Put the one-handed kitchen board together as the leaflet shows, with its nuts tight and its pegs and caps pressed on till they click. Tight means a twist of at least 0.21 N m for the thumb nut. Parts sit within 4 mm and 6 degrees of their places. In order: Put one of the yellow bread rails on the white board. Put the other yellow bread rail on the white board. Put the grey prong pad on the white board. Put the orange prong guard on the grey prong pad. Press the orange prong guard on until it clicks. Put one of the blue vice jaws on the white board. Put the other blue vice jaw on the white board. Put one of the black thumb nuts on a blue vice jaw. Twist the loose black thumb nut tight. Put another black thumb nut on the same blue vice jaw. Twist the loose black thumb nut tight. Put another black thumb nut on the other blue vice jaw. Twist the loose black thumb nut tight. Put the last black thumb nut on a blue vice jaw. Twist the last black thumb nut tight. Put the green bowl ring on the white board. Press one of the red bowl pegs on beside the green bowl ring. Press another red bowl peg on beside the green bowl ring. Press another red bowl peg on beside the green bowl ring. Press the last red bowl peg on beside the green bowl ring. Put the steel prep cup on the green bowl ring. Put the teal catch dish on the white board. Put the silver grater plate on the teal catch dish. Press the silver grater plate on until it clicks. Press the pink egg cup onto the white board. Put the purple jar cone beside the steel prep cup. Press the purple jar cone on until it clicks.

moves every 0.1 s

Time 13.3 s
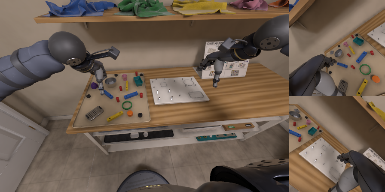C547 R569567345500600500482500598096t515488623i521606624m504606625r487607622l472604602e630523263 L454573341500600500518500402096t515512623i521394624m504394625r487393622l472396602e386547287

hold
hold
Li501500500r500511501l500502501
Li502500500m501500500r500542494l502524507
Li502500500m502500500r502563467l506554496
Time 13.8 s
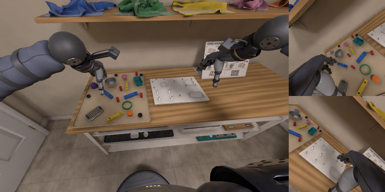C547 R569567345500600500482500598096t515488623i521606624m504606625r487607622l472604602e630523263 L454573341500600500518500402096t515512623i522395624m505394625r487425619l473412608e386547287

Lr503549448l507560468
Lr502521458l505537455
Ll501510466
hold
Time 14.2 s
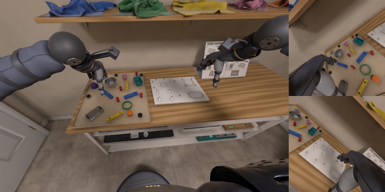C547 R569567345500600500482500598096t515488623i521606624m504606625r487607622l472604602e630523263 L454573341500600500518500402096t515512623i523394624m506394625r490460571l479462566e386547287

Lt500499500i501502501m500501500r500499495l500499494
R509501496500503500500 L499510499500498500500t500491501i500512501m500509500
R523504491500508500500e508516484 L498526497500494500500t500488501i500514501m500512500
R533506487500512500500e507508471 L499537495500491500500t500485501i500511500m500512500
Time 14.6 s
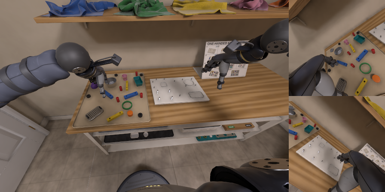C547 R576568342499600500490500599096t515488623i521606624m504606625r487607622l472604602e632527259 L453581340500600500524500403081t515502624i523408626m506404625r490459566l478461560e385550286

R539507484500513500500e502494461 L498542495500489500500t500487500i500510499m500512500
R542507482500515499500 L497544495500489500500t500487500i500511500m500512500
R545508480500516499500 L497548494500489500500t500486500i500512500m500512500
R547509479500517500500 L497551494500488500500t500488500i500512500m500512500
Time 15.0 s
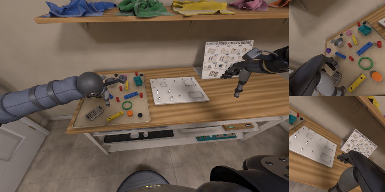C547 R595572334499600500513500599096t515488623i521606624m504606625r487607622l472604602e631521241 L452602338500600500540500409050t515485624i523421625m506419625r490459566l478461560e386560287

R550509480500518500500 L497551495500488500500t500490500i500511500m500512500e505525500
R551509480499518499500 L498548495500488500500t500493500i500505500m500507500e506523500
R550509480499517499500 L498540496500490500500t500498500i500504500m500505500e506522499
R549509480500517499500 L498530497500493500500t500501500i500501500m501500500e505516499
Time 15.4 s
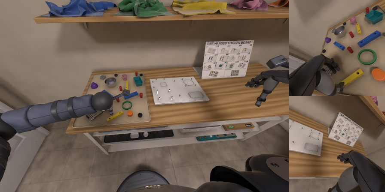C547 R617576325500600500539500592096t515488623i521606624m504606625r487607622l472604602e625516225 L451621336500600500555499416033t515477624i523430625m506429625r490459566l478461560e388571286

R549509479500518499500 L498517498500496500500t501490498i500507499m500506499r500500499l500499499
R550509479500518500500 Lt500498500i500501500m500502500r500501500l501500500
R550509480500517500500 Lt501489498i500505499m500506498r500500499l501500499
R549509480500517499500 Lt499503500i500497500m500499500r500500501l500500501
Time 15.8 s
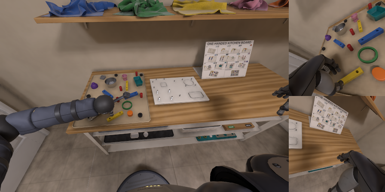C547 R639580316499600500562500578096t515488623i521606624m504606625r487607622l472604602e621514218 L450624336500600500557500418021t516470623i523434625m506434624r490460566l479461559e389573286

R546508481500517499500 Lt499504501
R542507483499516500500 Lm500497501
R535506486499512500500
R526505490500509499500 Ll501500500
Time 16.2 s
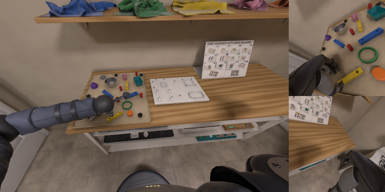C547 R656583309499600500578501563096t515488623i521606624m504606625r487607622l472604602e620514217 L450624336500600500557500418030t515476625i523431625m506431625r490460567l478461560e389573286

R514502494500505499500
R503500498
hold
hold
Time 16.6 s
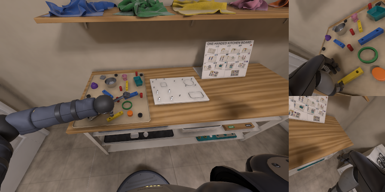C547 R658583308500600500579500561096t515488623i521606624m504606625r487607622l472604602e620513217 L450624336500600500557500418030t515476625i523430625m506431625r490460567l479461560e389573286

hold
hold
R500500500 L506511505
L511522510
L509527509
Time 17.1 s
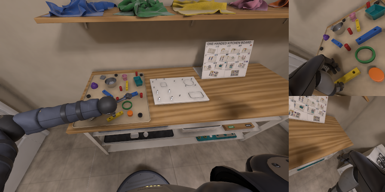C547 R658583308500600500579500561096t515488623i521606624m504606625r487607622l472604602e620513217 L453628338500600500557499418030t515476625i523430625m506431625r490460567l479461560e392575288

L505527506
L501524502
L500520500e503507499
L500511500
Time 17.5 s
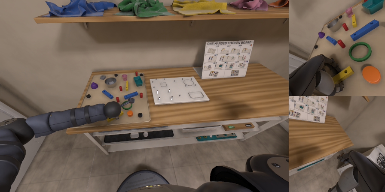C547 R658583308500600500579500561096t515488623i521606624m504606625r487607622l472604602e620513217 L454638340500600500557500418031t514476625i523430625m506431625r490460567l479461560e394580288

L499509499t502499500
hold
hold
L499503499t502496500i500503500m500503500
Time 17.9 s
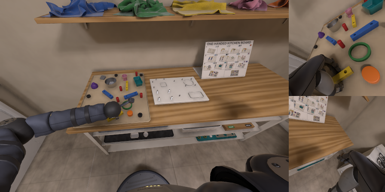C547 R658584308500600500579500561096t515488623i521606624m504606625r487607622l472604602e620513217 L454638340501600500557499418030t513476624i523431625m506431625r490460567l479461560e394580288

L499499499t502495500m500504500
L499498500t501495500i500504500m500504500
Lt500496500i500504500m500504500
Lt500496500m500504500
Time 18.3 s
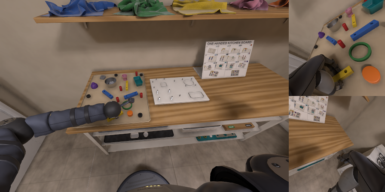C547 R658583308500600500579500561096t515488623i521606624m504606625r487607622l472604602e620513216 L454638340501600500557499418020t515471624i524435625m506436625r490460567l479461560e394579287

Lt500496500i500504500m500504500
Lt500496500i500504500m500504500
Lt500501500i500504500m500499500
Lt500496499i500501500m500501500r500500499l500500499
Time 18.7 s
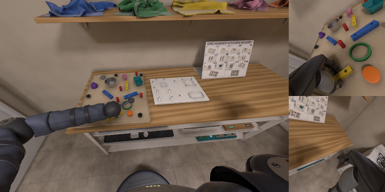C547 R658583308500600500579500561096t515488623i521606624m504606625r487607622l472604602e620513217 L454637340500600500557500418016t515469625i524439625m506438625r490460567l479461560e394579288

Lt501487496i499503499m500505498r500500497l500500498
Lt502480493i499506497m500509496l500500497
L500498500t502480493i499508497m500509496r500500497
L500484500i499510497m499510496r500500497l501499497
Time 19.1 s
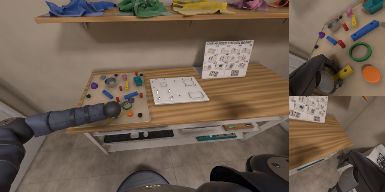C547 R658583308500600500579500561096t515488623i521606624m504606625r487607622l472604602e620513217 L454637340500600500557500418013t515466624i524438625m507439625r490460564l479461557e394579288

L500468500t502482494r500500497
L500459500i498509497r500500497l501499498e497479506
L500458499r500500497l500500498
L500464500
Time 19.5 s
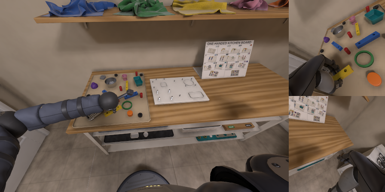C547 R658583308500600500579500561096t515488623i521606624m504606625r487607622l472604602e620513217 L454621340500600500557500418013t515467624i523439625m506439625r490460560l479460554e393572290

L500474500r500499497l500500498
L500487500
L500496500
Lr500499499l500499499
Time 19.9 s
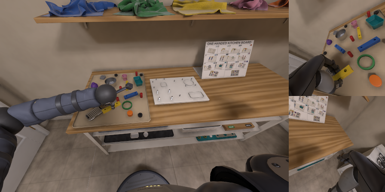C547 R658583308500600500579500561096t515488623i521606624m504606625r487607622l472604602e620513217 L454614340500600500557500418013t515467624i523439625m506439625r490459557l479460552e393569290

hold
B501500499
Lr499499499l500499499 B508500496
B520500488
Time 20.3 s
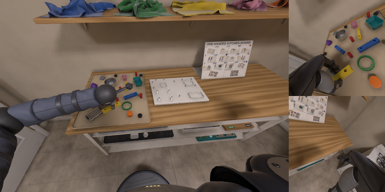C547 R658583308500600500579500561096t515488623i521606624m504606625r487607622l472604602e620514217 L454613340500600500557500418013t515467624i523439625m506439625r490458556l478458551e392569290

B534499480
B546499473
R500502504 B554499470
B558498468
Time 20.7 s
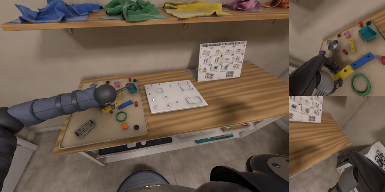C547 R658583307500600500579500561096t515488623i521606624m504606625r487607622l472604602e621513215 L454614339500600500557500418013t515467624i523439625m506439625r490458556l478458551e392569285

B557498467
L501499499 B553498470
L501499499 B545499475
B534499482
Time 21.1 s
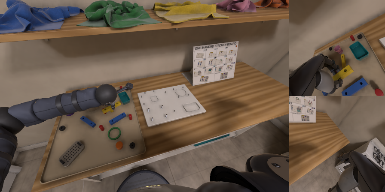C547 R658584307500600500579500561096t515488623i521606624m504606625r487607622l472604602e620513216 L454614339500600499557499418013t515467624i523439625m506439625r490458556l478458551e393569290

R500499498 B520500489
B507500493
R500498496 B500500485
B499500468
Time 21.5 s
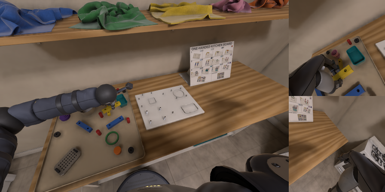C547 R658583308500600500579500561096t515488623i521606624m504606625r487607622l472604602e621513219 L454614340501600500557500418013t515467624i523439625m506439625r490458556l478458551e392569289

R501500498 B500500455
B500500455
B500500466
B500500485
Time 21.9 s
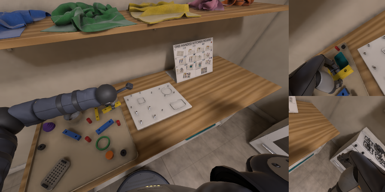C547 R658584307500600500579500561096t515488623i521606624m504606625r487607622l472604602e620513217 L454614340500600500557500418013t515467624i523439625m506439625r490458556l478458551e392569290

R498499500 Lt501482494r500499500
L498500500
hold
hold
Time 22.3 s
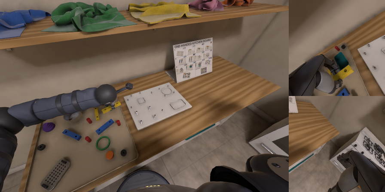C547 R658583308500600500579500561096t515488623i521606624m504606625r487607622l472604602e620513216 L454614340500600500557499418013t515467624i523439625m506439625r490457556l478458551e393569290

hold
hold
L499500500
hold
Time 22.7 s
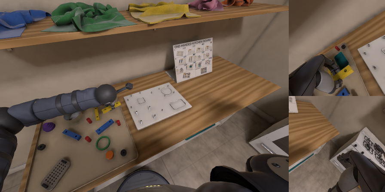C547 R658583308500600500579500561096t515488623i521606624m504606625r487607622l472604602e620513217 L454614340500600500557500418013t515467624i523439625m506439625r490457556l478458551e393569290

hold
L503501503500507500500
L506502506500514500500
L507502508500517500500
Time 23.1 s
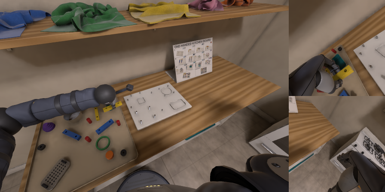C547 R658583308500600500579500561096t515488623i521606624m504606625r487607622l472604602e620513217 L456614341500600500545500411013t515467624i523439625m506439625r490457556l478458551e392568290

L507503509500518500500
L507503509500519500500
L507502508501519499500
L507502508501518499500e493496495
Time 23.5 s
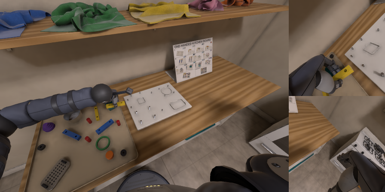C547 R658583308500600500579500561096t515488623i521606624m504606625r487607622l472604602e620513217 L459616345500600500517500402013t515467624i523439625m506439625r490457556l478458551e389568288

L507503508500518500500
L507503508500518500500
L507503508500518500500
L507503509500518499500
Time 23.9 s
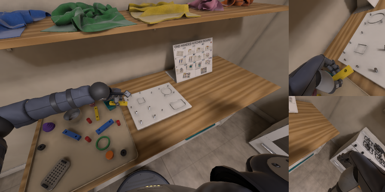C547 R658583308500600500579500561096t515488623i521606624m504606625r487607622l472604602e620513217 L463617349500600499489499401013t515467624i523439625m506439625r490457556l478458551e388567287

L508502509500518499500
L507502508501518500500
L507502508501518500500
L507503509500518500500e502495503
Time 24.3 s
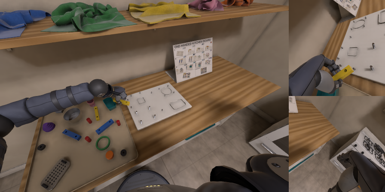C547 R658583308500600500579500561096t515488623i521606624m504606625r487607622l472604602e620513217 L466618352500600500466500406013t515467624i523439625m506439625r490457556l478458551e388567287

L507503509500518500500e503495504
L508502508500518499500e504498504
L508503508500519499500e505499505
L507502509501519500500
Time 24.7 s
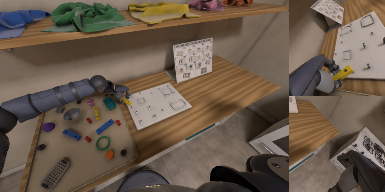C547 R658583308500600500579500561096t515488623i521606624m504606625r487607622l472604602e620513217 L469620357500600500438500422013t515467624i523439625m506439625r490457556l478458551e390565289

L507502508501518500500
L508502508500518500500
L507504508500518500500
L506503507500518500500
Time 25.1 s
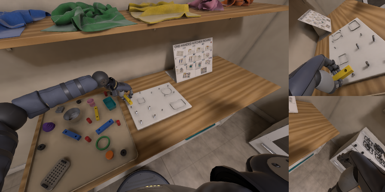C547 R658583308500600500579500561096t515488623i521606624m504606625r487607622l472604602e620513217 L472621360500600500421500439013t515467624i523439625m506439625r490457556l478458551e394566293

L504502506500518500500
L504503505501515500500
L505507505501510500500
L504513504500505500500
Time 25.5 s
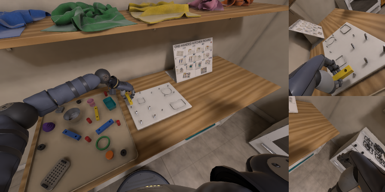C547 R658583308500600500579500561096t515488623i521606624m504606625r487607622l472604602e620513217 L475623363500600500409500459013t515467624i523439625m506439625r490457556l478458551e400569295

L502517502
L500512500
hold
hold
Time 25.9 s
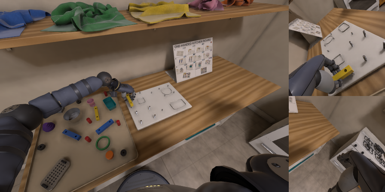C547 R658583308500600500579500561096t515488623i521606624m504606625r487607622l472604602e620513217 L475627363500600500409500459013t515467624i523439625m506439625r490457556l478458551e401572296

hold
L499499496501501499500
L499500493502502498500
L499502494502501498500
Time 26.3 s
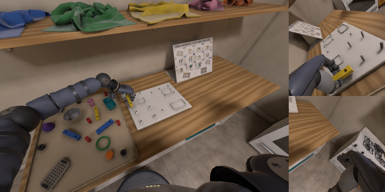C547 R658583308500600500579500561096t515488623i521606624m504606625r487607622l472604602e620513217 L475627361502600502408502461013t515467624i523439625m506439625r490457556l478458551e399572294

L499503497
L500502499501501499500
Le499497500
L500500500500500500500
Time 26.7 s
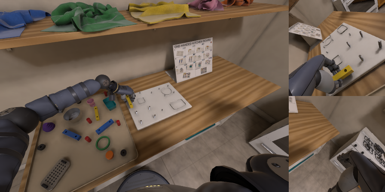C547 R658583308500600500579500561096t515488623i521606624m504606625r487607622l472604602e620513217 L475628361503600503408504461013t515467624i523439625m506439625r490457556l478458551e398573293

hold
hold
hold
L499500499
L499501499
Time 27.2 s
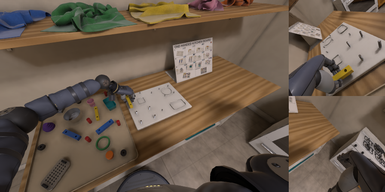C547 R658584308500600500579500561096t515488623i521606624m504606625r487607622l472604602e620513217 L475629361503600503408504461013t515467624i523439625m506439625r490457556l478458551e398572293

L500503500
L500504500
L500504500
L500505500
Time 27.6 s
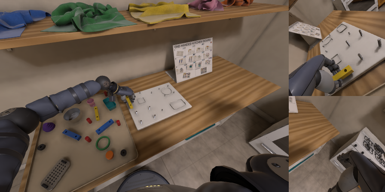C547 R658584308500600500579500561096t515488623i521606624m504606625r487607622l472604602e620513217 L475630361503600503408504461013t515467624i523439625m506439625r490457556l478458551e398573293

L500506500
L500507499
L500507499
hold
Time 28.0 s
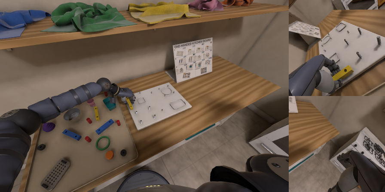C547 R658584308500600500579500561096t515488623i521606624m504606625r487607622l472604602e620513217 L475633361503600503408504461013t515467624i523439625m506439625r490457556l478458551e399575293

L499501500
hold
Lt500483494i499509497m500510495
L500500500
hold
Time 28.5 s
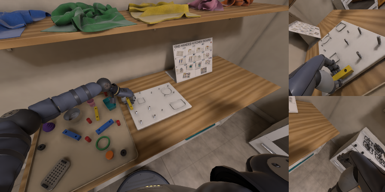C547 R658584308500600500579500561096t515488623i521606624m504606625r487607622l472604602e620513217 L475633361503600503408504461013t515467624i523439625m506439625r490457556l478458551e399575293

Lt500491498i500505499m500505498
L500499500t500499500i499500500m499500500
Lt500501500i500498500m500498500
L499499500t500502500i500497500m500497500
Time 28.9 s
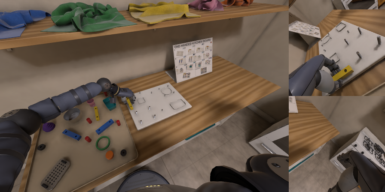C547 R658584308500600500579500561096t515488623i521606624m504606625r487607622l472604602e620513217 L475633361503600503408504461017t515469624i523437625m506437625r490457556l478458551e399575293

Lt500503500i500496500m500497500
Lt500506500i500494500m500494500r500501502l500501501
L500492499i500496500r500500504l501503503
L500478500r500501504l500501504
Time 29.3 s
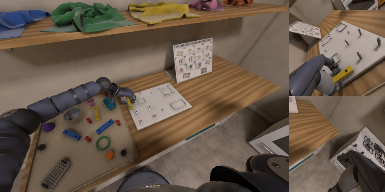C547 R658584308500600500579500561096t515488623i521606624m504606625r487607622l472604602e620513217 L475631361503600503408504461028t514474624i523431625m506431625r490457559l478460553e399574293

L492472498t501502500l500501503
L476475494499499500500r500503504l501501505
L463483491499499501500r500502504
L455494489r500501505l501500504e473493479
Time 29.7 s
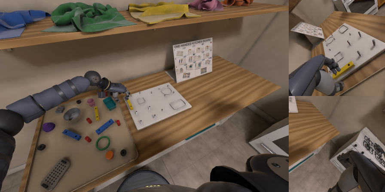C547 R658584308500600500579500561096t515488623i521606624m504606625r487607622l472604602e620513217 L463621358502600502408503460029t515475624i523431625m506431625r490460564l479461558e391570289

L452501489499500500500r500500502e473497475
L451502489499499500500r500500502e476498476
L452503489499499501500
L452503488
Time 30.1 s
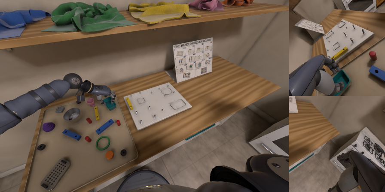C547 R658583308500600500579500561096t515488623i521606624m504606625r487607622l472604602e620513217 L441622353501600501409502459029t515475624i523431625m506431625r490460566l479461560e380568278

L453502488499500501500
L455502490499499501500
L461502491499499501500
L469501493e491495486
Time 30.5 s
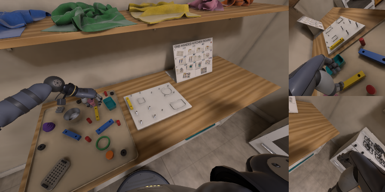C547 R658583308500600500579500561096t515488623i521606624m504606625r487607622l472604602e620513217 L423623349500600501409500458029t515475624i523431625m506431625r490460566l479461560e373568268

L480500495
L491500498
hold
hold
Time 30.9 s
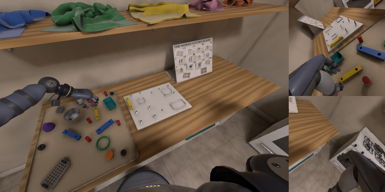C547 R658583308500600500579500561096t515488623i521606624m504606625r487607622l472604602e620513217 L419623348500600500409500458029t515475624i523431625m506431625r490460566l479461560e372567266

hold
L506510495
L511519491
L510524491
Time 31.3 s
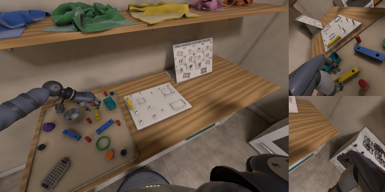C547 R658583308500600500579500561096t515488623i521606624m504606625r487607622l472604602e620513217 L422628345500600500409500458029t515475624i523431625m506431625r490460566l479461560e372569265

L506524494
L504522497
L501517499
L500510500
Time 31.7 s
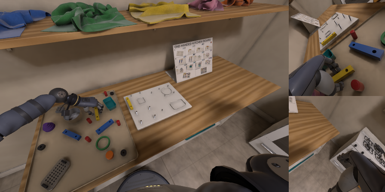C547 R658583308500600500579500561096t515488623i521606624m504606625r487607622l472604602e620513217 L423637344500600500409500458029t515475624i523431625m506431625r490460566l479461560e373573265

hold
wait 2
Lt500495500i500505500m500505500
hold
Lt500495500i500505500m500505500
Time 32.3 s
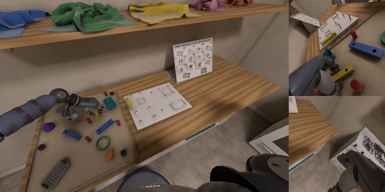C547 R658583308500600500579500561096t515488623i521606624m504606625r487607622l472604602e620513217 L423637344500600500409500458022t515472624i523435625m506434625r490460566l479461560e373573265

Lt500496500i500505500m500505500
Lt500496500i500505500m500505500
Lt500496500i500505500m500505500
Lt500497499i500502499m500502499
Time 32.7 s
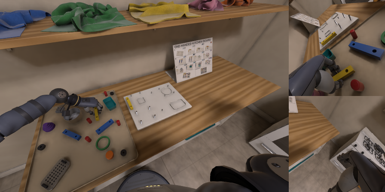C547 R658583308500600500579500561096t515488623i521606624m504606625r487607622l472604602e620513217 L423637344500600500409500458015t515469625i524439626m506439626r490460566l479461560e373573265

Lt501489496i499504498m500504497r500499498l500500498
Lt501481493i499507497m499507496r500500497
Lt501480493i499509497m499508496r500500497l501500497
Lr500500497
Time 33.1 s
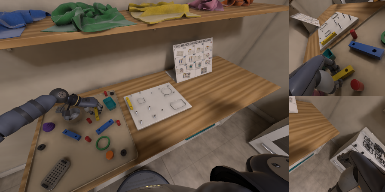C547 R658583308500600500579500561096t515488623i521606624m504606625r487607622l472604602e620513217 L423637344500600500409500458013t515467624i524439625m506439625r490460564l479461558e373573265

Li498510497m500509497r500500497l501499497
Lt502482494r500500497
Lm500509496r500500497l500500498
Lr500499497l500500498
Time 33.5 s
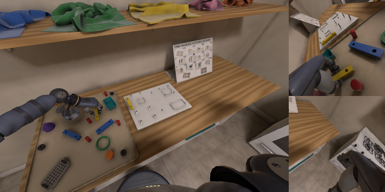C547 R658583308500600500579500561096t515488623i521606624m504606625r487607622l472604602e620513217 L423637344500600500409500458013t515467624i523440625m506439625r490460560l479460554e373573265

hold
Lr500499498l500499498
hold
hold
Lr500499499l500499499
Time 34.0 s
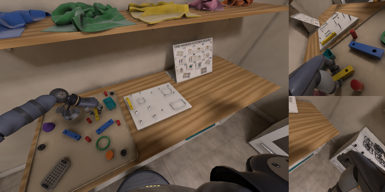C547 R658583308500600500579500561096t515488623i521606624m504606625r487607622l472604602e620513217 L423637344500600500409500458013t515468624i523440625m507440625r490459557l478459552e373573265

L500491500
L500476500
L505467503499499500500r499499499e497484502
L514468508499496500500
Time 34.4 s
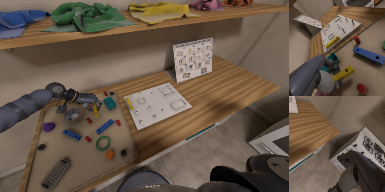C547 R658583308500600500579500561096t515488623i521606624m504606625r487607622l472604602e620513217 L425627345500600500410500457013t515468624i523440625m507440625r490458556l478458551e372569265

L517478511500492500500
L515490510500486500500
L516497511500482500500
L521500513500482500500
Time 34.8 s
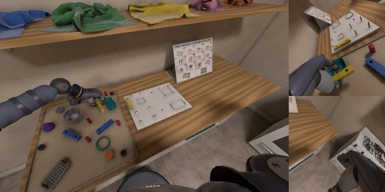C547 R658583308500600500579500561096t515488623i521606624m504606625r487607622l472604602e620513217 L432623350500600499421500438013t515468624i523440625m507440625r490457556l478458551e373567268

L524500515500481500500
L525500517500481500500
L526500517501481500500
L526500516501481500500e514497520
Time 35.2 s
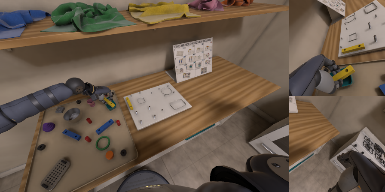C547 R658584308500600500579500561096t515488623i521606624m504606625r487607622l472604602e620513217 L442623357500600500439500421013t515468624i523440625m507440625r490457556l478458551e378567276

L525499516500481500500e517498522
L525499516500481500500
L525500516500481500500
L525500516500481500500
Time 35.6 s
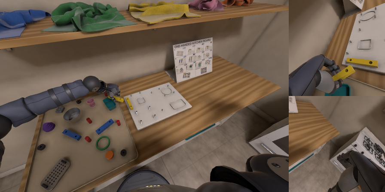C547 R658583308500600500579500561096t515488623i521606624m504606625r487607622l472604602e620513217 L455623365500600499468499405013t515468624i523440625m507440625r490457556l478458551e387567286

L525499516500481500500
L525500516500481500500
L525500516501481500500
L525500516501481500500
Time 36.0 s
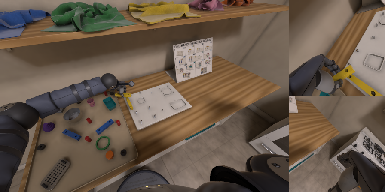C547 R658583308500600500579500561096t515488623i521606624m504606625r487607622l472604602e620513217 L466623372500600500496500400013t515468624i523440625m507440625r490457556l478458551e400569295

L525500516500481500500
L525500516500481500500e539498519
L525500516500482500500
L525500516500482500500
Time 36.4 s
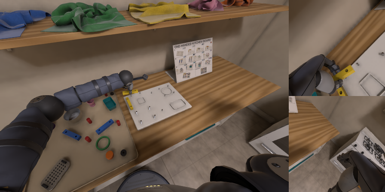C547 R658584308500600500579500561096t515488623i521606624m504606625r487607622l472604602e620513217 L477623379501600499525499403013t515468624i523440625m507440625r490457556l478458551e417570304

L522501514500484501500
L516502510501487501500
L509507506501492500500
L504514503500497500500
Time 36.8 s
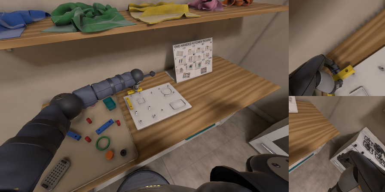C547 R658584308500600500579500561096t515488623i521606624m504606625r487607622l472604602e620513217 L483625383500600500540500409013t515468624i523440625m507440625r490457556l478458551e431571307

L502514501
L501507500
L500502500
hold
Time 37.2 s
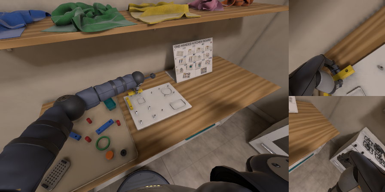C547 R658584308500600500579500561096t515488623i521606624m504606625r487607622l472604602e620513217 L484629383500600500541500409013t515468624i523440625m507440625r490457556l478458551e434573307

hold
L500499500503500499500
L500500500505500499500
L500502500
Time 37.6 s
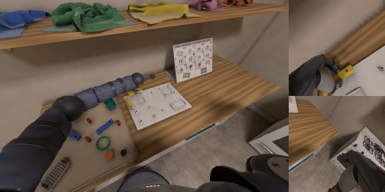C547 R658584308500600500579500561096t515488623i521606624m504606625r487607622l472604602e620513217 L484629384501600504541503409013t515468624i523440625m507440625r490457556l478458551e432573306

L500503500
L500504500
L499505500
L499505500
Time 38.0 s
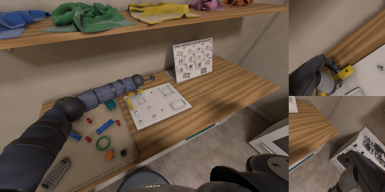C547 R658584308500600500579500561096t515488623i521606624m504606625r487607622l472604602e620513217 L484631384501600504541503409013t515468624i523440625m507440625r490457556l478458551e432574306

L499506500
L500507500
L500506500
L500504500
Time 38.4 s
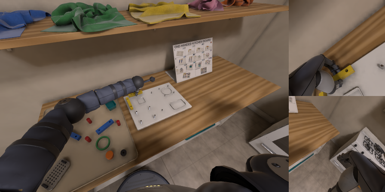C547 R658584308500600500579500561096t515488623i521606624m504606625r487607622l472604602e620513217 L484633384501600504541503409013t515468624i523440625m507440625r490457556l478458551e433576306

hold
hold
Lt501486496i499507498m499506498
L500499500t500495499i500502499m500502499
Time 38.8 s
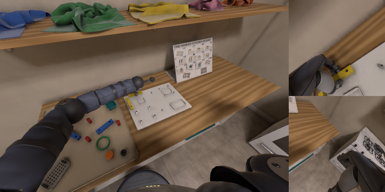C547 R658584308500600500579500561096t515488623i521606624m504606625r487607622l472604602e620513217 L484634384501600504541503409013t515468624i523440625m506439625r490457556l478458551e433576306

Lt500501500i500499500m500499500
Lt500502500i500498500m500498500
Lt500503500i500497500m500497500
L500497500t500504500i500496500m500496500
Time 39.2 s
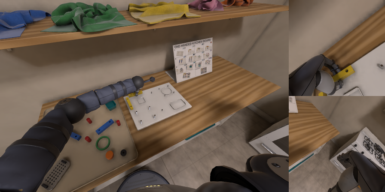C547 R658584308500600500579500561096t515488623i521606624m504606625r487607622l472604602e620513217 L484633384501600504541503409019t515471624i523437625m506436625r490457556l478458551e433576306

L499484499t500511500i500488500m500488500r500500503l501502502e495488503
L494471498500499500500t500515500i500484500m500484500r500501504l500501503
L481475494500494500500r500502507l501502506
L467487490500490499500r500501504l500501504
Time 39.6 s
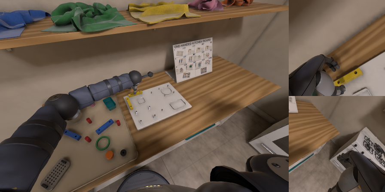C547 R658584308500600500579500561096t515488623i521606624m504606625r487607622l472604602e620513217 L478624382501600504546504411050t515485624i524421625m506421625r490459562l479460556e428571306

L455495487499488499500r500499503l500500503
L449499484499486500500r500500502l500500502e464500489
L448501483499485500500r500500502e464498487
L448500484499485500500
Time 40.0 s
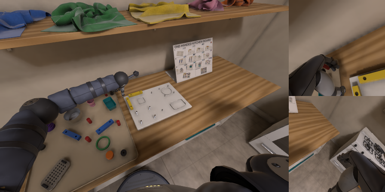C547 R658583308500600500579500561096t515488623i521606624m504606625r487607622l472604602e620513217 L459623376501600504562503421052t515487624i524420625m506420625r490459564l478461558e413571301

L448500484499485500500r500501501l501500501
L448500484499485500500
L447500484499486500500r500501501e470498482
L447500484499486500500e471497481
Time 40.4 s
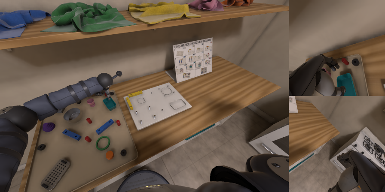C547 R658584308500600500579500561096t515488623i521606624m504606625r487607622l472604602e620513217 L432623368500600503580502440052t515487624i524420625m506420625r490460566l479461559e398571294

L448500484499485500500e474498481
L449500483499485500500e476497481
L448500484499485500500
L448500484499485500500
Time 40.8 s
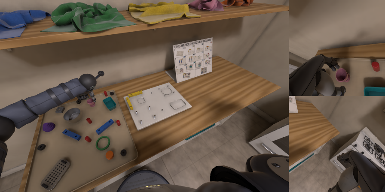C547 R658583308500600500579500561096t515488623i521606624m504606625r487607622l472604602e620513217 L409623361500600502591501460052t515487624i524420625m506420625r490460566l479461559e387570285

L448500484499486500500
L448500484499486500500
L448500483499485500500e483495480
L448500484499485500500e485493482
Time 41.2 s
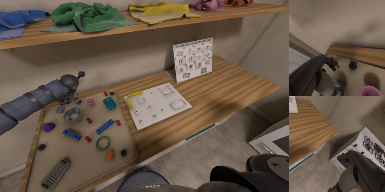C547 R658583308500600500579500561096t515488623i521606624m504606625r487607622l472604602e620513217 L389623355500600501598500478052t515487624i524420625m506420625r490460566l479461559e379569276

L448500484500486500500
L450500485500486500500
L455500486499487500500
L464499489499490501500
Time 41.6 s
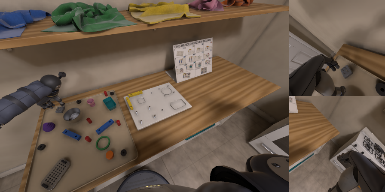C547 R658583308500600500579500561096t515488623i521606624m504606625r487607622l472604602e620513217 L365623347501600500600499501052t515487624i524420625m506420625r490460566l479461559e374568269

L480499494500494501500
L494500498
hold
hold
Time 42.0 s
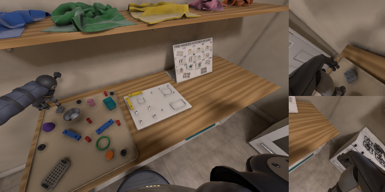C547 R658583308500600500579500561096t515488623i521606624m504606625r487607622l472604602e620513217 L362623346500600500600500505052t515487624i524420625m506420625r490460566l479461559e373568268

L497507508
L494515515500501500500
L495521513
L497523506e506506507
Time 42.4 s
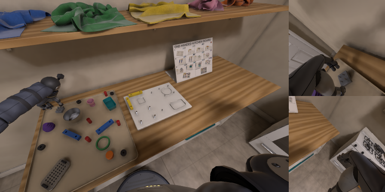C547 R658583308500600500579500561096t515488623i521606624m504606625r487607622l472604602e620513216 L360630351500600500600500504052t515487624i524420625m506420625r490460566l479461559e376570272

L499522501
L500517500
L500510500500500500500
L500503500
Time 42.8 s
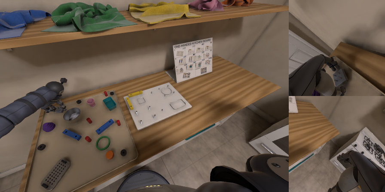C547 R658583308500600500579500561096t515488623i521606624m504606625r487607622l472604602e620513217 L360637351500600500600500504052t515487624i524420625m506420625r490460566l479461559e378573273

hold
hold
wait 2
Lt500495500i500505500m500505500
hold
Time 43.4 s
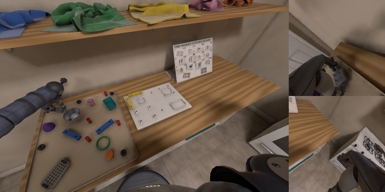C547 R658583308500600500579500561096t515488623i521606624m504606625r487607622l472604602e620513217 L360637351500600500600500504050t515486624i524421625m506421625r490460566l479461559e378573273

Lt500495500i500505500m500505500
Lt500496500i500505500m500505500
Lt500496500i500505500m500505500
Lt500496500i500505500m500505500
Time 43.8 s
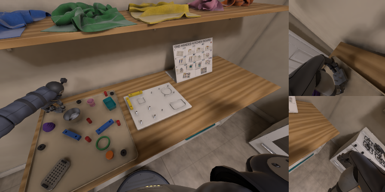C547 R658583308500600500579500561096t515488623i521606624m504606625r487607622l472604602e620513217 L360636351500600500600500504037t515481625i524428626m506428625r490460566l479461559e378573273

Lt500499500i500501500m500501500
Lt500491499i500503499m500503499r500500499l500500499
Lt501483496i499507498m500506497r500500497l500500497
Lt502479495i499509498m500509497
Lt502481495i499509498r500500497l501500497
Lt502480495i499511497m499511497r500500497
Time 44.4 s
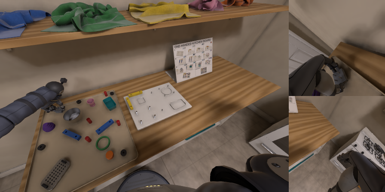C547 R658583308500600500579500561096t515488623i521606624m504606625r487607622l472604602e620513217 L360637351500600500600500504035t515478624i524429625m507428625r490460563l479461556e378573273

Ll501499498
Li499511498r500500497l500499498
hold
Lm500510497r500499497l500500498
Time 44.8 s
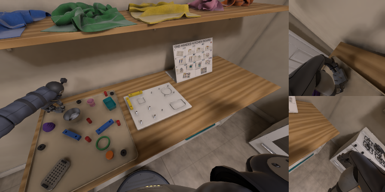C547 R658583308500600500579500561096t515488623i521606624m504606625r487607622l472604602e620513217 L360637351500600500600500504035t515479624i524429625m506429625r490460559l479460554e378573273

hold
Lt501480495l500499498
hold
Lr500499499
L500491500
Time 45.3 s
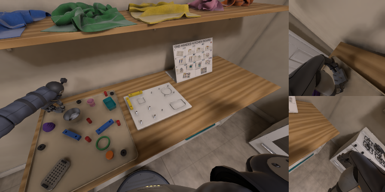C547 R658583308500600500579500561096t515488623i521606624m504606625r487607622l472604602e620513217 L360637351500600500600500504035t515479624i524429625m507429625r490459557l478459551e378573273

L500475500
L506467500500502500500r499499499
L516470502500505500500
L522480503500509500500
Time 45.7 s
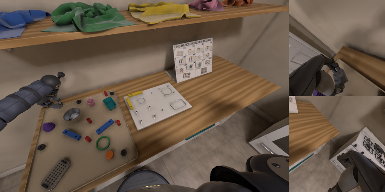C547 R658583308500600500579500561096t515488623i521606624m504606625r487607622l472604602e620513217 L363625352500600500600500500035t515479624i524429625m507429625r490458556l478459551e376569272

L522491503500514500500e495494494
L523498503500518500500e495495494
L527500504500519499500
L531501504499519500500
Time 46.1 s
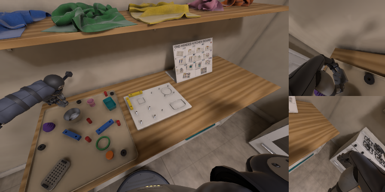C547 R658584308500600500579500561096t515488623i521606624m504606625r487607622l472604602e620513217 L374623353500600500597500475035t515479624i524429625m507429625r490458556l478459551e374567270

L533501504500519500500
L533500505500519499500
L531499505500519499500
L532500505500519500500
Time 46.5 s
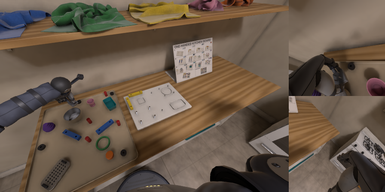C547 R658584308500600500579500561096t515488623i521606624m504606625r487607622l472604602e620513217 L388623355500600500586500448035t515479624i524429625m507429625r490458556l478459551e374568269

L532500504500519500500e500498501
L532500504500519499500e501497503
L532499504500519499500
L532500504500519500500
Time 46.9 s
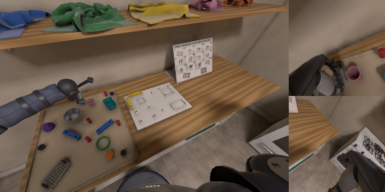C547 R658584308500600500579500561096t515488623i521606624m504606625r487607622l472604602e620513217 L403622357500600500567500425035t515479624i524429625m507429625r490458556l478459551e374567271

L532500504500519500500
L532500505500519500500
L532500505500519499500
L532500504500519499500e504500506
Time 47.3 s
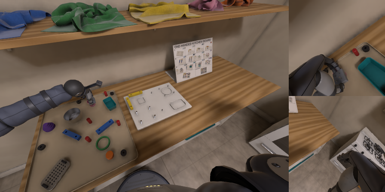C547 R658584308500600500579500561096t515488623i521606624m504606625r487607622l472604602e620513217 L415623359500600500545500411035t515479624i524429625m507429625r490458556l478459551e377568273

L532500504501519500500e505498508
L532500504501519500500
L532499505500518499500
L532499505500518499500
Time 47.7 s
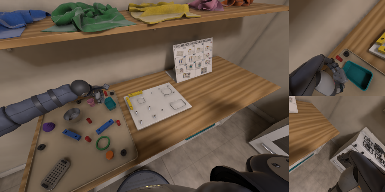C547 R658583308500600500579500561096t515488623i521606624m504606625r487607622l472604602e620513217 L432623361500600500514500401035t515479624i524429625m507429625r490458556l478459551e379568277

L531500505500519500500
L532500504500519500500
L532500504500519500500e510498512
L532500504500519500500e511497513
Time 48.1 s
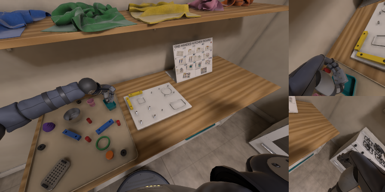C547 R658583308500600500579500561096t515488623i521606624m504606625r487607622l472604602e620513217 L444623362500600500488500401035t515479624i524429625m507429625r490458556l478459551e384568283

L532499504500519499500t503480495r500499500e512498513
L532499505500519499500
L531500504501519500500
L531500504501518500500
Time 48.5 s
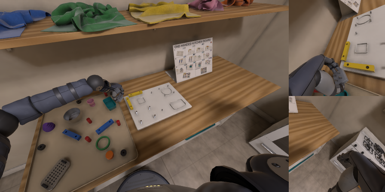C547 R658583308500600500579500561096t515488623i521606624m504606625r487607622l472604602e620513217 L458622365500600500460500408035t516479624i524429625m507429625r490457556l478459551e390568289

L531500504500518500500
L532499504500519499500
L532499505500519499500
L532500505500519500500
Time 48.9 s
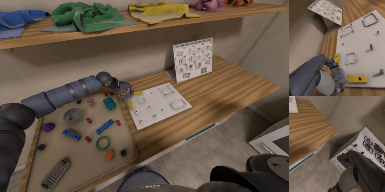C547 R658583308500600500579500561096t515488623i521606624m504606625r487607622l472604602e620513217 L473622366500600500435500424035t516479624i524429625m507429625r490457556l478459551e399569295

L532500504500519500500
L532500504501519500500t501480495e527501514
L531500504501518500500
L526501504500516500500
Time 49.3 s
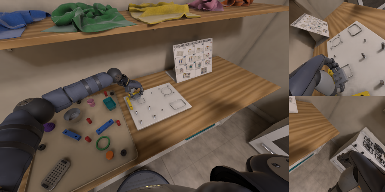C547 R658584308500600500579500561096t515488623i521606624m504606625r487607622l472604602e620513217 L489623368500600500414500448035t516479624i524429625m507429625r490457556l478459551e411570301

L518504502500512500500
L510508501500507500500
L504515500
L501515500
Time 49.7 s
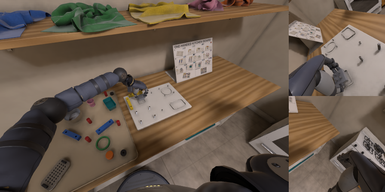C547 R658584308500600500579500561096t515488623i521606624m504606625r487607622l472604602e620513217 L494626369500600499409500459035t516479624i524429625m507429625r490457556l478459551e418573303

L500508500
hold
hold
hold
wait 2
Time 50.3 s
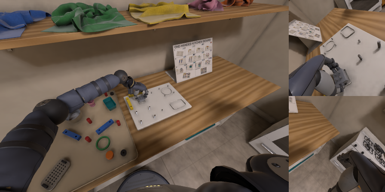C547 R658584308500600500579500561096t515488623i521606624m504606625r487607622l472604602e620513217 L494629369500600500409500459035t516479624i524429625m507429625r490457556l478459551e419574303

L499499500t500480495
hold
hold
hold
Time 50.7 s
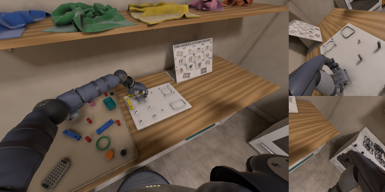C547 R658584308500600500579500561096t515488623i521606624m504606625r487607622l472604602e620513217 L494628369500600500409500459035t515479624i524429625m507429625r490457556l478459551e419574303

L501500500503501501500
L502501500505501502500
L501504500504500502500
L501507500
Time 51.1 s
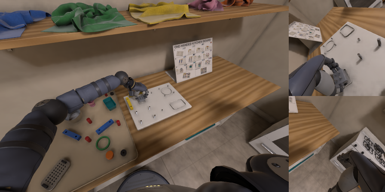C547 R658584308500600500579500561096t515488623i521606624m504606625r487607622l472604602e620513217 L495630369497600505409500460035t515479624i524429625m507429625r490457556l478459551e418574303

L500508500
L500506500
L500505500
L500504499
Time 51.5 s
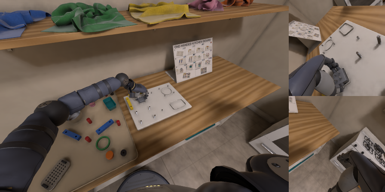C547 R658584308500600500579500561096t515488623i521606624m504606625r487607622l472604602e620513217 L495632369498600505409500460035t515479624i524429625m507429625r490457556l478459551e419575302

hold
L499501500
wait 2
L500500500t501485497i499508498m499507498
Lt500495499i500503499m500503499
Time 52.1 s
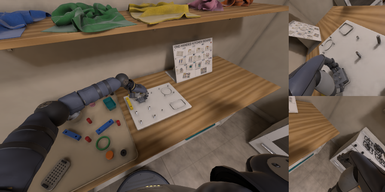C547 R658584308500600500579500561096t515488623i521606624m504606625r487607622l472604602e620513217 L495633369498600505409500460035t515479624i524429625m506429625r490457556l478459551e419576302

L500499500t500501500i500499500m500499500
Lt500502500i500498500m500498500
Lt500502500i500496500m500497500
L500497500t500503500i500496500m500496500
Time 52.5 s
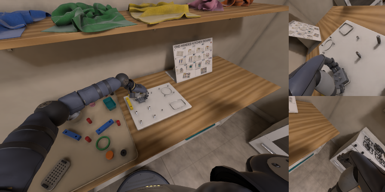C547 R658584308500600500579500561096t515488623i521606624m504606625r487607622l472604602e620513217 L495633369498600505409500460040t515482624i524427625m506427625r490457556l478459551e419576302

L499485499t500504500i500495500m500495500r500501502l500501501e496488503
L498473498500501500500t500503500r500502506l501502505
L496473490500504500500r500501504l500501504
L492480479500508500500
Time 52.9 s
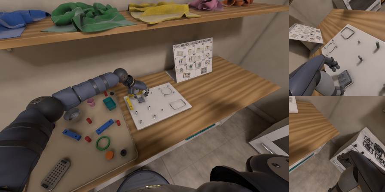C547 R658584308500600500579500561096t515488623i521606624m504606625r487607622l472604602e620513217 L494623367498600505407500462048t515485624i524422625m506422625r490459561l478460555e415570303

L486491468499513500500r500500502l500500502
L481498460498516500500
L480501456498518500500r500500502
L480502455499518500500r500500502l501500502
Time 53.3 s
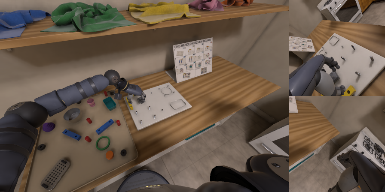C547 R658583308500600500579500561096t515488623i521606624m504606625r487607622l472604602e620513217 L487621351498600504401499484048t515485624i524422625m506422625r490459563l478460557e403571297

L481502455499518500500r500500502e473502482
L480502454498519500500r500500502e475500482
L480501455498519500500l500500501
L480502455498518500500r500501501
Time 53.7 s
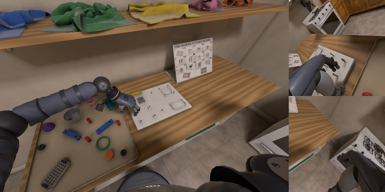C547 R658583308500600500579500561096t515488623i521606624m504606625r487607622l472604602e620513217 L478622331500600504401499512048t515485624i524422625m506422625r490459565l479460559e391572288

L480502454498518500500
L480502454498519500500r500501501
L480502455498519500500
L481502455498518501500e483498481
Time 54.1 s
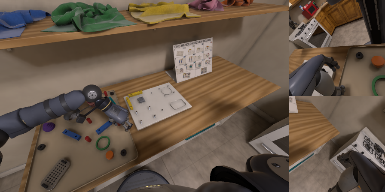C547 R658583308500600500579500561096t515488623i521606624m504606625r487607622l472604602e620513217 L470622314500600502407499536048t515485624i524422625m506422625r490460566l478460559e382573279

L481502455498518501500e484495482
L482501458499517500500
L484501464499515500500
L487501471498512500500
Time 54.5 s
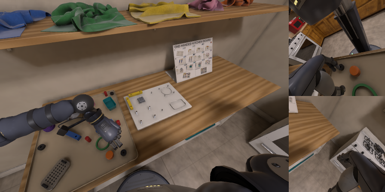C547 R658583308500600500579500561096t515488623i521606624m504606625r487607622l472604602e620513217 L461623293500600501421499561049t515485624i524422625m506422625r490460566l478460559e376572271

L493501484498507500500
hold
hold
hold
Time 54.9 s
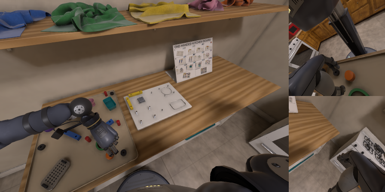C547 R658583308500600500579500561096t515488623i521606624m504606625r487607622l472604602e620513217 L459623289500600500425500566049t515485624i524422625m506422625r490460566l478460559e375572269

L500500500
hold
L499505496t500499500
L497513489
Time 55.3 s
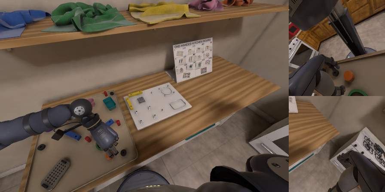C547 R658583308500600500579500561096t515488623i521606624m504606625r487607622l472604602e620513217 L459625287500600499425500566048t515485624i524422625m506422625r490460566l478460559e375572269

L495520487
L496523489
L498522494501500500500
L499520498
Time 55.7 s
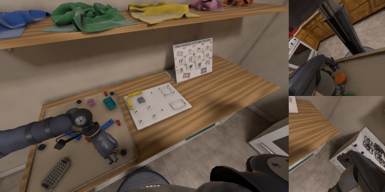C547 R658583308500600500579500561096t515488623i521606624m504606625r487607622l472604602e620513217 L457634284500600500424500565048t515485624i524422625m506422625r490460566l478460559e374576265

L500514500
hold
L500501500
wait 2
Lt500495500i500505500m500505500
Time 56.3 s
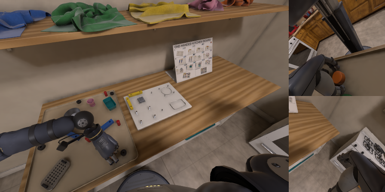C547 R658583308500600500579500561096t515488623i521606624m504606625r487607622l472604602e620513217 L457637284500600500424500566048t515485624i524422625m506422625r490460566l478460559e374577264

hold
Lt500495500i500505500m500505500
Lt500496500i500505500m500505500
Lt500496500i500505500m500505500
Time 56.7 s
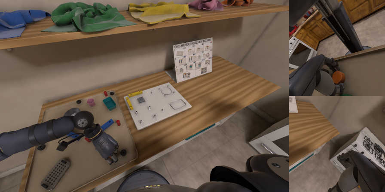C547 R658583308500600500579500561096t515488623i521606624m504606625r487607622l472604602e620513217 L457637284500600500424500566036t515479624i524428625m506428625r490460566l478460559e374577264

Lt500496500i500505500m500505500
Lt500499500i500505500m500502500
Lt500501500i500505500m500500499
Lt500495499i499501500m500503499
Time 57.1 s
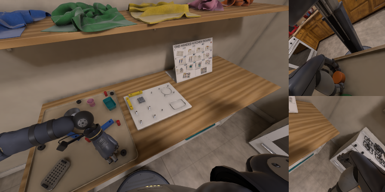C547 R658583308500600500579500561096t515488623i521606624m504606625r487607622l472604602e620513217 L457637284500600500424500566032t515479625i524433626m506431625r490460566l478460559e374577264

Lt501486497i499503499m500506498r500500498l501500498
Lt501485497r500500497
Li499505498r500500497l501500497
Li499506498m499507498r500500497
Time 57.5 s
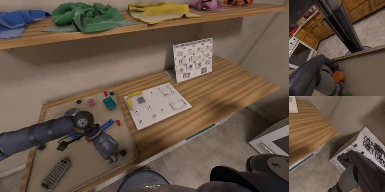C547 R658583308500600500579500561096t515488623i521606624m504606625r487607622l472604602e620513217 L457637284500600500424500566029t515476624i524432626m507431625r490460564l479460557e374577264

Lt501487497r500500497l500500498
Lr500500497l500500498
Lt501486497i499506499m500507498r500500497l500500498
Lr500499497l500499498
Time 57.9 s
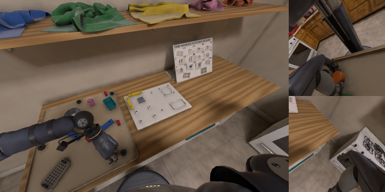C547 R658583308500600500579500561096t515488623i521606624m504606625r487607622l472604602e620513217 L457637284500600500424500566029t515476624i523433625m506432625r490460560l479460554e374577264

Li499507499l500499498
Lt501485497m500508498r500499498l500499498
Lr500499498l500499498
Li500507498
Lt501484496m500508497r500499499
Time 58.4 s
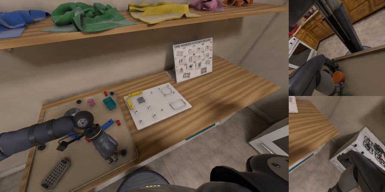C547 R658583308500600500579500561096t515488623i521606624m504606625r487607622l472604602e620513217 L457637284500600500424500566029t515476624i524433626m506432625r490459557l478459551e374577264

L500492500
L500478500t501483496i499507498r499498499e497488503
L501465504m500509497e498482507
L504458510
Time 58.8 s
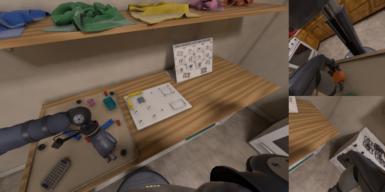C547 R658583308500600500579500561096t515488623i521606624m504606625r487607622l472604602e620513217 L458628284500600501424500565028t515476624i524433625m506432625r490457556l478458551e373573266

L507465516499497500500i499508498
L509481520499491500500
L512493529500486500500
L516498539500484500500
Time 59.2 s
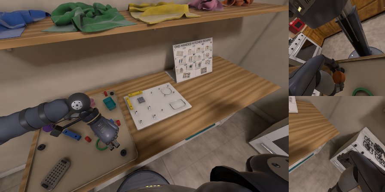C547 R658584308500600500579500561096t515488623i521606624m504606625r487607622l472604602e620513217 L462618294500600500417500556028t515476624i524433625m506432625r489457556l478458551e376570271

L519500545500484500500
L521501547500484500500e519499525
L521500547501484500500
L520500547501483500500
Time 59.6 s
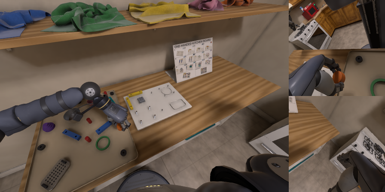C547 R658583308500600500579500561096t515488623i521606624m504606625r487607622l472604602e620513217 L471618314500600499406500534028t515476624i524433625m506432625r489457556l478458551e384570282

L519500547501483500500
L519500547501483500500
L520500547501483500500
L520500547501484500500e526496521
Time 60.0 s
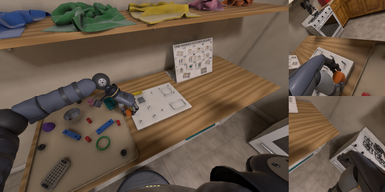C547 R658583308500600500579500561096t515488623i521606624m504606625r487607622l472604602e620513217 L480618335500600499400500508028t515476624i524433625m506432625r489457556l478458551e395571291

L520500547501484500500
L520500547501483500500
L520500547501483500500
L519500546501484500500
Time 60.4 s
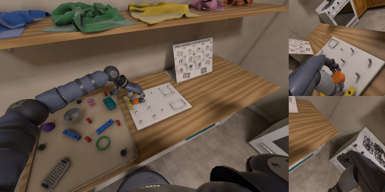C547 R658583308500600500579500561096t515488623i521606624m504606625r487607622l472604602e620513217 L489618356500600499401500483028t515476624i524433625m506432625r489457556l478458551e408569300

L516501538501486500500
L511503527501490500500
L506508516501494500500e513499505
L502515507
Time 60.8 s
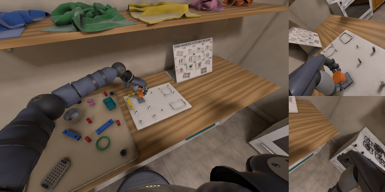C547 R658583308500600500579500561096t515488623i521606624m504606625r487607622l472604602e620513217 L494620368500600499405500468028t515476624i524433625m506432625r489457556l478458551e418568304

L500514502
L499508500
hold
L500500500
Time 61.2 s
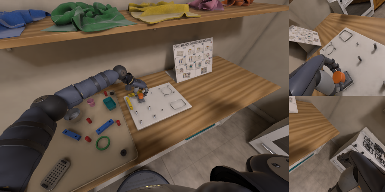C547 R658583308500600500579500561096t515488623i521606624m504606625r487607622l472604602e620513217 L494623369500600500406500467028t515476624i524433625m506432625r489457556l478458551e419570304

hold
L500500500501500500500
L501500500501500501500
L501501499
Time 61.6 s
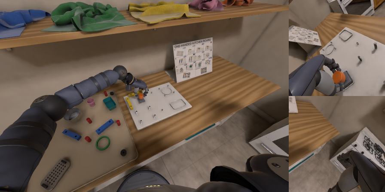C547 R658583308500600500579500561096t515488623i521606624m504606625r487607622l472604602e620513217 L495623369499600501406500467028t515476624i524433625m506432625r489457556l478458551e419570304

L501503499
L500505500
L500505500
L500505500
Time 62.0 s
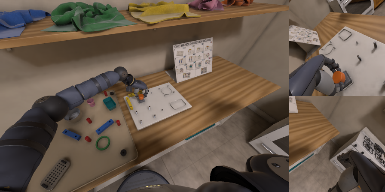C547 R658583308500600500579500561096t515488623i521606624m504606625r487607622l472604602e620513217 L495625369499600501406500467028t515476624i524433625m506432625r489457556l478458551e420571304

L500506500
L500507500
L500507500
L500505500
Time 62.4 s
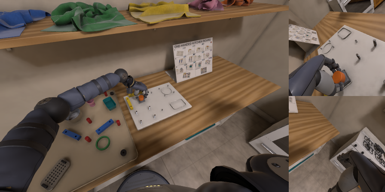C547 R658583308500600500579500561096t515488623i521606624m504606625r487607622l472604602e620513217 L495628369499600500406500467028t515476624i524433625m506432625r489457556l478458551e420573304

hold
hold
Lt501491498i499504499m500505498
Lt501500500i500501500m500501500
Lt500501500i500498500m500498500
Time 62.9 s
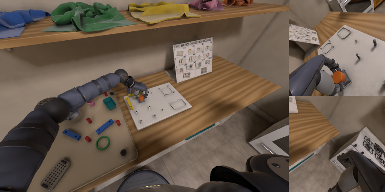C547 R658583308500600500579500561096t515488623i521606624m504606625r487607622l472604602e620513217 L495628369499600501406500467031t515478625i524433625m506432625r489457556l478458551e420573304

L499499500t500502500i500497500m500497500
L499493500t500503500i500496500m500496500
L499487500t500505500i500493500m500494500r500501502l500501501
L499486501t500503500r501503503l501503503
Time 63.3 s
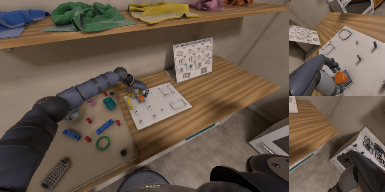C547 R658583308500600500579500561096t515488623i521606624m504606625r487607622l472604602e620513217 L495625369499600501406500467041t515482625i524426625m506426625r490458557l478459552e420572304

L499488501499500499500r500501505l501502505
L500493500i499499500r500501504
L500498500500500500500l500500502
Lr500500502l500500502
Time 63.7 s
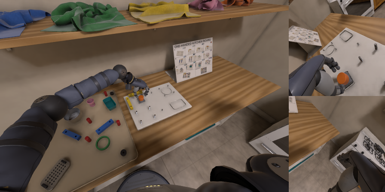C547 R658583308500600500579500561096t515488623i521606624m504606625r487607622l472604602e620513217 L495622369500600500406500467043t515482625i524424625m506424625r490459561l478461556e420570304

Lr500500502
Lt500495500i500504500m500504500r500500504l501500503
Li500505500m500505500
Lt500495500i500505500m500505500
L500501500t500495500i500505500m500505500
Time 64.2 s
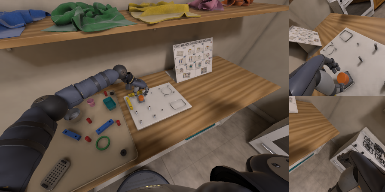C547 R658583308500600500579500561096t515488623i521606624m504606625r487607622l472604602e620513217 L495622369500600500405500467034t515478625i523429625m506429625r490459566l479461559e420570304

Lt500496500i500505500m500505500
Lt500495500i500505500m500505500
Lt500495500i500505500m500505500
Lt500495500i500505500m500505500
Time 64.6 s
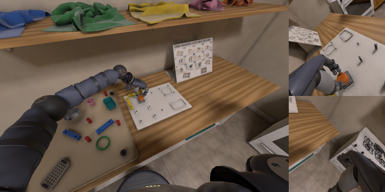C547 R658583308500600500579500561096t515488623i521606624m504606625r487607622l472604602e620513217 L495623369500600500406500467023t515473625i523435625m506434625r490459566l479461559e420570304

Lt500495500i500505500m500505500
Lt500495500i500505500m500505500
Lt500495500i500505500m500505500
Lt500495500i500506500m500505500
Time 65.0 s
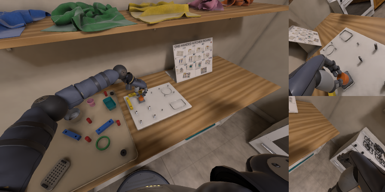C547 R658583308500600500579500561096t515488623i521606624m504606625r487607622l472604602e620513217 L495623369500600500405500467009t515466625i524442626m506442625r490459566l479461559e420570304

Lt500495500i500506500m500505500
Lt500495500i500506500m500505500
Lt500495500m500505500
Lt500497499i500503499m500502499
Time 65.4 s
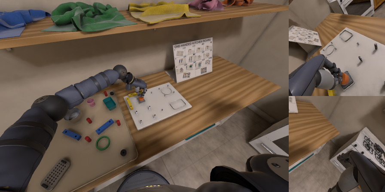C547 R658583308500600500579500561096t515488623i521606624m504606625r487607622l472604602e620513217 L495623369500600500405500467000t516460625i524448626m506448626r490459566l479461559e420570304

Lt500493497i499504498m500504498r500500499l500500499
Lt501488495i498506497m499506497r500500497l500500498
Lt501489496i499505498m499505498l501500497
Lt500497500i500502500m500501500r500500497
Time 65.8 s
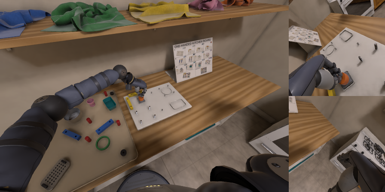C547 R658583308500600500579500561096t515488623i521606624m504606625r487607622l472604602e620513217 L495623369500600500405500467000t515457623i523450625m506450624r490459563l479461557e420570304

L500501499r500500497l501499498
Lt500497499l500499498
L499501500r500499498
L499504500r500499500
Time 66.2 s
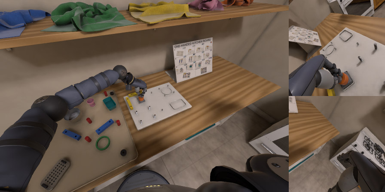C547 R658583308500600500579500561096t515488623i521606624m504606625r487607622l472604602e620513217 L495623369500600500405500467000t515458624i524450626m506450625r490459560l479460555e420571304

L500508500t500496499i499502499
L500509500
L499513500t501490497i499504498m500504498
L500517501t502486495i498507497m499506497r500500498l500499499
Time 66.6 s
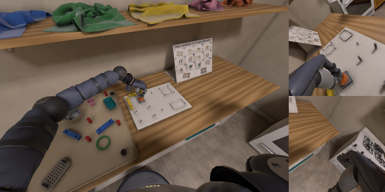C547 R658583308500600500579500561096t515488623i521606624m504606625r487607622l472604602e620513218 L495624370501600501406501467000t515458624i524450625m506450625r490459561l479460555e420572305

L500521501t502485494l500499498e502504499
L499524501r500499497e503508499
L500527500l500499498e503512498
L500530501r500499498
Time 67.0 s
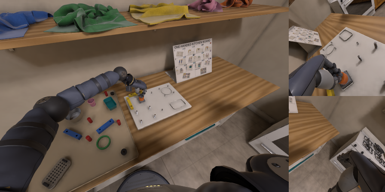C547 R658583308500600501579500561096t515488623i521606624m504606625r487607622l472604602e621514219 L495625371501600501406501467000t515458624i524451625m505451624r490458558l478459552e421572306

L500532501
Lr499499499l500500499
hold
hold
R501503507 L501504506499500500500
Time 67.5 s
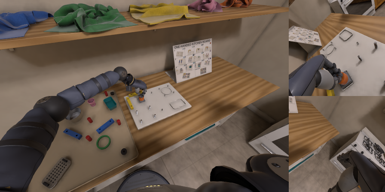C547 R658583308500600501579500561096t515488623i521606624m504606625r487607622l472604602e621514219 L495625371501600502406501467000t515458624i524451625m505451624r489457556l478458551e421572307

hold
Lr500500499
L498504498t501487495
R499499499
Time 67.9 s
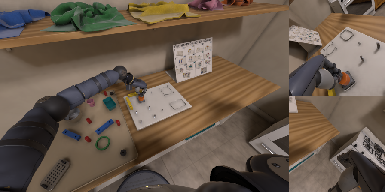C547 R658583308500600500579500561096t515488623i521606624m504606625r487607622l472604602e620513217 L495624371501600501406501467000t515456623i524451625m505451624r490457556l478458551e421571305

hold
hold
L497495499t501491497i499503499m500502498r500500501l500500501
L493482496t501505500i501492501m501491501r500502504l501502503
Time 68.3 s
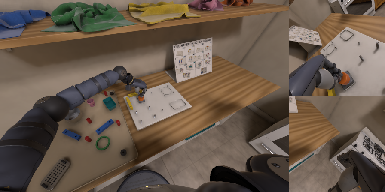C547 R658584308500600500579500561096t515488623i521606624m504606625r487607622l472604602e620513217 L494624370501600500406501467000t515456623i524450625m505451624r490457556l478458551e420571304

L483478490500497500500t500518501i501482501m501480501r500502508l501503505
L470488481500492500500t500522501i500483500m501479501r500502508l501501504e460491486
R499499498 L461497475500489500500i499485500l500500503e451492478
L456499472500488500500l500500502e449493472
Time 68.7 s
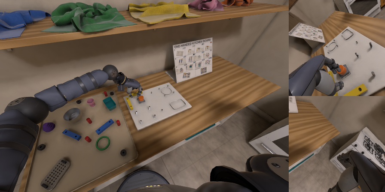C547 R658584308500600500579500561096t515488623i521606624m504606625r487607622l472604602e620513217 L483618363501600501410501457031t515476624i524432626m507429625r490460565l478460556e404567298

L454500471500489500500r500500501
L454500471499489500500l501500502
L454501471499489500500
L454501472499489500500l501500502
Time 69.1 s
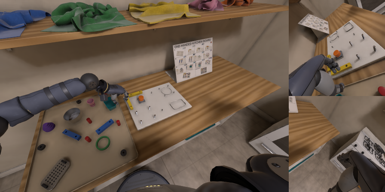C547 R658584308500600500579500561096t515488623i521606624m504606625r487607622l472604602e620513217 L462618350500600501419501442036t515479624i523428626m507428625r490460566l479461558e383566283

R500500500 L454500472499488500500e466493458
L453500471499488500500e469490456
L454500471500489500500
L454501472500489500500
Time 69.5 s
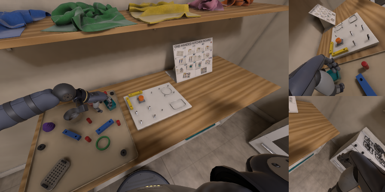C547 R658584308500600500579500561096t515488623i521606624m504606625r487607622l472604602e620513217 L441618338501600501430501428036t515479624i523428626m507428625r490460566l479461559e369562263

L454501472499489500500
L454501471499489501500
L454500472499489501500
L454500472499489500500
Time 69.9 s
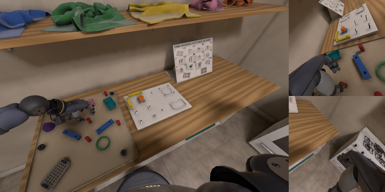C547 R658583308500600500579500561096t515488623i521606624m504606625r487607622l472604602e620513217 L420618325500600501444501417036t515479624i523428626m507428625r490460566l479461559e362559240

L454500472500489500500
L454500471500488500500
L458502473500489500500
L463504478499491500500
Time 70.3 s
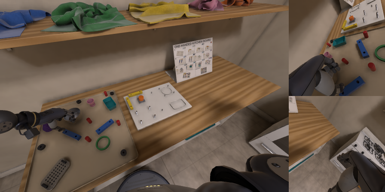C547 R658583308500600500579500561096t515488623i521606624m504606625r487607622l472604602e620513217 L400618313500600501459501409036t515479624i523428626m507428625r490460566l479461559e361553219

L475511485499494500500
L489518494
L497516499
hold
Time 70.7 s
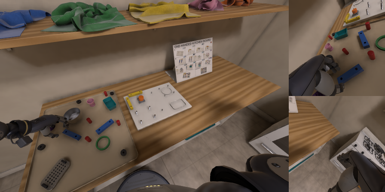C547 R658583308500600500579500561096t515488623i521606624m504606625r487607622l472604602e620513217 L394623309500600501464501407036t515479624i523428626m507428625r490460566l479461559e361552214

hold
L501500500
hold
R500500500 L505505500
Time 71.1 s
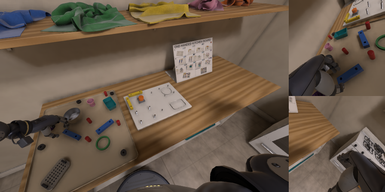C547 R658583308500600500579500561096t515488623i521606624m504606625r487607622l472604602e620513217 L394624309500600501464501407036t515479624i523428626m507428625r490460566l479461559e361552214

L512513500
L514519501500500501500
L511521501
L507521500
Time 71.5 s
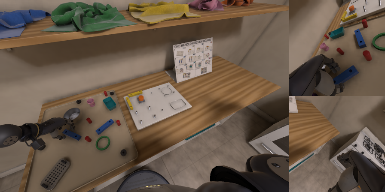C547 R658584308500600500579500561096t515488623i521606624m504606625r487607622l472604602e620513217 L399632309499600500464500407036t515479624i523428626m507428625r490460566l479461559e361554218

L502518500
L500512500
hold
hold
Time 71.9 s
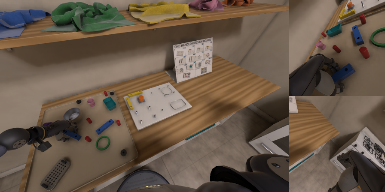C547 R658583308500600500579500561096t515488623i521606624m504606625r487607622l472604602e620513217 L399637309499600500464500407036t515479624i523428626m507428625r490460566l479461559e361556220

hold
hold
L500500500499500500500t500495500i500507500m500505500
hold
Li500507499m500505500
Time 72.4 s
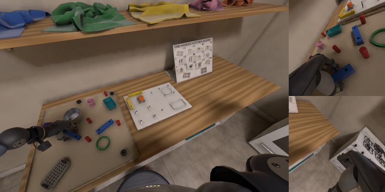C547 R658583308500600500579500561096t515488623i521606624m504606625r487607622l472604602e620513217 L399637309499600500464499407028t515475624i523433626m507431625r490460566l479461559e361556221

Lt500496500i500507499m500505500
L500499500t500496500i500506500m500505500
Lt500501500i500499500m500506500
Li500499500m500506500
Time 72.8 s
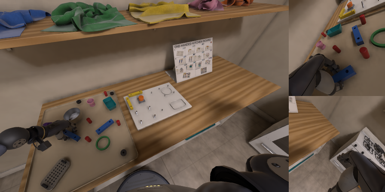C547 R658583308500600500579500561096t515488623i521606624m504606625r487607622l472604602e620513217 L399637309499600500464499407022t515474625i524437626m507437626r490460566l479461559e361556221

Lt500493499i500505499m500502499
Lt501483496i499509498m499504497r500500498l500500498
Lt502475493i498512497m499507496r500500497
Lt503476492i498512496m499510495r500500497l501500497
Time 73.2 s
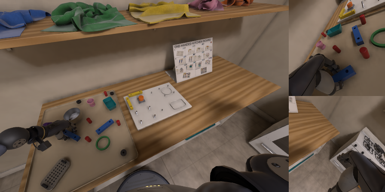C547 R658583308500600500579500561096t515488623i521606624m504606625r487607622l472604602e620513217 L399637309499600500464499407019t515472624i524438626m506437625r490460564l479461558e361556221

L500498500t503476492i498513495m500511495r500500497
L500486500r500500497l501499498
L501471500r500500497l500500498
L507460502i498513496r500500497l500500498
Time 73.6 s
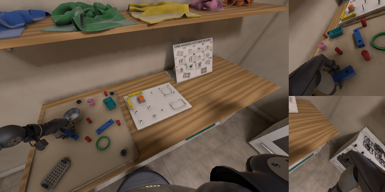C547 R658583308500600500579500561096t515488623i521606624m504606625r487607622l472604602e620513217 L399631309499600500464499407018t515472624i524439625m507438625r490460561l479460555e361554218

L515459504
L524471507500505500500r500499497l500499498
L532487509500510500500
L540497511500512500500e498508531
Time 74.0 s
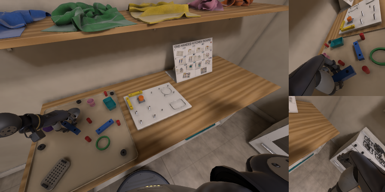C547 R658584308500600500579500561096t515488623i521606624m504606625r487607622l472604602e620513217 L409618312499600500457499410018t515472624i524439626m507438625r490459558l478460553e361554222

L546499513500512499500r500499499l500499499e500508539
L549500513500512499500
L550501513500512500500
L549500513500512500500r500499499l500499499
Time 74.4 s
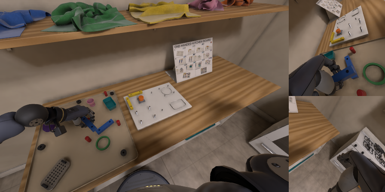C547 R658584308500600500579500561096t515488623i521606624m504606625r487607622l472604602e620513217 L431618317499600500441499419018t515472624i524439626m507438625r490458557l478459552e362559241

L549500513500512500500
L549500513500512500500
L549500513500512500500e520508548
L549500513500512499500e523506546
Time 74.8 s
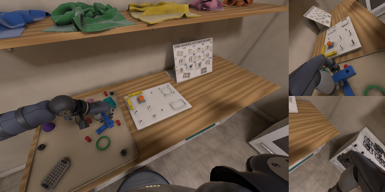C547 R658584308500600500579500561096t515488623i521606624m504606625r487607622l472604602e620513217 L453618323499600499427499431018t515472624i524439626m507438625r490458556l478458551e369564262

L549500512500512499500e526506544
L548500513500512500500e530507543
L548500513500512500500e533505541
L548500512501512499500e534503537
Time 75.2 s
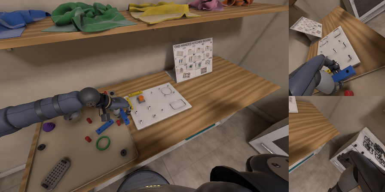C547 R658584308500600500579500561096t515488623i521606624m504606625r487607622l472604602e620513217 L475619329499600499416499446018t515472624i524439626m507438625r490458556l478458551e383566282

L545500511501511499500t504476492r499499500
L535502509500508500500
L524504506500506500500
L512511503
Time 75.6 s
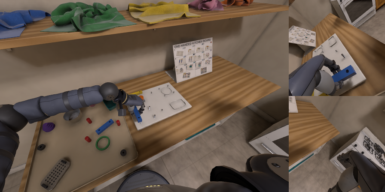C547 R658584308500600500579500561096t515488623i521606624m504606625r487607622l472604602e620513217 L490620333499600499409499458018t515472624i525439626m507438625r490457556l478458551e395568293

L503515501
L500511500
hold
Lt504476492i497514495m499510496
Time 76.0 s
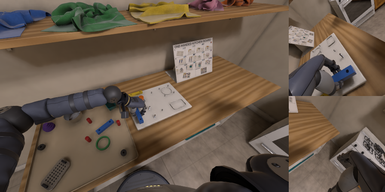C547 R658584308500600500579500561096t515488623i521606624m504606625r487607622l472604602e620513217 L492624333499600499409499459018t515472624i525439626m507438625r490457556l478458551e397571293

hold
hold
L500500501499498499500
L500501502499496498500
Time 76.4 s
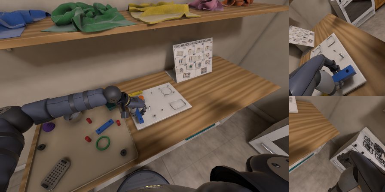C547 R658584308500600500579500561096t515488623i521606624m504606625r487607622l472604602e620513217 L492624333500600499409499458018t515472624i524439626m507438625r490457556l478458551e396571293

L501503502499497498500
L501504501
L500506500
L499507499
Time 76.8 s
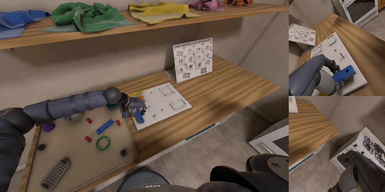C547 R658584308500600500579500561096t515488623i521606624m504606625r487607622l472604602e620513217 L492626334502600498411501455018t515472624i524439626m507438625r490457556l478458551e396572292

hold
L500501500
hold
hold
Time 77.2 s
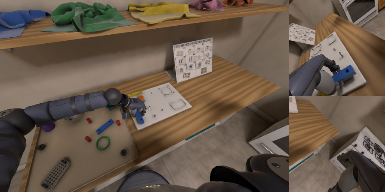C547 R658584308500600500579500561096t515488623i521606624m504606625r487607622l472604602e620513217 L492627333502600498411501455018t515472624i524439626m507438625r490457556l478458551e397573292

L500506500
L500512500500501500500
L500514499
L500513500500501500500
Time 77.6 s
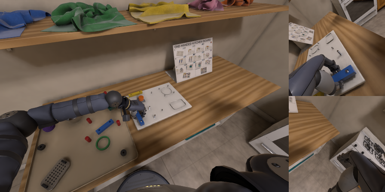C547 R658584308500600500579500561096t515488623i521606624m504606625r487607622l472604602e620513217 L492632333502600498410501456018t515472624i524439626m507438625r490457556l478458551e397575292

L500508500
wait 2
Lt502488497i499507498m499505499
Lt499500500i500501500m500501500
Lt500501500i500499500m500499500
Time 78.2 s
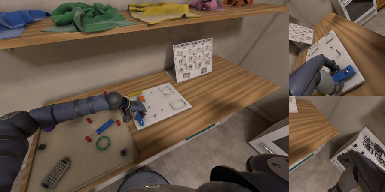C547 R658584308500600500579500561096t515488623i521606624m504606625r487607622l472604602e620513217 L492633334502600498410501457020t515473625i524438626m506438626r490457556l478458551e397576292

Lt500502500i500497500m500497500
Lt500503500i500496500m500496500
Lt500507500i500490500m500492500r500501502l500501501
L500499500t500505500r500500504l501502505
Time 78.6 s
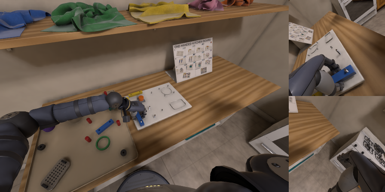C547 R658584308500600500579500561096t515488623i521606624m504606625r487607622l472604602e620513217 L492634333502600498410500457030t515477625i524433626m507433626r490457556l478458551e397576291

Lt500502500r500501504l500501503
Li500499500l501501505
Lt500499500r501503504l500500503
hold
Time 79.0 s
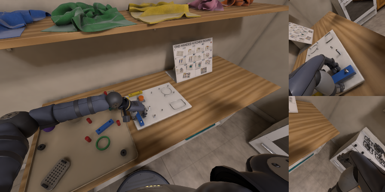C547 R658584308500600500579500561096t515488623i521606624m504606625r487607622l472604602e620513217 L492633333502600498410500457036t515479625i524428626m507428626r490459561l478460557e397576292

Lr500501504l500500502
Ll501501502
Lr500499502l501501502
L499492500
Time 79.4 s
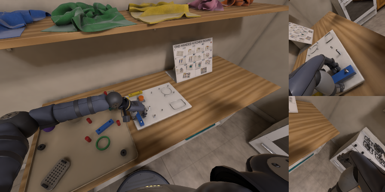C547 R658584308500600500579500561096t515488623i521606624m504606625r487607622l472604602e620513217 L492633333502600498410500457036t515479625i524428626m507428626r490460565l479461559e397576292

L497477500
L493473499500503500500e493482501
L488481498500509500500
L482491497500514500500
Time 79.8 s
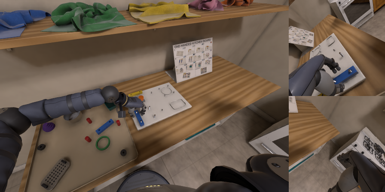C547 R658584308500600500579500561096t515488623i521606624m504606625r487607622l472604602e620513217 L489624333501600498407501462036t515479625i524428626m507428626r490460566l479461560e394570291

L478497497500517500500
L475500497500519500500
L474501496500519500500
L475500495500519500500
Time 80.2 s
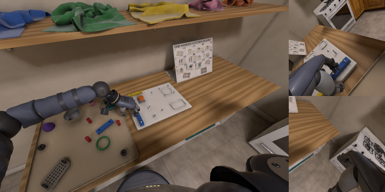C547 R658584308500600500579500561096t515488623i521606624m504606625r487607622l472604602e620513217 L479623331501600498401501489036t515479625i524428626m507428626r490460566l479461560e389570287

L474500496500519500500
L474500496501519500500
L474500496501519500500
L475500496500519500500
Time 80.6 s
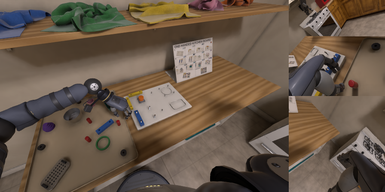C547 R658584308500600500579500561096t515488623i521606624m504606625r487607622l472604602e620513217 L467623330501600499402501518036t515479625i524428626m507428626r490460566l479461560e386571284

L475500496500519501500e497496498
L474500496500518501500e497494499
L474500496500518500500
L475501496500519500500
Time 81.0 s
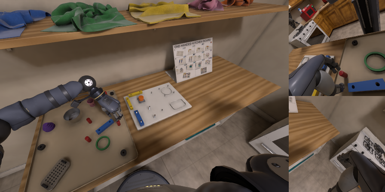C547 R658584308500600500579500561096t515488623i521606624m504606625r487607622l472604602e620513217 L457623328500600499409501542036t515479625i524428626m507428626r490460566l479461560e385570283

L475500496500519500500
L477500497501516500500
L481500497501513501500
L488500498500510501500
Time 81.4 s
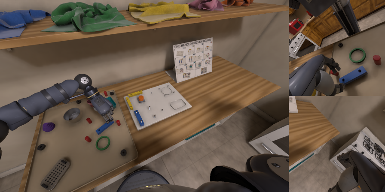C547 R658584308500600500579500561096t515488623i521606624m504606625r487607622l472604602e620513217 L446623326500600500425500566036t515479625i524428626m507428626r490460566l479461560e384569283

L495500499
L499500500
hold
hold
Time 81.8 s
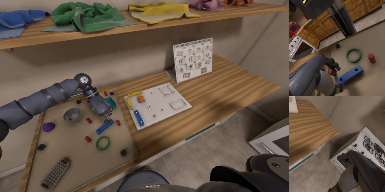C547 R658584308500600500579500561096t515488623i521606624m504606625r487607622l472604602e620513217 L444623326500600500427500569036t515479625i524428626m507428626r490460566l479461560e384569283

L497509493
L495518487
L495522487e494506491
L497523491
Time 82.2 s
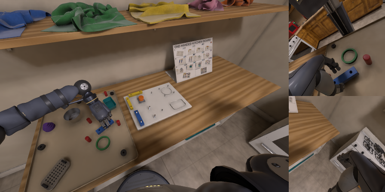C547 R658584308500600500579500561096t515488623i521606624m504606625r487607622l472604602e620513217 L443631322500600500427500569036t515479625i524428626m507428626r490460566l479461560e383571280

L498521496
L500517499
L501509501
L500503500
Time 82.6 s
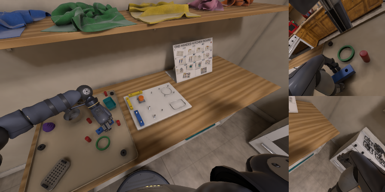C547 R658584308500600500579500561096t515488623i521606624m504606625r487607622l472604602e620513217 L442637321500600500427500569036t515479625i524428626m507428626r490460566l479461560e383574279

hold
hold
Lt500495500i500507500m500505500
Lt500494500m500506500
L500499500t500494500i499508500m500506500
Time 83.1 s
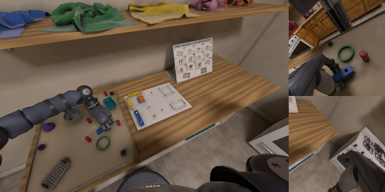C547 R658584308500600500579500561096t515488623i521606624m504606625r487607622l472604602e620513217 L442637321500600500427500569027t515475625i524433626m507432626r490460566l479461560e383575279

Lt500494500i499508500m500506500
Lt500495500i500508500m500506500
Lt500500499i500503499m500506500
Lt501490497i499507497m499504498r500500499l500500499
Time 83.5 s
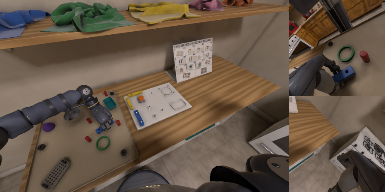C547 R658584308500600500579500561096t515488623i521606624m504606625r487607622l472604602e620513217 L442637321500600500427500569021t515474625i524439627m507438626r490460566l479461560e383574279

Lt502480494i498509496m499506496r500500497l500500497
Lt503472491i498512496m499508495
L500500500t503474492r500500497l501500497
Li498513496m500510496r500500497
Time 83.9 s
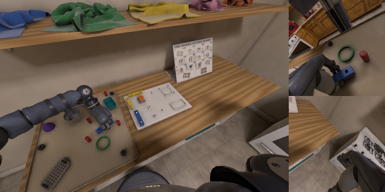C547 R658584308500600500579500561096t515488623i521606624m504606625r487607622l472604602e620513217 L442637321500600500427500569018t515471624i524438626m506437625r491460563l479461556e383574279

Lt503476492i498514495l501499498
Lr500500497l500499498
hold
Lr499500497l500500498
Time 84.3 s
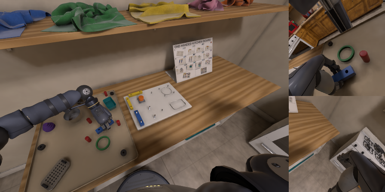C547 R658584308500600500579500561096t515488623i521606624m504606625r487607622l472604602e620513217 L442637321500600500427500569018t515472624i525439626m507437625r491460559l479460554e383574279

hold
Lr500499498l500499498
hold
L500497500
L500484500t504476492r499499499
L501470500
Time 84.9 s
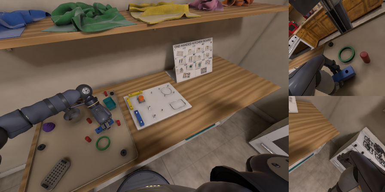C547 R658584308500600500579500561096t515488623i521606624m504606625r487607622l472604602e620513217 L442634321500600500427500569018t515472625i525439626m507437625r490459557l478459551e382573279

L508460502e499482506
L515458505500499500500r500498499
L519472506500493500500
L521489506500486500500
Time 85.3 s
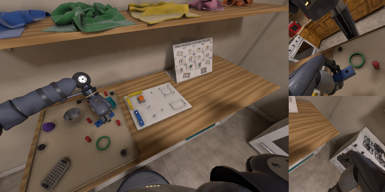C547 R658584308500600500579500561096t515488623i521606624m504606625r487607622l472604602e620513217 L447619323500600500426500567018t515472625i525439626m507438625r490457556l478459551e383567282

L525497508500483500500
L530499510500482500500
L535500511500482500500e510500510
L538500511500482499500e511499511
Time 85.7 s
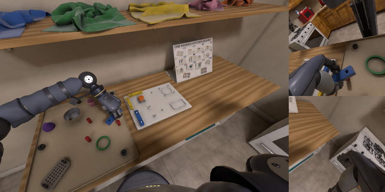C547 R658584308500600500579500561096t515488623i521606624m504606625r487607622l472604602e620513217 L461618327499600499410500543018t515472625i525439626m507438625r490457556l478459551e387568285

L538500511501482499500
L537500511501482500500
L536500511500481500500
L537500511500481500500
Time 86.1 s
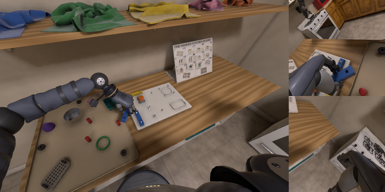C547 R658584308500600500579500561096t515488623i521606624m504606625r487607622l472604602e620513217 L476618331499600500402500519018t515472625i525439626m507438625r490457556l478459551e393568291

L537500511501482500500
L537500512501482500500e519493515
L537500512500482500500
L537499512500481500500t505476491
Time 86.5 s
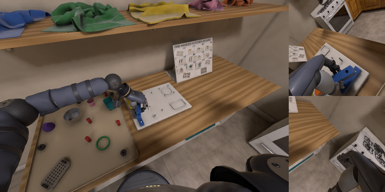C547 R658584308500600500579500561096t515488623i521606624m504606625r487607622l472604602e620513217 L492618336499600499400499491018t515472625i525439626m507438625r490457556l478459551e402566298

L537499511501481500500
L535500510501483499500
L527502508500486499500
L518505506500490500500
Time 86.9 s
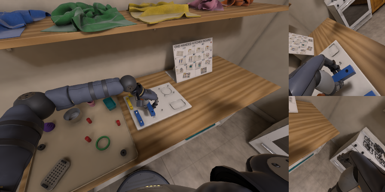C547 R658584308500600500579500561096t515488623i521606624m504606625r487607622l472604602e620513217 L509618341500600499407500463018t516471624i525439626m507438625r490457556l478459551e413565303

L509511503501495500500
L503516501
L500511500
hold
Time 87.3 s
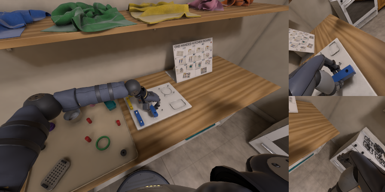C547 R658584308500600500579500561096t515488623i521606624m504606625r487607622l472604602e620513217 L512623342500600500409500459018t516471624i525438626m507438625r490457556l478459551e416568304

hold
L500500499
hold
L500500500500499499500
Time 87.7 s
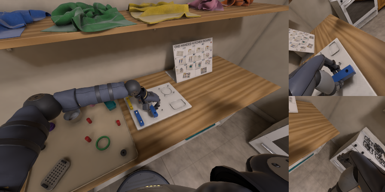C547 R658584308500600500579500561096t515488623i521606624m504606625r487607622l472604602e620513217 L512624342500600500409500459018t516471624i525438626m507438625r490457556l478459551e416568304

L501500501499498498500e499498500
L501502500
L501503500500500499500
L500504500
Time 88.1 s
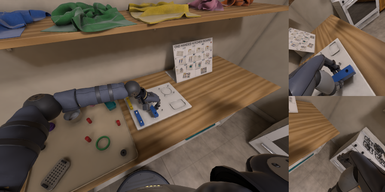C547 R658584308500600500579500561096t515488623i521606624m504606625r487607622l472604602e620513217 L513625342502600499409502458018t516471624i525438626m507438625r490457556l478459551e416568304

L499504500
L499506500
L500506500
L500504499
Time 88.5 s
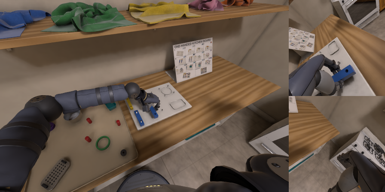C547 R658584308500600500579500561096t515488623i521606624m504606625r487607622l472604602e620513217 L513627342502600499409502458018t516471624i525438626m507438625r490457556l478459551e416569303

hold
L500500500
Lt503476492
L500501500
L500506500
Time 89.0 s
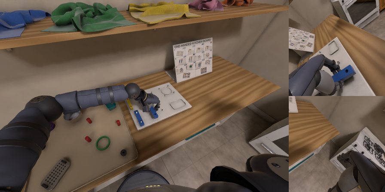C547 R658584308500600500579500561096t515488623i521606624m504606625r487607622l472604602e620513217 L513628342502600499409502458018t516472624i525439626m507438625r490457556l478459551e416570303

L500511500
L500513500
L500513500
L499508500
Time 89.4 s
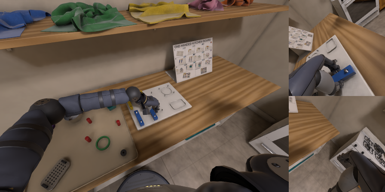C547 R658584308500600500579500561096t515488623i521606624m504606625r487607622l472604602e620513217 L513633342502600499409502458018t516472624i525439626m507438625r490457556l478459551e417573303

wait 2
L500501500
Lt502482495i497511497m499507497
Lt501494499i499504499m500503499
L500500500t500501500i500499500m500499500
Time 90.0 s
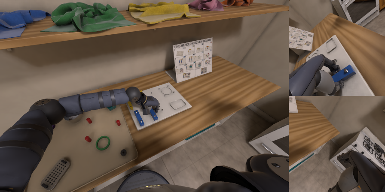C547 R658584308500600500579500561096t515488623i521606624m504606625r487607622l472604602e620513217 L513633342502600499409502458019t516472624i524438626m507438625r490457556l478459551e417573303

Lt500502500i501498500m500498500
Lt500503500i500497500m500497500
Lt500503500i500496500m500496500
Lt500509500i500488499m500489500r500502504l500501502
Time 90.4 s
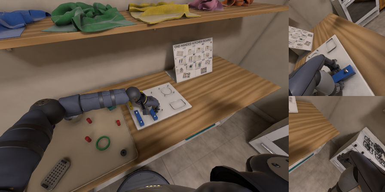C547 R658584308500600500579500561096t515488623i521606624m504606625r487607622l472604602e620513217 L513633342502600499409502458025t516475625i525435626m507435625r490457556l478459551e417573303

Lt500506500i500490499l500502505
Lr500502507l500501504
Li499498500m499498500r500500504
Lr500500503l501500502
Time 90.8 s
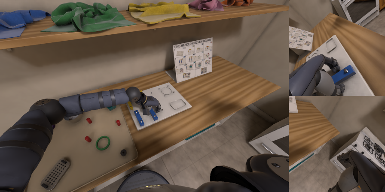C547 R658584308500600500579500561096t515488623i521606624m504606625r487607622l472604602e620513217 L513633342502600499409502458042t515482625i524425625m507425625r490459562l478460556e417573303

Lr500500502
Lr500500502l500500502
Lr500500502l500500502
L499497500
L499485500r500501501
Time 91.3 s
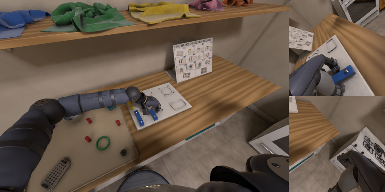C547 R658584308500600500579500561096t515488623i521606624m504606625r487607622l472604602e620513217 L513632342502600499409502458042t516482625i524425625m506425625r490459565l478460559e417573302

L497472500
L488471500500496500500l501501501
L476478500500492501500e479484495
L462488501500489501500e468487488
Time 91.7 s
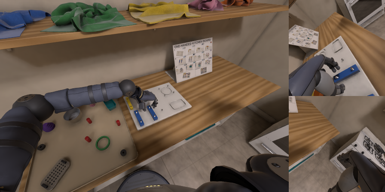C547 R658584308500600500579500561096t515488623i521606624m504606625r487607622l472604602e620513217 L505621343502600500413501450042t516482625i524425625m506425625r490460566l479461560e411567302

L451497501499486500500e463494482
L447500501499484500500
L447500501500484501500
L448500500500484501500
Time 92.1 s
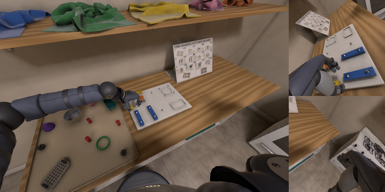C547 R658584308500600500579500561096t515488623i521606624m504606625r487607622l472604602e620513217 L482621343501600500428501431042t516482625i524425625m506425625r490460566l479461560e394565292

L448501500500485501500
L448501499500485501500e469494471
L447500498499485500500
L448500495499485500500
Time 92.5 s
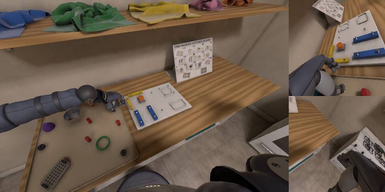C547 R658584308500600500579500561096t515488623i521606624m504606625r487607622l472604602e620513217 L458621343501600500446500416042t516482625i524425625m506425625r490460566l479461560e380563279

L448500492500484501500
L449500489500484501500
L450501487500485501500
L451501484500485501500e481494461
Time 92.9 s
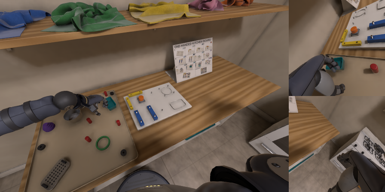C547 R658584308500600500579500561096t515488623i521606624m504606625r487607622l472604602e620513217 L435621338500600500468500405042t516482625i524425625m506425625r490460566l479461560e369562263

L451501481500484501500e483491460
L452501478499484500500
L454501475499484500500
L456501473500485500500
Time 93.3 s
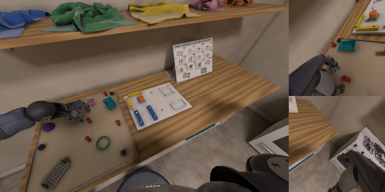C547 R658584308500600500579500561096t515488623i521606624m504606625r487607622l472604602e620513217 L417621329500600500489500401042t516482625i524425625m506425625r490460566l479461560e362559244

L457501471500485500500
L458501469500485501500
L459502467499486501500
L459501467499486500500
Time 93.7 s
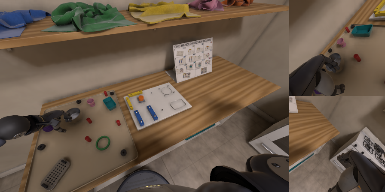C547 R658584308500600500579500561096t515488623i521606624m504606625r487607622l472604602e620513217 L395622314500600500514500401042t516482625i524425625m506425625r490460566l479461560e361555223

L459501467500486500500
L460502467500486500500
L460502467500486500500
L461501468500487500500e511490465
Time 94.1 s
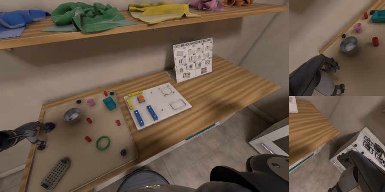C547 R658584308500600500579500561096t515488623i521606624m504606625r487607622l472604602e620513217 L377623299500600500535500407042t516482625i524425625m506425625r490460566l479461560e364548205

L463501470499488500500
L470501476500490500500
L477502482500492500500
L487500490500495500500
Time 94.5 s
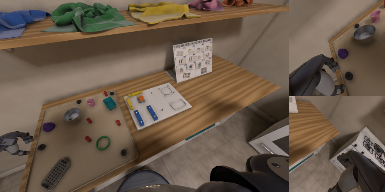C547 R658584308500600500579500561096t515488623i521606624m504606625r487607622l472604602e620513217 L366623290500600500547500412042t516482625i524425625m506425625r490460566l479461560e368545194

L496500497
hold
hold
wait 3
L501500500
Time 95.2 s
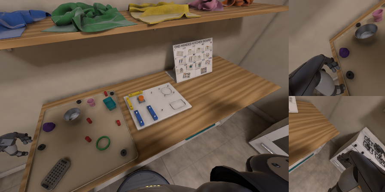C547 R658584308500600500579500561096t515488623i521606624m504606625r487607622l472604602e620513217 L365623289500600500549500413042t516482625i524425625m506425625r490460566l479461560e368545193

hold
hold
hold
L504510505
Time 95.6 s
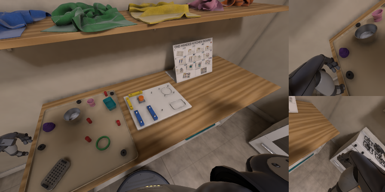C547 R658584308500600500579500561096t515488623i521606624m504606625r487607622l472604602e620513217 L365624289500600500549500413042t516482625i524425625m506425625r490460566l479461560e368545193

L508520510
L507524510
L505523507
L503521504
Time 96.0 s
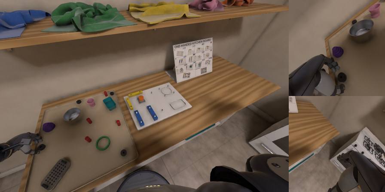C547 R658584308500600500579500561096t515488623i521606624m504606625r487607622l472604602e620513217 L368634293500600500549500413042t516482625i524425625m506425625r490460566l479461560e365548201

L501517501
L500509500
hold
hold
Lt499495500i500504500m500504500
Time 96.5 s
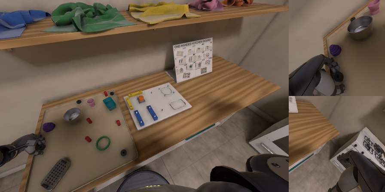C547 R658584308500600500579500561096t515488623i521606624m504606625r487607622l472604602e620513217 L368638293500600500549500413042t516482625i524425625m506425625r490460566l479461560e364549203

Li500505500m500505500
Lt500495500i500505500m500505500
Lt500495500i500505500m500505500
Lt500496500i500505500m500505500
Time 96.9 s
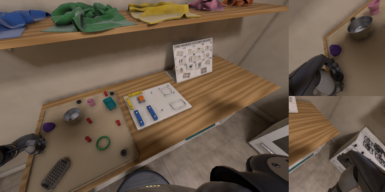C547 R658584308500600500579500561096t515488623i521606624m504606625r487607622l472604602e620513217 L368637293500600500549500413030t515476625i524431625m506431625r490460566l479461560e364549203

Lt500495500i500505500m500505500
Lt500495500i500505500m500505500
Lt500500499i500501500m500505500
Lt500496499i500502499m500501499
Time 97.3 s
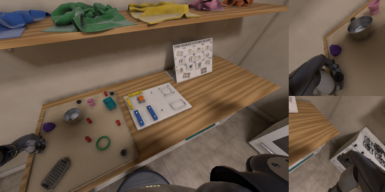C547 R658584308500600500579500561096t515488623i521606624m504606625r487607622l472604602e620513217 L368637293500600500549500413024t515474625i524434626m506436626r490460566l479461560e364549203

Lt501488497i499505498m500503498r500500498l500499498
Lt502482495i499508498m500505497r500500497l500500497
Lt502487497i499506499m500505498r500500497l501500497
Li499507498r500500497l501500497
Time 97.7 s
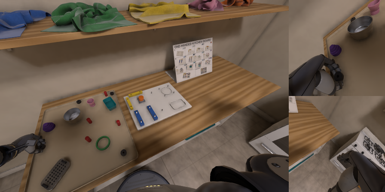C547 R658584308500600500579500561096t515488623i521606624m504606625r487607622l472604602e620513217 L368637293500600500549500413021t515471624i524434626m506436625r490460563l479461557e364549203

Li499508498m500506498r500500497
Lt501487497r500500497l500500498
Lr500500497l500500498
Lt502486496l500499498
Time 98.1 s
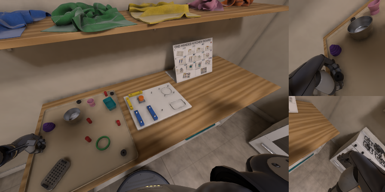C547 R658584308500600500579500561096t515488623i521606624m504606625r487607622l472604602e620513217 L368637293500600500549500413021t515472624i524435625m506436625r490460560l479461554e364549203

Lr500499498l500499498
Li498508498r500499498l500499498
Lt502486496
Lt502485496m500506498r499499499l500499499
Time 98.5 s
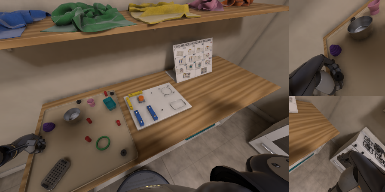C547 R658584308500600500579500561096t515488623i521606624m504606625r487607622l472604602e620513217 L368637293500600500549500413021t515471624i524434626m506436625r491459557l479459552e364549203

Li499509497
L500497500r500499499
L500484500
L500469500
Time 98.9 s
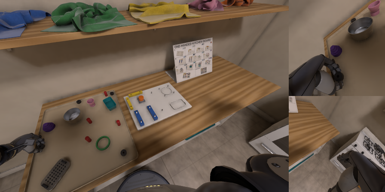C547 R658584308500600500579500561096t515488623i521606624m504606625r487607622l472604602e620513217 L368635293500600500549500413021t515471624i524435625m507436625r490458556l478459551e365548202

L500460500r499498499
L500458499e507496482
L500464500e506500487
L500474500
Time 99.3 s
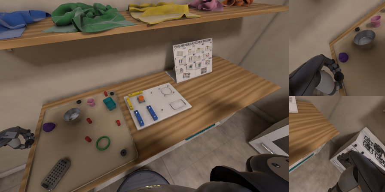C547 R658584308500600500579500561096t515488623i521606624m504606625r487607622l472604602e620514217 L368619293500600501549500413021t515471624i524435625m507436625r490457556l478459551e367546195

L500487500
hold
Lm499507497
L500500500
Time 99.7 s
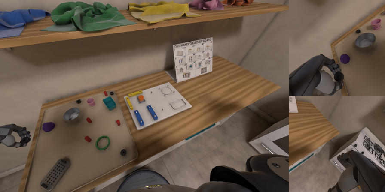C547 R658583308500600500579500561096t515488623i521606624m504606625r487607622l472604602e620513217 L368613293500600500549500413021t515471624i524435625m506436625r490457556l478459551e368545194

hold
Lt503484496 B500500491
Li498509498 B500500475
R501500499 L501500501t502483495 B500500458
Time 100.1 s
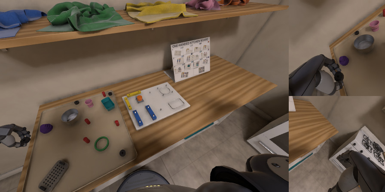C547 R658583308500600500579500561096t515488623i521606624m504606625r487607622l472604602e620513217 L368613293500600500549500413021t515471624i524434625m506437625r490457556l478459551e368545194

Li498510497 B500500445
R501500499 L501500501499501501500 B500500437
R501500499 L501500501 B500500435
R500500499 L500500500500500500500 B500500439
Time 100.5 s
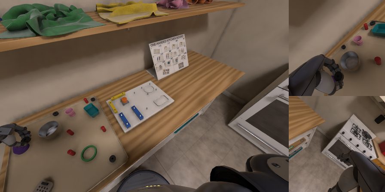C547 R658583307500600500579500561096t515488623i521606624m504606625r487607622l472604602e620513216 L368613294500600499548500412021t515471624i524434625m506436625r490457556l478459551e367546195

B500500447
B500500460
B500500475
R499500501 L499500499
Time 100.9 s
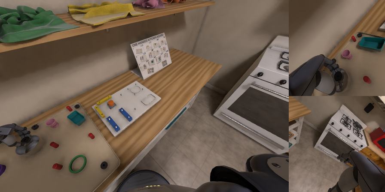C547 R658583307500600500579500561096t515488623i521606624m504606625r487607622l472604602e620513216 L368613294500600500548500412021t515471624i524434625m506436625r490457556l478459551e367545195

R499500502
hold
hold
R500500500
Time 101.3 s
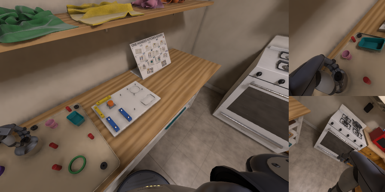C547 R658583308500600500579500561096t515488623i521606624m504606625r487607622l472604602e620513217 L368613293500600500548500412021t515471624i524434625m506436625r490457556l478459551e368545194

hold
hold
L509501514500503500500
L518503530500507500500
L523505540500509500500
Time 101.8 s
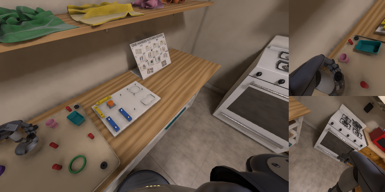C547 R658583308500600500579500561096t515488623i521606624m504606625r487607622l472604602e620513217 L372614300500600500544500410021t515471624i524434625m506436625r490457556l478459551e365547201

L526505544500510500500
L529504545500511500500
L530504543500511500500
L535504539501511500500
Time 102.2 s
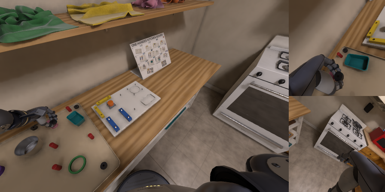C547 R658583308500600500579500561096t515488623i521606624m504606625r487607622l472604602e620513217 L385616319500600499528499404021t515471624i524434625m506436625r490457556l478459551e361554222

L540504535501511500500
L544503528501512500500
L548502520500512500500e504506537
L551501511500512500500
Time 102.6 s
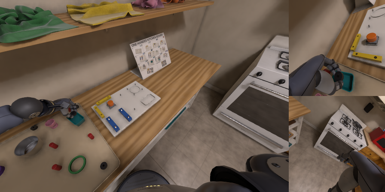C547 R658583308500600500579500561096t515488623i521606624m504606625r487607622l472604602e620513217 L404618331500600500511500401021t515471624i524434625m506436625r490457556l478459551e362558240

L552499504501512500500
L553500499500511500500
L553500496500510500500
L552500496500510499500
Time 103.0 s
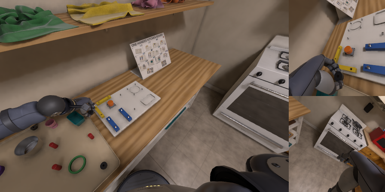C547 R658583308500600500579500561096t515488623i521606624m504606625r487607622l472604602e620513217 L425617332500600500495500400021t515471624i524434625m506436625r490457556l478459551e366562254

L549500496500510499500t501484495m500506498e513506530
L540502496500508500500e512504526
L529505497500506500500
L516511498
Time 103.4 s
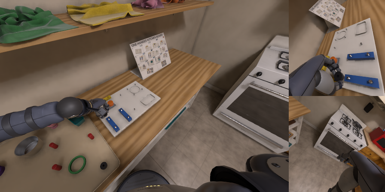C547 R658583308500600500579500561096t515488623i521606624m504606625r487607622l472604602e620513217 L446619330500600500481500402021t514471624i524435625m506436625r490457556l478459551e371565265

L506516499500501500500
L501511500
L499504500
hold
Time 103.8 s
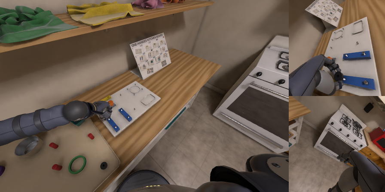C547 R658583308500600500579500561096t515488623i521606624m504606625r487607622l472604602e620513217 L448623330500600500480500402021t514471624i524435625m506436625r490457556l478459551e372567266

hold
L501500498499500499500
L501500497499500498500
L500501498499500498500
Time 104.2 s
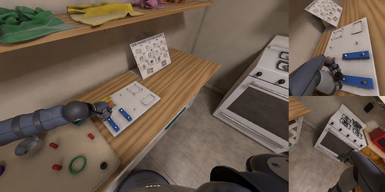C547 R658583308500600500579500561096t515488623i521606624m504606625r487607622l472604602e620513217 L448623329501600499480500402021t514471624i524435625m506436625r490457556l478459551e372568266

L500503499
L500505500
L500505500
L500506500
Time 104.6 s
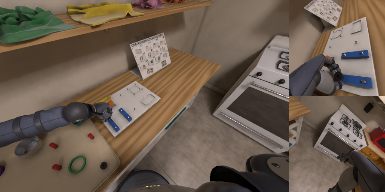C547 R658583308500600500579500561096t515488623i521606624m504606625r487607622l472604602e620513217 L448625329502600499480499402021t514471624i523435625m506436625r490457556l478459551e372568265

L500507500500503500500
L500506500500517500500
L500503499500531500500
L500501498500537500500
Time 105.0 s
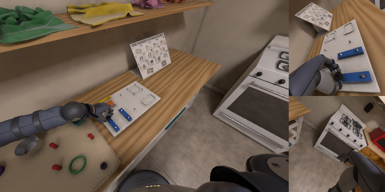C547 R658583308500600500579500561096t515488623i521606624m504606625r487607622l472604602e620513217 L448627329501600498457499410021t514471624i523435625m506436625r490457556l478459551e370567263

L500501499500536500500e498480503
L500501499500523500500
L500500499
hold
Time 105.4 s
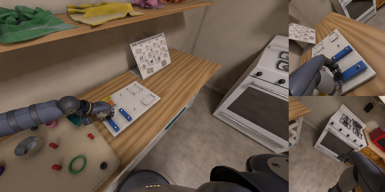C547 R658583308500600500579500561096t515488623i521606624m504606625r487607622l472604602e620513216 L448627329501600499429499430021t514471624i523434625m506436625r490457556l478459551e369561264

hold
L501499499501500500500t502491498i499506499m500504499
L501498500t500499500i500501500m500501500
L501498500501500501500t500501500i500499500m500499500
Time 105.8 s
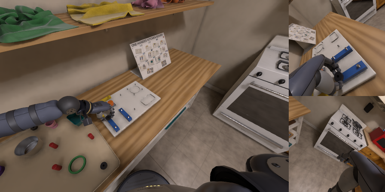C547 R658583308500600500579500561096t515488623i521606624m504606625r487607622l472604602e620513217 L448627329501600499429500430023t514473624i524434626m505435625r490457556l478459551e370561264

L502499500t500502500i500497500m500497500
L510499501500499500500t500503500i500496500m500496500
L516499503500497500500t501505500i500495500m500494500r500501502l500501502
L505499510500497500500r500502504l500501503
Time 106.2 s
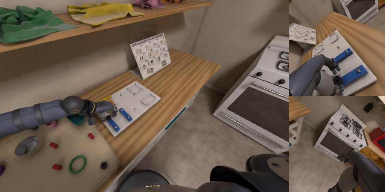C547 R658583308500600500579500561096t515488623i521606624m504606625r487607622l472604602e620513217 L452626330500600500430500428039t513483625i524429626m506430625r490458557l478459552e371562267

L489500516500497500500t504498499m501497500r501503505
L479500513501497500500t501494499r500501506l501501505
L477499504501496500500t499492499
L485500490500496500500r500500504l501501504
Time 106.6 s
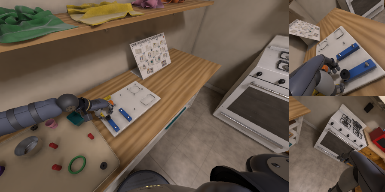C547 R658583308500600500579500561096t515488623i521606624m504606625r487607622l472604602e620513216 L443626333500600500434500425036t516479624i524428626m506428625r490459564l479461557e370561264

L497500481500497500500t499499500l500500502
L510500479500497500500r500500502
L521500480500497500500r500500501l500500501e501502502
L524501488499497500500i501507499
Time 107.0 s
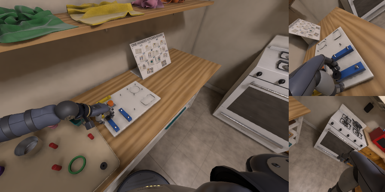C547 R658583308500600500579500561096t515488623i521606624m504606625r487607622l472604602e620513216 L449626325500600501438501422038t515478624i524427626m506424626r490460566l478461559e368562260

L522501497499497500500
L513500510500497500500i500501500m500504499
L501500520500497500500i500499500m500501500
L488500521500497500500
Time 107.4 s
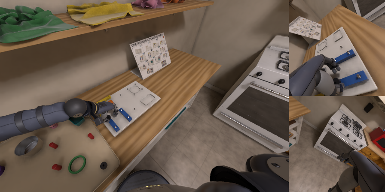C547 R658583308500600500579500561096t515488623i521606624m504606625r487607622l472604602e620513217 L452627330500600499442500419037t517480624i524428625m506428625r490460566l478461560e372564267

L479500517500497500500
L474500510501496500500
L476500501501497500500t492492499
L488501489500497500500t497496500
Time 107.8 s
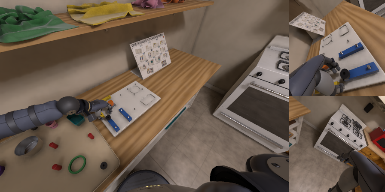C547 R658583308500600500579500561096t515488623i521606624m504606625r487607622l472604602e620513216 L443627333500600500446500416035t514478624i524428625m506428625r490460566l478461560e369563263

L501499481500497500500t500499500
L513499480500497500500
L523500483500497500500i500502500e504503508
L526500491500497500500i500507500
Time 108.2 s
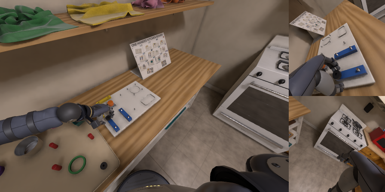C547 R658583308500600500579500561096t515488623i521606624m504606625r487607622l472604602e620513216 L448626326500600501450501413038t515478624i524425626m506424626r490460566l478461560e369564261

L523501501499497500500
L511501512499497500500i500501500
L498500519500497500500
L485500519500497500500i500499500
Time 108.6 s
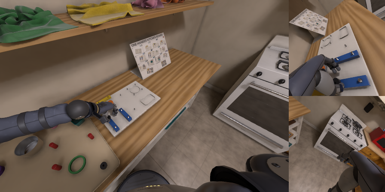C547 R658583308500600500579500561096t515488623i521606624m504606625r487607622l472604602e620513217 L452627331500600499455500411036t517480624i524429626m506428626r490460566l478461560e372565268

L476500514500497500500
L472500506501497500500
L476500497501497500500t492492500
L490501487500497500500t497496500
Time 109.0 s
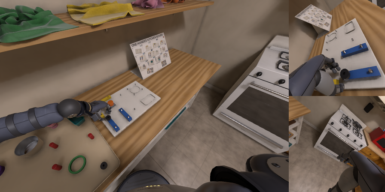C547 R658583308500600500579500561096t515488623i521606624m504606625r487607622l472604602e620513216 L443627332500600500459500409035t514478625i524428626m506428626r490460566l478461560e370564262

L503500481500497500500t500499500
L517499482500497500500t501501500
L526500487500497500500e508505515
L527501495500497500500i500507499
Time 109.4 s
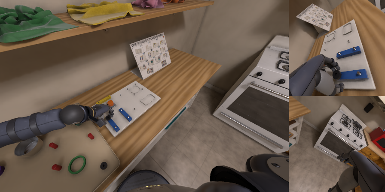C547 R658583308500600500579500561096t515488623i521606624m504606625r487607622l472604602e620513216 L450626326500600501464501407038t514478625i524427626m506424626r490460566l478461560e370565262

L522500504499497500500
L509500513499497500500i500501500
L495500519500497500500
L482500517500497500500i500499500
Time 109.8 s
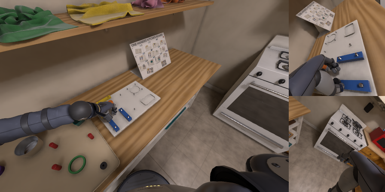C547 R658583308500600500579500561096t515488623i521606624m504606625r487607622l472604602e620513217 L452627332501600500468500405037t517480625i524428626m506428626r490460566l478461560e373567269

L475500510500497500500
L472500502501497501500t495496499
L477500494501497500500t494492499
L492501485500497500500
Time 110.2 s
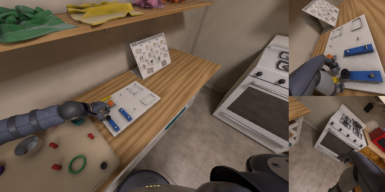C547 R658583308500600500579500561096t515488623i521606624m504606625r487607622l472604602e620513217 L442626332500600500472500404036t515479624i524428625m506428626r490460566l478461560e370565263

L507500481500497500500t500499500
L519500485500497500500
L527500491500497500500t501501500e512506520
L527500499499497500500i500507499
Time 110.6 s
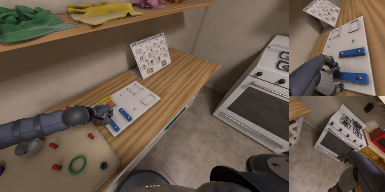C547 R658583308500600500579500561096t515488623i521606624m504606625r487607622l472604602e620513216 L449626326500600501478501402038t515478624i524425626m506424626r490460566l478461560e371568265

L523501506499498500500
L513500506500498500500i500501500m500504499
Lm500501499
Li500499500
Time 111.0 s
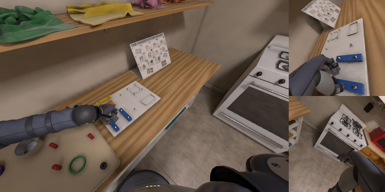C547 R658583308500600500579500561096t515488623i521606624m504606625r487607622l472604602e620513217 L454627328500600500481500402035t515478624i524428625m506429625r490460566l478461560e375570271

Lm500499500
L499500501
L495500508
L489500515
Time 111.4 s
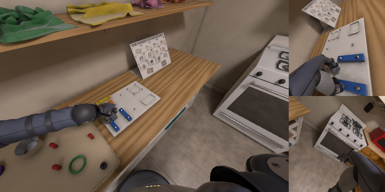C547 R658583308500600500579500561096t515488623i521606624m504606625r487607622l472604602e620513217 L453627331500600500481500402036t515479624i523428625m506428625r490460566l478461560e375569271

L480500513
L474499507
L472500499t494497499
L478500492t493492499
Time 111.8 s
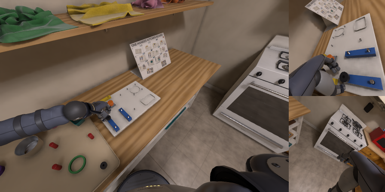C547 R658583308500600500579500561096t515488623i521606624m504606625r487607622l472604602e620513217 L443627332500600500481500402037t515480624i523428625m506428625r490460566l478461560e371567265

L494501485
L508500483t500499500
L520499487e505503509
L528500492t501501500e510504519
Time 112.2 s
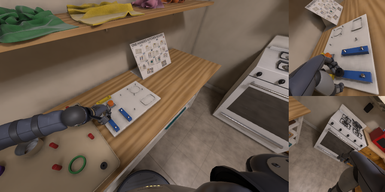C547 R658583308500600500579500561096t515488623i521606624m504606625r487607622l472604602e620513217 L447627327500600501481501402038t514478624i523423626m506426625r490460566l478461560e370568263

L527501500i501507499
L521500507
L507499514i500501500m500504499
L492500517m500501500
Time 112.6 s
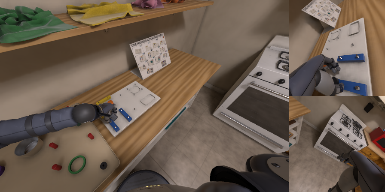C547 R658583308500600500579500561096t515488623i521606624m504606625r487607622l472604602e620513217 L453627331500600500481500402035t515478624i524429625m506428625r490460566l478461560e375569271

L480500514
L474500507
L472500499
L478500492t493492499
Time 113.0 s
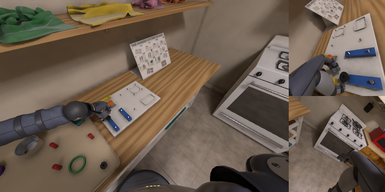C547 R658583308500600500579500561096t515488623i521606624m504606625r487607622l472604602e620513217 L443627332500600500481500402037t515480624i524428625m506428625r490460566l478461560e371567265

L493501486t498496500
L507500483t500499500
L520500486t501501500e505503509
L528500492i500501500e511504520
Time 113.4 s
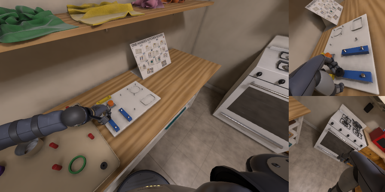C547 R658583308500600500579500561096t515488623i521606624m504606625r487607622l472604602e620513217 L446627327500600501481501402038t515478624i523422626m506428625r490460566l478461560e370568263

L528500500i501506499
L522500507i500504500
L507500514i500501500m500504499
L492500517m500501500
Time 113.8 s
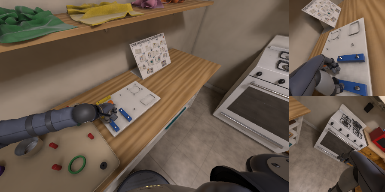C547 R658583308500600500579500561096t515488623i521606624m504606625r487607622l472604602e620513217 L453627331500600500481500402035t515479624i524429625m506428625r490460566l478461560e375569271

L480500513
L474500507
L472500499t495497500
L478500492t493492500
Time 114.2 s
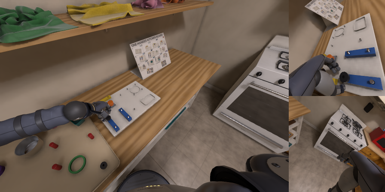C547 R658583308500600500579500561096t515488623i521606624m504606625r487607622l472604602e620513217 L443627332500600500481500402037t516480624i524428625m506428625r490460566l478461560e371567265

L493501485t498496500
L507500483t500499500
L520500487e505502510
L528500492t501501500
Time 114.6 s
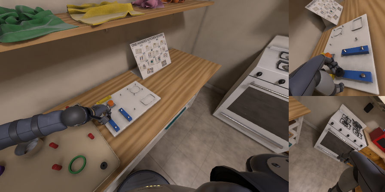C547 R658583308500600500579500561096t515488623i521606624m504606625r487607622l472604602e620513217 L447627327500600501481501402038t515478624i524423626m506427626r490460566l478461560e370567263

L528500500
L522500507i500504500
L507500514i500501500
L492500517
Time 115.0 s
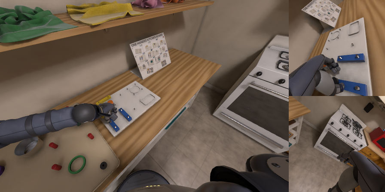C547 R658583308500600500579500561096t515488623i521606624m504606625r487607622l472604602e620513217 L453627331500600500481500402035t515479625i524429625m506428625r490460566l478461560e375569271

L480500513i500499500
L474500507
L472500499t494497499
L478500492t493492499
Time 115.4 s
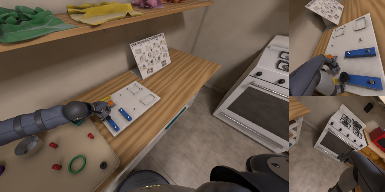C547 R658583308500600500579500561096t515488623i521606624m504606625r487607622l472604602e620513217 L443627332500600500481500402037t515480624i524428625m506428625r490460566l478461560e371567265

L493501485
L507500483t500499500
L520500487t501501500e505503509
L528500492e512505520
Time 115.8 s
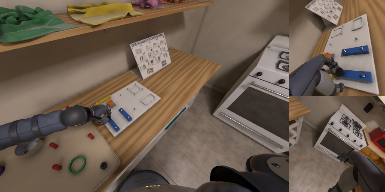C547 R658583308500600500579500561096t515488623i521606624m504606625r487607622l472604602e620513217 L446627327500600501481501402038t514478624i523422626m506428625r490460566l478461560e370568263

L528500500i501507499e514506523
L522501507
L507500514i500501500
L492500517
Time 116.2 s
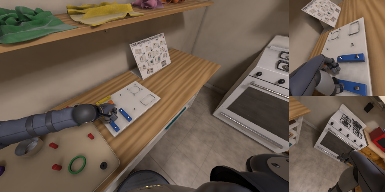C547 R658584308500600500579500561096t515488623i521606624m504606625r487607622l472604602e620513217 L453627331500600500481500402035t515478624i524429625m506428625r490460566l478461560e375570271

L480500514i500499500
L474500507
L472500499
L478500492t493492499
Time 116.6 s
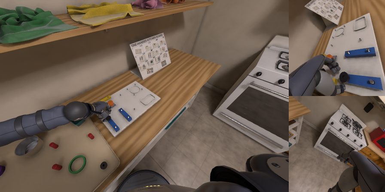C547 R658584308500600500579500561096t515488623i521606624m504606625r487607622l472604602e620513217 L443627332500600500481500402037t516480624i524428625m506428625r490460566l478461560e371568265

L493500485
L507500483t500499500
L520500486e506503510
L528500492i500502500
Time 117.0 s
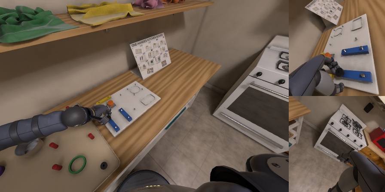C547 R658583308500600500579500561096t515488623i521606624m504606625r487607622l472604602e620513217 L446627327500600501481501402038t514478624i524422626m506428625r490460566l478461560e371568263

L527501500499501500500i500507500
L523501505
L512500505i500501500
L503500503
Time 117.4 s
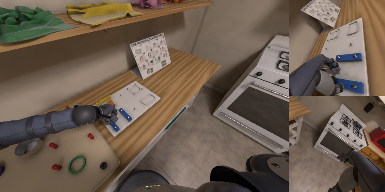C547 R658583308500600500579500561096t515488623i521606624m504606625r487607622l472604602e620513217 L454627328500600500480500402035t515478624i524429626m506428626r490460566l478461560e375570271

L500500501i500499500
hold
L499499501
L495499508
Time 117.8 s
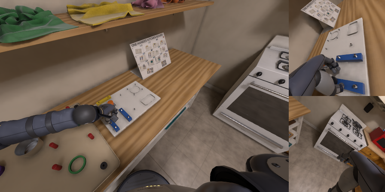C547 R658583308500600500579500561096t515488623i521606624m504606625r487607622l472604602e620513217 L454627329500600500480500402035t515478624i524428626m506428625r490460566l478461560e375570271

L489500515
L480500514
L474500507
L472500499
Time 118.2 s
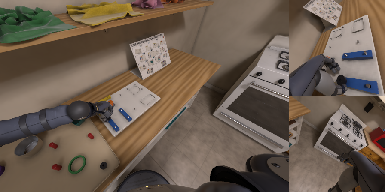C547 R658583308500600500579500561096t515488623i521606624m504606625r487607622l472604602e620513217 L445627333500600500480500402041t518484625i524428626m506428625r490460566l478461560e372568268

L478500492t493492499
L493501485
L508501483t500499500e498499497
L520500486t501501500
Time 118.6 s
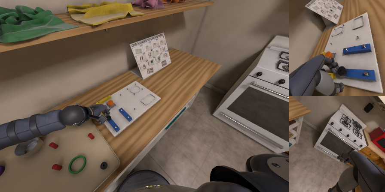C547 R658583308500600500579500561096t515488623i521606624m504606625r487607622l472604602e620513217 L444627327500600500481500402037t514478624i523424626m506428625r490460566l478461560e370567262

L528500492
L527501500i500507499
L521500507
L507499514i500501500
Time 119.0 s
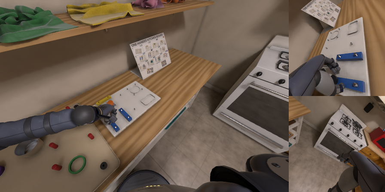C547 R658583308500600500579500561096t515488623i521606624m504606625r487607622l472604602e620513217 L454627329500600500480500402035t515479624i524429625m506428626r490460566l478461560e375570270

L493500517
L481500514i500499500
L473500507
L472500499t495497500e487489481
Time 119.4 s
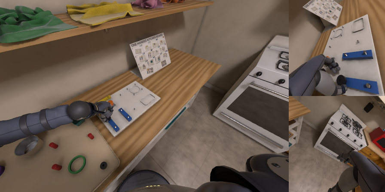C547 R658583308500600500579500561096t515488623i521606624m504606625r487607622l472604602e620513217 L445627333500600500480500402041t518484625i524428625m506428625r490460566l478461560e373569268

L478500492t493492500e488490481
L493500486e493499486
L507501483t500499500e498505494
L520500486e505506508
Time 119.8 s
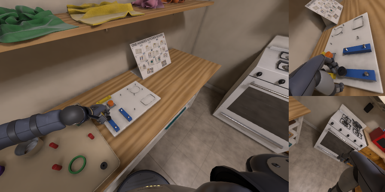C547 R658583308500600500579500561096t515488623i521606624m504606625r487607622l472604602e620513217 L443627328500600500481500402035t514478625i523426626m506428625r490460566l478461560e370567262

L528500492e510507518
L527501500i501507500e514508522
L522500507i500504500e513505521
L507499514i500501500
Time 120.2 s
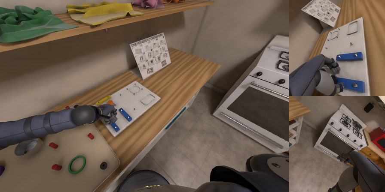C547 R658583308500600500579500561096t515488623i521606624m504606625r487607622l472604602e620513217 L454627329500600500480500402035t515478625i524429626m506428626r490460566l478461560e375570270

L492500517
L480500514i500499500
L473500507
L472500499
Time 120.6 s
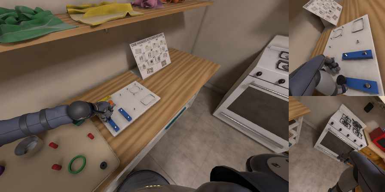C547 R658583308500600500579500561096t515488623i521606624m504606625r487607622l472604602e620513217 L445627333500600500480500402041t520484625i524428626m506428625r490460566l478461560e372568268

L478500493t491493499
L493501486t497497499
L507500483t500499500
L520499486t501500500
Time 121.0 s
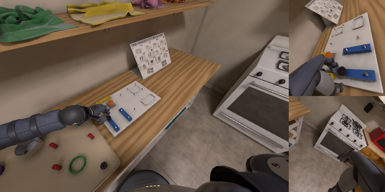C547 R658583308500600500579500561096t515488623i521606624m504606625r487607622l472604602e620513217 L444627327500600500481500402037t514478624i524424626m506428625r490460566l478461560e370568262

L528500491e511505519
L527501499i500507499
L524501505
L513500506i500501500
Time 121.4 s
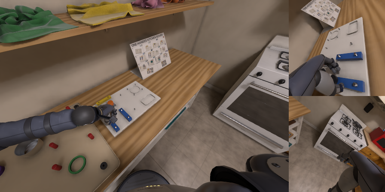C547 R658583308500600500579500561096t515488623i521606624m504606625r487607622l472604602e620513217 L454628328500600500480500402035t515478624i524429625m506428626r490460566l478461560e375570270

hold
Li500499500
hold
hold
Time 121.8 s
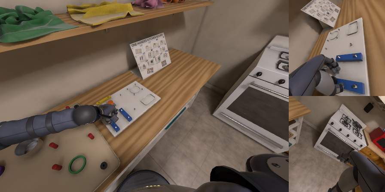C547 R658583308500600500579500561096t515488623i521606624m504606625r487607622l472604602e620513217 L455627328500600500480500402035t515478624i524428625m506428625r490460566l478461560e376570271

hold
L495500508
L489500515
L480500513
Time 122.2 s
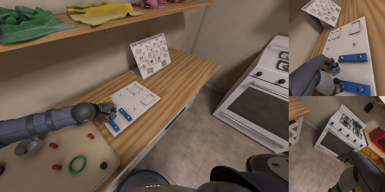C547 R658583308500600500579500561096t515488623i521606624m504606625r487607622l472604602e620513217 L452628332500600500480500402037t517480625i524428625m506428625r490460566l478461560e375570271

L474500507
L472500500
L475500493t489495499
L491501485t494495499
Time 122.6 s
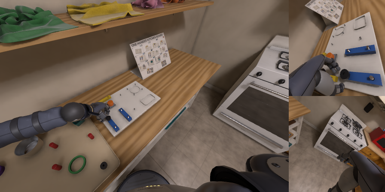C547 R658583308500600500579500561096t515488623i521606624m504606625r487607622l472604602e620513217 L442627330500600500481500402036t514479624i524428625m506428625r490460566l478461560e371568263

L507501482t499499500e498499496
L521500486t501500500
L529500492
L530501499i501507499
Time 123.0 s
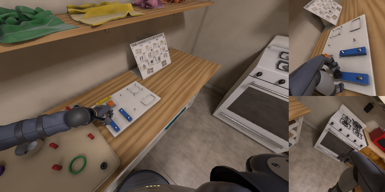C547 R658583308500600500579500561096t515488623i521606624m504606625r487607622l472604602e620513216 L448628326500600500481500402038t514478624i524424626m505425626r490460566l478461560e372569265

L523500506i500506499
L507499514i500501500
L492499518
L480500514
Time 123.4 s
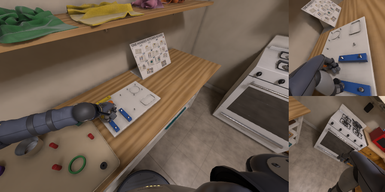C547 R658584308500600500579500561096t515488623i521606624m504606625r487607622l472604602e620513217 L452628332500600500480500402037t518480624i524428625m506428625r490460566l478461560e375570270

L473500507
L472500499t493497500
L476501493t488494500e487491480
L492501486t494494499
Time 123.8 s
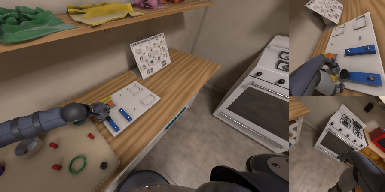C547 R658583308500600500579500561096t515488623i521606624m504606625r487607622l472604602e621513217 L442628330500600500481500402035t514478624i524428625m506428625r490460566l478461560e371567263

L507500483t499499500
L520500486t501501500
L528500491t502501500
L529500499
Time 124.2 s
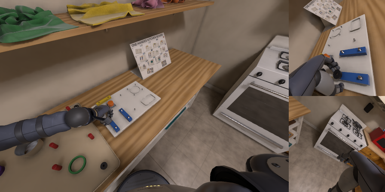C547 R658583308500600500579500561096t515488623i521606624m504606625r487607622l472604602e620513216 L450628326500600500481500402038t514478624i524427626m506425626r490460566l478461560e372569265

L523500507i500505499
L507500514i500501500
L492500517
L480500514i500499500
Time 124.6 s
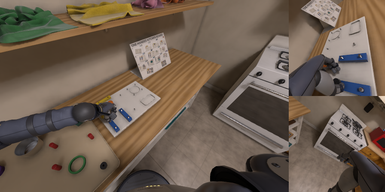C547 R658583308500600500579500561096t515488623i521606624m504606625r487607622l472604602e620513217 L452628332500600500480500402037t518480624i524428625m506428625r490460566l478461560e375571270

L474500508e489490486
L478500501t493497500
L487500495t488494500
L500501492t490492499
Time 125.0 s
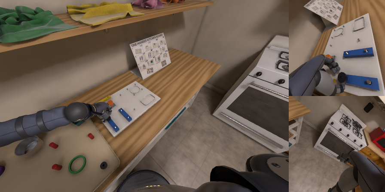C547 R658583308500600500579500561096t515488623i521606624m504606625r487607622l472604602e620513217 L445628331500600500481500402036t514479625i524428625m506428625r490460566l478461560e372568265

L509501492t496496499
L509500494t501500500
hold
Lt503502500
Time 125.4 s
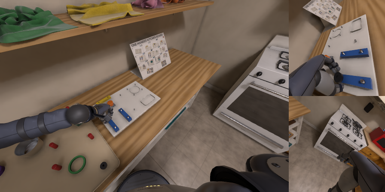C547 R658583308500600500579500561096t515488623i521606624m504606625r487607622l472604602e620513217 L448628329500600500480500402035t514478624i524428625m506428625r490460566l478461560e372569266

L500500500
L500500500t501495500i500503500m500505500
L499500500t500488500i500511500m500512500
L497500500i500511500m500508500
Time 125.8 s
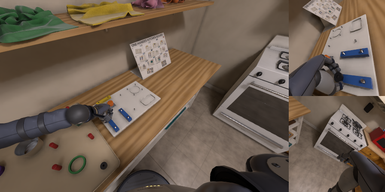C547 R658583308500600500579500561096t515488623i521606624m504606625r487607622l472604602e620513217 L448628329500600500480500402026t515474624i524432625m506433626r490460566l478461560e372569266

Lt500501500i500505500m500501499
Lt500494498i499502499m500505498
Lt501481494i498508497m500510496r500500497l500500498
Lt502470489i498514495m499515494l501500497
Lt503469488i498515495m499515494r500500497
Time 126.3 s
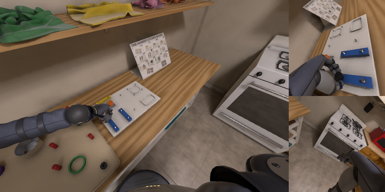C547 R658583308500600500579500561096t515488623i521606624m504606625r487607622l472604602e620513217 L447628329500600500480500402021t516471624i524435625m506436625r490460564l479461558e372569265

Li498516495r500500497l501499497
Lr500500497
L499500501500501500500r500500497l500500498
L499500501500507500500r500500497l500500498
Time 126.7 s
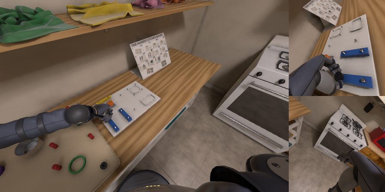C547 R658583308500600500579500561096t515488623i521606624m504606625r487607622l472604602e620513217 L447628329500600500479500402020t516471624i525435625m506437625r490460560l479460555e372569265

L499499501500513500500
L500500500500516500500t501470488r500499498l500499498
L500500500500517500500
L501500500500517500500
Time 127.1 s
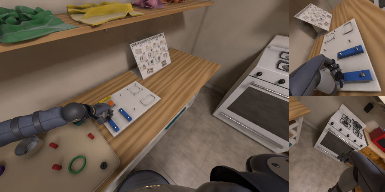C547 R658583308500600500579500561096t515488623i521606624m504606625r487607622l472604602e620513217 L447628329500600500458500409019t519471624i525435625m505438625r490459558l479459552e370566263

L501500500500517500500t497470488r500499498l500499499
L501500500500517500500
L501500499500517499500e499490501
L501500499500517499500t495470488i497516494r499498499
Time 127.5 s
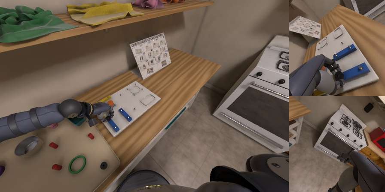C547 R658583308500600500579500561096t515488623i521606624m504606625r487607622l472604602e620513217 L447628329500600500437500422019t520470624i525435625m505438625r490458556l478458551e369563263

L502500499500517500500
L502500499500518500500
L502500499500518500500
L502500498500518500500t493471488m501512495
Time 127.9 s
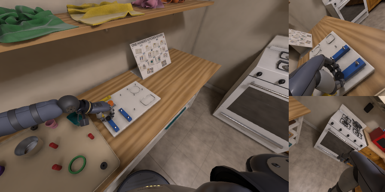C547 R658583308500600500579500561096t515488623i521606624m504606625r487607622l472604602e620513217 L447628330500600500420500440018t521470624i524435625m505439625r490457556l478458551e370561264

L502499498500518500500
L502500498500518500500t490471488m501511495
L501500498500517500500
L501500499500510500500t489471487i498514495
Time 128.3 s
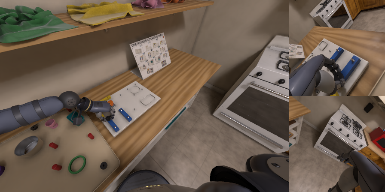C547 R658583308500600500579500561096t515488623i521606624m504606625r487607622l472604602e620513217 L447628329500600500407500462018t522470624i524436625m505438625r490457556l478458551e371562267

L500500500500504500500
Lt487471487
hold
hold
Lt493485495i499507498m501507497
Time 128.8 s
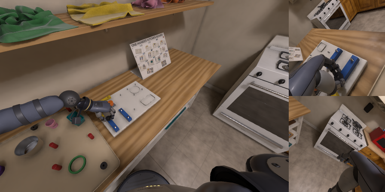C547 R658583308500600500579500561096t515488623i521606624m504606625r487607622l472604602e620513217 L448628329500600500406500465018t522470624i524436625m505437625r490457556l478458551e371562267

Lt501500500i500500501m500501500
Lt500501500i500499500m500499500
L500500499t499502500i500498500m500497500
L500500499t498503500i500496500m500496500
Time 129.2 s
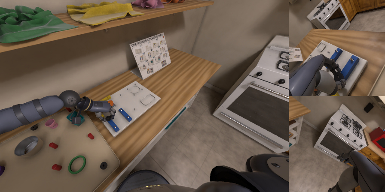C547 R658583308500600500579500561096t515488623i521606624m504606625r487607622l472604602e620513217 L448628329500600500406500465023t523472624i524434625m505435626r490457556l478458551e371562267

Lt496508500i500492500m500491500r500501502l500501501
Lt494510500i500492500m500490500r501504503l500500503
Lt495507500m501493500r500501505l501502505
Lt496503500r500501503l500501503
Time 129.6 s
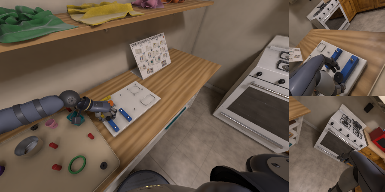C547 R658583308500600500579500561096t515488623i521606624m504606625r487607622l472604602e620513217 L448628329500600500406500466042t517482624i524425625m506425626r490459560l478460555e371562267

Lr500499505l501502503
Ll501501503
Lt499500500r500499503
Lr500500502l500500502
hold
Lr500501501
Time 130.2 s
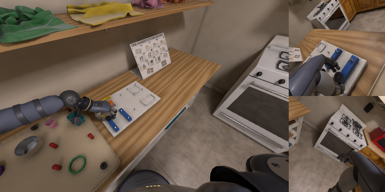C547 R658583308500600500579500561096t515488623i521606624m504606625r487607622l472604602e620513217 L448628329500600500406500466042t515482624i524425625m506424626r490459565l478461559e371562267

Lr500501501
L500491500
L499477500e498488499
L488472499500499500500
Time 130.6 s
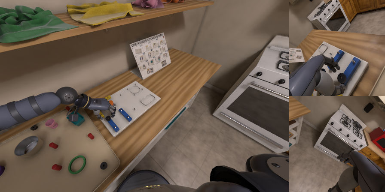C547 R658583308500600500579500561096t515488623i521606624m504606625r487607622l472604602e620513217 L447621329500600500406500465042t515482624i524425625m506424626r490460566l478461559e371560266

L470480497500498500500
L455490497500496500500
L448498497500496500500
L446503497500496500500
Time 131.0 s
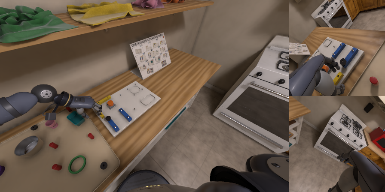C547 R658583308500600500579500561096t515488623i521606624m504606625r487607622l472604602e620513217 L427618328500600501408501460042t515482624i524425625m506424626r490460566l478461559e366558255

L447504497499496500500e492495475
L448502497499496500500
L448502497500495501500
L447504496500495501500
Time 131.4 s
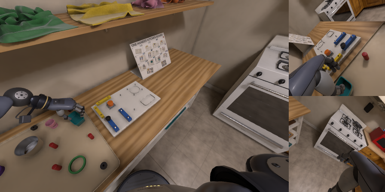C547 R658583308500600500579500561096t515488623i521606624m504606625r487607622l472604602e620513217 L406619327500600500411500455042t515482624i524425625m506424626r490460566l478461559e362557244

L447503496500496500500
L448503497500496500500
L448503497500496501500
L448503497500496501500
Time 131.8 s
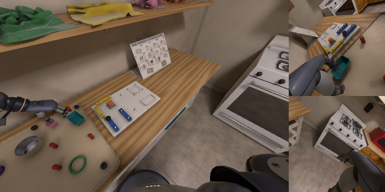C547 R658583308500600500579500561096t515488623i521606624m504606625r487607622l472604602e620513217 L383620325500600500414500449042t515482624i524425625m506424626r490460566l478461559e361557239

L447503497500496500500
L447503496500495500500e500500505
L448503496499495501500e501499509
L448502497500496501500e502502514
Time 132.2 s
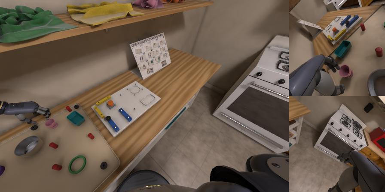C547 R658583308500600500579500561096t515488623i521606624m504606625r487607622l472604602e620513217 L357622324500600500418500443042t515482624i524425625m506424626r490460566l478461559e362557241

L449503497500496500500e504505520
L453503497500496500500
L460503498500497501500
L472502499499498501500
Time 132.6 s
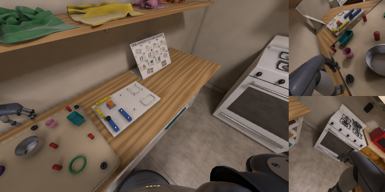C547 R658583308500600500579500561096t515488623i521606624m504606625r487607622l472604602e620513217 L337623323501600501421501439042t515482624i524425625m506424626r490460566l478461559e364560251

L488500500
L498499500500499501500
hold
hold
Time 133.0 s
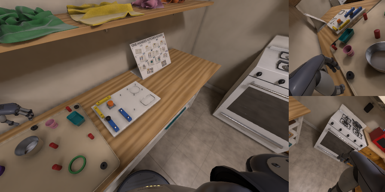C547 R658583308500600500579500561096t515488623i521606624m504606625r487607622l472604602e620513217 L336623323500600500422500438042t515482624i524425625m506424626r490460566l478461559e365561254

hold
L505511497
L511520493
L511523493
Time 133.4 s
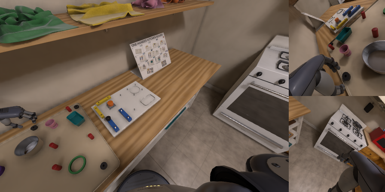C547 R658583308500600500579500561096t515488623i521606624m504606625r487607622l472604602e620513217 L339629321500600500422500438042t515482624i524425625m506424626r490460566l478461559e364562250

L508522495
L505521498
L502517500
L501510500
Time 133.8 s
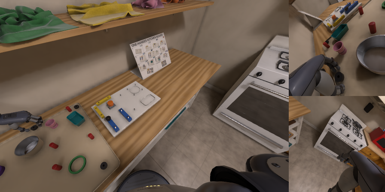C547 R658583308500600500579500561096t515488623i521606624m504606625r487607622l472604602e620513217 L341637320500600500422500438042t515482624i524425625m506424626r490460566l478461559e365565249

hold
hold
hold
Lt500496500i499504500m500505499
Lt500495500i499505500m500506499
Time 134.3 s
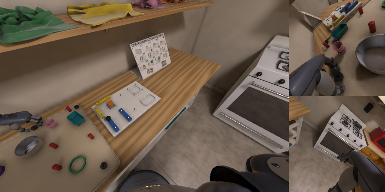C547 R658583308500600500579500561096t515488623i521606624m504606625r487607622l472604602e620513217 L340637320500600500422500438040t515481624i524426625m506426625r490460566l478461559e365566249

Li500505500m500505500
Lt500496500i500505500m500504500
Lt500497500i500505500m500504500
Lt500497500i500505500m500505500
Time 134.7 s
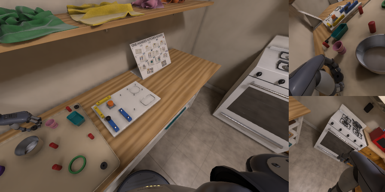C547 R658583308500600500579500561096t515488623i521606624m504606625r487607622l472604602e620513217 L340637320500600500422500438028t515476624i524433625m506432625r490460566l478461559e365566249

Lt500496500i500505500m500504500
Li500505500m500505500
Lt500501500i500499500m500505500
Lt500496499i500502499m500501499
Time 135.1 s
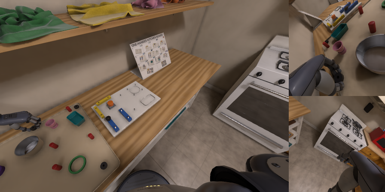C547 R658583308500600500579500561096t515488623i521606624m504606625r487607622l472604602e620513217 L340637320500600500422500438024t515476625i524436626m506437626r490460566l478461559e365566249

Lt501488497i499505498m500502498r500500498l501500499
Lt501485497i499506499m500503498r500500497l501500497
Lt501487497m500505498r500500497
Li499507498r500500497l501500497
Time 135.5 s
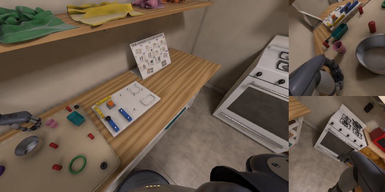C547 R658583308500600500579500561096t515488623i521606624m504606625r487607622l472604602e620513217 L340637320500600500422500438022t515473624i524436626m507436625r490460563l479461557e365566249

Lr500500497
Lr500500497l500499498
Lr500500497l500500498
hold
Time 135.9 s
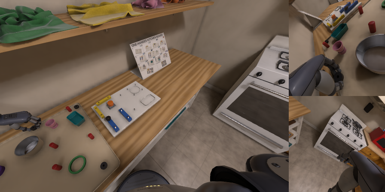C547 R658583308500600500579500561096t515488623i521606624m504606625r487607622l472604602e620513217 L340637320500600500422500438022t515473624i524436625m507436625r490460560l479460554e365566249

Lr500499497l500499498
hold
hold
Lm499505498r499499499l500499499
L500497500
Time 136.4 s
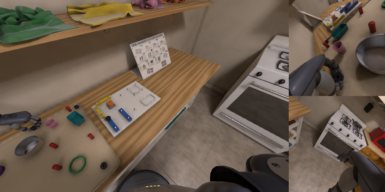C547 R658583308500600500579500561096t515488623i521606624m504606625r487607622l472604602e620513217 L340637320500600500422500438022t515473624i524436625m506436625r490459557l479459552e365566249

L500484500
L500469500t502488497i499508498r500498499l500499499e495483491
L500459500
L500457499
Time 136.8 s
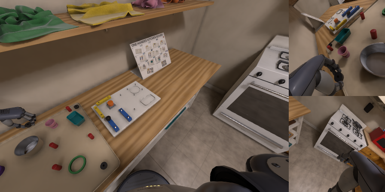C547 R658583308500600500579500561096t515488623i521606624m504606625r487607622l472604602e620513217 L340625320500600500422500438022t515473624i524436626m506437625r490457556l478458551e363560245

L500464500t502487497
L500474500
L500487500i498509497m500505498
L500496500t502486496
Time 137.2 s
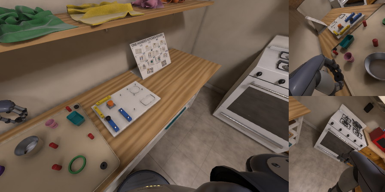C547 R658583308500600500579500561096t515488623i521606624m504606625r487607622l472604602e620513217 L340613320500600500422500438022t515473624i524436626m506437625r490457556l478458551e362556243

hold
hold
Lt502485496m500506498 B499500500
Li499510497 B490500500
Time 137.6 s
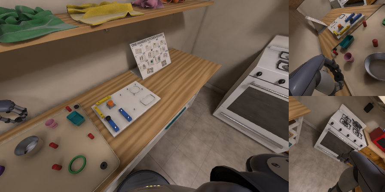C547 R658583308500600500579500561096t515488623i521606624m504606625r487607622l472604602e620513217 L340613320500600500422500438021t515473624i524436625m506437624r490457556l478458551e362556243

B475500500
Lt502484496 B461500500
Li498510497 B454500500
B455500499
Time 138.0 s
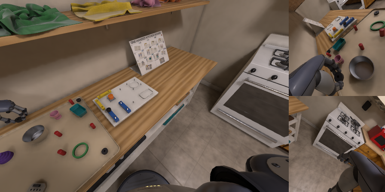C547 R658583308500600500579500561096t515488623i521606624m504606625r487607622l472604602e620513220 L340613320500600500422500438021t515473624i524436625m506437625r490457556l478458551e361556247

B465500499
B482500500
B496500498
B501500491
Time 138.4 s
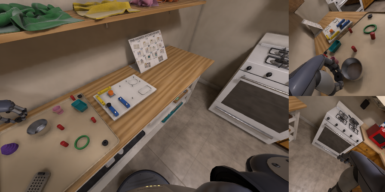C547 R658583308500600500579500561096t515488623i521606624m504606625r487607622l472604602e620513217 L340613320500600501422500438021t515473624i524436625m506437625r490457556l478458551e362556244

B501500481
B500500471
R502500496 L502498498 B500500463
R502500498 B500500455
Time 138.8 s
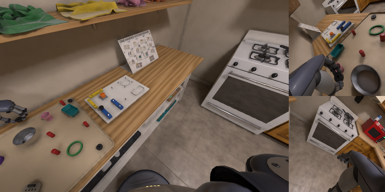C547 R658583308500600500579500561096t515488623i521606624m504606625r487607622l472604602e620513219 L340613320500600500422500438021t515473624i524436625m506437625r490457556l478458551e362556241

B500500448
L500500502 B500500441
R501500499 B500500435
R501500498 L501499500 B500500430
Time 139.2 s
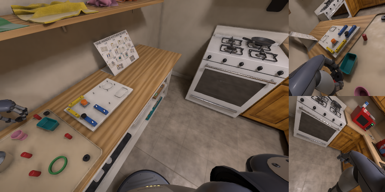C547 R659583307500600500579500561096t515488623i521606624m504606625r487607622l472604602e620513216 L341613320500600500422500438021t515473624i524436625m506437625r490457556l478458551e362556243

B500500426
R500500500 B500500423
R500500500 L500500500 B500500422
B500500421
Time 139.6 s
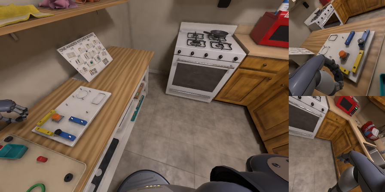C547 R659583307500600500579500561096t515488623i521606624m504606625r487607622l472604602e620513220 L341613320500600500422500438021t515473624i524436625m506437625r490457556l478458551e362556239

B500500421
B500500422
B500500424
B500500428
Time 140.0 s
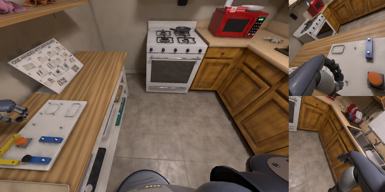C547 R659583307500600500579500561096t515488623i521606624m504606625r487607622l472604602e620513216 L341613320500600500422500438021t515473624i524436625m506437625r490457556l478458551e362556244

B500500433
B500500439
B500500445
L499500499 B500500452
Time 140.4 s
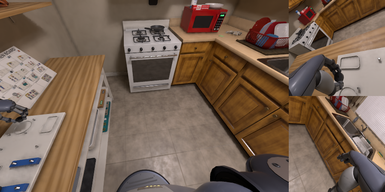C547 R659583307500600500579500561096t515488623i521606624m504606625r487607622l472604602e620513218 L341613320500600500422500438021t515473624i524436625m506437625r490457556l478458551e362556241

B500500460
R499500501 B500500469
B500500477
L499500499 B500500486
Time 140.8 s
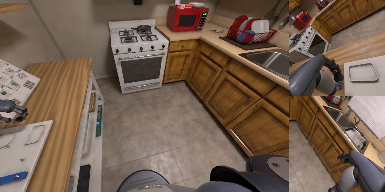C547 R658583307500600500579500561096t515488623i521606624m504606625r487607622l472604602e620513217 L341613320500600500422500438021t515473624i524436625m506437625r490457556l478458551e362556243

R499499501 L499500498 B501500495
B507500500
B518500501
B531500501
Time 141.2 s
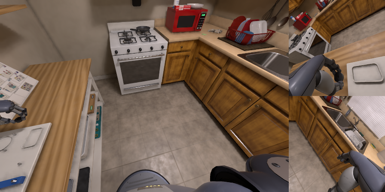C547 R658583308500600501579500561096t515488623i521606624m504606625r487607622l472604602e620513217 L340613320500600501422500438021t515473624i524436625m506437625r490457556l478458551e362556243

B542500500
B550500500
B557500500
B561500501
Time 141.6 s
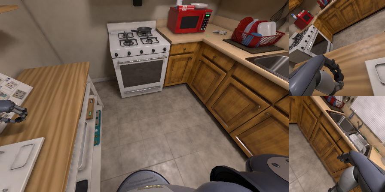C547 R658583308500600500579500561096t515488623i521606624m504606625r487607622l472604602e621513213 L340613320500600500422500438021t515473624i524436625m506437625r490457556l478458551e363556240

B563500500
B562500500
B560500500
Li498511497m500505499 B554500500
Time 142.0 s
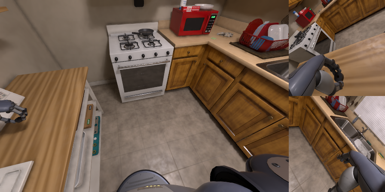C547 R658583307500600500579500561096t515488623i521606624m504606625r487607622l472604602e621513213 L340613320500600500422500438021t515473624i524436625m506437625r490457556l478458551e363556239

B546500500
B536500500
B526500500
B514500500
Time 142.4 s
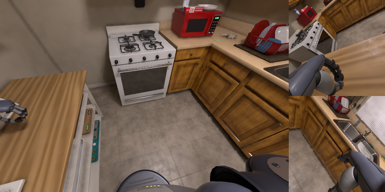C547 R658583307500600500579500561096t515488623i521606624m504606625r487607622l472604602e620513215 L340614319500600500422500438021t515473624i524436626m506437625r490457556l478458551e362556242

B504500502
B499500508
B499500516
B499500525
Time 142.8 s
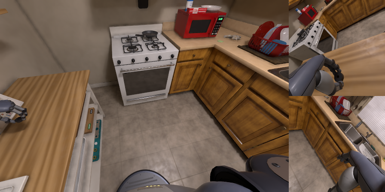C547 R658583308500600500579500561096t515488623i521606624m504606625r487607622l472604602e620513216 L340613320500600500422500438021t515473624i524436626m506437625r490457556l478458551e362556245

R499501503 L499501501 B500500533
L499501500 B500500541
R499499500 L499500499 B500500547
R499499499 B500500553
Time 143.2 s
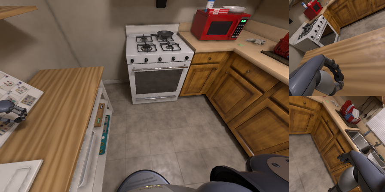C547 R658583308500600500579500561096t515488623i521606624m504606625r487607622l472604602e620513217 L340613319500600500422500438021t515473624i524436626m506437625r490457556l478458551e362556243

L500500499 B500500559
R500500501 B500500565
L499500499 B500500570
B500500574
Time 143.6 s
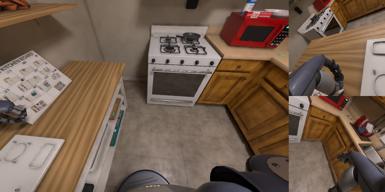C547 R658583308500600500579500561096t515488623i521606624m504606625r487607622l472604602e620513213 L340613319500600500422500438021t515473624i524436626m506437625r490457556l478458551e363556247

R499500500 B500500577
B500500579
B500500580
B500500581
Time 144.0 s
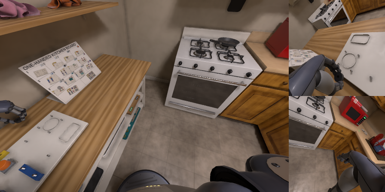C547 R658583308500600500579500561096t515488623i521606624m504606625r487607622l472604602e620513213 L340613319500600500422500438021t515473624i524436626m506437625r490457556l478458551e363556247

B500500581
B500500580
B500500577
B500500574
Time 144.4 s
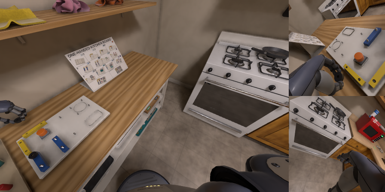C547 R658583308500600500579500561096t515488623i521606624m504606625r487607622l472604602e620513214 L340613319500600500422500438021t515473624i524436626m506437625r490457556l478458551e363556247

B500500571
B500500566
B500500561
B500500555
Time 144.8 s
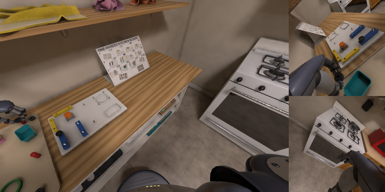C547 R658583308500600500579500561096t515488623i521606624m504606625r487607622l472604602e620513215 L340613319500600500422500438021t515473624i524436626m506437625r490457556l478458551e363556246

R501500499 L501500501 B500500549
B500500541
B500500534
B500500526
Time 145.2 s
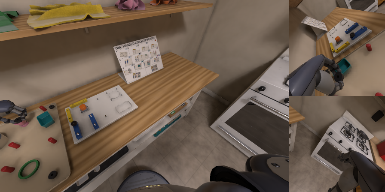C547 R658583308500600500579500561096t515488623i521606624m504606625r487607622l472604602e620513216 L340613319500600500422500438021t515473624i524436626m506437625r490457556l478458551e362556244

R501500499 L501499501 B500500518
R501500498 B500500509
R501500499
hold
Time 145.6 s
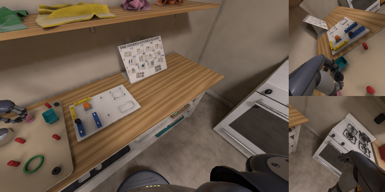C547 R658583308500600500579500561096t515488623i521606624m504606625r487607622l472604602e620513217 L340613320500600500422500438021t515473624i524436626m506437625r490457556l478458551e362556243

hold
hold
L500500500
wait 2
L519501498500499500500
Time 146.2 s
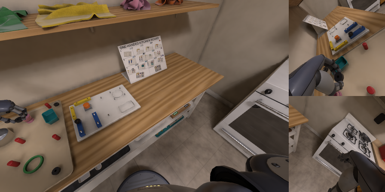C547 R658583308500600500579500561096t515488623i521606624m504606625r487607622l472604602e620513217 L340613320500600500422500438021t515473624i524436626m506437625r490457556l478458551e362556243

L538502496500497500500
L547502493500496500500
L551502493500496500500
L553503494500496499500
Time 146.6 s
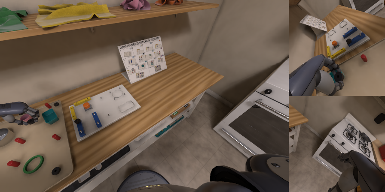C547 R658583308500600500579500561096t515488623i521606624m504606625r487607622l472604602e620513217 L360614317499600500425499434021t515473624i524436626m506437625r490457556l478458551e360555230

L553503495500496499500
L553503495500497500500
L553503494500497500500
L553502494500496499500
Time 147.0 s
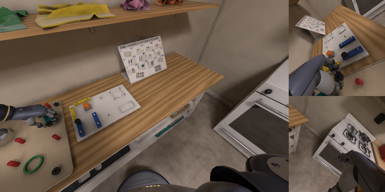C547 R658583308500600500579500561096t515488623i521606624m504606625r487607622l472604602e620513217 L383616315499600500429499430021t515473624i524436626m506437625r490457556l478458551e361553223

L552502494500496499500
L551503494500496499500
L549504494500496499500
L542504495500497500500
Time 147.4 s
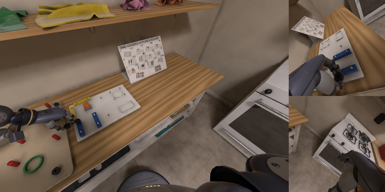C547 R658583308500600500579500561096t515488623i521606624m504606625r487607622l472604602e620513217 L406617312500600500433500425021t515473624i524436626m506437625r490457556l478458551e361554223

L532506497500498500500
L518512498
L506517499500499499500
L500512500
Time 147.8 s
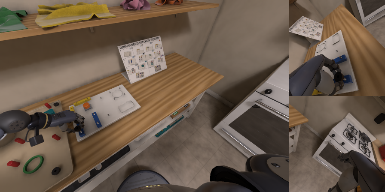C547 R658583308500600500579500561096t515488623i521606624m504606625r487607622l472604602e620513217 L415622311500600500435500424021t515473624i524436626m506437625r490457556l478458551e360556226

hold
hold
hold
L501500499
L501501499499500499500e499497502
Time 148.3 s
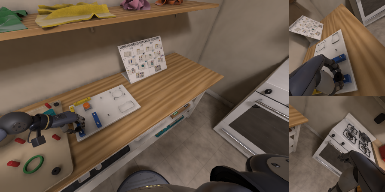C547 R658583308500600500579500561096t515488623i521606624m504606625r487607622l472604602e620513217 L415623311500600500435500424021t515473624i524436626m506437625r490457556l478458551e360556226

L501502499
L500503500
L501504499t502485496i498512496m500506498
L500504500
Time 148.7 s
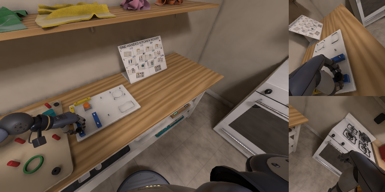C547 R658583308500600500579500561096t515488623i521606624m504606625r487607622l472604602e620513217 L415624311501600499435500424021t515473624i524436626m506437625r490457556l478458551e360555227

L500506500
L500507500500503500500
L500505500500515500500
L500502500500528500500
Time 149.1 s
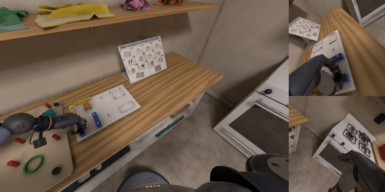C547 R658583308500600500579500561096t515488623i521606624m504606625r487607622l472604602e620513217 L415627311501600499428500431021t515473624i523437625m506437625r490457556l478458551e361556229

L500501499499536500500
L500501499499538500500
L500501499500526500500
L500501499500510500500
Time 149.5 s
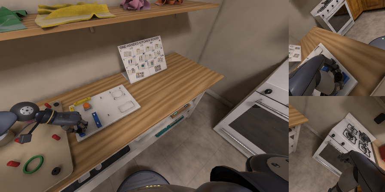C547 R658583308500600500579500561096t515488623i521606624m504606625r487607622l472604602e620513216 L415627310500600499404500472021t516473624i523437625m506438625r490457556l478458551e361559237

hold
hold
L499499499501500500500t501486497i499509497m500504499
Lt500494499i499504499m500502499
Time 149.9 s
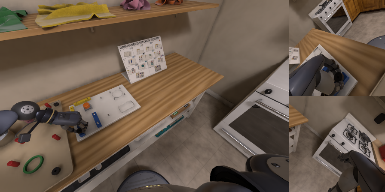C547 R658583308500600500579500561096t515488623i521606624m504606625r487607622l472604602e620513217 L415627310501600499403500474021t515473624i524437625m506437625r490457556l478458551e361559238

L499499499t500501500i500499500m500500499
L501499498501499501500t500502500i500498500m500498500
L509499495501498501500t500503500i500497500m500497500
L515499494500498500500t501504500i500497500m500496500
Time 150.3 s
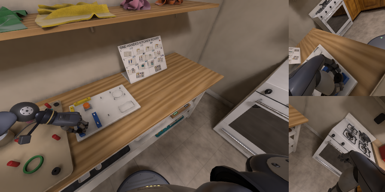C547 R658583308500600500579500561096t515488623i521606624m504606625r487607622l472604602e620513217 L417626310500600500404500473029t514478625i524434625m506435625r490457556l478458551e361559236

L509500507500497499500t502503500i500494500m500493500r500502504l500502503
L498500521500496500500t502500499l500501503
L487500522500497500500t499496499r500502507l501502506e502500513
L482499514500497500500t497494499l501501503e500497503
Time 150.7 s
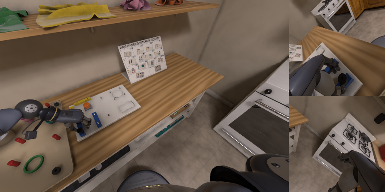C547 R658583308500600500579500561096t515488623i521606624m504606625r487607622l472604602e620513217 L416627315500600500405500468040t516483624i524428626m506428625r490459560l478460554e362559241

L484499498500496500500t498495500r500500504e498495490
L489500484501497500500t499497500r500500502l500500502
L498499476501497500500r500500502
L508500473499497500500
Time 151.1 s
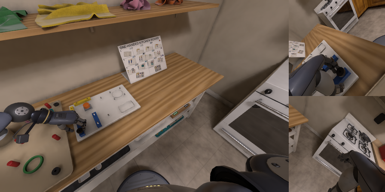C547 R658583308500600500579500561096t515488623i521606624m504606625r487607622l472604602e620513217 L412626311500600501407500463038t515479624i523422626m506428625r490459565l478460558e361557234

L515501478499497500500i500507499r500500501l500500502
L518501487500497500500
L516500503500497500500i500501500
L511500517500497500500i500499500
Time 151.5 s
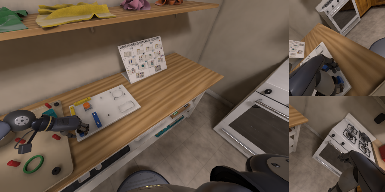C547 R658583308500600500579500561096t515488623i521606624m504606625r487607622l472604602e620513217 L419626306500600500409500459035t515478624i523429625m506428625r490459566l478460559e361557232

L500501525500497500500
L490500526500497500500
L482500521501497500500
L480500512501497500500t492492499
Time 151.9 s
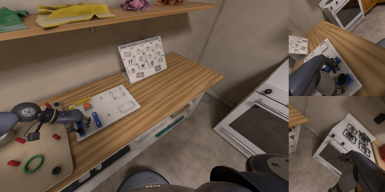C547 R658583308500600500579500561096t515488623i521606624m504606625r487607622l472604602e620513217 L415626315500600500411500454039t516482625i523428625m506428625r490459566l478460559e361559238

L484500496500497500500t497496500
L491500482500497500500t500499500
L502500475500497500500t501501500
L512500474500497500500
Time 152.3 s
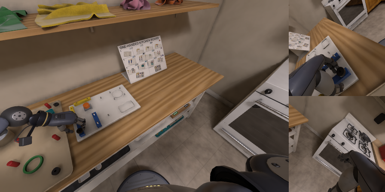C547 R658583308500600500579500561096t515488623i521606624m504606625r487607622l472604602e620513217 L411626312500600501413500450037t514478624i523424626m506428625r490459566l478460559e361557230

L518500481500497500500i501506500
L520501490499497500500
L515501505499497500500i500501500m501504499
L508500518500497500500m500501500
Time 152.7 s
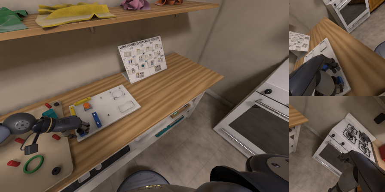C547 R658583308500600500579500561096t515488623i521606624m504606625r487607622l472604602e620513217 L419627307500600500416500446035t515479624i524428626m506428625r490459566l478460559e361557230

L497500525500497500500
L486500524500497500500m500499500
L479500517501497500500
L479500508501497500500t493492500
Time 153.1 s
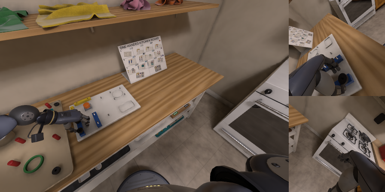C547 R658583308500600500579500561096t515488623i521606624m504606625r487607622l472604602e620513217 L416626315500600500419500442041t518484625i524428625m506428625r490459566l478460559e361558235

L485500493500497500500t498496500
L494500481500497500500t500499500
L506500476500496500500
L516500476500497500500
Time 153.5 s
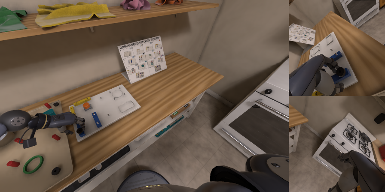C547 R658583308500600500579500561096t515488623i521606624m504606625r487607622l472604602e620513217 L412626310500600500422500437038t514478624i523423626m507428625r490459566l478460559e361556227

L520501484500497500500
L521501494499497500500m500505499
L514500508500497500500
L505500519500497500500m500501500e500502519
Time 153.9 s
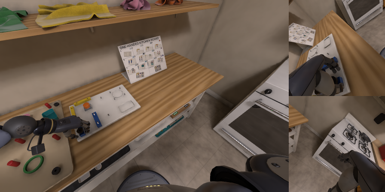C547 R658583308500600500579500561096t515488623i521606624m504606625r487607622l472604602e620513217 L420627307500600500425500434035t514478624i524428625m506428625r490459566l478460559e361557228

L493500523500497500500
L483500522500497500500
L477499514501497500500
L478500505501497500500t493492499
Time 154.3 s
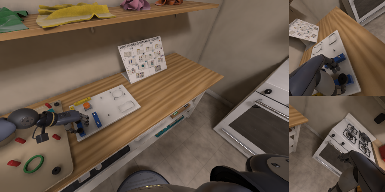C547 R658583308500600500579500561096t515488623i521606624m504606625r487607622l472604602e620513217 L414627315500600500429500430038t516482625i524428625m506428625r490459566l478460559e361557232

L486501491500497500500t498496499
L496500481500497500500t500499500
L509499477500497500500
L519500478500497500500
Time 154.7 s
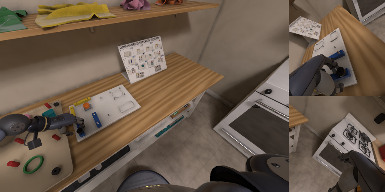C547 R658583308500600500579500561096t515488623i521606624m504606625r487607622l472604602e620513217 L412627309500600500432500426038t514478624i523423626m506428625r490459566l478460559e361555225

L523501487500497500500
L523501495499497500500
L514500500m500504499
Lm500501500
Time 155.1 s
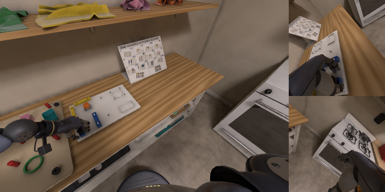C547 R658583308500600500579500561096t515488623i521606624m504606625r487607622l472604602e620513217 L420627306500600500435500424035t514478624i524428625m506428625r490459566l478460559e360556226

hold
Lm500499500
L500500501
L500500510
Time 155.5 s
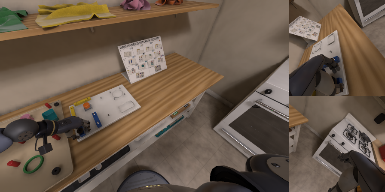C547 R658583308500600500579500561096t515488623i521606624m504606625r487607622l472604602e620513217 L420627307500600500435500424035t514478624i524428625m506428625r490459566l478460559e361556226

L497500519
L489500522
L481500519
L475500512
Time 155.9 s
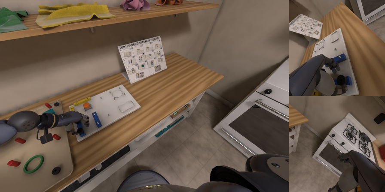C547 R658583308500600500579500561096t515488623i521606624m504606625r487607622l472604602e620513217 L416627314500600499435499424042t521485625i524428625m506428625r490459566l478460559e360558232

L477500503t492492499
L487501490t497496499
L498500481t500499500
L511499478
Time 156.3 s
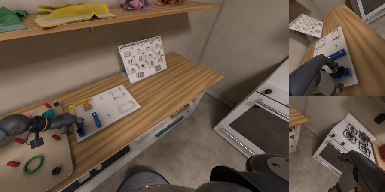C547 R658583308500600500579500561096t515488623i521606624m504606625r487607622l472604602e620513216 L410627311500600500435500424036t514478624i523426626m506428625r490459566l478460559e361556225

L520500480
L523501488
L522501497
L513500509m500504500
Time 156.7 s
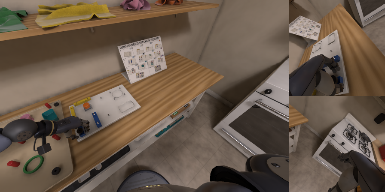C547 R658583308500600500579500561096t515488623i521606624m504606625r487607622l472604602e620513217 L420627307500600500435500424035t514478624i524428625m506427625r490459566l478460559e361556226

L502500519m500501500
L490500522e500500515
L481500519
L475500512
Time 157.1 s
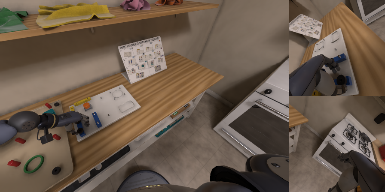C547 R658583308500600500579500561096t515488623i521606624m504606625r487607622l472604602e620513217 L415627315500600500435500424041t518484625i524428625m506428625r490459566l478460559e360557232

L477500503t493492499
L487501491t498496499
L498500481t500499500
L511499477
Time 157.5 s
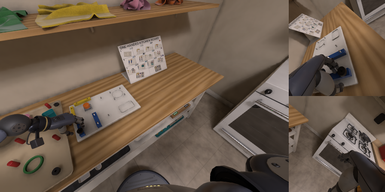C547 R658583308500600500579500561096t515488623i521606624m504606625r487607622l472604602e620513217 L411627310500600500435500424037t514478624i523424626m506428625r490459566l478460559e361556226

L520500480t501501500
L523501488
L522501497
L513500509m500504499
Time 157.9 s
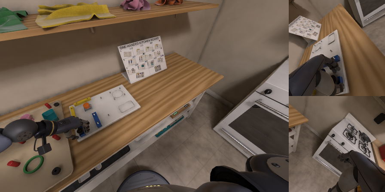C547 R658583308500600500579500561096t515488623i521606624m504606625r487607622l472604602e620513217 L419627307500600500435500424036t515479624i524428625m506427625r490459566l478460559e360556226

L502500519m500501500
L490500522
L481500519
L475500512t494496500
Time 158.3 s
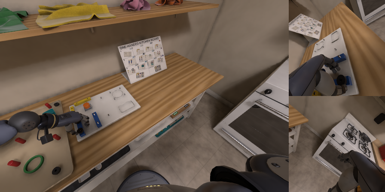C547 R658583308500600500579500561096t515488623i521606624m504606625r487607622l472604602e620513217 L415627315500600500435500424041t518484625i524428625m506428625r490459566l478460559e360558232

L477500503t493492499
L487500490
L498500481t500499500
L511500478
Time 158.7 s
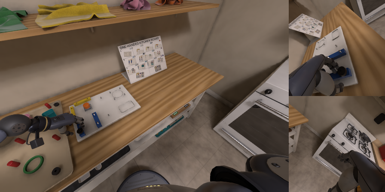C547 R658583308500600500579500561096t515488623i521606624m504606625r487607622l472604602e620513217 L411627310500600501435500424037t514478624i523424626m506428625r490459566l478460559e361556225

L520500480
L523501488
L522501497
L513500509
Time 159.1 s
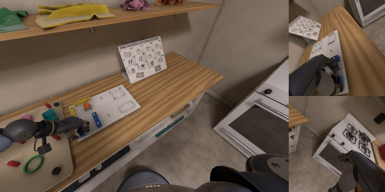C547 R658583308500600500579500561096t515488623i521606624m504606625r487607622l472604602e620513217 L420627307500600500435500424035t515478624i524428625m506428626r490459566l478460559e361556226

L502500519
L490500522
L481500519
L475500512
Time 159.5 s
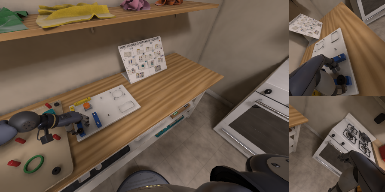C547 R658583308500600500579500561096t515488623i521606624m504606625r487607622l472604602e620513217 L415627315500600500435500424041t518484625i524428625m506428626r490459566l478460559e361558231

L477500504t493492499
L487500490
L498500481t500499500
L511500478t501501500
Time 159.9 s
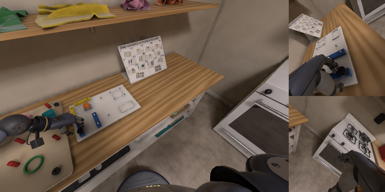C547 R658583308500600500579500561096t515488623i521606624m504606625r487607622l472604602e620513217 L410627311500600500435500424035t514478624i523427626m506428626r490459566l478460559e361556225

L520500480
L523500487
L522501496i500503499
L513501509
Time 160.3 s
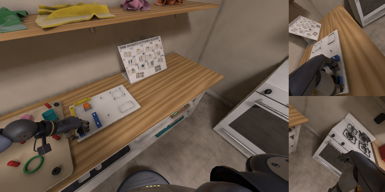C547 R658583308500600500579500561096t515488623i521606624m504606625r487607622l472604602e620513217 L420627307500600500435500424035t515479624i524429625m506428626r490459566l478460559e361557226

L502500519e500502520
L490500522i500499501
L481500520
L476500512t494496500
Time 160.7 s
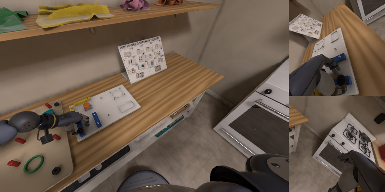C547 R658583308500600500579500561096t515488623i521606624m504606625r487607622l472604602e620513217 L415627315500600500435500424041t518484625i524428626m506428626r490459566l478460559e360557232

L478500503t493492499
L487500490t498496500
L498500481t500499500
L511500478t501500500
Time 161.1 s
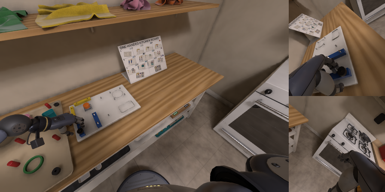C547 R658583308500600500579500561096t515488623i521606624m504606625r487607622l472604602e620513217 L411627310500600501435500424037t514478625i523424626m506428626r490459566l478460559e361556226

L520500480i500502499
L523500487i501506499
L522501495
L513500500
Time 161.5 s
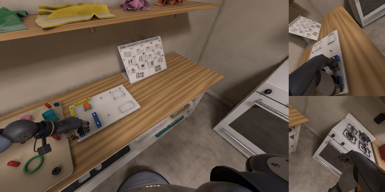C547 R658583308500600500579500561096t515488623i521606624m504606625r487607622l472604602e620513217 L420627306500600500435500424035t514478624i524428625m506428626r490459566l478460559e360556226

L504500501
Li500499500
hold
L500500501
L500500510
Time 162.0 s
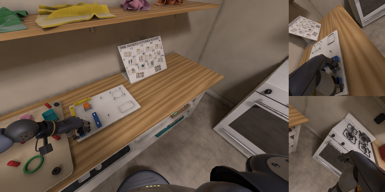C547 R658583308500600500579500561096t515488623i521606624m504606625r487607622l472604602e620513217 L420628307500600500435500424035t514478624i524428625m506428626r490459566l478460559e361556226

L498501519
L489501522
L481500519
L475499512
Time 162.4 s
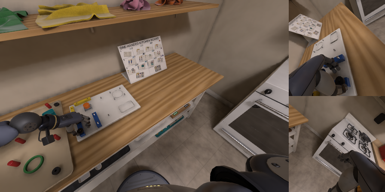C547 R658583308500600500579500561096t515488623i521606624m504606625r487607622l472604602e620513217 L416628314500600499435499424043t521486625i524428625m506428626r490459566l478460559e360558232

L477500503t493491499
L487501490t498495499
L499500481t500499500
L511499478t501501500
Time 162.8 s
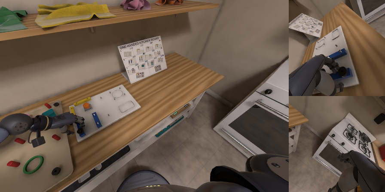C547 R658583308500600500579500561096t515488623i521606624m504606625r487607622l472604602e620513217 L411628311500600500435500424035t514477624i524426626m506428626r490459566l478460559e361556226

L520500480i500502500
L523501488i500506499
L522501497
L513500509
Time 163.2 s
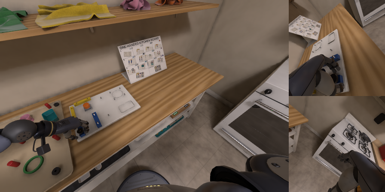C547 R658583308500600500579500561096t515488623i521606624m504606625r487607622l472604602e620513217 L419628307500600500435500424035t515478624i524428625m506428626r490459566l478460559e361557226

L502500518
L490500522i500499500
L481500520
L475499513t494496500
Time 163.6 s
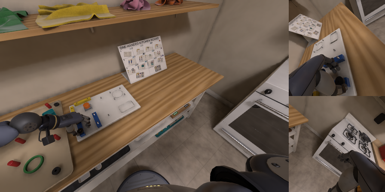C547 R658583308500600500579500561096t515488623i521606624m504606625r487607622l472604602e620513217 L416628314500600499435499424042t521485625i524428625m506428626r490459566l478460559e360558232

L477500503t492492499
L487501490
L498500481t500499500
L511499478
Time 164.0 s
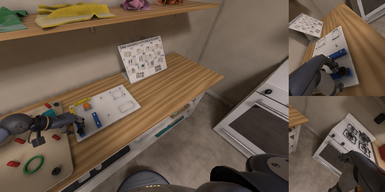C547 R658583308500600500579500561096t515488623i521606624m504606625r487607622l472604602e620513217 L410628311500600500435500424036t514478624i524426625m506428626r490459566l478460559e361556225

L519500480i500502500
L517500490i500506500
L510501500
L501501508m501505499
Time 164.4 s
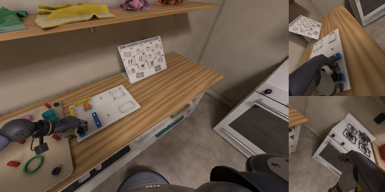C547 R658583308500600500579500561096t515488623i521606624m504606625r487607622l472604602e620513217 L417628307500600500435500424036t514478624i524428625m506426626r490459566l478460559e360556225

L495501511
L496500508m500500499
Li500499500m500499500
hold
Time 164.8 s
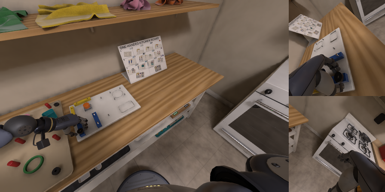C547 R658583308500600500579500561096t515488623i521606624m504606625r487607622l472604602e620513217 L415628310500600500435500424035t515478624i524428626m507428625r490459566l478460559e361557227

hold
L498500501t500491500i500509500m500508500
Lt501497500i500503500m500502500
L498500501t501487497i499507498m499506498r500500499l501500499
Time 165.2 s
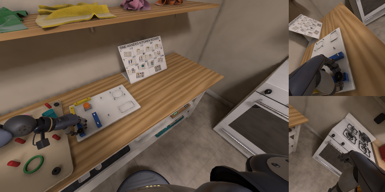C547 R658583308500600500579500561096t515488623i521606624m504606625r487607622l472604602e620513217 L415628311500600500435500424026t515474625i524433626m507432625r490459566l478460559e361557227

Lt500500499i500502500m500505500r500500501l501501500
Lt500501500i500499500m500504500
Lt500497500i500502500m500499500
L500500500t501484496i499507498m499504498r500500497l500499498
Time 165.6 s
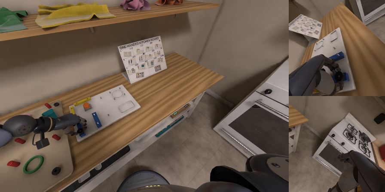C547 R658583308500600500579500561096t515488623i521606624m504606625r487607622l472604602e620513217 L414628311500600500435500424025t515473624i524433625m506434625r490460566l479461559e361557227

Lt501482495i499508498m500505498l501500497
Lt501487496i499506498m500504498r500500497l501500497
L501500501500501500500t501485496i499508498m500505498r500500497l500500497
L501500501500507500500t501482494i498509497m500506497r500500497
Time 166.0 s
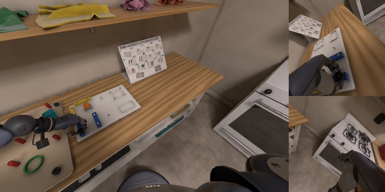C547 R658583308500600500579500561096t515488623i521606624m504606625r487607622l472604602e620513217 L415628311500600500435500424022t515472624i524433625m506436624r490460562l479461556e361557227

L501499500500513500500t502479493i498511497m500507497r500500497l500500498e500499508
L501499500500516500500t502476492i498512497m500508497r500500497l500499498
L501499500500517500500t502478493i499511497l500499498
L501499500500517499500t502479493m500507498r500499497l500499498
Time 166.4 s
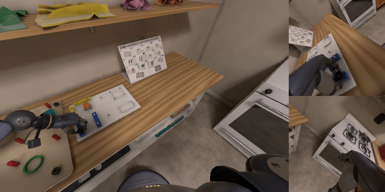C547 R658583308500600500579500561096t515488623i521606624m504606625r487607622l472604602e620513217 L415628311500600500418500443021t515471624i524433625m506436624r490460559l479460553e361557230

L502499500500517499500t502481494i499510497m500506498l500499498
L502499500500517500500i498510497
L501499499500517500500t502479493i498510497m500507497r499499499l500499499
L501499499500517500500t503476491i498512496m500509496
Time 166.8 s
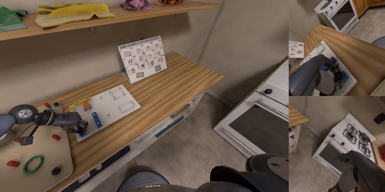C547 R658583308500600500579500561096t515488623i521606624m504606625r487607622l472604602e620513217 L415628311501600500406501466021t515471624i524433625m506436624r490459557l478458551e361559235

L502499499500516500500t503478493i498511497m500508497r499499499
L502499499500516500500t503476491i498512496r500498499
L501499499500517500500t504473490i498513496m499510496
L501499499500517500500t504472489i498514496e502499514
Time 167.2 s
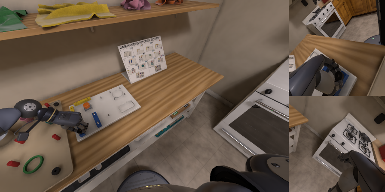C547 R658583308500600500579500561096t515488623i521606624m504606625r487607622l472604602e620513217 L415628311501600500400501491021t515471624i524434625m505436624r490457556l478458551e362560240

L501499498500517501500
L501499498500517501500
L501499498499515500500
L501499498499509500500
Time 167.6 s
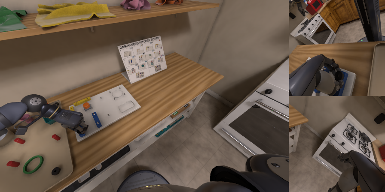C547 R658583308500600500579500561096t515488623i521606624m504606625r487607622l472604602e620513216 L415628311501600501401500512020t516470624i524433625m505436624r490457556l478458551e363561246

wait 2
Lt500479493i499511497m501507497
Lt500493498i500504499m500503499
Lt500501500i500499500m500499500
Lt500502500i500498500m500498500
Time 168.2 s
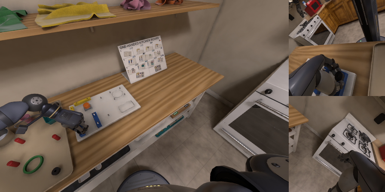C547 R658583308500600500579500561096t515488623i521606624m504606625r487607622l472604602e620513216 L415628311501600500401501515024t516473624i524433625m505435625r490457556l478458551e363561247

Lt500502500i500496500m500497500
Lt501503500i500495500m500496500
Lt500508500i500493500m500492500r500502504l500502504
L500501500t499507500i500496500m501493500l500501503
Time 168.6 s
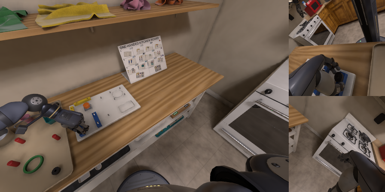C547 R658583308500600500579500561096t515488623i521606624m504606625r487607622l472604602e620513217 L415627310500600500401500515033t517477624i524427625m505430625r490457557l478459552e363561247

Lm501495501r500502506l501502505
Ll501500503
Lr500500504l500500503
Lr500500502l500500502
Lr500500502
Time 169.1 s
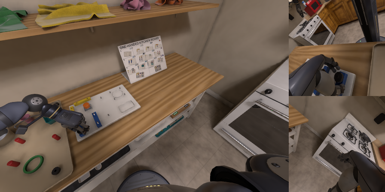C547 R658583308500600500579500561096t515488623i521606624m504606625r487607622l472604602e620513217 L415628310500600500401500515041t516482624i524425625m506425626r490459564l478460558e363561247

Lr500500502l500500501
Ll501500501
L500500500500494500500r500501501
L500500500500487500500
L500499499500484500500l500501501
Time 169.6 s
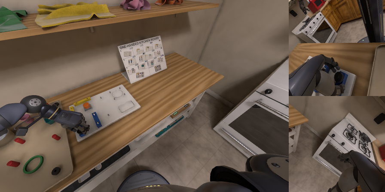C547 R658583308500600500579500561096t515488623i521606624m504606625r487607622l472604602e620513217 L415628310500600500400500508042t516482624i524425625m506425626r490460566l479460559e363561245

L500499499500483500500
L499500500500482500500
L500500501500482500500
L500500500500482500500
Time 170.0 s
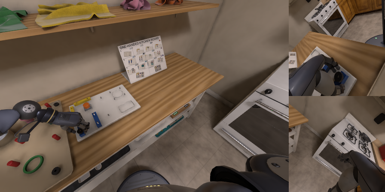C547 R658583308500600500579500561096t515488623i521606624m504606625r487607622l472604602e620513217 L415628311500600500402500478042t516482624i524425625m506425626r490460566l479461560e362559239

L500500500500482500500
L500500500501483500500
L500500500501483500500
L500500499500482500500
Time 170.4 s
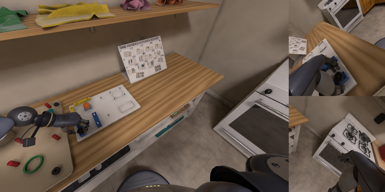C547 R658583308500600500579500561096t515488623i521606624m504606625r487607622l472604602e620513217 L415628311500600500412500453042t516482624i524425625m506425626r490460566l479461560e361558233

L500500499500482500500
L500500500500483500500
L500500500500484500500
L500500500500486500500
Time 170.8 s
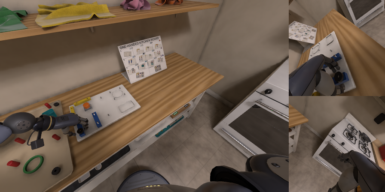C547 R658583308500600500579500561096t515488623i521606624m504606625r487607622l472604602e620513217 L415628310500600500427500431042t516482624i524425625m506425626r490460566l479461560e361557228

L500500500500488500500
hold
L500499500500498500500
hold
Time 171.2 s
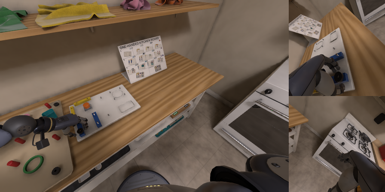C547 R658583308500600500579500561096t515488623i521606624m504606625r487607622l472604602e620513217 L415628310500600500435500424042t516482624i524425625m506425626r490460566l479461560e361557227

hold
L499500501t499496500i500504500m501505500
Lt499488500i500512500m501512500
L499500501i500512500m500513500
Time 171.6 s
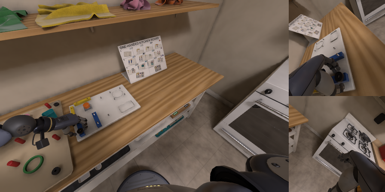C547 R658583308500600500579500561096t515488623i521606624m504606625r487607622l472604602e620513217 L415627311500600500435500424032t515477624i524430625m507431626r490460566l479461560e361557227

Lt500490500i500505500m500506500
Lt500500499m500501499
Lt501489497i498507498m500505497r500499499l500499499
Lt502478492i498513496m499511495r500500497l501500497
Lt503471489i497517494m499514494l501499497
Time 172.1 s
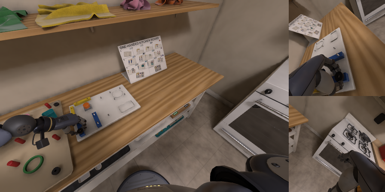C547 R658583308500600500579500561096t515488623i521606624m504606625r487607622l472604602e620513217 L415628311500600500435500424021t515472624i524434626m506437625r490460565l479461558e361557227

Lr500500497
L500500500500501500500t503471489i497518494m500513495r500500497l501500498
L500500500500507500500t502474491i498516495m500511496r500500497l500500498
L500500500500514500500t502478493i498514496m500509497r500500497l500500498
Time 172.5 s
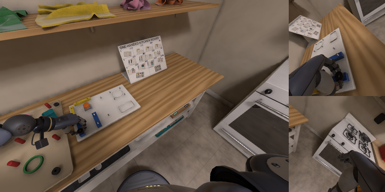C547 R658583308500600500579500561096t515488623i521606624m504606625r487607622l472604602e620513217 L415628311500600500432500427020t516471624i524435625m506438625r490460561l479461555e361557228

L501500499500517500500t501475491i498516495m499510495r500500497l500500498
L501500499500517500500t501472489i498517494m499512494l500499498
L501500499500517500500t500471489i497518494r500499498l500499498
L501500499500518500500i497518494m500511495e501501513
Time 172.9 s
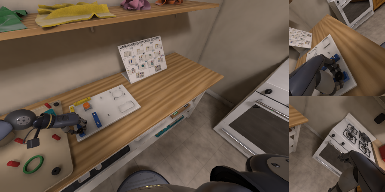C547 R658583308500600500579500561096t515488623i521606624m504606625r487607622l472604602e620513217 L415628311500600500416500446019t517471624i524435626m505439624r490460558l479460553e361558231

L501500499500518500500l500499499
L501500499500517500500t499471489r499499499l500499499
L501500498499517500500
L501500498499518500500t496472489r500499499
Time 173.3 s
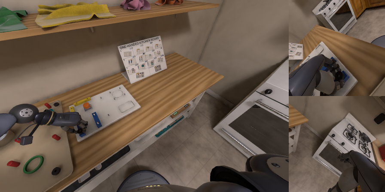C547 R658583308500600500579500561096t515488623i521606624m504606625r487607622l472604602e620513217 L415628311500600500405500469019t519471624i525435626m505439624r490459557l478459551e361559236

L502500497500518500500
L502500497500516500500
L501500497500511500500t495472489r499498499
hold
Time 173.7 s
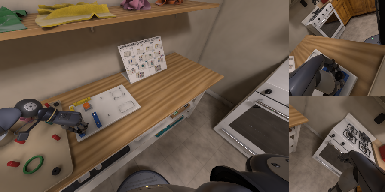C547 R658583308500600500579500561096t515488623i521606624m504606625r487607622l472604602e620513216 L415628311500600501400501490019t520471624i524435626m505439624r490458556l478458551e362560241

Lt493472489m501510496
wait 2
Lt495485496i498509498m501505498
Lt501500500i500501500m500500499
Lt500501500i500499500m500499500
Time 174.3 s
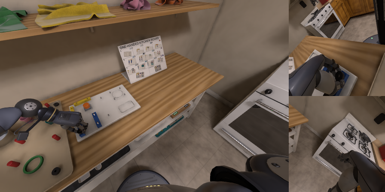C547 R658583308500600500579500561096t515488623i521606624m504606625r487607622l472604602e620513216 L415628311500600501400501491020t520472624i524434626m505439625r489457556l478458551e362560241

Lt499502500i500498500m500497500
Lt499503500i500496500m500496500
Lt498507500i500493500m500491500r500501502l500501502
Lt497508500i500493500m501488500r501504503l500501503
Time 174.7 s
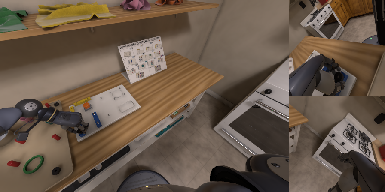C547 R658583308500600500579500561096t515488623i521606624m504606625r487607622l472604602e620513217 L415628310500600501400500492030t519476624i524429626m504433625r490457556l478459552e362560241

Lt497506500i499496499m502491500r500501505
Lt497502500r500501503l501501505
Lm501500500r500499505
Ll500500503
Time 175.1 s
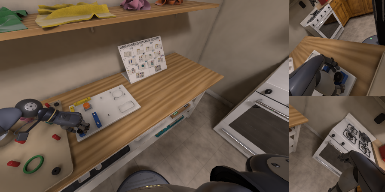C547 R658583308500600500579500561096t515488623i521606624m504606625r487607622l472604602e620513217 L415628310500600500400500492042t516481624i524425625m506424625r490459562l478460557e362560241

Lr500499503l500500502
Lr500500502
hold
Lr500501501
Lr500501501l501501501
L500491499
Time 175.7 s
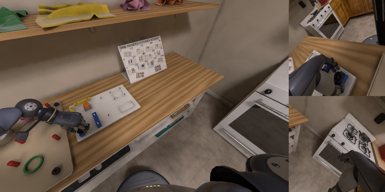C547 R658583308500600500579500561096t515488623i521606624m504606625r487607622l472604602e620513217 L415628310500600500400500492041t515481624i523425625m506425625r490459566l478461559e362560241

L500476499
L495473488499499500500
L486484468499498500500
L481496455500497500500
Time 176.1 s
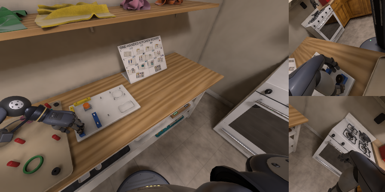C547 R658583308500600500579500561096t515488623i521606624m504606625r487607622l472604602e620513216 L412619303500600500400500490041t515481624i523425625m506425625r490460566l479461560e361557232

L479503450500497500500
L479507451500497500500
L480508454500497500500
L483507461e509489460
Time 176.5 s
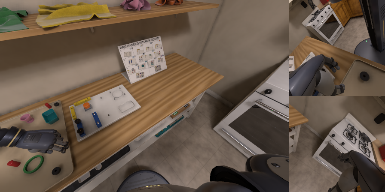C547 R658583308500600500579500561096t515488623i521606624m504606625r487607622l472604602e620513217 L403621283500600501401500485041t515481624i523425625m506425625r490460566l479461560e363549209

L487505468499498500500e509494469
L491503479
hold
L499501499
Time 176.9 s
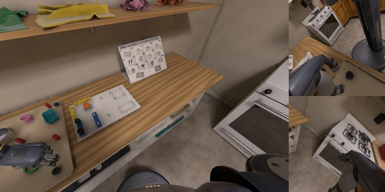C547 R658583308500600500579500561096t515488623i521606624m504606625r487607622l472604602e620513217 L399623273500600500401500483041t515481624i523425625m506425625r490460566l479461560e365547200

hold
hold
L504510494
L507520489
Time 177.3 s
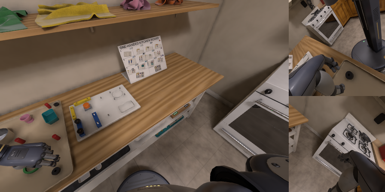C547 R658583308500600500579500561096t515488623i521606624m504606625r487607622l472604602e620513217 L399624272500600500401500483041t515481624i523425625m506425625r490460566l479461560e365547200

L507523489
L505523492
L502521496
L501517499
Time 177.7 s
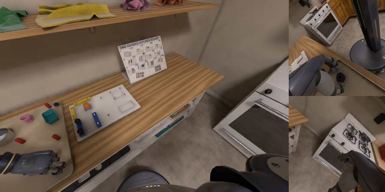C547 R658583308500600500579500561096t515488623i521606624m504606625r487607622l472604602e620513217 L401634268500600500401500484041t515481624i523425625m506425625r490460566l479461560e365547201

L500509500
hold
L500500500
hold
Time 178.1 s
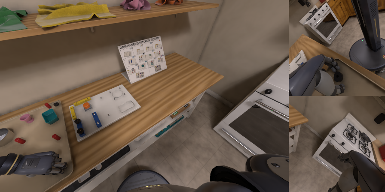C547 R658583308500600500579500561096t515488623i521606624m504606625r487607622l472604602e620513217 L401637268500600500401500483041t515481624i523425625m506425625r490460566l479461560e364548202

Lt500496500i500503500m500504500
Lt500495500i500504500
Lt500495500i500504500m500505500
Lt499496500i500504500m500505500
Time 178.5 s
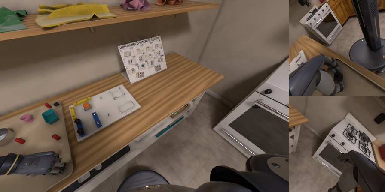C547 R658583308500600500579500561096t515488623i521606624m504606625r487607622l472604602e620513217 L401637268500600500401500483032t516476624i523429625m506430625r490460566l479461560e364548202

Lt499496500i500504500m500504500
Lt500496500i500504500m500505500
Lt500496500i500504500m500505500
Lt500500499i500504500m500500501
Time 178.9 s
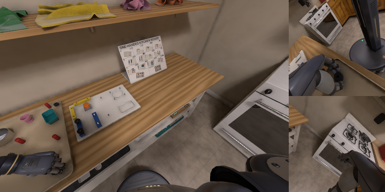C547 R658583308500600500579500561096t515488623i521606624m504606625r487607622l472604602e620513217 L402637268500600500401500483024t515474625i524434625m506434626r490460566l479461560e364548202

Li500504500m500499500
Lt501493499i500501500m500503499l500500499
Lt501485497i499503498m500507497r500500497l500500498
Lt501488498i499502499m500505498l501500497
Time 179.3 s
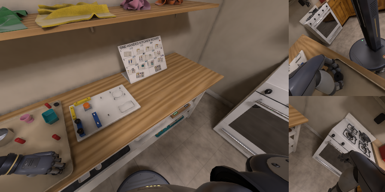C547 R658583308500600500579500561096t515488623i521606624m504606625r487607622l472604602e620513217 L401637268500600500401500483022t515472624i524434625m506435625r490460564l479461558e364548202

Lt501489497i499505498m500506498r500500497
Lt501489497i499506499r500500497l501499497
Lr500500497
Lt501488497r500500497l500500498
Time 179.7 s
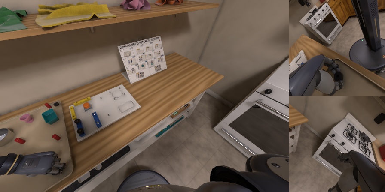C547 R658583308500600500579500561096t515488623i521606624m504606625r487607622l472604602e620513217 L401637268500600500401500483022t515471624i523434625m507435625r490460561l479460555e364548202

Lr500500497l500500498
Li500507498m499507498l500500498
Lr500499498l500499498
Lt501487496i499507498m500507497r500499498
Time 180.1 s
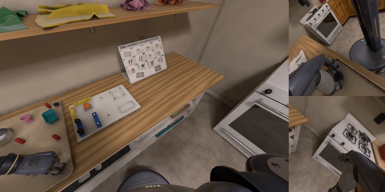C547 R658583308500600500579500561096t515488623i521606624m504606625r487607622l472604602e620513217 L401637268500600500401500483022t515472624i524434625m506435625r490459558l479460552e364548202

Ll500499499
Lt501489497i499505498m500505498r499499499l500499499
L500497500
L500484500
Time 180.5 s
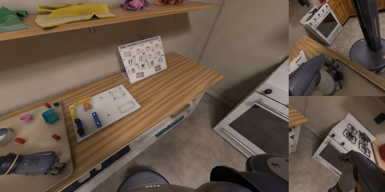C547 R658583308500600500579500561096t515488623i521606624m504606625r487607622l472604602e620513217 L402636268500600500401500484022t515472624i524434625m506435625r490459557l478459551e364548202

L501469502t501488497i499506499r500498499l500499499
L503460508
L505459515500499500500
L506473520500493499500t501485496i499507498m500507497
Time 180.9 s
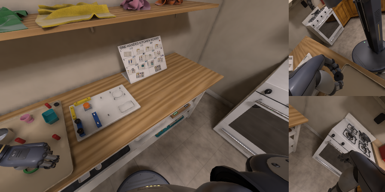C547 R658583308500600500579500561096t515488623i521606624m504606625r487607622l472604602e620513217 L403620272500600500401500483022t515472624i524434625m506435625r490457556l478458551e366546199

L507489523500486499500t501484496i499508498m500508497
L508497530500483500500
L511499537500482500500
L513500541500481500500
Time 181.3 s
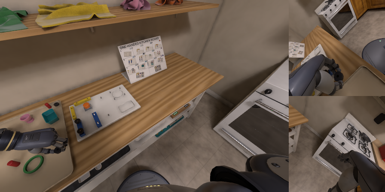C547 R658583308500600500579500561096t515488623i521606624m504606625r487607622l472604602e620513217 L408617287500600500410500457021t515471624i524434625m506436625r490457556l478458550e363548205

L513500543500481500500
L513501543500482500500
L513500542501482500500
L513500541501481500500
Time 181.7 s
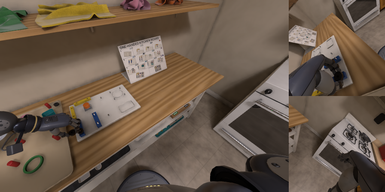C547 R658583308500600500579500561096t515488623i521606624m504606625r487607622l472604602e620513217 L413618304500600500423500436021t515471624i524434625m506436625r490457556l478458550e361553220

L513500542501481500500
L513500543500481501500e500506540
L513499543500481501500e503505542
L513499542501482500500
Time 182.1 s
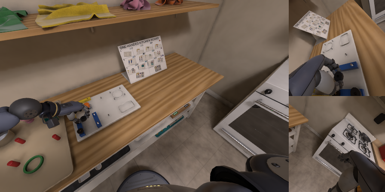C547 R658583308500600500579500561096t515488623i521606624m504606625r487607622l472604602e620513217 L420617325500600500447500415021t515471624i524434625m506436625r490457556l478458550e361557238

L513501539500483500500
L509502530500486500500
L506504521501489500500
L503512510
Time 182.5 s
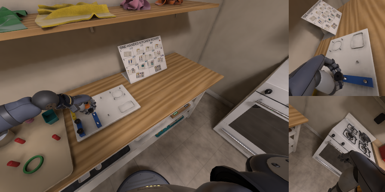C547 R658583308500600500579500561096t515488623i521606624m504606625r487607622l472604602e620513217 L423618336501600500464500407021t515471624i524434625m506436625r490457556l478458550e364561251

L501516503
L500512501
hold
hold
hold
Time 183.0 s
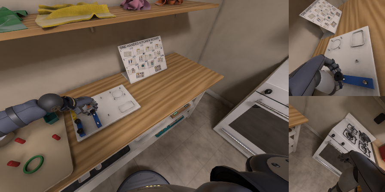C547 R658583308500600500579500561096t515488623i521606624m504606625r487607622l472604602e620513217 L424623338501600500465500406021t515471624i524434625m506436625r490457556l478458550e365563253

hold
L499500499499500499500
L499502499
L500503500
L500504500
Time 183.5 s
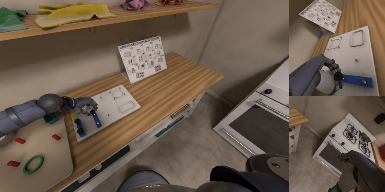C547 R658583308500600500579500561096t515488623i521606624m504606625r487607622l472604602e620513217 L424624337501600499465500406021t515471624i524434625m506436625r490457556l478458550e365563253

L500505500
L500506499
L500507499500502500500
L500505500500514500500e500496502
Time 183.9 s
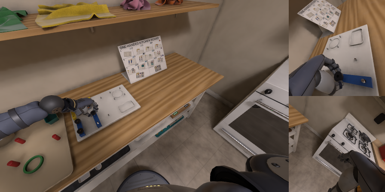C547 R658583308500600500579500561096t515488623i521606624m504606625r487607622l472604602e620513217 L424626337501600499463500407021t515471624i524434625m506435625r490457556l478458550e365564253

L500502500500527500500e500492504
L500500500500533500500
L500501500500534500500
L500500500500528500500
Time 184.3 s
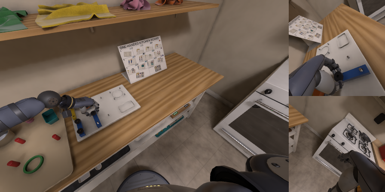C547 R658583308500600500579500561096t515488623i521606624m504606625r487607622l472604602e620513217 L423627338501600499431500428021t515471624i524434625m506435625r490457556l478458550e366562256

L501500499500515500500
Li498509497
hold
hold
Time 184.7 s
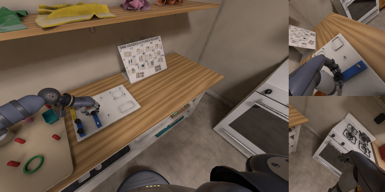C547 R658583308500600500579500561096t515488623i521606624m504606625r487607622l472604602e620513217 L424627337501600499418500443021t515471624i523435625m506436625r490457556l478458550e367563257

L500499499501500500500t501491498i500505499m500504499
L500498500t500499500i501500500m500501500
L500498500501500501500t500501500i500499500m500499500
L502499500t500502500i500497500m500497500
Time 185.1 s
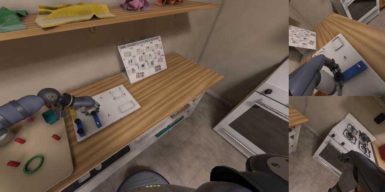C547 R658583308500600500579500561096t515488623i521606624m504606625r487607622l472604602e620513217 L424627338500600500418500443024t515473625i524433625m506435626r490457556l478458550e367563257

L510499499500498500500t500503500i500496500m500496500
L516499500500497500500t500505500i500495500m500494500r500501502l500501501
L506500509500497500500t502503499i500497500r500503503l500501503
L492500518500497500500r500503504l501502506
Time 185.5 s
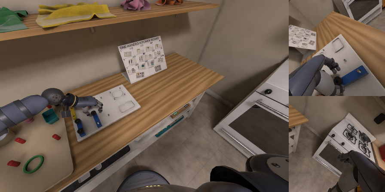C547 R658583308500600500579500561096t515488623i521606624m504606625r487607622l472604602e620513217 L427627339500600500420500440040t516484625i524428625m506429625r490458558l478459552e368563259

L482500516500497500500t500495499r500501506l501501504
L479500507501497500500t498492499r500500505
L484500492500496499500r500501503l500500502e494495487
L494499481500496500500t499499500r500500502
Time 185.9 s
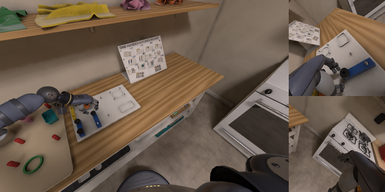C547 R658583308500600500579500561096t515488623i521606624m504606625r487607622l472604602e620513216 L420627341500600500423500436035t516478624i524428625m506428625r490460564l478460556e367563257

L506499477501497500500r500500502l500500502
L517500477500497500500
L522501485499497500500i500507500l500500501
L522501495499497500500i500503500m501505499r500500501
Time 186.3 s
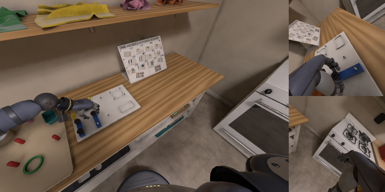C547 R658583308500600500579500561096t515488623i521606624m504606625r487607622l472604602e620513216 L424626333500600501426501432038t515479624i524427625m506423626r490460565l478460558e365562252

L514500508500497500500
L504500519500497500500i500499500l501501501
L492500523500497500500
L482500521500497500500
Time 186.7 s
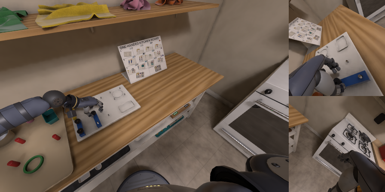C547 R658583308500600500579500561096t515488623i521606624m504606625r487607622l472604602e620513217 L428627339500600499430500428039t520482625i524428626m507428625r490460566l479461559e367563258

L475499513501497500500
L477500504501497500500t493492500
L486501491500497500500t498496500e494494486
L498500481500497500500t500499500
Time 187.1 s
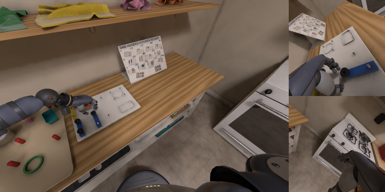C547 R658583308500600500579500561096t515488623i521606624m504606625r487607622l472604602e620513216 L419627341500600500433500425035t514479625i524428626m507428625r490460566l479461559e366562255

L511499477500497500500
L520500479500497500500
L523501488500497500500i500507499
L522501497499497500500
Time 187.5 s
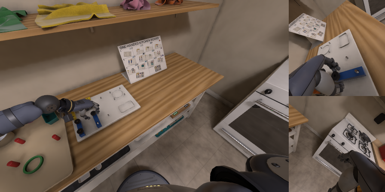C547 R658583308500600500579500561096t515488623i521606624m504606625r487607622l472604602e620513217 L426627333500600501438501422037t515478624i524428626m506425626r490460566l479461559e365561251

L513500510499497500500i500501500m500504499
L502500520500497500500i500499500m500501500
L489500522500497500500
L479500517500497500500m500499500
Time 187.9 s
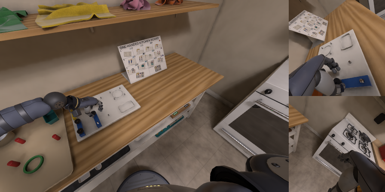C547 R658583308500600500579500561096t515488623i521606624m504606625r487607622l472604602e620513217 L427627339501600499441500419038t520482625i524428625m507429625r490460566l479461559e367562257

L473500510501497500500
L475500501501497500500t492492499
L488501489500497500500t497496499
L501500480500497500500t500499500
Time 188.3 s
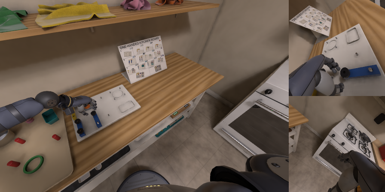C547 R658583308500600500579500561096t515488623i521606624m504606625r487607622l472604602e620513216 L419627340500600500446500416035t514478624i524428625m507428625r490460566l479461559e366562253

L514499479500497500500
L523500483500497500500t501501500e499498498
L525501491500497500500i501507499e502499507
L523501501499497500500i500504500m500505499
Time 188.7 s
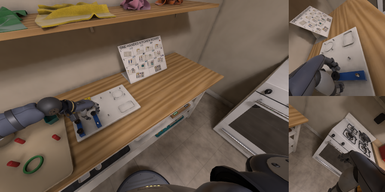C547 R658583308500600500579500561096t515488623i521606624m504606625r487607622l472604602e620513217 L426627334500600501450501413037t515478624i524428625m506425626r490460566l479461559e365561251

L511500512499497500500i500501500m500504499
L498500519500497500500i500499500m500501500
L485500519500497500500
L477500514500497500500
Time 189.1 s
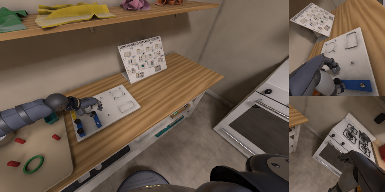C547 R658583308500600500579500561096t515488623i521606624m504606625r487607622l472604602e620513217 L428627339500600500454500411037t517480624i524428625m506428625r490460566l479461559e367562257

L473500506501497500500
L477500498501497500500t494492499
L489501487500497500500t498496500
L504499481500497500500t500499500
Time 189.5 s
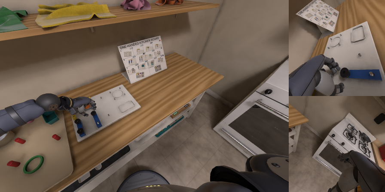C547 R658583308500600500579500561096t515488623i521606624m504606625r487607622l472604602e620513216 L418627340500600500458500409035t514478624i524428625m506428625r490460566l479461559e365562251

L517499481500496500500
L525500486500497500500
L526501496500497500500i500507499
L523501503499497500500
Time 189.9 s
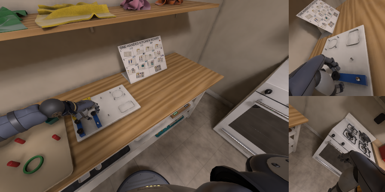C547 R658583308500600500579500561096t515488623i521606624m504606625r487607622l472604602e620513217 L427627334500600501464501407037t515478624i524427625m506425626r490460566l479461559e365563252

L514500504i500501500m500504499
Lm500501500
hold
Lm500499500
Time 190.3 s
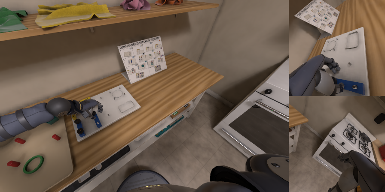C547 R658583308500600500579500561096t515488623i521606624m504606625r487607622l472604602e620513217 L430627335500600500465500406035t515478624i524428625m506428625r490460566l479461559e366564255

L499500501
L496500509e501496505
L491499516
L483499516
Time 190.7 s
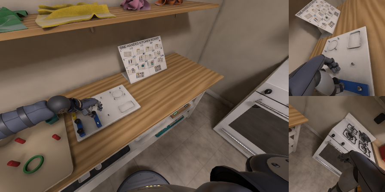C547 R658583308500600500579500561096t515488623i521606624m504606625r487607622l472604602e620513217 L428627339500600500465500406035t515478624i524428625m506428625r490460566l479461559e367563257

L476500511
L472500504
L477500496t493493499
L490501487
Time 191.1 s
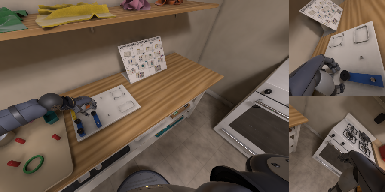C547 R658583308500600500579500561096t515488623i521606624m504606625r487607622l472604602e620513217 L418627340500600500465500406036t515479624i524428625m506427625r490460566l479461559e365562253

L505500481t500499500
L518499483
L526500488i500502500
L527501496i500507499
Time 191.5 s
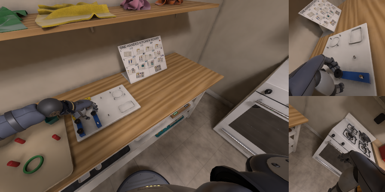C547 R658583308500600500579500561096t515488623i521606624m504606625r487607622l472604602e620513217 L424627334500600501465501406039t515478624i524425626m506424626r490460566l479461559e365562251

L522501504m501505499
L509500512i500501500
L496500518i500499500m500501500
L483500517e500495503
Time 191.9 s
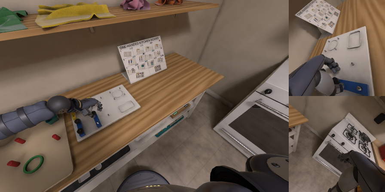C547 R658583308500600500579500561096t515488623i521606624m504606625r487607622l472604602e620513217 L429627338500600500465500406035t515478624i524429625m507428625r490460566l479461559e367564257

L475500512e498494497
L472500503e495493489
L477500495t493492499e494496484
L491501487e495498485
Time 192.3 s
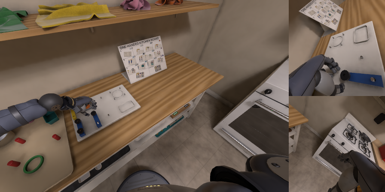C547 R658583308500600500579500561096t515488623i521606624m504606625r487607622l472604602e620513217 L419627341500600500465500406037t515480624i524428625m506428625r490460566l479461559e365562253

L505500481t500499500
L517499483t501501500
L526500488
L527501496i501508500
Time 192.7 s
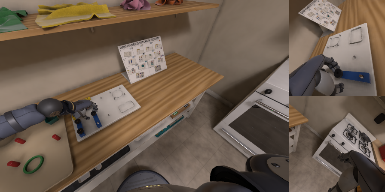C547 R658583308500600500579500561096t515488623i521606624m504606625r487607622l472604602e620513217 L424627334500600501465501406039t515478624i524425625m506424626r490460566l479461559e365562251

L522501504
L509500513i500501500m500504499
L496500518m500501500
L483500517
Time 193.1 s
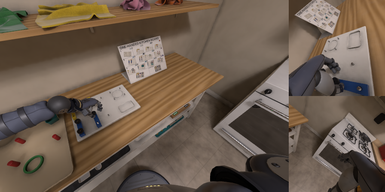C547 R658583308500600500579500561096t515488623i521606624m504606625r487607622l472604602e620513217 L428627339500600500465500406035t515479624i524429625m506428625r490460566l479461559e367564257

L475500511i500499500
L472500503t495496500
L478500495t493492500
L491501486t498496500
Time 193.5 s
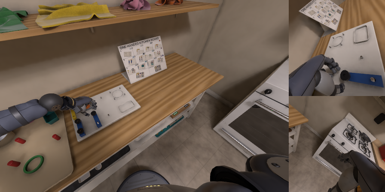C547 R658583308500600500579500561096t515488623i521606624m504606625r487607622l472604602e620513217 L418627340500600500465500406036t515479625i524428625m506428625r490460566l479461559e365562253

L505500481t500499500
L517499483t501501500
L526500488e502499507
L527501496i500508499e504500514
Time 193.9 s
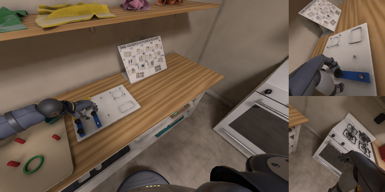C547 R658583308500600500579500561096t515488623i521606624m504606625r487607622l472604602e620513217 L424627334500600501465501406039t515478625i524425626m506424626r490460566l479461559e365562251

L522501504e506504517
L509500513i500501500m500504499
L496500518m500501500
L483500517i500499500
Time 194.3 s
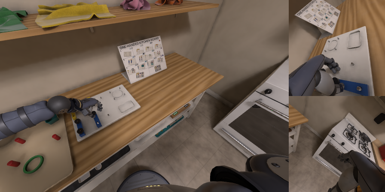C547 R658583308500600500579500561096t515488623i521606624m504606625r487607622l472604602e620513217 L428627339500600500465500406035t515479625i524428625m506428625r490460566l479461559e367563257

L475500511m500499500
L472499503t495496499
L477500496t493492499
L491501487t498496499
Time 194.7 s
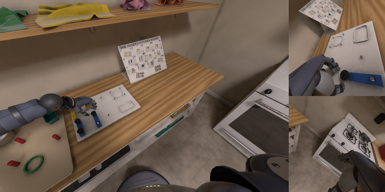C547 R658583308500600500579500561096t515488623i521606624m504606625r487607622l472604602e620513217 L419627341500600500465500406037t515480624i524428625m506428625r490460566l479461559e365562253

L505500481t500499500
L517499483t501501500
L526500488
L527500496i501508499
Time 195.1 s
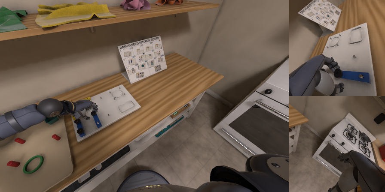C547 R658583308500600500579500561096t515488623i521606624m504606625r487607622l472604602e620513217 L422627335500600501465501406039t515478624i523422626m506426626r490460566l479461559e365562251

L522500504m501505499
L509500513i500501500
L496501518m500501500e504498512
L483500517
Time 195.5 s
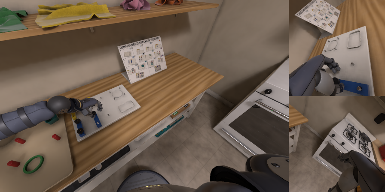C547 R658583308500600500579500561096t515488623i521606624m504606625r487607622l472604602e620513217 L428627339500600500465500406035t515479624i524429625m507428625r490460566l479461559e367563257

L475500511i500499500
L472500503
L478500496t493492499
L491500487t498496500
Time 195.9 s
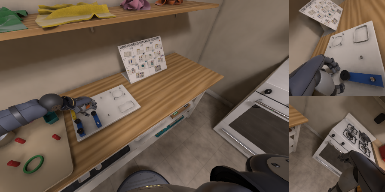C547 R658583308500600500579500561096t515488623i521606624m504606625r487607622l472604602e620513217 L418627340500600500465500406036t515479624i524428625m506428625r490460566l479461559e365562253

L505500481t500499500
L517500483
L526500487
L527501496i500507500
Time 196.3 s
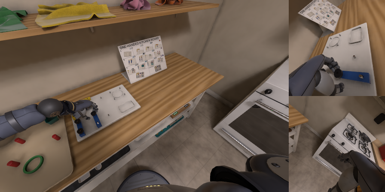C547 R658583308500600500579500561096t515488623i521606624m504606625r487607622l472604602e620513217 L424627334500600501465501406039t514478624i524425625m506423626r490460566l479461559e365562251

L523501503
L513500504i500501500m500504499
Lm500501500
hold
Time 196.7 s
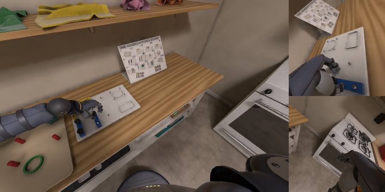C547 R658583308500600500579500561096t515488623i521606624m504606625r487607622l472604602e620513217 L430627335500600500465500406035t515478624i524428625m506428625r490460566l479461559e366564255

hold
L496500509
L491500517e502495508
L483500517
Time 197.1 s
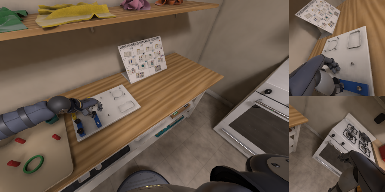C547 R658583308500600500579500561096t515488623i521606624m504606625r487607622l472604602e620513217 L428627339500600500465500406035t515478624i524428625m506428626r490460566l479461559e367563257

L476499511
L472499503
L477500496t493492499
L491501487
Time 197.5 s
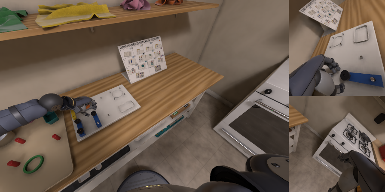C547 R658583308500600500579500561096t515488623i521606624m504606625r487607622l472604602e620513217 L419627341500600500465500406037t515480624i524428625m506428626r490460566l479461559e365562253

L505500481t500499500
L517500483t501501500
L526500487
L527501495i500507499
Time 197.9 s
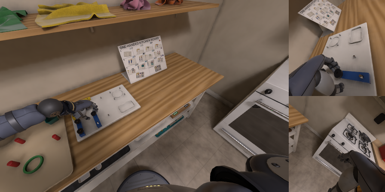C547 R658583308500600500579500561096t515488623i521606624m504606625r487607622l472604602e620513216 L424627334500600501465501406039t515478624i524425626m506423627r490460566l479461559e365562251

L522501504
L509500513i500501500m500505498
L496499519i500499500m500501499
L483500517
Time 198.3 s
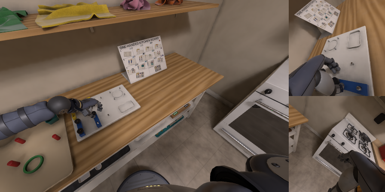C547 R658583308500600500579500561096t515488623i521606624m504606625r487607622l472604602e620513217 L428627339500600500465500406035t515479624i524428625m506429625r490460566l479461559e367564257

L475500511
L472500503t495496500
L478500496t493492499e494492486
L491501486t498496500
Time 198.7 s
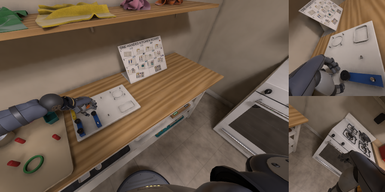C547 R658583308500600500579500561096t515488623i521606624m504606625r487607622l472604602e620513217 L418627340500600500465500406036t515479624i524428625m506428625r490460566l479461559e365562253

L505500481t500499500
L517500482t501501500
L525500488
L527501496i500508499
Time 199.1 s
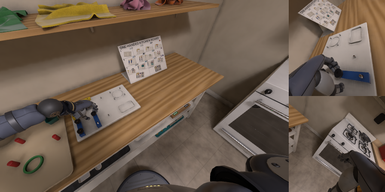C547 R658583308500600500579500561096t515488623i521606624m504606625r487607622l472604602e620513217 L424627334500600501465501406039t515478624i524425625m506424626r490460566l479461559e365562251

L523501504i500505500
L510500513i500501500
L496500518m500501500
L483500517
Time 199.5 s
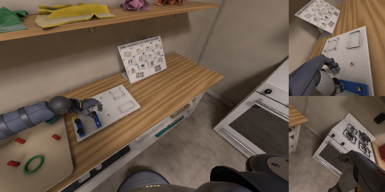C547 R658583308500600500579500561096t515488623i521606624m504606625r487607622l472604602e620513217 L428628339500600500465500406035t515479624i524429625m506428625r490460566l479461559e367564257

L475500511
L472500503t495496500
L477500496t492492499
L490501487t498496499
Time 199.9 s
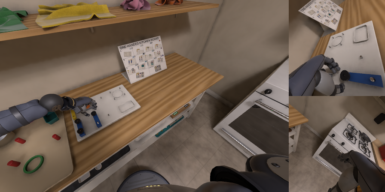C547 R658583308500600500579500561096t515488623i521606624m504606625r487607622l472604602e620513217 L419627341500600500465500406037t516480625i524428625m506428625r490460566l479461559e365562253

L505500481t500499500
L518499483t501501500
L526500487m500499500e501499505
L526501495e504501513
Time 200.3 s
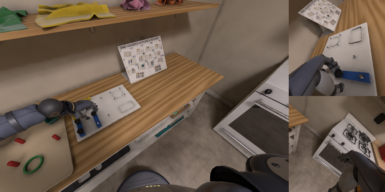C547 R658583308500600500579500561096t515488623i521606624m504606625r487607622l472604602e620513216 L423627335500600501466501406039t515478624i524424626m505425626r490460566l479461559e365562251

L525501503i500506500m501503500
L510500513i500501500m501504499
L496500518m500501500
L483500517
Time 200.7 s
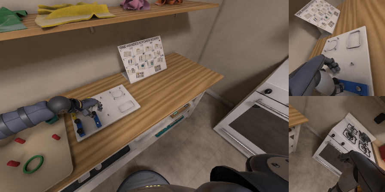C547 R658583308500600500579500561096t515488623i521606624m504606625r487607622l472604602e620513217 L428627339500600500465500406035t515479624i524429625m506428625r490460566l479461559e367563257

L475500511
L472500503
L474500496t489494500
L489501487t495495500
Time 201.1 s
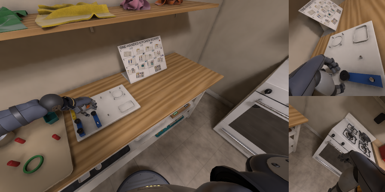C547 R658583308500600500579500561096t515488623i521606624m504606625r487607622l472604602e620513217 L418627340500600500465500406036t515479624i524428625m506428625r490460566l479461559e365562253

L505500482t499499500
L518499483t501500500
L526499487
L531500495
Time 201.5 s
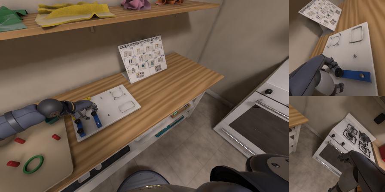C547 R658583308500600500579500561096t515488623i521606624m504606625r487607622l472604602e621513216 L424627334500600500466500406039t515478624i523423626m505425626r490460566l479461559e365562250

L524500504i501507499
L510500513i500502500m501503499e506500517
L495500518i500500501
L483500517i500499500
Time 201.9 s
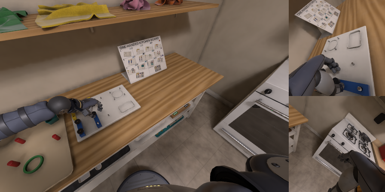C547 R658583308500600500579500561096t515488623i521606624m504606625r487607622l472604602e620513217 L428628339500600500465500406036t516479625i524429625m506428625r490460566l479461559e367563257

L476500511i500499500
L479500504t493496500
L487500497t488492499
L500501491t494492499
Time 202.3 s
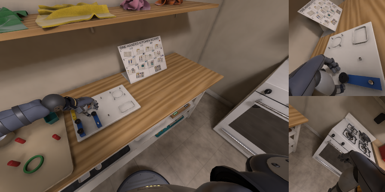C547 R658583308500600500579500561096t515488623i521606624m504606625r487607622l472604602e620513217 L421628340500600500465500406037t515480625i524428625m507428625r490460566l479461559e366562255

L508500490t499498499
L508499493t502501500
L503500497
hold
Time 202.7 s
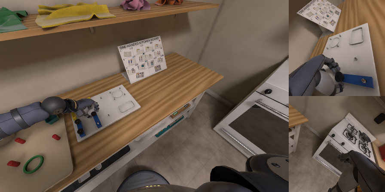C547 R658583308500600500579500561096t515488623i521606624m504606625r487607622l472604602e620513217 L423628338500600500465500406035t515478624i524428625m507428625r490460566l479461559e365563254

hold
hold
hold
Lt500492500i500509500m500508500
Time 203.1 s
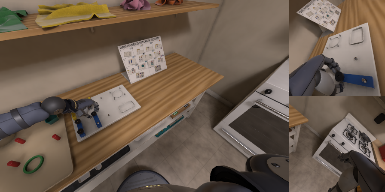C547 R658583308500600500579500561096t515488623i521606624m504606625r487607622l472604602e620513217 L423628338500600500465500406035t515478624i524428625m507428625r490460566l479461559e365563253

Lt500489500i500512500m500511500
L499500499t500497500i500502500m500501500
Lt501489497i499504498m500502498r500499498l500500499
Lt502478492i498510496m499507496r500500497l500500497
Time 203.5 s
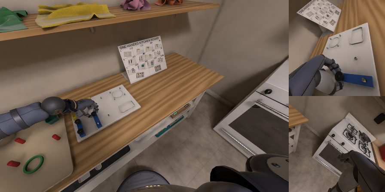C547 R658583308500600500579500561096t515488623i521606624m504606625r487607622l472604602e620513217 L423628337500600500465500406023t515472624i524433626m507434624r490460566l479461559e365562253

Lt503472489i498515495m499512495r500500497
Li498516495r500500497l501499497
Lt503476491m500510497r500500497
Lt502482494i498513496m500506498r500500497l501499498
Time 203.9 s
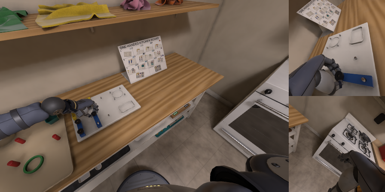C547 R658583308500600500579500561096t515488623i521606624m504606625r487607622l472604602e620513217 L423628337500600500465500406019t515470624i524434625m506437624r490460562l479460555e365562253

L500499501500501500500r500500497l500500498
L501500501500507500500t502481494l500500498
L501500500500514500500r500499497l500500498
L501500500500517500500t501477492i498514496m500507498l500499498
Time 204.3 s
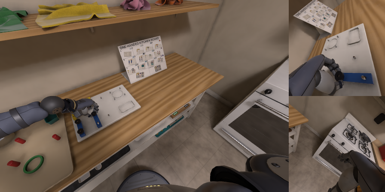C547 R658583308500600500579500561096t515488623i521606624m504606625r487607622l472604602e620513217 L423628337500600500455500411020t516470624i524434625m506437624r490460559l479460553e365562253

L501500500500517500500t501474490i498516495m500508497
L502500500500517500500t500472489i498518495m500509497r499499499l500499499
L502500499500517500500t499472489i498518494
L502500499500517500500t498472489m500508497r500499499
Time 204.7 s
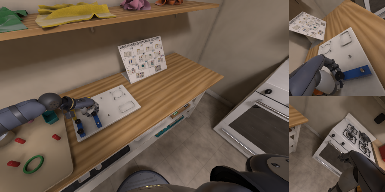C547 R658583308500600500579500561096t515488623i521606624m504606625r487607622l472604602e620513217 L423628338500600500434500424019t519470624i524433626m506439624r490458557l478459551e366562254

L502500499500517500500t497472489r500499499e502500506
L502500498500518500500
L503500498500518500500
L503499498500518500500t494472489m500507497r500499499
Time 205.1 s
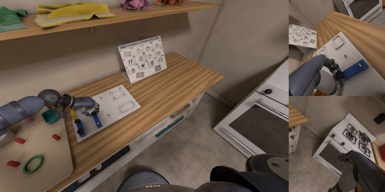C547 R658583308500600500579500561096t515488623i521606624m504606625r487607622l472604602e620513217 L423628338500600501420500441019t520470624i524433626m506439624r490458556l478458551e367562257

L503499497499518500500
L503499497499518500500
L503499497500518500500t492473489
L503499497500518500500
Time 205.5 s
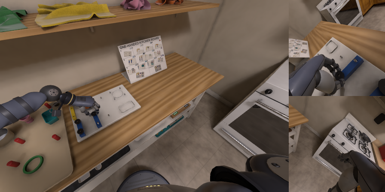C547 R658583308500600500579500561096t515488623i521606624m504606625r487607622l472604602e620513216 L424628338500600500407500462018t521470624i524433625m505440624r490457556l478458551e369564261

L503499496499517500500t490473488e506499513
L503499496499511500500e504498509
Lt488473489
hold
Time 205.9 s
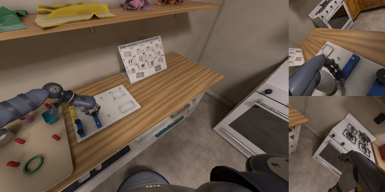C547 R658583307500600500579500561096t515488623i521606624m504606625r487607622l472604602e620513216 L424628338500600501402500479018t522469624i524433625m504440624r490457556l478458551e370564264

Lt486473488
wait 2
Lt492486495i499509497m501503498
Lt501500500i500501500m500501500
L502499496t500501500i500499500m500498500
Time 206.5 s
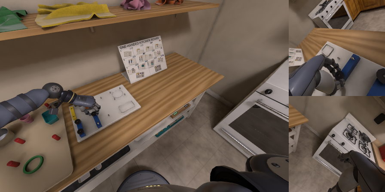C547 R658583308500600500579500561096t515488623i521606624m504606625r487607622l472604602e620513216 L424628338500600501402500479019t522471624i524433625m504440624r490457556l478458551e371564264

Lt500502500i500497500m500497500
Lt499503500i500496500m500495500
Lt497508500i500493500m501489501r500501502l500501502
Lt495509500m501487501r500503503l500501504
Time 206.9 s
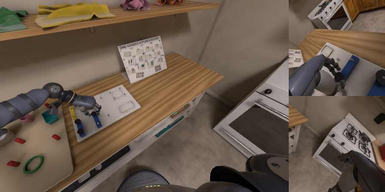C547 R658583308500600500579500561096t515488623i521606624m504606625r487607622l472604602e620513217 L424627337500600500402500480027t522474624i524429626m504435624r490457556l478458551e370564264

Lt495506500m502491501r500502506l500501503
Lt496503500r500501504l501501505
Lm501500500
Lr500500502l501501504
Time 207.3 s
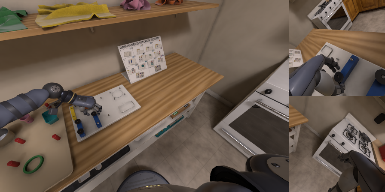C547 R658583308500600500579500561096t515488623i521606624m504606625r487607622l472604602e620513217 L424628337500600500402500481042t516482624i524424626m506425625r490460562l479460557e370564264

Lt499500500r500500502l500500502
Lr500500502
Lr500500502l500500501
Lr500500502
Lr500500502
L499492500
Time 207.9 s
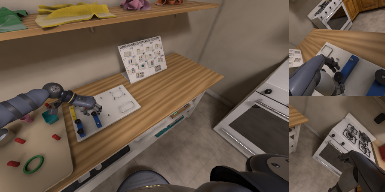C547 R658583308500600500579500561096t515488623i521606624m504606625r487607622l472604602e620513217 L424628337500600500402500481042t515482624i524424626m506425625r490460565l479461560e370564264

L496478501
L492475502500497500500
L488486503500490500500
L482496505500485500500
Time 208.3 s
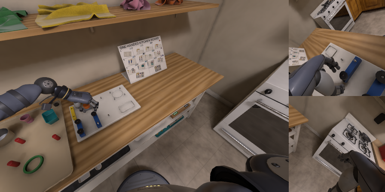C547 R658583308500600500579500561096t515488623i521606624m504606625r487607622l472604602e620513217 L420620338500600500404500474042t515482624i524424626m506425625r490460566l479461560e369561262

L477500506500482500500
L474501506500481500500
L474501506500481500500
L474501507500481500500
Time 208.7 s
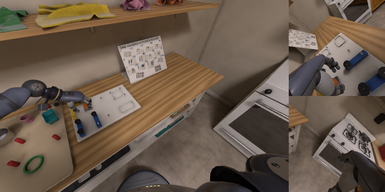C547 R658583308500600500579500561096t515488623i521606624m504606625r487607622l472604602e620513217 L410620341500600500415500448042t515482624i524424626m506425625r490460566l479461560e366561256

L474501507500482500500
L473501507500482500500e496494489
L474501507500481500500
L474501507500481501500
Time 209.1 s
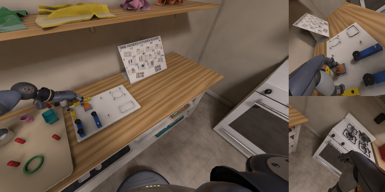C547 R658583308500600500579500561096t515488623i521606624m504606625r487607622l472604602e620513217 L398620344501600500433500425042t515482624i524424626m506425625r490460566l479461560e364559252

L474502506500481501500
L474501507501481500500
L474501507501481500500
L474501506500482500500
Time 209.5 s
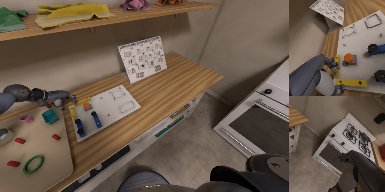C547 R658583308500600500579500561096t515488623i521606624m504606625r487607622l472604602e620513217 L386621347500600500458500409042t515482624i524424626m506425625r490460566l479461560e364558249

L474501507500482500500
L474501507500481501500
L474501507500481501500
L474501506500481500500
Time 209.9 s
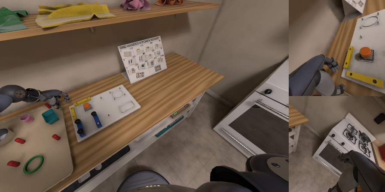C547 R658583308500600500579500561096t515488623i521606624m504606625r487607622l472604602e620513217 L375621350500600500485500401042t515482624i524424626m506425625r490460566l479461560e363558249

L474501507500481500500e501497505
L474501507500481500500e501495506
L474501507500481500500
L475501507500482501500
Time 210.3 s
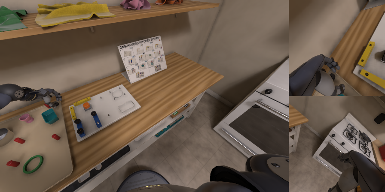C547 R658583308500600500579500561096t515488623i521606624m504606625r487607622l472604602e620513217 L363621353501600500515500401042t515482624i524424626m506425625r490460566l479461560e364556251

L475501507500482501500
L474501506500481500500
L474501506500481500500
L475501506500482501500
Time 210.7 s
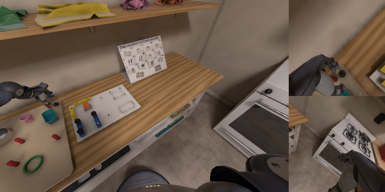C547 R658583308500600500579500561096t515488623i521606624m504606625r487607622l472604602e620513217 L351622356501600500542500409042t515482624i524424626m506425625r490460566l479461560e366557255

L479501506500485501500
L485501504500489500500
hold
L499500500
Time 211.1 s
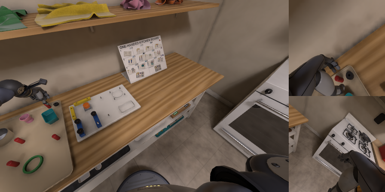C547 R658583308500600500579500561096t515488623i521606624m504606625r487607622l472604602e620513217 L345622358501600500557500418042t515482624i524424626m506425625r490460566l479461560e367557259

L500500500
hold
L502505503t500497500i499502500m500501500
L506514507t501487498i499507499m500506499r500500498l500500498
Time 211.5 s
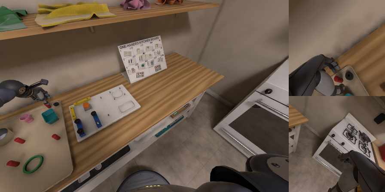C547 R658583308500600500579500561096t515488623i521606624m504606625r487607622l472604602e620513217 L345624359500600500557500418039t515480624i524426626m506426625r490460566l479461560e367558260

L508521509t500496500i500503500m500502500r499500500l500500499
L507524508t501487497i499508498m500507498r500500498l500500498
L505523505t499506501i500498500m500498500r500500501l500500501
L502519502m500497501
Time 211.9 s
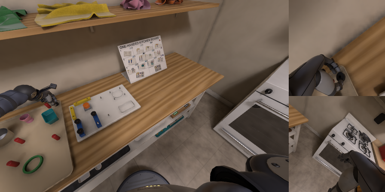C547 R658583308500600500579500561096t515488623i521606624m504606625r487607622l472604602e620513217 L348634362500600500556500417029t515474623i523430625m506429624r490460565l478461559e370562264

L500513501
hold
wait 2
Ll501500500
Lt500495500i500504500m500505500
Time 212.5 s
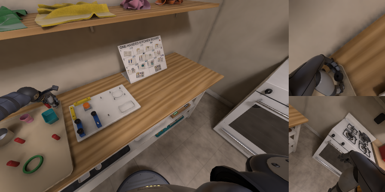C547 R658583308500600500579500561096t515488623i521606624m504606625r487607622l472604602e620513217 L348636362500600500556500417038t515480624i523427625m506427625r490460566l478461560e371564265

hold
Lt500495500i500504500m500505500
Lt500496500i500504500m500505500
Lt500496500i500504500m500505500
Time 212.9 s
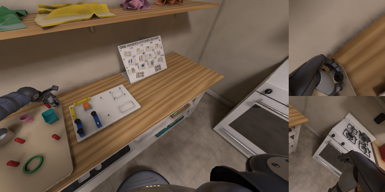C547 R658583308500600500579500561096t515488623i521606624m504606625r487607622l472604602e620513217 L348636362500600500556500417026t515474624i523432625m506433626r490460566l479461560e371564265

Lt500496500i500504500m500505500
Lt500499500i500499500m500501499
Lt501493498i500502499m500503498r500500499l500500499
Lt501486496i499505498m500506497r500500497l500500497
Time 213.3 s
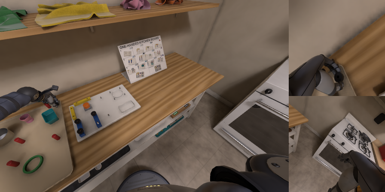C547 R658583308500600500579500561096t515488623i521606624m504606625r487607622l472604602e620513217 L348636362500600500556500417025t515474625i524433625m506435626r490460566l479461560e371564265

Lt501485496i499507499m500507498
Lm500508497r500500497l501500497
Li499507498r500500497
L500492500t501486496r500500497l501499498e499493500
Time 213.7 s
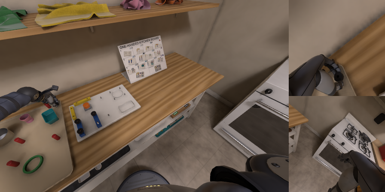C547 R658583308500600500579500561096t515488623i521606624m504606625r487607622l472604602e620513217 L348636362500600500556500417022t515472624i524434625m506435625r490460562l479461556e371564265

L500478500r500500497l500500498
L503464499l500500498
L509458495t501485495m500508497r500499497l500500498
L517463492500503500500i499507498l500499498
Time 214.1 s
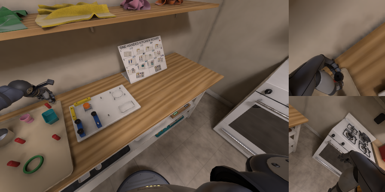C547 R658583308500600500579500561096t515488623i521606624m504606625r487607622l472604602e620513217 L349626362500600500556500417022t515472624i524434625m506435625r490460559l479460553e368558262

L523480489500508500500t501484495
L530493486499513500500r499499499l500499499
L539498483499515500500e493496481
L545500480500515500500e493495479
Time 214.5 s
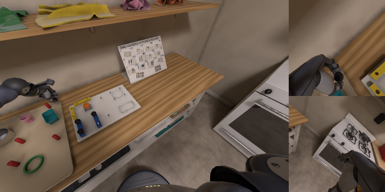C547 R658583308500600500579500561096t515488623i521606624m504606625r487607622l472604602e620513217 L361618356500600500544500410022t515471624i524434625m506435625r490459557l478459552e365555254

L547500478500515499500t501485496r500499499l500499499e494498480
L547500478500515499500e496500485
L547500479500515499500e497497489
L547501479499515499500e498499491
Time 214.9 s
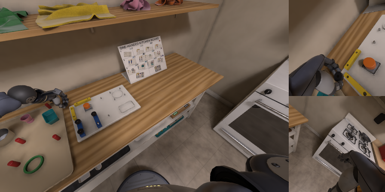C547 R658583308500600500579500561096t515488623i521606624m504606625r487607622l472604602e620513217 L384618346500600501520501402022t515472624i524435625m506435625r490458556l478458551e363554246

L546501479499515500500e498501492
L546500479500515500500
L546500479500515499500
L546500479499515499500
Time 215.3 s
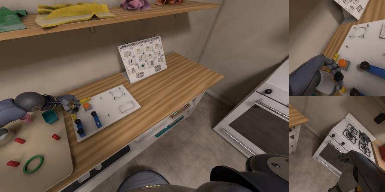C547 R658583308500600500579500561096t515488623i521606624m504606625r487607622l472604602e620513217 L405617336500600501497501400022t515472624i524435625m506435625r490458556l478458551e362554244

L547500479499515500500
L546500479500515500500
L545500480500514499500
L539501483500512499500e503498512
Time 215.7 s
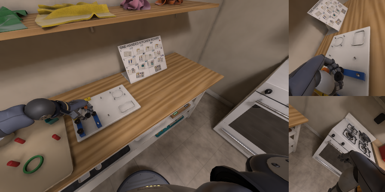C547 R658583308500600500579500561096t515488623i521606624m504606625r487607622l472604602e620513217 L425617327500600500474500403022t515472624i524435625m506435625r490458556l478458551e363556246

L528504487500509500500e502498510
L516508493500506500500e502505506
L507515497e502506505
L501514499e501505502
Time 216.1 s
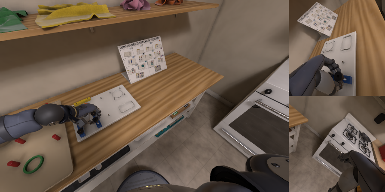C547 R658583308500600500579500561096t515488623i521606624m504606625r487607622l472604602e620513217 L434622323500600500465500406022t515472624i524435625m506435625r490458556l478458551e364557250

L500507500
L500501500
hold
hold
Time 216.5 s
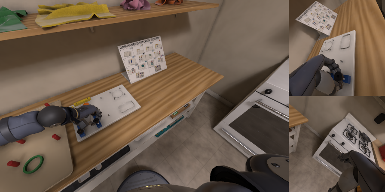C547 R658583308500600500579500561096t515488623i521606624m504606625r487607622l472604602e620513217 L434623323500600500465500406022t515472624i524435625m506435625r490458556l478458551e364557250

L500502500499500499500
L500504500498500498500
L500505500
L499505500
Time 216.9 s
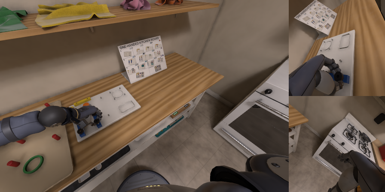C547 R658583308500600500579500561096t515488623i521606624m504606625r487607622l472604602e620513217 L434625323502600498465499406022t515472624i524435625m506435625r490458556l478458551e364558250

L500506500
L500507500500502501500
L500505500499515500500
L500502499499528500500e499487501
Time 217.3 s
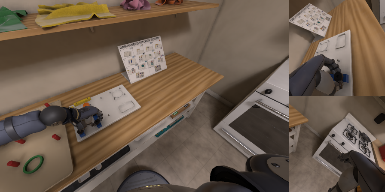C547 R658583308500600500579500561096t515488623i521606624m504606625r487607622l472604602e620513217 L434627323501600498451498413022t515471624i524435625m506435625r490458556l478458551e364558250

L500501499500532500500
L500501499500533500500
L500501499500528499500
L500501499500515499500
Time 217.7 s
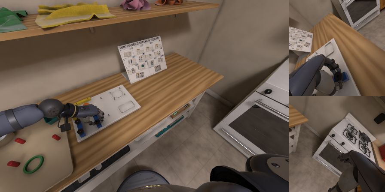C547 R658583308500600500579500561096t515488623i521606624m504606625r487607622l472604602e620513217 L434627323500600498421499439022t515471624i524435625m506435625r490458556l478458551e364555253

hold
hold
L500499499501500501500t501487497m500507498r500499500
L500498499502500501500t500494499i500503499m500503499
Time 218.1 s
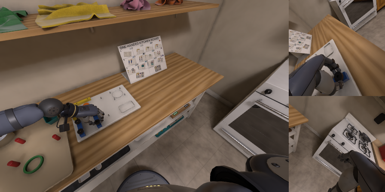C547 R658583308500600500579500561096t515488623i521606624m504606625r487607622l472604602e620513217 L434627323500600499418499442022t515472624i524435625m506435625r490458556l478458551e365555253

Lt500501500i500499500m500499500r500501500
L502499499t500502500i500498500m500498500r500501500
L510499499500499500500t500503500i500497500m500497500
L516499500500497500500t500503500i500496500m500497500
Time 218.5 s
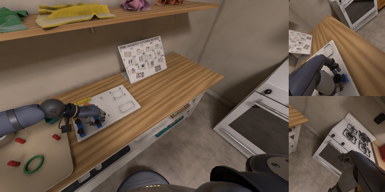C547 R658583308500600500579500561096t515488623i521606624m504606625r487607622l472604602e620513217 L437627323500600500419500441032t514478625i524432625m506432625r490458556l478458551e365555254

L506499510500496500500t501501499i500498500
L491500519500497499500m500498500
L481500517501497500500t499493499
L478500508501497500500t496490499
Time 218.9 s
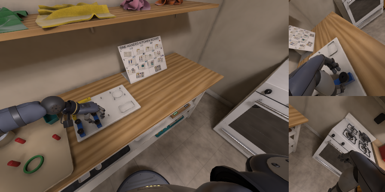C547 R658583308500600500579500561096t515488623i521606624m504606625r487607622l472604602e620513217 L433627328500600500422500438036t516481624i524430625m506429625r490458556l478458551e365555256

L484500493500497500500t498495499r500500501l500500501
L494499481500497500500t499500500i500499500m500499500r500500503l500502504
L507499476500497500500t500502501r500501503l500501503e495495485
L517501476500497500500t500502501i500502500r500503504l501502505
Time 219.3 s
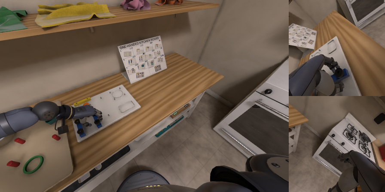C547 R658583308500600500579500561096t515488623i521606624m504606625r487607622l472604602e620513217 L432626321500600501425501433038t515477624i524424626m506426626r490459559l478459554e363554248

L522501484500497500500i500507500r500502503
L522501494499497500500r500500502
L514500509500497500500i500501500m500504499r500500502
L504500519500497500500i500499500m500501500r500500502l500500502
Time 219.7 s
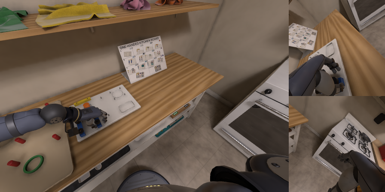C547 R658583308500600500579500561096t515488623i521606624m504606625r487607622l472604602e620513217 L439626321500600500429500430034t515478624i524429626m506428625r490460563l479461557e364555253

L491500522500497500500t500501500r500500502
L482500520500496500500m500499500r500500502
L476500514501496500500
L477500505501497500500t493493499r500499501
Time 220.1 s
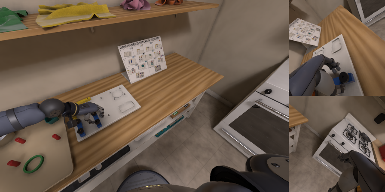C547 R658583308500600500579500561096t515488623i521606624m504606625r487607622l472604602e620513217 L433626328500600500432500426039t516482625i524428626m506428625r490461565l478461559e365555254

L486501491500497500500t498496499r500499501
L498500480500497500500l501500501
L510499477500497500500t501500500
L520500480500497500500
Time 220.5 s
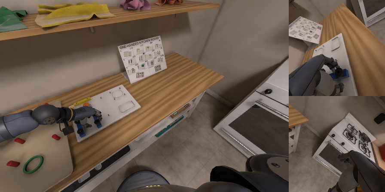C547 R658583308500600500579500561096t515488623i521606624m504606625r487607622l472604602e620513217 L431626321500600501436501423038t514478624i524422626m506427625r490460566l479461559e363555247

L524500488499497500500i500507499e503501510
L523501497499497500500m501505499e504500517
L513500510500497500500i500501500
L501500520500497500500
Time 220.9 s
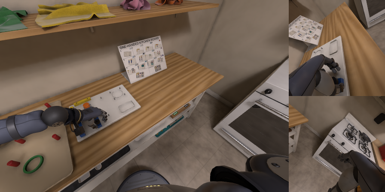C547 R658583308500600500579500561096t515488623i521606624m504606625r487607622l472604602e620513217 L439626322500600500440500420035t515479624i524428625m506428625r490460566l479461560e364555253

L488500522500497500500i500499500
L479500517500497500500
L474500510501497501500
L476500501501497500500t493492499
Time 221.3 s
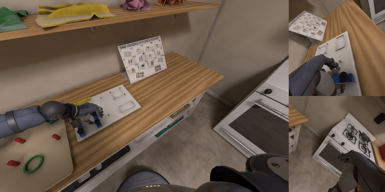C547 R658583308500600500579500561096t515488623i521606624m504606625r487607622l472604602e620513217 L431626327500600500444500417037t515480624i524428625m507428625r490460566l479461560e364555253

L488500489500497500500
L501500480500497500500t500499500
L513500479500497500500
L523500483500497500500
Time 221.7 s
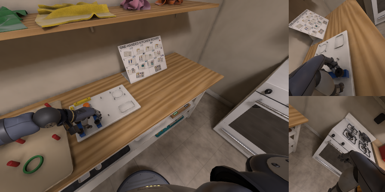C547 R658583308500600500579500561096t515488623i521606624m504606625r487607622l472604602e620513217 L432626320500600501449501414039t515478624i524423626m506425626r490460566l479461560e363556246

L525501492499497500500i500507499
L523501501499497500500
L511500511500497500500i500501500m500504499e507501520
L498500519500497500500m500501500e504498513
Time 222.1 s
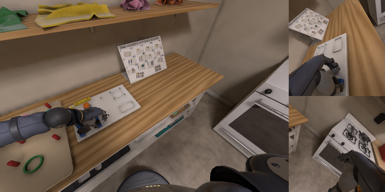C547 R658583308500600500579500561096t515488623i521606624m504606625r487607622l472604602e620513217 L439627321500600500452500412035t515478624i524428625m506428625r490460566l479461560e365557254

L485500519500497500500e501497503
L477500514500497500500m500499500e498495495
L473500506501497500500
L476500497501497500500t493493499
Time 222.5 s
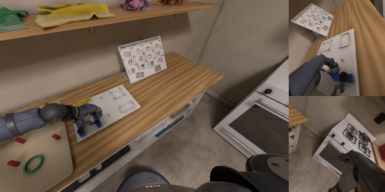C547 R658583308500600500579500561096t515488623i521606624m504606625r487607622l472604602e620513217 L431626327500600500457500410038t516481625i524428625m506428625r490460566l479461560e364556252

L489501487500497500500
L504500481500497500500t500499500
L517499482500497500500t501500500
L526500487500497500500
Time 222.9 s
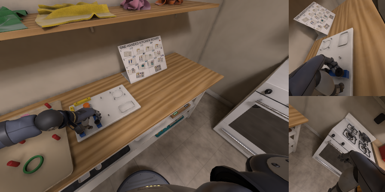C547 R658583308500600500579500561096t515488623i521606624m504606625r487607622l472604602e620513217 L431626321500600501462501408038t514478624i523422626m506428625r490460566l479461560e363556247

L527501495499497500500i500507499
L523501502499497500500m500505499
L513500504i500501500
Lm500501500
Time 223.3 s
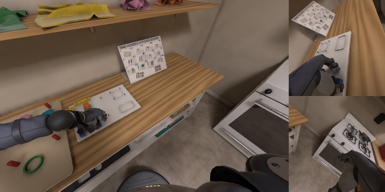C547 R658583308500600500579500561096t515488623i521606624m504606625r487607622l472604602e620513217 L440627320500600500465500406035t515478624i523429625m506428625r490460566l479461560e365559255

Li500499500
hold
L500499501
L497499509
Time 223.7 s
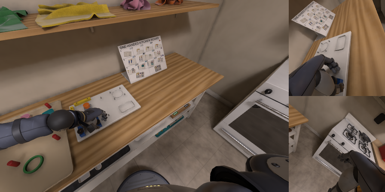C547 R658583308500600500579500561096t515488623i521606624m504606625r487607622l472604602e620513217 L440627321500600500465500406035t515478624i523428625m506428625r490460566l479461560e366559255

L492500517
L483500517
L475500511e496492490
L472500503
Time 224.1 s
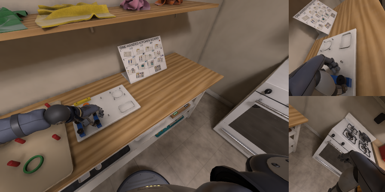C547 R658583308500600500579500561096t515488623i521606624m504606625r487607622l472604602e620513217 L432627327500600500465500406041t519484625i523428625m506428625r490460566l479461560e365557254

L477500496t492492499
L491501487t497496500
L504500482t500499500
L517500483
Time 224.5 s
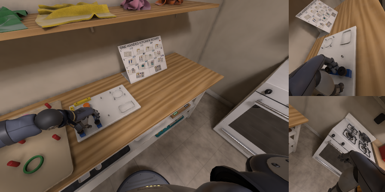C547 R658583308500600500579500561096t515488623i521606624m504606625r487607622l472604602e620513217 L430627321500600500466500406037t514478624i523424626m506428625r490460566l479461560e363557247

L526500487t501501500
L527501496i501507500
L522501504
L509500513i500501500m500504499
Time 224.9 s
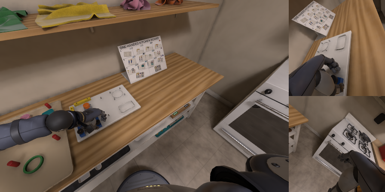C547 R658583308500600500579500561096t515488623i521606624m504606625r487607622l472604602e620513217 L440627321500600500465500406035t515479624i524429626m506428625r490460566l479461560e365559254

L496500518m500501500
L483500517e499494499
L475500511e495492489
L472500503t495496500e494493483
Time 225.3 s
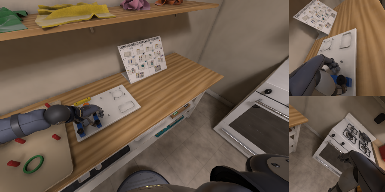C547 R658583308500600500579500561096t515488623i521606624m504606625r487607622l472604602e620513217 L434627327500600499465499406042t520485625i524428625m506428625r490460566l479461560e365557254

L477500496t493492499
L491501487t498496499
L505500482t500499500
L518499483t501501500
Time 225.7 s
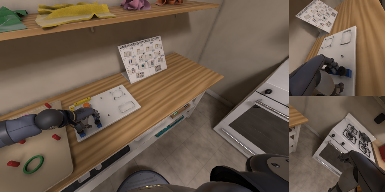C547 R658583308500600500579500561096t515488623i521606624m504606625r487607622l472604602e620513217 L430627321500600500466500406037t514478624i523424626m506428625r490460566l479461560e363556247

L526500487
L527500496
L522500504i500504500
L509500512i500501500
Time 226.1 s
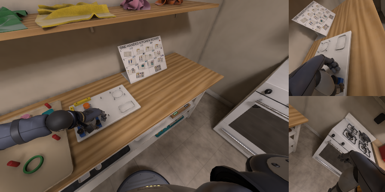C547 R658583308500600500579500561096t515488623i521606624m504606625r487607622l472604602e620513217 L440627321500600500465500406035t515479624i524429626m506428625r490460566l479461560e365559254

L495500518
L483500517i500499500
L475500511
L472500503
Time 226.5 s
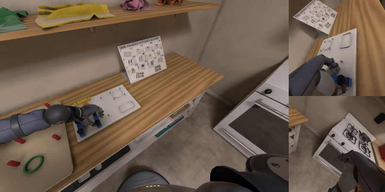C547 R658583308500600500579500561096t515488623i521606624m504606625r487607622l472604602e620513217 L432627327500600500465500406041t518484625i524428625m506428625r490460566l479461560e365558254

L478501496t493492500
L491501487
L505500481t500499500e497496490
L517499483e501499502
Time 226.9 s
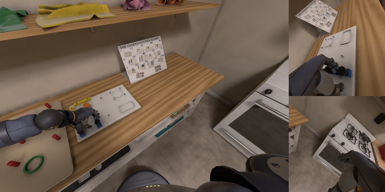C547 R658583308500600500579500561096t515488623i521606624m504606625r487607622l472604602e620513217 L430627321500600500466500406037t514478625i523423626m506428625r490460566l479461560e363556247

L526500488
L527501496i500507499
L523501504i500504499
L510500512i500501500
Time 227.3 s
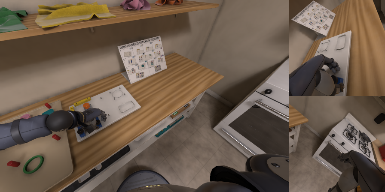C547 R658583308500600500579500561096t515488623i521606624m504606625r487607622l472604602e620513217 L439627321500600500465500406035t515478624i523428625m506428626r490460566l479461560e365559254

L495500518
L482500517i500499500
L475500511
L472500503
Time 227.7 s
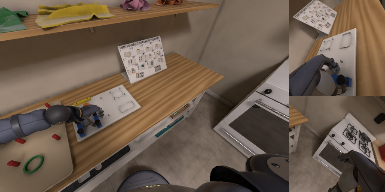C547 R658583308500600500579500561096t515488623i521606624m504606625r487607622l472604602e620513217 L432627327500600500465500406041t518484625i524428625m506428625r490460566l479461560e365558254

L477500496t493493499
L491500487
L505500482t500499500
L518500483t501500500
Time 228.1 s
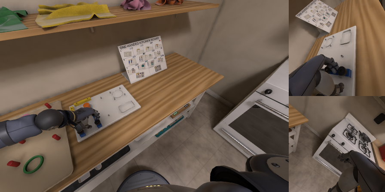C547 R658583308500600500579500561096t515488623i521606624m504606625r487607622l472604602e620513217 L430627321500600500466500406037t514478624i523423626m506428625r490460566l479461560e363557247

L526500488e503503512
L527501496i501507500e506503521
L522501504i500504500e507502523
L509500512i500501500
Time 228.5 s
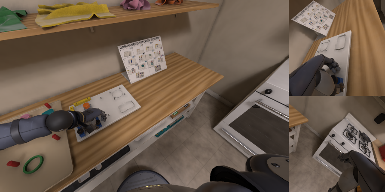C547 R658583308500600500579500561096t515488623i521606624m504606625r487607622l472604602e620513217 L439627320500600500465500406035t515478624i524428626m506428626r490460566l479461560e365558254

L496500518
L483500517i500499500
L475500511
L472500503t494497500
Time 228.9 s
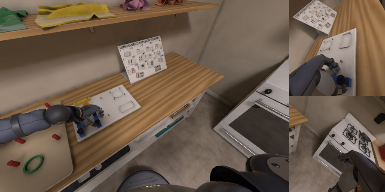C547 R658583308500600500579500561096t515488623i521606624m504606625r487607622l472604602e620513217 L434627326500600499465499406042t521485625i524428625m506428625r490460566l479461560e365557255

L477500496t492492499
L491501487
L505500482t500499500
L517499483
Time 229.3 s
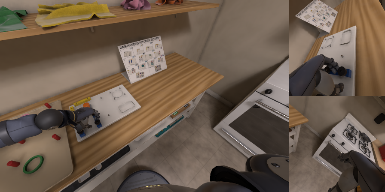C547 R658583308500600500579500561096t515488623i521606624m504606625r487607622l472604602e620513217 L430627321500600500466500406037t514478624i523423626m506428625r490460566l479461560e363557247

L526500487
L527501496i500507499
L523501502e507501523
L513499504i500501500e505500515
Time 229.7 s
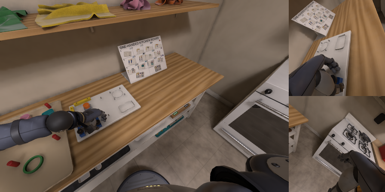C547 R658583308500600500579500561096t515488623i521606624m504606625r487607622l472604602e620513217 L440627320500600500465500406035t514478624i524429625m506428625r490460566l479461560e365558254

Le502500505
hold
hold
L496501509
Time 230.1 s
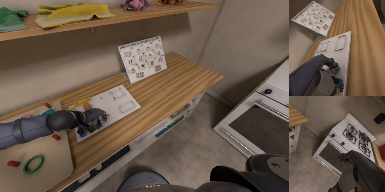C547 R658583308500600500579500561096t515488623i521606624m504606625r487607622l472604602e620513217 L440627321500600500465500406035t514478624i524428625m506428625r490460566l479461560e366559256

L491500517
L483500517
L476500512
L472500504
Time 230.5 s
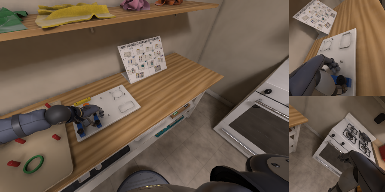C547 R658583308500600500579500561096t515488623i521606624m504606625r487607622l472604602e620513217 L432627327500600500465500406041t518484625i524428625m506428625r490460566l479461560e365557255

L476500496t493492499
L490501486
L505500481t500499500
L518500483
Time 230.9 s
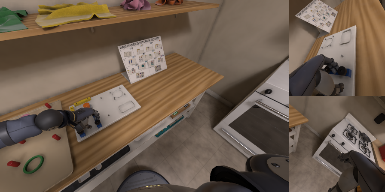C547 R658583308500600500579500561096t515488623i521606624m504606625r487607622l472604602e620513217 L430627321500600500466500406037t514478624i523424626m506428625r490460566l479461560e363557247

L526500488t501501500
L527500496e506502521
L523500504i500504499
L510500513i500501500
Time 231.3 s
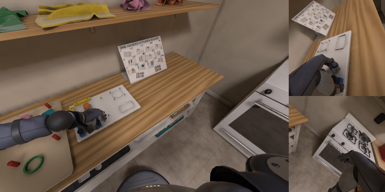C547 R658583308500600500579500561096t515488623i521606624m504606625r487607622l472604602e620513217 L440627321500600500465500406035t515479624i524429625m506428625r490460566l479461560e365558254

L495500518
L482500516i500499500
L475500511
L472500504t495496500
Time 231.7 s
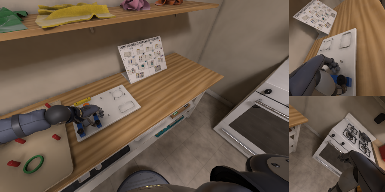C547 R658583308500600500579500561096t515488623i521606624m504606625r487607622l472604602e620513217 L432627327500600500465500406041t518484625i524428625m506428625r490460566l479461560e365557255

L478500496t493492499
L491501486t498496499
L505500481t500499500
L517500483t501501500
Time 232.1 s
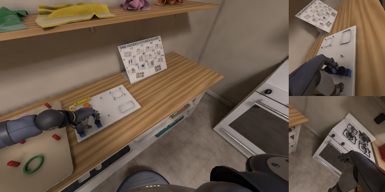C547 R658583308500600500579500561096t515488623i521606624m504606625r487607622l472604602e620513217 L430627321500600500466500406037t514478624i523423626m506428625r490460566l479461560e363557247

L526500488
L527500496i500507500e506502521
L523500504i500505500
L510500513i500501500
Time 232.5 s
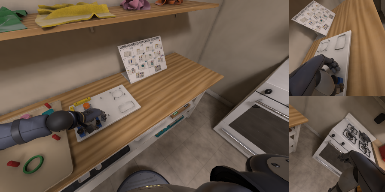C547 R658583308500600500579500561096t515488623i521606624m504606625r487607622l472604602e620513217 L439627320500600500465500406035t515478624i524429626m506427626r490460566l479461560e365558254

L496500518
L482500516i500499500
L475500511
L472500504
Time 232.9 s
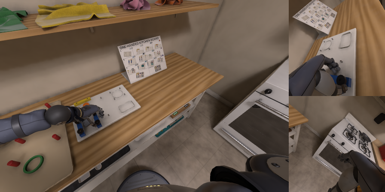C547 R658583308500600500579500561096t515488623i521606624m504606625r487607622l472604602e620513217 L434627326500600499465499406042t521485625i524428625m506428625r490460566l479461560e365557255

L477500496t492492499
L490501487t497496500
L504500482t500499500
L518500483
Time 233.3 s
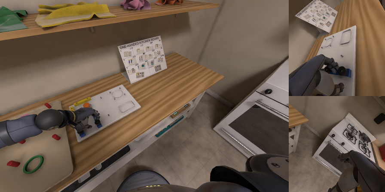C547 R658583308500600500579500561096t515488623i521606624m504606625r487607622l472604602e620513217 L430627321500600500466500406037t514478624i523424626m506428625r490460566l479461560e363557247

L526500487
L527501495i500507499e506501521
L525501503i500506499e507501524
L510499513i500501500m501504499
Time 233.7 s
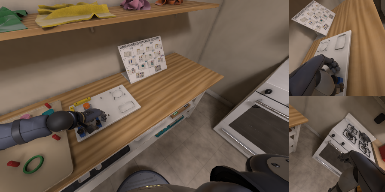C547 R658583308500600500579500561096t515488623i521606624m504606625r487607622l472604602e620513217 L439628320500600500465500406035t515478624i523429625m506427626r490460566l479461560e365558254

L496499518
L483500517i500499500m500499500
L475500511m500499500
L471500503
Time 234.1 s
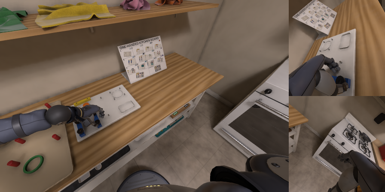C547 R658583308500600500579500561096t515488623i521606624m504606625r487607622l472604602e620513217 L433627327500600499465499406041t524484625i524428625m507428625r490460566l479461560e365557255

L474501496
L489501488t492495499
L504500482t498499500
L518499483t501500500
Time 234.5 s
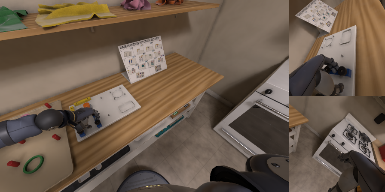C547 R658583308500600500579500561096t515488623i521606624m504606625r487607622l472604602e621513217 L429627322500600500465500406036t513478624i523426625m507428625r490460566l479461560e363556247

L527500487
L528501495i501507499
L524501503m501504499e507503523
L509500513i500501500m500504499e506497519
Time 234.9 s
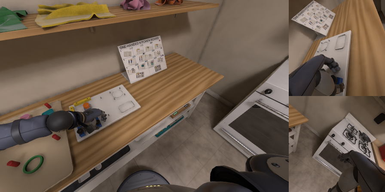C547 R658583308500600500579500561096t515488623i521606624m504606625r487607622l472604602e620513217 L440627321500600500465500406035t515478624i524429625m507427625r490460566l479461560e365558254

L495500518m500501500
L483500516
L477500511i500499500
L479500503t494498500
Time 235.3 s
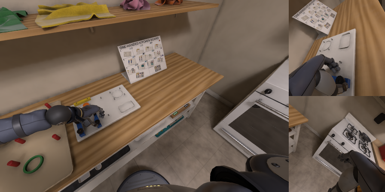C547 R658583308500600500579500561096t515488623i521606624m504606625r487607622l472604602e619513217 L433628327500600499465499406041t525484625i524428625m506428625r490460566l479461560e365557255

L487500497t489495500
L499501492t491494499
L508501490t497497499
L508499493t501500500
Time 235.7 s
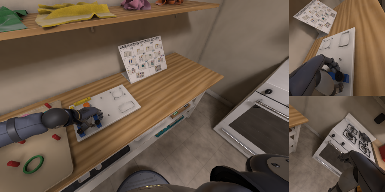C547 R658583308500600500579500561096t515488623i521606624m504606625r487607622l472604602e620513217 L434628323500600500465500406034t513477624i524428625m506428625r490460566l479461560e364557252

hold
hold
L499501500
hold
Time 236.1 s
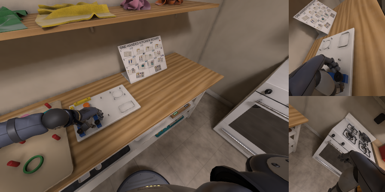C547 R658583308500600500579500561096t515488623i521606624m504606625r487607622l472604602e620513217 L434628323500600500465500406036t515478624i524428625m506428625r490460566l479461560e364557252

hold
L499500500t500491500i500507500m500508500
L497500501t500488500i500511500m500512500
Lt500493500i500508500m500507500
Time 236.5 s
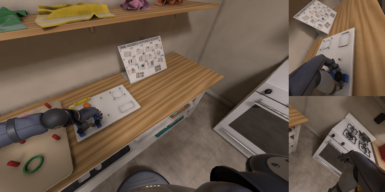C547 R658583308500600500579500561096t515488623i521606624m504606625r487607622l472604602e620513217 L433628323500600500465500406023t515472625i524434626m507435626r490460566l479461560e364557251

Lt501493498i499502499m500502498l500500499
Lt501480493i498507497m499507496r500500497l500500497
L499500500t503470488i498512496m499512494
Li498513496r500500497l501500497
Lt502471488i498516495m500514494r500500497
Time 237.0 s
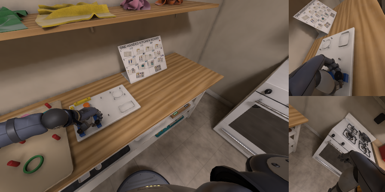C547 R658583308500600500579500561096t515488623i521606624m504606625r487607622l472604602e620513217 L433628323500600500465500406020t516470624i524433625m506436624r490460562l479461556e364557251

Ll500500498
L500499501500501500500m500513495r500500497l500500498
L500499501500507500500l500500498
L500499501500514500500r500499497l500499498
L501500501500517500500
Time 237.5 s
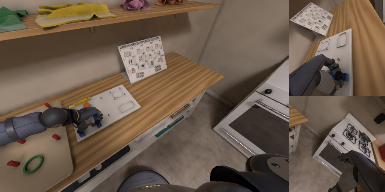C547 R658583308500600500579500561096t515488623i521606624m504606625r487607622l472604602e620513217 L433628323500600500455500410020t517470624i525433625m506436625r491460559l479460553e364556251

L501500501500517500500
L502499500500517500500t498471488r499499499l500499498
L502499500500517500500
L502499499500517499500t496471488i497516495m500511496r499499499l500499499e501494504
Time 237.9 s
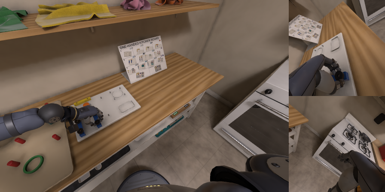C547 R658583308500600500579500561096t515488623i521606624m504606625r487607622l472604602e620513217 L433628323499600500435499424019t520470624i524433625m506437624r490458557l478459551e364554251

L502499499500517499500
L503500499500517500500t494471488r500499499
L503499498500518500500
L503499498500518500500
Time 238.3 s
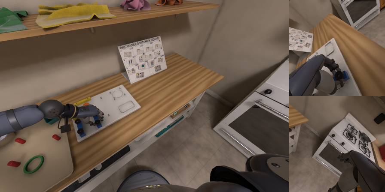C547 R658584308500600500579500561096t515488623i521606624m504606625r487607622l472604602e620513217 L433628323500600500418500443020t521470624i523434625m506437625r490457556l478458551e365554254

L502500499500518500500t492471488
L501500499500518500500
L501500499500518500500t490471488
L501499499500518500500e504500511
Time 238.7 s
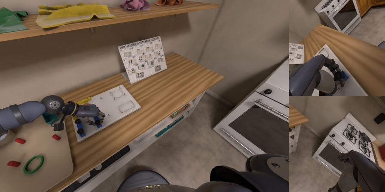C547 R658584308500600500579500561096t515488623i521606624m504606625r487607622l472604602e620513217 L434628323500600500406500466019t521470624i523435625m506437625r490457556l478458551e366556257

L501499499500516500500t489471488i499514496m500512495
L501499499500511500500
Lt487471488
hold
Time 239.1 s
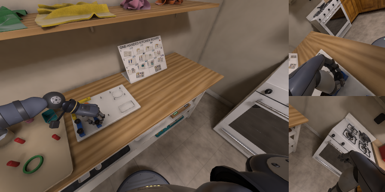C547 R658583308500600500579500561096t515488623i521606624m504606625r487607622l472604602e620513217 L434628323500600500402501480019t521470624i523435625m505436625r490457556l478458551e367555259

Lt486471487
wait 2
Lt492485495i499506498m501506497
L500500501t501500500i500499500m500501500
Lt500502500i500498500m500499500
Lt499503500i500498500m500498500
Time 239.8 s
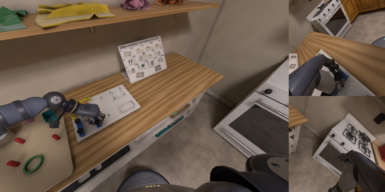C547 R658583308500600500579500561096t515488623i521606624m504606625r487607622l472604602e620513217 L434627323500600500402500480022t523472624i524434625m505435626r490457556l478458551e367555259

Lt498503500i500497500m500496500
Lt497508500i500492500m500492500r500501502l500501501
Lt495517500i500485500m501485500r500503503l500501503
Lt495522500i500479500m501479500r500502506l500501503
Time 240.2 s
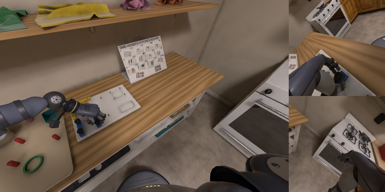C547 R658583308500600500579500561096t515488623i521606624m504606625r487607622l472604602e620513217 L434628323500600500402500481041t519481625i524425625m505426626r490459558l478459552e367555259

Lt496522500i500479500m501478500r500501504l501501505
Lt498513500i500487500l500500503
Lr500500502l500500503
Lr500500502
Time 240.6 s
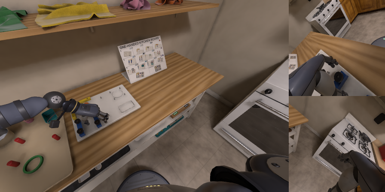C547 R658583308500600500579500561096t515488623i521606624m504606625r487607622l472604602e620513217 L434628323500600500402500481083t515502625i524404626m506404626r490460563l478460557e367555259

Lr500500502
Lr500500502l501500501
Lr500500502
hold
Ll500501501
hold
L499492499
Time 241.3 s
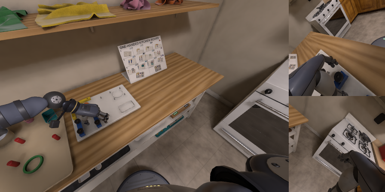C547 R658583308500600500579500561096t515488623i521606624m504606625r487607622l472604602e620513217 L434627323500600500402500481083t515502625i524404626m506404626r490460566l478461559e367555259

L498479498
L491476493500497500500
L478485485500493500500
L467495478500490500500
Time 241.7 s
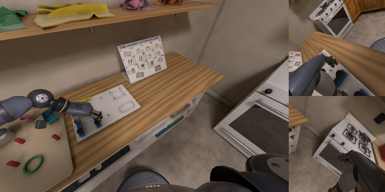C547 R658583308500600500579500561096t515488623i521606624m504606625r487607622l472604602e620513217 L427619318500600501403500474083t515502625i524404626m506404626r490460566l478461559e364552251

L461500473500489500500
L459502471499489500500
L459502472499489500500
L459502472500488500500
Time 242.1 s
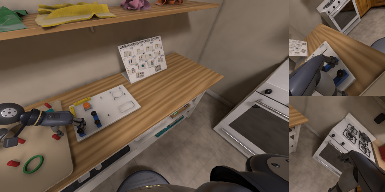C547 R658583308500600500579500561096t515488623i521606624m504606625r487607622l472604602e620513217 L409620306500600500410500457083t515502625i524404626m506404626r490460566l478461559e360553229

L459503472500488500500
L459503472500489500500
L459502472499489500500
Re500499500 L459502472499488500500e510501461
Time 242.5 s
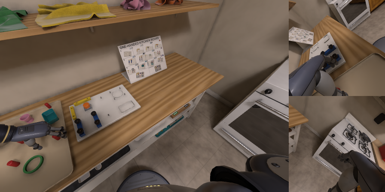C547 R658583308500600500579500561096t515488623i521606624m504606625r487607622l472604602e620513217 L392621295501600500417501444083t515502625i524404626m506404626r490460566l478461559e363552209

L459502473500488501500
L460502473500489501500
L461503473499489500500
L465502476499490500500
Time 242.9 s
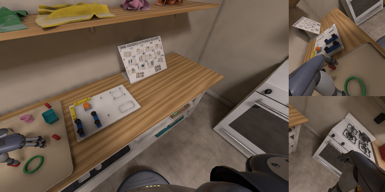C547 R658583308500600500579500561096t515488623i521606624m504606625r487607622l472604602e620513217 L372622282500600500430500428083t515502625i524404626m506404626r490460566l478461559e367552194

L471502481500492500500
L481501487500495500500
L492500494
hold
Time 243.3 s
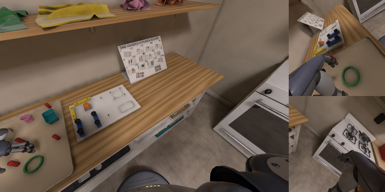C547 R658583308500600500579500561096t515488623i521606624m504606625r487607622l472604602e620513217 L366623277500600500435500424083t515502625i524404626m506404626r490460566l478461559e370552189

L500500501
hold
L503506499
L510516497
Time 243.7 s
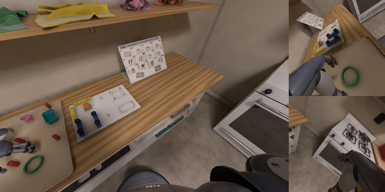C547 R658583308500600500579500561096t515488623i521606624m504606625r487607622l472604602e620513217 L366624277500600500435500424083t515502625i524404626m506404626r490460566l478461559e370552189

L513522496
L511523497e500502501
L507522498e499503502
L502520499e498503504
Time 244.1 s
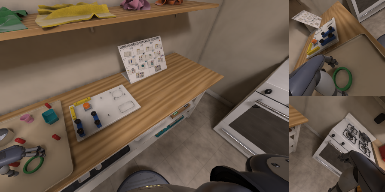C547 R658583308500600500579500561096t515488623i521606624m504606625r487607622l472604602e620513217 L371635275500600500435500424083t515502625i524404626m506404626r490460566l478461559e369553190

L500514500500499500500
L500506500
hold
hold
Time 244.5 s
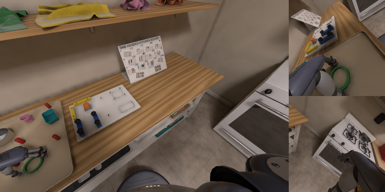C547 R658583308500600500579500561096t515488623i521606624m504606625r487607622l472604602e620513217 L371637275500600500435500424083t515502625i524404626m506404625r490460566l478461559e369553191

hold
Lt500496500i500504500m500505500
hold
Li500504500
Lt499497500i500505500m500505500
Lt499497500m500505500
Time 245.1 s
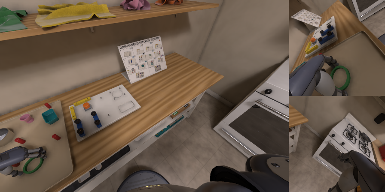C547 R658583308500600500579500561096t515488623i521606624m504606625r487607622l472604602e620513217 L371637275500600500435500424073t515498625i524410626m506409625r490460566l478461559e369553191

Lt500497500i500504500m500505500
Lt500497500i500505500m500505500
Lt500497500m500505500
Lt500502500i500499500m500505500
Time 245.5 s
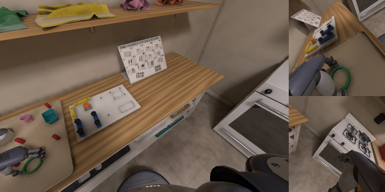C547 R658583308500600500579500561096t515488623i521606624m504606625r487607622l472604602e620513217 L371637275500600500435500424067t515496625i524414625m506414625r490460566l478461559e369553191

Lt501500500i499500500m500501500
Lt500492500i499504500m500502500r500500499l501500499
Lt500484500i499508500m500505499r500500497l501500497
Lt500481499i500509500m500508499
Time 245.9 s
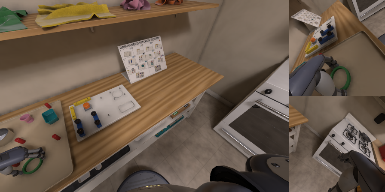C547 R658583308500600500579500561096t515488623i521606624m504606625r487607622l472604602e620513217 L371637275500600500435500424065t515495625i523414625m506415625r490460564l479461557e369553191

Lr500500497l501500497
Li499510499m500509499r500500497
Lt501483499l500500498
Lr500500497l500500498
hold
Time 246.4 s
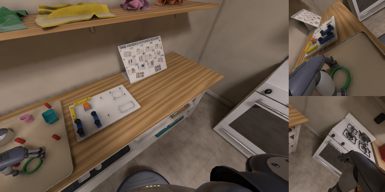C547 R658583308500600500579500561096t515488623i521606624m504606625r487607622l472604602e620513217 L371637275500600500435500424064t515494625i524415625m506415625r490460561l479461555e369553191

Lt501482499r500499497l500499498
hold
hold
Lr500499499l500499499
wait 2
L500492500r499499499l500499499
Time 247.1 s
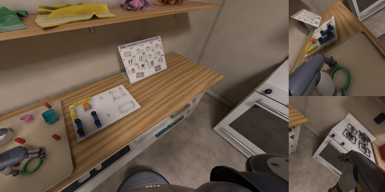C547 R658583308500600500579500561096t515488623i521606624m504606625r487607622l472604602e620513217 L371637275500600500435500424064t515494624i524415625m506415625r490459557l478459552e369553191

L500477500
L504467505
L511463515
L518471526
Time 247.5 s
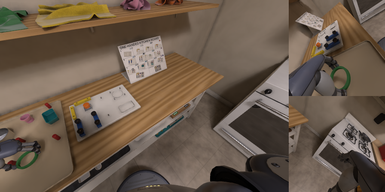C547 R658583308500600500579500561096t515488623i521606624m504606625r487607622l472604602e620513217 L374623280500600500435500424064t515495624i524415625m506415625r490458556l478458551e370552189

L525486536
L529497542
L530500544
L531500543
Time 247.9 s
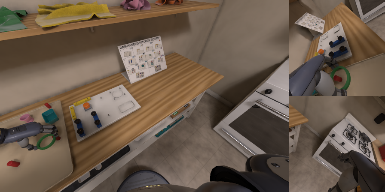C547 R658583308500600500579500561096t515488623i521606624m504606625r487607622l472604602e620513217 L387621298500600499435500424064t515495624i523415625m506415625r490458556l478458551e364552203

L531500542
L530500542
L530499543
L530500543
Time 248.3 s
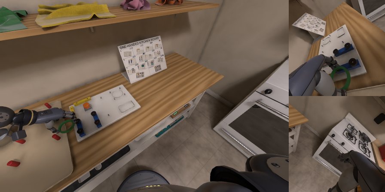C547 R658583308500600500579500561096t515488623i521606624m504606625r487607622l472604602e620513217 L399621315500600499435500424064t515495624i523415625m506415625r490458556l478458551e360553224

L530500543e501499551
L530500542e505497551
L530499542
L530500542
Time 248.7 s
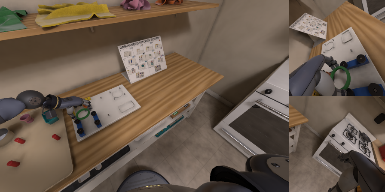C547 R658583308500600500579500561096t515488623i521606624m504606625r487607622l472604602e620513217 L412621333500600499435500424064t515495624i523415625m506415625r490458556l478458551e363553247

L530499542
L530499542
L530500542
L530500542e525499544
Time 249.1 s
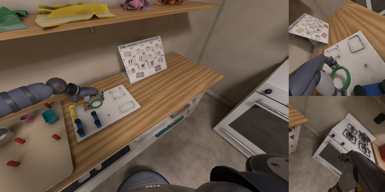C547 R658583308500600500579500561096t515488623i521606624m504606625r487607622l472604602e620513217 L428621355501600499435500424064t515495624i523415625m506415625r490458556l478458551e371554268

L530500543
L529499543
L529500542
L528500540
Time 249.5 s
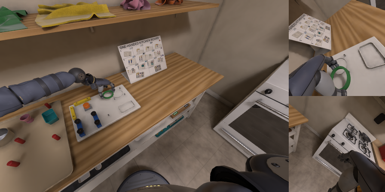C547 R658583308500600500579500561096t515488623i521606624m504606625r487607622l472604602e620513217 L441621374500600499435500424064t515495624i523415625m506415625r490458556l478458551e385555286

L526500537
L521504529
L514511520
L507517511e515508508
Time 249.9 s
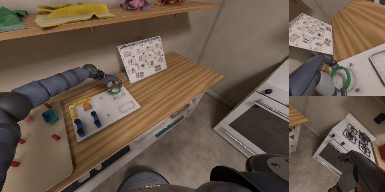C547 R658583308500600500579500561096t515488623i521606624m504606625r487607622l472604602e620513217 L449624385500600499435500424064t515495624i523415625m506415625r490458556l478458551e399559297

L502519504
L499515501
L499508499
hold
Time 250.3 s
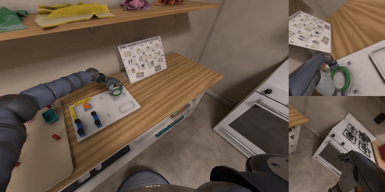C547 R658583308500600500579500561096t515488623i521606624m504606625r487607622l472604602e620513217 L450629386500600500435500424064t515495624i523415625m506415625r490458556l478458551e402563298

L500499500
L500499500
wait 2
L501500501501500501500
L502501501501500502500
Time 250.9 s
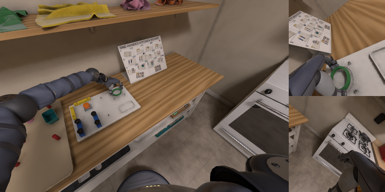C547 R658583308500600500579500561096t515488623i521606624m504606625r487607622l472604602e620513217 L450629386500600501435500424064t515495624i523415625m506415625r490458556l478458551e402562298

L502504500
L500508500
L499508500
L500505500
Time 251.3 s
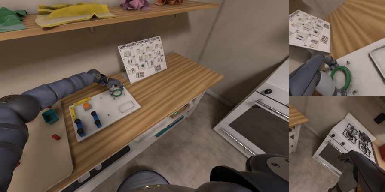C547 R658583308500600500579500561096t515488623i521606624m504606625r487607622l472604602e620513217 L450632386498600501435500424064t515495624i523415625m506415625r490458556l478458551e403564298

hold
hold
hold
Lt501486500i500507500m500506499r500499500
Lt500495500i500502500m500502500
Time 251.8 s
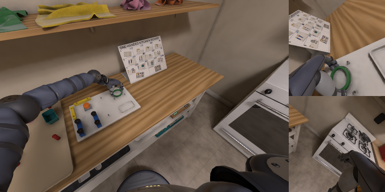C547 R658583308500600500579500561096t515488623i521606624m504606625r487607622l472604602e620513217 L450632386499600501435500424064t515495624i524415625m506416625r490458556l478458551e403564298

L500500500t500501500i500499500m500499500r500501500
Lt500502500i500498500m500498500r500501500
L500500500t500503500i500496500m500496500
Lt500503500i500496500m500495500
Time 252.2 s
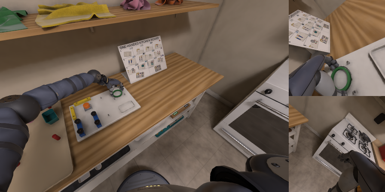C547 R658583308500600500579500561096t515488623i521606624m504606625r487607622l472604602e620513217 L450632386499600501435500424071t515499624i524412625m506412625r490459556l478458551e403564298

L500494500t500504500i500493500m500492500r500501502l500502504
L500489500t500502500r500501506l500501503
L499488500r500501505l501502505
L499490500l501500503
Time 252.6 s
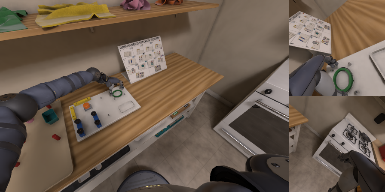C547 R658583308500600500579500561096t515488623i521606624m504606625r487607622l472604602e620513217 L450628386498600501435500424080t515501624i524406625m506406625r490460561l478460555e402562298

L500494500r500500502l500500503
L500498500r500500502l500500502
Lr500500502
Lr500500502l500500501
L500498499t500496500i500505500m500505500r500500503l501501502
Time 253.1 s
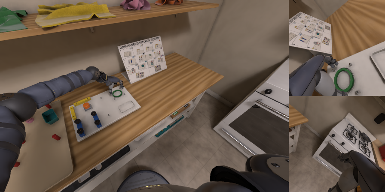C547 R658583308500600500579500561096t515488623i521606624m504606625r487607622l472604602e620513217 L450627386499600501435500424080t515501624i524406625m506406625r490460564l478460558e402561298

L498485498t500488500i500513500m500513500r500500502
L494474494t500488500i500513500m500513500e488482494
L482479481t500489500i500512500m501512500e474483484
L470491468t500489500i500512500m501512500e462490472
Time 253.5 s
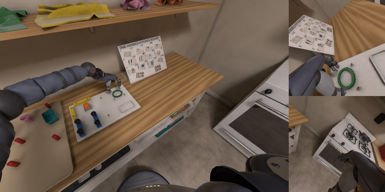C547 R658583308500600500579500561096t515488623i521606624m504606625r487607622l472604602e620513217 L446619382498600501435500424054t515489624i524420625m506420625r490460566l479461560e395555295

L464498462t500490500i500507500m500510500e459493465
L462500461t500491500i500505500m500504500e462495463
L463502461t500497500i500503500m500502500e466498462
L465501462t500501500i499500500m500499500e470497462
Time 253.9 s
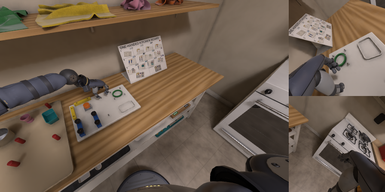C547 R658583308500600500579500561096t515488623i521606624m504606625r487607622l472604602e620513217 L430619365499600501435500424034t515478625i524429625m506428625r490460566l479461560e378554279

L465501462t500497499i500502500m500503500r500500499l500500499
L464501461t500498500i500501500m500501500r500499500l500499500
L463501461t500494499i500503500m500502500l500500499
L463501462t500500501i501500500m500500501r500500501l500500501
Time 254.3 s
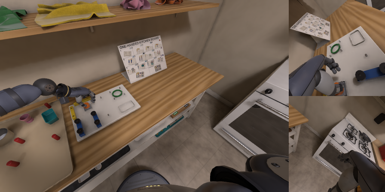C547 R658583308500600500579500561096t515488623i521606624m504606625r487607622l472604602e620513217 L414619348499600501435500424030t515476624i524431625m506430625r490459566l479461559e367553260

L463501462t500501500i500499500
L464501462499500499500i500499500
L464501462e491496457
L464501462
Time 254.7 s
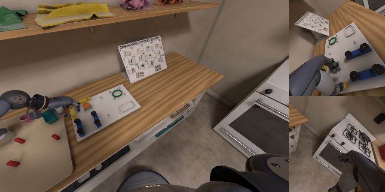C547 R658583308500600500579500561096t515488623i521606624m504606625r487607622l472604602e620513217 L398620331499600501435500424032t515477624i524430625m506430626r490460566l479461560e361553239

L464501462m500500499
L464501462
L464501462
L463501462
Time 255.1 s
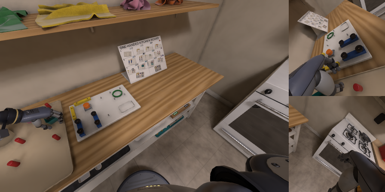C547 R658583308500600500579500561096t515488623i521606624m504606625r487607622l472604602e620513217 L382620314499600501435500424032t515477624i524430625m506430625r490460566l479461560e361553221

L463501462
L464501462
L464501462
L464501462
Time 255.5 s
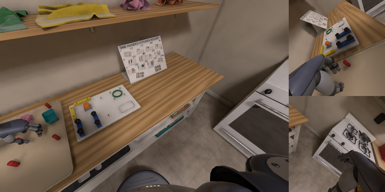C547 R658583308500600500579500561096t515488623i521606624m504606625r487607622l472604602e620513217 L365621297499600501435500424032t515477624i524430625m506430625r490460566l479461560e363551206

L464502462
L465502463e506502482
Re500503499 L469501467499500499500e505504486
L474500472
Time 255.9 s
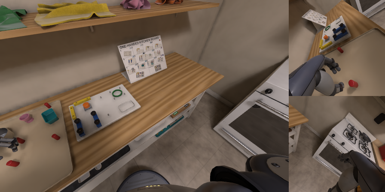C547 R658582308500600500579500561096t515488623i521606624m504606625r487607622l472604602e620513217 L350620281500600501435501424032t515477624i524430625m506430625r490460566l479461560e366551198

L485500484
hold
L500500501
hold
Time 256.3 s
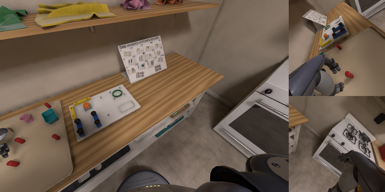C547 R658583308500600500579500561096t515488623i521606624m504606625r487607622l472604602e620513217 L346621277500600500435501424032t515477624i524430625m506430625r490460566l479461560e366551196

hold
hold
L508506497
L516513495
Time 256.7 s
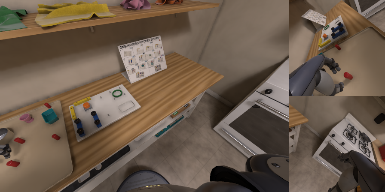C547 R658583308500600500579500561096t515488623i521606624m504606625r487607622l472604602e620513216 L348623276500600500435500424032t515477624i524430625m506430625r490460566l479461560e367551196

L513518495
L506520497
L502520500
L500517501
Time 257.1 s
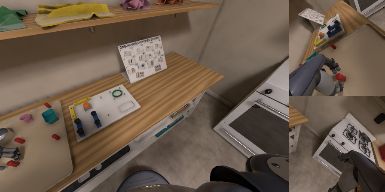C547 R658583308500600500579500561096t515488623i521606624m504606625r487607622l472604602e620513217 L351631275500600500435500424032t515477624i524430625m506430625r490460566l479461560e367551196

L500510500
hold
hold
hold
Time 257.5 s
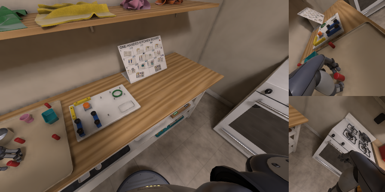C547 R658583308500600500579500561096t515488623i521606624m504606625r487607622l472604602e620513217 L351633275500600500435500424032t515477624i524430625m506430625r490460566l479461560e366551197

Lt500497500i500504500m500503500
Lt500496500i500505500m500504500
Lt500496500i500505500m500504500
L500499500t500496500i500505500m500504500
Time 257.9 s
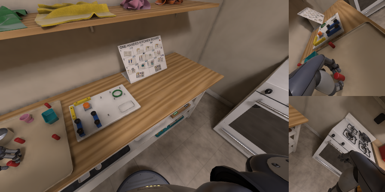C547 R658583308500600500579500561096t515488623i521606624m504606625r487607622l472604602e620513217 L351633275500600500435500424023t515473624i524435625m506434625r490460566l479461560e366551197

Lt500497500i500505500m500504500
Lt500497500i500505500m500504500
Lt500497500i500505500m500504500
Lt500496500i500505500m500504500
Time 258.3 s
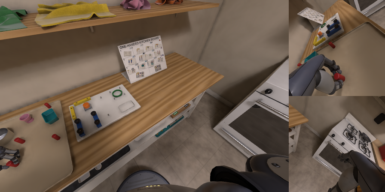C547 R658583308500600500579500561096t515488623i521606624m504606625r487607622l472604602e620513217 L351633275500600500435500424016t515470624i524440626m506439625r490460566l479461560e366551197

Lt500501500i500500499m500504500
Lt500499500i500502499m499500500
Lt501491498i499505499m500502499r500500498l500500499
Lt501485496i499507498m500504498r500500497l501500497
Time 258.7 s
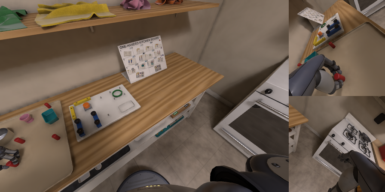C547 R658583308500600500579500561096t515488623i521606624m504606625r487607622l472604602e620513217 L351633275500600500435500424013t515469624i524442626m506440625r490460565l478461559e366551197

Lt501487496r500500497
Lt502487496i498508497m500506497r500500497l501499497
Lr500500497
Lr500500497l500500498
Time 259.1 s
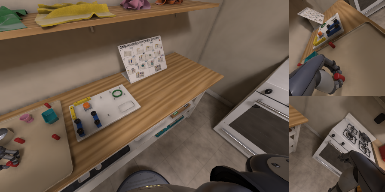C547 R658583308500600500579500561096t515488623i521606624m504606625r487607622l472604602e620513217 L351633275500600500435500424012t515468624i524442625m507441625r490460562l479460556e366551197

Lm499506498r500500497l500500498
hold
Lr500499497l500499498
hold
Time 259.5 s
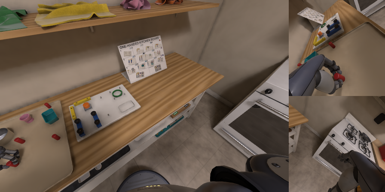C547 R658583308500600500579500561096t515488623i521606624m504606625r487607622l472604602e620513217 L351633275500600500435500424012t515468624i524442625m506441625r490459558l479459553e366551197

Ll500499498
hold
L500498500r500499499l500499498
L500485500
L501470501
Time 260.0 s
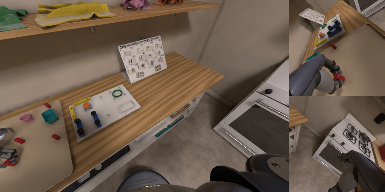C547 R658583308500600500579500561096t515488623i521606624m504606625r487607622l472604602e620513216 L351628275500600500435500424012t515468624i524442625m506441625r490458557l478458551e367551196

L508463507r499499499
L517464516
L527477527
L533492535
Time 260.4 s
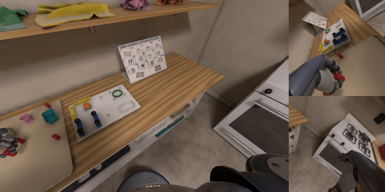C547 R658583308500600500579500561096t515488623i521606624m504606625r487607622l472604602e620513217 L358616282500600500435500424012t515468624i524442625m506441625r490458556l478458551e367550195

L536499538
L537500537
L537500537
L537500537
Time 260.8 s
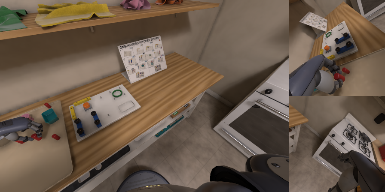C547 R658583308500600500579500561096t515488623i521606624m504606625r487607622l472604602e620513217 L377616301500600500435500424012t515468624i524442625m506441625r490458556l478458551e363550206

L537500537
L536500537
L536500537e494503539
L536500537e496501542
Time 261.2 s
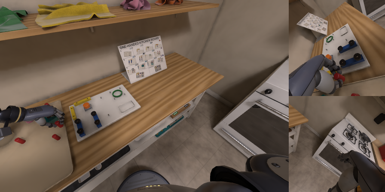C547 R658583308500600500579500561096t515488623i521606624m504606625r487607622l472604602e620513217 L393616317500600500435500424012t515468624i524442625m506441625r490458556l478458551e361553222

L537500537
L537500537t502487496i498509497r500499500
L536499537
L536500537
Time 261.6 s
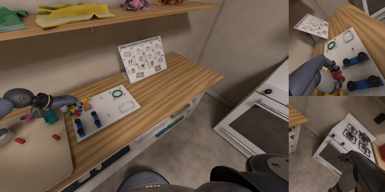C547 R658583308500600500579500561096t515488623i521606624m504606625r487607622l472604602e620513217 L409616334500600500435500424012t515468624i524442625m506441625r490457556l478458551e362554242

L536500537e512501547
L537500537t502485496e515497547
L537499537t502484495i498510497m500507497e518499545
L536499536t502483495e521501544
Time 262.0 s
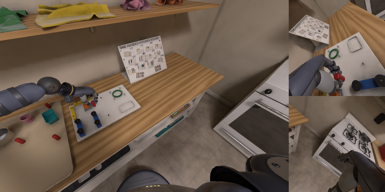C547 R658583308500600500579500561096t515488623i521606624m504606625r487607622l472604602e620513217 L424616348500600500435500424012t515468624i524442626m506441625r490457556l478458551e369554263

L536500536i498511496
L536500536
L534499535
L531501531
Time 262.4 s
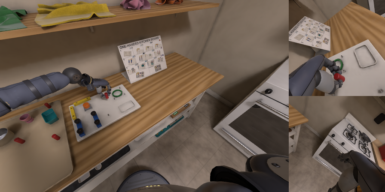C547 R658583308500600500579500561096t515488623i521606624m504606625r487607622l472604602e620513216 L442616366500600500435500424011t514468624i524443626m506441625r490457556l478458551e380555281

L523507523
L514513514
L506517507
L501517502e504505503
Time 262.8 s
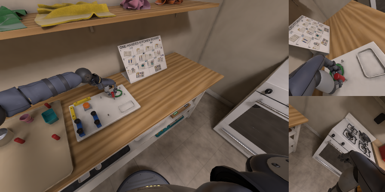C547 R658583308500600500579500561096t515488623i521606624m504606625r487607622l472604602e620513217 L447622372500600500435500424011t514468624i524443626m506441625r490457556l478458551e388558289

L499511499
L500504499
hold
L500499500
hold
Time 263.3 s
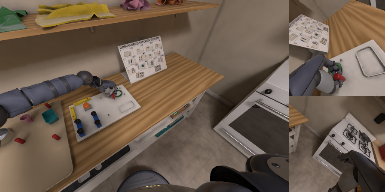C547 R658583308500600500579500561096t515488623i521606624m504606625r487607622l472604602e620513217 L447624371500600500435500424011t514468624i524443626m506441625r490457556l478458551e388559289

hold
hold
L499499501t504483495
hold
hold
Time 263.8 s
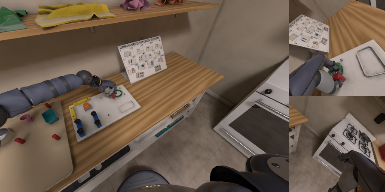C547 R658583308500600500579500561096t515488623i521606624m504606625r487607622l472604602e620513217 L447624372500600500435500424012t515469624i524443626m506441625r490457556l478458551e388559289

hold
L501500500499500499500
L502501501498500498500
L501502501499500498500
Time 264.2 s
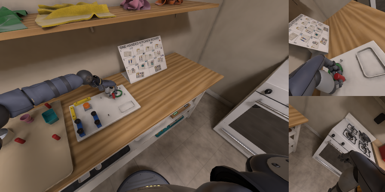C547 R658583308500600500579500561096t515488623i521606624m504606625r487607622l472604602e620513217 L448624372502600498435500424012t515469624i524443626m506441625r490457556l478458551e389560289

L500504500
L499505499
L500505499
L500505500
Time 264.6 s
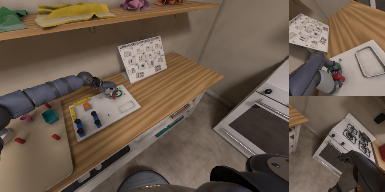C547 R658583308500600500579500561096t515488623i521606624m504606625r487607622l472604602e620513217 L447626372503600499435501424012t515469624i524443626m506441625r490457556l478458551e389561289

L500505500
L500503500
hold
hold
L500506500t504474490i497515494m499510495l500500501
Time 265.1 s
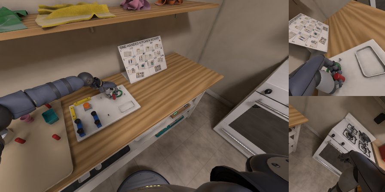C547 R658583308500600500579500561096t515488623i521606624m504606625r487607622l472604602e620513217 L447627372503600499435501424011t515469624i524443626m506441625r490457556l478458551e389561289

L500509500t505467485i496519491m499514493
L499511500t505466485
L499512500i496520491m500515493l501500500
L500515500
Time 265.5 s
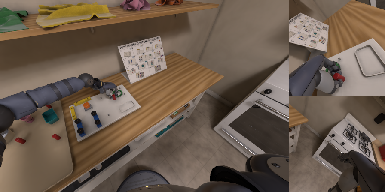C547 R658583308500600500579500561096t515488623i521606624m504606625r487607622l472604602e620513217 L448628373503600499435501424010t515468624i521443625m505442624r490457556l478458551e389563290

L499518500
L497517501t503464484i503519493m500514493
L497521500
L498523500
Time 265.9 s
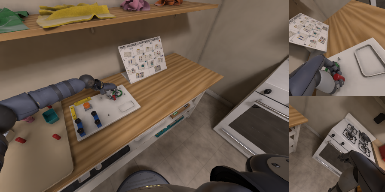C547 R658583308500600500579500561096t515488623i521606624m504606625r487607622l472604602e620513218 L447630373503600500436502424010t517469624i524446625m506444624r490457556l478458551e390564291

L499523500
L498523499
L498522499
hold
hold
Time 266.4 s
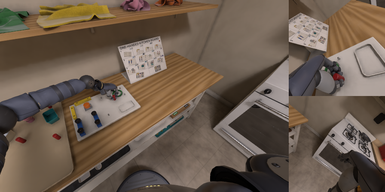C547 R658583308500600500579500561096t515488623i521606624m504606625r487607622l472604602e620513218 L447631374503600501436503424009t518469625i526447625m506444623r490457556l478458551e390565291

L499511500t500481494i497507497m499507497
L499502500t499500500i500501500m500501500
L499500501t500502500i500499500m500499500e500495501
Lt500502500i500498500m501497500
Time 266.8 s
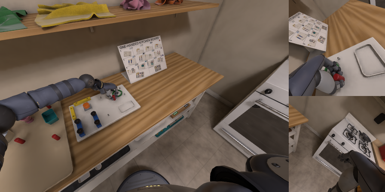C547 R658583308500600500579500561096t515488623i521606624m504606625r487607622l472604602e620513216 L448630372503600498435500424012t518472625i526446625m506443624r490457556l478458551e390563289

Lt500502500i500496500m500496500
Lt499506500i502488500m500491501r500501502l500501501
L500500500t498507499i500483499m500490501r500502505l501502505
L500498500t497503499i498489500r500501504l500501503
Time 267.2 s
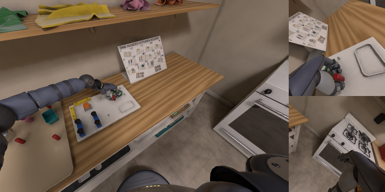C547 R658583308500600500579500561096t515488623i521606624m504606625r487607622l472604602e620513217 L448630372503600499435501424024t518476625i527438625m506436624r490458557l478459552e390563290

L500484500t498500500m500496501r500503504l501502503
L498470498i498500501r500502504l501502503
L487467491t499499500
L474472484r500500502l500500502
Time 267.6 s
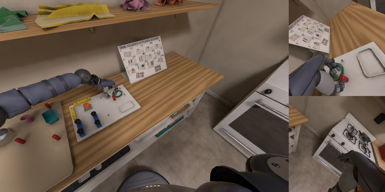C547 R658583308500600500579500561096t515488623i521606624m504606625r487607622l472604602e620513217 L445620371502600499435501424032t516477624i524430626m506430625r490461564l479462557e386559287

L462485477r500500502e473491472
L456497473l500500501e472495467
L455502472r500499501l500500501
L455503472500501501500
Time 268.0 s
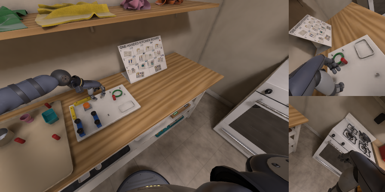C547 R658583308500600500579500561096t515488623i521606624m504606625r487607622l472604602e620513217 L427616360503600499435501424032t515477624i524430626m506430625r490460566l479462559e374556273

L455502472l500499501
L455502472
L455503472e485497465
L455503473
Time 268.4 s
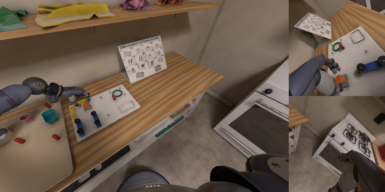C547 R658583308500600500579500561096t515488623i521606624m504606625r487607622l472604602e620513217 L407617347502600499435501424032t515477624i524430626m506430625r490460566l478461560e366556256

L455502473
L455503472
L454502473500500501500
L454503472
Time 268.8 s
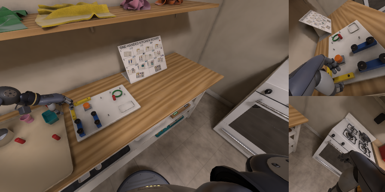C547 R658583308500600500579500561096t515488623i521606624m504606625r487607622l472604602e620513217 L386618335501600500435500424032t515477624i524430626m506430625r490460566l478461560e362556242

L455502472
L455502473
L455502473
L455503472
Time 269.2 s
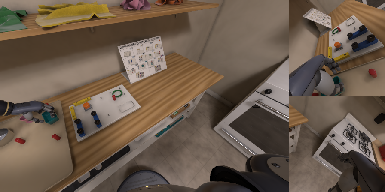C547 R658583308500600500579500561096t515488623i521606624m504606625r487607622l472604602e620513217 L369619324501600500435500424032t515477624i524430626m506430625r490460566l478461560e361556231

L455503472500500501500
L455502473
L455502473
L457502474
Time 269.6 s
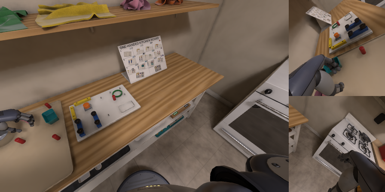C547 R658583308500600500579500561096t515488623i521606624m504606625r487607622l472604602e620513217 L346620311500600500435500424032t515477624i524430626m506430625r490460566l478461560e360555226

L462502476
L469502481
L482501489
hold
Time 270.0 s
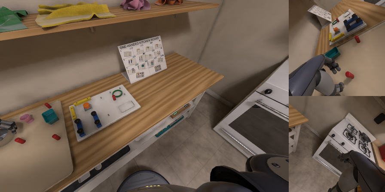C547 R658583308500600500579500561096t515488623i521606624m504606625r487607622l472604602e620513217 L333621302500600500435500424032t515477624i524430626m506430625r490460566l478461560e361556226

hold
hold
hold
hold
L500501500
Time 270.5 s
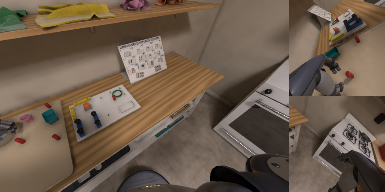C547 R658583308500600500579500561096t515488623i521606624m504606625r487607622l472604602e620513217 L333621303500600500435500424032t515477624i524430626m506430625r490460566l478461560e361556226

hold
hold
hold
L509506497
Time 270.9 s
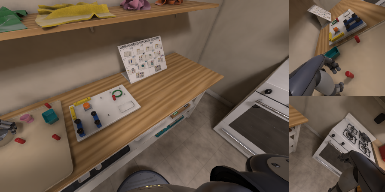C547 R658583308500600500579500561096t515488623i521606624m504606625r487607622l472604602e620513217 L333621302500600500435500424032t515477624i524430626m506430625r490460566l478461560e361556226

L516513495
L513518495
L506520497
L502521499
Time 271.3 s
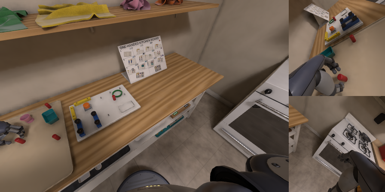C547 R658583308500600500579500561096t515488623i521606624m504606625r487607622l472604602e620513217 L338629301500600500435500424032t515477624i524430626m506430625r490460566l478461560e361556224

L501518501
L500510500
hold
hold
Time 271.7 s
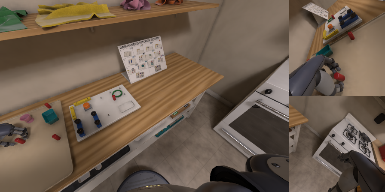C547 R658583308500600500579500561096t515488623i521606624m504606625r487607622l472604602e620513217 L338633301500600500435500424032t515477624i524430626m506430625r490460566l478461560e361557225

L500499500
hold
hold
Lt500496500i500506500m500505500
hold
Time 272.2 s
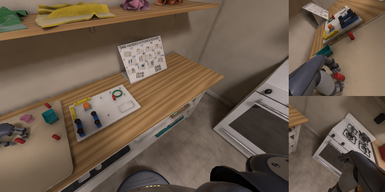C547 R658583308500600500579500561096t515488623i521606624m504606625r487607622l472604602e620513217 L338633301500600500435500424027t515475624i524433626m506433625r490460566l478461560e361557225

Lt500496500i500506500m500505500
Lt500496500i500506500m500505500
Li500506500m500505500
Lt500496500i500507500m500505500
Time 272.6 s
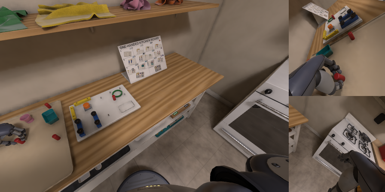C547 R658583308500600500579500561096t515488623i521606624m504606625r487607622l472604602e620513217 L338633301500600500435500424016t515471624i524440626m506439625r490460566l478461560e361557225

Lt500496500i500507500m500505500
Lt500501500i499502499m500505500
Lt500497499i499504498m500502499
Lt501489497i499506498m500503498r500500499l501500498
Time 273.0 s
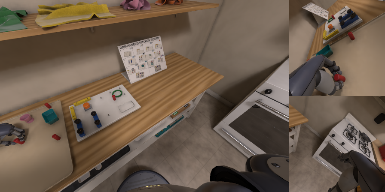C547 R658583308500600500579500561096t515488623i521606624m504606625r487607622l472604602e620513217 L338633301500600500435500424014t515472624i524443625m506442626r490460566l478461560e361557225

Lt502482495i499508498m500505497r500500497
Lt502486496i498507498m500504498l501500497
Lm500505498r500500497
Lt502488497r500500497l501500498
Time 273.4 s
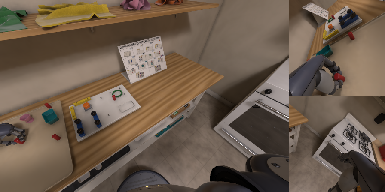C547 R658583308500600500579500561096t515488623i521606624m504606625r487607622l472604602e620513217 L338633301500600500435500424012t515470624i524443626m507442625r490460562l479461556e361557225

Lr500500497l500500498
hold
Lr500499497l500500498
hold
Lr500499497l500499498
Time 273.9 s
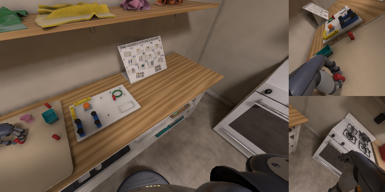C547 R658583308500600500579500561096t515488623i521606624m504606625r487607622l472604602e620513217 L338633301500600500435500424012t515470624i524443626m507442625r490459559l479460554e361557225

hold
hold
Lm499505497r500499499l500499499
L500491500
L500476500
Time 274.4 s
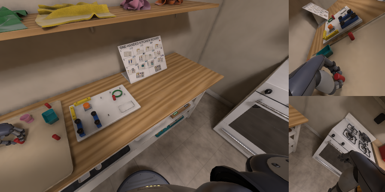C547 R658583308500600500579500561096t515488623i521606624m504606625r487607622l472604602e620513217 L338632301500600500435500424012t515470624i524443626m506442625r490458557l478459552e361557224

L505464505
L515461513
L526470522
L535487531
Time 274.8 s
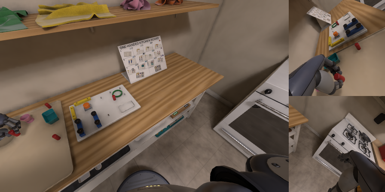C547 R658583308500600500579500561096t515488623i521606624m504606625r487607622l472604602e620513217 L342618305500600500435500424012t515470624i524443626m506442625r490458556l478459551e361554222

L539498537
L540500537
L541500537501500500500
L541500537
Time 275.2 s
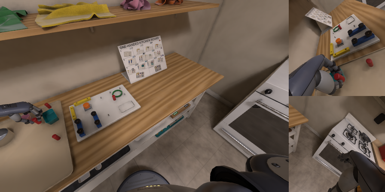C547 R658583308500600500579500561096t515488623i521606624m504606625r487607622l472604602e620513217 L362616322500600500435500424012t515470624i524443626m506442625r490458556l478459551e361556230

L541500536e502504528
L540500536
L540499537
L541500536
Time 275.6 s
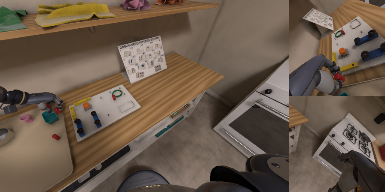C547 R658583308500600500579500561096t515488623i521606624m504606625r487607622l472604602e620513217 L380616339500600500435500424012t515470624i524443626m506442625r490458556l478459551e362559244

L540500536
L540500536
L540500536e514501537
L540500536e517499539
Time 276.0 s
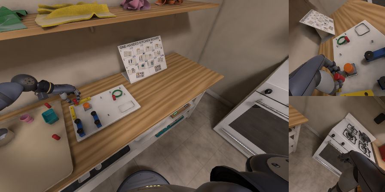C547 R658583308500600500579500561096t515488623i521606624m504606625r487607622l472604602e620513217 L398616354500600500435500424012t515470624i524443626m506442625r490458556l478459551e368560261

L540499537m500504499r499499499
L540500536t502486496i499508497
L540500536m500505498
L540500536t502485496i498509497
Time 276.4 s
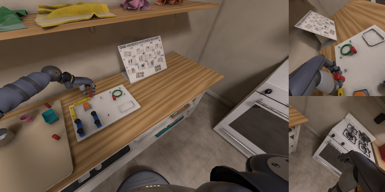C547 R658583308500600500579500561096t515488623i521606624m504606625r487607622l472604602e620513217 L416616371500600500435500424012t514469624i525443626m506442625r490457556l478459551e379562278

L539500535t502483495m500507497e533500537
L538500534i498510497e535498534
L531503528i498510496
L522509519
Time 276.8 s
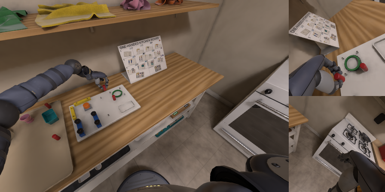C547 R658583308500600500579500561096t515488623i521606624m504606625r487607622l472604602e620513216 L432617385500600500435500424011t514469624i525444626m507442625r490457556l478459551e394562293

L512514511t503486496i497508497m499506497
L504518505t503488497i498507498m499505498
L500516501
Li498508497
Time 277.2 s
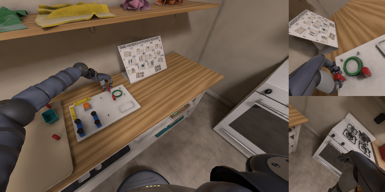C547 R658583308500600500579500561096t515488623i521606624m504606625r487607622l472604602e620513217 L436624388500600500435500424012t515469624i525443626m506442625r490457556l478459551e399566296

L500501500
hold
hold
L500500500499500498500
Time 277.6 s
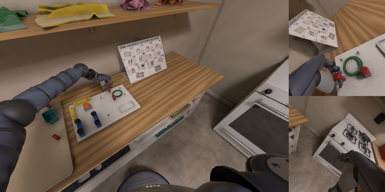C547 R658583308500600500579500561096t515488623i521606624m504606625r487607622l472604602e620513217 L436624388500600500435500424012t515469624i524443626m506442625r490457556l478459551e399566296

L500501501498500497500t502487496i498509497
L500502501t502486496
L500503500
L500504500
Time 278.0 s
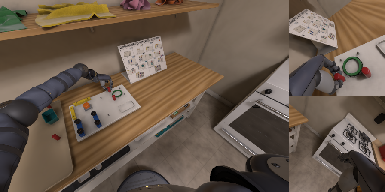C547 R658583308500600500579500561096t515488623i521606624m504606625r487607622l472604602e620513217 L436625389503600498435500424012t515469624i524443626m506442625r490457556l478459551e400567296

L500505500m500506497
L500505500t502485495i498510496
L500504500
L500503500
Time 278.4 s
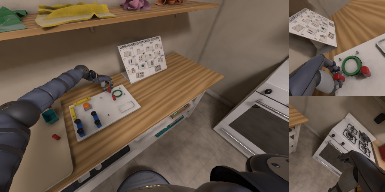C547 R658583308500600500579500561096t515488623i521606624m504606625r487607622l472604602e620513217 L436627389503600499435501424011t515469624i524443626m506442625r490457556l478459551e401568296

hold
Lt502483495m500506497
hold
Lt503479493i497512495m500508496
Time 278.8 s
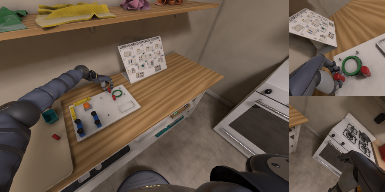C547 R658583308500600500579500561096t515488623i521606624m504606625r487607622l472604602e620513217 L436627389503600499435501424011t514469624i524443626m506442625r490457556l478459551e401568296

L499506499t505469487i496517493m499513493
L499509499t505466485i496518492m499515493
L499512500m499515493
L500513500i495518492
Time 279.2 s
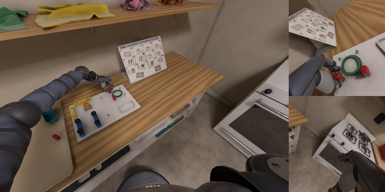C547 R658583308500600500579500561096t515488623i521606624m504606625r487607622l472604602e620513217 L436628389503600499435501424010t514468624i526445625m506442625r490457556l478459551e401569297

L500516499m499516492
L500519500
L500521500
L500522500
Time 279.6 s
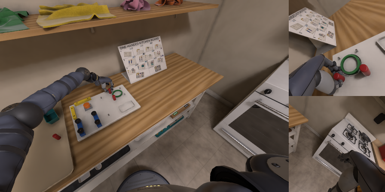C547 R658583308500600500579500561096t515488623i521606624m504606625r487607622l472604602e620513218 L436630390503600500435502424009t514468624i526445625m507442625r490457556l478459551e402571297

L500524500
L499526500
L499526500
hold
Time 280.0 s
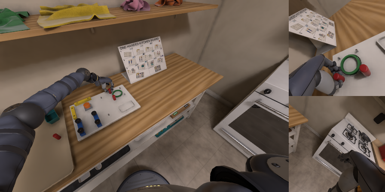C547 R658583308500600501579500561096t515488623i521606624m504606625r487607622l472604602e620513219 L436630391503600501435503424010t514470624i525447625m507443624r490457556l478459551e402571298

hold
L499513500t502481494i497508497m499507497e500500500
L499503500t500499500i500500501m500500501e497495499
L500501500t500502500i500499500m500499500e498497500
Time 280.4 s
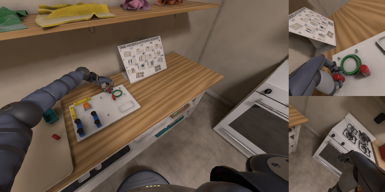C547 R658583308500600500579500561096t515488623i521606624m504606625r487607622l472604602e620513217 L436630389502600499435501424013t514472624i526445626m507443624r490457556l478459551e402569296

Lt500502500i500498500m500497500e500499500
Lt500502499i500497499m500496499
L500500500500500499500t500506499i501488499m500491500r500501502l500500502
L499500500t501506500i500485499m500490501r501503503l500501504
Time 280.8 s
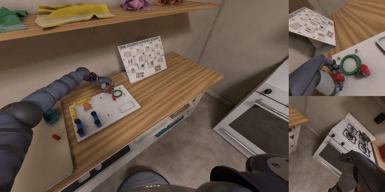C547 R658583308500600500579500561096t515488623i521606624m504606625r487607622l472604602e620513217 L436630389503600498435501424025t514476623i526437625m507436624r490458557l478459552e402570297

R499500501 L499498500t501503501i498489501r500502506l500501503
R500500500 L500485500t501500501r500501504l501502504
L499470499m499499501
L488467496500498500500t500499500i499501500r500500502l501501504
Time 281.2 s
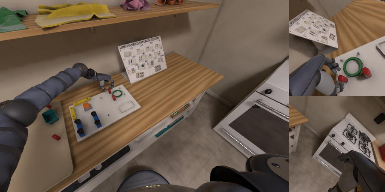C547 R658583308500600500579500561096t515488623i521606624m504606625r487607622l472604602e620513217 L435622388503600499435501424033t515477624i524429626m506430625r490460562l478461557e400567296

L475473492500496500500t500499500r500500502l500500502
L463486488500493501500r500500502l500500502
L454498485500490501500r500500502e471494478
L450503483500490500500r500500502e472496477
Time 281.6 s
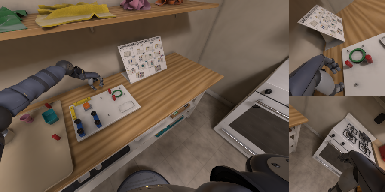C547 R658583308500600500579500561096t515488623i521606624m504606625r487607622l472604602e620513217 L418617383502600499445500417032t515477624i524430626m506430626r490460565l478461559e389562289

L450502483500490500500e475498476
L450503483500490500500r500500501e478499477
L450503484500490500500e481500478
L450503484500490501500e483499478
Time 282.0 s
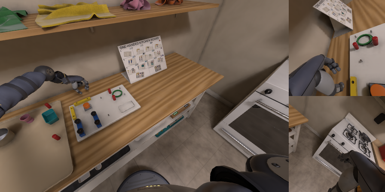C547 R658583308500600500579500561096t515488623i521606624m504606625r487607622l472604602e620513217 L395618376502600500458501409032t515477624i524430626m506430626r490460566l478461560e378562278

L450503484500490501500e485499479
L450503483500491501500e487499481
L450503483500491500500
L449502484500490500500
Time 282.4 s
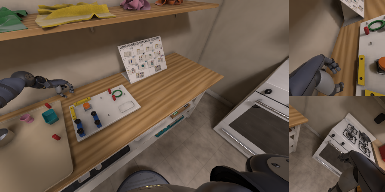C547 R658583308500600500579500561096t515488623i521606624m504606625r487607622l472604602e620513217 L373619369502600500472501404032t515477624i524430626m506430626r490460566l478461560e372562269

L449503483499490501500
L450503483500490501500
L450503484500490501500
L450502484500490501500e497498496
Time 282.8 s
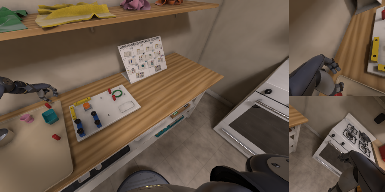C547 R658583308500600500579500561096t515488623i521606624m504606625r487607622l472604602e620513217 L350620361501600500487500401032t515477624i524430626m506430626r490460566l478461560e370562264

L453503485500491501500
L459502487500492501500
R500500500 L468502490500493500500
L482501494
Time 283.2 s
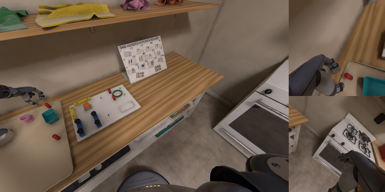C547 R658583308500600500579500561096t515488623i521606624m504606625r487607622l472604602e620513217 L335621356501600500498500400032t515477624i524430626m506430626r490460566l478461560e370563264

L494500498500499501500
hold
hold
L509506503
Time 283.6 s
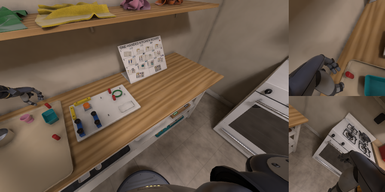C547 R658583308500600500579500561096t515488623i521606624m504606625r487607622l472604602e620513217 L333621356500600500499500400032t515477624i524430626m506430626r490460566l478461560e370563265

L516513506
L513519505
L506521503
L502520501
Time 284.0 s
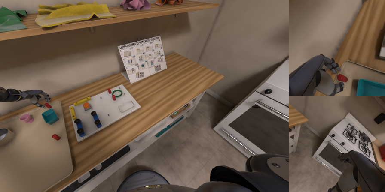C547 R658583308500600500579500561096t515488623i521606624m504606625r487607622l472604602e620513217 L338629358500600500499500400032t515477624i524430626m506430626r490460566l478461560e371566265

L500516500
L500509500
L500503500
hold
hold
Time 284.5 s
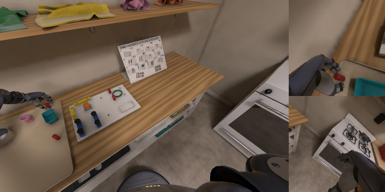C547 R658583308500600500579500561096t515488623i521606624m504606625r487607622l472604602e620513217 L338633358500600500499500400032t515477624i524430626m506430626r490460566l478461560e372568266

Lt500496500i500505500m500505500
Lt500495500i500506500
Lt500495500i500506500m500506500
Lt500496500i500506500m500506500
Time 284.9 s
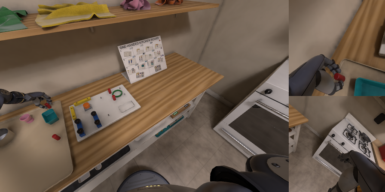C547 R658583308500600500579500561096t515488623i521606624m504606625r487607622l472604602e620513217 L338633358500600500499500400020t515472624i524436626m506436626r490460566l478461560e372568266

Lt500496500i500506500m500506500
Lt500496500i500506500m500506500
Lt500501500i500506500m500506500
Lt500496499i500503499m500502499
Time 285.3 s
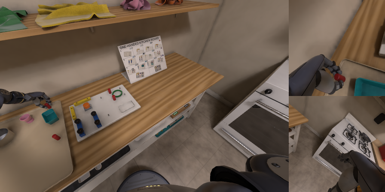C547 R658583308500600500579500561096t515488623i521606624m504606625r487607622l472604602e620513217 L338633358500600500499500400014t515472625i524442626m506442626r490460566l478461560e372568266

Lt501488496i499504497m500503497r500500498l501500498
Lt502480494i498505497m500505496r500500497
Li498507497m500507496r500500497l501499497
Li498508497r500500497
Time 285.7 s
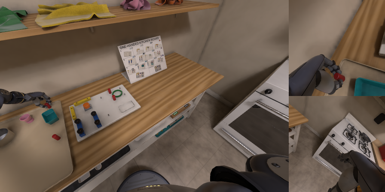C547 R658583308500600500579500561096t515488623i521606624m504606625r487607622l472604602e620513217 L338633358500600500499500400012t515468624i524441625m507441625r490460563l479460557e372568266

Li499509497r500500497l501500498
Lr500500497l500500498
Lr500500497l500500498
hold
Lr500499497l500499498
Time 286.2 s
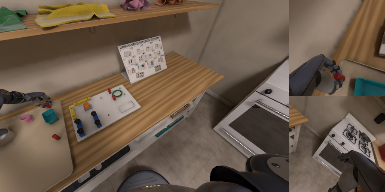C547 R658583308500600500579500561096t515488623i521606624m504606625r487607622l472604602e620513217 L338633358500600500499500400012t515468624i525442625m507441625r490460559l479460554e372568266

hold
hold
Lt502484495r500499499l500499498
L500497499
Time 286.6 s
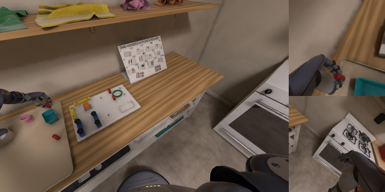C547 R658583308500600500579500561096t515488623i521606624m504606625r487607622l472604602e620513217 L338633358500600500499500400012t515468624i525442625m507441625r490459557l478459551e372568266

L500485499
L502472500r499499499e493484494
L514467503e491480491
L528470506
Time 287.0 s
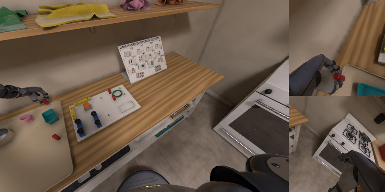C547 R658583308500600500579500561096t515488623i521606624m504606625r487607622l472604602e620513217 L342621359500600500499500400012t515468624i525442625m507441625r490458556l478458551e369562263

L540483508
L547494510
L550500510
L550501510
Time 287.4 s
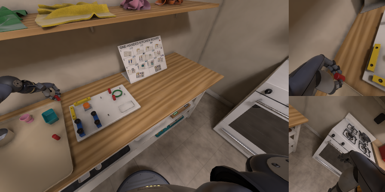C547 R658583308500600500579500561096t515488623i521606624m504606625r487607622l472604602e620513217 L360618362499600500499500400012t515468624i525442625m507441625r490458556l478458551e367559260

L550500511500500499500e503494507
L551500511
L551499510
L550500510
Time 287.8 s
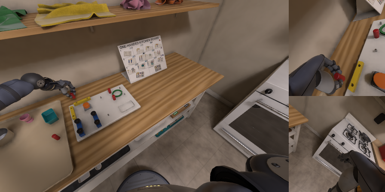C547 R658583308500600500579500561096t515488623i521606624m504606625r487607622l472604602e620513217 L386618367500600500499500400012t515468624i525442625m507441625r490458556l478458551e369557264

L549500510
L550500510
L550500510e514499523
L550500511e516498524
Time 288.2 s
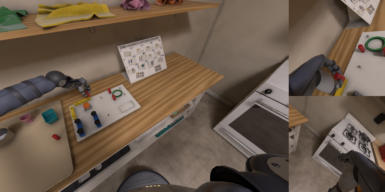C547 R658583308500600500579500561096t515488623i521606624m504606625r487607622l472604602e620513217 L408619372500600500499500400012t515468624i525442625m507441625r490458556l478458551e375558273

L550500511e518499525
L550500510
L550499510
L550500510
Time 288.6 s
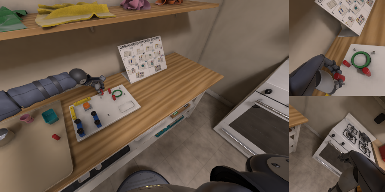C547 R658583308500600500579500561096t515488623i521606624m504606625r487607622l472604602e620513217 L430619376500600500499500400012t515468624i525442625m507441625r490458556l478458551e383558284

L550500510
L550500510t503484495r500499500e529500525
L549500510e531499524
L547500510e532500522
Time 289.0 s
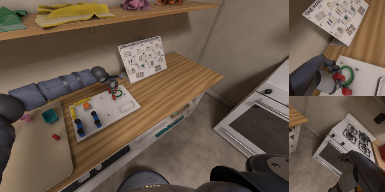C547 R658583308500600500579500561096t515488623i521606624m504606625r487607622l472604602e620513217 L452619381500600500499500400012t516468624i525442625m507441625r490457556l478458551e396559295

L540502508
L531505506
L517511503
L506515501
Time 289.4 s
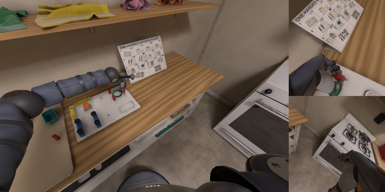C547 R658583308500600500579500561096t515488623i521606624m504606625r487607622l472604602e620513217 L464622383500600500499500400012t516468624i525442625m507441625r490457556l478458551e407561301

L500511500
L499504500
hold
hold
L499500501
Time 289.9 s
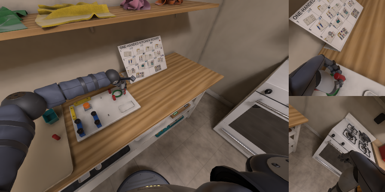C547 R658583308500600500579500561096t515488623i521606624m504606625r487607622l472604602e620513217 L464624383500600500499500400012t516468624i525442625m507441625r490457556l478458551e407563301

hold
L499502501
L500503500
L500504499
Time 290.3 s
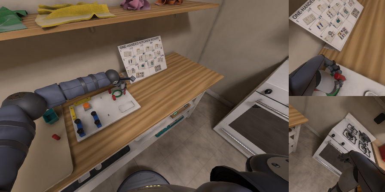C547 R658583308500600500579500561096t515488623i521606624m504606625r487607622l472604602e620513217 L464625383500600500499500400012t516468624i525442625m507441625r490457556l478458551e407563301

L500505499
L500505500
L500505500
hold
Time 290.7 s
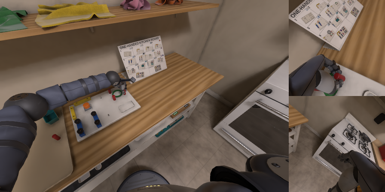C547 R658583308500600500579500561096t515488623i521606624m504606625r487607622l472604602e620513217 L464627383500600500499500400012t516468624i525442625m507441625r490457556l478458551e408564301

hold
hold
L500505500t503475490i497513495m499511495l500500501
L500509500t504467485i496517493m499515493
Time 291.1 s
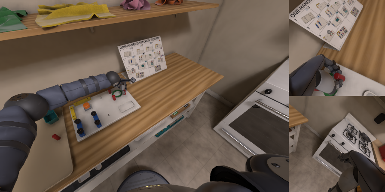C547 R658583308500600500579500561096t515488623i521606624m504606625r487607622l472604602e620513217 L464627383500600500499500400012t516468624i525442625m507442625r490457556l478458551e408565301

L500511500
L500512499m498516492l501500500
L500515499i496518493
L500516500
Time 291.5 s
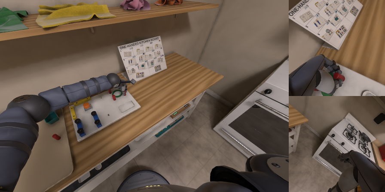C547 R658583308500600500579500561096t515488623i521606624m504606625r487607622l472604602e620513217 L464630384500600501499501400010t515467624i524442625m506442624r490457556l478458551e408566301

L499518500
L498521500498500500500e503506500
L498523500e503506500
L498525500
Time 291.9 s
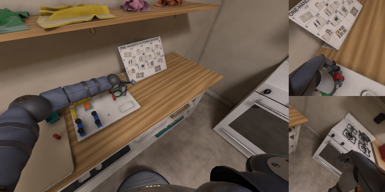C547 R658583308500600500579500561096t515488623i521606624m504606625r487607622l472604602e620513218 L464631385501600502499502400009t515468623i524444625m505443624r490457556l478458551e409567303

hold
hold
hold
L499512500t502483494i498507497m501508497
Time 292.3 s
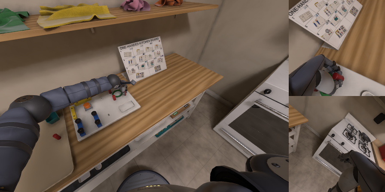C547 R658583308500600500579500561096t515488623i521606624m504606625r487607622l472604602e620513218 L464631385501600502499502400009t515468623i525444625m505443624r490457556l478458551e409567303

L499502500t500499500i500501500m500501500
L500501500t500502500i500499500m500499500
Lt500502500i500498500m499498500
L500501499t500502500i500496500m500496500
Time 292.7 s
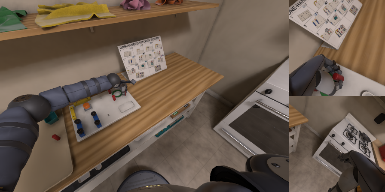C547 R658583308500600500579500561096t515488623i521606624m504606625r487607622l472604602e620513217 L464631383500600500499500400015t515471624i525442625m504440624r490457556l478458551e409566301

Lt500507500i501489500m500491500r500501502l500501501
Li500487500m501489501r500500504l500502504
L499498500t500504500i499491500m501493501r500501504l500501503
L500485500i498497500m501497501r500503504l501501505
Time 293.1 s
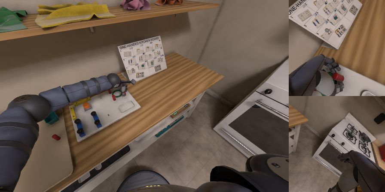C547 R658583308500600500579500561096t515488623i521606624m504606625r487607622l472604602e620513216 L464630383500600500499500400032t515477624i525429625m505430625r490458560l478460555e409566301

L498471499r500502504l501501504
L490466490r500502503l501501504e482479494
L479470480r500500502
L469484472r500500502
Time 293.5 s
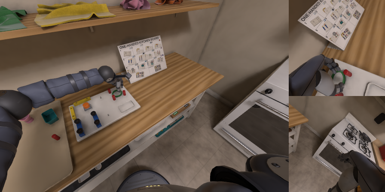C547 R658583308500600500579500561096t515488623i521606624m504606625r487607622l472604602e620513217 L458616377500600500499500400032t515477624i523430625m506430625r490460564l479461559e401558298

L464496467
L462502465r500500502
L462503464e463498465
L463503464e466495464
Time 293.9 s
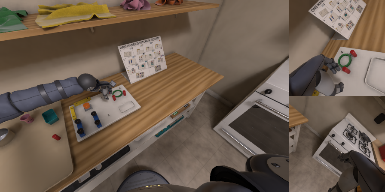C547 R658583308500600500579500561096t515488623i521606624m504606625r487607622l472604602e620513217 L441618362500600500499500400032t515477624i523430625m506430625r490460566l479461559e383558284

L463503465
L462503465
L462502465
L462503464
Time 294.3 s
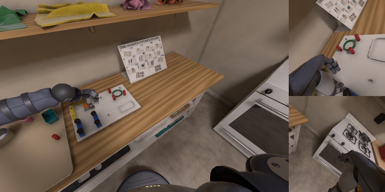C547 R658582308500600500579500561096t515488623i521606624m504606625r487607622l472604602e620513217 L424618346500600500499500400032t515477624i523430625m506430625r490460566l479461559e370557266

L463503464
L463502465e483493451
L463502465
L462503465
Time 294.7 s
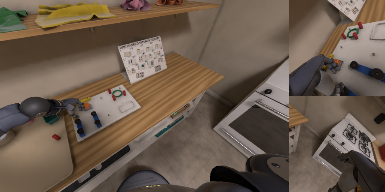C547 R658583308500600500579500561096t515488623i521606624m504606625r487607622l472604602e620513217 L407619330500600500499500400032t515477624i523430625m506430625r490460566l479461559e362555243

L462504465
L462502465
L463502465
L463502466
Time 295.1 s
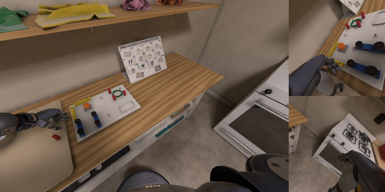C547 R658583308500600500579500561096t515488623i521606624m504606625r487607622l472604602e620513217 L392620317500600500499500400032t515477624i523430625m506430625r490460566l479461559e361553221

L465502467
L469502471
L474502476e507497471
L485501487e504500483
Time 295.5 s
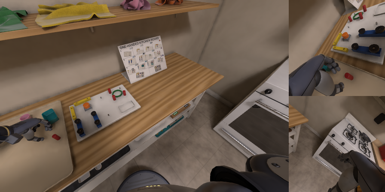C547 R658583308500600500579500561096t515488623i521606624m504606625r487607622l472604602e620513217 L378621304500600500499500400032t515477624i523430625m506430625r490460566l479461559e364550204

L496500496
hold
hold
L508507504
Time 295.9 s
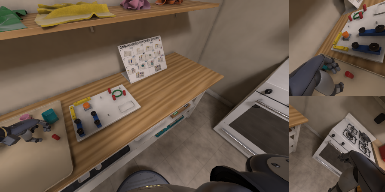C547 R658583308500600500579500561096t515488623i521606624m504606625r487607622l472604602e620513216 L377621303500600500499500400032t515477624i523430625m506430625r490460566l479461559e364550203

L515513506
L513518505
L507521503
L502520501
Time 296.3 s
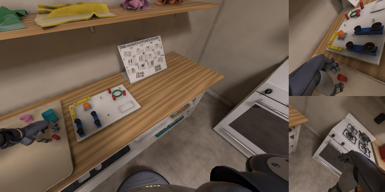C547 R658583308500600500579500561096t515488623i521606624m504606625r487607622l472604602e620513216 L382629305500600499499499400032t515477624i523430625m506430625r490460566l479461559e363551208

L500517500
L500510500
hold
hold
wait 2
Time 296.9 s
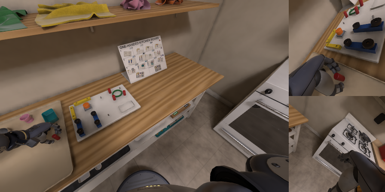C547 R658583308500600500579500561096t515488623i521606624m504606625r487607622l472604602e620513217 L382633305500600500499500400032t515477624i523430625m506430625r490460566l479461559e362552210

Lt500496500i500504500m501505500
hold
Li500504500m500505500
Lt500497500i500504500m500505500
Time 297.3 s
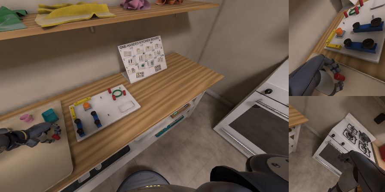C547 R658583308500600500579500561096t515488623i521606624m504606625r487607622l472604602e620513217 L382633305500600500499500400024t515473624i523434625m506435625r490460566l479461559e362552210

Li500504500m500505500
Lt500497500i500504500m500505500
Lt500497500i500504500m500505500
Lt500497500i500504500m500505500
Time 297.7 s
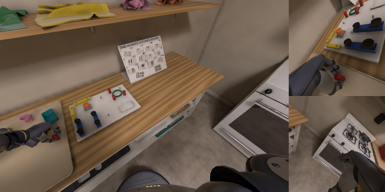C547 R658583308500600500579500561096t515488623i521606624m504606625r487607622l472604602e620513217 L382633305500600500499500400016t515471624i524439625m507441626r490460566l479461559e362552210

Lt500501500i500504500m500500499
Li500504500m500500499
Lt500499500i500501500m500501499
Lt501491498i500501499m500505499r500499499
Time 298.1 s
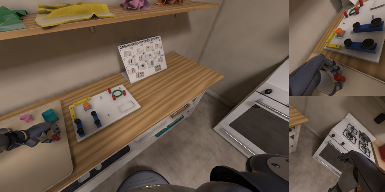C547 R658583308500600500579500561096t515488623i521606624m504606625r487607622l472604602e620513217 L382633305500600500499500400015t515472624i524442625m507442625r490460566l479461559e362552210

Lt501486497i499503498m499507498r500500497l500500497
Lt501489497m499506498l501500497
Lt501489497i499505498m499506497r500500497
Lr500500497l501499497
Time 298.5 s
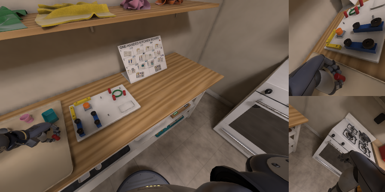C547 R658583308500600500579500561096t515488623i521606624m504606625r487607622l472604602e620513217 L382633305500600500499500400012t515470624i524442625m506443625r490460563l479461556e362552210

Lr500500497
Lt500489497r500500497l500500498
Lt500488497m500506498r500499497l500500498
Li499505499l500500498
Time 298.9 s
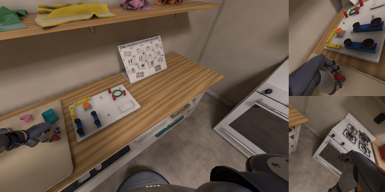C547 R658583308500600500579500561096t515488623i521606624m504606625r487607622l472604602e620513217 L382633305500600500499500400012t515469624i524442625m506443625r490460559l479460553e362552210

Lm500507497r500499498l500499498
Lt501488496i499506498r500499498
Lt501487496l500499499
Lr499499499l500499499
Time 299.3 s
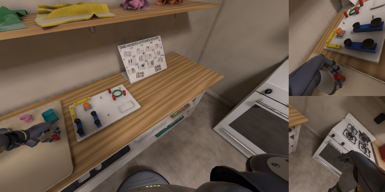C547 R658583308500600500579500561096t515488623i521606624m504606625r487607622l472604602e620513217 L382633305500600500499500400012t515469624i524442625m506443625r490459557l478459552e362552210

L500492500r499499499
L500476500t500486496m500508496r500499499
L504465505i499506498r500498499
L512461515
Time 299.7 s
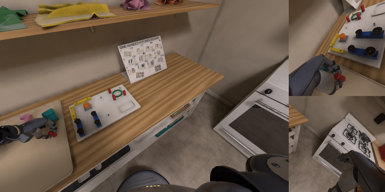C547 R658583308500600500579500561096t515488623i521606624m504606625r487607622l472604602e620513217 L384622307500600500499500400012t515469624i524442625m507443625r490457556l478459551e363551208

L520470527t501485496
L527486538
L530497544e493505554
L532501544e498503557
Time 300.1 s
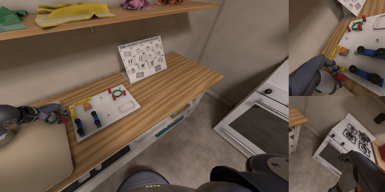C547 R658583308500600500579500561096t515488623i521606624m504606625r487607622l472604602e620513216 L396616323500600499499499400012t515469624i524442625m507443625r490457556l478459551e361553224

L532500543501500501500e503503557
L532500543e507503556
L532500544
L532500544
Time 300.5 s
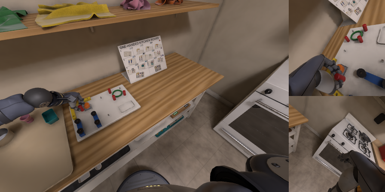C547 R658583308500600500579500561096t515488623i521606624m504606625r487607622l472604602e620513217 L408616340500600500499500400012t515469624i524442625m507443625r490457556l478459551e363554250

L532500543
L531500543
L532499543
L532500543e528500544
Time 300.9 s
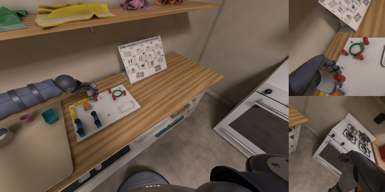C547 R658583308500600500579500561096t515488623i521606624m504606625r487607622l472604602e620513217 L425616362500600500499500400012t515469624i524442625m507443625r490457556l478459551e373556272

L532500543
L531499544
L531499544t501484495i498507498m499509496
L531500543
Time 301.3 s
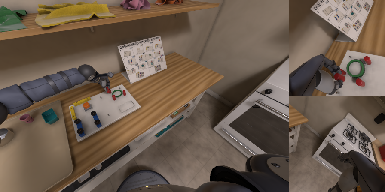C547 R658583308500600500579500561096t515488623i521606624m504606625r487607622l472604602e620513217 L439616382500600500499500400012t515469624i524442625m507443625r490457556l478459551e389557290

L531500542
L529500539e546502529
L523503533e542502523
L516509523
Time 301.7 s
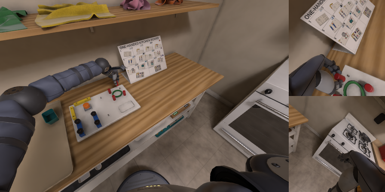C547 R658583308500600500579500561096t515488623i521606624m504606625r487607622l472604602e620513217 L451617397500600500499500400012t515469624i523442625m506443625r490457556l478459551e409558302

L508516513
L502519506
L499515501
L499508500
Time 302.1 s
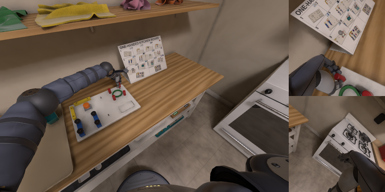C547 R658583308500600500579500561096t515488623i521606624m504606625r487607622l472604602e620513217 L453624400500600500499500400012t515469624i523442625m506443625r490457556l478459551e416563304

L499501500
hold
hold
hold
L499500501
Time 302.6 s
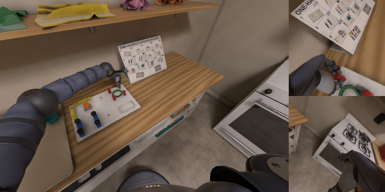C547 R658583308500600500579500561096t515488623i521606624m504606625r487607622l472604602e620513217 L452624400500600500499500400012t515469624i523442625m506443625r490457556l478459551e415563304

L499501502499500499500
L500502501
L500504500
L500504500
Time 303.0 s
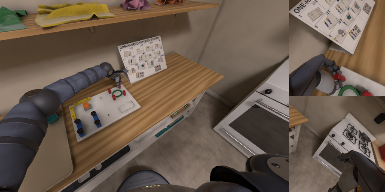C547 R658583308500600500579500561096t515488623i521606624m504606625r487607622l472604602e620513217 L452625400501600499499499400012t515469624i523442625m506443625r490457556l478459551e416564305

L500504500
L500505500
L500505500
L500503500
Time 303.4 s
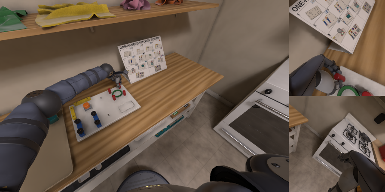C547 R658583308500600500579500561096t515488623i521606624m504606625r487607622l472604602e620513217 L452627400500600500499500400012t515469624i523442625m506443625r490457556l478459551e417565305

Lt500485495
hold
hold
L500506500t501476491i498511496m499514493r500501501
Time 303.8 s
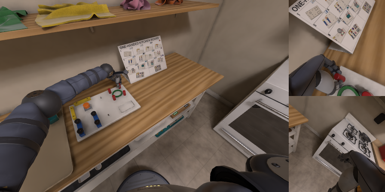C547 R658583308500600500579500561096t515488623i521606624m504606625r487607622l472604602e620513217 L452627401501600500499500400012t515469624i523442625m506443625r490457556l478459551e417565305

L500510500t503468487i498515494m499517491
L500512499t503468486m499517490
L500514499t503467486i497515494m497519490r500499499
L500517499
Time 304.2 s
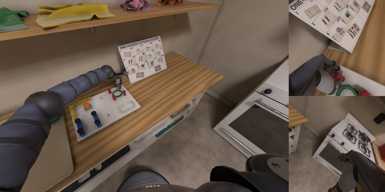C547 R658583308500600500579500561096t515488623i521606624m504606625r487607622l472604602e620513218 L452629401500600500499500400008t513467623i526442625m504445624r490457556l478459551e417566306

L499519500t505469487i495516493
L502520500t505468486i495516493m499515492
L503523500
L503525500
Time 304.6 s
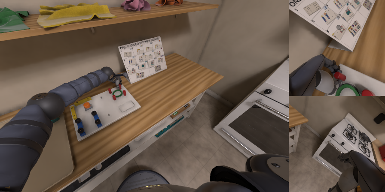C547 R658583308500600500579500561096t515488623i521606624m504606625r487607622l472604602e620513218 L451632402500600500499500400002t511465623i525442625m507453620r490457556l478459551e418568306

L505523500m497510495
Lt509471487i495518493m498507497
L505513497
hold
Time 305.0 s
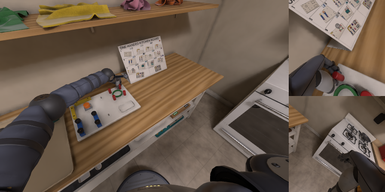C547 R658583308500600500579500561096t515488623i521606624m504606625r487607622l472604602e620513218 L451633402501600501499501400000t506460621i522444625m506454621r490457556l478459551e419569305

Li498518493m499508496
L504512497t513473488i498518493m499508496
L503506497m499511493
L502501497m500515492
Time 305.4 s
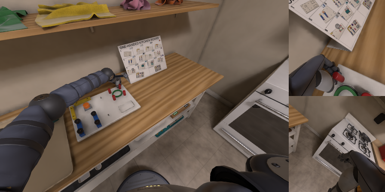C547 R658583308500600500579500561096t515488623i521606624m504606625r487607622l472604602e620513217 L451633402501600501499501400000t504456620i521446625m504449625r490457556l478459551e419569305

L501501498
L501501497i499517493
Li499518492m498517490
R500500500 Lt513475488i496518492
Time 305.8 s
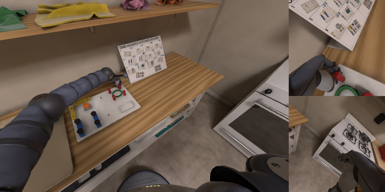C547 R658583308500600500579500561096t515488623i521606624m504606625r487607622l472604602e620513216 L451633401501600500499500400000t505455620i521446625m506448626r490457556l478459551e419568304

R500500499 Lt512476489i495517493
Lt512485494i501513495m499511493r500501502l500501501
R500500499 Lt510504502i504499499m500496498r500501504l501501503
Lt509518504i505488500m501486499r500504507l501502507
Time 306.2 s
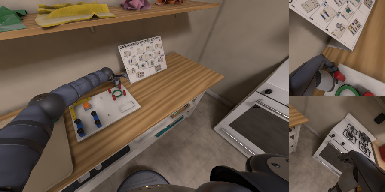C547 R658583308500600500579500561096t515488623i521606624m504606625r487607622l472604602e620513216 L451633401501600500499500400000t509456621i522444625m506444625r490458559l479460553e419568304

Lt508520504i503486500m501487500r500502507l500501505
L505501498t508521504i502487500r500501505
Lt507514501r500499503l500500502
Lt507514502i500499500r500500502
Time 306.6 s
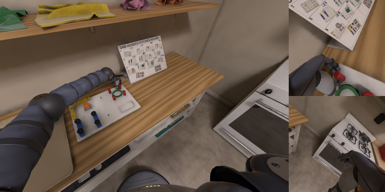C547 R658583308500600500579500561096t515488623i521606624m504606625r487607622l472604602e620513216 L451633401500600500499500400024t512470623i524430625m506433626r490460565l478461558e419568304

Lt508514502i500502500
Ll501500501
L504501497t508514502e500497500
L505494496t508514502
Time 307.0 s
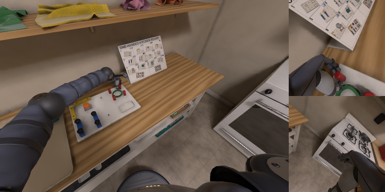C547 R658583308500600500579500561096t515488623i521606624m504606625r487607622l472604602e620513216 L450633401500600500499500400024t514472623i524432625m506433626r490460566l479461559e419568304

L506487496500500500500t508514502
L504483496
L501481497t498500501
L500482498t495492500
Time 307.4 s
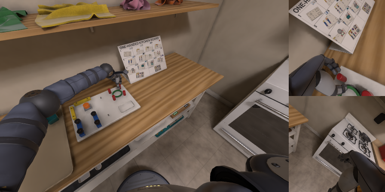C547 R658583308500600500579500561096t515488623i521606624m504606625r487607622l472604602e620513217 L452626400500600500499500400037t521484625i524432625m506433626r490460566l479461559e416564304

L500486499t494490499
L501492499500500500500
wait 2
Lt500499500
Lt500497500i500504500m500505500
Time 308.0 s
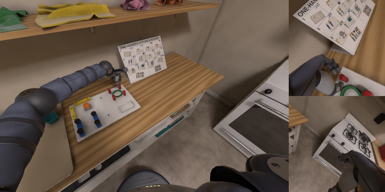C547 R658583308500600500579500561096t515488623i521606624m504606625r487607622l472604602e620513217 L452622400500600500499500400027t515475624i524432625m506433626r490460566l479461559e415562304

Lt500496500m500506500
L500501500t500495500i500504500m500506500
Lt500496500i500505500m500506500
L500502500t500496500m500506500
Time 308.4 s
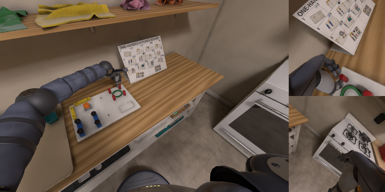C547 R658583308500600500579500561096t515488623i521606624m504606625r487607622l472604602e620513217 L452622400500600500499500400016t515470624i524437625m507440626r490460566l479461559e415562304

L500504500t500496500i500505500m500506499
L500507500t500496500i500505500m500506499
L500508500t500496500i499505500m500505500
L501511499t500496500i499505500
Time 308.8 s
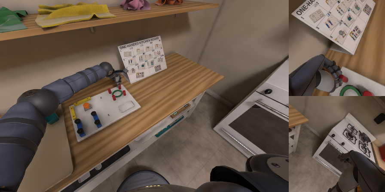C547 R658583308500600500579500561096t515488623i521606624m504606625r487607622l472604602e620513217 L452624400500600501499501400004t515465625i524444625m506448624r490460566l479461559e415563304

L501513499t500495500i500505500
L501517498t500494500i500505500
L501520498t500492499m500500501
L501524498t500494498i499502499m500499501
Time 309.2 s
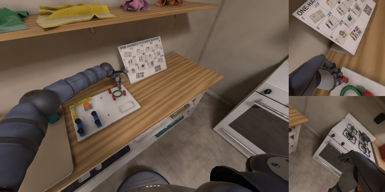C547 R658583308500600500579500561096t515488623i521606624m504606625r487607622l472604602e620513218 L452624402500600502499502400001t515464626i524448626m506449624r490460566l479461559e416564306

L501527498t501488496i499506498m500504499r500500498l500500499
L501530498t501487496i498507498r500500497l500500497
L502532497t501486496m500505499
L502534497t501485495i498507497m499506498r500500497l500500497
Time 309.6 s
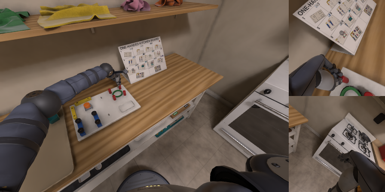C547 R658583308500600501579500561096t515488623i521606624m504606625r487607622l472604602e620513219 L452624403500600503499503400000t515463625i524449626m506448624r490460564l479461557e416565306

Lt501484495i498507497r500500497
Lt502483494i498508497m499507498r500500497l501499498
hold
Lt503482494r500500497l500499498
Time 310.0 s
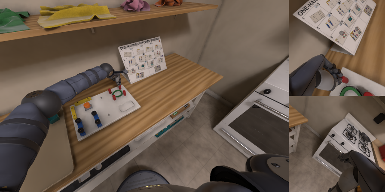C547 R658583308500600501579500561096t515488623i521606624m504606625r487607622l472604602e620513219 L452624403500600503499503400000t514463625i524450626m505450623r491460560l479460554e416565307

L501533497
L501524497e501504501
L501513498r499499498l500499498
L502502498
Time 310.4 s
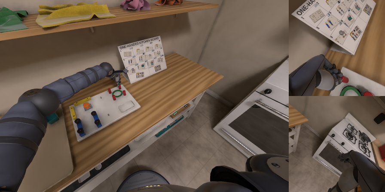C547 R658583308500600500579500561096t515488623i521606624m504606625r487607622l472604602e620513218 L452624401500600502499502400000t514462625i524450626m505450624r490460558l479459552e416563305

L502491497
L502483498r500498499
L500482499t502489496i498505497
L500490499t502488495i498506497
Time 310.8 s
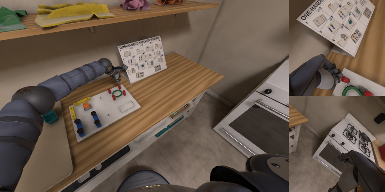C547 R658583308500600500579500561096t515488623i521606624m504606625r487607622l472604602e620513217 L452618400500600500499500400000t515458624i523451625m505451624r490458556l478458551e414560305

L498498500
Lr500499500
hold
L498500498t502489496i499505498
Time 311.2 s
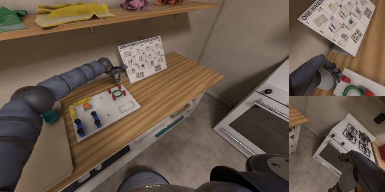C547 R658583308500600500579500561096t515488623i521606624m504606625r487607622l472604602e620513217 L452618399500600500499500400000t515457623i523451625m505451624r490457556l478458551e414560304

L483500488t500504502i501491503m501490503r500501502l500501501
L465501477500501500500t500533504i503467504m502463505r500504504l501501503e459497481
L455501471500502500500t500552500i502452500m501451502r500502508l501502507e452495474
L454500469t500546497i500458496m500457497r500501507l500501504e455496472
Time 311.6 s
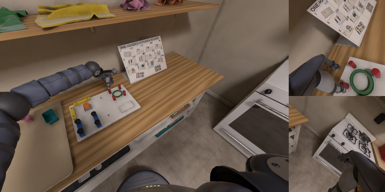C547 R658583308500600500579500561096t515488623i521606624m504606625r487607622l472604602e620513217 L437618390500600501497501400069t515496627i526414629m507409628r490460563l479461556e399559297

L455501469500502500500i498472495e458498469
L456501470m500490498r500500502l500500502
L456501471499502499500
L455501470
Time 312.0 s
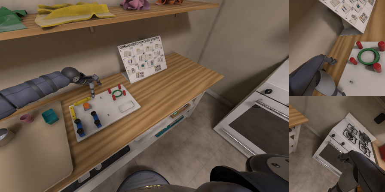C547 R658583308500600500579500561096t515488623i521606624m504606625r487607622l472604602e620513217 L417618376500600500495500400096t515512623i524395625m506394625r490460566l479461558e381558282

L455501470499501500500l500500501
L456501470500502500500e475496463
L456501470500502500500e478494464
L455501471
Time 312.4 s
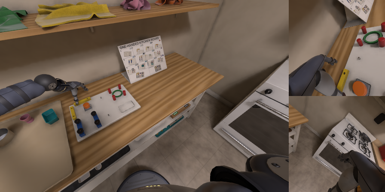C547 R658583308500600500579500561096t515488623i521606624m504606625r487607622l472604602e620513217 L397618363500600500493500400096t515512623i524395625m506393625r490460566l478461559e370557266

L455501471499501500500
L456500471500502500500
L456501470500502500500
L455501470
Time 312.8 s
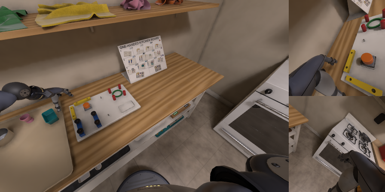C547 R658583308500600500579500561096t515488623i521606624m504606625r487607622l472604602e620513217 L377618350500600501490501400096t515512623i524395625m506393625r490460566l478461559e364556250

L455500471500501500500
L456501470499502500500
L456501470
L455502470500502500500
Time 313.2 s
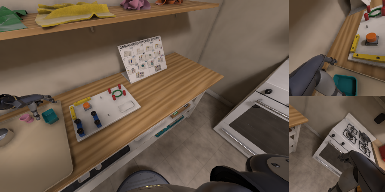C547 R658583308500600500579500561096t515488623i521606624m504606625r487607622l472604602e620513217 L357619337500600500488500401096t515512623i524395625m506393625r490460566l478461559e361556237

L455501471
L455501470500501500500
L455500470499502500500
L455500471
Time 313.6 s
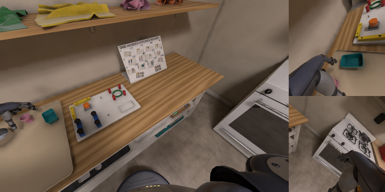C547 R658583308500600500579500561096t515488623i521606624m504606625r487607622l472604602e620513217 L337619324500600500486500401096t515512623i524395625m506393625r490460566l478461559e361556229

L456501471500502500500e500497495
L456501471e500497499
L455501470500501501500
L456501471500502501500
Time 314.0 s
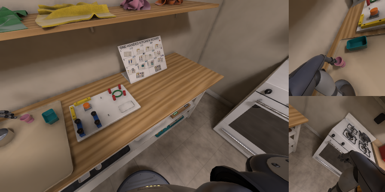C547 R658583308500600500579500561096t515488623i521606624m504606625r487607622l472604602e620513217 L317620311500600501484501401096t515512623i524395625m506393625r490460566l478461559e361556229

L460501474
L466501478499501500500
L480501487
L494500496
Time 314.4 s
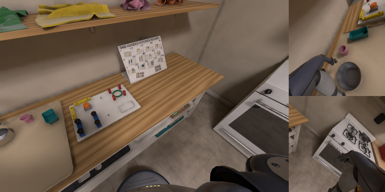C547 R658583308500600500579500561096t515488623i521606624m504606625r487607622l472604602e620513217 L305620303501600500482500402096t515512623i524395625m506393625r490460566l478461559e361559237

L500499499500500501500
hold
hold
L507506502
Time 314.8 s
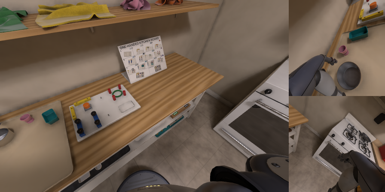C547 R658583308500600500579500561096t515488623i521606624m504606625r487607622l472604602e620513217 L305620303500600500482500402096t515512623i524395625m506393625r490460566l478461559e361558236

L514512504
L513516502
L508518501
L503518501
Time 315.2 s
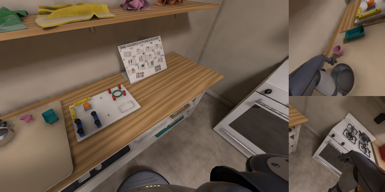C547 R658583308500600500579500561096t515488623i521606624m504606625r487607622l472604602e620513217 L310627304500600500482500402096t515512623i524395625m506393625r490460566l478461559e361559232

L500515501
L500508500
hold
hold
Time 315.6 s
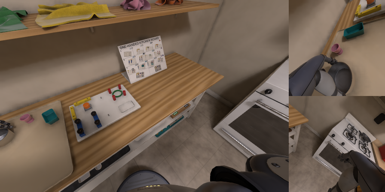C547 R658583308500600500579500561096t515488623i521606624m504606625r487607622l472604602e620513217 L310631304500600500482500402096t515512623i524395625m506393625r490460566l478461559e361561233

hold
Lt500497501i500505501m500504500
Lt500496501m500505500
Lt500496501m500505500
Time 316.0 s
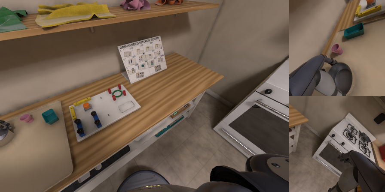C547 R658583308500600500579500561096t515488623i521606624m504606625r487607622l472604602e620513217 L310630304500600500482500402096t515511623i524401626m506398625r490460566l478461559e361561233

Lt500501500i500496499m500505500
Lm500505500
Lm500505500
Lm500505500
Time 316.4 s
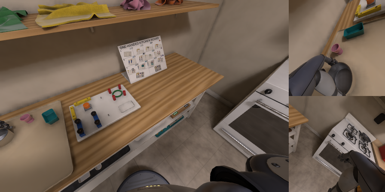C547 R658583308500600500579500561096t515488623i521606624m504606625r487607622l472604602e620513217 L310630304500600500482500402096t515512623i524397625m506404625r490460566l478461559e361561233

L500500500m500505500
Lm500505500
Lt500492502i500501500m500501500
Lt500483504i500505502m500504500r500500498l501500499
Lt500476504i500509502m500508499r500500497l501500497
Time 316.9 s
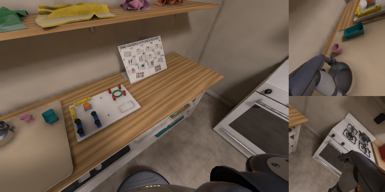C547 R658583308500600500579500561096t515488623i521606624m504606625r487607622l472604602e620513217 L310630304500600500482500402091t515508624i524399626m506405625r490460565l479461559e361561233

Lt500478503i499509502m500513499r500500497
Lm500515499r500500497l501500497
Lr500500497
Lm500515499r500500497l500500498
Lr500500497l500500498
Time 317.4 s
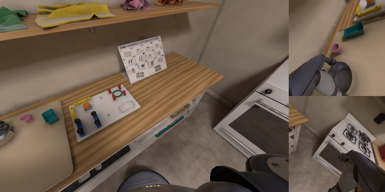C547 R658583308500600500579500561096t515488623i521606624m504606625r487607622l472604602e620513217 L310630304500600500482500402088t515505625i523400626m506404625r490460560l479461555e361561233

hold
Lt500482502r500499498l500499498
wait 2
Lt499482502i500507502r499499499l500499499
L500497500
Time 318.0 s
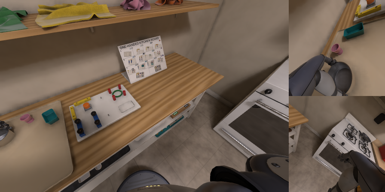C547 R658583308500600500579500561096t515488623i521606624m504606625r487607622l472604602e620513217 L310630304500600500482500402088t515506625i524400626m506405625r490459557l478459552e361561233

L500485500
L501470500r500499499l500499499
L505457502
L512454507
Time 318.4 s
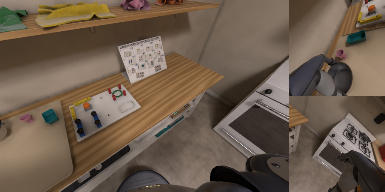C547 R658583308500600500579500561096t515488623i521606624m504606625r487607622l472604602e620513217 L312616305500600500482500402088t514506624i524401626m506405625r490458556l478458551e361556229

L525467515500498500500
L537484522500495500500
L543494526500494500500
L545498527500495499500
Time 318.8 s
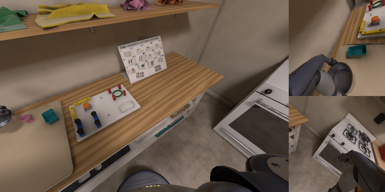C547 R658583308500600500579500561096t515488623i521606624m504606625r487607622l472604602e620513217 L326609313499600500488500401088t514506624i524401626m506405625r490458556l478458551e361553222

L546500527500495499500
L546500527500495499500
L545500527500495499500
L545500527500495500500e499500512
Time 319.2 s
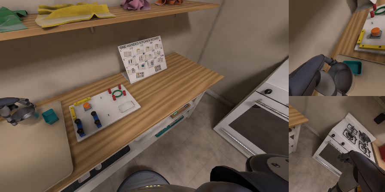C547 R658583308500600500579500561096t515488623i521606624m504606625r487607622l472604602e620513217 L348610326500600500496500400088t514506624i524401626m506405625r490458556l478458551e360554224

L545499527501495500500e499499516
L545499527501495499500e499500520
L546500526500495499500
L545499526500495500500t501481503i498507502r500499500
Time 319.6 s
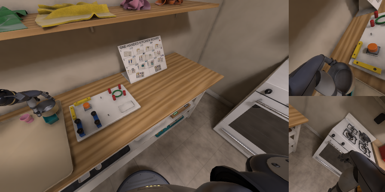C547 R658583308500600500579500561096t515488623i521606624m504606625r487607622l472604602e620513217 L366609337500600500503500400088t514506624i524401626m506405625r490458556l478458551e361554233

L545500527500495500500
L545500527500495500500
L545499527500495500500
L545499527500495500500
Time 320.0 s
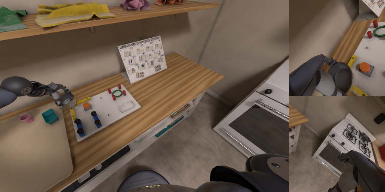C547 R658583308500600500579500561096t515488623i521606624m504606625r487607622l472604602e620513217 L389609350500600500511500401089t515507625i523401626m506405625r490457556l478458551e363556248

L545500526500495500500e513502540
L545500526500495500500e516501541
L545499527500495500500e518501540
L545500526500495500500e522502541
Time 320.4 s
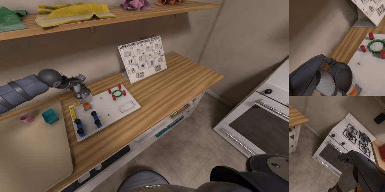C547 R658583308500600500579500561096t515488623i521606624m504606625r487607622l472604602e620513217 L407609361500600500518500402089t515507625i523401626m506405625r490457556l478458551e370556266

L545500526500495500500e525502540
L545499527501495500500e528501539
L545500527500495500500e533502540
L545499526500495500500t499481503i500507502m501513500e536501538
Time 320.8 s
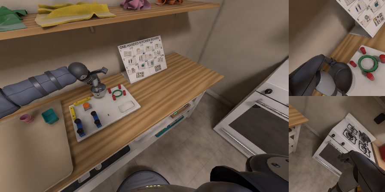C547 R658583308500600500579500561096t515488623i521606624m504606625r487607622l472604602e620513217 L429609374500600500526500404089t515507625i523401626m506405625r490457556l478458551e383557284

L544499526500496500500e538500535
L543500525501496500500
L537502521501496500500
L528504516500497500500
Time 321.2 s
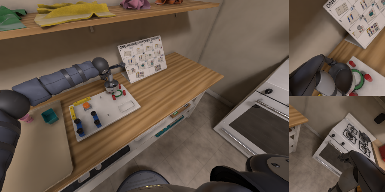C547 R658583308500600500579500561096t515488623i521606624m504606625r487607622l472604602e620513216 L447609384500600500532500405089t514508624i524401627m506406626r490457556l478458551e400558297

L515511509500498500500
L505515503
L500511500
hold
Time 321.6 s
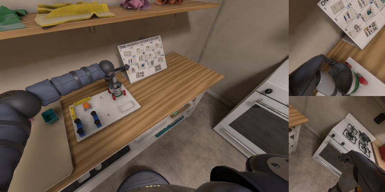C547 R658582308500600500579500561096t515488623i521606624m504606625r487607622l472604602e620513216 L450614386500600500534500406089t514508624i524401627m506406626r490457556l478458551e405560300

hold
L500499500t501480503i499506501
hold
L499500501502500498500
L498500501503500497500
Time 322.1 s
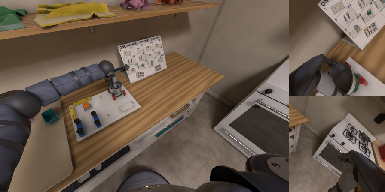C547 R658583308500600500579500561096t515488623i521606624m504606625r487607622l472604602e620513216 L449614386501600501533501406089t514509624i524402627m506407626r490457556l478458551e404561300

L498502501
L500503501
L501504500
L500504500
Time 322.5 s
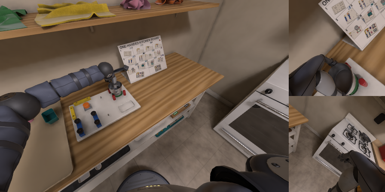C547 R658582308500600500579500561096t515488623i521606624m504606625r487607622l472604602e620513217 L449616386503600503533502406089t514509624i524402627m506407626r490457556l478458551e404562299

L499505499t502479503i498505501m500511499
L500507499
L500508500
L500508500e501501500
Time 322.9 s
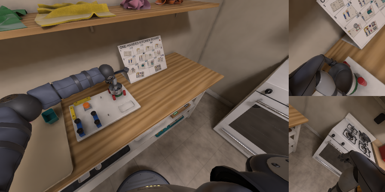C547 R658582308500600500579500561096t515488623i521606624m504606625r487607622l472604602e620513217 L449619386502600503534502406089t515508624i523402627m506407626r490457556l478458551e404564299

L500507500
L500507500
L500508499
L500507500
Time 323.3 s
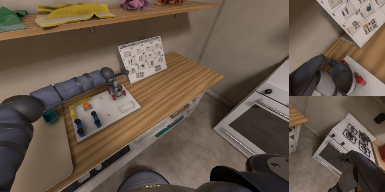C547 R658583308500600500579500561096t515488623i521606624m504606625r487607622l472604602e620513217 L449623386502600503534502406089t515508624i523402627m506407626r490457556l478458551e405565299

L500504500
Lt499479503i500505501
hold
L499502500
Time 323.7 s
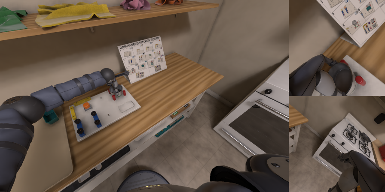C547 R658583308500600500579500561096t515488623i521606624m504606625r487607622l472604602e620513217 L449624386502600503534502406089t515508624i523402627m506407626r490457556l478458551e405566299

Lt500485503i499504501m501508500
L500501499t500495501i500501500m500503500
L500501498t500501500i500499500m500499500
L500500498t500502500i500498500m500498500
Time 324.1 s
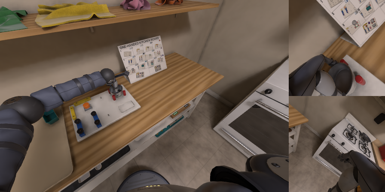C547 R658583308500600500579500561096t515488623i521606624m504606625r487607622l472604602e620513217 L449624386502600503534502406093t515511623i523401626m506406626r490457556l478458551e405566299

Lt500502500m500497500
L500500500t501502500m500496500
L500499500
L500492500i500498500m500493500r500501502l500501502
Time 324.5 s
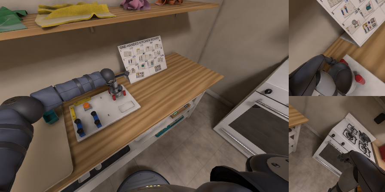C547 R658583308500600500579500561096t515488623i521606624m504606625r487607622l472604602e620513217 L449623385502600502534501406096t515512623i523400626m506401626r490457556l478458551e404566299

L500485500t500499500i500497499m500493499r500503504l500501503
L500484500i500497499r500502506l501502506
L500486500r500501503l500501503
L500492500i500496499r500500502
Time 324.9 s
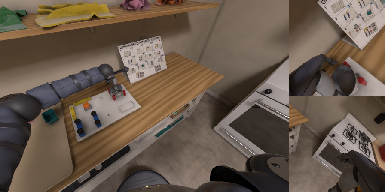C547 R658583308500600500579500561096t515488623i521606624m504606625r487607622l472604602e620513217 L449617386502600503533502406096t515511623i523398626m506395625r490460562l478460556e404563299

Lr500500502l500500502
Lr500501503
L500500500r500500502
Lr500500502l500500502
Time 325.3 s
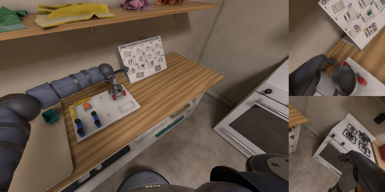C547 R658583308500600500579500561096t515488623i521606624m504606625r487607622l472604602e620513217 L449617386502600503533502406096t515511623i523395625m506395625r490460564l478460558e404563299

L496496498500501500500t500490502i500509501m500509500l501501502
L488491494500504500500i500513501m500512500
L476491489500507500500t500491501i500512500m500512500r500500501e474491485
L463495483500511500500t499495500i500503499m500505500
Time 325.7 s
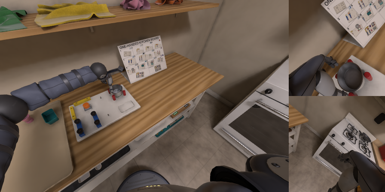C547 R658583308500600500579500561096t515488623i521606624m504606625r487607622l472604602e620513217 L442614382502600502526502403077t516501625i523409626m506407625r490460566l479461560e397560296

L456498479500514500500t499497500i500502500m500504500
L454500478500514500500t499500500i501500500m500501500
L454500478500514500500t500495500i500504500m500503500r500500499l500500499
L455500478499514500500t500498500i500501500m500501500r500499500l500500501e469495463
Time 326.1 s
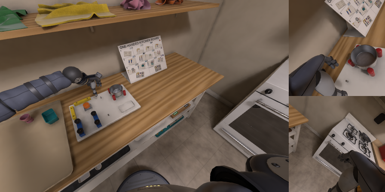C547 R658583308500600500579500561096t515488623i521606624m504606625r487607622l472604602e620513217 L424613374502600502507502400073t515499625i524410625m506410625r490460566l479461559e380560280

L455500478499514501500t501495500i500502500m500503500l500500499e474494465
L454500478500514501500t501500500i500499500m501500500l500500501e478495467
L454500479500514500500i500499500
L454500479500514500500t500501500m500499500
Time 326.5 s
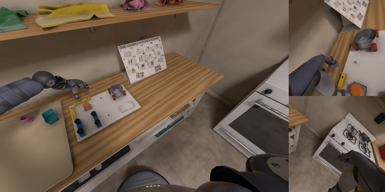C547 R658583308500600500579500561096t515488623i521606624m504606625r487607622l472604602e620513217 L401614363502600501483502401070t515496625i524411625m507411625r490459566l479461560e370558265

L454500478500515501500
L454500478499515501500r500501500l500500499
L455500479499515501500
L455501478500515501500
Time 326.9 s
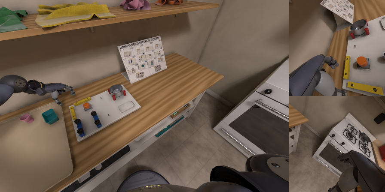C547 R658583308500600500579500561096t515488623i521606624m504606625r487607622l472604602e620513217 L381614354501600501461501408071t515496625i524411625m506411625r490460566l479461559e365559254

L455500478500514500500
L454500478500514500500
L455500479500515501500
L455500479500515501500e501499503
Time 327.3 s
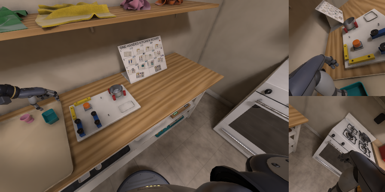C547 R658583308500600500579500561096t515488623i521606624m504606625r487607622l472604602e620513217 L360614344501600501442501418071t515496625i524410625m506411625r490460566l479461559e364561250

L462505482499513501500e503500508
L473512487499509501500e504503508
L485518493500505501500
L494520498
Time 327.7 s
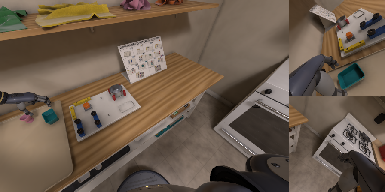C547 R658583308500600500579500561096t515488623i521606624m504606625r487607622l472604602e620513217 L350620339500600500433501426071t515496625i524410625m506411625r490460566l479461559e365562253

L499515500
L501507500
L500501500
L500500500
hold
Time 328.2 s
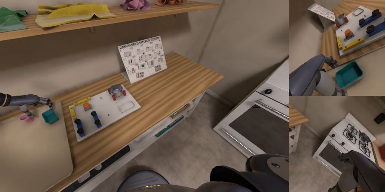C547 R658583308500600500579500561096t515488623i521606624m504606625r487607622l472604602e620513217 L350623339500600500433500425071t515496625i524410625m506411625r490460566l479461559e366563254

L504503499
L511509496
L514514495
L510518496
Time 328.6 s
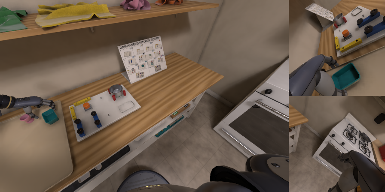C547 R658583308500600500579500561096t515488623i521606624m504606625r487607622l472604602e620513217 L354626338500600500433500425071t515496625i524410625m506411625r490460566l479461559e365564251

L505519498
L502517500
L500512500
hold
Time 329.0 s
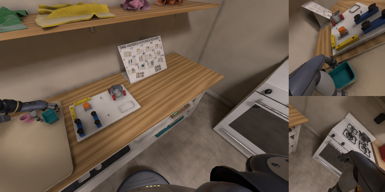C547 R658583308500600500579500561096t515488623i521606624m504606625r487607622l472604602e620513217 L355634337500600500433500426071t515496625i524410625m506411625r490460566l479461559e366567251

hold
hold
L500500500
Lt500497500i500504500m500504500
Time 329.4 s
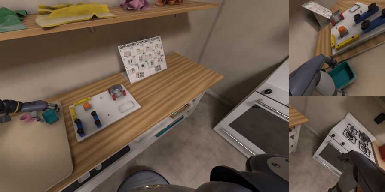C547 R658583308500600500579500561096t515488623i521606624m504606625r487607622l472604602e620513217 L355634337500600500433500425071t515496625i524410625m506411625r490460566l479461559e365567251

Lt500496500i500505500m500505500
Lm500505500
Lt500496500i500505500m500505500
Lt500496500i500505500m500505500
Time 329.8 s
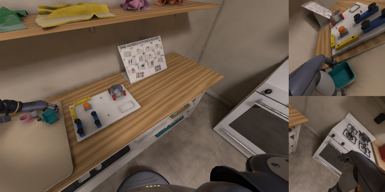C547 R658583308500600500579500561096t515488623i521606624m504606625r487607622l472604602e620513217 L355634337500600500433500425059t516491625i524417625m506417625r490460566l479461559e365567251

Li500505500m500505500
Lt499496500i500505500m500505500
Lt499501500i500505500m501500500
Lt500496500i500501500m500502500
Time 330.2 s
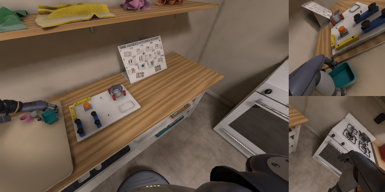C547 R658583308500600500579500561096t515488623i521606624m504606625r487607622l472604602e620513217 L355634337500600500433500425055t515491625i524421626m507420625r490460566l479461559e365567251

Lt501487499i500504500m500505499r500499498l500500498
Lt502478498i499507499m499509498r500500497l501500497
Lt502479497i499509498m500509497r500500497
Lt501479497i499512498m500512497r500500497l501499497
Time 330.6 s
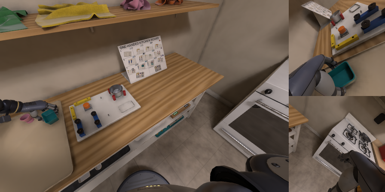C547 R658583308500600500579500561096t515488623i521606624m504606625r487607622l472604602e620513217 L355634337500600500433500425052t516488625i524421625m506421625r490460563l479461556e366567251

Lr500500497
Lt501479497r500500497l500500498
Lr500500497l500500498
hold
Lr500499497l500499498
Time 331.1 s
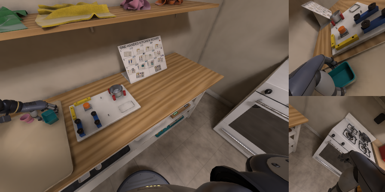C547 R658583308500600500579500561096t515488623i521606624m504606625r487607622l472604602e620513217 L355634337500600500433500425052t516488625i524421625m507421625r491460559l479460553e365567251

hold
hold
Lr499499499l500499499
hold
L500497500
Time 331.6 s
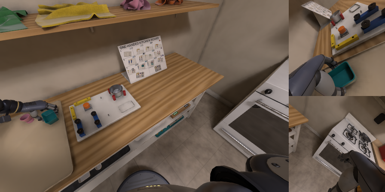C547 R658583308500600500579500561096t515488623i521606624m504606625r487607622l472604602e620513217 L355634337500600500433500425052t516488625i524421625m507421625r490458557l478458551e365567251

L500484500r500498499
L502470500
L512463501
L523464504499498500500e495483492
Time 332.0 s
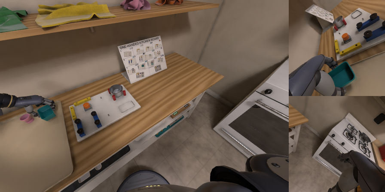C547 R658583308500600500579500561096t515488623i521606624m504606625r487607622l472604602e620513217 L357623337500600500433500425052t516488625i524422625m507421625r490457556l478458551e364563248

L528478505499492500500
L530493505500485499500
L538499506500483499500
L547500508500483500500
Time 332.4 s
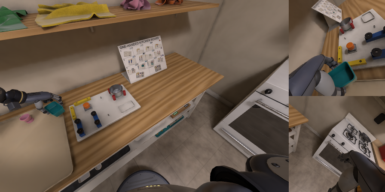C547 R658583308500600500579500561096t515488623i521606624m504606625r487607622l472604602e620513217 L374617340500600499451499413052t516488625i524422625m507421625r490457556l478458551e362559243

L552500509500482500500
L553500509500482499500
L553499509501482499500
L552500509500482500500
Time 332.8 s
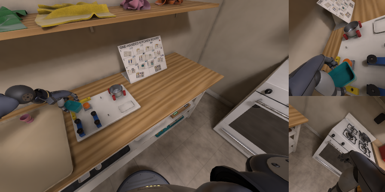C547 R658583308500600500579500561096t515488623i521606624m504606625r487607622l472604602e620513217 L398617344500600500476500403052t516488625i524422625m507421625r490457556l478458551e363559245

L552500509500482500500e508501529
L552500510500482500500
L552499510500482500500
L552500509500482499500
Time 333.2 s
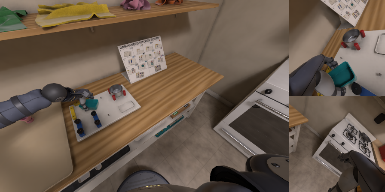C547 R658583308500600500579500561096t515488623i521606624m504606625r487607622l472604602e620513217 L421617348500600500503500400052t516488625i524422625m507421625r490457556l478458551e368561260

L552500509500482499500
L551500509500482500500
L552500510500482500500e537506549
L552500509500482500500
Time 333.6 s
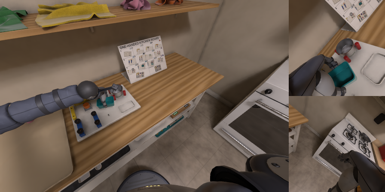C547 R658583308500600500579500561096t515488623i521606624m504606625r487607622l472604602e620513217 L444617352500600500530500405052t516488625i524422625m507421625r490457556l478458551e381565280

L552499509500483500500
L551500509500483500500
L541500507500484500500
L531501505500486500500
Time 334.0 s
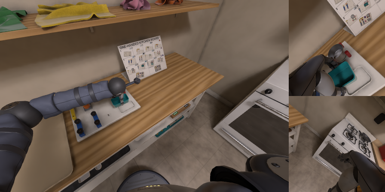C547 R658583308500600500579500561096t515488623i521606624m504606625r487607622l472604602e620513217 L464617355500600500553500415052t516488625i524422625m507421625r490457556l478458551e402569297

L522507503500492500500e528504514
L516514502e517505507
L508518502500500500500e510508502
L502519500e504509499
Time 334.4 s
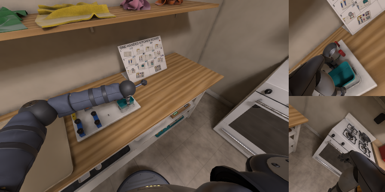C547 R658583308500600500579500561096t515488623i521606624m504606625r487607622l472604602e620513217 L470624356500600500557500418052t516488625i524422625m507421625r490457556l478458551e411572301

L500512500
hold
hold
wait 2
L499500500
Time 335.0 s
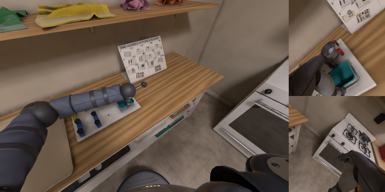C547 R658583308500600500579500561096t515488623i521606624m504606625r487607622l472604602e620513217 L470626356500600500557500418052t516488625i524422625m507421625r490457556l478458551e411574300

L498501501499500500500
L499504501
L500506500
L500506499
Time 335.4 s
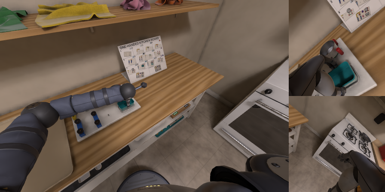C547 R658583308500600500579500561096t515488623i521606624m504606625r487607622l472604602e620513217 L470628357500600499557499418052t516488625i524422625m507421625r490457556l478458551e411574300

L500505500
L499505500
L500505500
L500504500
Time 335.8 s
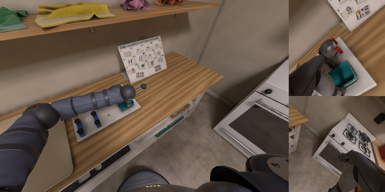C547 R658583308500600500579500561096t515488623i521606624m504606625r487607622l472604602e620513217 L470630357500600499557499418052t516488625i524422625m507421625r490457556l478458551e411576300

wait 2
L500500500t501489499i499506499m500505499
L500499500t500501500i500501500m500501500
Lt500501500i500498500m500499500
Lt500502500i500497500m500497500
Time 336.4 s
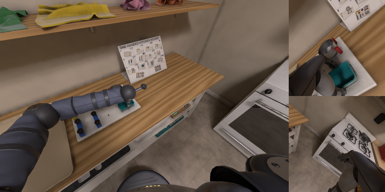C547 R658583308500600500579500561096t515488623i521606624m504606625r487607622l472604602e620513217 L470630357500600499557499418055t515491625i524421625m507421625r490457556l478458551e412576300

Lt500502500i500496500m500496500
L499497500t500507500i500491500m500491500r500501502l500501501
L498484499t500508500i500489500m500489500r500503503l501503503
L493472497r500501505l501502505
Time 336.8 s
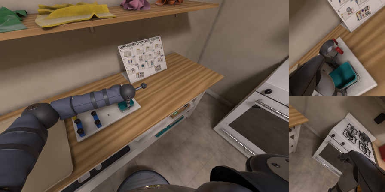C547 R658583308500600500579500561096t515488623i521606624m504606625r487607622l472604602e620513217 L469628357500600499557499418067t516495625i524413625m507414625r490458557l478459552e411575300

L478477489500497500500i500496500r500501503e478487493
L461488481500494500500r500500502l500500502e466492484
L452496477500494500500r500500503l500500502e461497477
L450499477500494500500r500499504e461498473
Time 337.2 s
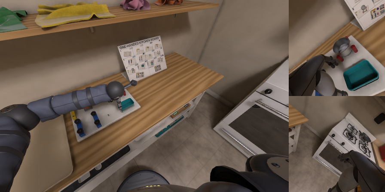C547 R658583308500600500579500561096t515488623i521606624m504606625r487607622l472604602e620513217 L455620350500600500562500421077t515500625i524407625m507408625r490459562l479461556e397571294

L450501477500493500500l500500502e462497470
L451501477499493500500r500500502l500500502e463495467
L451500476499493500500
L451500476500493500500r500501501
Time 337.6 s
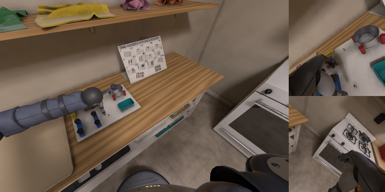C547 R658583308500600500579500561096t515488623i521606624m504606625r487607622l472604602e620513217 L432620339501600499570499428077t515500625i524407625m507408625r490459565l478461559e381569279

L451500475500493500500
L452500474500494501500
L453500472500494501500e475488455
L455500471500493500500e478486454
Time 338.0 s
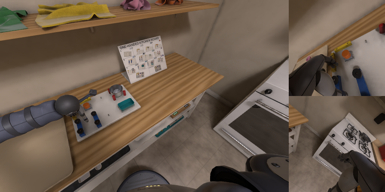C547 R658583308500600500579500561096t515488623i521606624m504606625r487607622l472604602e620513217 L411620328500600500577500436077t515500625i524407625m507408625r490459566l478461559e368566259

L456500468500493500500
L457501466500493500500
L459501464500493500500
L461501462499493500500
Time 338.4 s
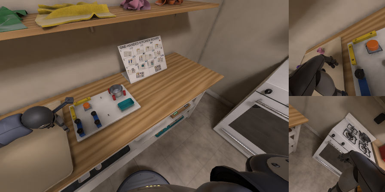C547 R658583308500600500579500561096t515488623i521606624m504606625r487607622l472604602e620513217 L392620313500600501583500445077t515500625i524407625m507408625r490459566l478461559e361560237

L462500461499493500500
L464500459500494500500
L466501457500494500500
L468501456500493500500
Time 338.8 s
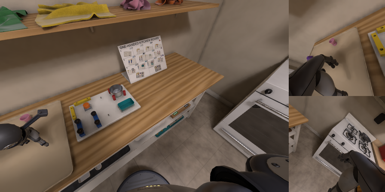C547 R658583308500600500579500561096t515488623i521606624m504606625r487607622l472604602e620513217 L375621295500600500588500453077t515500625i524407625m507408625r490459566l478461559e362551213

L470501455500493500500
L472501454500494500500e518479452
L473501453500494501500
L473501453500494501500
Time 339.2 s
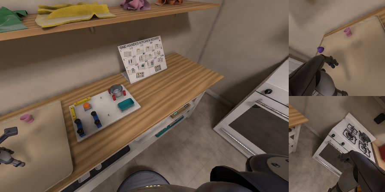C547 R658583308500600500579500561096t515488623i521606624m504606625r487607622l472604602e620513217 L362621274500600501592500462077t515500625i524407625m507408625r490459566l478461559e369541192

L473502452499494500500
L473502452500493500500
L474501452500493500500
L474501452500494500500e527485473
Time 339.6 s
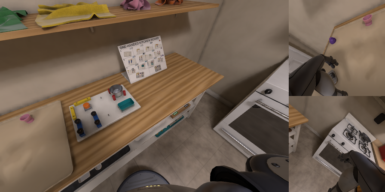C547 R658583308500600500579500561096t515488623i521606624m504606625r487607622l472604602e620513217 L350622253500600500596500471077t515500625i524407625m507408625r490459566l478461559e381531177

L474501454500494500500e524488479
L476501457500494500500e521489483
L480501463499496500500
L485501472499497500500
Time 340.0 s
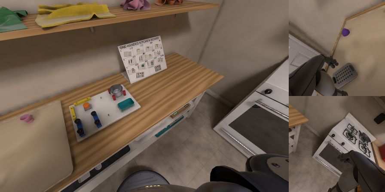C547 R658583308500600500579500561096t515488623i521606624m504606625r487607622l472604602e620513217 L340623234500600500598500479077t515500625i524407625m507408625r490459566l478461559e390526169

L492500485500498500500
L497500496
hold
hold
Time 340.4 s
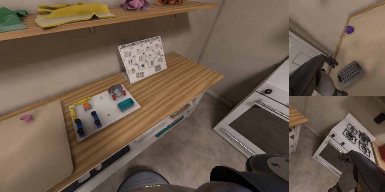C547 R658583308500600500579500561096t515488623i521606624m504606625r487607622l472604602e620513217 L338623230500600500598500481077t515500625i524407625m507408625r490459566l478461559e391525168

L499509508
L498519515
L498524513
L498524508
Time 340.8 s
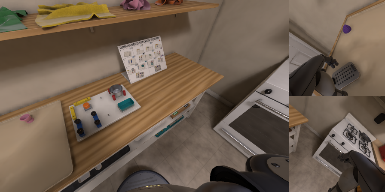C547 R658583308500600500579500561096t515488623i521606624m504606625r487607622l472604602e620513217 L337630235500600500598500481077t515500625i524407625m507408625r490459566l478461559e386531171

L499522503
L501518500
L501510500
hold
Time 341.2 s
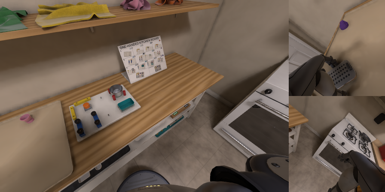C547 R658583308500600500579500561096t515488623i521606624m504606625r487607622l472604602e620513217 L337637235500600500598500481078t515500625i524407625m507407625r490459566l478461559e383536173

hold
hold
Lt500496500i500505500m500505500
hold
Lt499496500i500505500m500505500
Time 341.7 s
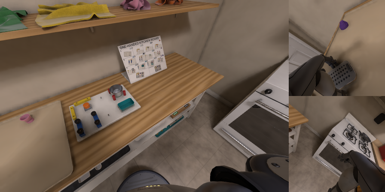C547 R658583308500600500579500561096t515488623i521606624m504606625r487607622l472604602e620513217 L337637236500600500598500481071t516497625i524411625m507411625r490459566l478461559e383536173

Lt499496500i500506500m500505500
Lt500496500m500505500
Lt500496500i500505500m500505500
Lt500501500i500501500m500501500
Lt500494500i500503500m500502500
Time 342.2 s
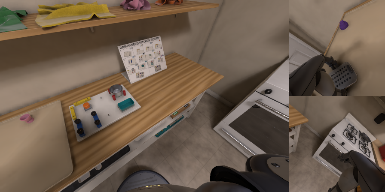C547 R658583308500600500579500561096t515488623i521606624m504606625r487607622l472604602e620513217 L337637236500600500598500481064t515495624i524416625m507416625r490459566l478461559e383536173

Lt501486500i499506500m500505500r500500497l501499498
Lt501481499i499509500m500508499
Lr500500497l501499497
Lt501482498i499510499m499509498r500500497
Ll500500498
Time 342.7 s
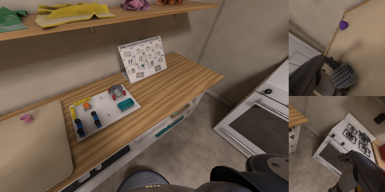C547 R658583308500600500579500561096t515488623i521606624m504606625r487607622l472604602e620513217 L337637236500600500598500481061t515492624i523416625m506417625r490459562l479460556e383536173

Lr500500497l500500498
hold
Lm500508499r500500497l500499498
hold
Lt500482499r499499498l500499498
hold
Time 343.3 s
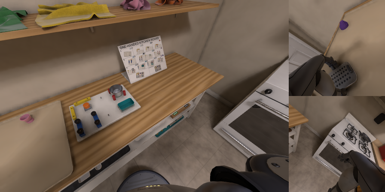C547 R658583308500600500579500561096t515488623i521606624m504606625r487607622l472604602e620513217 L337637236500600500598500481061t515492624i523417625m506417625r490459557l478459552e383536173

hold
L500492500i500509500r500499499l500500499
L500477500
L501463504
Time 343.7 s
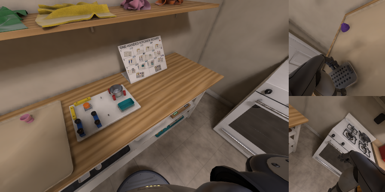C547 R658583308500600500579500561096t515488623i521606624m504606625r487607622l472604602e620513217 L337630236500600500598500481061t514492624i524417626m506417625r490458556l478458551e385533172

L504455512
L508463525500501500500
L512481540500504500500
L513494550500506500500e477514520
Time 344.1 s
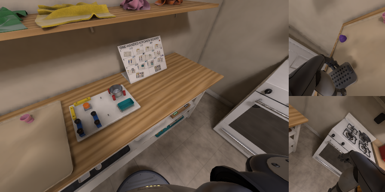C547 R658583308500600500579500561096t515488623i521606624m504606625r487607622l472604602e620513217 L340618246500600500598500478061t514492624i524417626m506417625r490458556l478459551e384527175

L514499552500506500500e473519525
L515500552500506500500e472520531
L515500552500506500500e473520534
R501501500 L515500551500506500500e476522535
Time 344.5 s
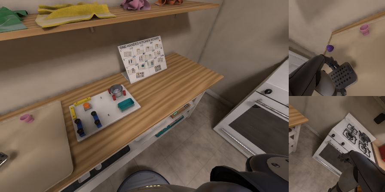C547 R658583308500600500579500561096t515488623i521606624m504606625r487607622l472604602e620513217 L347618269500600500595500469061t514492624i524417626m506417625r490458556l478459551e372536188

L515500551500505500500
L516500552500505500500
L515500552501506500500
L516500551501506500500
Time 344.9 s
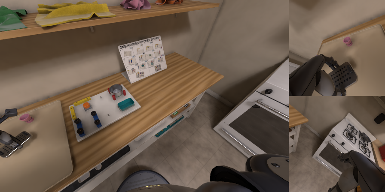C547 R658582308500600500579500561096t515488623i521606624m504606625r487607622l472604602e620513217 L355617295500600500592500460061t514492624i524417626m506417625r490458556l478459551e364546206

L519499550500506500500
L522499549500506500500
L524500548501506501500
L528500546501507501500e500516545
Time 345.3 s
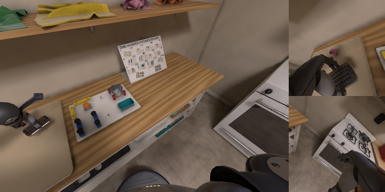C547 R658583308500600500579500561096t515488623i521606624m504606625r487607622l472604602e620513217 L365617317500600500588500452061t514492624i524417626m506417625r490458556l478459551e361557226

L532500543500507500500
L535499540500506500500
L538500537500506500500
L541499533501507500500t502482499r500499499
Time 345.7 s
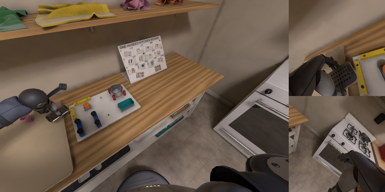C547 R658583308500600500579500561096t515488623i521606624m504606625r487607622l472604602e620513217 L381617334500600500582500443061t514492624i524417626m506417625r490458556l478459551e363563246

L544499529501507500500
L547499526500506500500e515509538
L549500523500506500500e517506538
L550500518500507500500
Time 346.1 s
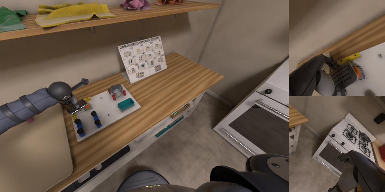C547 R658583308500600500579500561096t515488623i521606624m504606625r487607622l472604602e620513217 L400617344500600500577500436061t515492624i524417626m506417625r490457556l478458551e370567263

L551500515500506500500
L552500512500506500500
L553500509500506500500e524506531
L553500508500506499500e526504530
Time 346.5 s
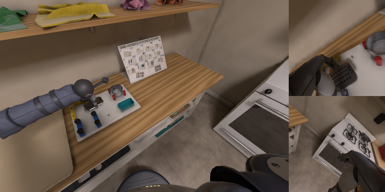C547 R658583308500600500579500561096t515488623i521606624m504606625r487607622l472604602e620513217 L426618350500600500570500428061t515492624i524417626m506417625r490457556l478458551e381571278

L553499508500506499500e528505529
L553500508500506500500e531505529
L553500508500506500500e534505528
L552499508500506500500e535503526
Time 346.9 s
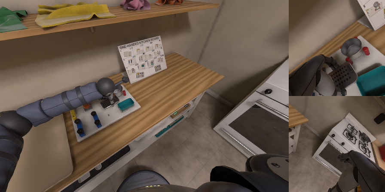C547 R658583308500600500579500561096t515488623i521606624m504606625r487607622l472604602e620513217 L447618353500600500564500423061t515492624i524417626m506417625r490457556l478458551e394573290

L551499507500506500500e536502524
L545501506501505500500e533502519
L536503505501504500500e527502514
L524507503500503499500
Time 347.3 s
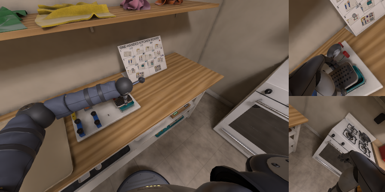C547 R658583308500600500579500561096t515488623i521606624m504606625r487607622l472604602e620513217 L468618356500600500557500418061t515492624i524417626m506417625r490457556l478458551e409574299

L511514501
L503514500
L500508500
hold
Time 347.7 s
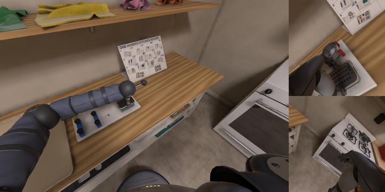C547 R658583308500600500579500561096t515488623i521606624m504606625r487607622l472604602e620513217 L470623356500600500557500418061t515492624i524417626m506417625r490457556l478458551e412577299

hold
hold
hold
L498499500502500500500
L498500501503501499500
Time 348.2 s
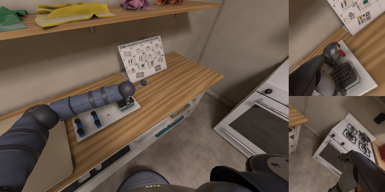C547 R658583308500600500579500561096t515488623i521606624m504606625r487607622l472604602e620513217 L470623356501600502556501417061t515492624i524417626m506417625r490457556l478458551e411577299

L499503501502501499500
L499505500
L499506500
L500505500
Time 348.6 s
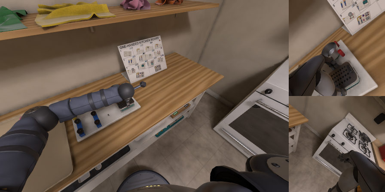C547 R658583308500600500579500561096t515488623i521606624m504606625r487607622l472604602e620513217 L469625357501600503556502417061t515492624i524417626m506417625r490457556l478458551e410578298

L500504500
L500504500
L499503500
Lt500482499i499510499m500508499
hold
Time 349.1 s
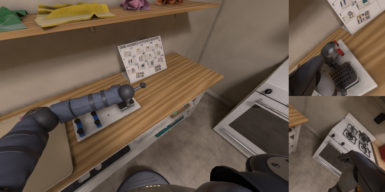C547 R658583308500600500579500561096t515488623i521606624m504606625r487607622l472604602e620513217 L469626357501600503556502417061t515493624i524417626m506417625r490457556l478458551e410579298

hold
Lt500491500i500505500m500504500
L500500499t500499500i500499500m500499500
Lt500501500i500498500m500498500
L500500500t500502500i500497500m500497500
Lt500503500i500497500m500497500
Lt500504500i500495500m500495500r500501502l500501501
Lt500502500r500503503l501503503
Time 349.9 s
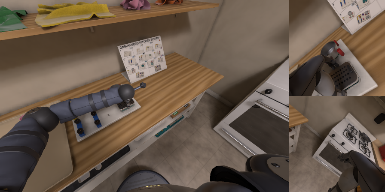C547 R658583308500600500579500561096t515488623i521606624m504606625r487607622l472604602e620513217 L469626357501600503556502417070t515497624i524412626m506412625r490457556l478459551e410579298

Lr500502506l501502505
Lr500501504
Ll500500502
L500496500499500500500r500500502l500499503
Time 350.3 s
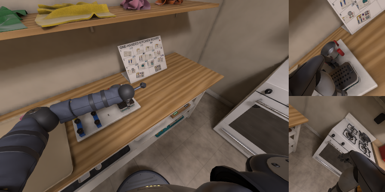C547 R658583308500600500579500561096t515488623i521606624m504606625r487607622l472604602e620513217 L469626357501600503556502417073t515497624i524410626m506410625r490460561l478461556e410579298

L501489499498500501500
L502487499498500501500r500500502l500500502
Lr500500502l500500501
L500499500r500500502
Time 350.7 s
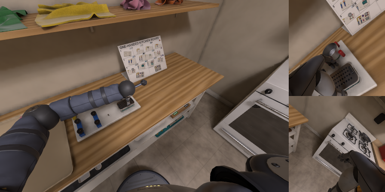C547 R658583308500600500579500561096t515488623i521606624m504606625r487607622l472604602e620513217 L470622356500600501556500417073t515497624i524410626m506410625r490460564l478461559e411577299

Lr500500502l501500501
hold
Lt500495500i500504500m500505500
hold
Lt500495500i500504500m500505500
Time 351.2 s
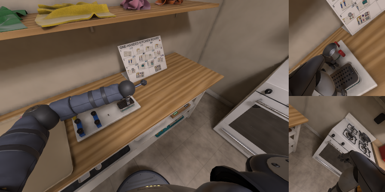C547 R658583308500600500579500561096t515488623i521606624m504606625r487607622l472604602e620513217 L470622356500600500556500417068t515495624i524412626m506412625r490460566l479461559e411577299

Lt500496500i500504500m500505500
Lt500496500i500504500m500505500
Lt500496500i500505500m500505500
Lt500496500i500505500m500505500
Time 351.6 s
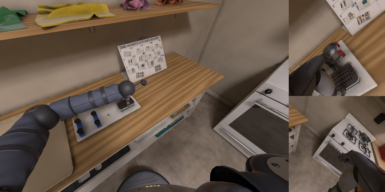C547 R658583308500600500579500561096t515488623i521606624m504606625r487607622l472604602e620513217 L470622356500600500556500417056t515489624i524418626m506419625r490460566l479461559e411577299

Lt500496500i500505500m500505500
Lt500496500i500505500m500505500
Lt500496500i500505500m500505500
Lt500496500i500505500m500505500
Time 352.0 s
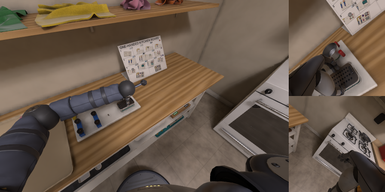C547 R658583308500600500579500561096t515488623i521606624m504606625r487607622l472604602e620513217 L470622356500600500556500417045t515484624i524424626m506426625r490460566l479461559e411577299

Lt500496500i500506500m500505500
Lt500496500i500506500m500505500
Lt500495500i500506500m500505500
Lt500495500i500506500m500505500
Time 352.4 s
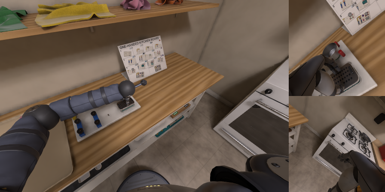C547 R658583308500600500579500561096t515488623i521606624m504606625r487607622l472604602e620513217 L470622356500600500556500417033t515479624i524432626m506432625r490460566l479461559e411577299

Lt500495500i500506500m500505500
Lt500495500i500506500m500505500
Lt500495500i500506500m500505500
Lt500495500i500506500m500505500
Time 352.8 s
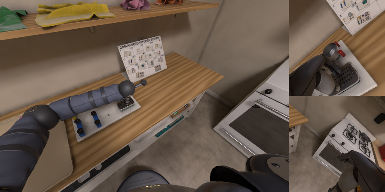C547 R658583308500600500579500561096t515488623i521606624m504606625r487607622l472604602e620513217 L470622356500600500556500417020t515473625i524439626m506438625r490460566l479461559e411577299

Lt500495500i500506500m500505500
Lt500495500i500506500m500505500
Lt500495500i500507500m500505500
Lt500495500m500506500
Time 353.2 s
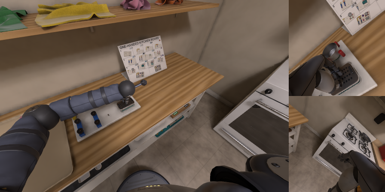C547 R658583308500600500579500561096t515488623i521606624m504606625r487607622l472604602e620513217 L470622356500600500556500417007t515467625i524446626m506445626r490460566l479461559e411577299

Lt500494500
Lt500494500
Lt500494500
Lt500497499m500501499
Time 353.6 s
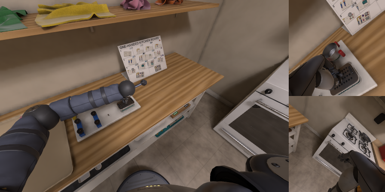C547 R658583308500600500579500561096t515488623i521606624m504606625r487607622l472604602e620513217 L470622356500600500556500417000t515461625i524450626m506449626r490460566l479461559e411577299

Lt500495498i499502499m500503499
L500501500t500492497i499504498m500504498r500500498l500500498
Lt501491497i499505498m499504498r500500497
Lt500497499i500502499m500501499r500500497l501500497
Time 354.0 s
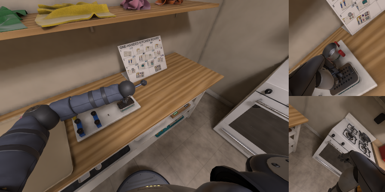C547 R658583308500600500579500561096t515488623i521606624m504606625r487607622l472604602e620513217 L470623356500600500556500417000t515459624i524450625m506450625r490460564l479460558e411577299

Lt500497499r500500497l500500498
Ll500500498
Lr500499498l500499498
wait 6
L499501500
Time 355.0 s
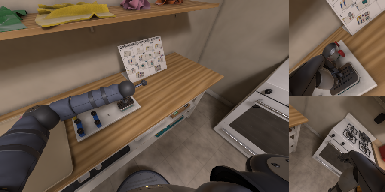C547 R658583308500600500579500561096t515488623i521606624m504606625r487607622l472604602e620513217 L470623356500600500556500417000t515459624i524450625m507450625r490459560l479459555e411577299

hold
hold
hold
L500502500
L500505500
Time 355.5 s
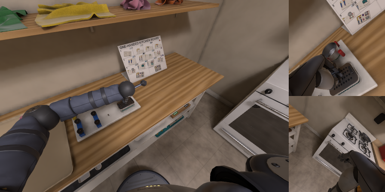C547 R658583308500600500579500561096t515488623i521606624m504606625r487607622l472604602e620513217 L470624357500600500556500417000t515459624i524450625m507450625r490459560l479459555e411577299

L500508499
L500509499e501501500
L500513499t501492497i498504498m499504498
L500517500t501487495i498506497m499506497r499499499l500500499
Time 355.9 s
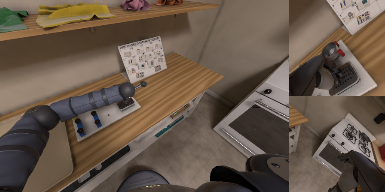C547 R658583308500600500579500561096t515488623i521606624m504606625r487607622l472604602e620513218 L470624357501600502556501417000t515459624i524450625m506450625r490459560l479459555e411577300

L500520500498500501500r499499498l500499498
L499523499i498506498r500499497
L498526500l500499498
L498528500
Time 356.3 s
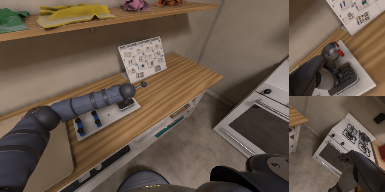C547 R658583308500600501579500561096t515488623i521606624m504606625r487607622l472604602e620513219 L470625358501600503556502417000t514458623i523451625m506451624r490458557l478458552e411578301

L498530500r500499498l500500499
hold
hold
L497528500
L497520500
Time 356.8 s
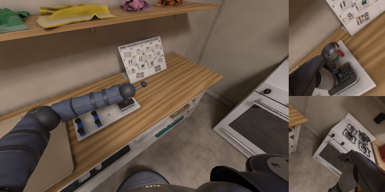C547 R658583308500600501579500561096t515488623i521606624m504606625r487607622l472604602e620513219 L470625359501600503556502417000t514458623i523451625m506451624r490457556l478458551e411578301

L497510500
L498499499
L498489499e499491502
L499483500e499488503
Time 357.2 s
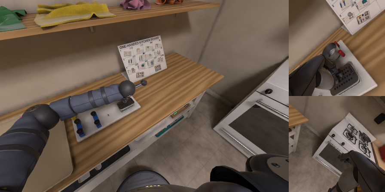C547 R658583307500600500579500561096t515488623i521606624m504606625r487607622l472604602e620513216 L470622356500600500556500417000t515457623i523451625m506451624r490457556l478458551e411577299

L500483499500500500500t502488496
L500491499
Ll500500499
L500500501m499506497
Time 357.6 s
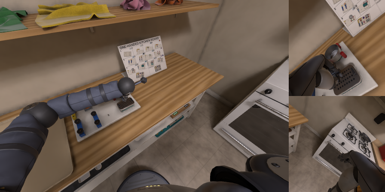C547 R658583308500600500579500561096t515488623i521606624m504606625r487607622l472604602e620513217 L470619356500600500556500417000t515457623i523451625m506450625r490457556l478458551e411574300

L500500500
hold
Lt501496499i499502499m500502499r499499498l500499499
L489500498t500500499i500499500m500498500r499499499l500499500
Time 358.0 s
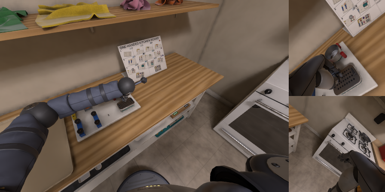C547 R658583308500600500579500561096t515488623i521606624m504606625r487607622l472604602e620513217 L469618356500600500556500417000t515458624i523450625m506450625r490456555l478458550e411574300

L468501494500499500500t500513501i502486502m501485502r500500503l501501501
L453501491t500527501i504472502m501472502r500503509l502504506
L447501489t500530501i501473500m500470501r500503509l501504507e458496474
L446500489500499500500t500520500i498481498m500481499l500501507e458493471
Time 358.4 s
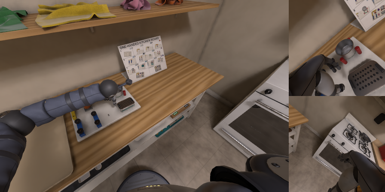C547 R658583308500600500579500561096t515488623i521606624m504606625r487607622l472604602e620513217 L449619352500600500557500418048t515485625i526423627m506421626r490459563l479462556e396574291

L448500489r500501503e461492469
L449501489500499500500r500500502l501500502
L447501489l501500501
L447501490500499500500
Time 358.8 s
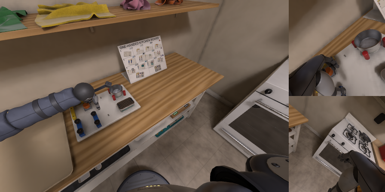C547 R658583308500600500579500561096t515488623i521606624m504606625r487607622l472604602e620513217 L425619348500600500558500418058t515490625i523417625m506417626r490460566l479461560e379571276

L447501490
L447501489500499500500e476488463
L448500489500498500500
L448500490
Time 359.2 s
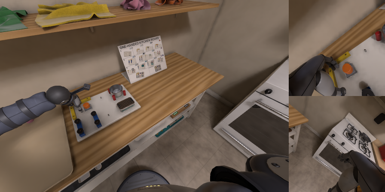C547 R658583308500600500579500561096t515488623i521606624m504606625r487607622l472604602e620513217 L402619343500600500559500420058t515490625i523417625m506416626r490460566l479461560e369567260

L447501490
L447501489500499500500
L448501489
L448501490500499500500
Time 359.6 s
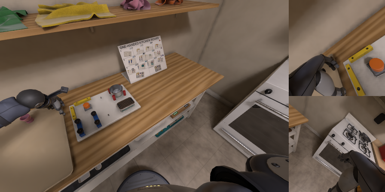C547 R658583308500600500579500561096t515488623i521606624m504606625r487607622l472604602e620513217 L379619339500600500560500420058t515490625i523417625m506416626r490460566l479461560e363563245

L447500490500498500500
L447500489
L448501489
L448501490500499501500e498492486
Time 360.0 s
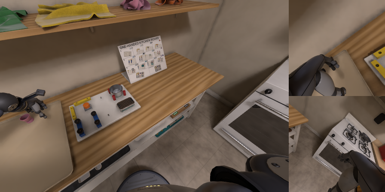C547 R658583308500600500579500561096t515488623i521606624m504606625r487607622l472604602e620513217 L355620334500600500562500421058t515490625i523417625m506416626r490460566l479461560e361560236

L447500490e498491491
L447500490500499500500e499494493
L449500489501498500500e500501494
L452501489e500502497
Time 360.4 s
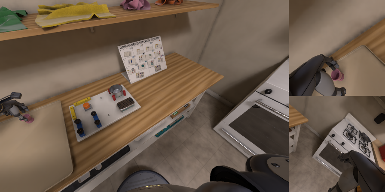C547 R658583308500600500579500561096t515488623i521606624m504606625r487607622l472604602e620513217 L332620330500600500563500423058t515490625i523417625m506416626r490460566l479461560e361558232

L457501491e500500502
L469500495
L487500498
L498500499
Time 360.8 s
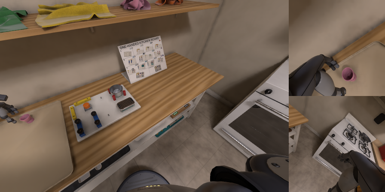C547 R658583308500600500579500561096t515488623i521606624m504606625r487607622l472604602e620513217 L321620328500600500563500423058t515490625i523417625m506416626r490460566l479461560e361558233

hold
hold
hold
L505507509
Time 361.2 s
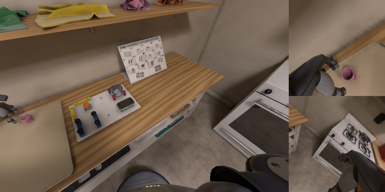C547 R658583308500600500579500561096t515488623i521606624m504606625r487607622l472604602e620513217 L321620328500600500563500423058t515490625i523417625m506416626r490460566l479461560e361558233

L509515516
L507522513
L502525505
L500523501
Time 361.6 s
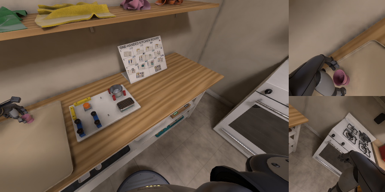C547 R658583308500600500579500561096t515488623i521606624m504606625r487607622l472604602e620513216 L324629332500600500563500423058t515490625i523417625m506416626r490460566l479461560e362562238

L500519500
L500511500
hold
hold
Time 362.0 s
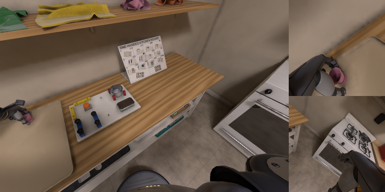C547 R658583308500600500579500561096t515488623i521606624m504606625r487607622l472604602e620513217 L324634333500600500563500423058t515490625i523417625m506416626r490460566l479461560e362564239

hold
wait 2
Lt500495500i500505500m500505500
hold
Li500505500m500505500
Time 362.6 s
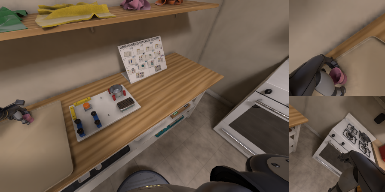C547 R658583308500600500579500561096t515488623i521606624m504606625r487607622l472604602e620513217 L324634333500600500563500423051t515486625i523421625m506420626r490460566l479461560e362564239

Lt500496500i500505500m500505500
Lt500496500i500505500m500505500
Lt500496500i500505500m500505500
Lt500496500i500505500m500505500
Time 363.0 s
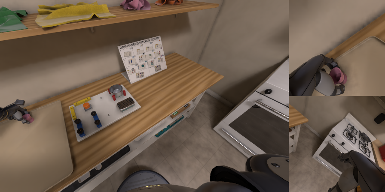C547 R658583308500600500579500561096t515488623i521606624m504606625r487607622l472604602e620513217 L324634333500600500563500423040t515482625i523427625m506426626r490460566l479461560e362564240

Lt500495500i500504500m500505500
Lt500495500i500504500m500506500
Lt500495500i500504500m500506500
Lt500495500i500504500m500506500
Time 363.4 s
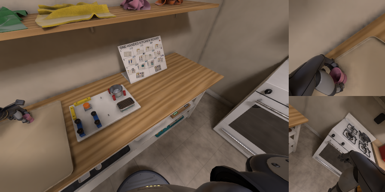C547 R658583308500600500579500561096t515488623i521606624m504606625r487607622l472604602e620513217 L324634333500600500563500423029t515477625i523432625m506433626r490460566l479461560e362564240

Lt500499500i500505500m500501500
Lt500494499i500501500m500502499
Lt501487497i499503499m500505498r500500498l500500498
Lt502481495i499506498m500508497r500500497
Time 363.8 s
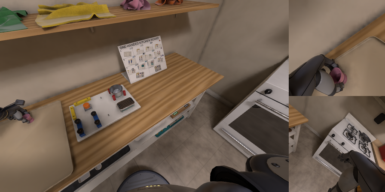C547 R658583308500600500579500561096t515488623i521606624m504606625r487607622l472604602e620513217 L324634333500600500563500423027t515476625i524433626m506434626r490460565l479461559e362564240

Lt502482495i499508497m500509496r500500497l501500497
Lt501482495i499510497m500511496r500500497
L501500500r500500497l501499497
Li499509498r500500497
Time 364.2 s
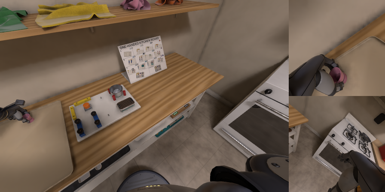C547 R658583308500600500579500561096t515488623i521606624m504606625r487607622l472604602e620513217 L324634333500600500563500423026t515475624i524433625m507434625r490460562l479461556e362564239

Lr500500497l500500498
Lr500499497l500500498
hold
hold
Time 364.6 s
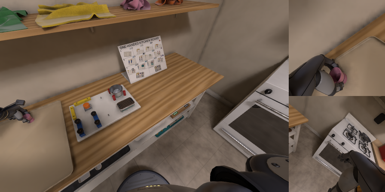C547 R658583308500600500579500561096t515488623i521606624m504606625r487607622l472604602e620513217 L324634333500600500563500423026t515475624i524434625m507434626r490459557l479460552e362564239

Lr500499498l500499498
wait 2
L500491500r499499499l500499499
L500476500
L507464500
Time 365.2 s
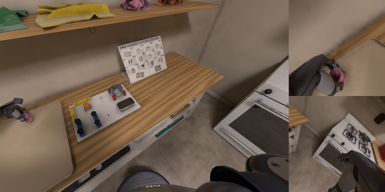C547 R658583308500600500579500561096t515488623i521606624m504606625r487607622l472604602e620513217 L324629333500600500563500423026t515475624i524434625m507434626r490458556l478459551e362562238

L519461500
L527470501499504500500
L528486502499512500500
L533497503500517499500
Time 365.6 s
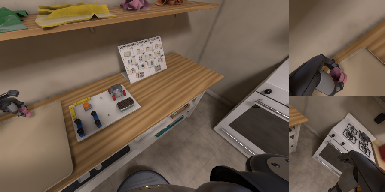C547 R658583308500600500579500561096t515488623i521606624m504606625r487607622l472604602e620513217 L334617333499600500557500418026t515475624i524434625m507434626r489458556l478458551e361559234

L544501503500518499500
L552501502500518500500
L554500502500518500500
L555499503500518499500
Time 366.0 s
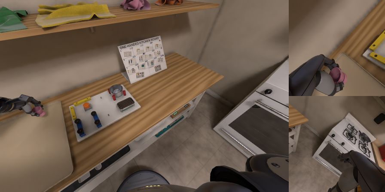C547 R658583308500600500579500561096t515488623i521606624m504606625r487607622l472604602e620513217 L355617334499600500532500405026t515475624i524434625m507434626r489458556l478458551e361558231

L554500504500518499500e500499505
L554500504500518499500e500498507
L554500503500518500500
L554500503500518500500
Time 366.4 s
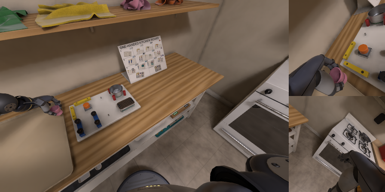C547 R658583308500600500579500561096t515488623i521606624m504606625r487607622l472604602e620513217 L380617335499600500505500400026t515475624i524434625m507434626r489458556l478458551e361558234

L554500503500518499500
L554500503500518499500
L553500503500518500500
L553500503499518500500t502482495m499510496r500499500
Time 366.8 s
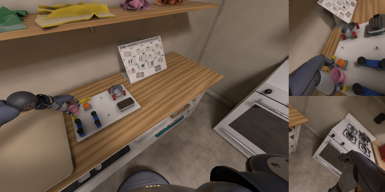C547 R658583308500600500579500561096t515488623i521606624m504606625r487607622l472604602e620513217 L404617336500600500477500403026t515475624i524434625m507434626r489458556l478458551e362561241

L554500503499518499500
L554500503500518499500e509506530
L554500503500518500500e510505531
L549499503500518500500
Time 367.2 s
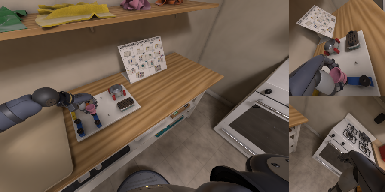C547 R658583308500600500579500561096t515488623i521606624m504606625r487607622l472604602e620513217 L428617338500600500451500413025t516475624i524434625m506434625r490457556l478458550e366564254

L541500502500517500500
L532503502500512499500
L522509501500506499500
L513515500
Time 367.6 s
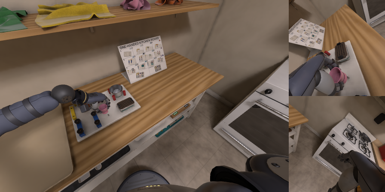C547 R658583308500600500579500561096t515488623i521606624m504606625r487607622l472604602e620513217 L443619338500600499435499424025t516475624i524434625m506434625r490457556l478458550e371567264

L505519500
L501516500
L500508500501500500500
hold
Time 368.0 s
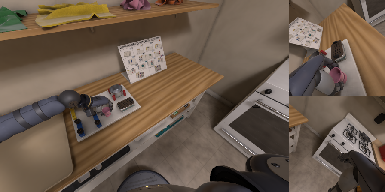C547 R658583308500600500579500561096t515488623i521606624m504606625r487607622l472604602e620513217 L444625338500600500435500424025t516475624i524434625m506434625r490457556l478458550e372570264

hold
hold
hold
L499500501501500500500
L499500501502500500500
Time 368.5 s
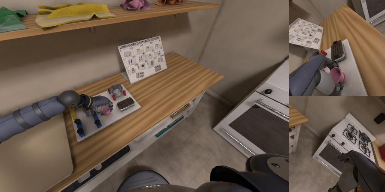C547 R658583308500600500579500561096t515488623i521606624m504606625r487607622l472604602e620513217 L444625339500600501435501424025t516475624i524434625m506434625r490457556l478458550e372571264

L499502500
L500504500
L500505500
L500505500
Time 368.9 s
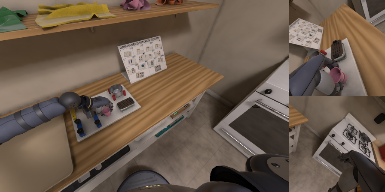C547 R658583308500600500579500561096t515488623i521606624m504606625r487607622l472604602e620513217 L444627339500600502435502424025t516475624i524434625m506434625r490457556l478458550e372571264

L500505500
L500505500
L500506500
L500506500
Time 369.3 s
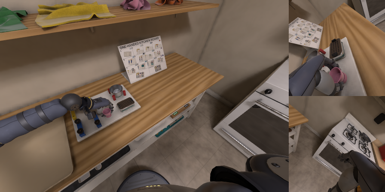C547 R658583308500600500579500561096t515488623i521606624m504606625r487607622l472604602e620513217 L444630339500600502435502424025t516475624i524434625m506434625r490457556l478458550e372572264

L500504500
hold
hold
L500504500t502471490i498515495m499515494r500500501l501500501
L500507500t504457480i497523491m499522489
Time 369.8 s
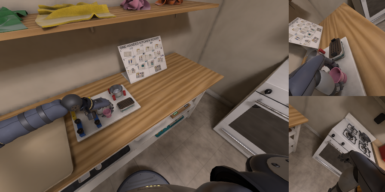C547 R658583308500600500579500561096t515488623i521606624m504606625r487607622l472604602e620513217 L444630339500600502435502424025t516474624i524434625m506435625r490457556l478458551e372573264

L500510499t505454477i497524491m499523489
L500513499i496523491r500500499
L499517499t506454476
L499520499
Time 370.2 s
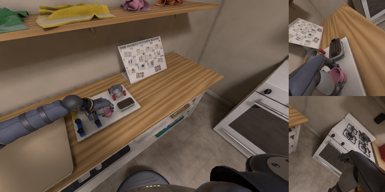C547 R658583308500600500579500561096t515488623i521606624m504606625r487607622l472604602e620513218 L444631340501600504435503424024t515474624i525435625m508435625r490457556l478458551e372574264

L499523499
L499526500e502504502
L499528500e502506501
L498529500
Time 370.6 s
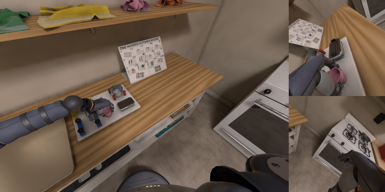C547 R658583308500600501579500561096t515488623i521606624m504606625r487607622l472604602e620513219 L444631341500600505435504424024t515475623i524436624m508436625r490457556l478458551e372573266

hold
L498529499
hold
hold
L498514499t503474492i498511497m498512496
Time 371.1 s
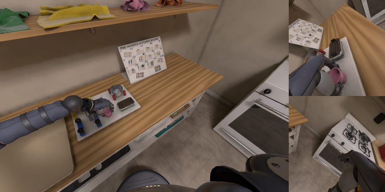C547 R658583308500600501579500561096t515488623i521606624m504606625r487607622l472604602e620513219 L444631341500600504435503424024t514474623i524436624m507435625r490457556l478458551e372573266

L498502500t501500500i500501500m500501500
L499499500t500502500i500499500m501499500
Lt500502500i500498500m501497500
R500499499 L498499499t500502500i500496500m500496500
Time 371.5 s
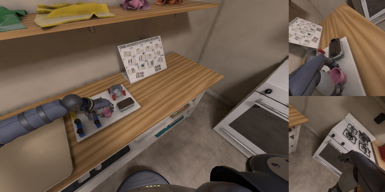C547 R658583308500600500579500561096t515488623i521606624m504606625r487607622l472604602e620513217 L444630339500600502435502424030t515478624i525433625m508433625r490457556l478458551e372572264

Lt500506500i500492500m500492500r500501502l500501502
Lt500513500i500482500m499482500r500500504l500501504
L500498500t500514500i499481500m499482500r500501504l500501503
R500500499 L501484500i499489500m499489500l501501505
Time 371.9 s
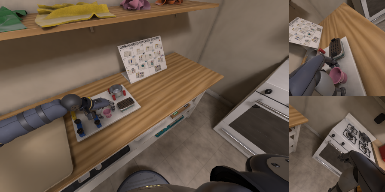C547 R658583308500600500579500561096t515488623i521606624m504606625r487607622l472604602e620513217 L444629338500600502435501424062t515491624i524414625m507414625r490458560l478460555e372572263

L499469499r500503504
L490461496r500501505l501501504
L481462492500499500500r500501503l500500502
L475476490500493500500r500500502l500500501
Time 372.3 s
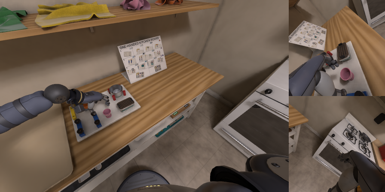C547 R658583308500600500579500561096t515488623i521606624m504606625r487607622l472604602e620513217 L439615337500600502436502423066t515494624i524413625m506413625r490460565l479461559e368566260

L471491489499487500500
L462499486499485500500r500500501
L454500482500485500500e487487458
L451501480500484499500e489485455
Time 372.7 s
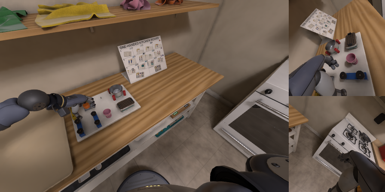C547 R658583308500600500579500561096t515488623i521606624m504606625r487607622l472604602e620513217 L420612330500600502456502410066t515494624i524413625m506413625r490460566l479461559e363561245

L450500480500484499500
L450501480499485500500
L450500480499485500500
L450500481500484500500
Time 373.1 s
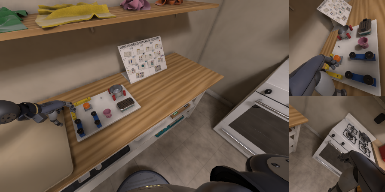C547 R658583308500600500579500561096t515488623i521606624m504606625r487607622l472604602e620513217 L398612321500600501479501402066t515494624i524413625m506413625r490460566l479461559e361555226

L450500481500484501500
L450500480500485501500
L450501480500485500500
L450501481499484500500
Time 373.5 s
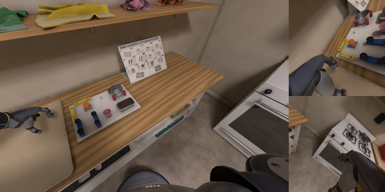C547 R658583308500600500579500561096t515488623i521606624m504606625r487607622l472604602e620513217 L375613312500600502503502400066t515494624i524413625m506413625r490460566l479461559e362549211

L450500481499484500500e505493478
L450500481500485500500e505496480
L450500480500485500500e505496485
L450500480500484500500
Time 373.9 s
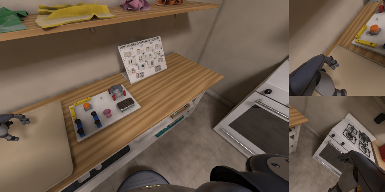C547 R658583308500600500579500561096t515488623i521606624m504606625r487607622l472604602e620513217 L353613304500600501527501404066t515494624i524413625m506413625r490460566l479461559e364547203

L450500480499484500500
L451500481499484500500
L451500481500485501500
L450500480500485501500
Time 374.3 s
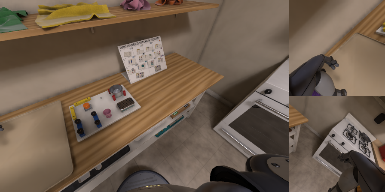C547 R658583308500600500579500561096t515488623i521606624m504606625r487607622l472604602e620513217 L331613295500600501549501413066t515494624i524413625m506413625r490460566l479461559e365545199

L450500480500484500500
L450500481500484500500
L450500481500485500500
L450500481499485501500
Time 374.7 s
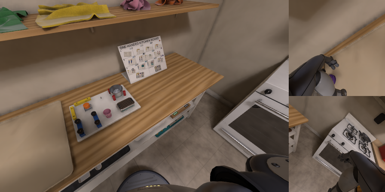C547 R658583308500600500579500561096t515488623i521606624m504606625r487607622l472604602e620513217 L308613286501600501569500427066t515494624i524413625m506413625r490460566l479461559e365545201

L450500481499484501500
L450500480500484500500
L453502481500485500500
L463507485500488501500
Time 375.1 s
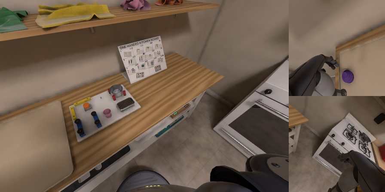C547 R658583308500600500579500561096t515488623i521606624m504606625r487607622l472604602e620513217 L287613278501600500584500445066t515494624i524413625m506413625r490460566l479461559e363548208

L476514491499492501500
L488519496
L497520499
L500513500
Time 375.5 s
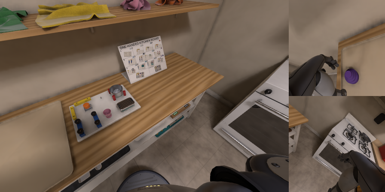C547 R658583308500600500579500561096t515488623i521606624m504606625r487607622l472604602e620513217 L283621276500600499586499449066t515494624i524413625m506413625r490460566l479461559e362551213

hold
hold
hold
hold
L502509510
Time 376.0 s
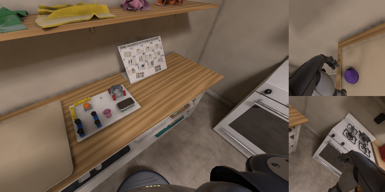C547 R658583308500600500579500561096t515488623i521606624m504606625r487607622l472604602e620513217 L282622277500600500586500449066t515494624i524413625m506413625r490460566l479461559e361551214

L503518518
L502524515
L500526506
L501525501
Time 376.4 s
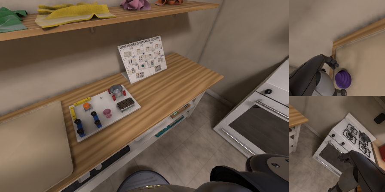C547 R658583308500600500579500561096t515488623i521606624m504606625r487607622l472604602e620513217 L283632282500600499586499449066t515494624i524413625m506413625r490460566l479461559e361555220

L501522499
L500513499
hold
hold
hold
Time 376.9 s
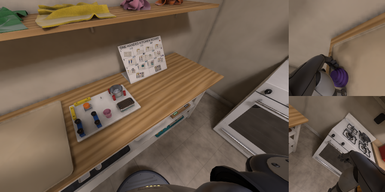C547 R658583308500600500579500561096t515488623i521606624m504606625r487607622l472604602e620513217 L283637282500600500586500449066t515494624i524413625m506413625r490460566l479461559e361557222

hold
hold
Lt500493500i500506500m500505500
hold
Lt500493500i500506500m500505500
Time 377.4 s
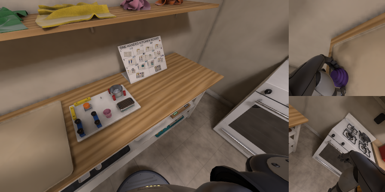C547 R658583308500600500579500561096t515488623i521606624m504606625r487607622l472604602e620513217 L283637282500600500586500449057t515489624i524418625m506417625r490460566l479461559e361557222

Lt500495500i500505500m500505500
Lt500496500i500505500m500505500
Lt500496500i500505500m500505500
Lt500501500i500505500m500505500
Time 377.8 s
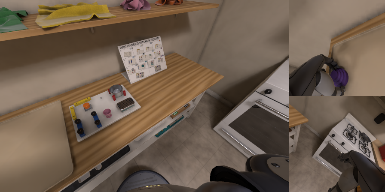C547 R658583308500600500579500561096t515488623i521606624m504606625r487607622l472604602e620513217 L283637282500600500586500449047t515485624i524423625m506422625r490460566l479461559e361557222

Lt500497500i500501500m500501500
Lt501489499i499502500m500503499r500500498l500500498
Lt502481498i499505499m500505498r500500497
Li499507499m500507498r500500497l501500497
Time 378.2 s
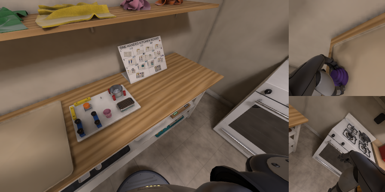C547 R658583308500600500579500561096t515488623i521606624m504606625r487607622l472604602e620513217 L283637282500600500586500449045t515483624i524423625m506423625r490460563l478461558e361557222

Lt501483498i499510499m500509498r500500497
Lt501484497m500510498r500500497l501499498
Lr500500497l501499498
Lt501483497i499510498r500500497l500500498
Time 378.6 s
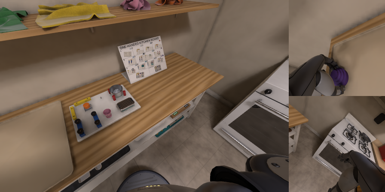C547 R658583308500600500579500561096t515488623i521606624m504606625r487607622l472604602e620513217 L283637282500600500586500449044t515483624i524424626m506424625r490460560l479460555e361557222

Lm500508498l500500498
Lr500499497l500500498
hold
Ll500499498
hold
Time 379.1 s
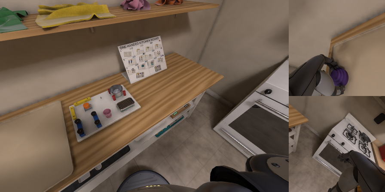C547 R658583308500600500579500561096t515488623i521606624m504606625r487607622l472604602e620513217 L283637282500600500586500449044t515483624i524424625m506424625r490459557l479460552e361557222

L500491500r499498499
L500476501
L506464504
L517461510
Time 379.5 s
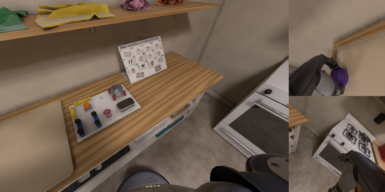C547 R658583308500600500579500561096t515488623i521606624m504606625r487607622l472604602e620513217 L286626283500600500586500449044t515483624i524424625m506424625r490458556l478459551e361554219

L528469519
L538485526
L543497530
L544501531
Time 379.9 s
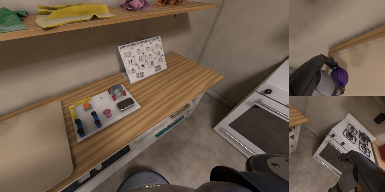C547 R658583308500600500579500561096t515488623i521606624m504606625r487607622l472604602e620513217 L302620295500600499586500449044t515483624i524424625m506424625r490458556l478459551e362551214

L545501531
L545500530
L545500531
L545500531
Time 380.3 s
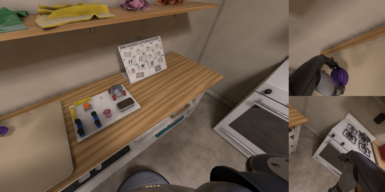C547 R658583308500600500579500561096t515488623i521606624m504606625r487607622l472604602e620513217 L322620308500600500586500449044t515483624i524424625m506424625r490458556l478459551e361552218

L545501531
L545500530
L545500530e499507525
L545500531e500506529
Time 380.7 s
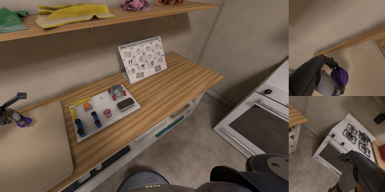C547 R658583308500600500579500561096t515488623i521606624m504606625r487607622l472604602e620513217 L340620320500600500586500449044t515483624i524424625m506424625r490458556l478459551e361557227

L544499531
L545500530
L545500530
L545500531
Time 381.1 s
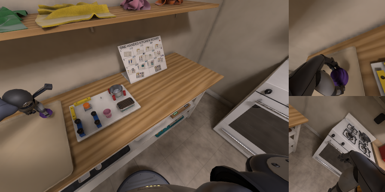C547 R658583308500600500579500561096t515488623i521606624m504606625r487607622l472604602e620513217 L363620335500600500586500449044t515483624i524424625m506424625r490458556l478459551e362561242

L544500531
L544500530e513507540
L545500530e516505541
L545500531e519508540
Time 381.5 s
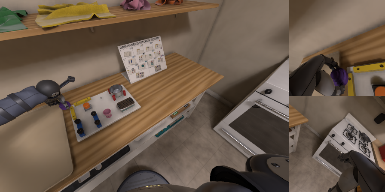C547 R658583308500600500579500561096t515488623i521606624m504606625r487607622l472604602e620513217 L383620348500600500586500449044t515483624i524424625m506424625r490458556l478459551e368564260

L545500530e522507540
L545500530e525505540
L544500531e528506538
L544500531e532505538
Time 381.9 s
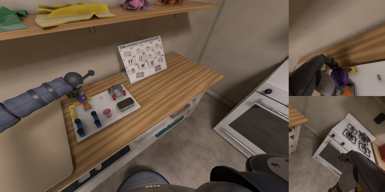C547 R658583308500600500579500561096t515488623i521606624m504606625r487607622l472604602e620513217 L403620362500600499586500449044t515483624i524424625m506424625r490458556l478459551e380567278

L544499529501500500500e533502535
L542499528e534501532
L535503523
L525509516
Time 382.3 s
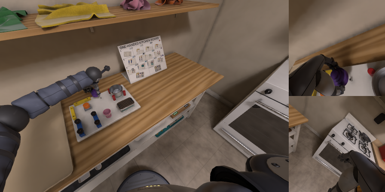C547 R658583308500600500579500561096t515488623i521606624m504606625r487607622l472604602e620513217 L420621373500600500586500449044t515483624i524424625m506424625r490458556l478459551e394568292

L514515509
L504519504
L500516501
L500508499
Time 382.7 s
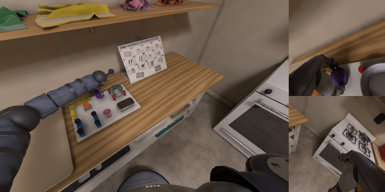C547 R658583308500600500579500561096t515488623i521606624m504606625r487607622l472604602e620513217 L422628375500600500586500449044t515483624i524424625m506424625r490458556l478459551e399572294

hold
hold
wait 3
L499500499
L499502499
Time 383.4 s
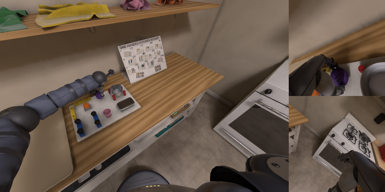C547 R658583308500600500579500561096t515488623i521606624m504606625r487607622l472604602e620513217 L422628375500600500586500449044t515483624i524424625m506424625r490458556l478459551e399572294

L500504500
L500504500
L500504500
L500505500
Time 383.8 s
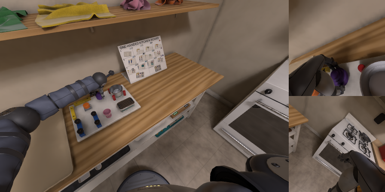C547 R658583308500600500579500561096t515488623i521606624m504606625r487607622l472604602e620513217 L422629375500600500586500449044t515483624i524424625m506424625r490458556l478459551e399573294

L500506500
L500506500
L500506500
hold
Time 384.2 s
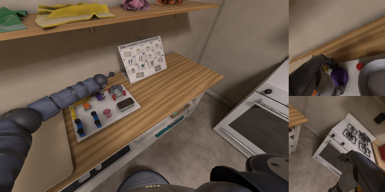C547 R658583308500600500579500561096t515488623i521606624m504606625r487607622l472604602e620513217 L422632375500600500586500449044t515483624i524424625m506424625r490458556l478459551e400574294

L500501500
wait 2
L500500500t500487498i500507499m500506499
L500499500t500496500i500502500m500502500
Lt500501500i500499500m500499500
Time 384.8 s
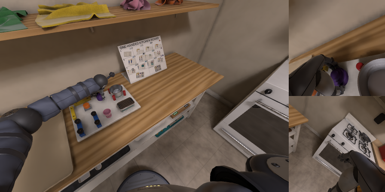C547 R658583308500600500579500561096t515488623i521606624m504606625r487607622l472604602e620513217 L422632375500600500586500449045t514484624i524424625m506423625r490458556l478459551e400575294

L500498500t500502500i499498500m500498500
L500489500t500503500i500497500m500497500
L500478500t500504500i500496500m500496500e497487503
L500475500t501506500i500494500m500494500r500500503l500500503
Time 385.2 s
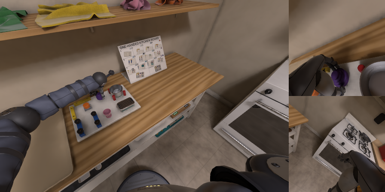C547 R658583308500600500579500561096t515488623i521606624m504606625r487607622l472604602e620513217 L422628375500600500586500449053t514488624i524420625m506420626r490458556l478459551e399572294

L500478500t501504500r500501504l500501503
L500488500r500502507l501502506
hold
L499500500r500499503l500500503
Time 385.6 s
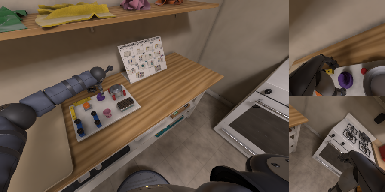C547 R658583308500600500579500561096t515488623i521606624m504606625r487607622l472604602e620513217 L422622375500600500586500449061t515491624i524416625m506415626r490460563l479461557e398569294

Lr500500502l500500502
L500500500r500500502
Lt500499500
Lt500495500i500505500m500505500r500501501l501500501
hold
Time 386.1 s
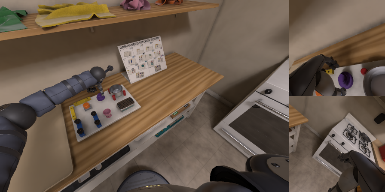C547 R658583308500600500579500561096t515488623i521606624m504606625r487607622l472604602e620513217 L422622375500600500586500449058t515490624i524417625m506416626r490459566l478461559e398569295

Lt500495500i500505500m500505500
Lt500496500i500505500m500505500
Lt500496500i500505500m500505500
Lt500496500i500505500m500506500
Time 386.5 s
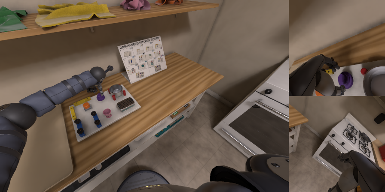C547 R658583308500600500579500561096t515488623i521606624m504606625r487607622l472604602e620513217 L422622375500600500586500449046t515484624i524424625m506424626r490460566l479461560e398569295

Lt500496500i500505500m500506500
Lt500496500i500505500m500506500
Lt500496500i500505500m500506500
Lt500496500i500505500m500506500
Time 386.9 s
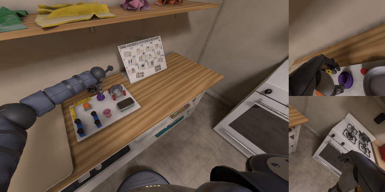C547 R658583308500600500579500561096t515488623i521606624m504606625r487607622l472604602e620513217 L422622375500600500586500449034t515480624i524430625m506431626r490460566l479461560e398569295

Lt500495500i500505500m500506500
Lt500495500i500505500m500506500
Lt500495500i500505500m500506500
Lt500495500i500505500m500506500
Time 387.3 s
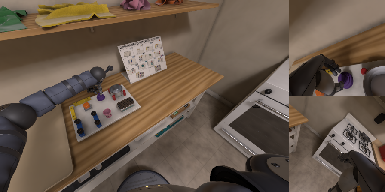C547 R658583308500600500579500561096t515488623i521606624m504606625r487607622l472604602e620513217 L422622375500600500586500449021t515474625i524437626m506439626r490460566l479461560e398569295

Lt500495500i500505500m500506500
Lt500495500i500506500m500506500
Lt499495500i500506500m500506500
Lt499495500i500506500m500505500
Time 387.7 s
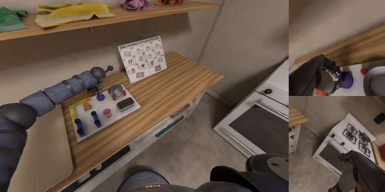C547 R658583308500600500579500561096t515488623i521606624m504606625r487607622l472604602e620513217 L422622375500600500586500449008t515468625i524443626m506446626r490460566l479461560e398569295

Lt500495500i500506500
Lt500494500
Lt500494499
Lt500494500
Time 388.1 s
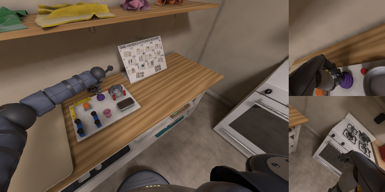C547 R658583308500600500579500561096t515488623i521606624m504606625r487607622l472604602e620513217 L422622375500600500586500449000t515461624i524449626m506449626r490460566l479461560e398569294

Lt500498499i499502499m500501499
L500501500t501493498i499504499m500504498r500500499l500500499
Lt501490496i499505498m499505497r500500497l500500497
Lt500496499i500502499m500502499l501500497
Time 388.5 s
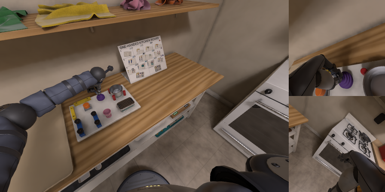C547 R658583308500600500579500561096t515488623i521606624m504606625r487607622l472604602e620513217 L422622375500600500586500449000t515459624i524450626m507450625r490460565l479461559e398569295

Lr500500497
Lr500500497l500499498
Lr500499498
Lm499502499
Lr500499499
hold
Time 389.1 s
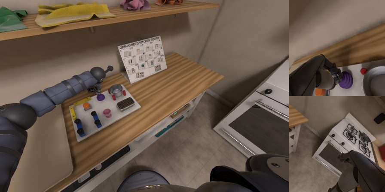C547 R658583308500600500579500561096t515488623i521606624m504606625r487607622l472604602e620513217 L422622375500600500586500449000t515459624i524450625m506450625r490459560l478460555e398569294

hold
L500501500
L500503500
L500505500
L500507500
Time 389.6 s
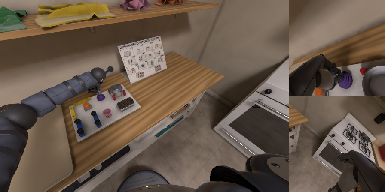C547 R658583308500600500579500561096t515488623i521606624m504606625r487607622l472604602e620513217 L422623375500600500586500449000t515459624i524450625m506450625r490459560l478460555e399570295

L499509500t501495498i499503499m500503498
L499512500t501489496i498505498m500505497l500500499
L499516500t502487495i498507498m500506497r500499498l500499498
L499518499r500499497
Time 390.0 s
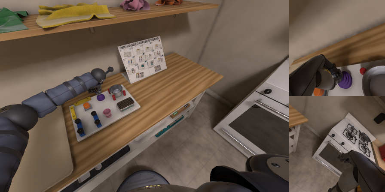C547 R658583308500600500579500561096t515488623i521606624m504606625r487607622l472604602e620513218 L422623376500600502586501449000t514458624i524451625m506451625r490459560l478460554e398571295

L499522499i498506497l501499498
L499525500r500499498l500499498
L498528500
L498531500r500499498l500500499
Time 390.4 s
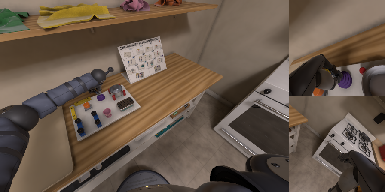C547 R658583308500600501579500561096t515488623i521606624m504606625r487607622l472604602e619513219 L422624377500600503586501449000t514458623i523452625m507451624r490457557l478458552e398571296

L498533500
L498534500
hold
hold
L498524500
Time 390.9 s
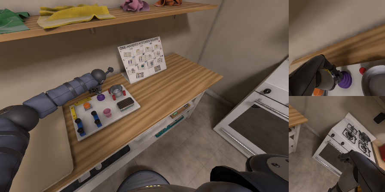C547 R658583308500600501579500561096t515488623i521606624m504606625r487607622l472604602e619513219 L422624377500600503586501449000t514457623i523452625m507451624r490457556l478458551e398571297

L498513500
L498502500e499495501
L498491500
L499484500
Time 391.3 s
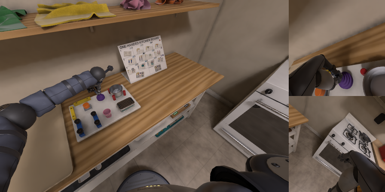C547 R658583307500600500579500561096t515488623i521606624m504606625r487607622l472604602e620513216 L422622375500600500586500449000t514458624i523453625m507451625r490457556l478458551e398569294

L500482499m499505497
L501489499
hold
hold
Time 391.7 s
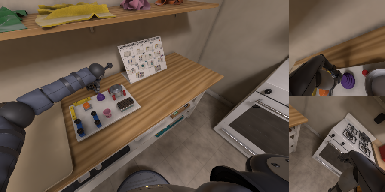C547 R658583308500600500579500561096t515488623i521606624m504606625r487607622l472604602e620513217 L422617375500600500586500449000t514458624i523453625m506451624r490457556l478458551e398567295

hold
L500486499i499503499
L499471499t501499499i502489503m500494501r500501502l500501501
L496461496t500521502i503473504m501474503r500502507l501503503
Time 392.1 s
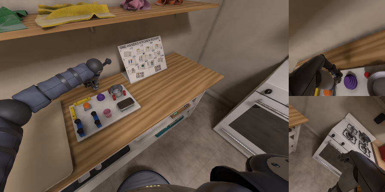C547 R658583308500600500579500561096t515488623i521606624m504606625r487607622l472604602e620513217 L422609375500600500586500449000t515458623i524448626m506447625r490458557l478459552e397565295

L491459491t500537501i503461501m500467501r500502506l501502507e489479496
L481469481t500534500i501467498m499468499
L471484471i499481496r500500502l500500504
L466495465t500507499i498494497m500493499r500500502
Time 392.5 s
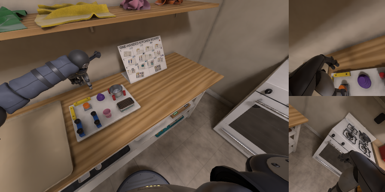C547 R658583308500600500579500561096t515488623i521606624m504606625r487607622l472604602e620513217 L414598367500600501586500449066t515494624i525412626m506412625r490459562l479461558e388559288

L465499464i499499499r500500502l500500502
L466500465i499500500r500500502e469497463
L467500465r500500502
L468500467
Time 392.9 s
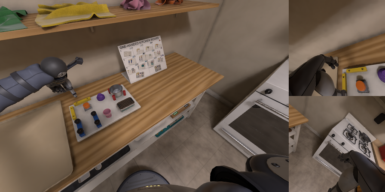C547 R658583308500600500579500561096t515488623i521606624m504606625r487607622l472604602e620513217 L397597349500600501586500449070t515496624i524411625m506411625r490459565l478461560e374558272

L471500470
L476500475
L482500481
L491501490
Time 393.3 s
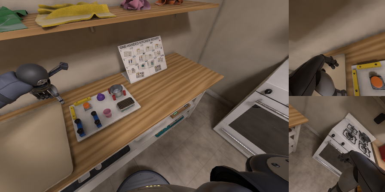C547 R658583308500600500579500561096t515488623i521606624m504606625r487607622l472604602e620513217 L387597339500600501586500449070t515496624i524411625m506411625r490459566l479461560e367558258

hold
L500500501
hold
L500500500
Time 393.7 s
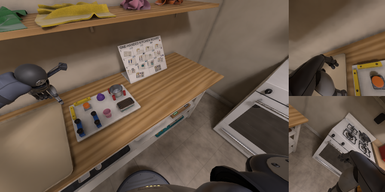C547 R658583308500600500579500561096t515488623i521606624m504606625r487607622l472604602e620513217 L387597339500600500586500449070t515496624i524411625m506411625r490459566l479461560e366558257

hold
hold
hold
hold
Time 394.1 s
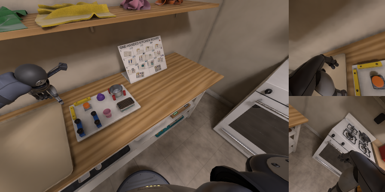C547 R658583308500600500579500561096t515488623i521606624m504606625r487607622l472604602e620513217 L387597339500600500586500449070t515496624i524411625m506411625r490459566l479461560e366558257

hold
hold
hold
hold
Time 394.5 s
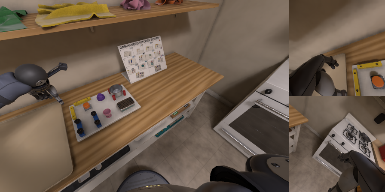C547 R658583308500600500579500561096t515488623i521606624m504606625r487607622l472604602e620513217 L387597339500600500586500449070t515496624i524411625m506411625r490459566l479461560e366558257

done
